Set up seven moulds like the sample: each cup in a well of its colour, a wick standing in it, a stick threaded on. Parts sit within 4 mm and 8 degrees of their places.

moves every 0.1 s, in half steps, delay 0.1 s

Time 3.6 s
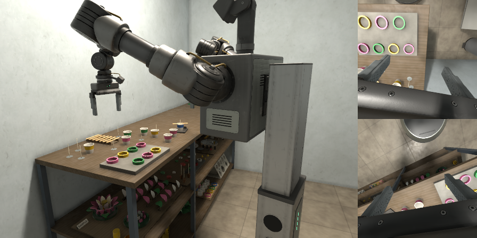C513 R526550543500600500438500421110e557471595 L421546493500600500438500421110e436465434

hold
R500494500 L500494500
R500480500e500480500 L500480500e500482500
R500464500e500464500 L500462500e500464500
R502452500e500452500 L502452500e500452500
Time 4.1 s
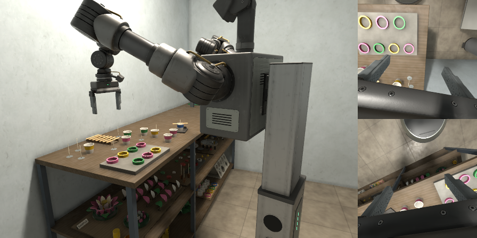C513 R525546543500600500438500421110e557467595 L421542494500600500438500421110e436461434

R502454500e500454500 L501454498e500454500
R500460500e498460500 L502462500e498458500
R500480500e496478501 L500480500e498476500
hold
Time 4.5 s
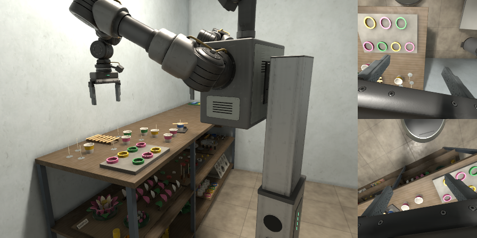C513 R526538543500600500438500421110e557459595 L421534493500600500438500421110e436453434

hold
hold
hold
hold
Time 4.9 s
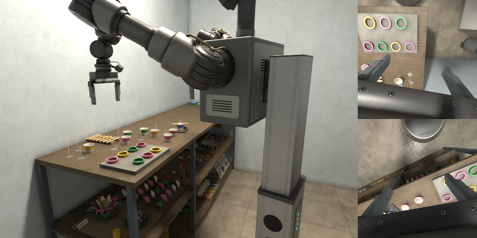C513 R525538543500600500438500421110e557459595 L421535493500600500438500421110e436453434

B506500496
B518500489
B534499479
B547499470
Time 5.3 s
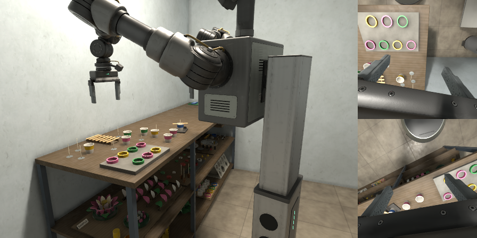C513 R524537547500600500436500423110e555459599 L418534500500600501436500423110e430453442

L491508515 B555498466
B554498467
B550499469
R509496494 B539499477
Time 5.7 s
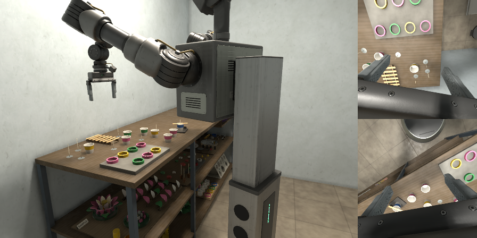C513 R514539568501600499429500430110e552459615 L404536533501600500429500430110e412453471

L507492488 B524500485
B508500496
B500500510
R504496491 L504496491 B499500525
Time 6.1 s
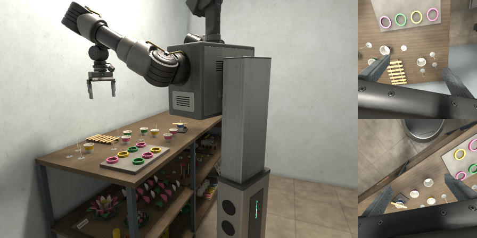C513 R512538573500600499428500431110e551459619 L402535539500600500428500431110e408453478

R499498494 L500498494 B500500540
L493502498 B500500553
B500500562
B500500571
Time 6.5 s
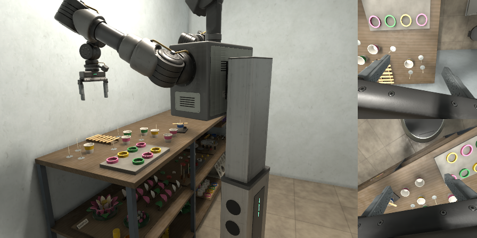C513 R499538567500600499438500421110e531459619 L395535517500600500438500421110e409453458

R501498496 L503498495 B500500575
B500500576
B500500573
B500500568
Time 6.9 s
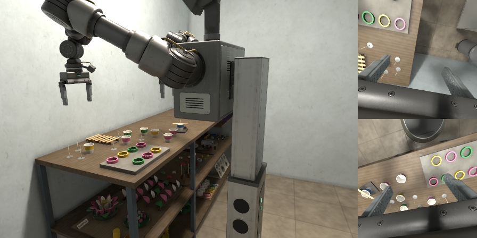C513 R480538553500600500459500409110e501459612 L391535479500600500459500409110e418453429

B500500560
B500500549
B500500537
R504498501 L503498503 B500500522
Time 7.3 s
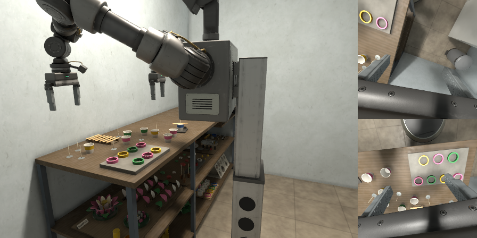C513 R471538544500600500471500404110e482459604 L392535460500600500471500404110e427453410

R503500503
R501500506 L500500506
hold
hold
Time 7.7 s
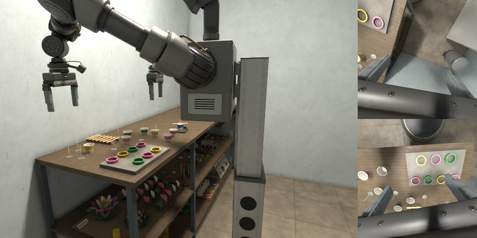C513 R471538544500600500472500404110e480459603 L393535459500600500472500404110e428453409

hold
hold
R501512510500510500461e508498508 L511500487
R501528527500522500500e517498516 L525500475
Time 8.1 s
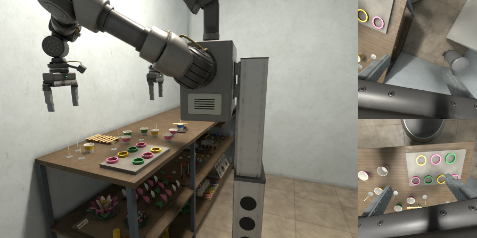C513 R471539544500600500470500405110e481459604 L393535458500600500472500404110e428453408

R504552548500538500500e526500529 L542498454e522488441
R505570563500554500500e530510538 L560498435e534480423
R509580570500564500500e526544553 L571498422e541486409
R510584574500566502500e524574562 L574500417e542498405
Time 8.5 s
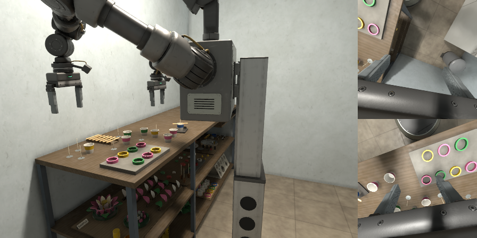C513 R472552556501600500439500421071e486463612 L404535446500600500472500404110e434451393

R511586576500566502500e528582563 L573500420e542506407
R513586575500566500500 L566500428e543508417
R515586577500566500500 L552500446
R520586578502566501500 L536500462
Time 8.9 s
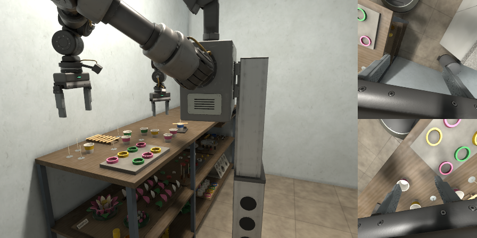C513 R474570571501600499409500458071e493480625 L418535431500600501472500404110e443452376

R521586575502566501500 L518498481
R521588575500566500500
R522584571500564500500
R523580566500560502500e562552532
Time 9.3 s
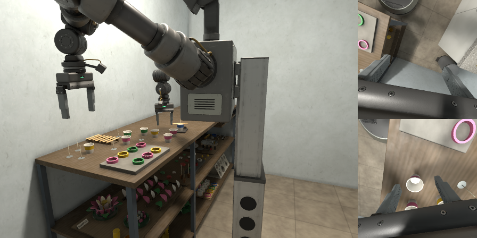C513 R479588587501600500400501504071e506495634 L420535429500600500472500404110e444453373

R520564548500544502500e542536520 L500500500
R511542528500526502500
R505520511
hold
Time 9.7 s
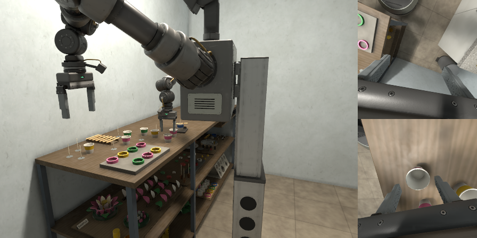C513 R482598594500600500404500527071e513500637 L420535429500600500472500404110e444453373

R500500498500500500500
hold
hold
R500508500500500500497
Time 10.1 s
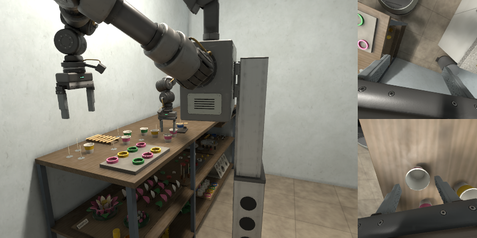C513 R481598594500600500404500527071e513500637 L420535429500600500472500404110e444453373

R498518499
R498528499
R498532500500500500497
R502528501
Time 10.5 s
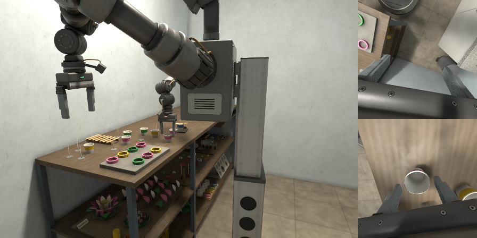C513 R481604594500600500404500527065e511503637 L420535429500600500472500404110e444453373

R502518501500500500497
R500508500
R500502498500500500497
hold
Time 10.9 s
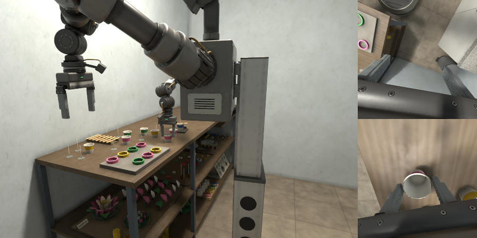C513 R481606594500600500404500527059e511505637 L420535429500600500472500404110e444453373

R500500500500500500497
hold
R500500500500500500497
hold
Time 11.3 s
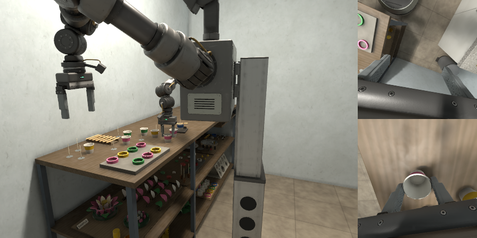C513 R481606594500600500404500527055e511505637 L420535429500600500472500404110e444453373

hold
hold
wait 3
R499484496
R493468489500504500500
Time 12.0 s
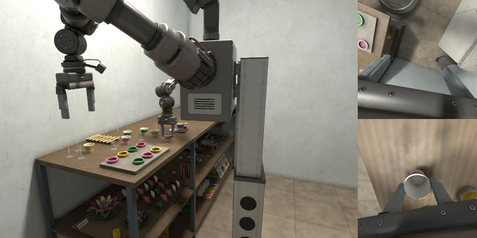C513 R481606594500600500404500527053e511505637 L420535429500600500472500404110e444453373

R479456466500514500500
R466454440500526500500
R455460419500534500500e405474452
R455474410500538500500e398478439
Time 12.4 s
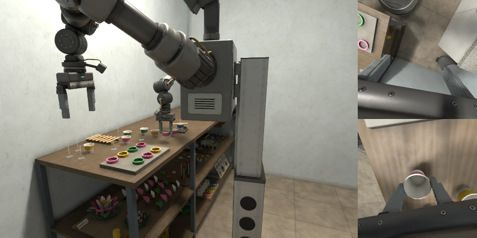C513 R476597585500600500408500539053e499500631 L420535429500600500472500404110e444453373

R455484404500538500500e398488431
R460490405500538500500
R463494402500540500500
R469498403500540500500
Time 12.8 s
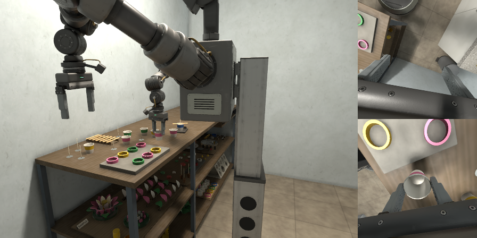C513 R466594563500600500424500565053e479498616 L420535429500600500472500404110e444453373

R473498402498538500500
R475496399498538500500
R477496401500540500500e437500405 Le500500500
R481498400500540500500e441486395
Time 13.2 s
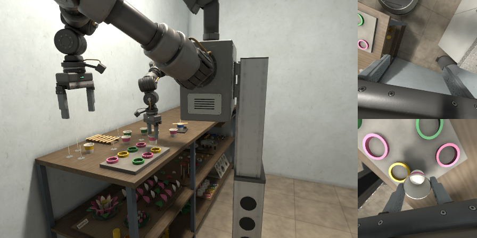C513 R461593545501600500442500581053e464499597 L420535429500600500472500404110e444453373

R485498401500538502500e447476396
R491498405500536502500e458486399
R494502427498528500500e474500428
R498510453498518500500e485514458
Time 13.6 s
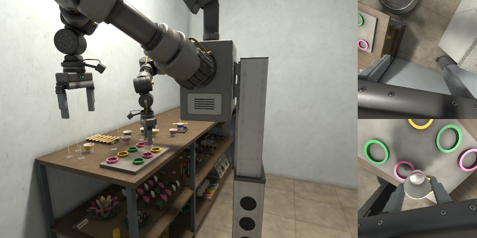C513 R459593525500600501465499594053e455497578 L420535428500600500472500404110e444453373

R499506480498508500500
hold
R498498500
hold
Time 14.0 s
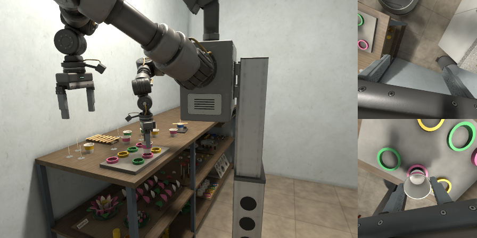C513 R458594521500600500470500596053e455498575 L420535429500600500472500404110e444453373

R500500500
R502508500
R502518501
R502528501
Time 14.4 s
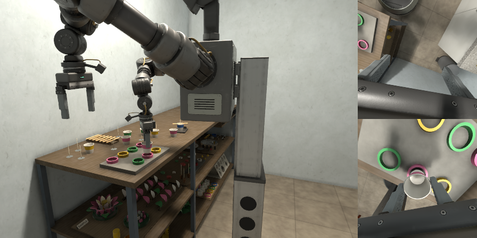C513 R458595521500600500470500595053e454500575 L420535428500600500472500404110e444453373

R502530501
R500524500
R500516500
hold
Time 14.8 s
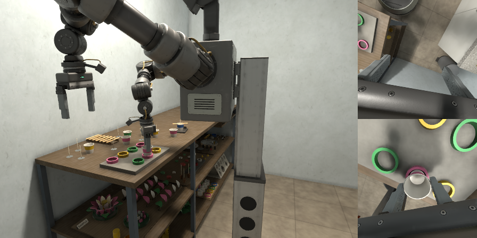C513 R458601521500600500470500595053e455504575 L420535429500600500472500404110e444453373

hold
hold
R500500500500500500518
hold
hold
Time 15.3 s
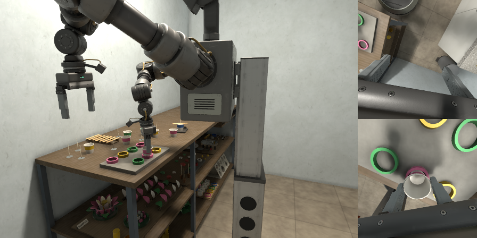C513 R459601521500600500470500595062e455504575 L420535429500600500472500404110e444453373

hold
R500492500
R500478500
R499462502
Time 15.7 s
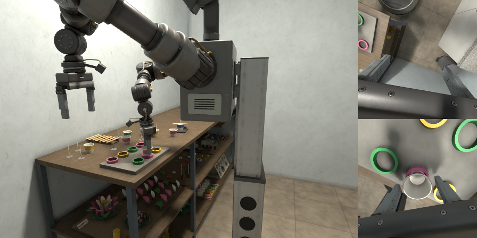C513 R459600521500600500470500595071e454503575 L420535429500600500472500404110e444453373

R497452505500502500500
R487456522500510500500
R472474546500520500500
R456490571500528500500
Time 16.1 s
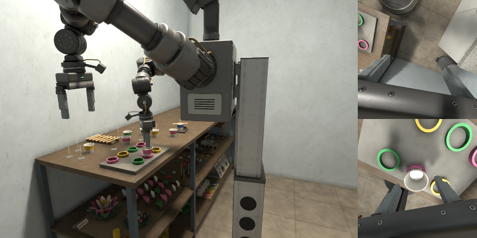C513 R457592524500600500475500597071e456496580 L420535428500600500472500404110e444453373

R445502586500534500500
R442508591500536500500e531494566
R442510591500536500500
R442508589500536500500
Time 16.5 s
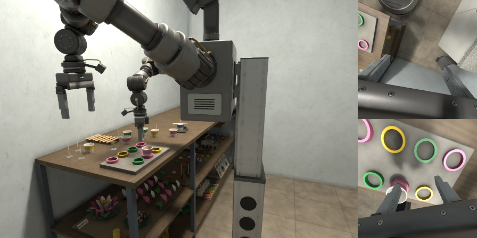C513 R444592544500600500502500600071e463495594 L420535429500600500472500404110e444453373

R444508588502538500500
R442508589502538500500
R442508589500536502500
R442508589500536502500
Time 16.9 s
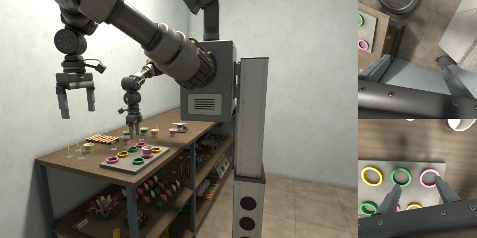C513 R432594562500600500528500596071e468497603 L420535429500600500472500404110e444453373

R444508588500536502500
R443510586500536500500
R447510584500534500500
R456510569500530502500
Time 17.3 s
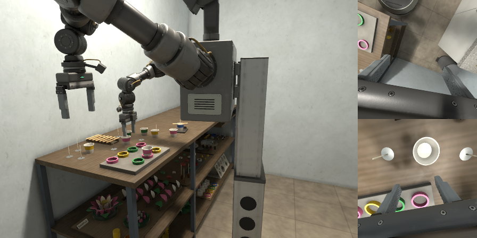C513 R422596578501600499549500587071e469500605 L420535429500600500472500404110e444453373

R469512547502520501500
R484512527502510501500
R494506510
hold
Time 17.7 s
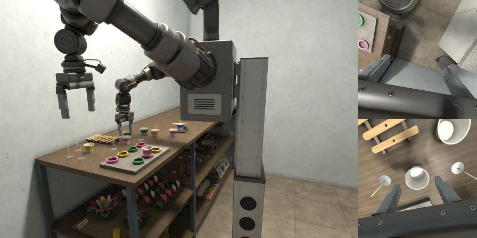C513 R416598587500600500560500580071e469502604 L420535429500600500472500404110e444453373

R500498498500500500500
hold
hold
R500508500500500500497
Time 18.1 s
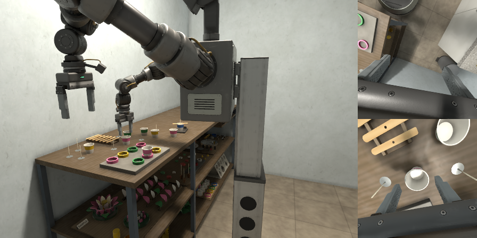C513 R416598587500600500560500580071e469502604 L420535429500600500472500404110e444453373

R500520498500500500496
R500530498
R500534500500500500497
R500530500
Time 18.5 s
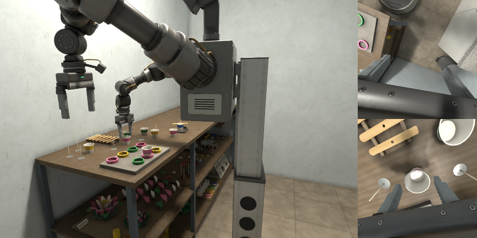C513 R416602587500600500560500580064e468505603 L420535429500600500472500404110e444453373

R500520500500500500497
hold
R502502500500500500497
hold
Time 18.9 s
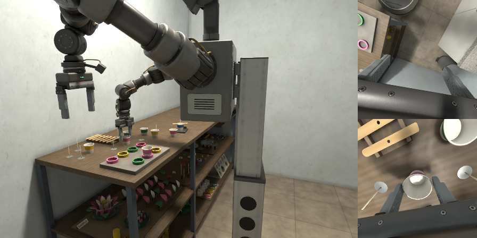C513 R416606587500600500560500580058e468507602 L420535429500600500472500404110e444453373

R500500500500500502497
hold
R500500500500500500500
hold
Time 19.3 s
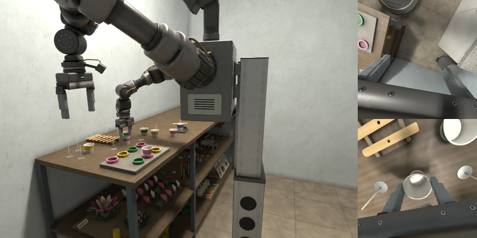C513 R416606587500600500560500580056e468507602 L420535429500600500472500404110e444453373

hold
hold
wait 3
R500484498
R499470490e498476500
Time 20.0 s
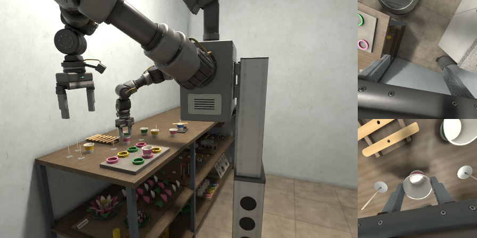C513 R416605586500600500560500580056e468507602 L420535429500600500472500404110e444453373

R501456465e495466495
R503452437e486464485
R503458413
R501472399
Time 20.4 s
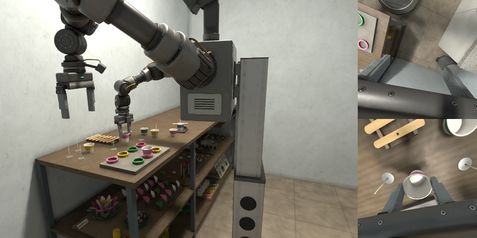C513 R416597578500600500560500580056e466500600 L420535429500600500472500404110e444453373

R503484390
R501490390
R501496390
R504498392
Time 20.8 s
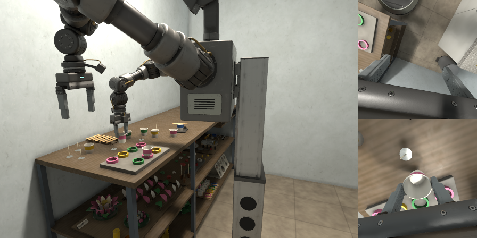C513 R417594553500600500560500580056e459500588 L420535429500600500472500404110e444453373

R503498390
R503496388e469492419
R501496390e474484412
R502496392e477488411
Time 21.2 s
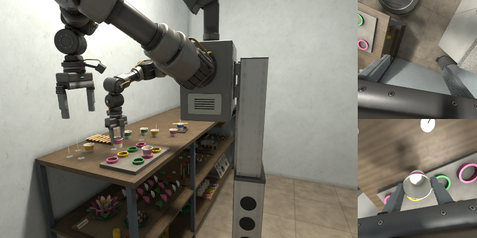C513 R417593533500600500560500580056e453499571 L420535429500600500472500404110e444453373

R503498396
R502498402
R502506427
R502508452
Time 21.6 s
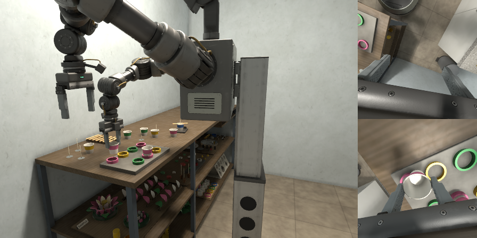C513 R417593512500600501560499580056e451500555 L420535428500600500472500404110e444452373

R501506481
hold
hold
R500500500
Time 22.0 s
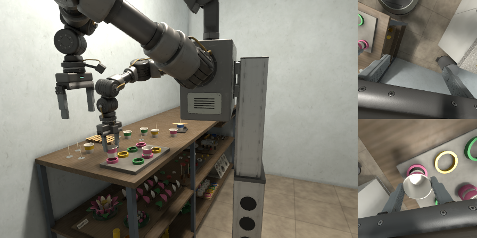C513 R418594508500600500560500580056e451501552 L420535429500600500472500404110e444452373

hold
R500508498
R500518500
R500528500
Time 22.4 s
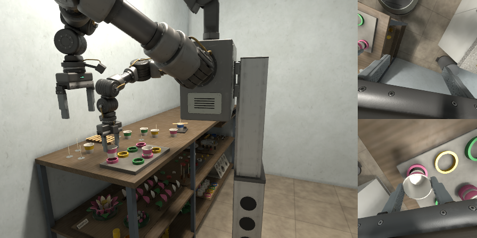C513 R417595507500600500560500580056e451502552 L420535428500600500472500404110e444452373

R500530502
R500524502
R500516500
hold
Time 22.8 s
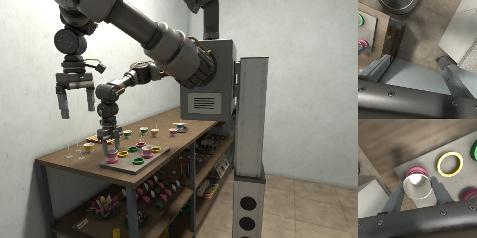C513 R417601508500600500560500580056e451506551 L420535429500600500472500404110e444452373

R500502500
hold
hold
R500500500500500500516
hold
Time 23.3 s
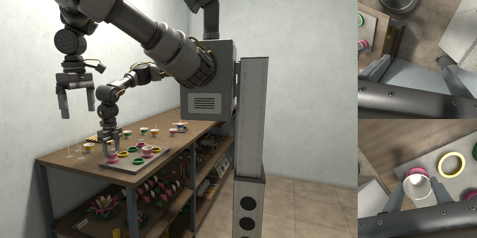C513 R417601507500600500560500580056e451506551 L420535429500600500472500404110e444452373

hold
hold
R499496502500502500500
R496488507498508499500
R487482514498516499500
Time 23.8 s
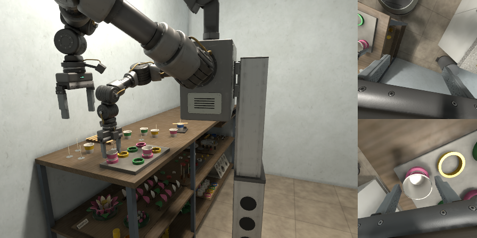C513 R417601508500600500560500580071e451506552 L420535428500600500472500404110e444452373

R479484524495526497500
R474488529495532495500
R473492532494536493500
R469496531494538493500
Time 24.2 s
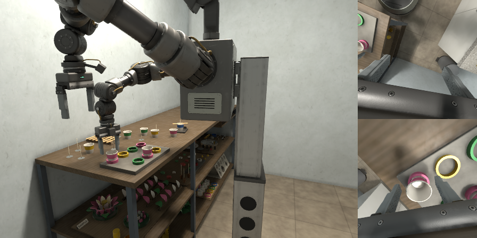C513 R413598512503600497575500567071e451505555 L420535429500600500472500404110e444452373

R469498531493538496500
R469498531493538496500
R469498531493538496500
R469500531491538496500
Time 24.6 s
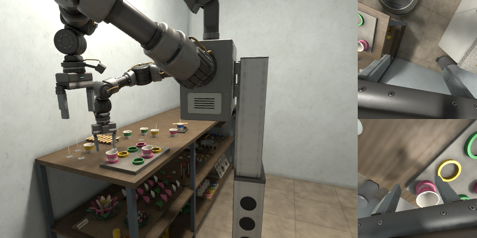C513 R406597519505599490590500544071e451508556 L420535428500600500472500404110e444452373

R469500531491538498500
R469500533492536500500
R467498531492536500500
R467498531491538498500
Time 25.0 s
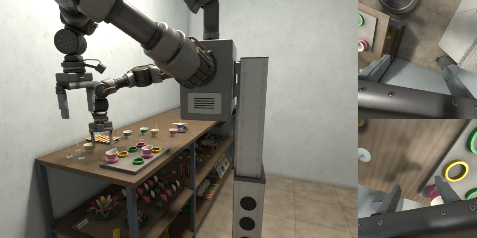C513 R399597526502598482599500515071e452510559 L420535429500600500472500404110e444452373

R466498529492538500500
R466500529492536500500
R467500531492536502500
R467498531492538502500
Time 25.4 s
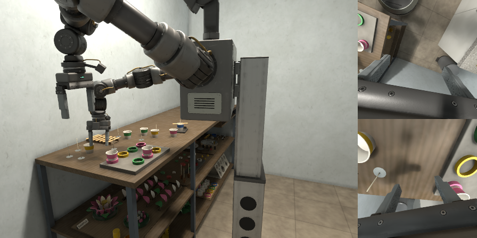C513 R393597532498597477600500492071e452512559 L420535429500600500472500404110e444452373

R465498534492538502500e502506508
R465498532492538502500e500506502
R465498532493538504500e500510502
R465498532491536504500e502510500
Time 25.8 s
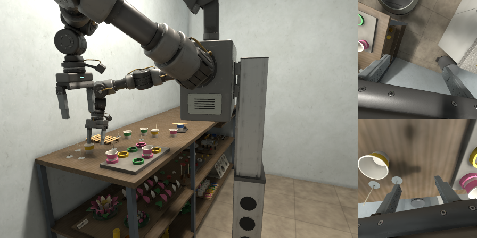C513 R385596538490596473594500465071e452514559 L420535429500600500472500404110e444453373

R465500534491538504500e501512498
R463498534493538506500e501510496
R463498534493538506500e502510493
R463500534493536506500e501508498
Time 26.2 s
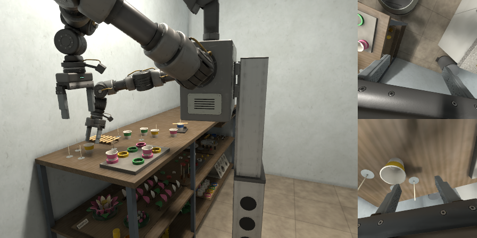C513 R378596545479594472581500441071e452516558 L420535429500600500472500404110e444453373

R465502532495536505500e500506508
R470504526495530505500
R478508520497522505500
R486508512499512502500
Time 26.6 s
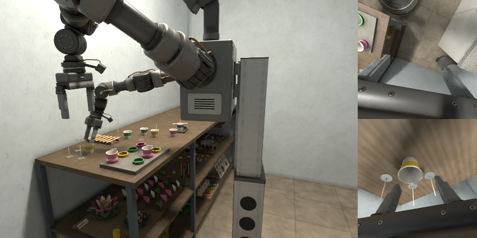C513 R372597551470592474565500424071e453518559 L420535429500600500472500404110e444453373

hold
R498498500
R500498500
hold
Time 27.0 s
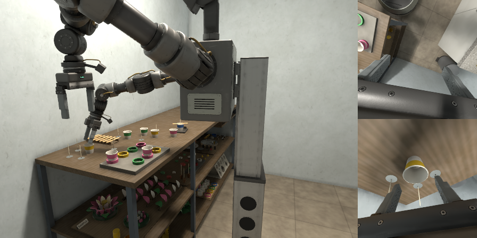C513 R370598552469591475562500422071e453518558 L420535428500600500472500404110e444453373

R500506502500500502497
R499514502500502500496
R498524500
R500534498500500500497
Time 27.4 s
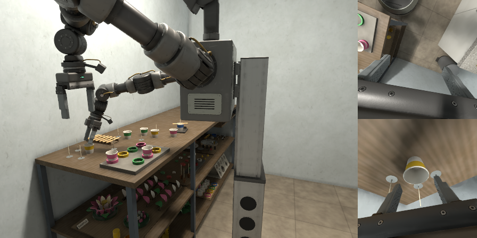C513 R370599552468591475562500421067e453520558 L420535429500600500472500404110e444453373

R500534498
R500524500500500500497
R499512502
R500506502500500500497
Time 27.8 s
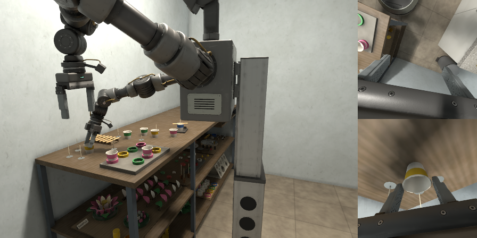C513 R370605552468592475562500422061e454524557 L420535429500600500472500404110e444453373

hold
R500500500500500502497
hold
R500500500500500500497
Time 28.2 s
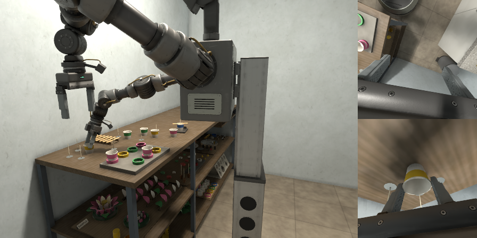C513 R370606552468591475562500422056e454524557 L420535428500600500472500404110e444453373

hold
hold
hold
hold
R508488498e498474542
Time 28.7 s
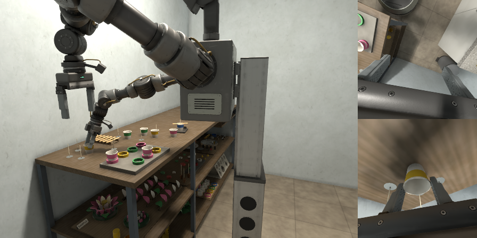C513 R370606552468591475562500422053e454524557 L420535429500600500472500404110e444453373

R517476494e502458582
R533464485
R554466476
R568462466e533498607
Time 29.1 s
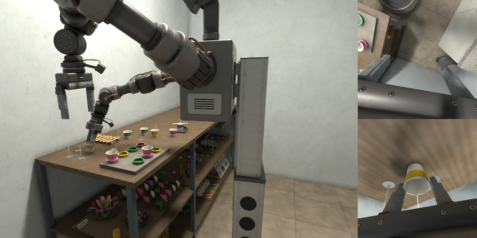C513 R375601550468591475562501421053e457517578 L420535428500600500472500404110e444453373

R582472457
R595480451
R602488447
R606490446
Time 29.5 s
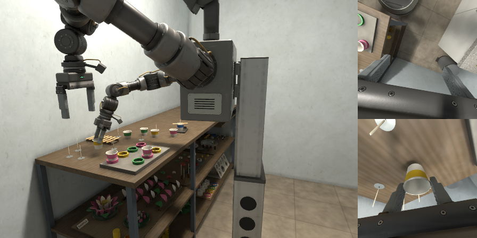C513 R392595541467591476562501421053e464519594 L420535428500600500472500404110e444453373

R604492447e520506532
R604494447
R600494448
R592498454
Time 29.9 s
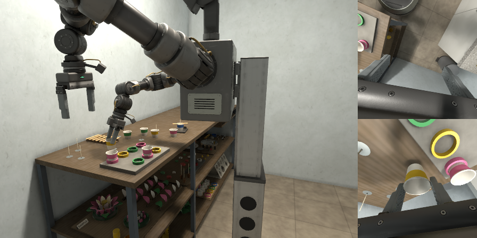C513 R415593530467591476562501421053e468521599 L420535429500600500472500404110e444453373

R566502467
R540508480
hold
R505504497
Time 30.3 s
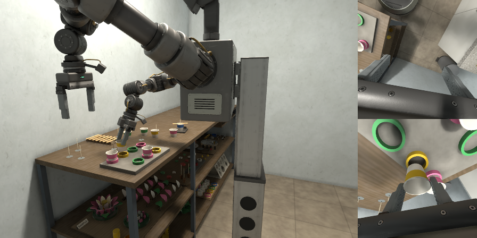C513 R425593525468591475562501421053e468523599 L420535429500600500472500404110e444453373

hold
hold
R501510498
R500520498
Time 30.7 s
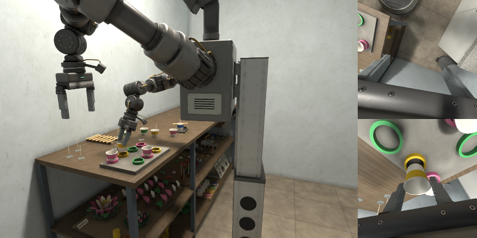C513 R425594525468591475562500422053e468523598 L420535429500600500472500404110e444453373

R500530500
R500530502
R500526500
R500516500
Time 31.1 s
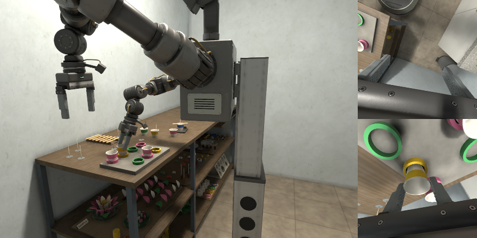C513 R425600525468592475562500422053e469527598 L420535429500600500472500404110e444453373

hold
hold
hold
R500500500498500500518
hold
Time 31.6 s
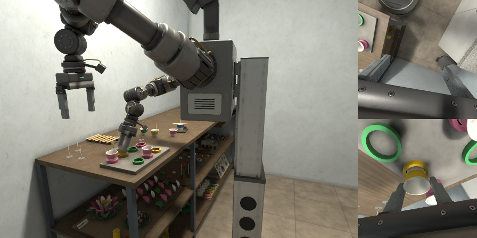C513 R425601524468591475562500421054e470528598 L420535428500600500472500404110e444453373

R502500500500500500500
hold
R500500500
hold
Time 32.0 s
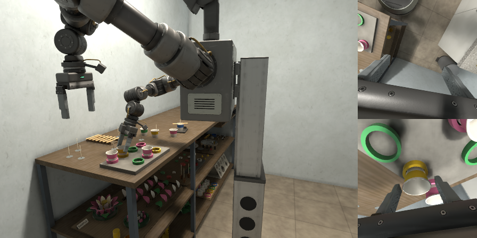C513 R425601524468591475562500422071e470528598 L420535428500600500472500404110e444453373

R500492500
R500478500
R500462502e490466502
R500452506
R497456528501500498500
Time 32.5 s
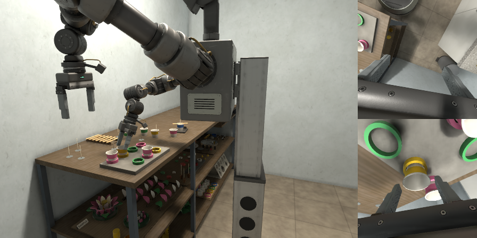C513 R425595525468591475562500422071e468523599 L420535429500600500472500404110e444453373

R492472558504500493500
R489490587508500490500
R485502603510500489500
R484508607510500489500
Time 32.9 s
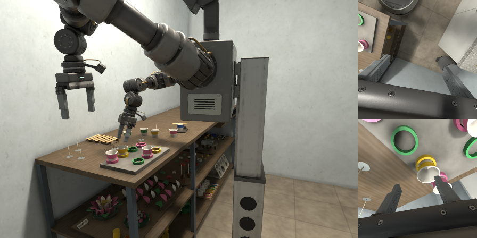C513 R423591538473594478562500422071e472517606 L420535428500600500472500404110e444453373

R484508609510500489500
R486508609510500489500
R486508609510500489500e516478523
R485508611510500489500
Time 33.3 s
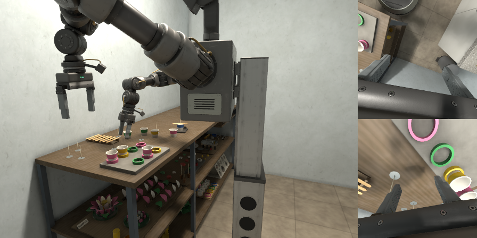C513 R420592560480597484562500422071e477514612 L420535428500600500472500404110e444453373

R484508609510500489500
R486510609509500487500
R484506607510500489500
R484506609510500489500e485474491
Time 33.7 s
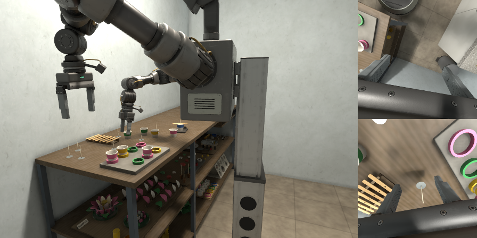C513 R416594586489599491562500422071e478511614 L420535429500600500472500404110e444453373

R486508609510500489500e480472485
R484506607510502489500e477480473
R485508605510502489500e467494461
R487510588508500492500
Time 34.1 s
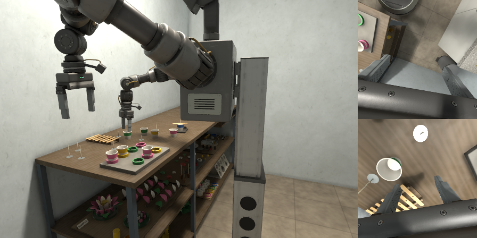C513 R413596605496600496562499422071e473507609 L420535429500600500472500404110e444453373

R492512560507500494500
R497510530
R499506511
hold
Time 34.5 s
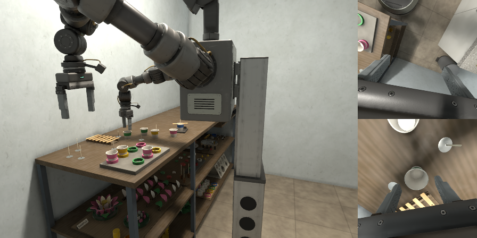C513 R412598616500600499562500421071e469508603 L420535429500600500472500404110e444453373

hold
hold
R500510500502500500497
R500520500500500500496
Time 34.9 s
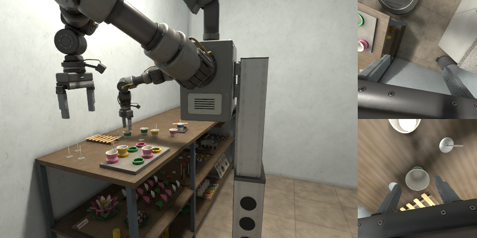C513 R412598616500600500562500421071e468509603 L420535429500600500472500404110e444453373

R500532500
R500536500500500500497
R500532500
R500518500500500500497
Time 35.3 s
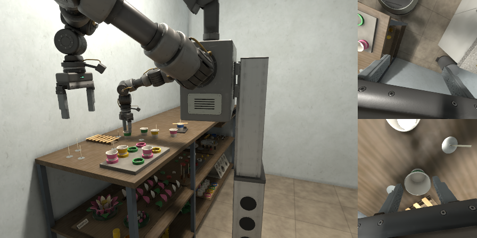C513 R412604616500600500562500422064e467514600 L420535429500600500472500404110e444453373

R500508498
R500502500500500500497
R500500500
R500500500500500500497
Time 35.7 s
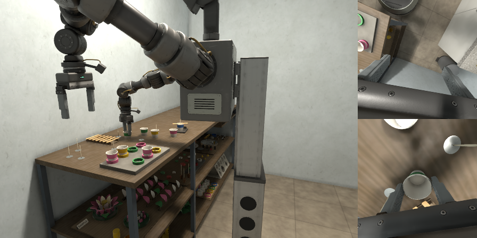C513 R412606616500600500562500422058e467515599 L420535429500600500472500404110e444453373

R500500500
hold
hold
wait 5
R502484493
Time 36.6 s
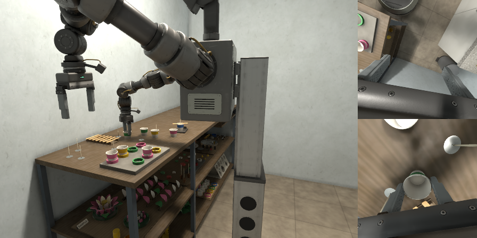C513 R412606616500600500562500422055e467515599 L420535429500600500472500404110e444453373

R506470482500498500500
R516460450500494500500
R526460421500492500500e528458546
R533468401500490500500e521464534
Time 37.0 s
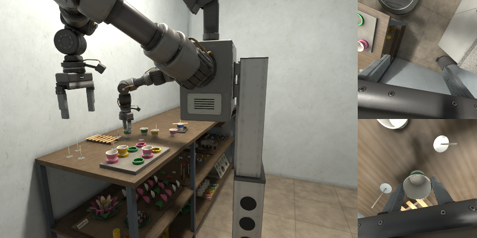C513 R415599607500600500565500424055e471508607 L420535429500600500472500404110e444453373

R535480392500490500500e510468516
R536488388500490500500e500474502
R536490388498490499500e492484492
R535490386498488499500e483492482
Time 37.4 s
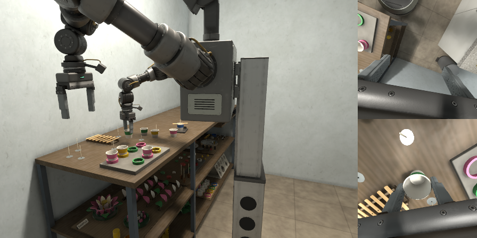C513 R422596584499600501570501429055e472503609 L420535428500600500472500404110e444453373

R536492388500488498500e478482469
R537492385500490500500e470480462
R538490387500490500500e469486458
R536490388498490500500
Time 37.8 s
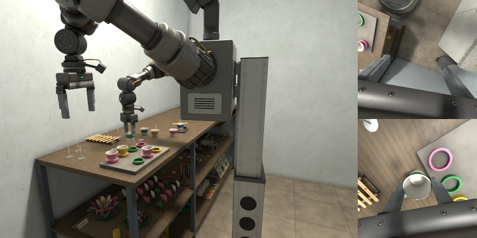C513 R429594562499600501575501434055e467500601 L420535429500600500472500404110e444453373

R532492397498490499500
R525502426500492498500
R516506450
R508506475
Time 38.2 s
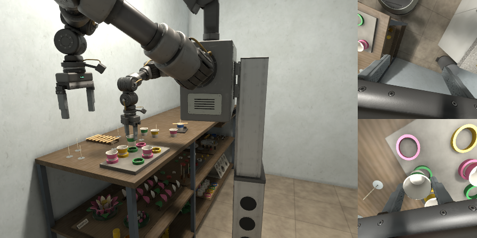C513 R434594545500600501579500438055e462501593 L420535428500600500472500404110e444453373

R502502493498498500500
hold
hold
R502510500
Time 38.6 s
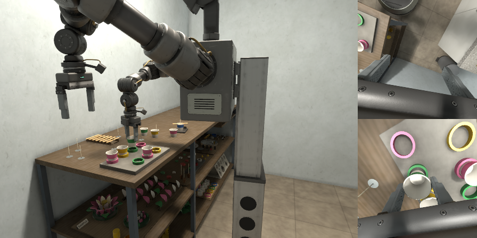C513 R435594544500600500579500439055e462501593 L420535429500600500472500404110e444453373

R501520498
R500528498
R500530500
R500524502
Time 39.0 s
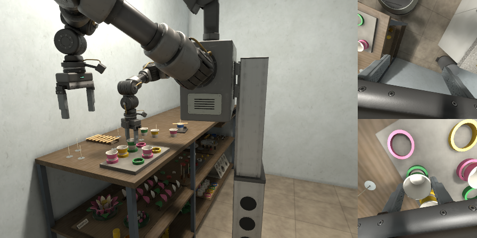C513 R435599544500600500579500439055e461505592 L420535428500600500472500404110e444453373

R500516502
R500506500
hold
hold
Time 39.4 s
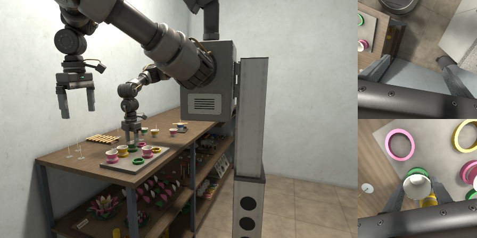C513 R435601544500600500579500439055e461507592 L420535428500600500472500404110e444453373

hold
R500500500500500500516
hold
hold
hold
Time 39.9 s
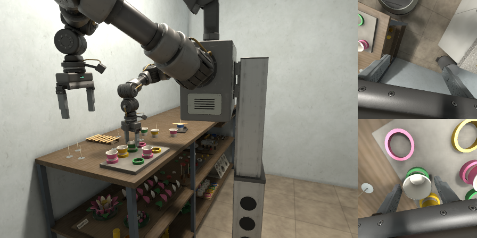C513 R435601544500600500579500439071e461507592 L420535429500600500472500404110e444453373

R500496500
R500482500
R501466504
R508456523e510460522
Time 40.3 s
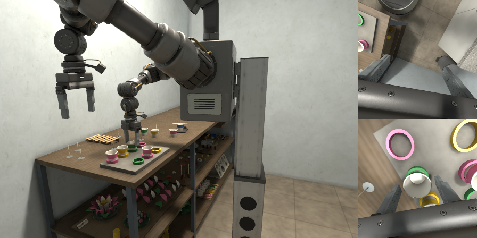C513 R435598544500600500579500439071e462504593 L420535429500600500472500404110e444453373

R514454548e520444538 Le500498500
R522466579e538448561
R530482602e552464574
R535494615
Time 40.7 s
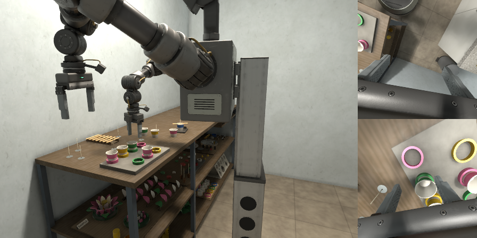C513 R439591558500600500579500439071e469495604 L420535428500600500472500404110e444453373

R533500613
R535508615
R533504613
R533504613
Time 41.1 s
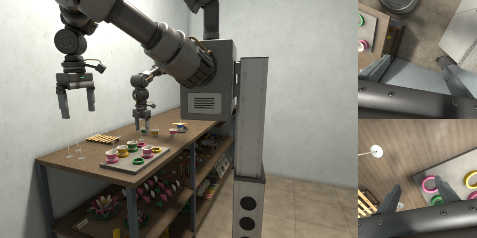C513 R446591582499600499579500439071e484494621 L420535429500600500472500404110e444452373

R532502611
R533504613
R532504611502500500500
R532512610
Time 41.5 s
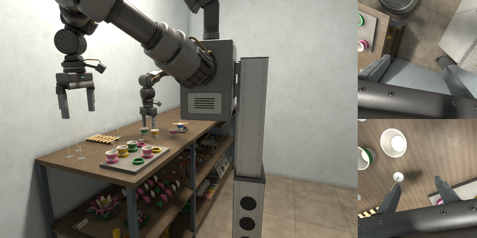C513 R453592605500600500579500439071e500495632 L420535429500600500472500404110e444452373

R530518602
R523526575
R511528543
R504520516
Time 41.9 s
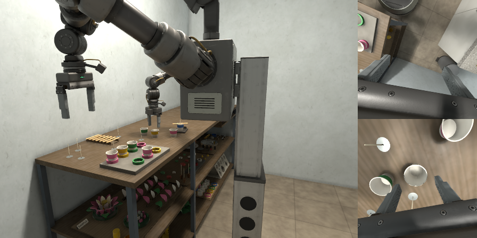C513 R458598622500600500579500439071e509498636 L420535429500600500472500404110e444452373

hold
hold
hold
hold
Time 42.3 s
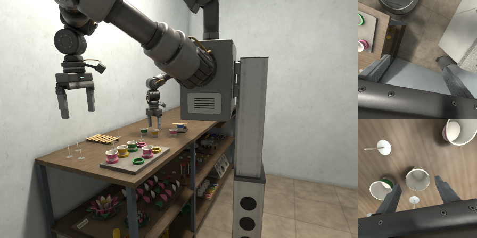C513 R457598621500600500579500439071e509499636 L420535428500600500472500404110e444452373

hold
R500510500500500500497
R500520498500500500496
R500530498
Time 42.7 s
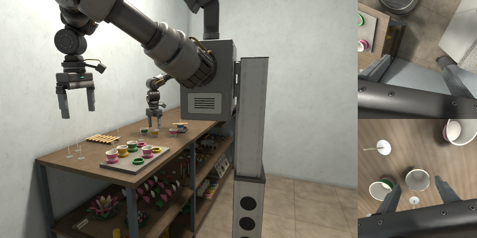C513 R457600621500600500579500439067e508500636 L420535429500600500472500404110e444452373

R500536500500500500497
R500530500
R500520500500500500497
hold
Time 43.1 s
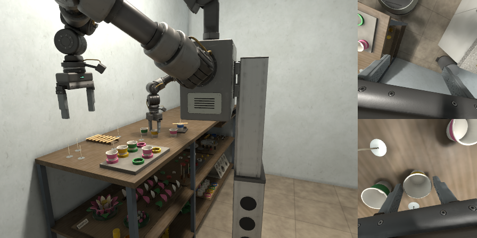C513 R457606621500600500579500439061e507503635 L420535429500600500472500404110e444452373

R500502500500500500497
hold
R500500500500500500497
hold
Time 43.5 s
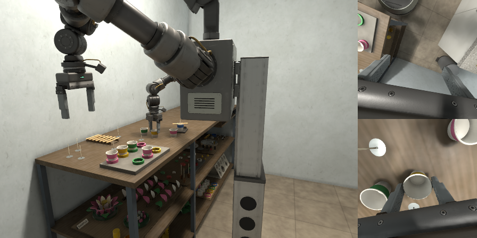C513 R457606621500600500579500439055e507503635 L420535429500600500472500404110e444452373

R500500500500500500497
hold
hold
hold
R501484496e498482500
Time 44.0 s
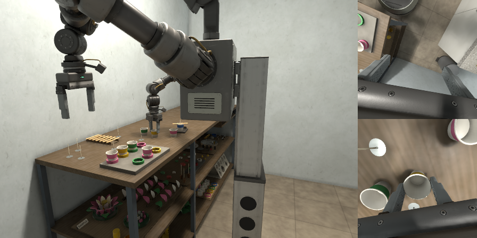C513 R457606621500600500579500439053e507503635 L420535429500600500472500404110e444452373

R503468487e501476504
R504454460
R510452432
R512460408
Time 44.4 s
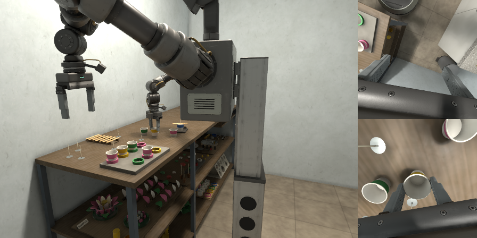C513 R458599616500600500579500439052e507499635 L420535429500600500472500404110e444452373

R512472394
R512486392e452494475
R513492389e442496467
R513494389e437500462
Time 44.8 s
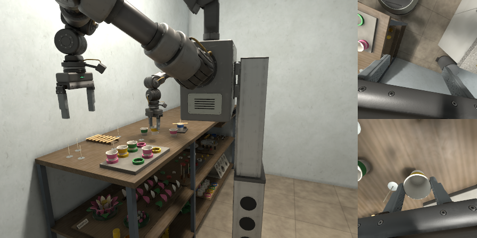C513 R460594594500600501579501439052e498497630 L420535429500600500472500404110e444453373

R513496387e431504456
R514498385e425504447
R515498387e419502434
R513496387e419504425
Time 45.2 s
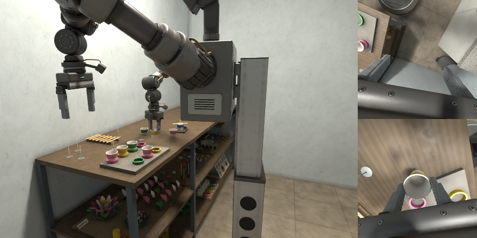C513 R463594571500600500579500439052e482497619 L420535429500600500472500404110e444452373

R513498389e421506417
R513498389e424506410 Le502502500
R513498396498500500500e431506406
R510502423e453506427
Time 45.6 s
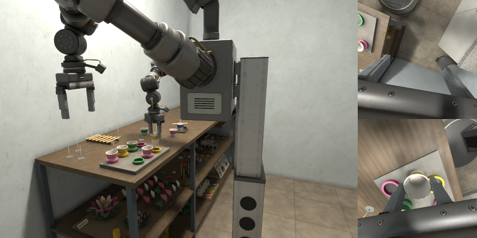C513 R466593548500600501579500439052e466499600 L420535429500600500472500404110e444452373

R506508451e468500448
R503508479e485498473
hold
hold
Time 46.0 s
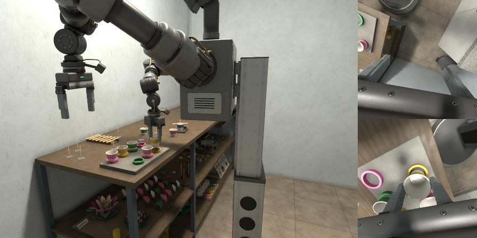C513 R467594539500600500579500439052e462499593 L420535428500600500472500404110e444452373

R500498502
hold
hold
R500508500
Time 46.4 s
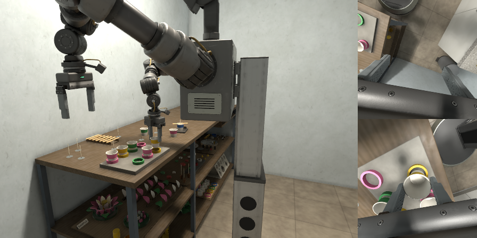C513 R467594539500600500579500439052e462499594 L420535429500600500472500404110e444452373

R500518500
R502528500
R500530500
R500524500
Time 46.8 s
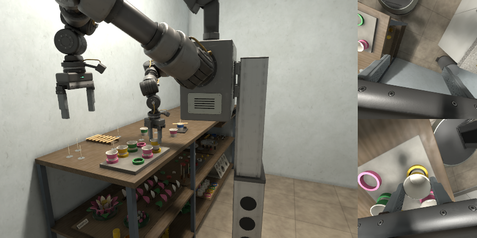C513 R467598539500600500579500439052e462503593 L420535429500600500472500404110e444452373

R500516500
hold
R502502500
hold
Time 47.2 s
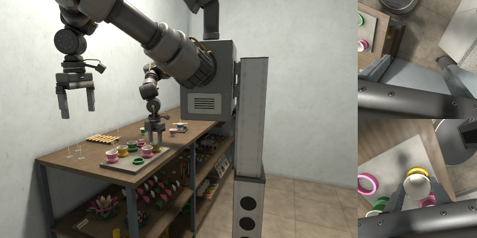C513 R467601539500600500579500439052e462505593 L420535429500600500472500404110e444452373

hold
R500500500500500500519
hold
hold
hold
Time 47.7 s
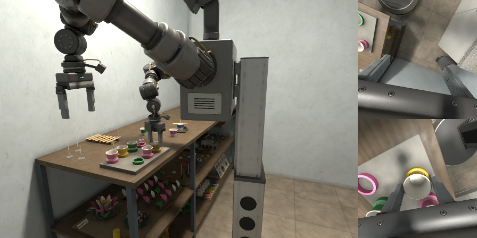C513 R467601539500600500579500439071e462505593 L420535429500600500472500404110e444452373

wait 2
R500498500
R500484500
R500470502
R499458519
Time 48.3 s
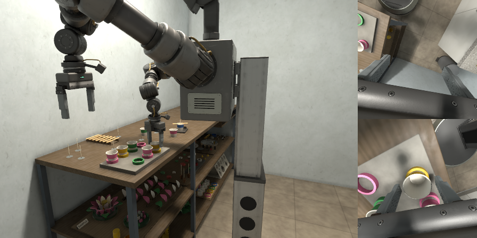C513 R467599539500600500579500439071e462503594 L420535429500600500472500404110e444452373

R498456542
R498466575
R502484598e566476591
R505498610e577484594
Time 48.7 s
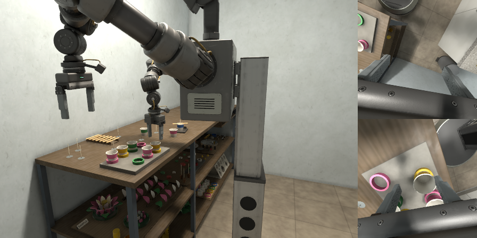C513 R467591553500600500579500439071e471496607 L420535428500600500472500404110e444452373

R508504613e587498591
R513506610e595500590
R520510611
R523508608
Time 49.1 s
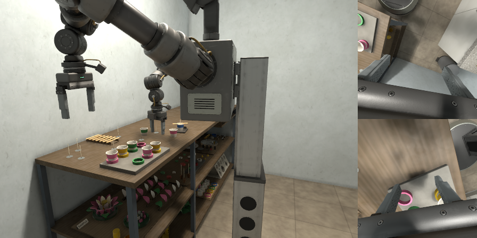C513 R469592573500600499579500439071e490495626 L420535429500600500472500404110e444452373

R527508607
R533508605
R539508606
R542508603e602504536
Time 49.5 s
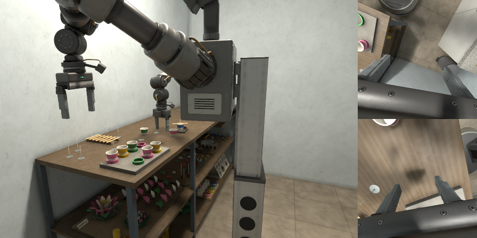C513 R476594598500600499579500439071e513497637 L420535429500600500472500404110e444452373

R546508600e600502528
R549508595e594504522
R551508588
R539510564
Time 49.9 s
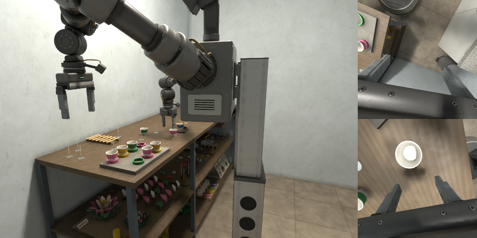C513 R486596617500600499579500439071e533498642 L420534429500600500472500404110e444452373

R526516539
R511508518502500500500
hold
hold
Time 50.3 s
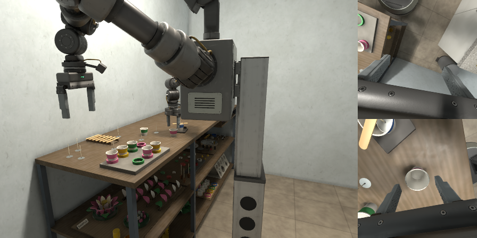C513 R489598623500600500579500439071e539499643 L420535429500600500472500404110e444452373

hold
R500510500500500500497
R500520500500500500496
R500532498e491518498
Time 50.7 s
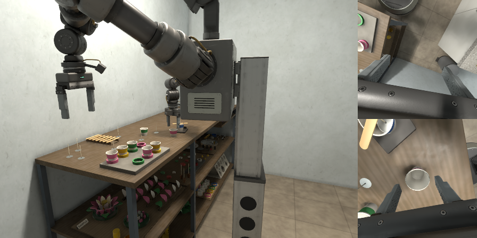C513 R489599623500600500579500439067e538500643 L420535429500600500472500404110e444452373

R498534499500500500497e494520500
R500530500e494516500
R500518500500500500497e496510499
R500508500
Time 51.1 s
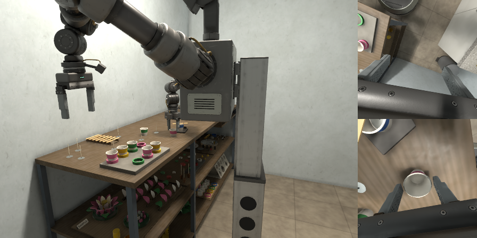C513 R489606623500600500579500439061e536503643 L420535429500600500472500404110e444452373

R500502500500500500497
hold
R500500500500500500497
hold
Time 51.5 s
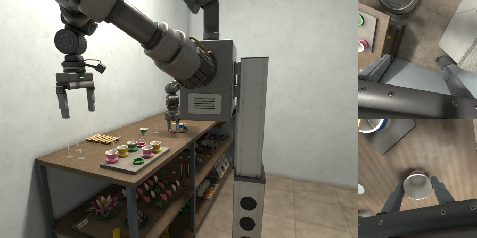C513 R489606623500600500579500439056e536503643 L420535429500600500472500404110e444452373

hold
hold
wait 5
R495484495
R486470485
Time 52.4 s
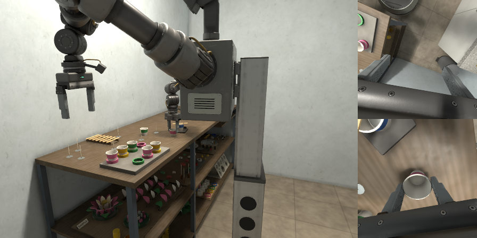C513 R489605622500600500579500439056e536503643 L420535429500600500472500404110e444452373

R460462465
R436462442
R420470427
R415480418e389486470 Le502500500
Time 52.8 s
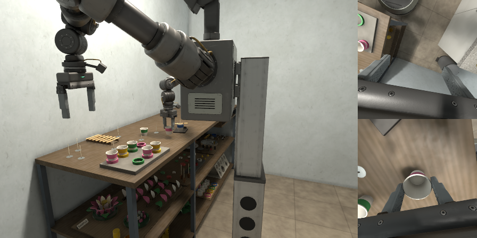C513 R477598612500600500579500439056e523501640 L420535429500600500472500404110e444452373

R420488413500500500500e388488464
R424488412e392490457
R429490407e395494450
R432490404e399496445
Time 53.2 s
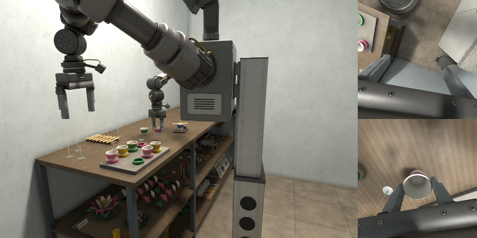C513 R461595594500600500579500439056e500499631 L420535429500600500472500404110e444452373

R436490401e404496438
R439490398
R443490397
R453494403
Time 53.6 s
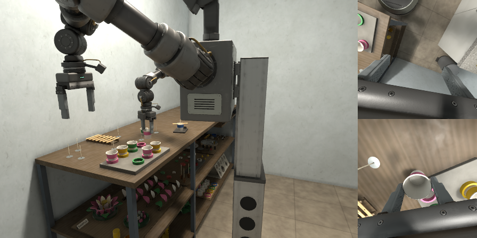C513 R449594573500600500579500439056e480498617 L420535429500600500472500404110e444452373

R464500424
R480506452
R491504480
R499502494
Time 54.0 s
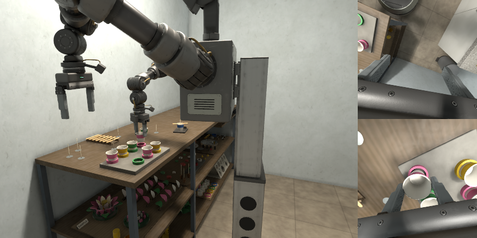C513 R443594562500600500579500439056e472500608 L420535428500600500472500404110e444452373

hold
hold
R500508500
R500518498
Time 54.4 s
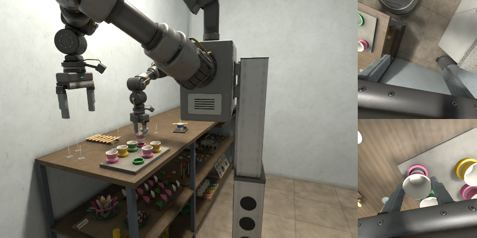C513 R443594562500600500579500439056e472500608 L420535429500600500472500404110e444452373

R502528500
R500530500e500516498
R500526500e497512495
R500516500
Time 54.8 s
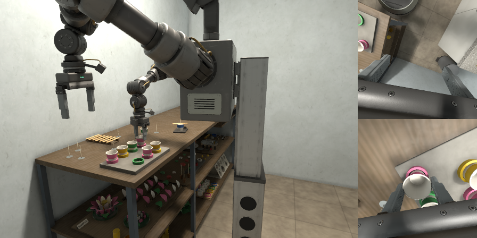C513 R443600562500600500579500439056e472504608 L420535429500600500472500404110e444452373

hold
R500502500
hold
hold
R502500500500500500516
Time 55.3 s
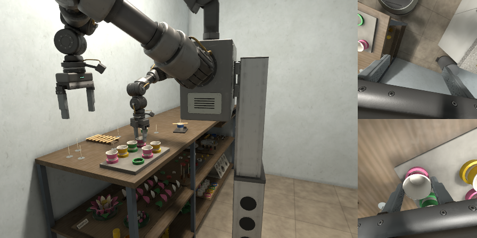C513 R443601562500600500579500439056e471504607 L420535429500600500472500404110e444452373

hold
R500500500
hold
hold
hold
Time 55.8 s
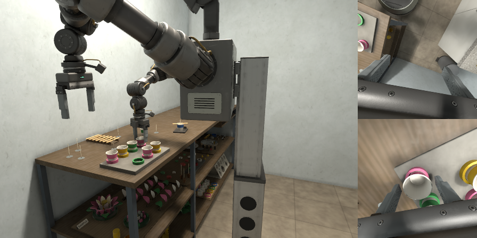C513 R443601562500600500579500439072e471504607 L420535429500600500472500404110e444452373

R500492500
R500478500
R500462508
R498452525
R497458552
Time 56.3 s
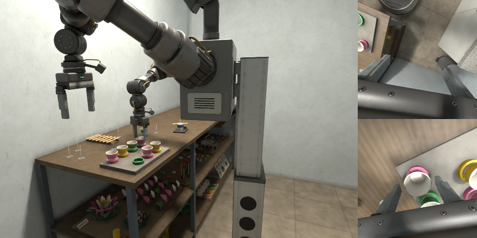C513 R443596563500600500579500439072e473500610 L420535428500600500472500404110e444452373

R492472582
R493488603
R491496610e552490549
R493502609e545488538
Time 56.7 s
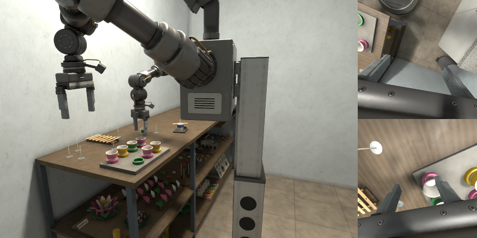C513 R442591580500600500579500439072e483496619 L420535429500600500472500404110e444452373

R491502610
R490502608
R492506605
R491506610
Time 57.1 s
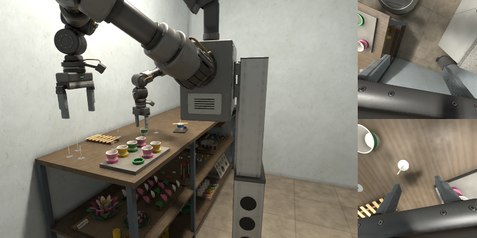C513 R440591602500600500579500439072e491496626 L420535428500600500472500404110e444452373

R491504610
R492508605
R492516599
R493524580e493512496
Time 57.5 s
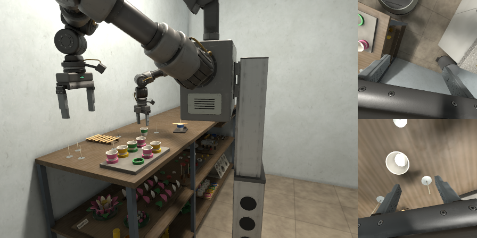C513 R438593625500600499579500439072e493498627 L420535429500600500472500404110e444452373

R494526551
R497522521
hold
R500502500
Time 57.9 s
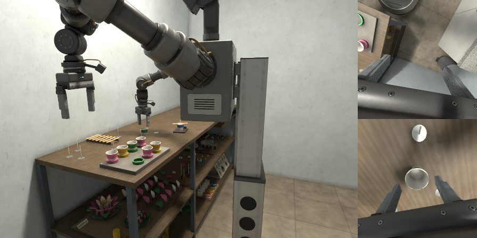C513 R437598634500600500579500439072e492500626 L420535429500600500472500404110e444452373

hold
hold
R498510500500500500497
R498520500500500500496
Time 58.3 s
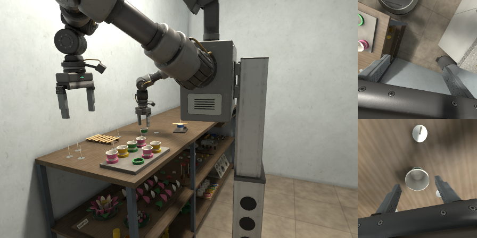C513 R437598634500600500579500439072e491500626 L420535429500600500472500404110e444452373

R500532498
R500534498500500500497
R502530500
R500518502500500500497
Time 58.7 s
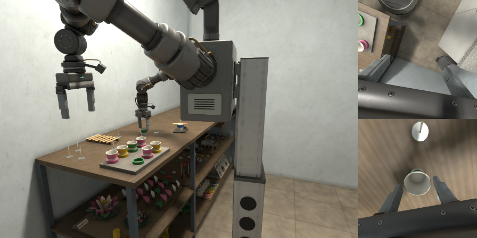C513 R437604634500600500579500439065e490505625 L420535429500600500472500404110e444452373

hold
R500502500500500500497
hold
R500500500500500500497
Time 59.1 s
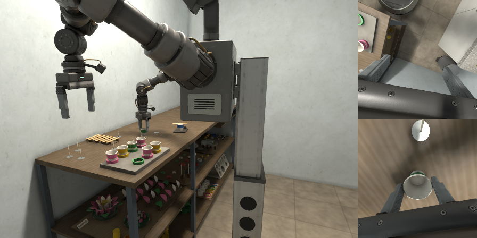C513 R437606634500600500579500439059e490506625 L420535429500600500472500404110e444452373

hold
R500500500500500500497
hold
hold
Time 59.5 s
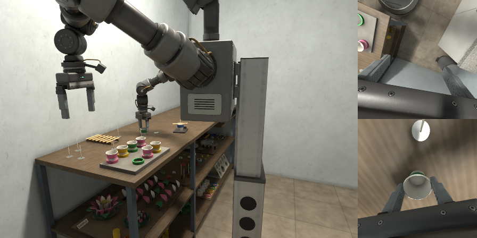C513 R437606634500600500579500439054e490506625 L420535429500600500472500404110e444452373

hold
R500482500
R500462500
R500434498
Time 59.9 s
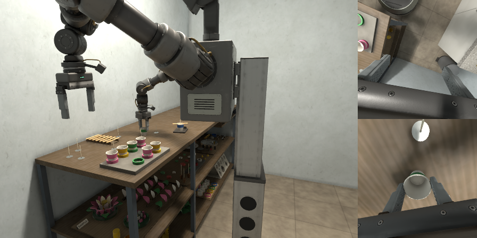C513 R437602634500600500579500439053e490503626 L420535429500600500472500404110e444452373

R502418493
R503414479
R504422460500498500500e517448508
R506438435500494500500e511454503
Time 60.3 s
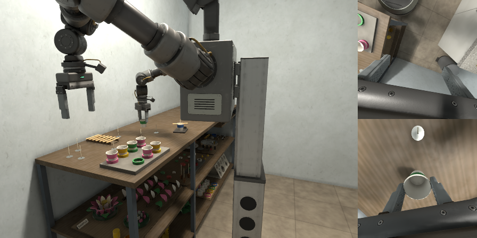C513 R437586630500600500580500439053e494493628 L420535429500600500472500404110e444452373

R509452415500492500500
R511468398500490498500
R509478390500490498500
R509488382500490500500
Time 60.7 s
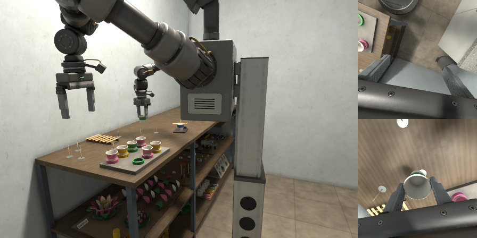C513 R439578610500600500583500445053e494488627 L420535429500600500472500404110e444452373

R510494384500490500500e469480475
R512500384498490499500e458474463
R512502385498490499500e452484458
R512504384498490500500e449496455
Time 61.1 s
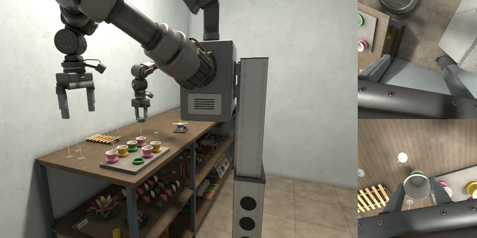C513 R442578586500600500587500451053e486484620 L420535429500600500472500404110e444452373

R512506384498490500500e446500450
R510506384500490500500
R512504384500490500500
R512504384498490499500
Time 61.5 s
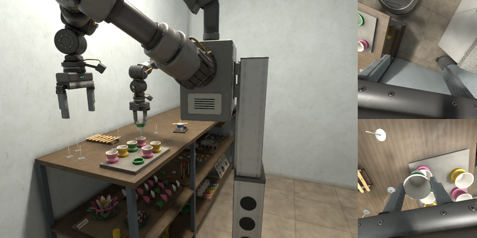C513 R444579562500600501590501457053e474485608 L420535429500600500472500404110e444452373

R512504384498490499500
R510504386500490500500e444504415
R512506384500488500500e445502405
R512506384500490500500e451504403
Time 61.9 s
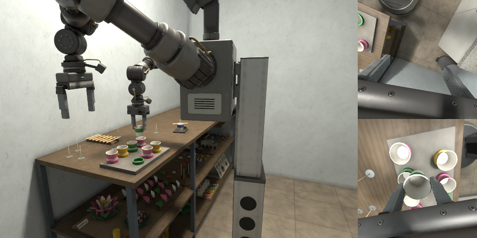C513 R446580538500600501593500464053e462486591 L420535429500600500472500404110e444452373

R512510384498490500500e457512404
R510516386498490500500e462520398
R510526392500490500500e468524397
R511540404500492500500e475534407
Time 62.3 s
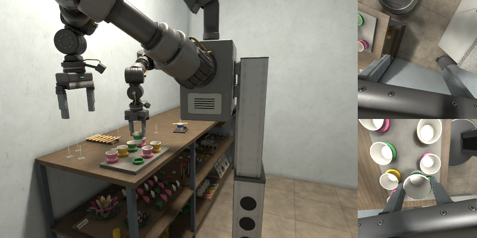C513 R448583515500600500596500471053e454489570 L420535429500600500472500404110e444452373

R507550422500492500500e482542422
R504548451e490540451
R503540479e496534474
R501524496e498518492
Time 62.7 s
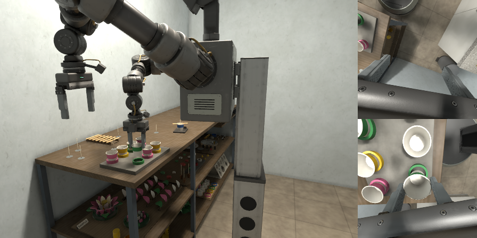C513 R449593503500600501597500474053e451497558 L420535428500600500472500404110e444452373

hold
hold
hold
hold
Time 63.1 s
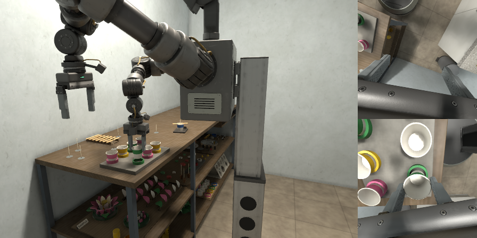C513 R450594503500600500597500474053e451498557 L420535429500600500472500404110e444452373

hold
R500508500
R502518500
R502528500
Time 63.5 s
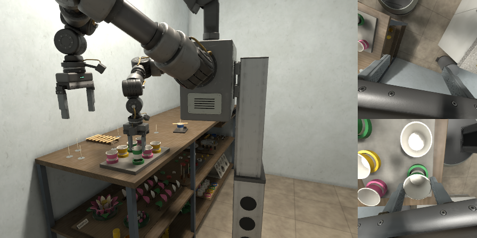C513 R449596503500600500597500474053e451499557 L420535429500600500472500404110e444452373

R502532500
R500526500
R500516500
hold
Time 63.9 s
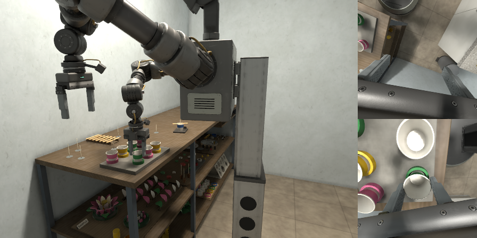C513 R449601503500600500597500474053e451503556 L420535428500600500472500404110e444452373

hold
hold
R500500500500500500518
hold
hold
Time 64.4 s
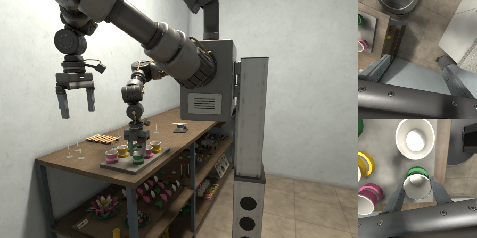C513 R450601503500600500597500474060e451504556 L420535428500600500472500404110e444452373

hold
R500492500
R500478500
R499462502
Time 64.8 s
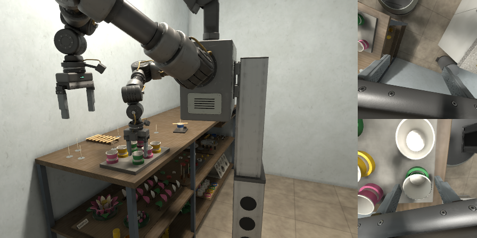C513 R450600503500600500597500474071e451502557 L420535429500600500472500404110e444452373

R497452505
R486456520
R468468545
R449484567
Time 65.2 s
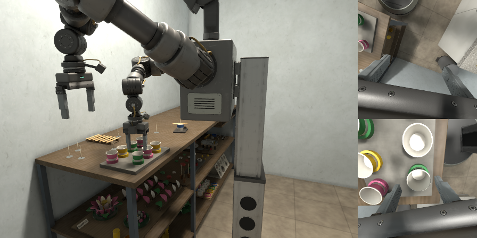C513 R448591506500600500597500474071e452496562 L420535428500600500472500404110e444452373

R440494581e512482565
R437500586e514486563
R435500587e515488558
R437502584
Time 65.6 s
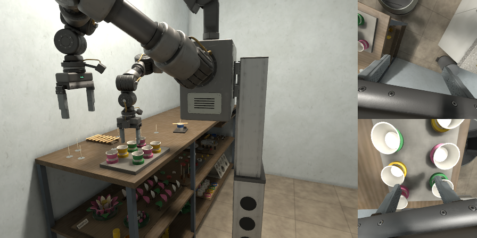C513 R435590522500600500597500474071e454493574 L420535429500600500472500404110e444452373

R436500582
R437500584
R437500584
R437502586
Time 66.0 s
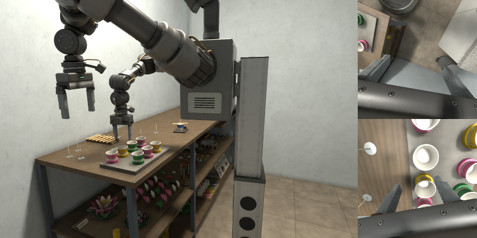C513 R422590539500600500597500474071e457493582 L420535428500600500472500404110e444452373

R435502587
R438502582
R438500580
R449504567
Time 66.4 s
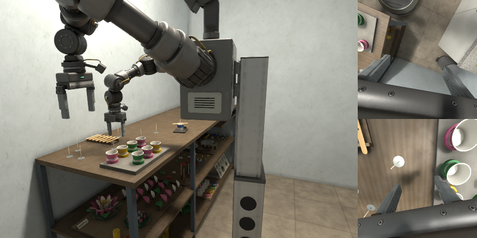C513 R409591557500600500597500474071e457494583 L420535429500600500472500404110e444452373

R464508546
R482510525
hold
hold
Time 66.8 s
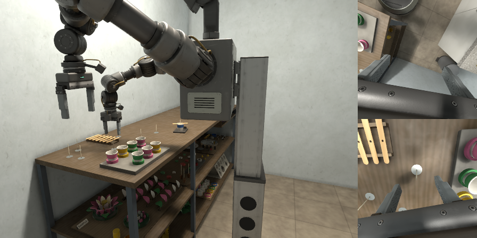C513 R402592566500600500597500474071e457496581 L420535429500600500472500404110e444452373

hold
hold
R500508500500500500460
R500520500500500500460
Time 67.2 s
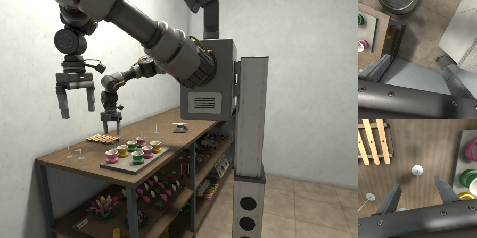C513 R402592566500600500597500474071e457497581 L420535429500600500472500404110e444452373

R500532498500500500460
R500536498500500500465e497518488
R500528500
R502518500
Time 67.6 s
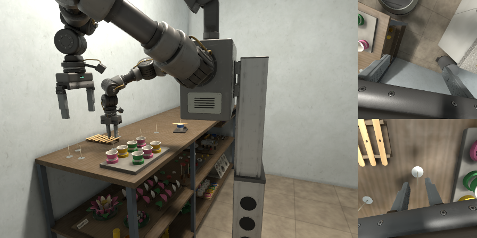C513 R402599566500600500597500474019e456501579 L420535429500600500472500404110e444452373

hold
hold
R500500500
hold
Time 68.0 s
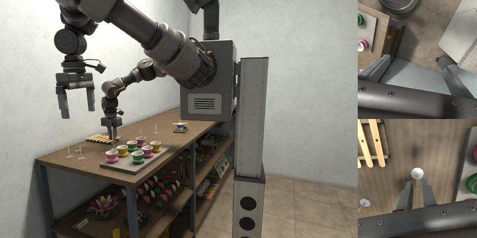C513 R402600565500600500597500474019e456501579 L420535429500600500472500404110e444452373

R500500500500500500481
hold
hold
hold
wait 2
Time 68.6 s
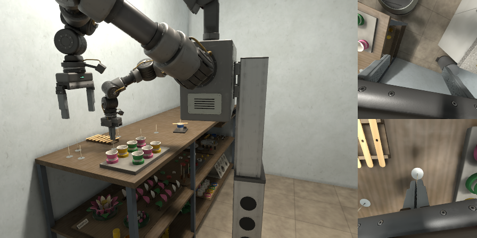C513 R402600565500600500597500474001e456501579 L420535429500600500472500404110e444452373

R500498500
R502484500
R503464497
R510438491
R521420484
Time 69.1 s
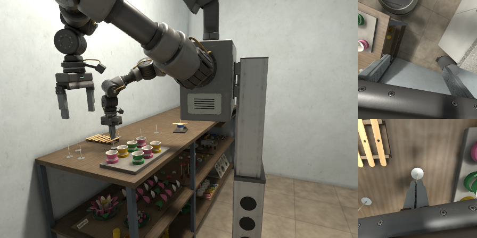C513 R403595565500600500597500474001e457496581 L420535429500600500472500404110e444452373

R537422474
R548432463
R562450451
R572462443e515464519
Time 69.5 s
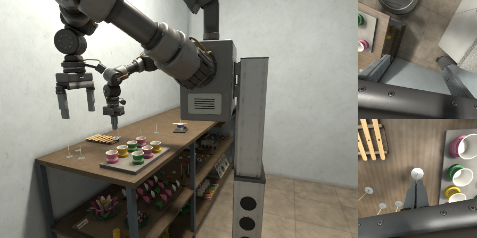C513 R411580559499600500597501474001e460485588 L420535429500600500472500404110e444452373

R583478436e512474514
R586488433
R591500428
R593506427
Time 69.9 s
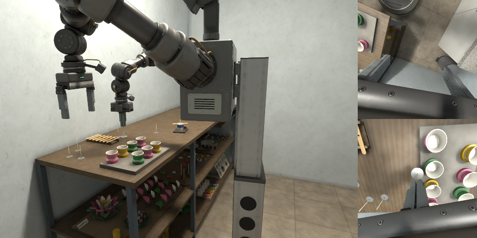C513 R427576546499600500597501474001e462482589 L420535429500600500472500404110e444452373

R593508427
R592508429e485500465
R590508430
R583508436
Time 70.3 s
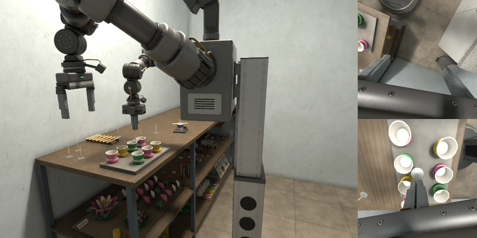C513 R446577531499600500597501474001e459482583 L420535429500600500472500404110e444452373

R563512449
R540512469
R519510485
hold
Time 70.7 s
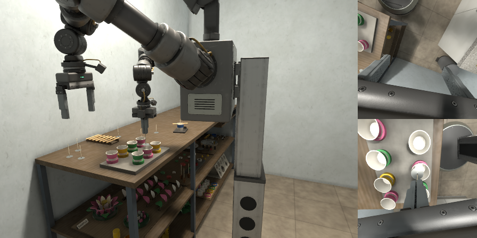C513 R458579522500600501597500474001e456485576 L420535428500600500472500404110e444452373

hold
hold
R502510500
R503522497
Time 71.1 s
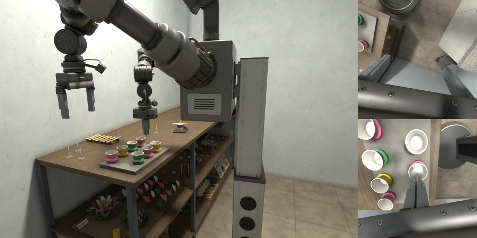C513 R458580521500600500597500474001e456486576 L420535429500600500472500404110e444452373

R501538498
R500548500
R500550502
R500542502
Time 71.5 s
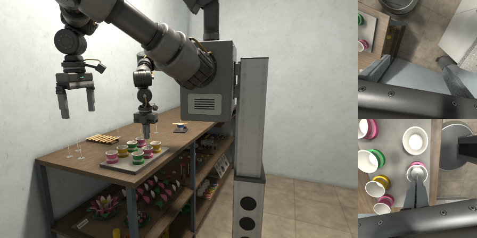C513 R459588521500600500597500474001e455493575 L420535428500600500472500404110e444452373

R502528500
R500516500
R500506500
hold
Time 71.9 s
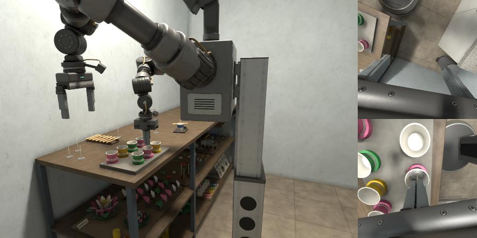C513 R458594521500600500597500474001e454497575 L420535429500600500472500404110e444452373

hold
R500500500500500500518
hold
hold
hold
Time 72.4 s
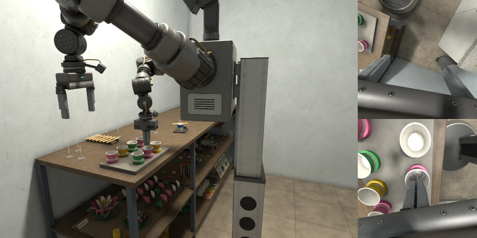C513 R458594521500600500597500474016e454497575 L420535429500600500472500404110e444452373

hold
hold
R502492500
R502476500
R498466509
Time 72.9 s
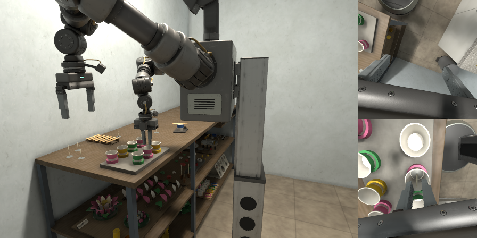C513 R459592521500600500597500474019e455496575 L420535429500600500472500404110e444452373

R493466522e510464522
R488476549e518470547
R481490579e530484577
R474502601e540496595
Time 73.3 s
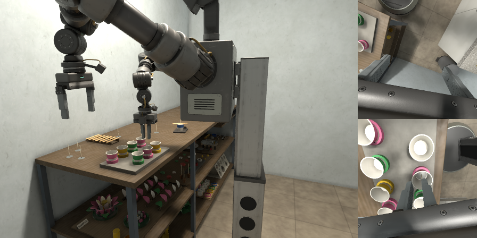C513 R456587530500600500597500474019e458490584 L420535428500600500472500404110e444452373

R472506610e547498597
R472504610e552498590
R473504612e554496583
R472506610
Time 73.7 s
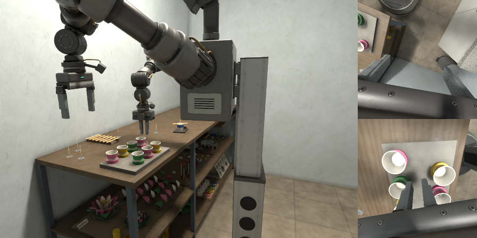C513 R450588553500600500597499474019e469490603 L420535429500600500472500404110e444452373

R470504609
R472506610
R473506612
R471506613
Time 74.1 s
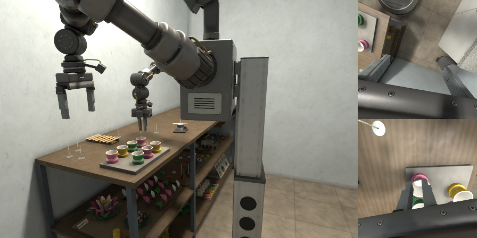C513 R444589576500600500597500474019e480490616 L420535429500600500472500404110e444452373

R472504610e537500534
R472506608e532498527
R471506606e523500519
R477508590e516504513
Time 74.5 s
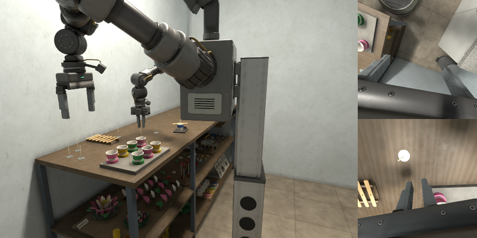C513 R439590599500600500597500474019e486491622 L420535429500600500472500404110e444452373

R485510562e505506505
R492510533
R495504512
hold
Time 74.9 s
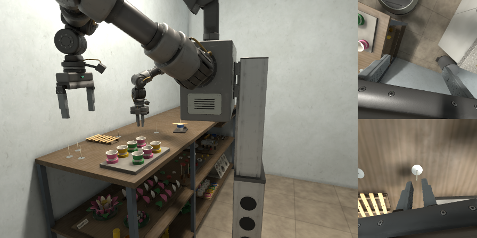C513 R436592608500600500597500474019e487492623 L420535429500600500472500404110e444452373

R500500498
hold
R502506500
R502514500
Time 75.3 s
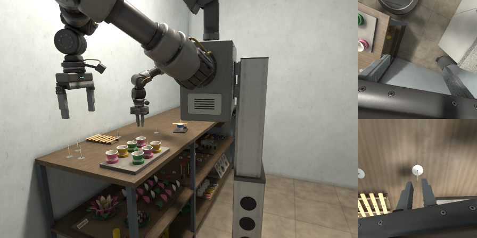C513 R436592608500600500597500474019e487492623 L420535429500600500472500404110e444452373

R500524498
R500534498
R500532500
R502524500
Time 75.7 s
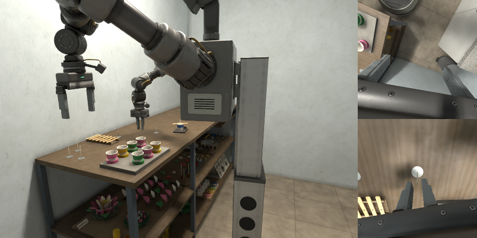C513 R436598607500600500597500474019e486496622 L420535429500600500472500404110e444452373

R500512500
R500506500
hold
hold
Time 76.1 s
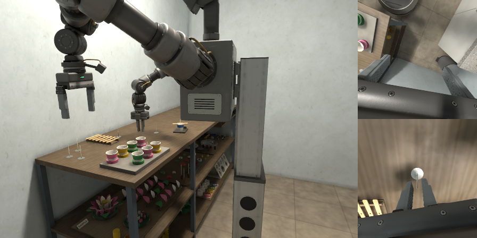C513 R436600607500600500597500474019e486497622 L420535429500600500472500404110e444452373

hold
R500500500500500500481
hold
hold
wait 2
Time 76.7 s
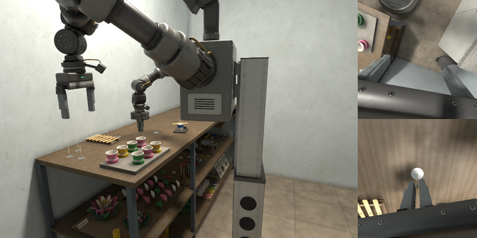C513 R436600607500600500597500474001e486497622 L420535429500600500472500404110e444452373

hold
R502490500
R501474498
R504454491
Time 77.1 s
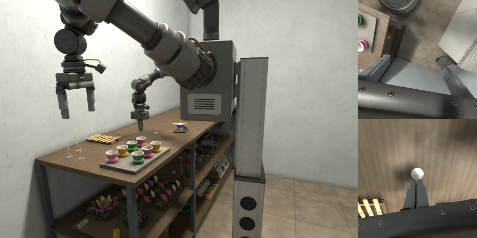C513 R436598607500600500597500474001e486496622 L420535429500600500472500404110e444452373

R509434479
R517428461
R527432442e511452501
R535446425e503460495
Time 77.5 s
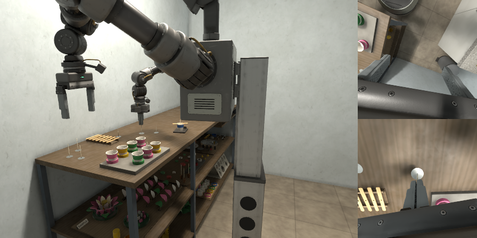C513 R440585600500600500597500474001e489487623 L420535429500600500472500404110e444452373

R540460412e493470489
R545474400e483482484
R548486395e473488476
R548494395e465492470
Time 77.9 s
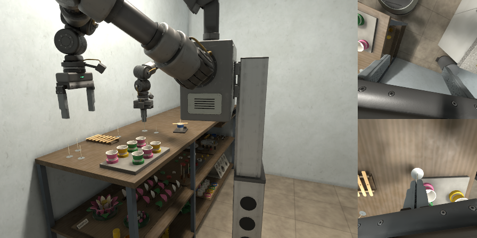C513 R448578580500600501597501474001e486483620 L420535429500600500472500404110e444452373

R547498393
R547502393
R549502393
R548502395
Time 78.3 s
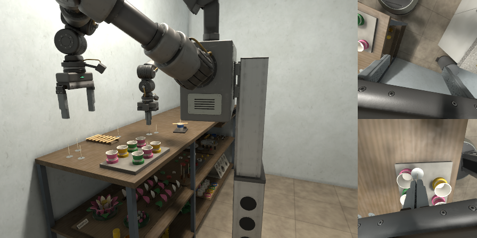C513 R458578559500600501597500474001e475482610 L420535429500600500472500404110e444452373

R546502398e438498419
R540506414e446500427
R528510439e463506441
R516510467
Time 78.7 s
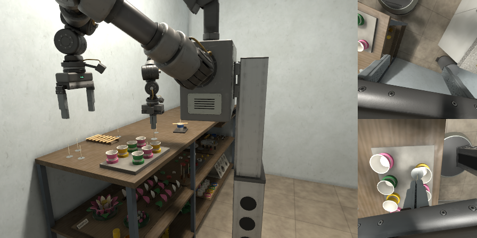C513 R467580540500600501597500474001e465483595 L420535428500600500472500404110e444452373

R507506488498500500500
hold
hold
hold
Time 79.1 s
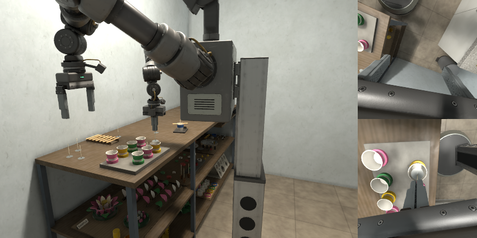C513 R467580540500600500597500474001e464484593 L420535429500600500472500404110e444452373

R500508498
R501522498
R502540500
R500550502
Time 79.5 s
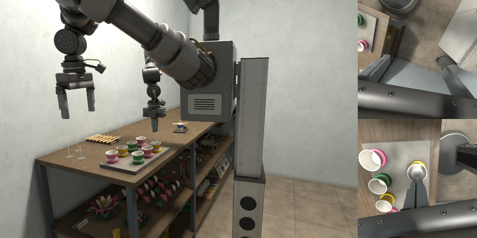C513 R467584539500600500597500474001e463488593 L420535428500600500472500404110e444452373

R500550502
R500540500
R500528500
R500516500
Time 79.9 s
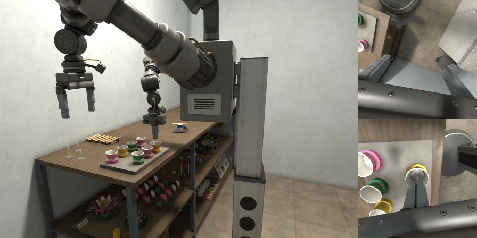C513 R467593539500600500597500474001e462496593 L420535429500600500472500404110e444452373

R500506500
R502502500
hold
hold
R500500500500500500518
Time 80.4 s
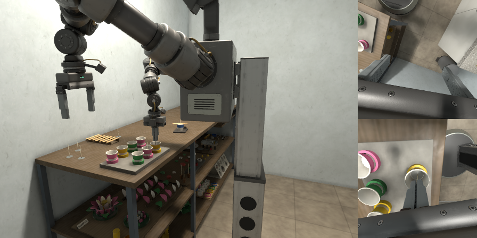C513 R467594539500600500597500474001e462497593 L420535429500600500472500404110e444452373

hold
hold
hold
hold
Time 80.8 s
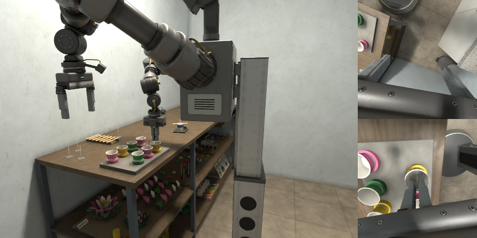C513 R467594539500600500597500474019e462497593 L420535429500600500472500404110e444452373

hold
R500496500
R500482500
R500466502
R495454505500502500500
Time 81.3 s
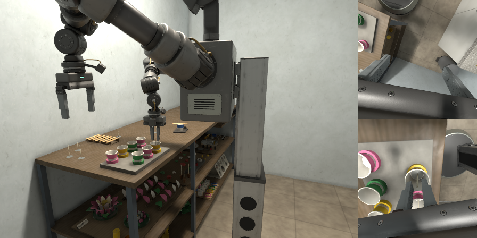C513 R467592539500600500597500474019e462494593 L420535429500600500472500404110e444452373

R487452516498506500500e518452522
R463466542494516501500e538466554
R443486568490524502500e556488585
R431502586488530503500
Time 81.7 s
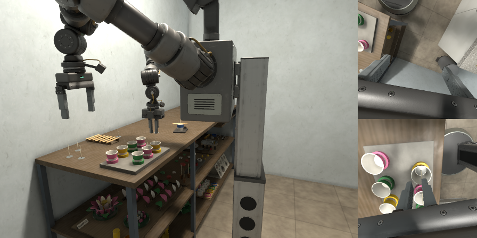C513 R460584547499600497593500464019e469487603 L420535428500600500472500404110e444452373

R426508591489532505500
R424510591489532507500
R423508588490532509500
R423506588490532509500
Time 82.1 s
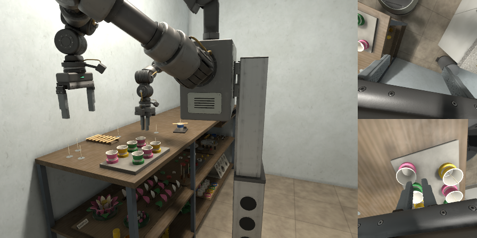C513 R447585564494599490585499447019e482491618 L420535429500600500472500404110e444452373

R423506588492532508500e535514530
R422508592492534508500e526510522
R424508589492532508500e518514516
R422508590492532510500e514516513
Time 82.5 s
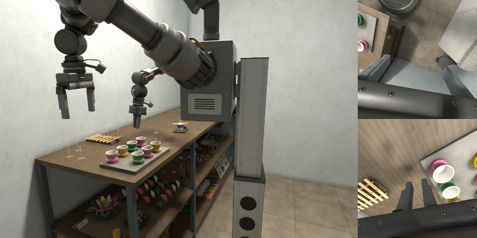C513 R431587582486598486570499428019e488494623 L420535429500600500472500404110e444452373

R422508590493532512500e505518505
R422506590495532512500
R422508590495532512500
R422508590495534512500
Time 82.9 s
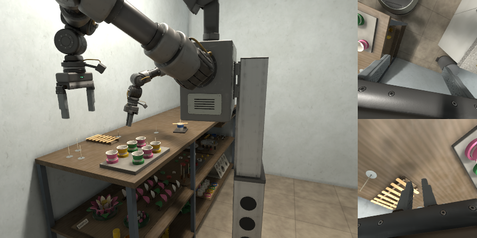C513 R415588601476596485552500415019e487498623 L420535429500600500472500404110e444452373

R422508590495534512500
R423508588497532511500
R426508583497530513500
R441510562499522511500
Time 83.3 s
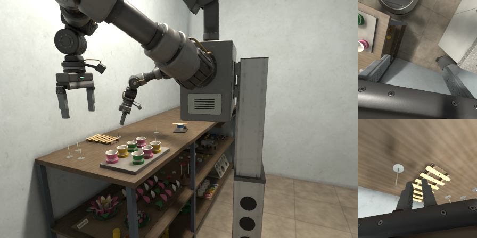C513 R399590620465593488531499405019e480505617 L420535429500600500472500404110e444452373

R462512538500514506500
R483510515501508504500
hold
R500500500
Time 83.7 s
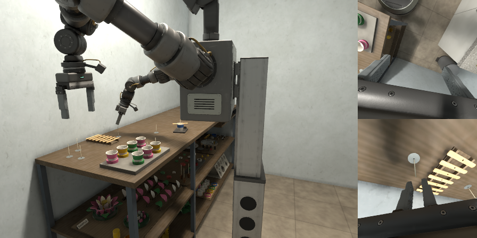C513 R392592628460591491522500402019e477508613 L420535429500600500472500404110e444452373

hold
hold
hold
hold
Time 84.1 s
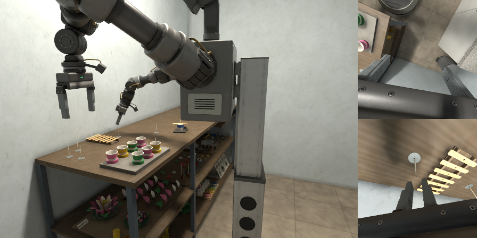C513 R392592628460591491521500402019e477508613 L420535429500600500472500404110e444452373

R500510500
R498520500
R498532499
R498534499
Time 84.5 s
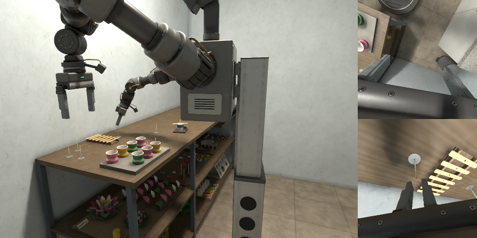C513 R392595628460591491521500402019e476511611 L420535429500600500472500404110e444452373

R500530498
R500518500500500500500
R500508500
hold
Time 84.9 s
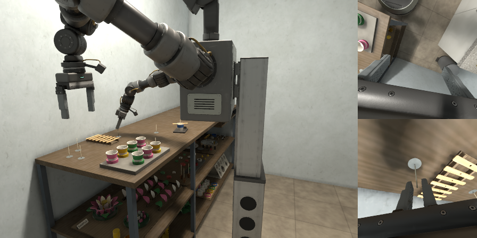C513 R392600627460591491521500402019e474515610 L420535429500600500472500404110e444452373

hold
hold
R500500500500500500481
hold
hold
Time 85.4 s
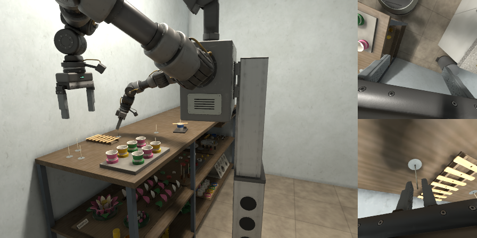C513 R392600627460591491521500402015e474515609 L420535429500600500472500404110e444452373

hold
hold
hold
R501490498
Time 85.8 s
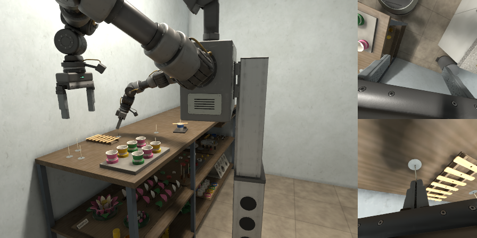C513 R392600627460591491522500402001e474515609 L420535429500600500472500404110e444452373

R505476495
R516460482e529456540
R533448461
R550446438
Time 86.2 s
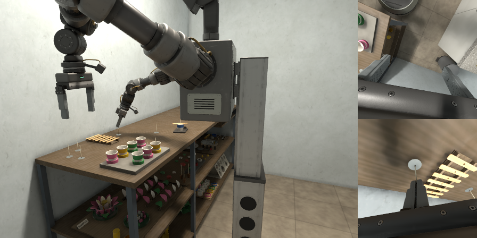C513 R395593623460591491521500402001e480507617 L420535429500600500472500404110e444452373

R563454422
R569466413
R568476411
R568484409e533484525
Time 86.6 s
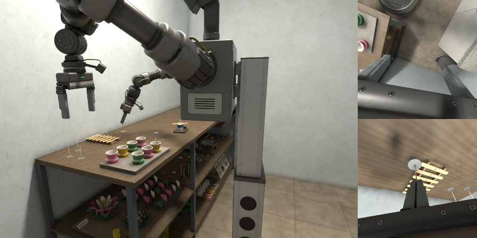C513 R408585606460591492521501402001e492502627 L420535429500600500472500404110e444452373

R570488408
R570488408
R572486408
R571486406
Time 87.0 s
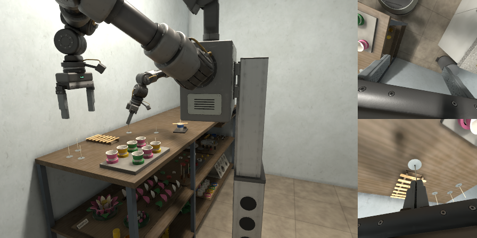C513 R423582588460591492521501402001e496499629 L420535429500600500472500404110e444452373

R570488408e483488490
R568488409e473484482
R566488411e467484475
R557492424e462492472
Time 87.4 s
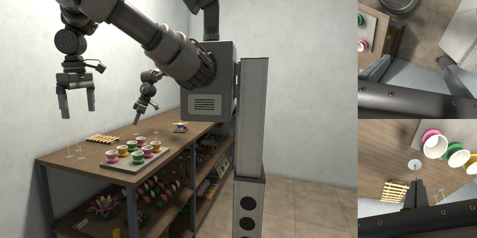C513 R437580569460591492521500402001e492497626 L420535429500600500472500404110e444452373

R540502447e467496475
R522508472
R510504489
hold
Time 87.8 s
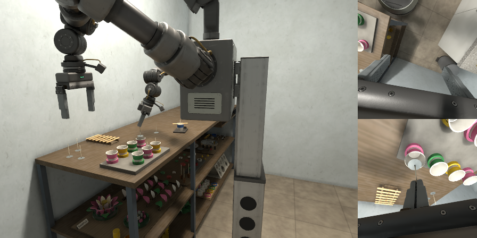C513 R442580561460591492521500402001e487496623 L420535428500600500472500404110e444452373

hold
hold
R500508498
R501522496
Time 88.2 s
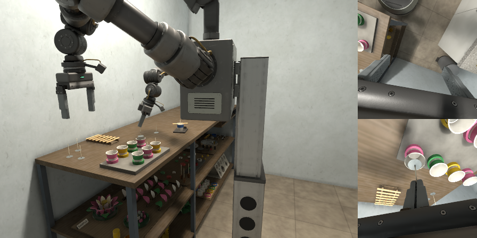C513 R442580561460591491521500402001e487497623 L420535429500600500472500404110e444452373

R501540498
R500550500
R500550502
R500542502
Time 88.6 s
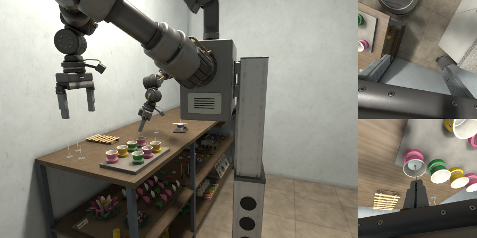C513 R442591561461591491521500402001e487504623 L420535429500600500472500404110e444452373

R502528500
R502516500
R500508500
hold
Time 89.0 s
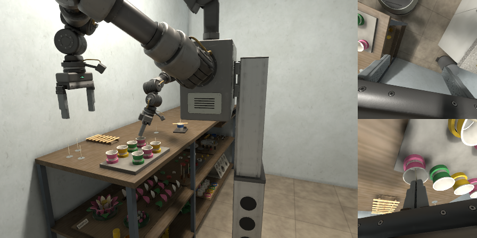C513 R442594561460591491521500402001e487508623 L420535429500600500472500404110e444452373

hold
hold
R502498500500500500518
hold
hold
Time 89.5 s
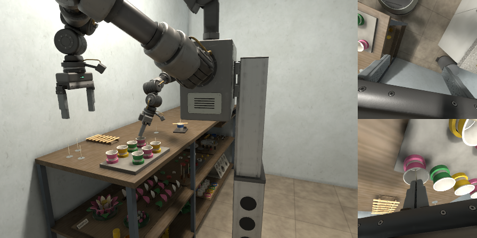C513 R443594561460591491521500402014e487508623 L420535429500600500472500404110e444452373

hold
R500492500
R500476500
R499460504
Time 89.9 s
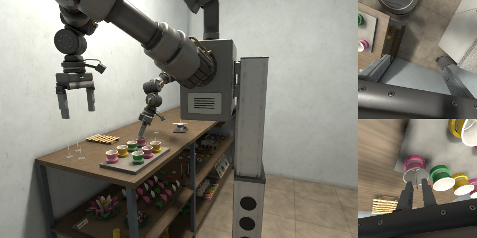C513 R443593561460591491521500402019e487507623 L420535429500600500472500404110e444452373

R501450510e504454507
R506458533501500496500
R513478569501500489500
R516496597503500487500
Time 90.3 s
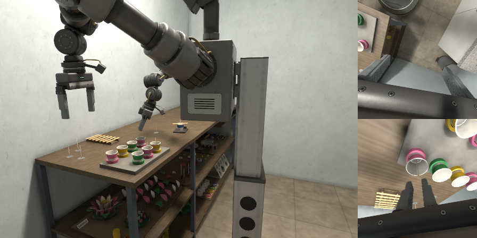C513 R443584566462592492521500402019e492499627 L420535428500600500472500404110e444452373

R518506613502500485500
R519510617504500484500
R519510615504500484500e559490528
R518510613504500484500
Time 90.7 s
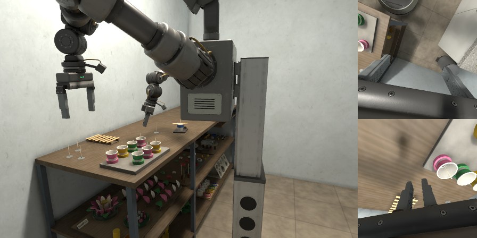C513 R447585589472596494522500402019e507498635 L420535429500600500472500404110e444452373

R519510615504500484500
R519512617504500484500
R520512619504500483500
R519510615504500484500
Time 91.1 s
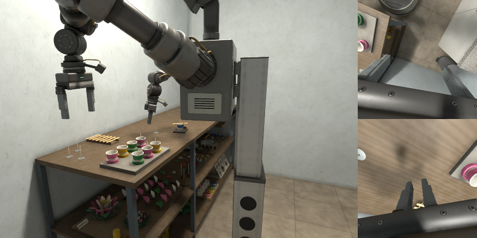C513 R451588613483598496522500402019e515498638 L420535428500600500472500404110e444452373

R519510615504500484500e502490500
R521510614506500484500
R518508611506500484500
R515510591505500486500
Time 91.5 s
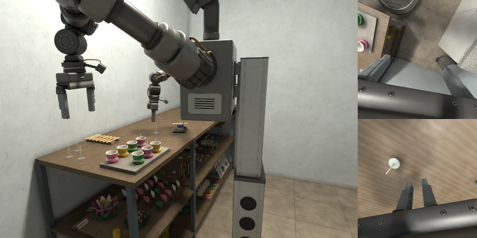C513 R455590636494600498522500402019e515497638 L420535429500600500472500404110e444452373

R510514565
R505512536503500495500
R501506514
hold
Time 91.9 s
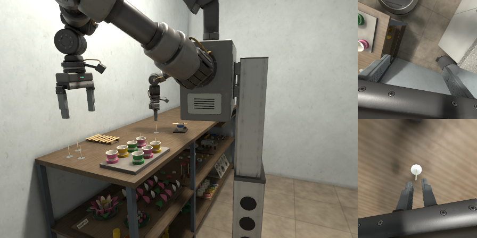C513 R457592649500600500522500402019e511498637 L420535429500600500472500404110e444452373

hold
hold
R500510500
R500520500
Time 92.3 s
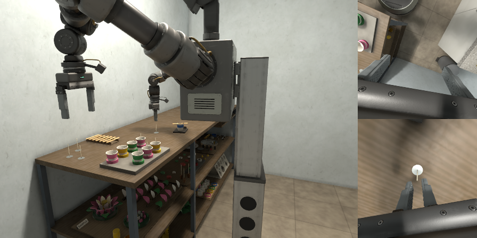C513 R457592648500600500522500402019e511498637 L420535429500600500472500404110e444452373

R500532500
R500534498
R501530498
R500518500
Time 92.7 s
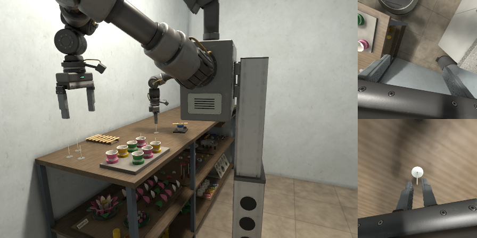C513 R457599648500600500522500402019e510502636 L420535429500600500472500404110e444452373

R500508500
R500502500
hold
hold
R500500500500500500481
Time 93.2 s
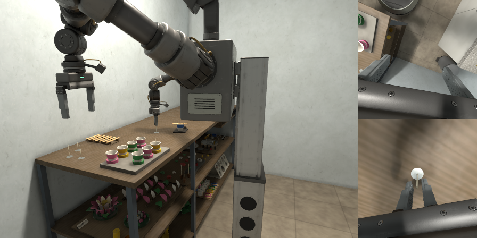C513 R457600648500600500522500402019e510503636 L420535429500600500472500404110e444452373

hold
hold
hold
R500492500
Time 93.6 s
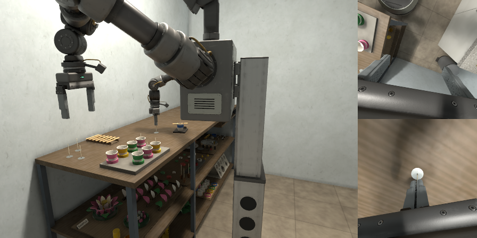C513 R457600648500600500522500402001e510503636 L420535429500600500472500404110e444452373

R500478500
R500452500
R500424500e514458505
R500406500e516446504
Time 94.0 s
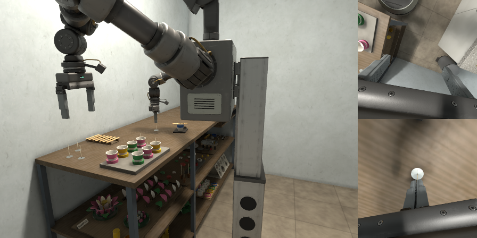C513 R457591648500600500522500402001e512498637 L420535429500600500472500404110e444452373

R500400498e515446502
R501414498e508448498
R500438500e501458496
R500466500e503474497
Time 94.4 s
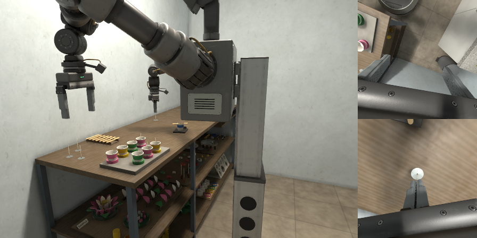C513 R457574648500600500522500402001e514488637 L420535428500600500472500404110e444452373

hold
hold
hold
R500500500 B500500502
B500500507
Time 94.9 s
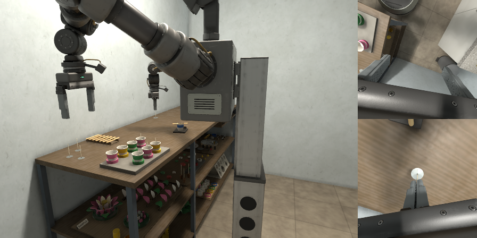C513 R457572648500600500522500402001e514486637 L420535429500600500472500404110e444452373

B500500514
B500500522
B500500531
R497498497 L501500496 B500500538
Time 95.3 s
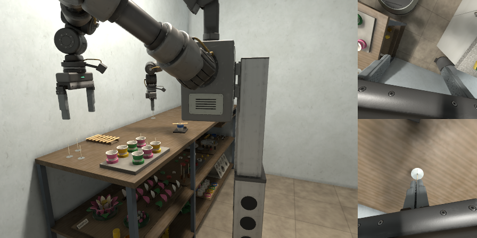C513 R449572644500600500527500404001e505486635 L422535423500600500477500403110e451452368

B500500545
B500500551
B500500557
B500500563
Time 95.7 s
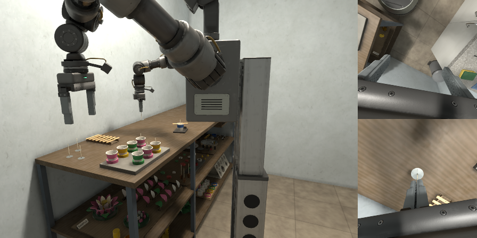C513 R428572629500600500539500408001e483486627 L431535407500600500490500400110e468452355

R500500498 B500500569
L501500498 B500500572
B500500576
B500500579
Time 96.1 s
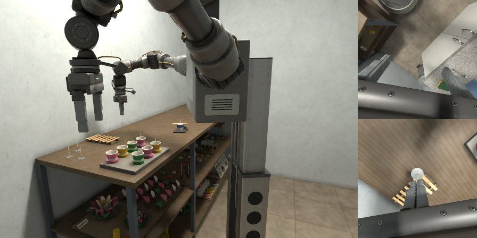C513 R396572598500600500559500420001e453486611 L452535383500600500513500401110e497452342

L502500500 B500500583
B500500585
B500500586
B500500587
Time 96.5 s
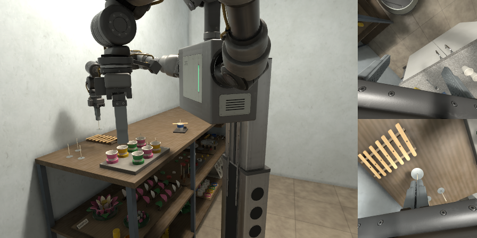C513 R375572564500600500575500434001e424486585 L475535365500600500534500406110e532452335

B500500588
B500500586
B500500586
B500500583
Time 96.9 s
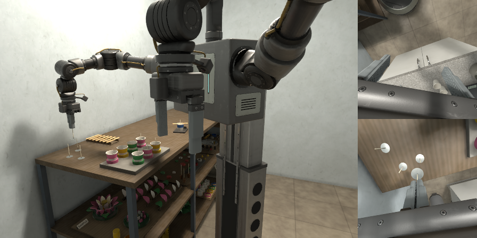C513 R359572519500600500589500455001e402486551 L506535351500600500557500418110e569452336

B500500580
B500500575
B500500573
B500500568
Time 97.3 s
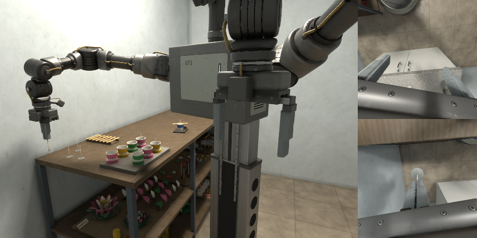C513 R356572475500600500597500477001e390486517 L537535346500600500574500433110e601452345

B500500561
B500500556
B500500550
R499500502 L498500500 B500500543
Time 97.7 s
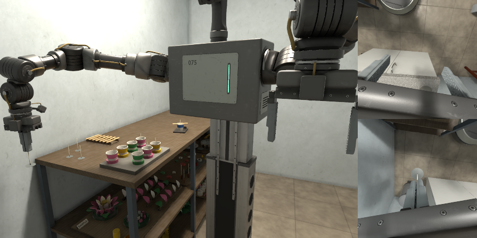C513 R360572442500600500600500494001e386486491 L561535347500600500585500447110e623452357

L498500500 B500500536
R499500502 B500500529
R499500502 L498498500 B500500521
B500500513
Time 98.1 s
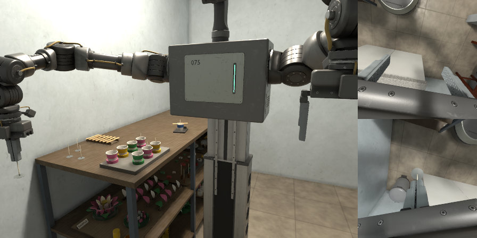C513 R364572424500600500600500505001e386486477 L574535349500600500590500456110e634452364

R499500504 L496498501 B500500506
B494500501
B484500500
B471500500
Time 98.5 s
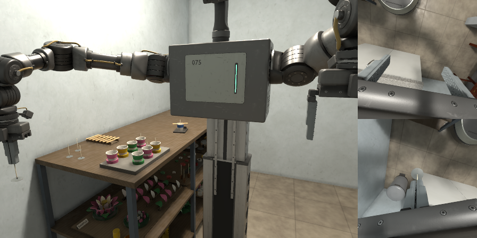C513 R366573422500600501600500506001e387486478 L576535350500600500590500457110e636452368

B460500500
B449500500
B442500500
B435500500
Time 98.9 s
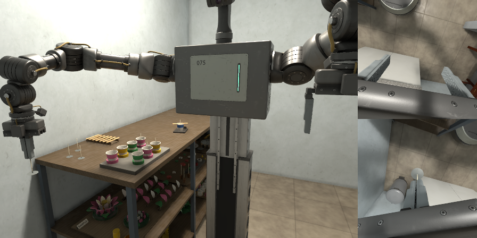C513 R374572439500600500600500506001e395486496 L585535367500600500590500457110e644452386

B434500500
B434500497
B434501493
B439500492
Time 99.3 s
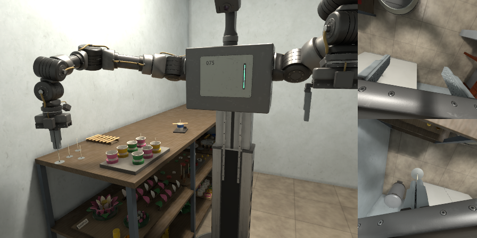C513 R386572461500600500600500508001e407486519 L598535392500600500591500459110e657452411

B446500494
B455500493
B467500490
B481499488
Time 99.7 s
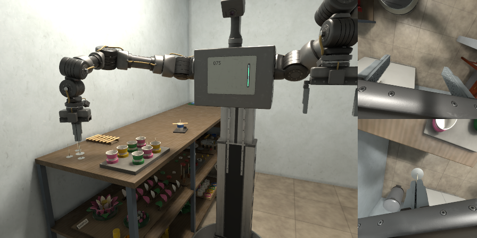C513 R396572478500600500600500509001e415486533 L609534412500600500591500460110e667452429

B491499482
B497499469
R494504501500502498500 L493500498 B500499454
R495502505 B500499437
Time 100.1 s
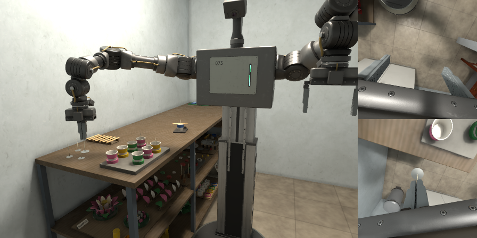C513 R395572487500600500600500504001e416486541 L604535412500600500590500456110e663452427

R498500507 L497498503 B499499424
L496496509 B501499427
B504499441
B504499455
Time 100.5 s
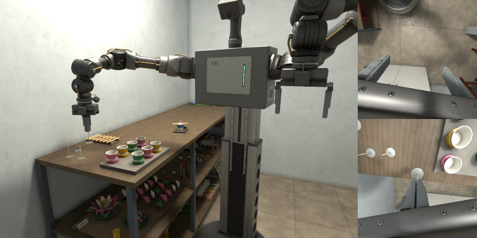C513 R388572524500600500599500486001e419486575 L580534411500600500580500440110e637452412

R503498489 B504499474
R503498489 L506504492
R502498493 L508500498
R502498500
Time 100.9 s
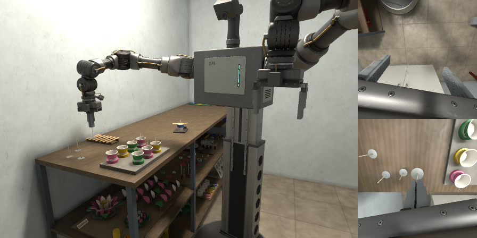C513 R386572534500600500598500479001e420486581 L570535409500600500576500435110e631452409

hold
hold
hold
hold
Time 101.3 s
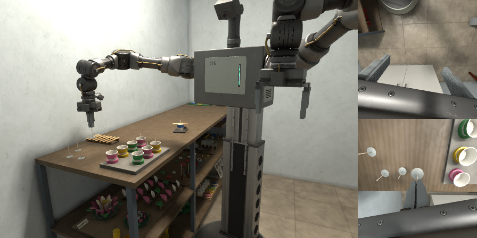C513 R386572533500600500598500479001e420486581 L571535409500600500576500435110e631452409

hold
hold
hold
R513502503 B500500500
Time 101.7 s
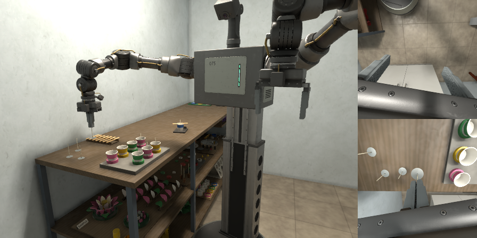C513 R386572533500600500598500479001e420486581 L571535409500600500576500435110e631452409

R533504506
R561508513
R585510520
R600512522
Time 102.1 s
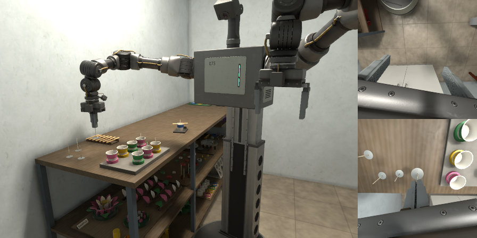C513 R395574535500600500598500479001e421488589 L571535409500600500576500435110e631452409

R605512523
R607514523
R607514523e507506535
R605514523e506504523
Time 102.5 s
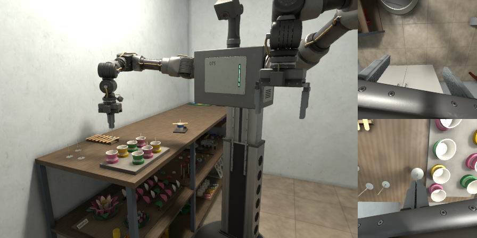C513 R416576540500600500598500479001e422490598 L571535409500600500576500435110e631452409

R596514521e502506518
R574516514e500508506
R546516509
R519510503
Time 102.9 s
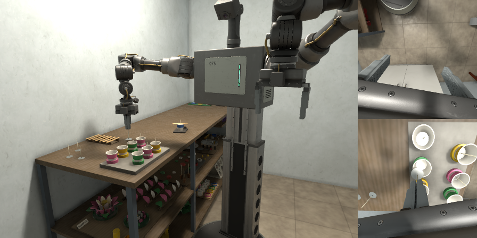C513 R433579543500600500598500479001e423492599 L571535409500600500576500435110e631452409

R504504501
hold
hold
R502510501
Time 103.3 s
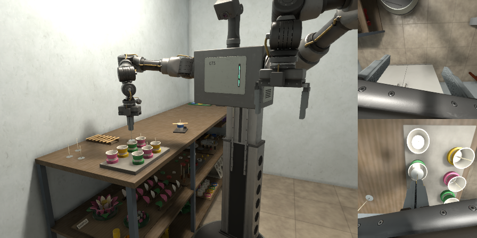C513 R435580544500600500598500479001e422492599 L571535409500600500576500435110e631452409

R504522501
R502540501
R500550500
R500550500
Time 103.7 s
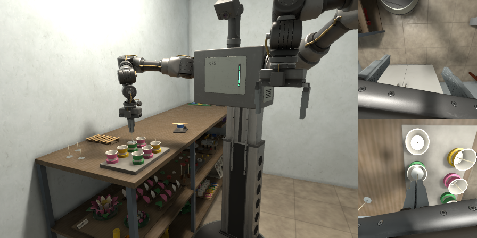C513 R435587544500600500598500479001e422495598 L571535409500600500576500435110e631452409

R500540500
R500526500
R500516500
hold
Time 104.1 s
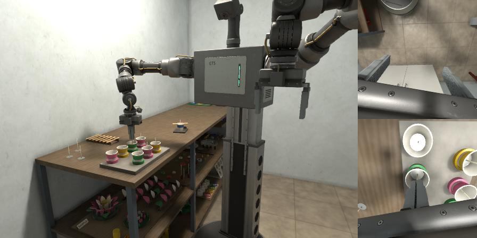C513 R435593544500600500598500479001e421498596 L571535409500600500576500435110e631452409

R500502500
hold
hold
R500500502500500500518
hold
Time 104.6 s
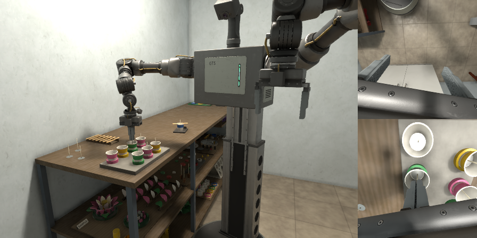C513 R435594544500600500598500479001e421498596 L571535409500600500576500435110e631452409

hold
hold
R502496500
R502484500
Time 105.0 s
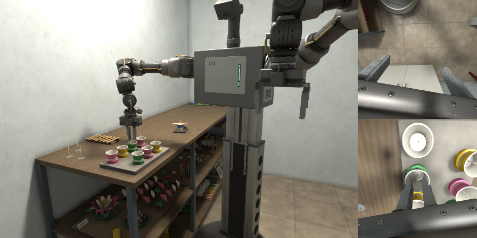C513 R435594544500600500598500479019e421498596 L571535409500600500576500435110e631452409

R500470498
R496458499
R487454499e503472512
R459464494
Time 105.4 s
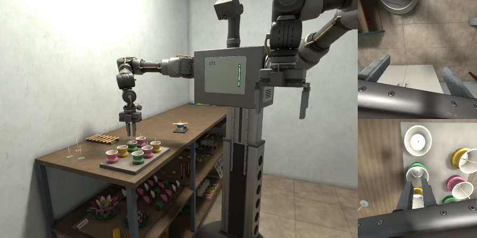C513 R434586544500600500598500479019e422495598 L571535409500600500576500435110e631452409

R431482489
R407500484
R399510484
R393514484
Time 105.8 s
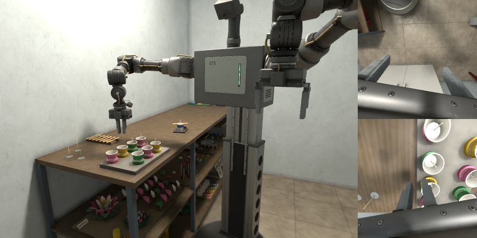C513 R417585541501600500598499479019e422493597 L571535409500600500576500435110e631452409

R395512483
R395512483
R394512481e490500445
R394514481e491498430
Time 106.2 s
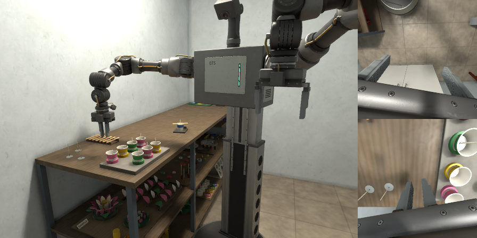C513 R395587538501600500598499479019e420494587 L571535409500600500576500435110e631452409

R392512482
R395514483
R405514485
R429514487
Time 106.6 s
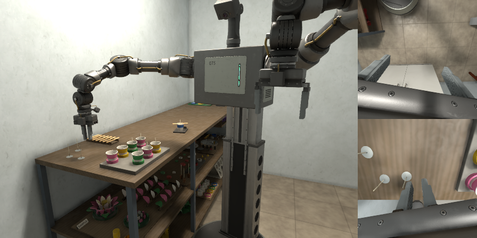C513 R374590534501600500598499479019e419497570 L571535409500600500576500435110e631452409

R454514491
R479510497
hold
hold
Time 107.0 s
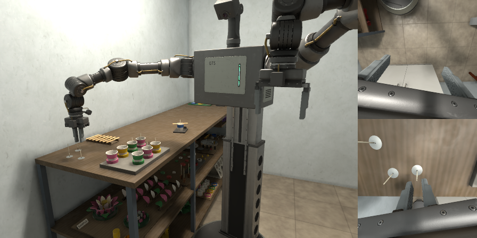C513 R368592533500600500598499479019e419500561 L571535409500600500576500435110e631452409

hold
R500510500
R500520498
R502532500
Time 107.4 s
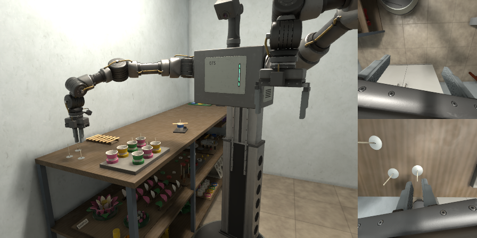C513 R368594533500600500598500479019e419502561 L571535409500600500576500435110e631452409

R502536500
R500530502
R500518500
R500508500
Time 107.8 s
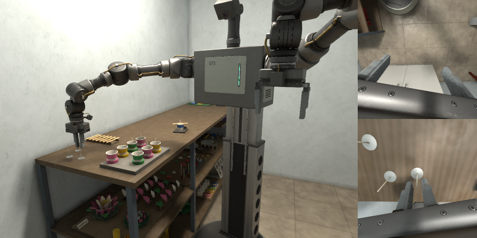C513 R368600533500600500598500479019e420506559 L571535409500600500576500435110e631452409

hold
hold
R500500500500500500481
hold
hold
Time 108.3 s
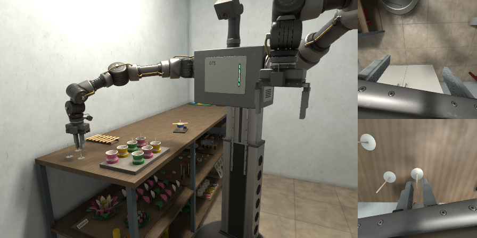C513 R368600533500600500598500479019e420506559 L571535409500600500576500435110e631452409

hold
R500498500
R502484500
R506466499
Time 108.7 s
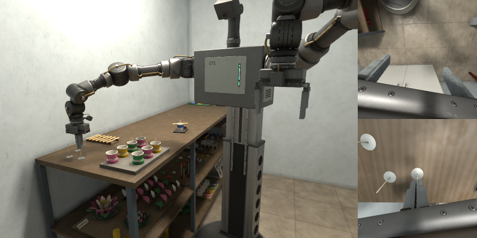C513 R368600533500600500598500479001e420505559 L571535409500600500576500435110e631452409

R517444496500498500500
R532430490500496500500
R553430480500494500500
R572440476500492500500
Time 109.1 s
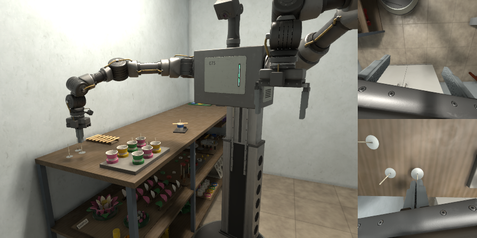C513 R373588531500600500598500481001e419496568 L571535409500600500576500435110e631452409

R587454470500490500500
R596466465500488500500
R604478461500486498500e502480518
R608486460500486498500
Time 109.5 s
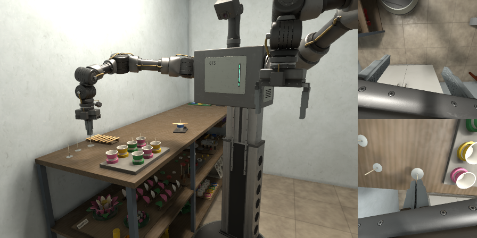C513 R391579525499600500599501489001e419490576 L571535409500600500576500435110e631452409

R610494460500488498500e502484491
R611498458500488498500e502480477
R611502459501486498500e502482467
R610502460501486498500e502490458
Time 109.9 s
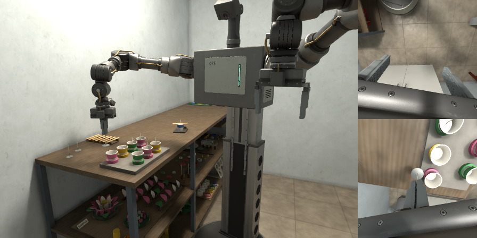C513 R413578517499600500600501498001e420487572 L571535409500600500576500435110e631452409

R610502460500488498500
R610504460500488498500
R608504460500488498500
R600504464500488498500
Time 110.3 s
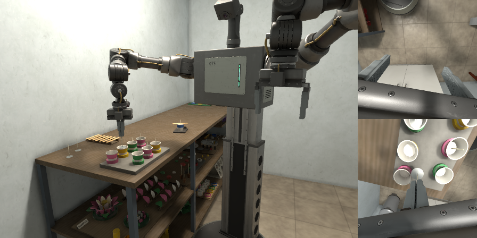C513 R435578509499600500600501507001e420486560 L571535409500600500576500435110e631452409

R576506473500490498500e511496444
R549510481
R523508492
hold
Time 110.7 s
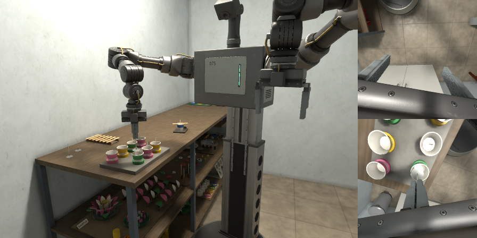C513 R450580503500600500599500513001e422486551 L571535409500600500576500435110e631452409

R500500502500498500500
hold
R500502500
R500510500
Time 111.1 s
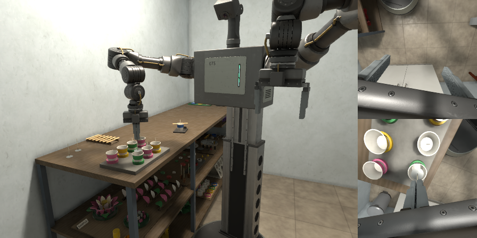C513 R450580503500600500599500513001e422486551 L571535409500600500576500435110e631452409

R500522500
R498538500
R498548500
R500550500
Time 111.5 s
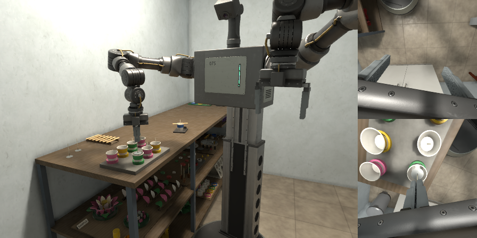C513 R450586503500600500599500513001e422491550 L571535409500600500576500435110e631452409

R500540500
R500526500
R500516500
R500508500
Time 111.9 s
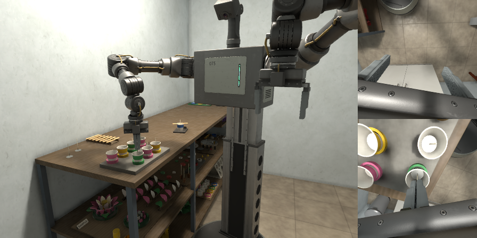C513 R450593503500600500599500513001e422496549 L571535409500600500576500435110e631452409

hold
hold
hold
R500498500500500500518
hold
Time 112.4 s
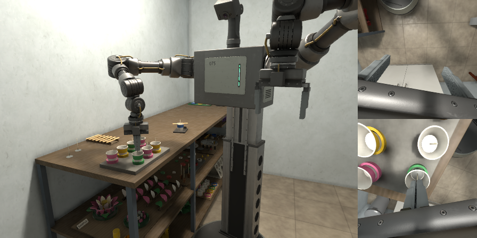C513 R450594503500600500599500513001e422496549 L571535409500600500576500435110e631452409

hold
hold
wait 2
R502492501
R502476501
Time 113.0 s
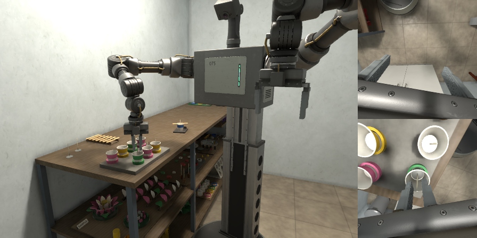C513 R450593503500600500599500513019e422496549 L571535409500600500576500435110e631452409

R500456500
R498440500e499454513
R479442507498506499500e498456532
R451460519496512499500
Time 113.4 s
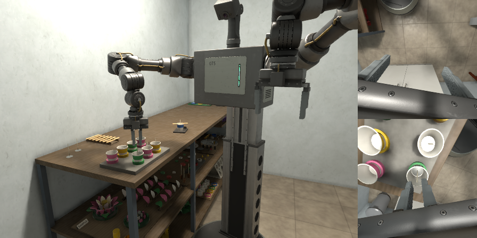C513 R449584503500600499599500513019e421488553 L571535409500600500576500435110e631452409

R422482528491518498500
R402498535487522499500
R394510539487524499500
R392514538488524501500
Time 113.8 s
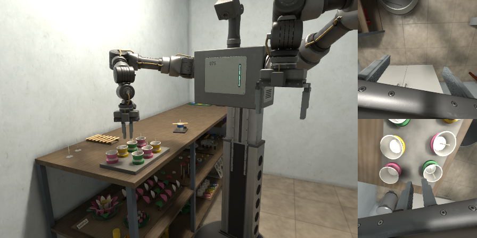C513 R433581509500600492600500500019e419490572 L571535409500600500576500435110e631452409

R395512535488524503500e501512576
R395512535488526503500e503512569
R393512535486526503500e505514561
R392514540486526503500
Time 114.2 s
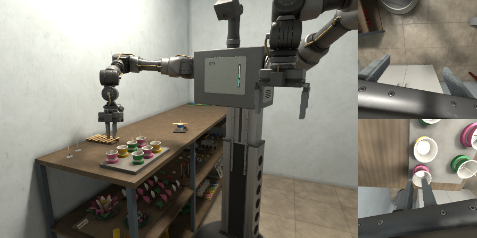C513 R411584517498599484598500482019e420493586 L571535409500600500576500435110e631452409

R390512540487524505500
R390512538489524505500
R391512536489524505500
R393512535487526505500
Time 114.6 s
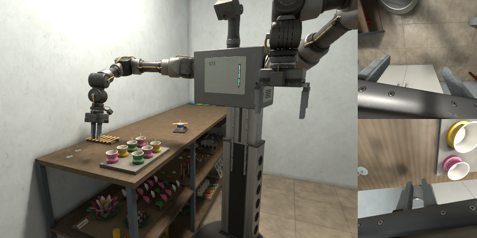C513 R388586525492597476594500465019e420497592 L571535409500600500576500435110e631452409

R394512537487526507500e501510506
R390512538489526507500
R391510536489524507500
R395512535489524507500
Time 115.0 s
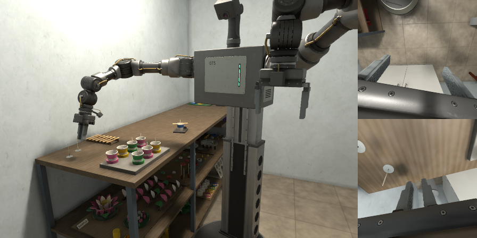C513 R366589533483594471586499449019e420500591 L571535409500600500576500435110e631452409

R412512528492520508500
R438514518493514506500
R469512508
R488506503499504502500
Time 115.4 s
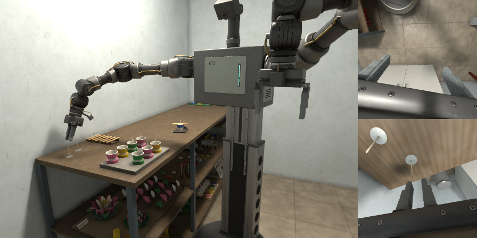C513 R350592538476592468579499439019e420505586 L571535409500600500576500435110e631452409

hold
R501500498
hold
R500506500
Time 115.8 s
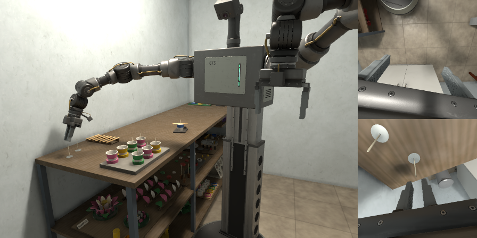C513 R349592539475591468578500438019e420505586 L571535409500600500576500435110e631452409

R500514500
R500524498
R500532498
R500534500
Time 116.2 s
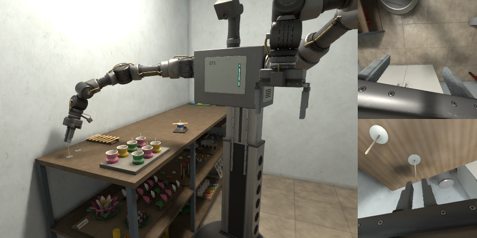C513 R349596538475591468578500438019e420508584 L571535409500600500576500435110e631452409

R500524500
R500512500
R500504500
hold
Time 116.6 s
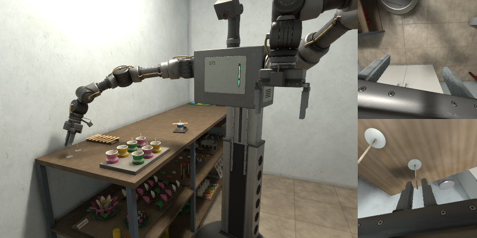C513 R349600538475591468578500438019e420510583 L571535409500600500576500435110e631452409

hold
hold
R500500500500500500481
hold
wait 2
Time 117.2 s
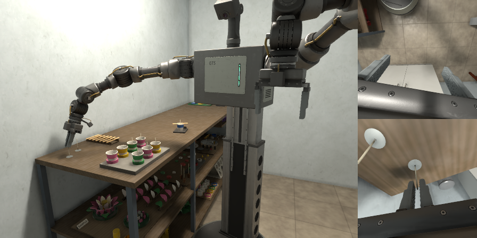C513 R349600538475591468578500438002e420510583 L571535409500600500576500435110e631452409

R502492500
R504478499
R518462491
R539450484500498500500
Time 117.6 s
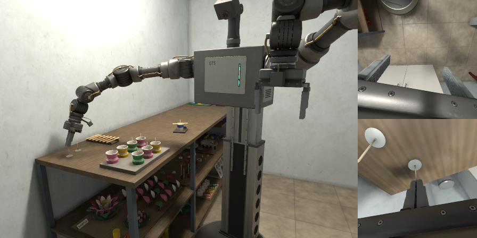C513 R349597538475591468578500438001e420507586 L571535409500600500576500435110e631452409

R563448472e504460550
R580456465e508466549
R591466459500498500500e508472541
R593474458
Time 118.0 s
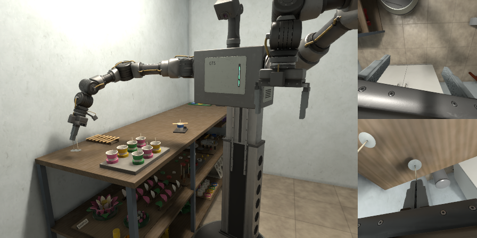C513 R363588532475591468579500438001e421500596 L571535409500600500576500435110e631452409

R594480458500498498500
R596486457
R598486457500498498500
R596486455
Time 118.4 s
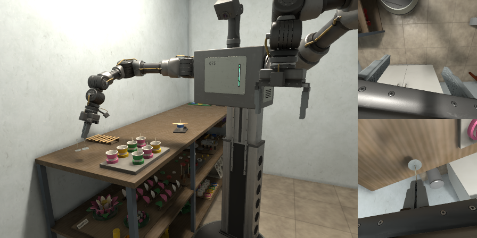C513 R382584523475591468579500439001e422499599 L571535409500600500576500435110e631452409

R598486455500496500500e495488479
R596486455
R596486455
R592486456500498498500
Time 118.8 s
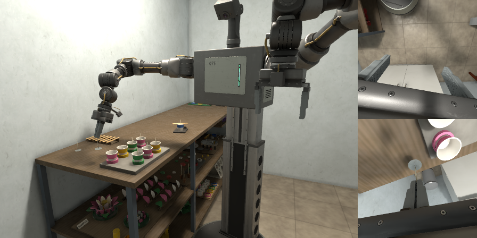C513 R405580513475591467580500441001e421497594 L571535409500600500576500435110e631452409

R576492464
R554500476
R528506489
R511504495
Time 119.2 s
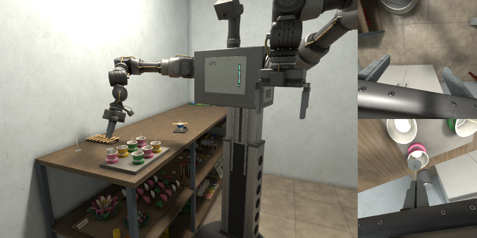C513 R416580507476591467581500441001e420496587 L571535409500600500576500435110e631452409

hold
hold
hold
R500510500
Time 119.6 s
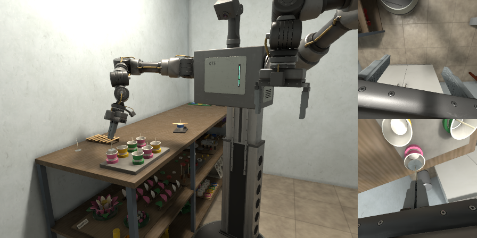C513 R417580507476591467581500441001e420496586 L571535409500600500576500435110e631452409

R500522500
R500540500e498514492
R498550500
R500550500
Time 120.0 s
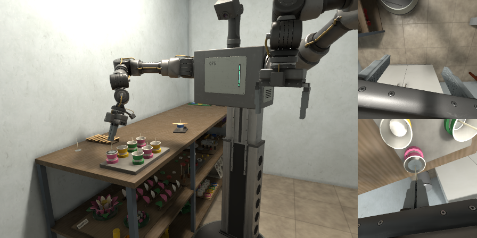C513 R417587507476591467581500441001e419499585 L571535409500600500576500435110e631453409

R500540500
R502528500
R502516500
R500506500
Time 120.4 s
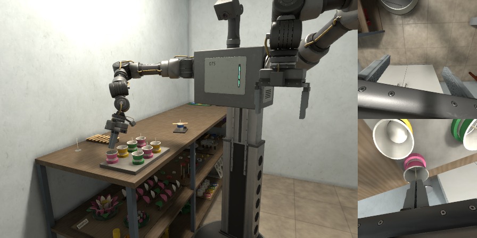C513 R417593507476591467581500441001e419503584 L571535409500600500576500435110e631452409

hold
hold
hold
R500500500500500500518
hold
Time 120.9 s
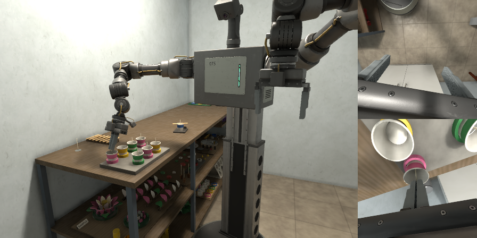C513 R417594507476591467581500441001e419503584 L571535409500600500576500435110e631452409

hold
hold
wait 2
R500490502
R500474502
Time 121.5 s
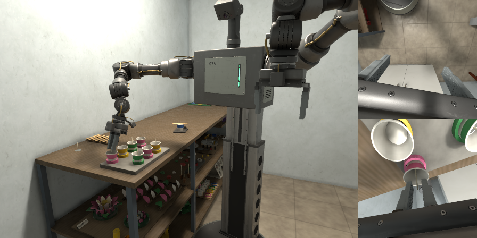C513 R417594507476591467581500441019e419503584 L571535409500600500576500435110e631452409

R498454500
R498436500
R482442517502500500500
R454462538503504497500e506478540
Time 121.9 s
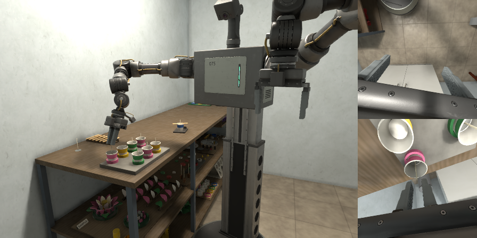C513 R416584507476591467581500441019e420498588 L571535409500600500576500435110e631452409

R430488559505506497500e509488551
R415504571507506496500
R410514576507506494500
R408518577507508494500
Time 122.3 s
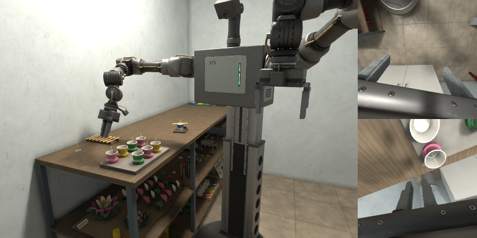C513 R399582522478594472579500438019e422497598 L571535409500600500576500435110e631452409

R409516574507508496500
R409514574507508496500
R411514574505508497500
R411516574505508497500e500500498 Le500500502
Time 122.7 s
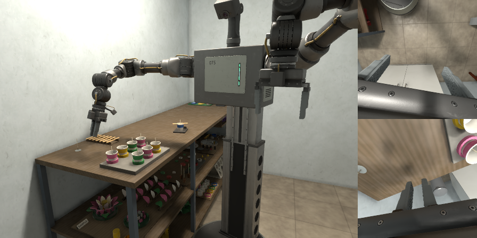C513 R383585535480595477575500434019e423499603 L571535409500600500576500435110e631452409

R410516576507508494500
R409514574507508494500
R409516574507508496500
R413516572507508496500
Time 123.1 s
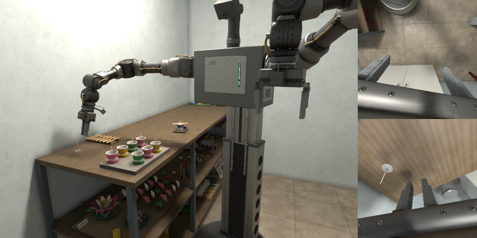C513 R364588551483597482572499430019e422500598 L571535409500600500576500435110e631452409

R425516562505506497500
R449516542503504497500
R473514523
R488508509502502501500
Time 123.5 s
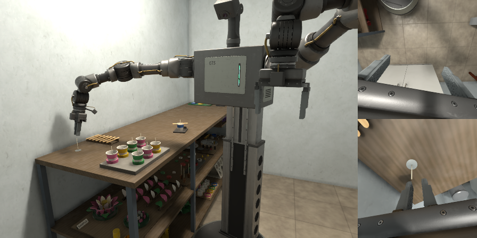C513 R351592562486598485569499428019e419504585 L571535409500600500576500435110e631452409

hold
hold
hold
R500508500
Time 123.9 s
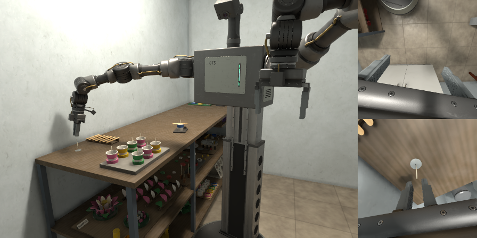C513 R350592563485598486569500428019e419505585 L571535409500600500576500435110e631452409

R500520500
R500530500
R500534500
R500530502e501516496
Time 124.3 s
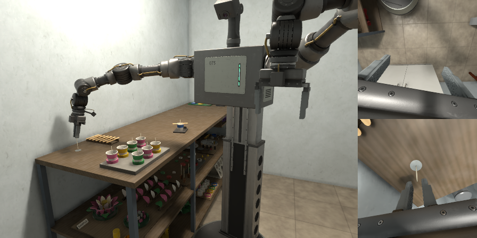C513 R350597563485598486569500428019e419508583 L571535409500600500576500435110e631452409

R502520500e500508500
Re498502500
hold
R500500500
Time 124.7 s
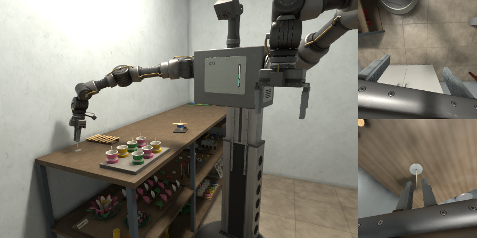C513 R350600563485598486569500427019e419509583 L571535409500600500576500435110e631452409

hold
R500500500500500500481
hold
hold
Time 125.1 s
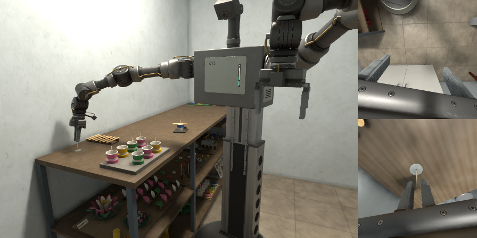C513 R350600563485598486569500427002e419509583 L571535409500600500576500435110e631452409

hold
R500496500
R503484497
R511468493
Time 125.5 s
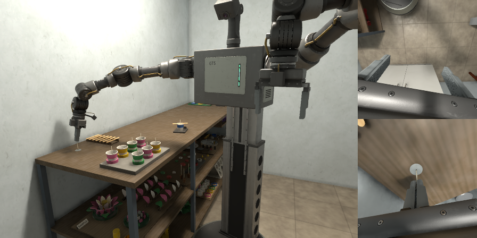C513 R350599563485598486569500427001e419508584 L571535409500600500576500435110e631452409

R537452482500498500500
R563444472
R585448462500496500500
R596462455e517472566
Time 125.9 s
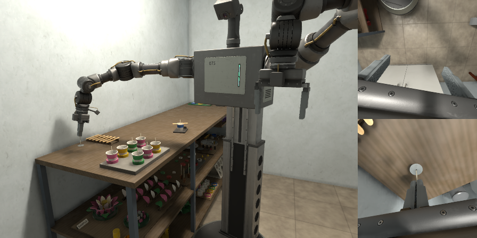C513 R361589557485598486570501428001e422500597 L571535409500600500576500435110e631452409

R601474450500496498500e514480548
R604482447500496498500
R606484446500496498500
R607486450
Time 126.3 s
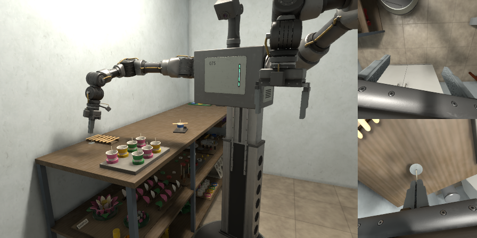C513 R382584547485598485572501430001e424498606 L571535409500600500576500435110e631452409

R607486450500496498500
R607488448
R608488446500496498500e492490477
R605488449500496498500e489486466
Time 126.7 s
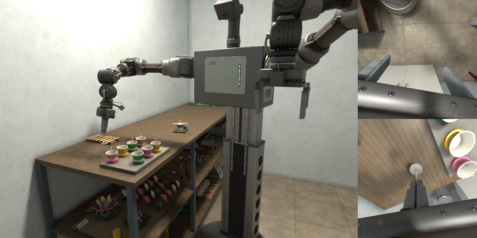C513 R404581536485598485573500432001e424497604 L571535409500600500576500435110e631452409

R603488449500496498500e487486456
R597490453e486486444
R576496464500498498500
R548504478
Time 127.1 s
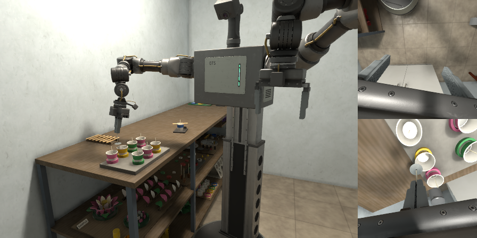C513 R423579527485598484574500433001e421494594 L571535409500600500576500435110e631452409

R522506490
hold
R500500500
hold
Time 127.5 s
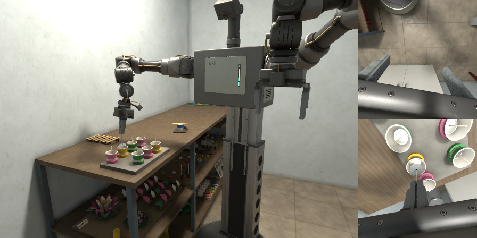C513 R426580526486598484575500433001e421494592 L571535409500600500576500435110e631452409

R500500500
R500510500
R500522500
R500540500
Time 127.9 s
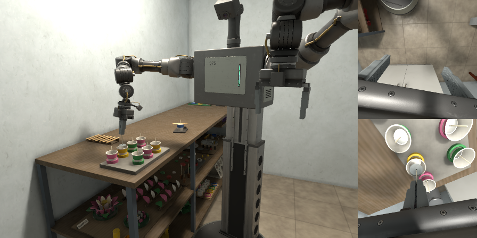C513 R426582526486598484575500433001e420495592 L571535409500600500576500435110e631452409

R500550500500498500500
R500548500
R500540500500500500500
R502528500
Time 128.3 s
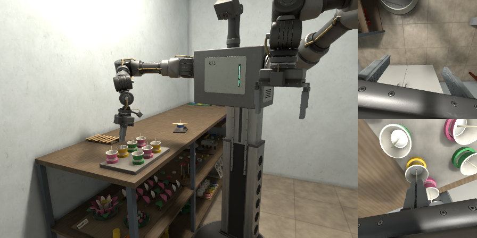C513 R426592525486598484575500434001e420500590 L571535409500600500576500435110e631452409

R500516500
R500506500
hold
hold
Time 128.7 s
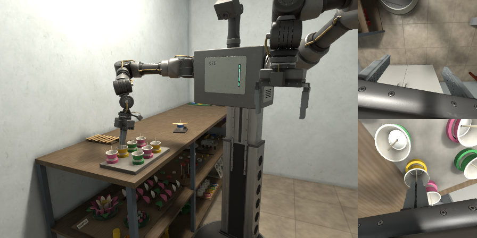C513 R426594526486598484575500434001e420501590 L571535409500600500576500435110e631452409

hold
R500500500500500500518
hold
hold
hold
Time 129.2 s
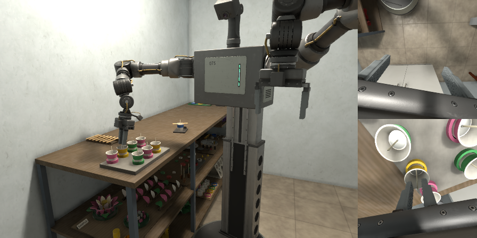C513 R426594525486598484575500434019e420501590 L571535409500600500576500435110e631452409

R500490500
R500474500
R499458502500498500500
R497452505500494500500
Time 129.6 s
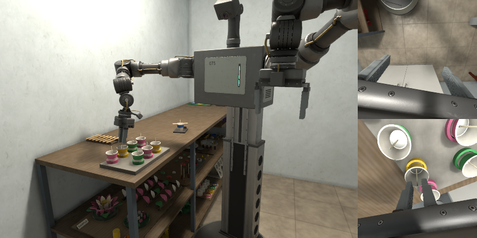C513 R426589526486598484575500434019e420499591 L571535409500600500576500435110e631452409

R493462514502484500500
R485480522502472500500
R478494528502464500500e511496545
R475502533502460500500e513498542
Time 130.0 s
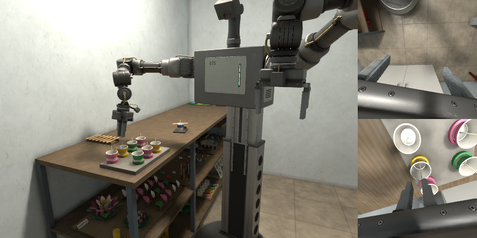C513 R423584530490598483586500449019e422497598 L571535409500600500576500435110e631452409

R475506533502460500500
R477508533504460499500
R477506533504460499500
R477508533502460500500
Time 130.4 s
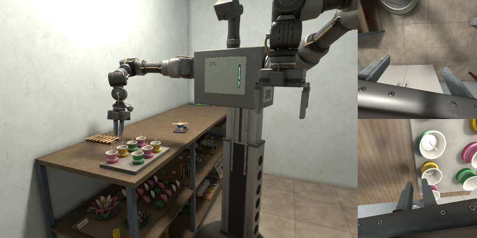C513 R418585536495598483597500475019e424498606 L571535409500600500576500435110e631452409

R477508533502460500500
R478508534504460499500
R478508534504460499500
R478508534502460501500
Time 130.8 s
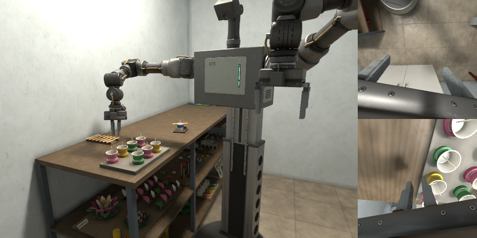C513 R413587543501599484600499504019e426499610 L571535409500600500576500435110e631452409

R477508533502460501500
R477508533502460501500
R478508534502460501500
R478508534502460501500
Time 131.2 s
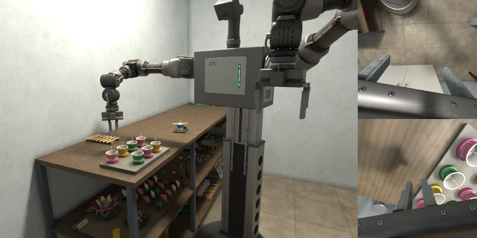C513 R409589550505599486595500532019e427500613 L571535409500600500576500435110e631452409

R476508535504458501500
R475508533502458501500e500494500
R475508533502460501500
R475508533502460501500
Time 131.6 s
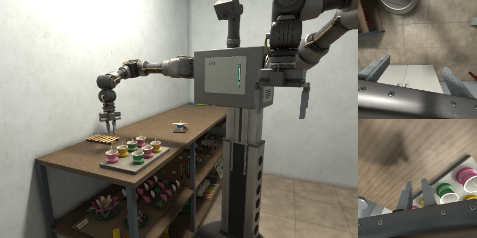C513 R404590557508599489581500558019e427499613 L571535409500600500576500435110e631452409

R477508533502460501500
R476508535503460503500
R478508534503462503500
R479508530502466501500
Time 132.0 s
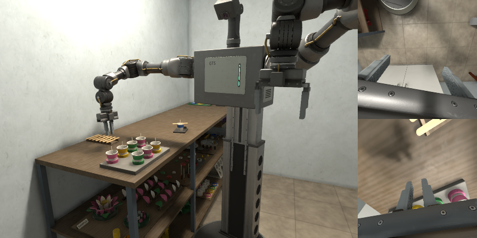C513 R399592564509599493562500579019e427499613 L571535409500600500576500435110e631452409

R485504520500474502500
R489502513500482502500
R494500508500490502500
R497500503500496500500
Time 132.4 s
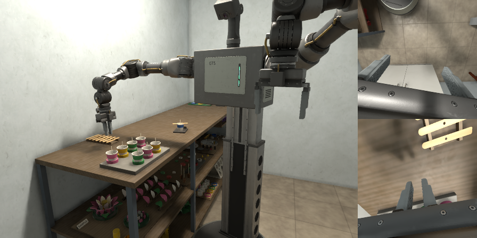C513 R396593568509599495550500587019e427500613 L571535409500600500576500435110e631452409

hold
hold
hold
R499500504500496500500
R496502509500490500500
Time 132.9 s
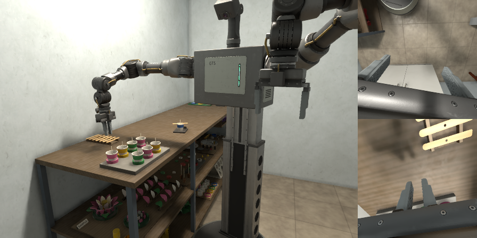C513 R396593568509599495549500587019e427500613 L571535409500600500576500435110e631452409

R489504515500482502500
R483506523500474502500
R478506528500466502500
R477508533502462501500
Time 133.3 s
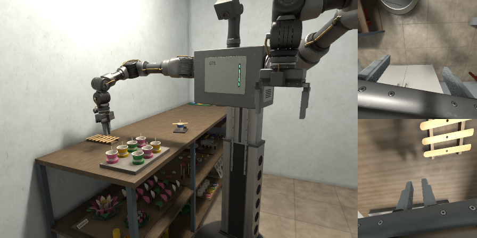C513 R393594572509600497533500594019e427500613 L571535409500600500576500435110e631452409

R475508533500460502500
R475508533501460504500
R475508533501460504500
R475508533500460502500
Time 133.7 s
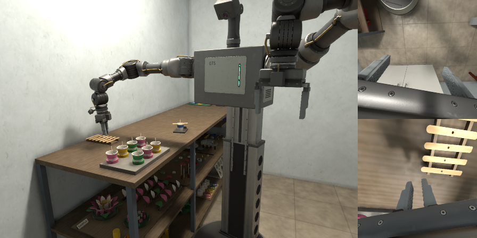C513 R388596579507600500505500600019e427500612 L571535409500600500576500435110e631452409

R473508534500460502500
R475508533501460504500
R475508533501460504500
R476506535499460502500
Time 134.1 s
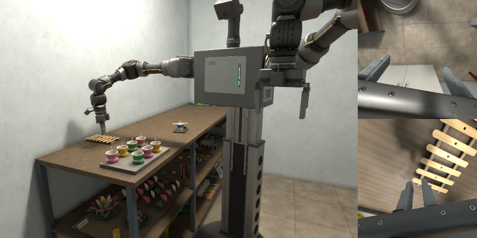C513 R382598586505600502476500597019e427501611 L571535409500600500576500435110e631452409

R475506533499460502500
R473508534499458502500
R475508531499460502500
R473508534499460502500e499512496
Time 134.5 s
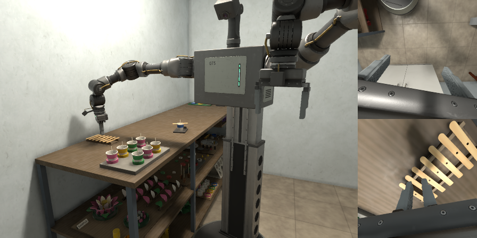C513 R377599593503600501449500586019e426502611 L571535409500600500576500435110e631452409

R475508533499460502500e497514497
R475508533499460502500e496510493
R475506531499460502500e495508489
R475508533499458502500e493514487
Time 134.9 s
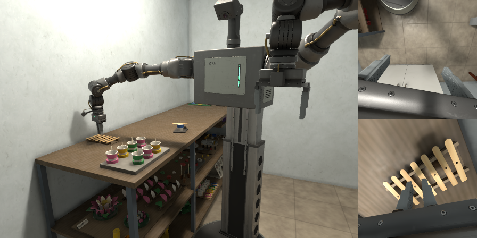C513 R372601600502600501427501568019e426504609 L571535409500600500576500435110e631452409

R475510531499460502500e494520485
R476512529499462502500e491518482
R481512523500470502500
R487510516500480500500
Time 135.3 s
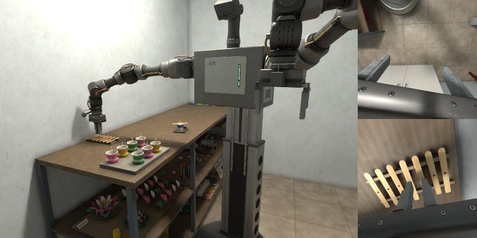C513 R367603605500600500412500547019e424507605 L571535409500600500576500435110e631452409

R496508507500490500500
R499502502
hold
hold
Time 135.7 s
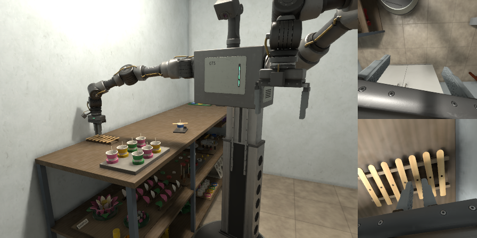C513 R366604607500600500410500543019e424508604 L571535409500600500576500435110e631452409

R500506500
R500516502
R500526502
R500528500
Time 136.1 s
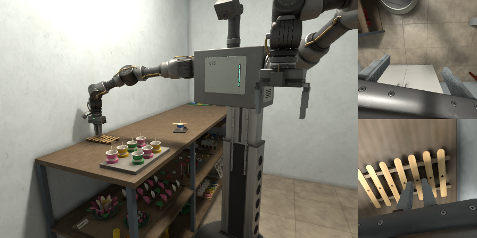C513 R367607607500600500410500543019e424510603 L571535409500600500576500435110e631452409

R500524500
R500514500
R500506500
hold
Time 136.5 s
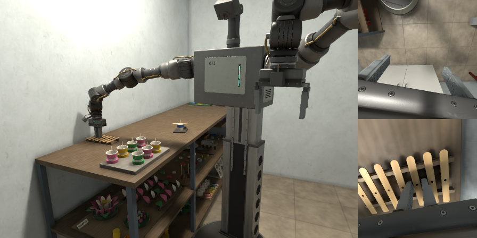C513 R367611607500600500410500543019e424513602 L571535409500600500576500435110e631452409

R500500500
hold
R500500500500500500481
hold
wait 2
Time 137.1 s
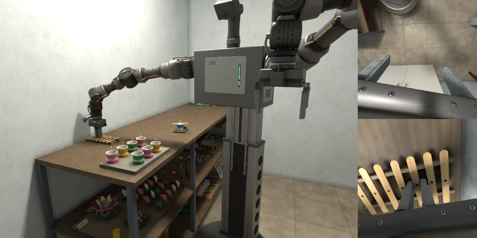C513 R366611607500600500410500543014e424513601 L571535409500600500576500435110e631452409

R500496500
R502484500500502500500
R505468497
R514448488500508500500
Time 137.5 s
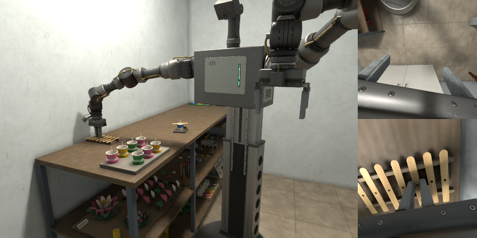C513 R367608606500600500410500544013e424510604 L571535409500600500576500435110e631452409

R524436480500514500500
R535436468500522500500
R545446460500528498500
R551456450500534498500
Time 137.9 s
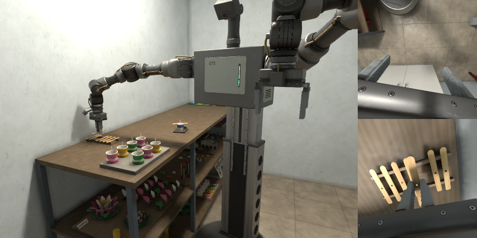C513 R372596602499600500416499554013e428502615 L571535409500600500576500435110e631452409

R557466447500536500500
R558474444500538500500
R560480444500538498500
R560486444498538499500
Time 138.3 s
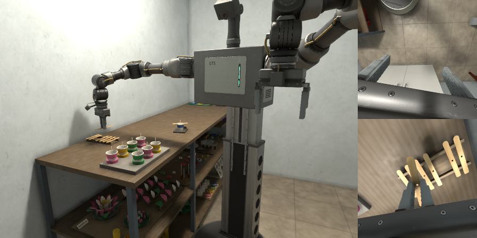C513 R385589589500600501435499576013e432501622 L571535409500600500576500435110e631452409

R560490444498538500500
R559494446500538498500
R558496444500538498500
R558498444500538498500
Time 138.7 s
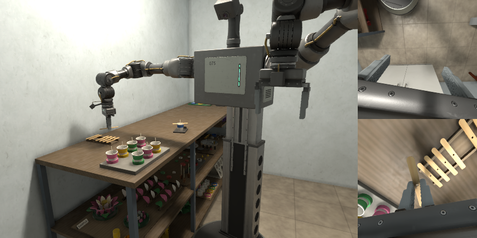C513 R396588579500600500455500589013e432501623 L571535409500600500576500435110e631452409

R558498444500538500500
R558498444500538500500
R560498444500538500500
R560498444498538499500e484492471 Le500502500
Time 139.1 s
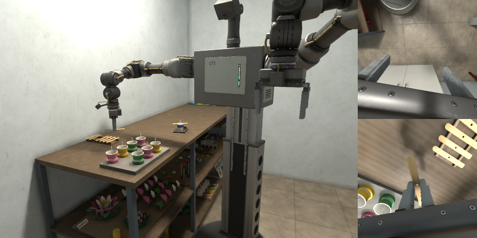C513 R408587568499600501480499598013e430501619 L571535409500600500576500435110e631452409

R558500444498538499500
R558498444500538498500
R559498446500538498500
R560498444500540500500
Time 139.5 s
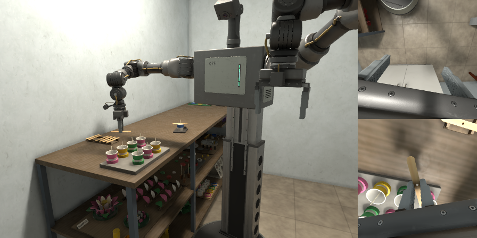C513 R420587556500600500507500600013e426499611 L571535409500600500576500435110e631452409

R559500446500540500500
R557500447500536500500e479490439
R553502449498534499500e482480438
R540504461500526498500
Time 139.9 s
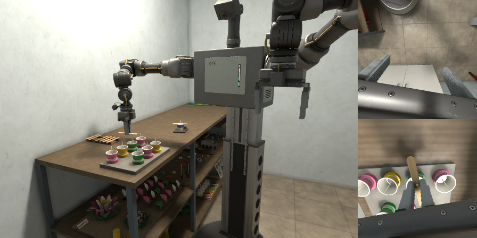C513 R432587545500600500533500594013e422497599 L571535409500600500576500435110e631452409

R527508475500518498500
R514506488
hold
hold
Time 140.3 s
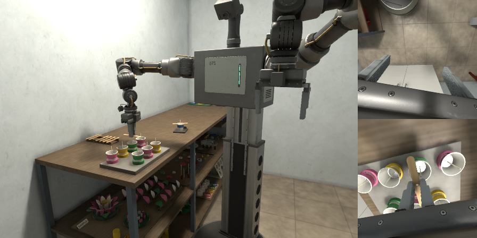C513 R437588540500600500543500590013e421497594 L571535409500600500576500435110e631452409

hold
R500500500
R499500502
R497502505
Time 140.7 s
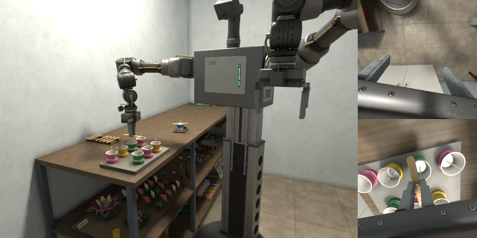C513 R437588540500600500543500590013e421497594 L571535409500600500576500435110e631452409

R496502509
R497502511
R497502511
R497502511
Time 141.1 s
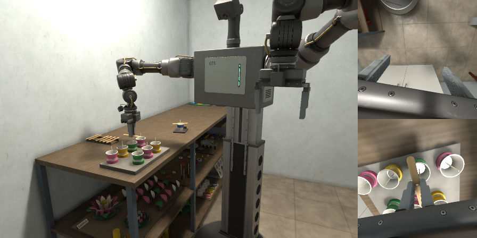C513 R436589542501600500543500590013e421498597 L571535409500600500576500435110e631452409

R496502509
R498504509
R499508504
R499510502
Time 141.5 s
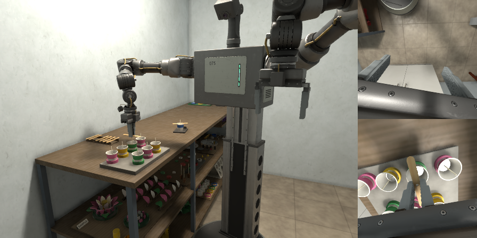C513 R435589544500600500543500590013e422498598 L571535409500600500576500435110e631452409

R500512500
R500512500
R500510500
R500510500
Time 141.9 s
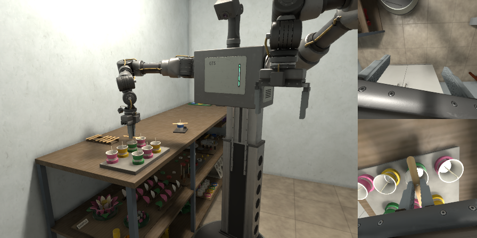C513 R435592544501600500543500590013e422499598 L571535409500600500576500435110e631452409

R500510502
R500512500
R500512500
R500512500
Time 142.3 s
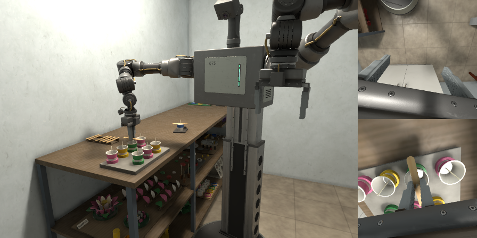C513 R435594544500600500543500590013e422500597 L571535409500600500576500435110e631452409

R500510500
R500510500
R500510500
R502510500
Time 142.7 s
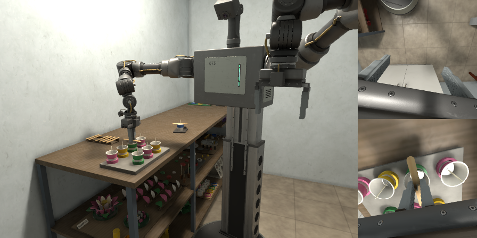C513 R435596544501600500543500590013e422502597 L571535409500600500576500435110e631452409

R502510500
hold
R500504502
hold
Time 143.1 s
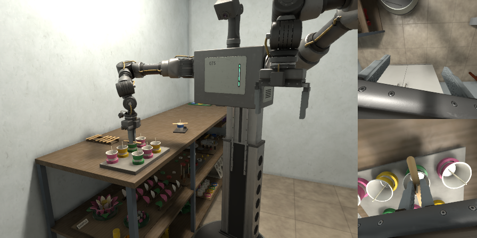C513 R435598544500600500543500590013e421502597 L571535409500600500576500435110e631452409

R500500500
hold
hold
hold
R500500500500502500510
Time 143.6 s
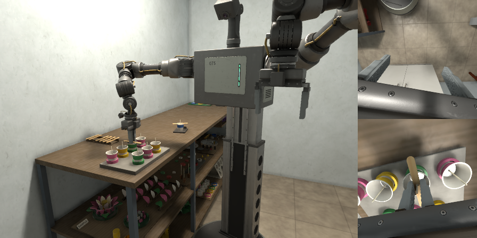C513 R435598544500600500543500590013e421502597 L571535409500600500576500435110e631452409

R500500500500502500506
hold
hold
R500492500
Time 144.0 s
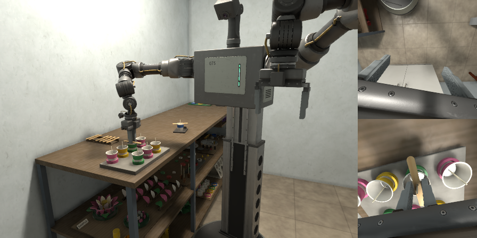C513 R435598544500600500544500590019e421502597 L571535409500600500576500435110e631452409

R500480500
R500458502
R500436502
R500432500e504464509
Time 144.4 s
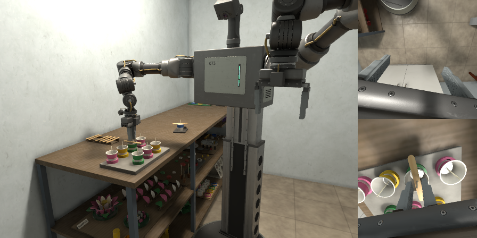C513 R435590544500600500544500590019e422499599 L571535409500600500576500435110e631452409

R500448500e503468503
R500470500e502478500
R500488500
hold
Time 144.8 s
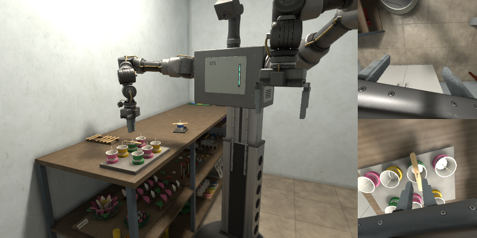C513 R435583544500600500544500590019e422494600 L571535409500600500576500435110e631452409

hold
hold
B500500495
B500500482
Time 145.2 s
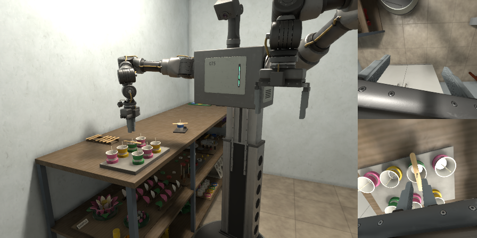C513 R435583545500600500545500590019e423494600 L570535409500600500576500435110e631452409

L498500500 B500500464
R499500504 B500500448
L495498503 B500500438
B500500436
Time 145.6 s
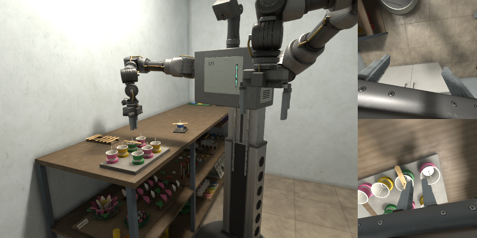C513 R437583563501600500556500583019e431494620 L552535411500600500567500425110e612452402

R500500502 B500500441
L502500500 B500500456
B500500472
R501498496 L503502497
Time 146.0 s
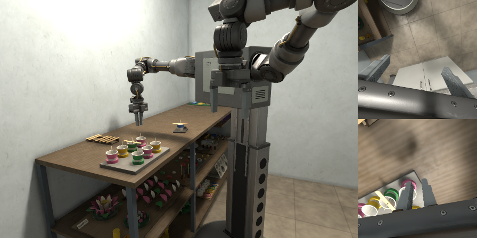C513 R440583582500600500567500575019e443494639 L534535416500600500556500417110e592452399

R499500494 L505502497
L503500497
hold
hold
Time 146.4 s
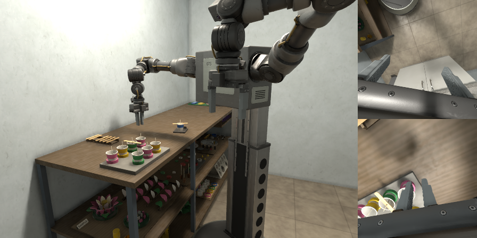C513 R440583582500600500567500575019e443494639 L534535415500600500556500417110e592452399

R500500502
hold
hold
R496494501500494500500
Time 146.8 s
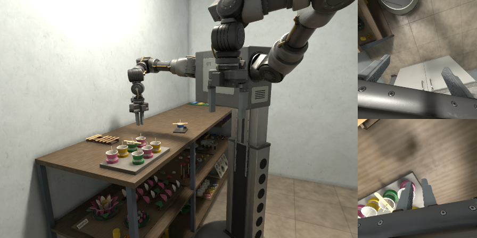C513 R440583582500600500567500575019e443494639 L534535415500600500556500417110e592452399

R488490503500488500500
R479494505500476500500
R471502507500468500500
R467508508500462500500
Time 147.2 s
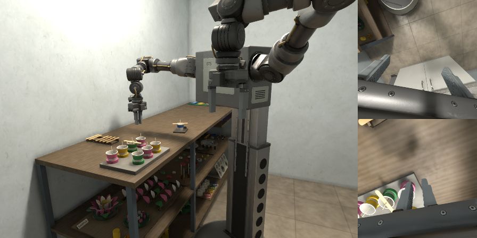C513 R436582583501600500554500584019e444494639 L534535415500600500556500417110e592452399

R465512509500460500500
R465516509500460500500
R465516509500460502500
R465516509500460502500
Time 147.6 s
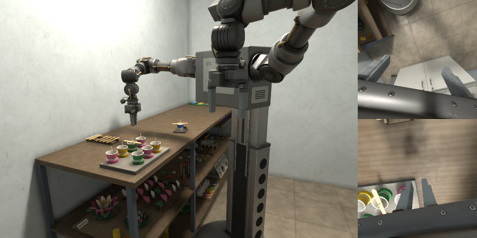C513 R428585585500600500525500597019e443495639 L534535415500600500556500417110e592452399

R463518509500460502500
R463518509500460500500
R465518509500458500500e496500491
R465516509500458500500e494496491
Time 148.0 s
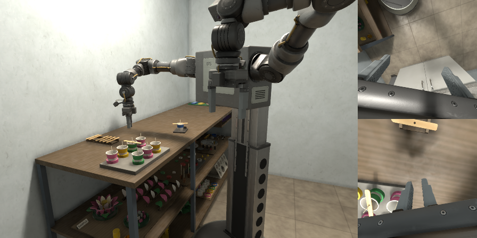C513 R422589586501600500500500600019e443496638 L534535415500600500556500417110e592453399

R466516511500460502500
R465518509500460502500
R465520509500460500500
R463516509500460500500
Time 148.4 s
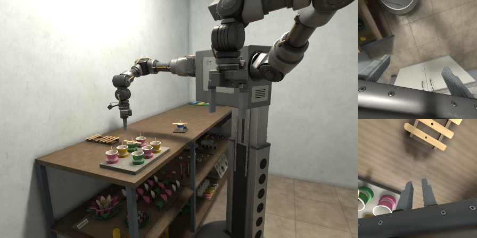C513 R414592588500600500471500596019e441497636 L534535415500600500556500417110e592452398

R463516509500460500500
R465518509500460500500
R465518509500460502500
R465518509500460502500
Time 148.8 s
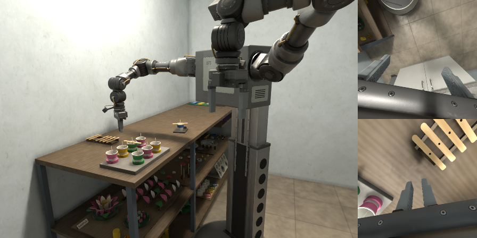C513 R407596590500600500445500583019e439498632 L534535415500600500556500417110e592452398

R465516509500460500500
R465516509500460500500
R463518509500460500500
R465520509500460500500
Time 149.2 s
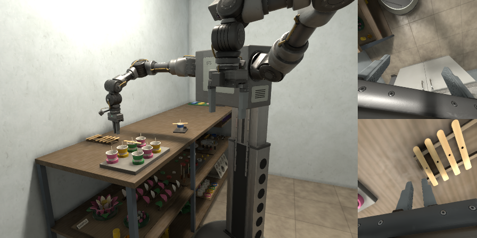C513 R399600592500600500424500565019e437499628 L534535415500600500556500417110e592452398

R467520508500462502500
R475518508500470502500
R483516504500480500500
hold
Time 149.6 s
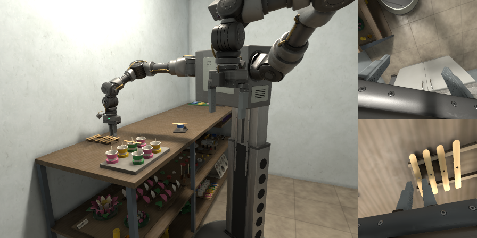C513 R394604594500600500411500546019e436501624 L534535415500600500556500417110e592452398

R498502500
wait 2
R500508500
R500516500
R500526502
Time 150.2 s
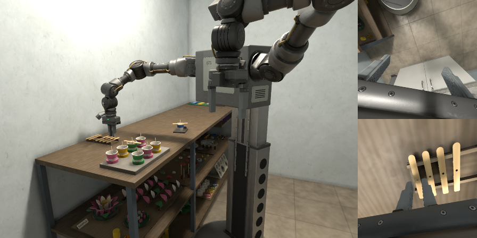C513 R393605594500600500411500546019e435502623 L534535415500600500556500417110e592452398

R500528502
R500524500
R502516500
hold
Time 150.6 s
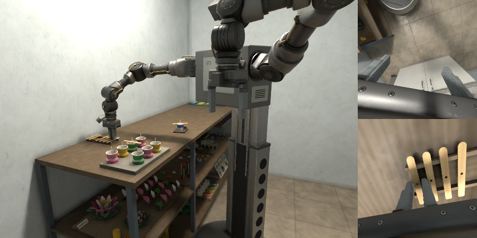C513 R393610594500600500411500546019e435505622 L534535415500600500556500417110e592452398

hold
hold
R500500500500498500481
hold
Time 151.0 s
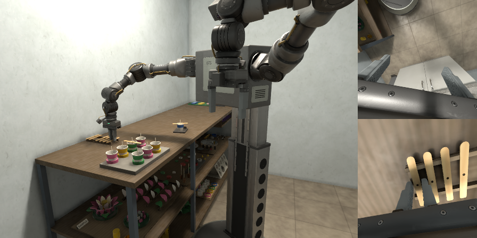C513 R394611594500600500411500545019e435505622 L534535415500600500556500417110e592452398

hold
hold
R500490500
R502474500500502500500
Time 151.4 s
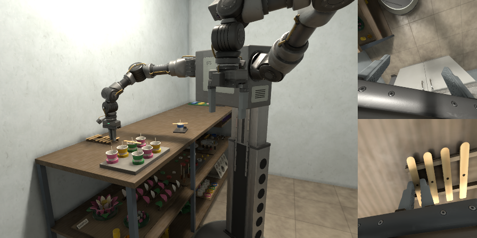C513 R394610594500600500411500545013e435505622 L534535415500600500556500417110e592452398

R509450494498506500500
R521428486500512500500
R536420472500520500500
R550426463500530500500
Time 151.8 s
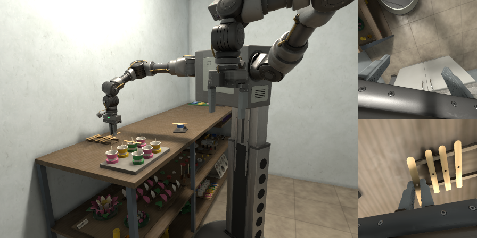C513 R398597591500600500415500552013e437498627 L534535415500600500556500417110e592452398

R561442454500536500500
R566458450500538498500
R567472448500540498500
R567482448500540498500
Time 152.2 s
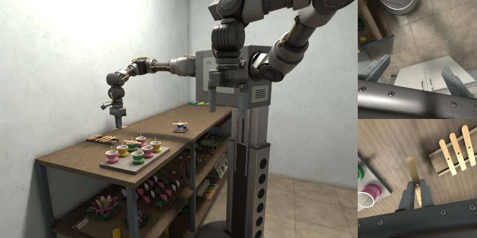C513 R411588581499600500432500573013e438495630 L534535415500600500556500417110e592452398

R569488447500540498500
R567492448500540498500
R569496447500542500500e486494470
R569498446500542500500
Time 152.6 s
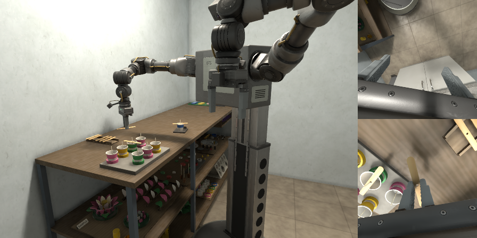C513 R427586569499600500459500591013e436495625 L534535415500600500556500417110e592452398

R567500448500540500500
R567502448500540498500e483500449
R567502448498540499500e484486438
R567502448498540499500e485484432
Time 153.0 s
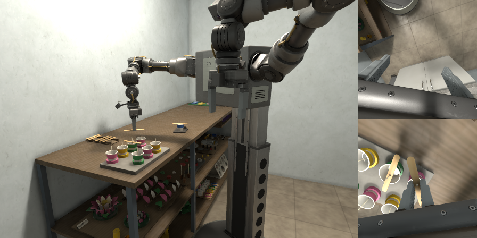C513 R439586559500600500482500598013e432494614 L534535415500600500556500417110e592452399

R569500447500542498500e484490428
R569502447500542498500e486500421
R567502448500540500500
R567504448500540500500
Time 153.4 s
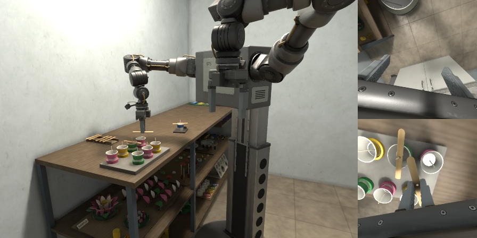C513 R453586548500600500511500599013e429492598 L534535415500600500556500417110e592452399

R567502448500540500500
R566502450498540499500
R558506459498534499500
R540510469500524498500
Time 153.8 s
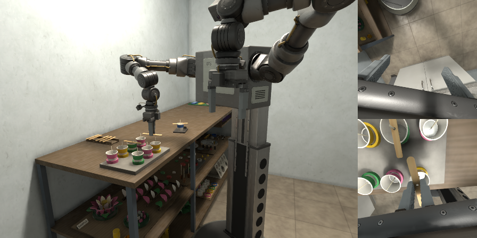C513 R466587538500600499537501593013e429494580 L534535415500600500556500417110e592452399

R522508482500514500500
R509504494
R502502500500502500500
hold
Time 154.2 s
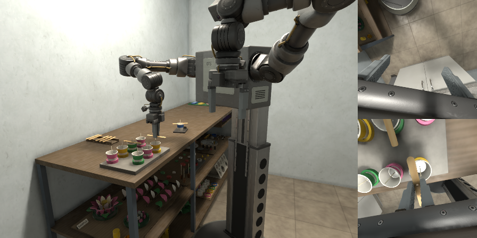C513 R469588536500600500543500590013e430495575 L534535415500600500556500417110e592452399

hold
R500500502
R499500504
R498500507
R496500509
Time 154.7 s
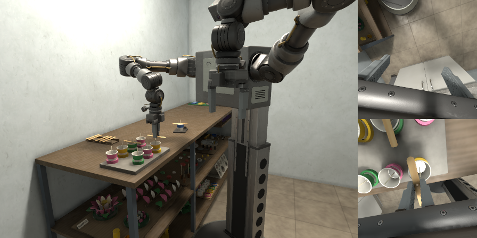C513 R469588536500600500543500590013e430495576 L534535415500600500556500417110e592452399

R496502509e498492509
R497502511e499496511
R496502509e499500511
R496504509
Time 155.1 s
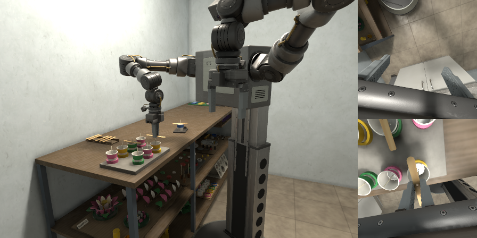C513 R468589538500600500543500590013e429495578 L534535415500600500556500417110e592452399

R497506505
R499510504
R500512502
R500512500
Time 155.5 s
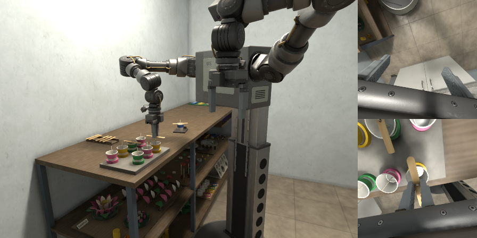C513 R467590540500600500543500590013e429497579 L534535415500600500556500417110e592452399

R500510498
R500510500
R500510500
R500512500
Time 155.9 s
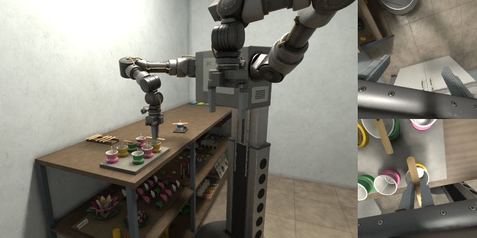C513 R467593539500600500543500590013e429499579 L534535415500600500556500417110e592452399

R500512500
R500510502
R500510500
R500510500
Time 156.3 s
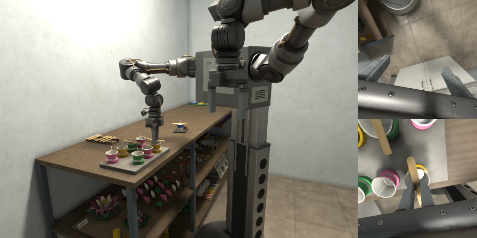C513 R467595539500600500543500590013e429501579 L534535415500600500556500417110e592452399

R500512500
R500512500
R500510500
R500506500
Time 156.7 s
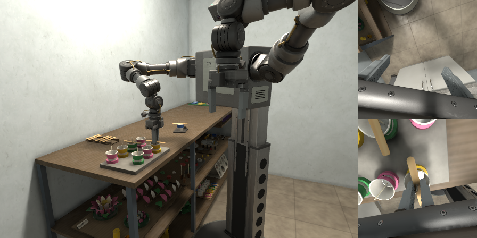C513 R467597539500600500543500590013e429503578 L534535415500600500556500417110e592452399

R502504500
hold
hold
hold
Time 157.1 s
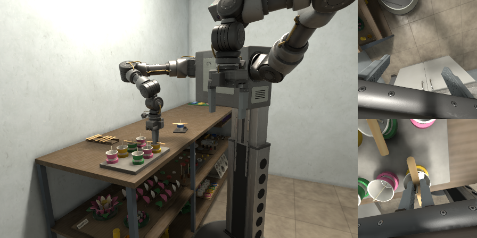C513 R468598539500600500543500590013e429503578 L534535415500600500556500417110e592452399

R500500502500500500510
R500500502500500500506
hold
R500500500
R500490500
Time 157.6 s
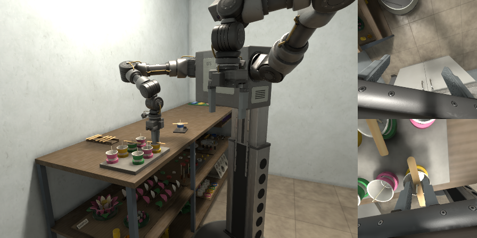C513 R468598539500600500543500590019e429503578 L534535415500600500556500417110e592452399

R500474500
R498452500
R495432503500498500500e501430510
R483430513500490500500e504412524
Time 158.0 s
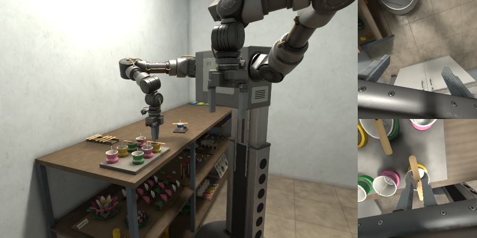C513 R467589540500600500543501590019e429495579 L534535415500600500556500417110e592452399

R465444525500480500500e504428550
R448466540500470500500
R436484549502464500500
R429498553502462500500
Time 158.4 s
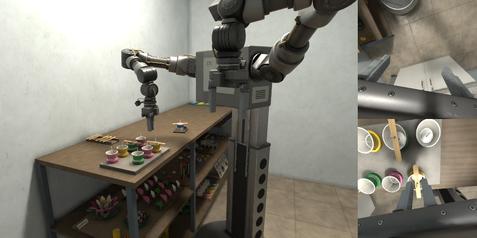C513 R458581547500600500525500597019e430485594 L534535415500600500556500417110e592452398

R426506552500460500500
R430510549500460500500
R430514549500460502500
R432518548500460502500
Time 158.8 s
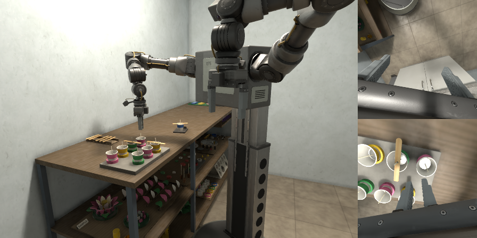C513 R443583557500600500497500600019e432488611 L534535415500600500556500417110e592452398

R430520551500460502500
R430520551500460500500
R430520551500460500500
R430520551500460502500
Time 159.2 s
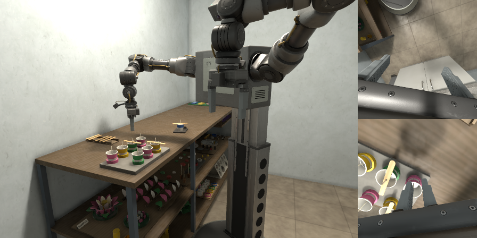C513 R428587567501600499469501595019e435492622 L534535415500600500556500417110e592452399

R428520551500460502500
R430520551500460502500
R430520549500460502500
R430520549500460502500
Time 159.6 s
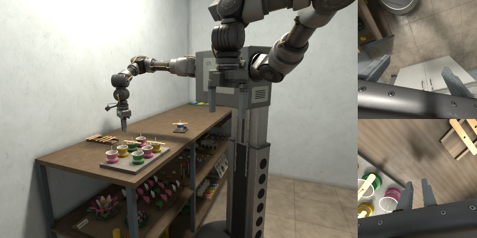C513 R414591578500600499444500583019e437494627 L534535415500600500556500417110e592452399

R430520549500460500500
R430520551502460500500
R428520551500460502500
R430524549500460502500e493520489
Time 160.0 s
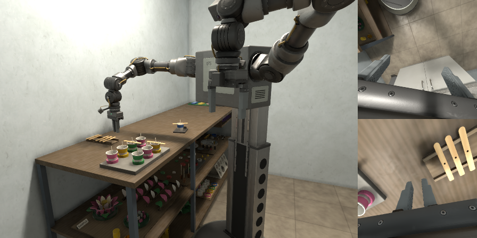C513 R399595588500600500423501564019e437496626 L534535415500600500556500417110e592452399

R432532548500460502500e491526480
R444536539500466502500e490526476
R464536528500478502500e491530482
R483526513500490500500e495528489
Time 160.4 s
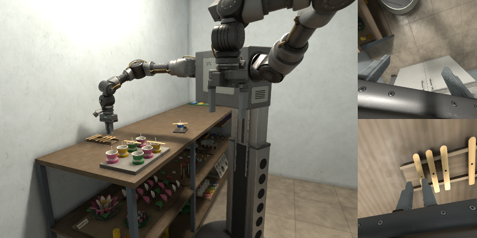C513 R388603596500600500410500544019e435502622 L534535415500600500556500417110e592452399

R495512505
R500504500
R501496498500500502500
hold
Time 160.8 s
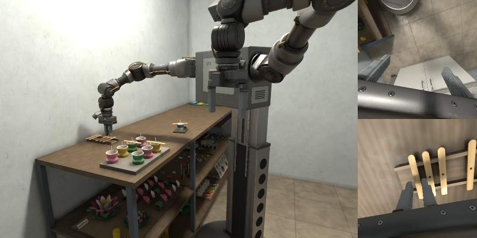C513 R387604597500600500410500543019e435504621 L534535415500600500556500417110e592452399

R500500500
R498504500
R500512500
R502520500
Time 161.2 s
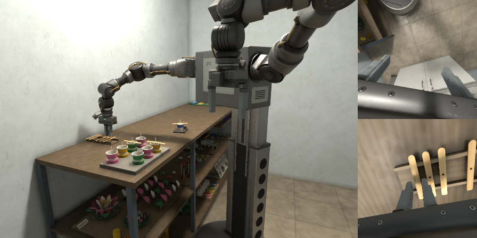C513 R387605597500600500410500543019e434504621 L534535415500600500556500417110e592452399

R502528500
R500526500
R500520500
R500510500
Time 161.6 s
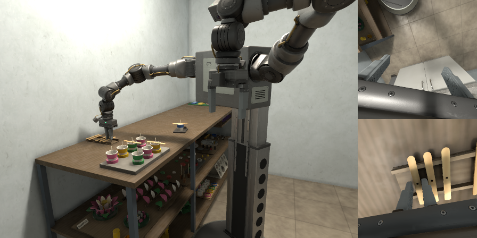C513 R387610597500600500410500543019e434507620 L534535415500600500556500417110e592452399

hold
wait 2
R500500500
R500500500500500500481
hold
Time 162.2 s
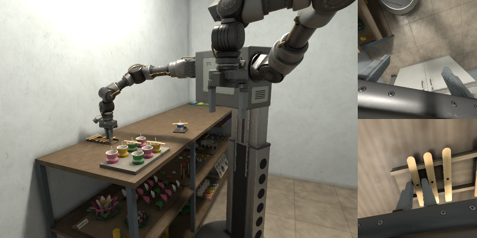C513 R387611597500600500410500543019e434508620 L534535415500600500556500417110e592452399

hold
hold
R500492500
R502476500
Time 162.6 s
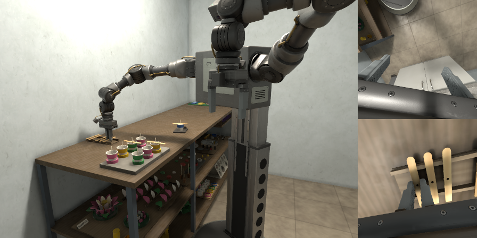C513 R387610597500600500410500543013e434507620 L534535415500600500556500417110e592452399

R507456494500504500500
R513438484500510500500
R524430473500516500500
R536434462500520500500
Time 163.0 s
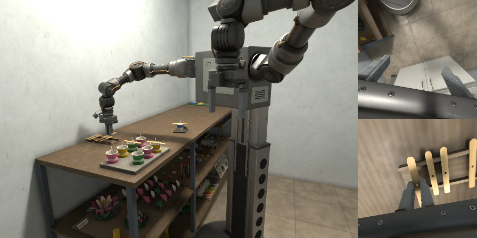C513 R390599594499600500413499549013e436501624 L534535415500600500556500417110e592452399

R545444451500526498500
R554454443500534498500
R560464435500538498500
R563472432500538498500
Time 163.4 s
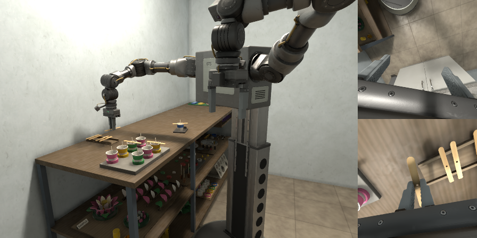C513 R400589583499600500426500567013e436497626 L534535415500600500556500417110e592452399

R563482432500538498500e492490477
R563486430500538500500e488476470
R563492430500540500500e487480464
R563494432500540498500e486492462
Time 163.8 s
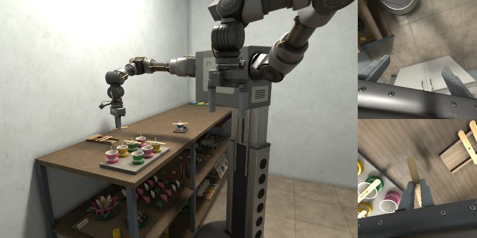C513 R415586567499600500450500587013e434494620 L534535415500600500556500417110e592452398

R564500434500540498500e486502454
R561500433500538500500
R561502433500538500500
R563500430498540499500e487488433
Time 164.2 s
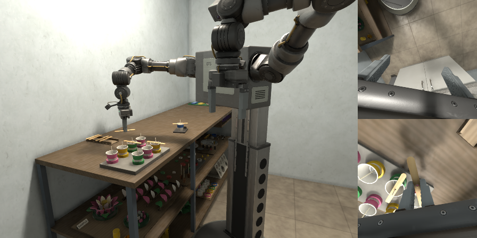C513 R426586555499600500472499596013e431494610 L534535415500600500556500417110e592452399

R565502432498540499500e489484431
R564500434500538500500e490490426
R564502434500538500500e492504426
R563502432500540500500e493506423
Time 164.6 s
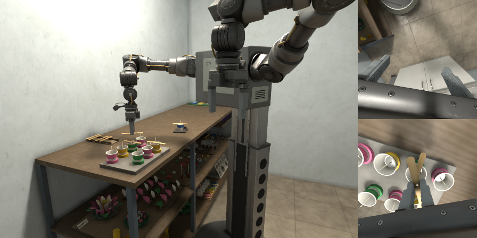C513 R439586541499600500499500600013e429492595 L534535415500600500556500417110e592452399

R561502433500540498500e498502420
R563500430500540498500e505484406
R563502432500538500500e509484405
R562502435498536500500e513494412
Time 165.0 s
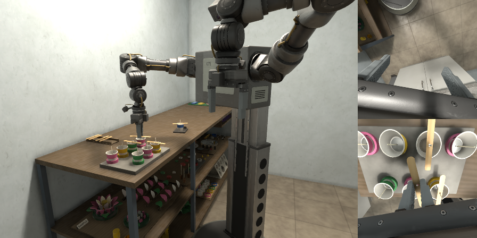C513 R452586527500600500527500596013e430491576 L534534415500600500556500417110e592452399

R552506446500532500500e511506429
R536508462500524500500
R520510481500514500500
R506506492
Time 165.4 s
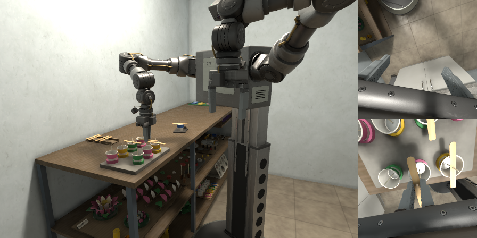C513 R460588518499600501543500590013e432493564 L534535415500600500556500417110e592452399

hold
hold
hold
R500500502
R499500504
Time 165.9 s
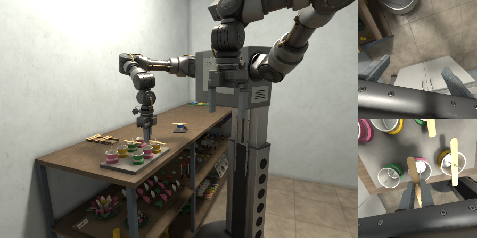C513 R460588518499600500543500590013e432493564 L534535415500600500556500417110e592452399

R498500507
R496500509
R494502510
R495502512
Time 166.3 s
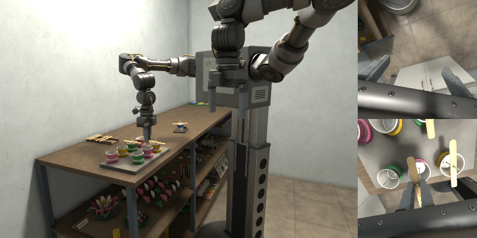C513 R460588520499600500543500590013e432493566 L534535415500600500556500417110e592452399

R496504509
R496504509
R498506507
R499508504
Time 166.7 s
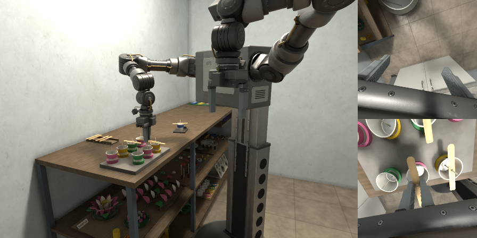C513 R459589521499600500543500590013e431494568 L534535415500600500556500417110e592452399

R500512502
R500512500
R500512500
R500510500
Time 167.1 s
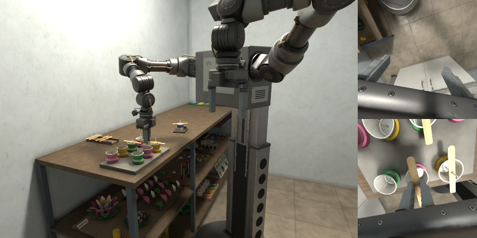C513 R459591521500600500543500590013e431496568 L534535415500600500556500417110e592452399

R500510500
R500510500
R500512500
R502512500
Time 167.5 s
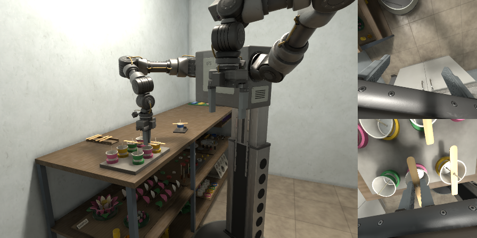C513 R459594521499600500543500590013e431497567 L534535415500600500556500417110e592452399

R502512500
R500510500
R500510500
R500510500
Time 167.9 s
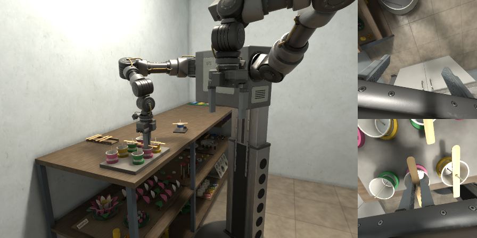C513 R459596521499600500543500590013e431499567 L534535415500600500556500417110e592452399

R500510500
R500508500
R500506500
hold
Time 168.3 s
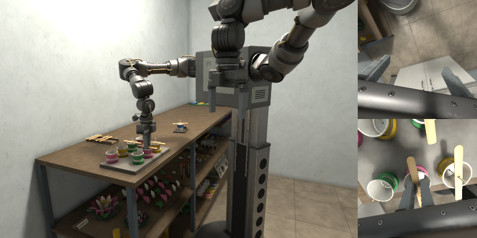C513 R459598521499600500543500590013e431501567 L534535415500600500556500417110e592452399

hold
hold
hold
R500500502500500500510
R500500502500500500506
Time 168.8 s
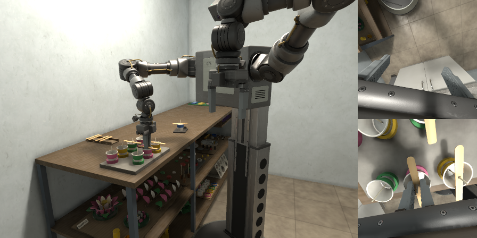C513 R459598521500600500543500590013e431501567 L534535415500600500556500417110e592452399

hold
hold
R500490500
R500474500
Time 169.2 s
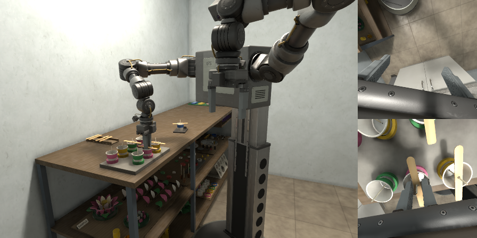C513 R459598522500600500543500590019e431501567 L534535415500600500556500417110e592452399

R498452500
R495430505500498500500
R484426518500490500500e498440533
R466442535500478500500e495448555
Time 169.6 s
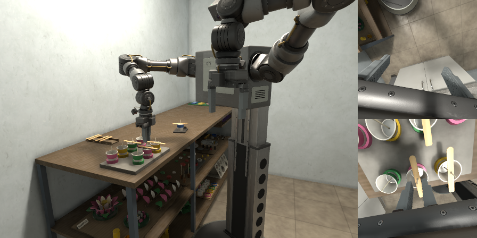C513 R457585523499600500541500591019e431491571 L534535415500600500556500417110e592452399

R448464554500468500500e493466578
R436484564500464498500e495484586
R431500569501462498500
R429508570500460500500
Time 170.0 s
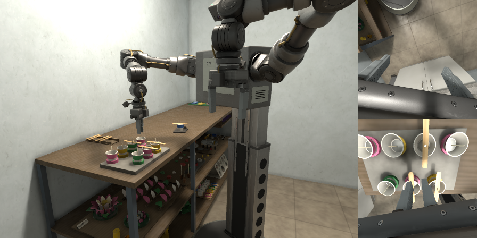C513 R445581535500600500517500599019e430487588 L534535415500600500556500417110e592452399

R433512569500460502500
R433516569500460502500
R431518569500460500500
R431522571502460500500e509508562
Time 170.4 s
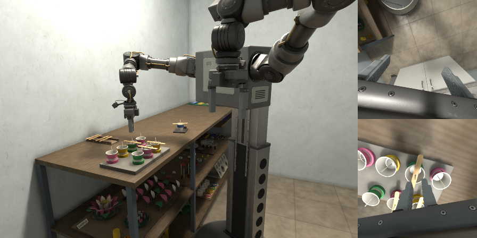C513 R431584549500600499489501599019e431489605 L534535415500600500556500417110e592452399

R433522569502460501500e510504555
R430520567500458502500e511508551
R431520569500458500500e511508545
R431520569500460500500
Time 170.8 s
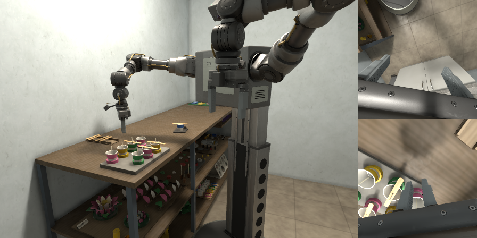C513 R417588563501600500461500592019e433491615 L534535415500600500556500417110e592452399

R431520569500460502500
R431518569500460502500e508522533
R432520567500460502500
R433520569500460500500
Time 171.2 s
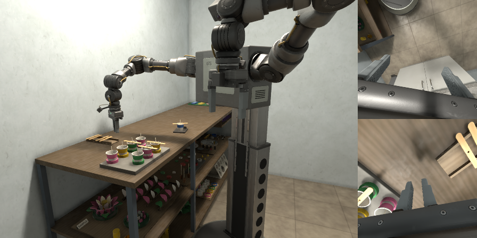C513 R402592578500600500437500578019e435494621 L534534415500600500556500417110e592452398

R431520569500458500500e501520506
R431520569500458502500e500520500
R433524569500460502500e496526493
R434530566500462502500e493532481
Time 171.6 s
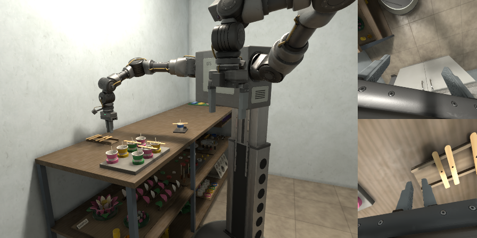C513 R388597592500600499417500556019e434498621 L534535415500600500556500417110e592452399

R445536553500468500500e493536471
R465538534500478500500e491534473
R483528515502488501500e498526484
hold
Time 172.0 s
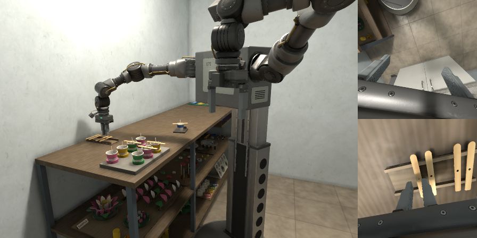C513 R380604600500600500409500541019e433505616 L534535415500600500556500417110e592452399

R500502502
hold
hold
R500508500
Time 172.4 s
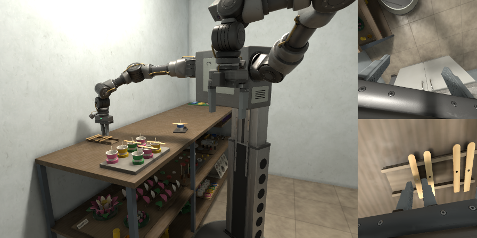C513 R380604600500600500409500541019e433505616 L534535415500600500556500417110e592452399

R500516500
R500524500
R500528500
R500524500
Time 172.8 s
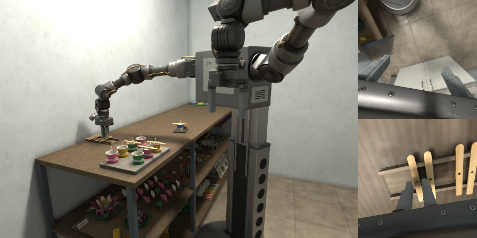C513 R380609600500600500409500541019e433508614 L534535415500600500556500417110e592452399

R502516500
hold
hold
hold
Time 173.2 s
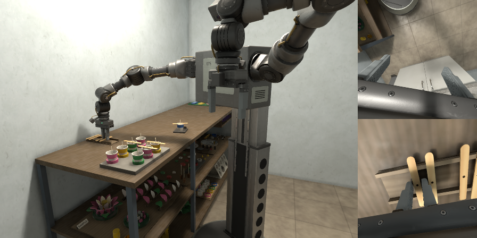C513 R380611600500600500409500541019e433510614 L534535415500600500556500417110e592452399

hold
R500500500500502500481
hold
hold
hold
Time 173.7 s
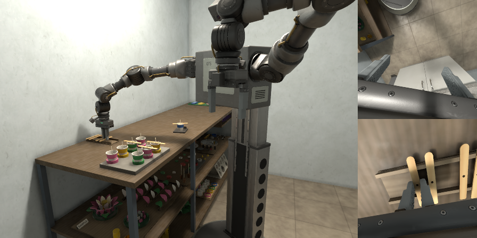C513 R380611600500600500409500542013e433510614 L534535415500600500556500417110e592452399

R500498500
R503486497500502500500
R513470493498508500500
R529460482498520500500
R545460474500530500500
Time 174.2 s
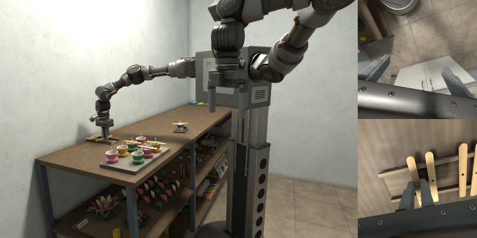C513 R382607599499600500411500546013e434506619 L534535415500600500556500417110e592452399

R553464466500536500500
R555472463500536498500
R555480463500538498500
R555484463500538498500
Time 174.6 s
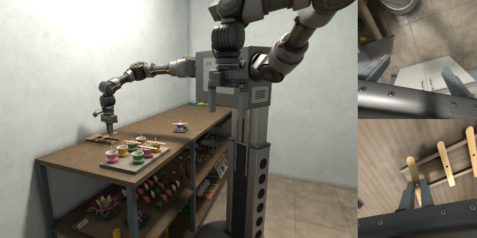C513 R392600592500600500425500567013e436503626 L534535415500600500556500417110e592452399

R555486465500540500500
R555486465500540500500
R555486465500538498500
R555486463500538498500
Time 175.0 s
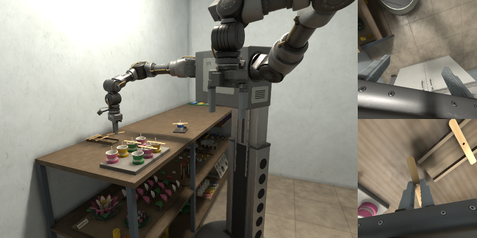C513 R404597585499600500447499585013e438503629 L534535415500600500556500417110e592452399

R555488463500538500500e500494500
R555488465498538500500e498492499
R555486465498540499500
R555484465500540498500
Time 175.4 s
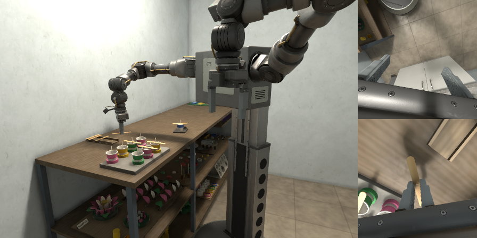C513 R416594577500600500475500597013e438501629 L534535415500600500556500417110e592452398

R555486463500538498500
R555486463500538500500e491490482
R557486463500540500500e488482476
R555486463500540500500e487482472
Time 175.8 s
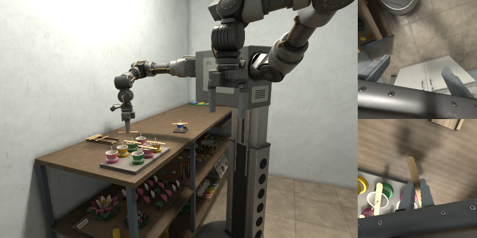C513 R426591570499600500499500600013e436500625 L534535415500600500556500417110e592452398

R555486463500538498500e487478466
R555486465500538498500e488478460
R555488465500538498500
R552492468500536500500
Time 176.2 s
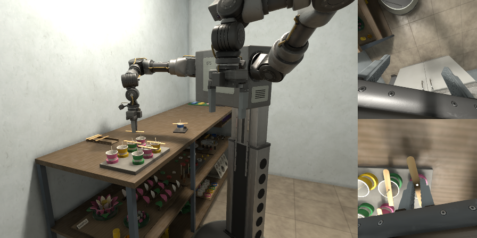C513 R438589563500600500526500597013e433496617 L534535415500600500556500417110e592452399

R537496474500528500500
R525502483500520500500
R513502493
hold
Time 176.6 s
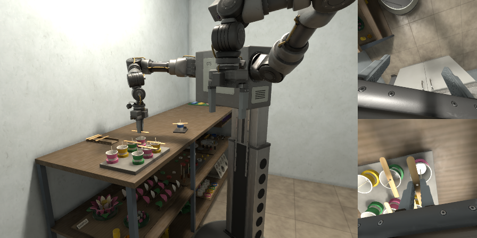C513 R445588558500600500543500590013e432496612 L534535415500600500556500417110e592452399

R500500500500500498500
hold
hold
hold
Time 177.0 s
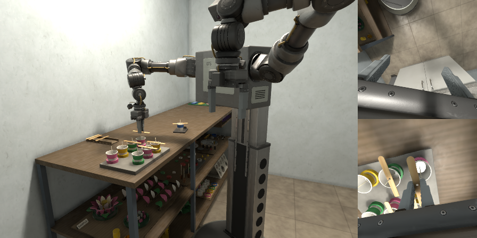C513 R445588558500600500543500590013e432496612 L534535415500600500556500417110e592452399

R499500502
R498502507
R498502509
R499502511
R497502511
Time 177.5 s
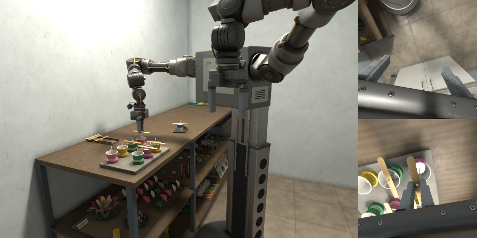C513 R445589559500600500544500590013e432497614 L534535415500600500556500417110e592452399

R497502511
R498506509
R500510506
R499512502
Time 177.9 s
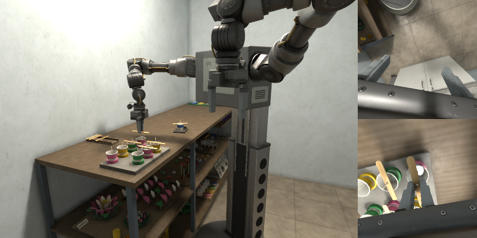C513 R444590561500600500543500590013e433498616 L534535415500600500556500417110e592452399

R498510500
R500510500
R502512500
R502512500
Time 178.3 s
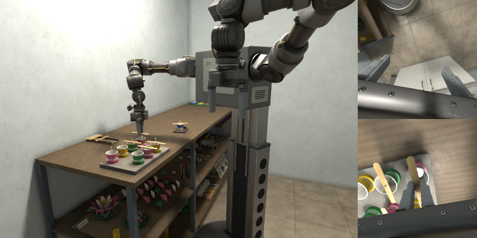C513 R444592562500600500543500590013e433499616 L534535415500600500556500417110e592452399

R500512500
R500512500
R500512500
R500512500
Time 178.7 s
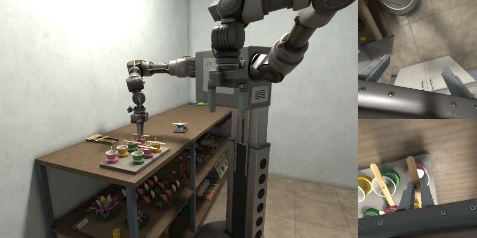C513 R444594562500600500543500590013e432501615 L534535415500600500556500417110e592452399

R500512500
R500512500
R500510500
R500508500
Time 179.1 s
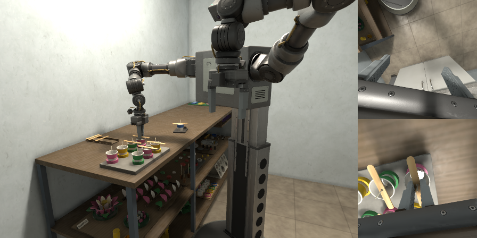C513 R444597562500600500543500590013e432502615 L534535415500600500556500417110e592452399

R500508500
hold
hold
hold
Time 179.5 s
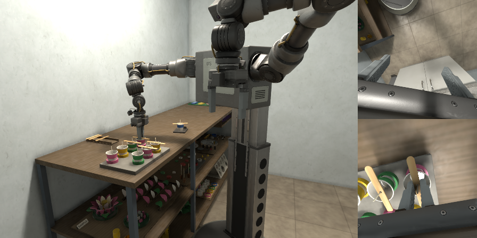C513 R444598561500600500543500590013e432503615 L534535415500600500556500417110e592452399

R500500500500500500510
R500500500500500500506
hold
hold
hold
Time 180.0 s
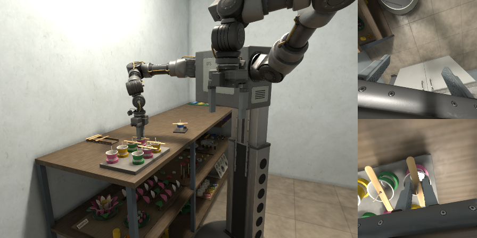C513 R444598561500600500543500590019e432503615 L534535415500600500556500417110e592452399

hold
R497494503500498500500
R491486506500494500500
R477484514500484500500e505482519
R461488524500474502500e507484527
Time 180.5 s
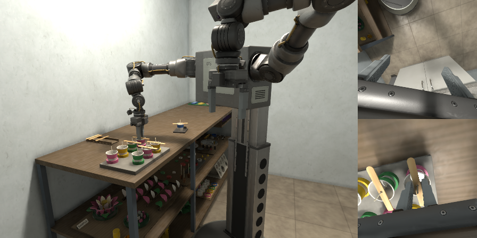C513 R443597562500600500541500591019e433501617 L534535415500600500556500417110e592452399

R446496532500468500500e511490534
R441502536500464500500
R439506536500462500500
R439506536500462502500
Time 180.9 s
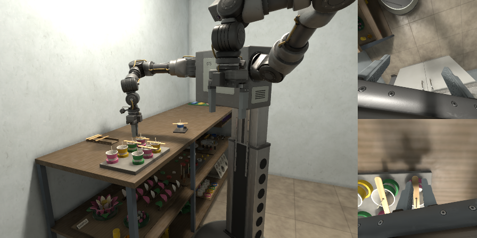C513 R432596569500600500518500598019e435500624 L534535415500600500556500417110e592452399

R443506535500462500500
R441506536500462500500
R441506536500462500500
R439506536500462502500
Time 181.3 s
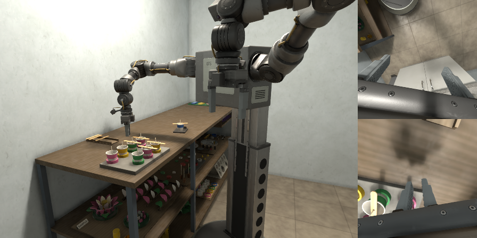C513 R419597576501600500491500600019e437500627 L534535415500600500556500417110e592452399

R441506536500462502500
R441506536500462502500e501492498
R441506536500462500500
R440506534500462500500
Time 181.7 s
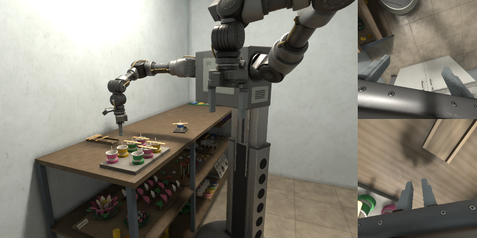C513 R407599584500600500465500594019e437499627 L534535415500600500556500417110e592452399

R440506534500462500500
R442506533500462502500
R440506534500462502500
R441506536500462502500
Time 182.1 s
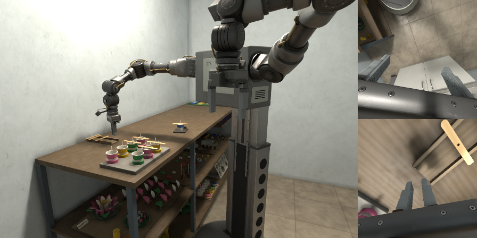C513 R395600591500600500441500581019e435500624 L534535415500600500556500417110e592452399

R441506536500462500500
R439506536500462500500e485520465
R440508534500462502500e489528464
R445510535502464501500e488528453
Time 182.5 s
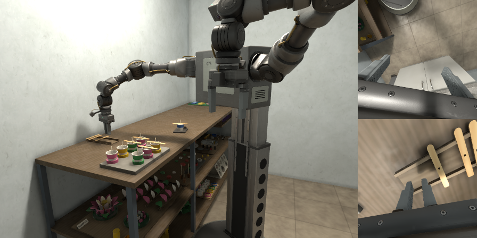C513 R382601598500600499422501562019e433504617 L534535415500600500556500417110e592452399

R454510528502470500500e488528445
R468510519500480500500e491528457
R480510511500488502500
R493504504500494502500
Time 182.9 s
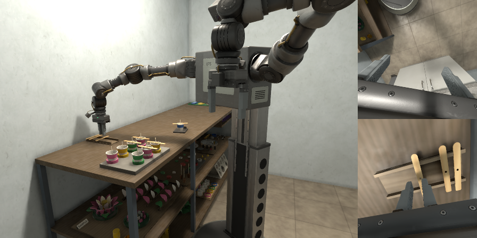C513 R374604603501600500411501546019e431509608 L534535415500600500556500417110e592452399

hold
hold
R500500500
R500504500
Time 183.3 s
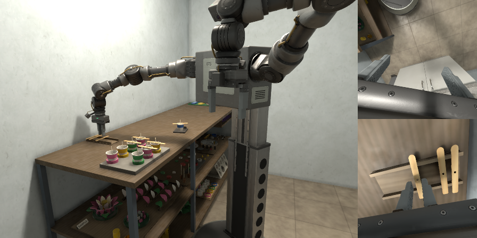C513 R373604603500600500410500544019e431509608 L534535415500600500556500417110e592452399

R500512502
R500520502
R500528500
R500526500
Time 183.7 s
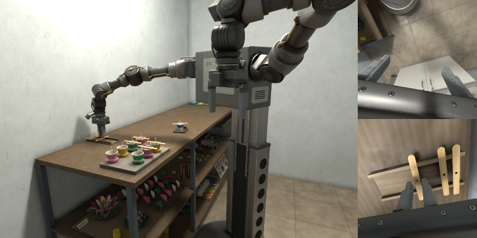C513 R373607604500600500410500545019e431512606 L534535415500600500556500417110e592452399

R500520500
R500510500
hold
hold
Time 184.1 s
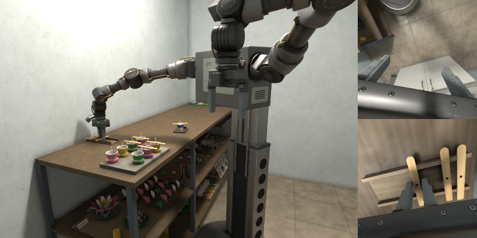C513 R373611604500600500410500545019e431514605 L534535415500600500556500417110e592452399

hold
R500500500500502500481
hold
R500500500500500500500
hold
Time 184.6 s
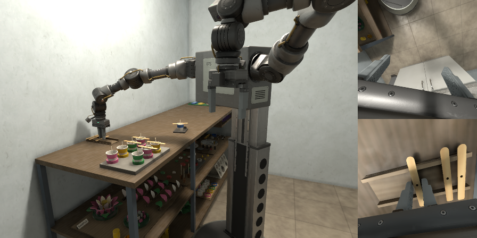C513 R373611603500600500411500545014e431514605 L534535415500600500556500417110e592452399

hold
hold
R500494500
R500482500
R500464500
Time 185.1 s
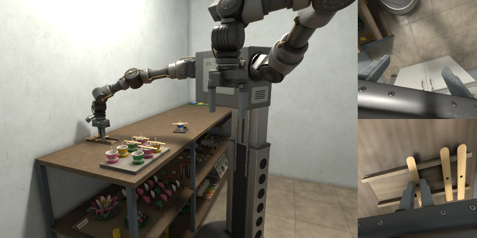C513 R373610603500600500411500545013e431513606 L534535415500600500556500417110e592452399

R502446501
R502442501
R502456501
R500474500
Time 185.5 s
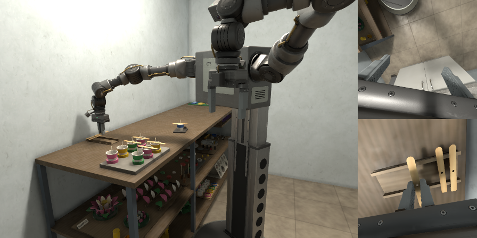C513 R373600604500600500411500545013e431505610 L534535415500600500556500417110e592452399

hold
R500498500
hold
hold
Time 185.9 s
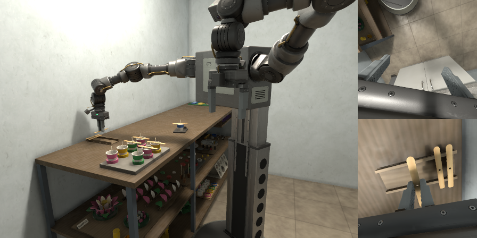C513 R373598604500600500411500545013e431504610 L534535415500600500556500417110e592452399

B500500504
B500500515
B500500531
R500498494 L503500497 B500500547
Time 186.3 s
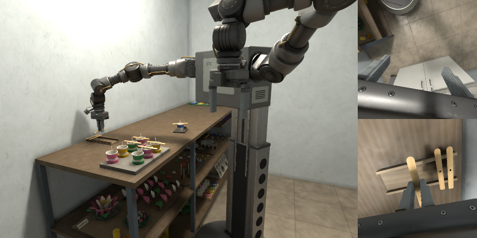C513 R372598599500600500410500543013e429504604 L537534415500600500558500418110e598452400

R502498491 B500500559
L505502497 B500500568
R501498498 B500500572
L502500501 B500500572
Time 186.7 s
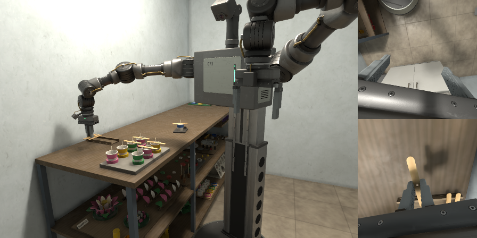C513 R365598561500600500403500526013e420505575 L561535410500600500571500430110e625453407

B500500568
B500500561
B500500548
B500500535
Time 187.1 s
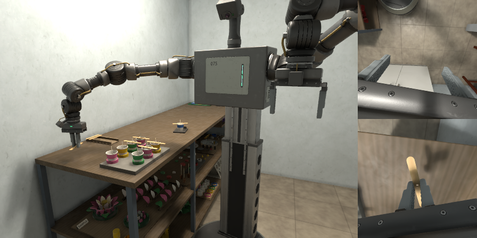C513 R366598521500600500400500507013e417505547 L587535410500600500583500445110e649453418

R499500502 L498498500 B500500518
R497502505 L496498501
R496502507 L494498501
hold
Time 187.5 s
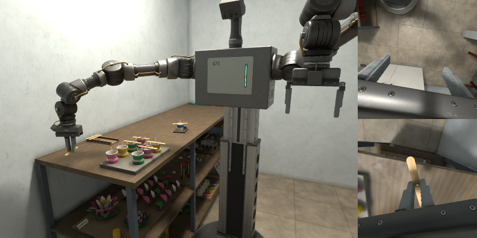C513 R367598512500600500400500502013e417505542 L594535410500600500586500449110e653453420

hold
hold
hold
hold
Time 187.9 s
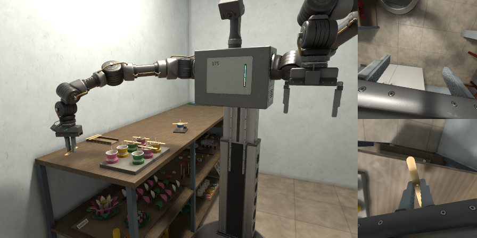C513 R367598512500600500400500503013e417504543 L593535410500600500586500449110e653452420

hold
R500498500
R504488499500504500500
R510478499500510500500
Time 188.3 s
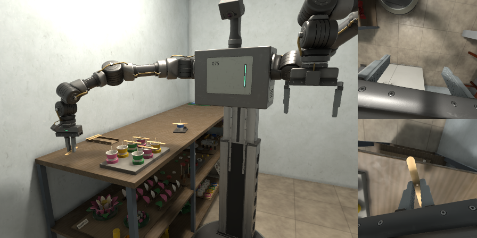C513 R367597512500600500400500503013e417504543 L593535410500600500586500449110e653452420

R520472497500520500500
R528474497500530500500
R534478496500536500500
R534484496500538500500
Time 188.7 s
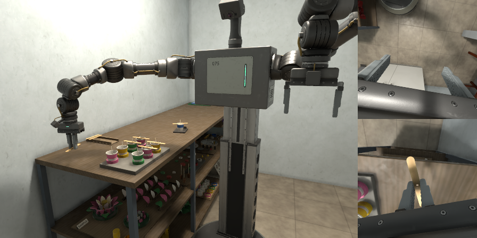C513 R372592511500600500402500519013e415500550 L593535410500600500586500449110e653452420

R534488496500538500500
R533492494500538500500
R534494496500538498500
R536494495500538498500
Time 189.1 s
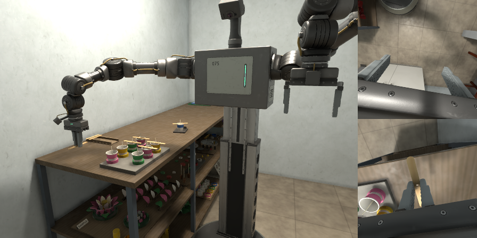C513 R379590510499600500411499545013e415499555 L593535410500600500586500449110e653452420

R536494495500538500500
R534496496500538500500
R534496496500538500500
R534498496500538500500e499494513
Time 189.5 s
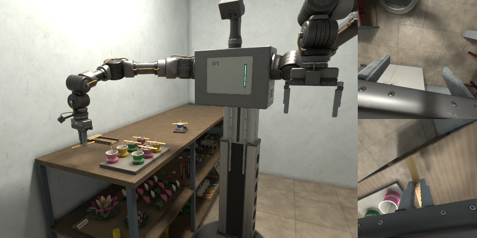C513 R386589510500600500427500568013e415500559 L593535410500600500586500449110e653452420

R535498493500538500500e498488509
R536498495500538498500e501492506
R534496496500538498500
R534498496500538500500
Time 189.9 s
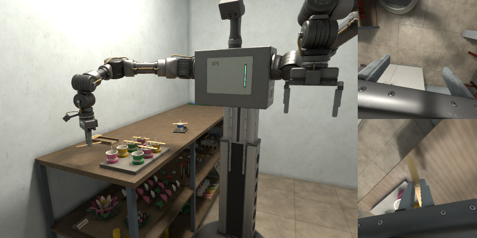C513 R393589508500600500448500585013e415498561 L593535410500600500586500449110e653453420

R534496496500538500500e498496509
R534498496500538500500e500488502
R536498495500538500500
R535498493500538500500
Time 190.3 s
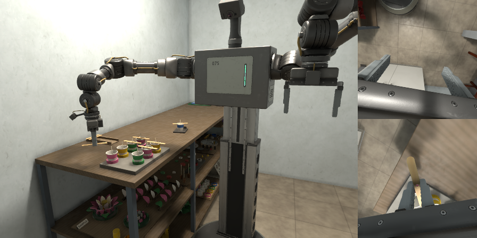C513 R400588507500600500473500596013e415497562 L593535410500600500586500449110e653452420

R534498496500538498500
R534498496500538498500
R536498495500538500500e499494502
R536498495500538500500e500486498
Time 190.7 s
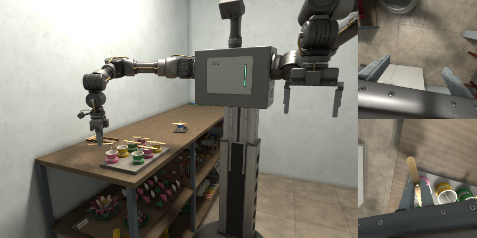C513 R407588506500600500500500600013e415497562 L593535410500600500586500449110e653452420

R535496493500538500500e500490494
R533496494500538500500e500496494
R532500496500538500500
R532502496500536500500
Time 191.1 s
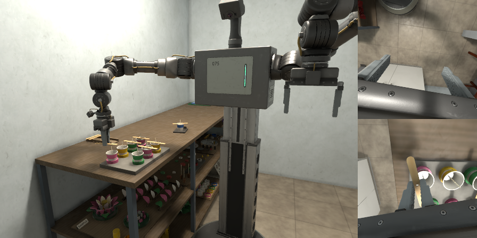C513 R414587505500600500527500596013e415496561 L593535410500600500586500449110e653452420

R524506498500526498500
R516506498500518498500
R508504498
hold
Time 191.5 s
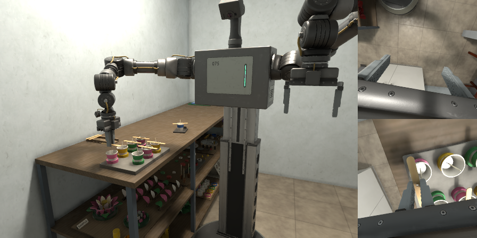C513 R419588504500600500543500590013e415497560 L593535410500600500586500449110e653452420

hold
hold
R499500502
R499502504
R498502507
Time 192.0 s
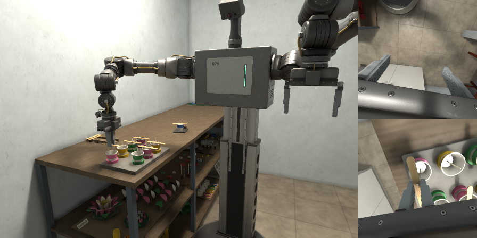C513 R419588505501600500543500590013e415497561 L593535410500600500586500449110e653452420

R498502509500500502500
R497502511
R497502511
R496502509
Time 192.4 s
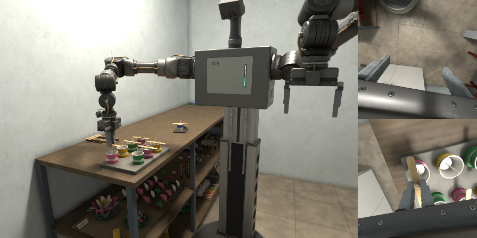C513 R418589507500600500543500590013e415497562 L593535410500600500586500449110e653452420

R498504507
R498508507
R499510504
R499510502
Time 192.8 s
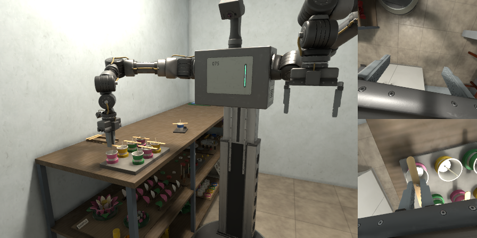C513 R418590508500600500543500590013e415498563 L593535410500600500586500449110e653452420

R500510500
R500512500
R500512500
R500510500
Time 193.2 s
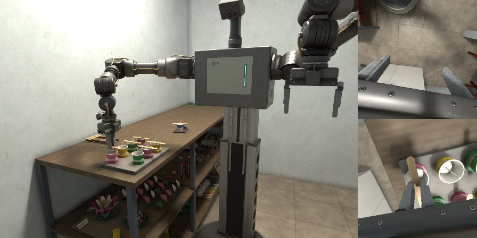C513 R417593508500600500543500590013e415499563 L593535410500600500586500449110e653452420

R500510500
R500510500
R502512500
R502512500
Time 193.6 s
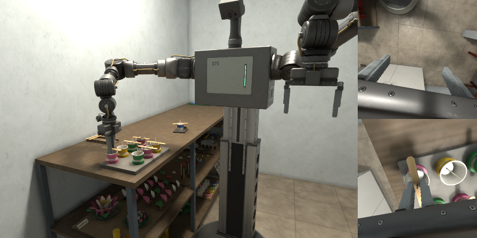C513 R417595508500600500543500590013e415500562 L593535410500600500586500449110e653452420

R500512500
R500510500
R500510500
R500510500
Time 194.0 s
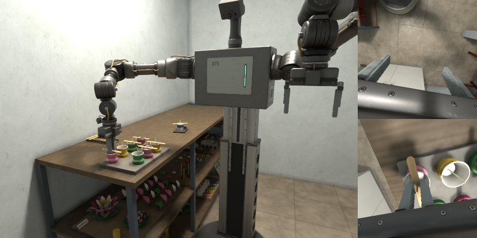C513 R418597508500600500543500590013e415501562 L593535410500600500586500449110e653452420

R500508500
hold
hold
hold
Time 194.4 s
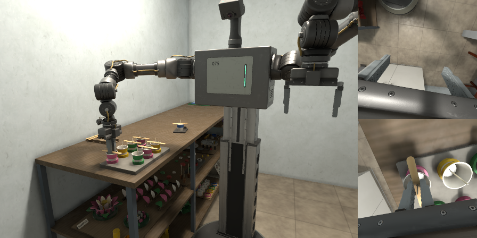C513 R417598508500600500543500590013e415502562 L593535410500600500586500449110e653452420

R500500500500500500510
R500500500500500500506
hold
hold
hold
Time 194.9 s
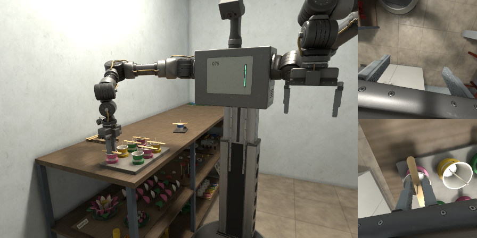C513 R417598508500600500543500590019e415502562 L593535410500600500586500449110e653452420

hold
R500492502
R500478502
R500452500
R500426500e501462512
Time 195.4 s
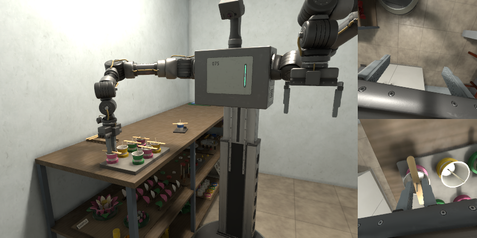C513 R417594508500600500543500590019e415500563 L593535410500600500586500449110e653452420

R500420500e501456512
R500438500e503460503
R502464500e501472504
R500486500e500486502
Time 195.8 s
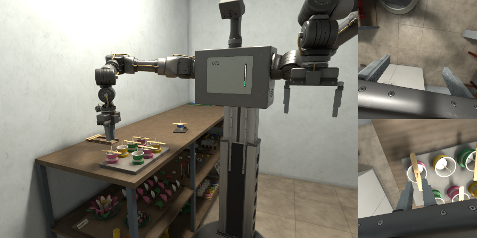C513 R418580508500600500543500590019e415492565 L593535410500600500586500449110e653453420

hold
hold
hold
hold
B502500502
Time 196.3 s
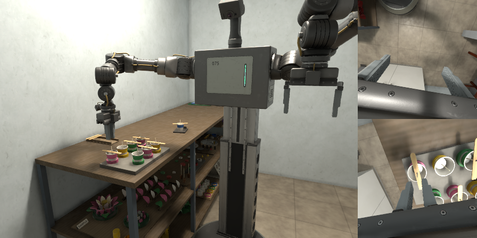C513 R417581508500600500543500590019e415492565 L593535410500600500586500449110e653452420

B505500505
B508500508
B510500511
B512500515
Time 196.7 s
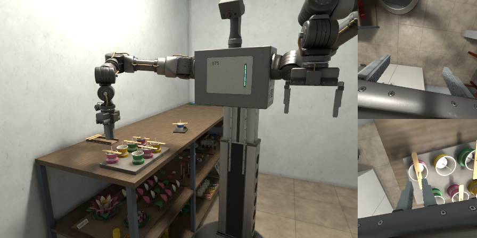C513 R417581506500600500543500590019e414492562 L593535409500600500586500449110e652452419

B513500518
B513500520
R500500500 B513500523
B513500524
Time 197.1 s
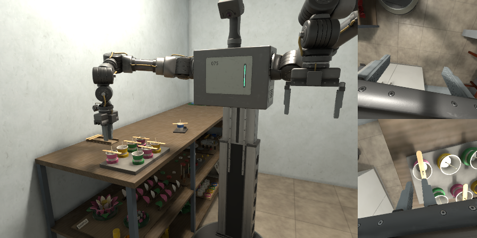C513 R416581504500600500543500590019e413492560 L592535407500600500586500449110e651452417

R500500498 L500500500 B511500524
hold
hold
hold
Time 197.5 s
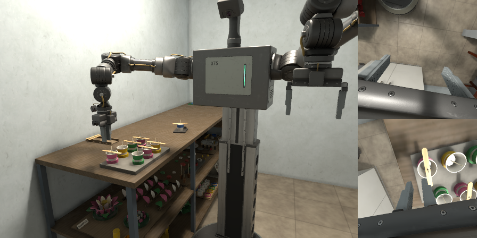C513 R415581500500600500542500591019e412492556 L592535405500600500587500450110e652452416

hold
R500500502
hold
hold
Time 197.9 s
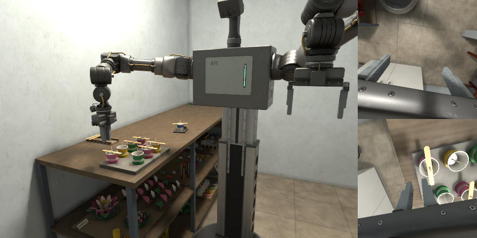C513 R415581498500600500541500591019e411492555 L593535405500600500587500451110e653452416

hold
hold
hold
B500500500
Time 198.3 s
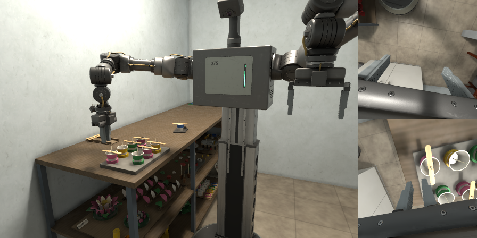C513 R415580498500600500541500591019e411492554 L594535405500600500587500451110e653452416

hold
hold
hold
hold
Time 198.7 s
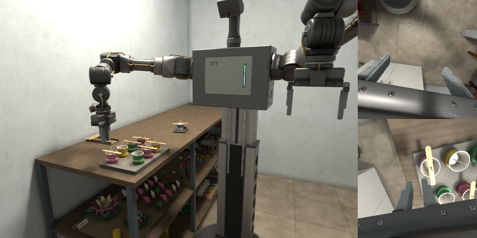C513 R415581498500600500541500591019e411492554 L592535404500600500587500450110e652452415

hold
hold
hold
hold
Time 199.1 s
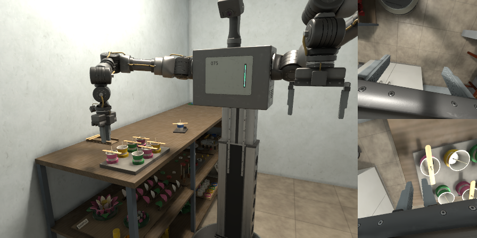C513 R415580498500600500541500591019e411492554 L594535405500600500587500451110e653452416

hold
hold
hold
hold
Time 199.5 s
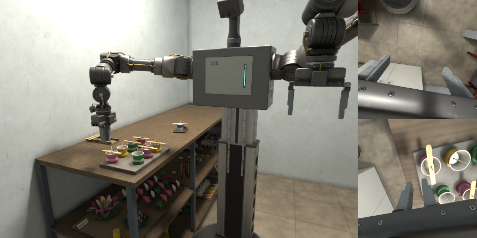C513 R415581497500600500541500591019e411492554 L594535405500600500587500451110e653452416

hold
hold
R485502508500496500500
R468506519500490500500
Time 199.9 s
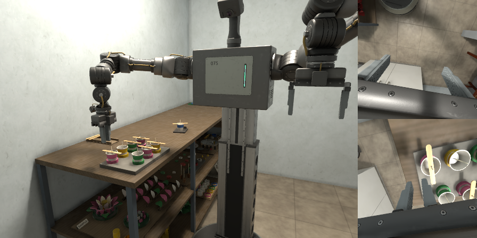C513 R415581498500600500540500592019e411492554 L594535405500600500587500451110e653452416

R441510537500480500500
R420514551500472500500
R409518564500466500500
R406520569500464500500
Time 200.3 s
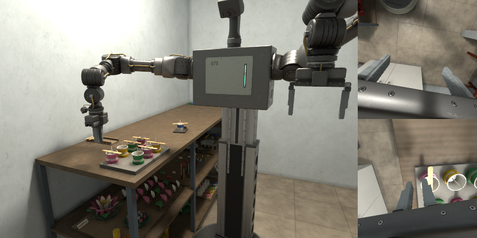C513 R400583507500600500523500597019e411494563 L594535405500600500587500451110e653452416

R409518572500462500500
R414516575500462502500e505502536
R419518580500460502500
R425518585500460502500
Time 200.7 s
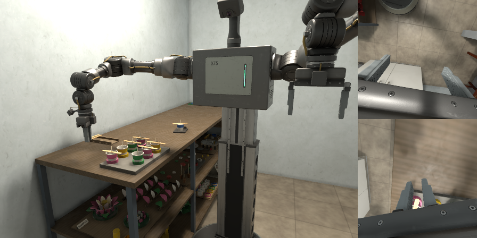C513 R382587523500600500496500600019e412496570 L594535405500600500587500451110e653452416

R430520590500460502500
R437520592500460500500
R442520595500460500500
R448520598500460500500
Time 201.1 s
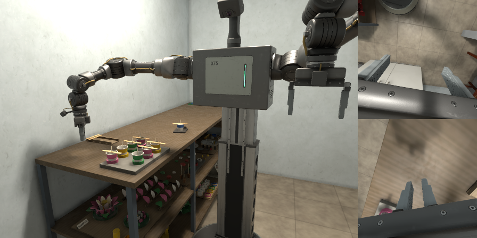C513 R369591542500600500468500595019e413498576 L594535405500600500587500451110e653452416

R457520600500460502500
R462520604500460502500e507522527
R470520609500460500500e506524525
R475520614500460500500
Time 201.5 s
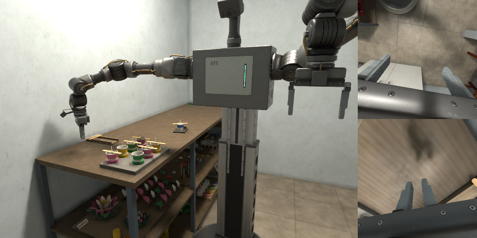C513 R361595563500600500443500582019e415502581 L594535405500600500587500451110e653452416

R481518612500460500500
R488518615500462502500
R495518611500464502500
R500518614502464500500
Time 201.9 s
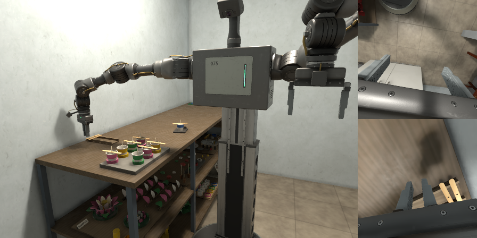C513 R358599586500600499423500564019e416505586 L594535405500600500587500451110e653452416

R504518614502464500500
R508518603500468500500e510522522
R507520579500476500500e511520518
R506518550500484500500e507512513
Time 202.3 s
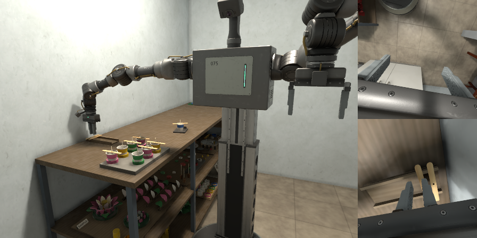C513 R359603607500600500410500545019e418509589 L594535405500600500587500451110e653452416

R503510520e504504507
R502502510e503502505
R500500502
L498500500
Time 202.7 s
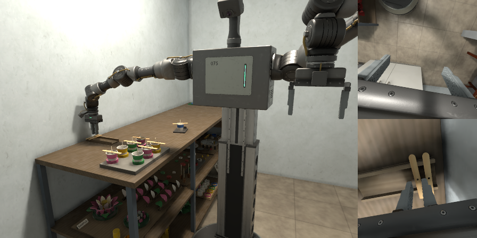C513 R360604610500600500409500542019e418510591 L594535405500600500587500451110e653452416

hold
hold
hold
R504506499
R509514496
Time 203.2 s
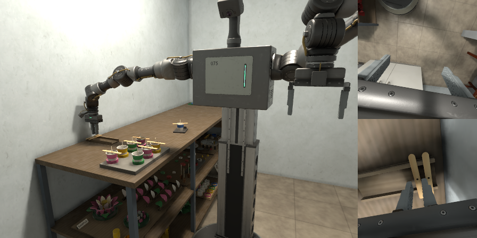C513 R360604610500600500409500542019e419510591 L593535405500600500587500451110e653452416

R511520493
R511520493
R509518496
R505514497
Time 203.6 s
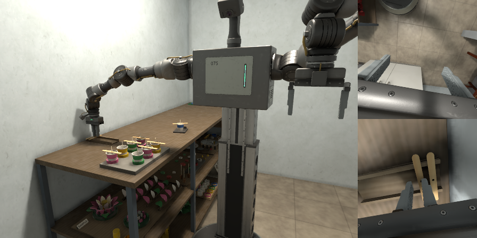C513 R362608609500600500409500542019e419509593 L593535405500600500587500451110e653452416

R502508500
R502504500
R504504499500500500500
R505504497
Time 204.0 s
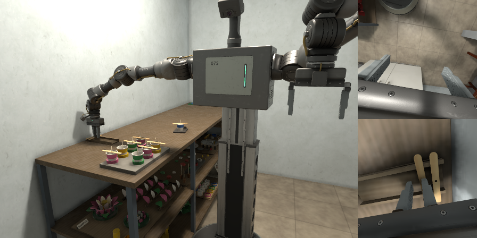C513 R363609609500600500409500542020e420509593 L594535405500600500587500451110e653452416

R507504496
R507502496
R505498497
R500492500
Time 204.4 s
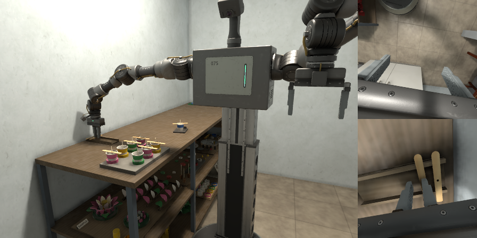C513 R364609608500600500409500542019e420508595 L594535405500600500587500451110e653452416

R491484504
R484478508
R483480506
R487484505
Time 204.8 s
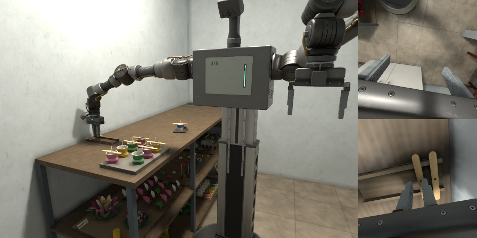C513 R362606609500600500409500542019e419509593 L594535405500600500587500451110e653452416

R492490502
R498496500
hold
hold
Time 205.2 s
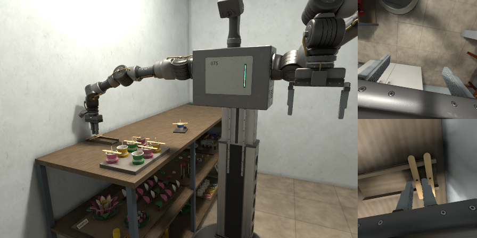C513 R361604609500600500409500542019e419509592 L593535405500600500587500451110e653452416

R500508500
R500516502
R500526502
R500528502
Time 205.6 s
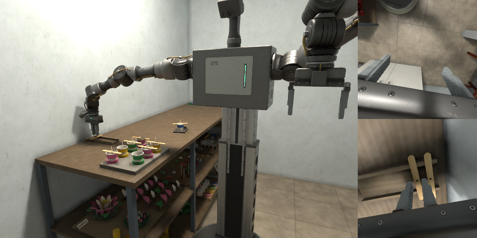C513 R361606610500600500409500542019e419511591 L593535405500600500587500451110e653452416

R500524500
R500516500
hold
hold
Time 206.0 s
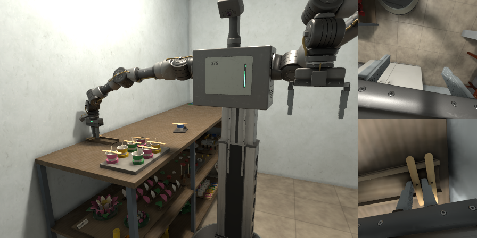C513 R361611610500600500409500542019e419513590 L593535405500600500587500451110e653452416

hold
hold
R500500500500500500481
hold
hold
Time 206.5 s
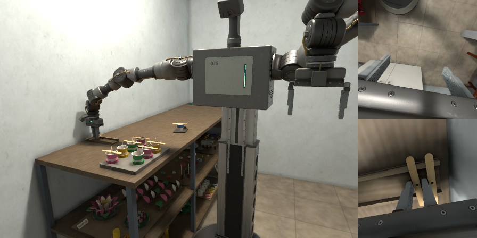C513 R361611610500600500409500542014e419512591 L593535405500600500587500451110e653452416

hold
R500498498
R498486492
R498474482500504500500
R496464452500512500500
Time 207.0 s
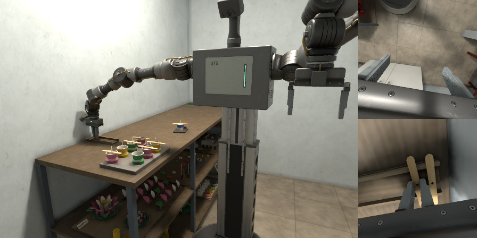C513 R360609609500600500409500542013e419511591 L593535405500600500587500451110e653452416

R498460420500520500500
R501464399500524500500
R504472392500526498500
R505478389500528498500
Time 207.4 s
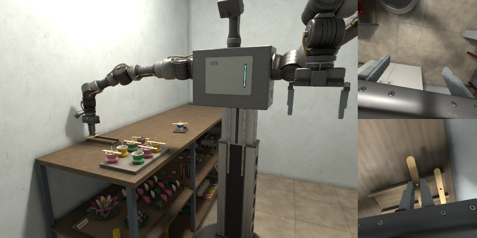C513 R360601592499600500416500555013e418506590 L593535405500600500587500451110e653452416

R508482386500530500500
R515484389500530500500
R520484392500530500500
R526484392500532500500
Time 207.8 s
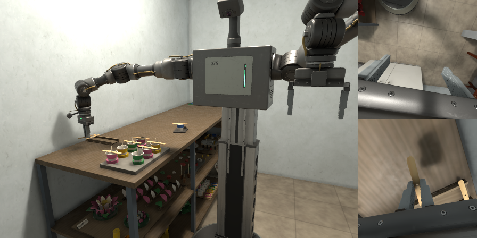C513 R362598569500600500430500571013e416505586 L593535405500600500587500451110e653452416

R533484393500534500500
R541482393498534500500 L502500500
R548482397498534499500
R556482403500536498500
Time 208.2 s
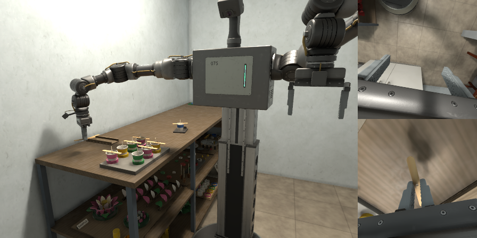C513 R370594547499600500449500586013e415504581 L594535405500600500587500451110e653453416

R562482410500536500500
R569482413500536500500e491492473
R575482419500536498500e496488474
R580482424498536499500
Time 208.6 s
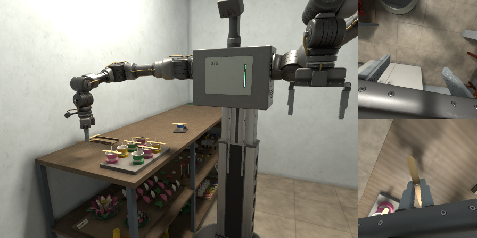C513 R383590528499600500472499596013e413503576 L594535405500600500587500451110e653452416

R586484433498536499500
R593482437500534500500e492490469
R595482445500534498500e493478463 Le500500500
R601482450500534498500e494470458 Le500500500
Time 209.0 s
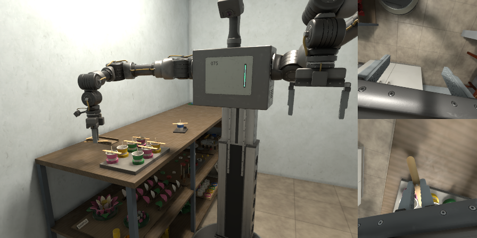C513 R404586513499600500499500600013e412501570 L594535405500600500587500451110e653452416

R604484455500532498500e495466456
R606486461500530498500e496464450
R607486467500532498500e496470445
R609490473500532498500e499480438
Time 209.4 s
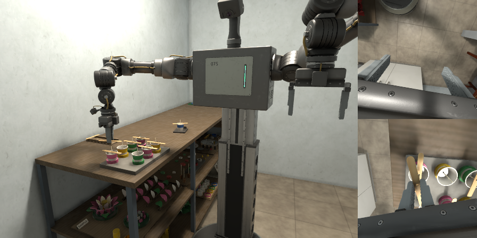C513 R423583505499600500519501598013e411494560 L594535405500600500587500451110e653452416

R610498476500530498500e501490430
R606510479500526498500
R595520484500524498500
R568530491501516498500
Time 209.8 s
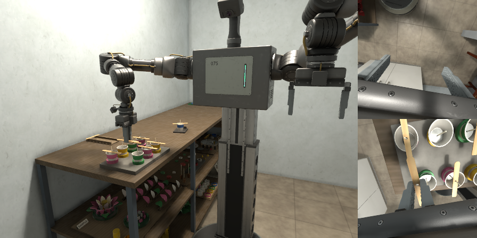C513 R445584500499600499538501593013e412493544 L594535405500600500587500451110e653452416

R536530495500508498500
R512520499500504498500
R500508502500502500500
R499500502
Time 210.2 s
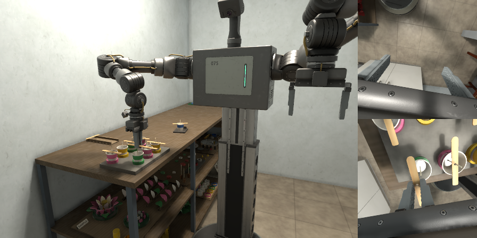C513 R451588499500600500544500590013e412496539 L594535405500600500587500451110e653452416

hold
hold
R499500502
R497502505
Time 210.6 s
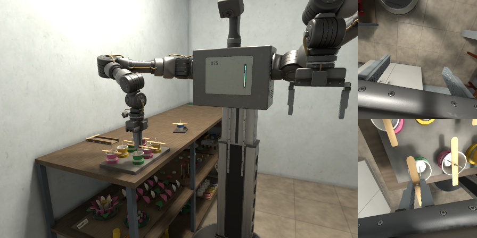C513 R451588499500600500544500590013e412496539 L594535405500600500587500451110e653452416

R496502509
R497500511
R495500512
R494500510
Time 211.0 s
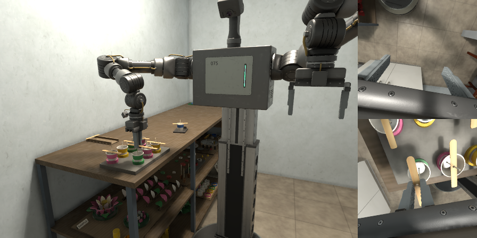C513 R451588501500600500543500590013e412496541 L594535405500600500587500451110e653452416

R496502509
R496504509
R498508507
R499510502
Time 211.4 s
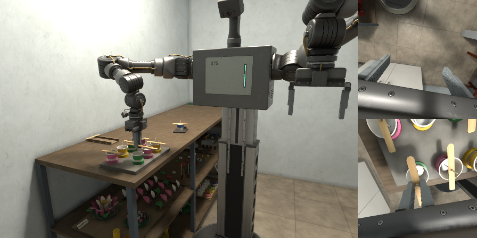C513 R450589503500600500544500590013e412497543 L594535405500600500587500451110e653452416

R500512500
R500512498
R500512500
R500510500
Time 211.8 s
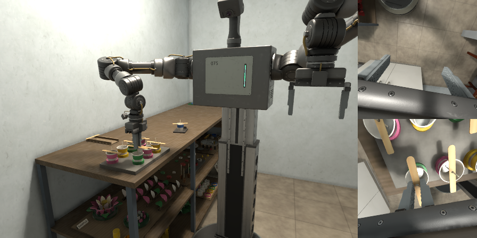C513 R450592503500600500544500590013e412499543 L594535405500600500587500451110e653452416

R500510500
R500510500
R500512500
R500512500
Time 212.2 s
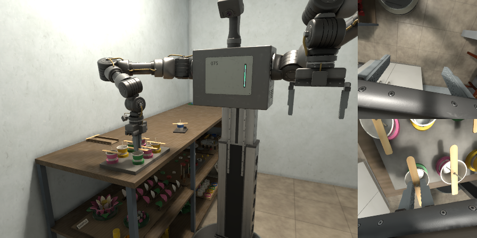C513 R450594503500600500544500590013e412500543 L594535405500600500587500451110e653452416

R500512500
R500510500
R500510502
R500510502
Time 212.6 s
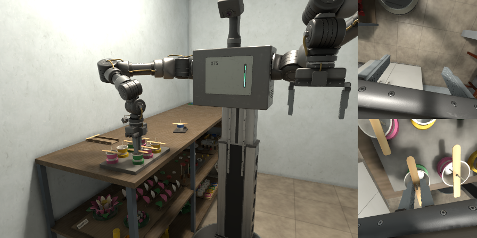C513 R450596503500600500543500590013e412502542 L594535405500600500587500451110e653452416

R500510500
hold
R500504500
hold
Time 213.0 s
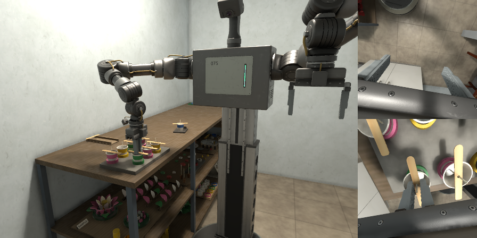C513 R450598503500600500544500590013e412503542 L594535405500600500587500451110e653452416

hold
hold
hold
R498498500
hold
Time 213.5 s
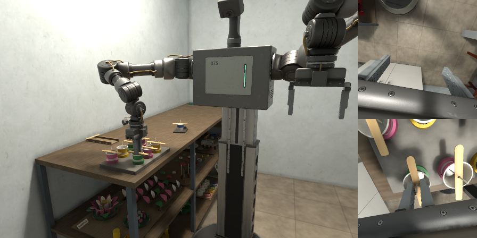C513 R450598503500600500544500590013e412503542 L594535405500600500587500451110e653452416

R498500500
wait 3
R500500500500500500510
R500500500500500500506
hold
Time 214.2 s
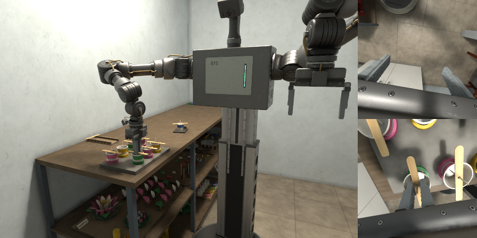C513 R449598503500600500544500590019e412503542 L594535405500600500587500451110e653452416

hold
hold
hold
R500490500
R500474500e498478500
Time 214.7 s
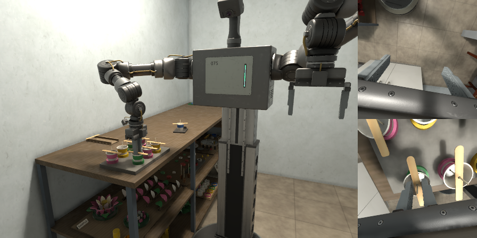C513 R449598503500600500544500590019e412502542 L594535405500600500587500451110e653453416

R500452500e500464506
R500432502e499456513
R486428503500496500500e500448525
R461446508500490500500e501454543
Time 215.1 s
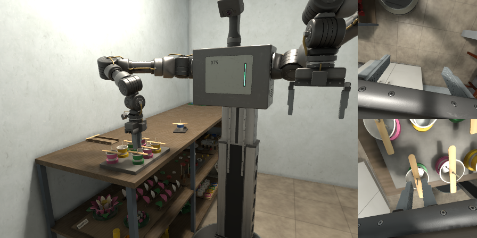C513 R449587503500600500543501590019e412494545 L594535405500600500587500451110e653453416

R431468511502484500500e497472563
R405490518502478500500e498496573
R390504524502474500500e500508572
R390514530502472500500e501514568
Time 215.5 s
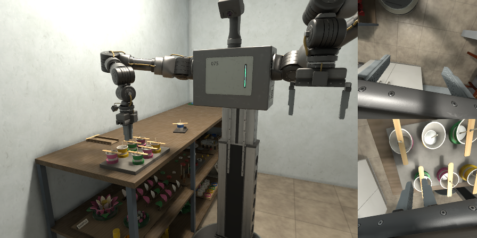C513 R434581506500600500531500595019e412491559 L594535405500600500587500451110e653452416

R391516534502470501500e502516557
R394514537500470502500e505512544
R395516543500468502500e505514544
R397518549500468502500e505516538
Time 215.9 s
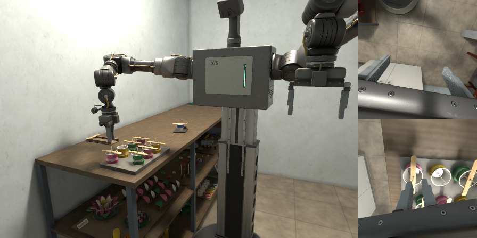C513 R412584513501600501511499599019e412494570 L594535405500600500587500451110e653452416

R399518557502468501500
R402516560502466501500
R407518565502466501500
R411520572500464502500
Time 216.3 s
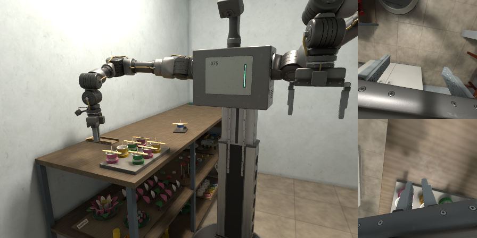C513 R391588525501600502487498599019e413497575 L594535405500600500587500451110e653453416

R418518576500464502500
R423518586502464501500
R427518588503466503500
R435520593503466503500
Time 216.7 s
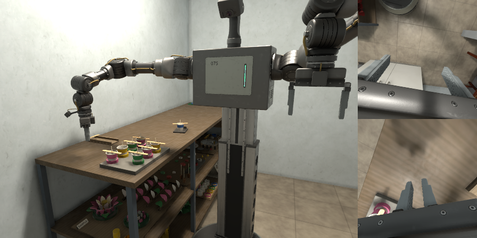C513 R374592541500600502463498593019e414499579 L594535405500600500587500451110e653453416

R442518597500466502500
R449518602500466502500
R455518606502466501500
R460516609502466501500 L499498502
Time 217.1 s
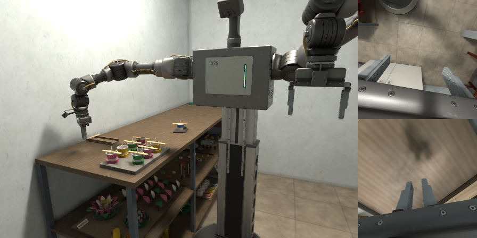C513 R363596561498600502442497581019e415502583 L594535405500600500587500451110e653453416

R465516608500468502500e507522513
R472516610500468502500 L500500500
R480516610502470501500
R483516612500470502500
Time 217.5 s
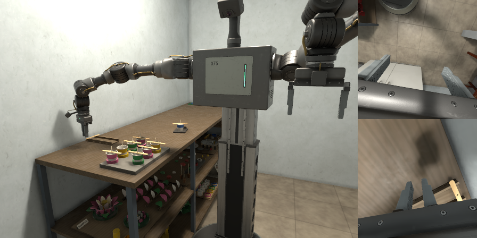C513 R356599584497600502425496566019e416506585 L593535405500600500587500451110e653452416

R489516610500472502500
R492514607500474502500e504536507
R494514590502478501500e508538506
R498516565502484501500
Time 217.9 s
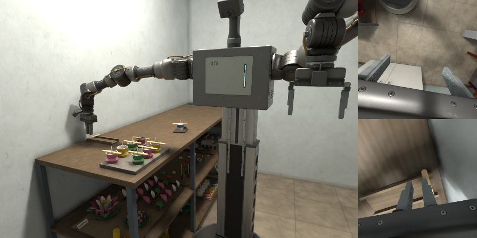C513 R354602607496600502413495550019e417513586 L594535405500600500587500451110e653452416

R499514537500492500500
hold
hold
hold
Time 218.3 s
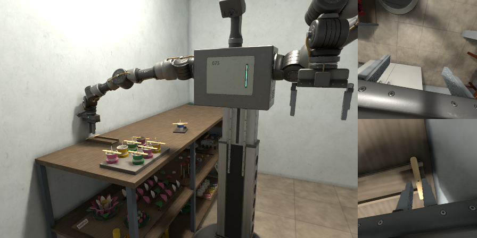C513 R354603612494600504410493543019e418514587 L595535404499600501587501451110e653452416

R497506511 L489494507
R497508513
R498514517
R499524519494506493500
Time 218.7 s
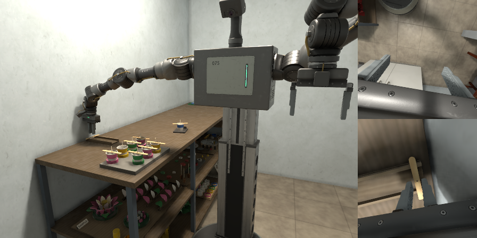C513 R354604612492600505410490543019e418514588 L595535404499600500587501451110e653452416

R499540521494508491500
R500546516
R499546511
R498538507
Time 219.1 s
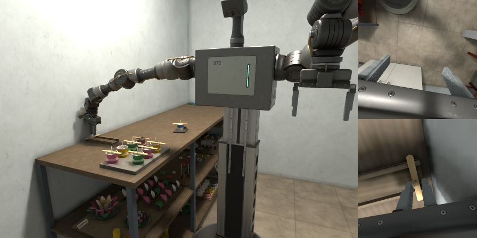C513 R354607614489599505410488543019e419516589 L596535404499600501587501451110e653452416

R485516506500500498500
hold
R489512505
R493510506497500488500
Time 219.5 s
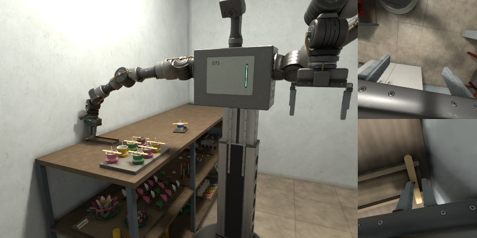C513 R353609615485599506411484543019e419513592 L595535404499600500587501451110e653452416

hold
R495508503
R499504502
R502500500
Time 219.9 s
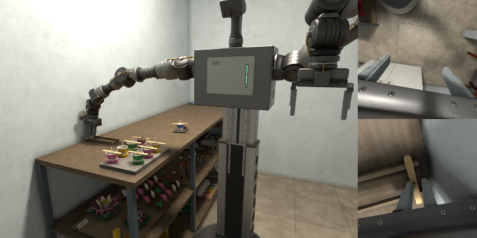C513 R353609615485599506411484543019e420512592 L595535404499600500587501451110e653452416

R507494496495500487500
R515486492494500483500
R518486491493502481500
R520488489494502483500
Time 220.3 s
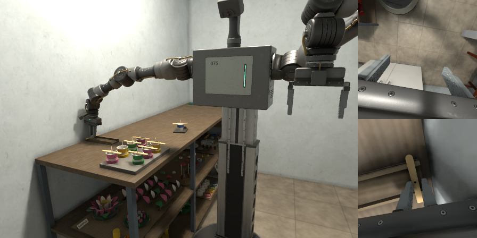C513 R355607614492600504410491543019e419512591 L593534405500600500587500451110e653452416

R520492489494502485500
R516494490495502487500
R514496490495502487500
R512498491495500489500
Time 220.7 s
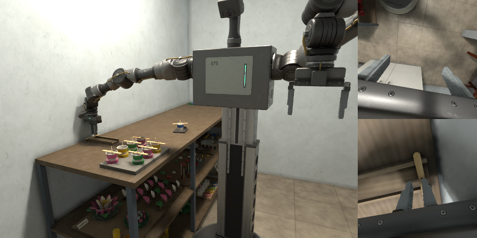C513 R358605612500600501410500545019e418515587 L593534405500600500587500451110e653452416

R509496494496500491500
R507496496
hold
R502500500
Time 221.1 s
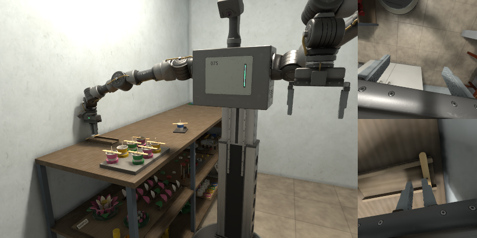C513 R359605611505600498411505545019e418517585 L593534405500600500587500451110e653452416

hold
hold
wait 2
R502500500
hold
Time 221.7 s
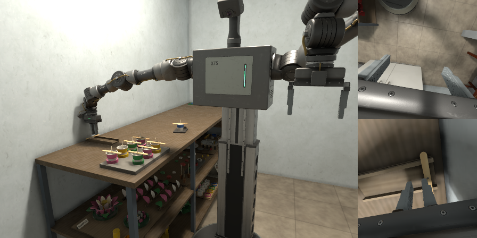C513 R359605611505600498411505545019e418517585 L593534405500600500587500451110e653452416

hold
hold
R500500500500500498540
R500500500500500498540
R502500500500500500540
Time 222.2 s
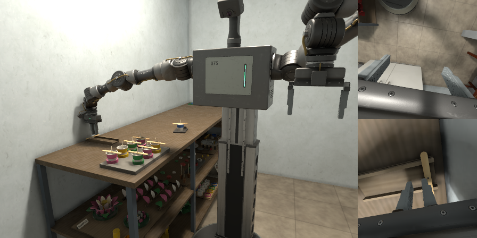C513 R359605611506600498411506545033e418517585 L593534405500600500587500451110e653452416

R502500500500500500534
hold
hold
R498502500500500502500
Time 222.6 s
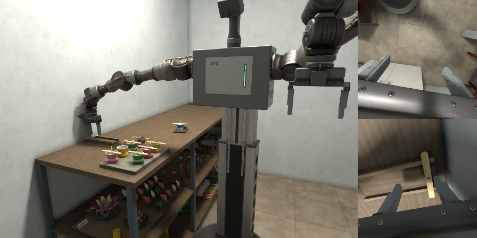C513 R360605611506600498411506545067e418517585 L593534405500600500587500451110e653452416

R498508500503500503500
R500516502503502505500
R500522502502502508500
R499520502502500508500
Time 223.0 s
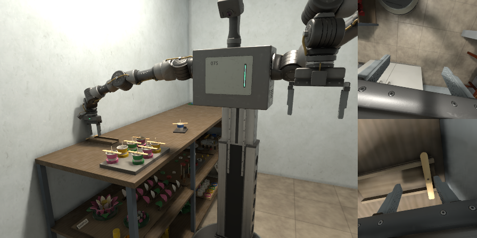C513 R360608611502600500411502545067e418515587 L593535405500600500587500451110e653452416

R498518499
R500512500
hold
R500500500
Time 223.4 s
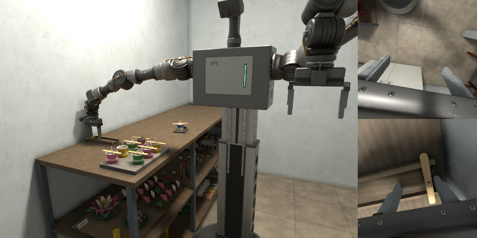C513 R359611611501600500411500545067e419515588 L593534405500600500587500451110e653452416

hold
hold
R500500500500500500460
R500500500500500500460
R500500500500500500460
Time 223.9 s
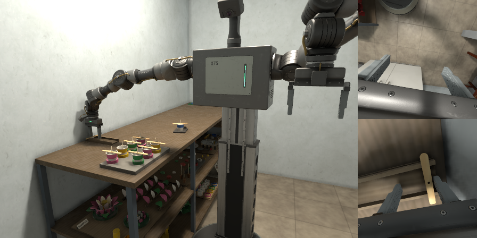C513 R359611611501600500411500545067e418516588 L593534405500600500587500451110e653452416

R500498500500500500460
R500498500500500500460
R500500500500500500464
hold
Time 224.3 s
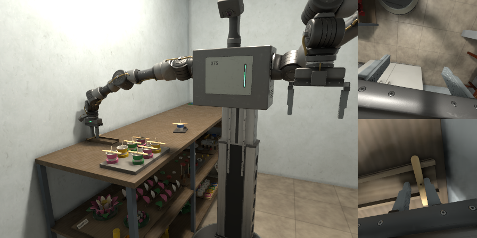C513 R359610611501600500411500545015e418516588 L593534405500600500587500451110e653452416

hold
hold
hold
R498486492500502500500
R497472480500506500500
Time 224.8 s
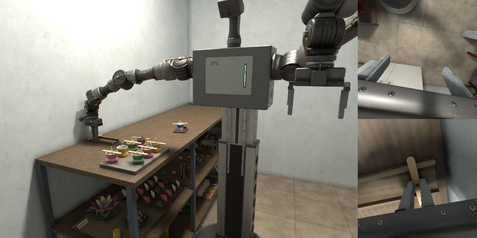C513 R359610610500600500411500545013e418515588 L593534405500600500587500451110e653452416

R496462450500516500500
R497462416500526500500
R500464393500532498500
R505472387500534498500
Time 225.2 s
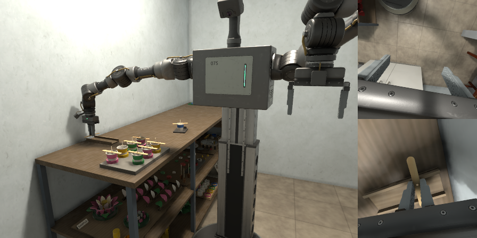C513 R358602595500600500420500559013e417509586 L593534405500600500587500451110e653452416

R508480386500536500500
R513484389500538500500
R521486394500540500500
R529486394500540500500
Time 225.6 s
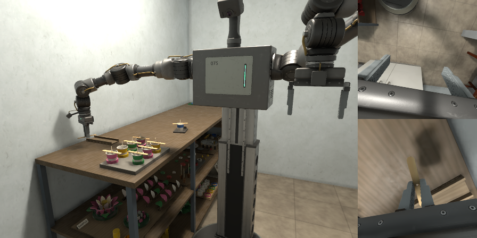C513 R361598572500600500438500579013e416506585 L593534405500600500587500451110e653452416

R537486402500540500500
R542484407498540499500
R549484415498540499500
R556486420500540500500
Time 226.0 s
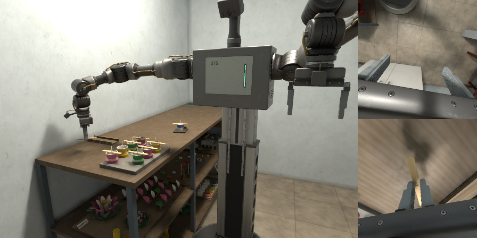C513 R369595553501600500463500593013e416504585 L593535405500600500587500451110e653452416

R565486424500540500500
R571486430500540500500
R579486437498540499500
R586486441498540499500
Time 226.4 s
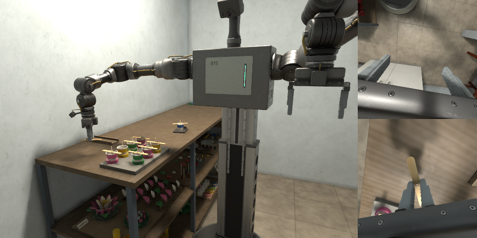C513 R384592538500600500490500600013e416504585 L593535405500600500587500451110e653452416

R592484446500540498500
R597486453500540498500
R605486457500540498500e496494491
R611486464500540498500e495496487
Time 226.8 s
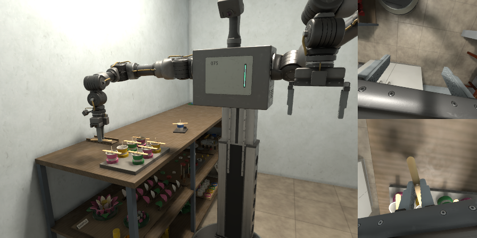C513 R407589527500600500522500598013e416503584 L593534405500600500587500451110e653452416

R610488468500536498500e493496481
R605492475500532498500
R580498484500526498500
R554504493500518498500
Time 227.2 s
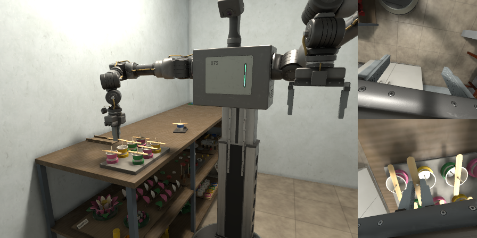C513 R424587523499600499540501591013e414503580 L593535405500600500587500451110e653452416

R524504496
hold
R500502500
hold
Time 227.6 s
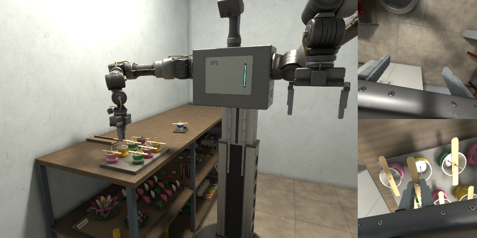C513 R427588522500600499544501590013e414504579 L593534405500600500587500451110e653452416

R500500502
hold
R499500504
R498502509
R497502511
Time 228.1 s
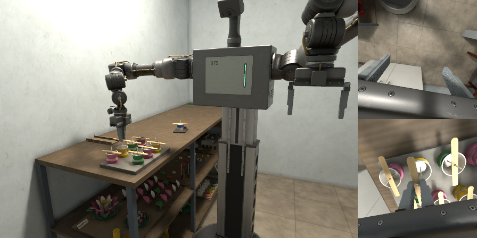C513 R427588523500600499544501590013e414503580 L593535405500600500587500451110e653452416

R497502511
R497502511
R497504511
R496506509
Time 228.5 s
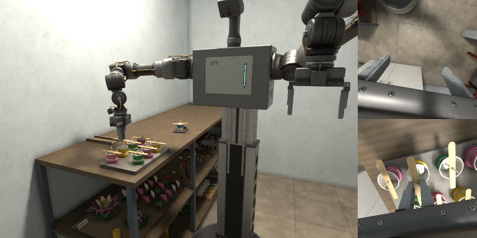C513 R427589525500600499543501590013e415503582 L593534405500600500587500451110e653452416

R497508505
R500510502
R502510500
R500510500
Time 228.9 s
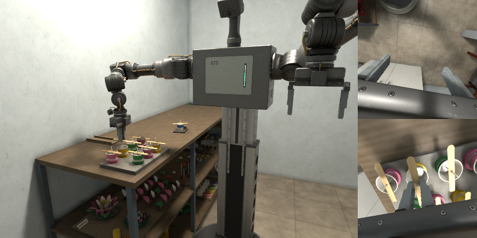C513 R426590526500600499543501590013e415504583 L593534405500600500587500451110e653452416

R500512500
R500512500
R500510500
R500510500
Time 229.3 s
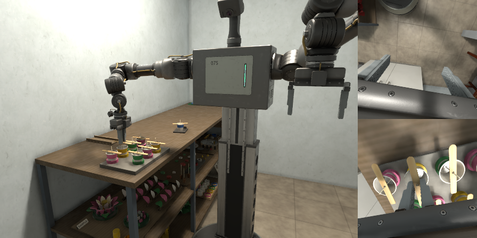C513 R426593526500600499544501590013e415505582 L593534405500600500587500451110e653452416

R500512500
R500512500
R500510500
R500510500
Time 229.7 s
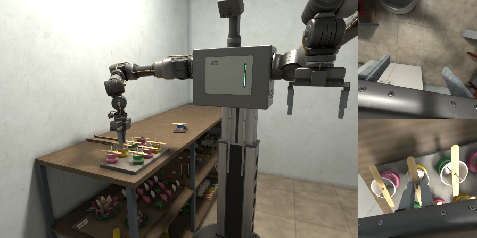C513 R426595526500600499544501590013e415505582 L593535405500600500587500451110e653452416

R500510500
R500512500
R500510500
R500506502
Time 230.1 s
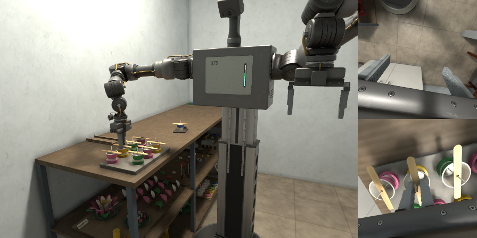C513 R426597526500600499544501590013e415506581 L593534405500600500587500451110e653452416

R500502502
hold
hold
R500500500502500500510
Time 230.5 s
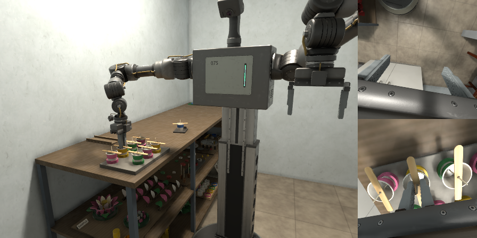C513 R426598526500600499544501590013e415506581 L593534405500600500587500451110e653452416

R500500498502500500506
R500500498500500500500
hold
R500494502
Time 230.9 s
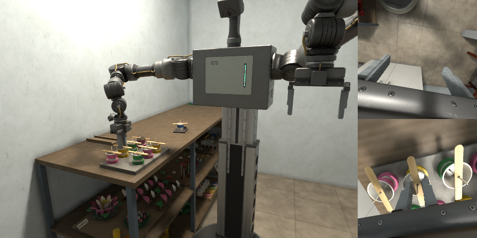C513 R426598526500600499544500590019e415506581 L593535405500600500587500451110e653452416

R500482502
R500464500
R502444500
R502440500
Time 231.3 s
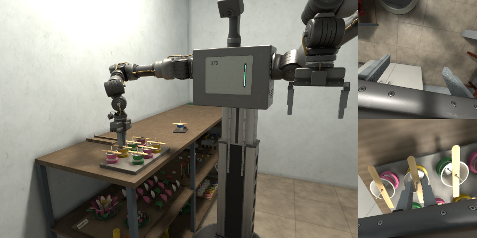C513 R426593526500600499544500590019e415504582 L593534405500600500587500451110e653452416

R500452500
R498474500
R498490500
R500498500
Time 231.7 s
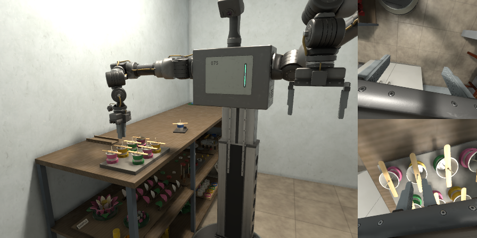C513 R426584526500600499544500590019e416503583 L593535405500600500587500451110e653452416

hold
hold
hold
R500488500500500500540
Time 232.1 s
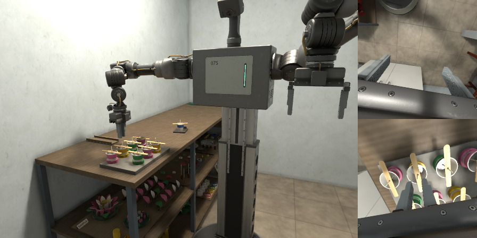C513 R426584526500600499544500590019e415503583 L593534405500600500587500451110e653452416

R500476500500500500540e500482500 Le500502500
R500466500500500500540e500470500 Le500502500
R500462498500500500540e502464501
R502460500500500500540e502462500 Le500500500
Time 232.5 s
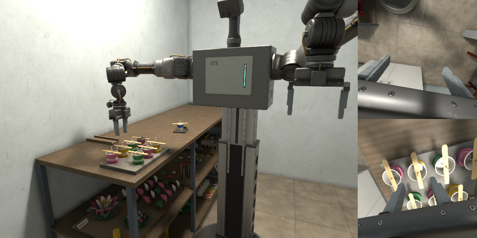C513 R426578526500600499544500590066e416498584 L593534405500600500587500451110e653452416

R504458499500500500540e502460501
R516448496500500500529e503452495
R530436495e504444491
R547438490e503440479
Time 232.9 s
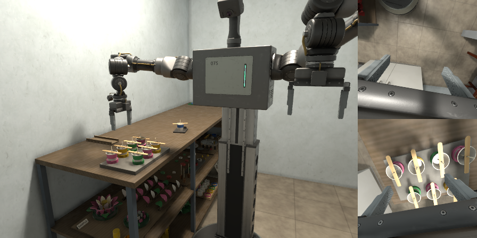C513 R429568525500600499544501590110e416488583 L593534405500600500587500451110e653453416

R561450489e501444471
R557468488e502444468
R538480488e508440473
R519490493e509452485
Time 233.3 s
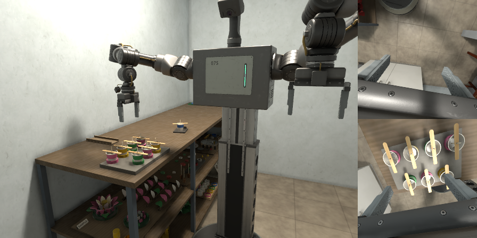C513 R440560523500600500544500590110e417476577 L593535405500600500587500451110e653452416

R506496499
hold
hold
hold
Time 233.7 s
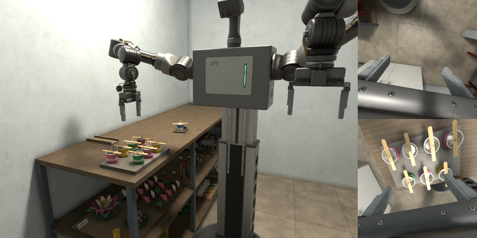C513 R441559523500600499544500590110e418473576 L593534405500600500587500451110e653452416

hold
hold
hold
hold
hold
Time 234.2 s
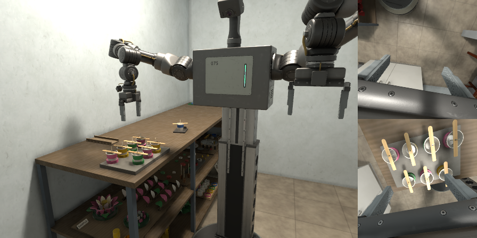C513 R441559523500600499544500590110e418473577 L593535405500600500587500451110e653452416

hold
hold
hold
hold
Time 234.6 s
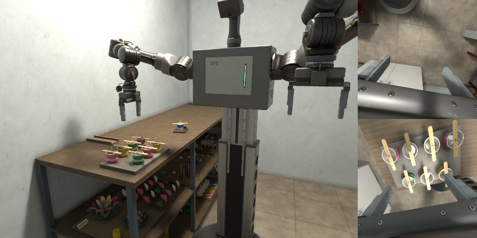C513 R441559523500600499544500590110e418473577 L593535405500600500587500451110e653452416

hold
hold
hold
hold
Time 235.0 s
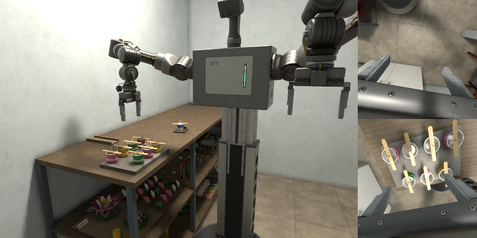C513 R441559523500600499544500590110e418473577 L593535405500600500587500451110e653452416

done
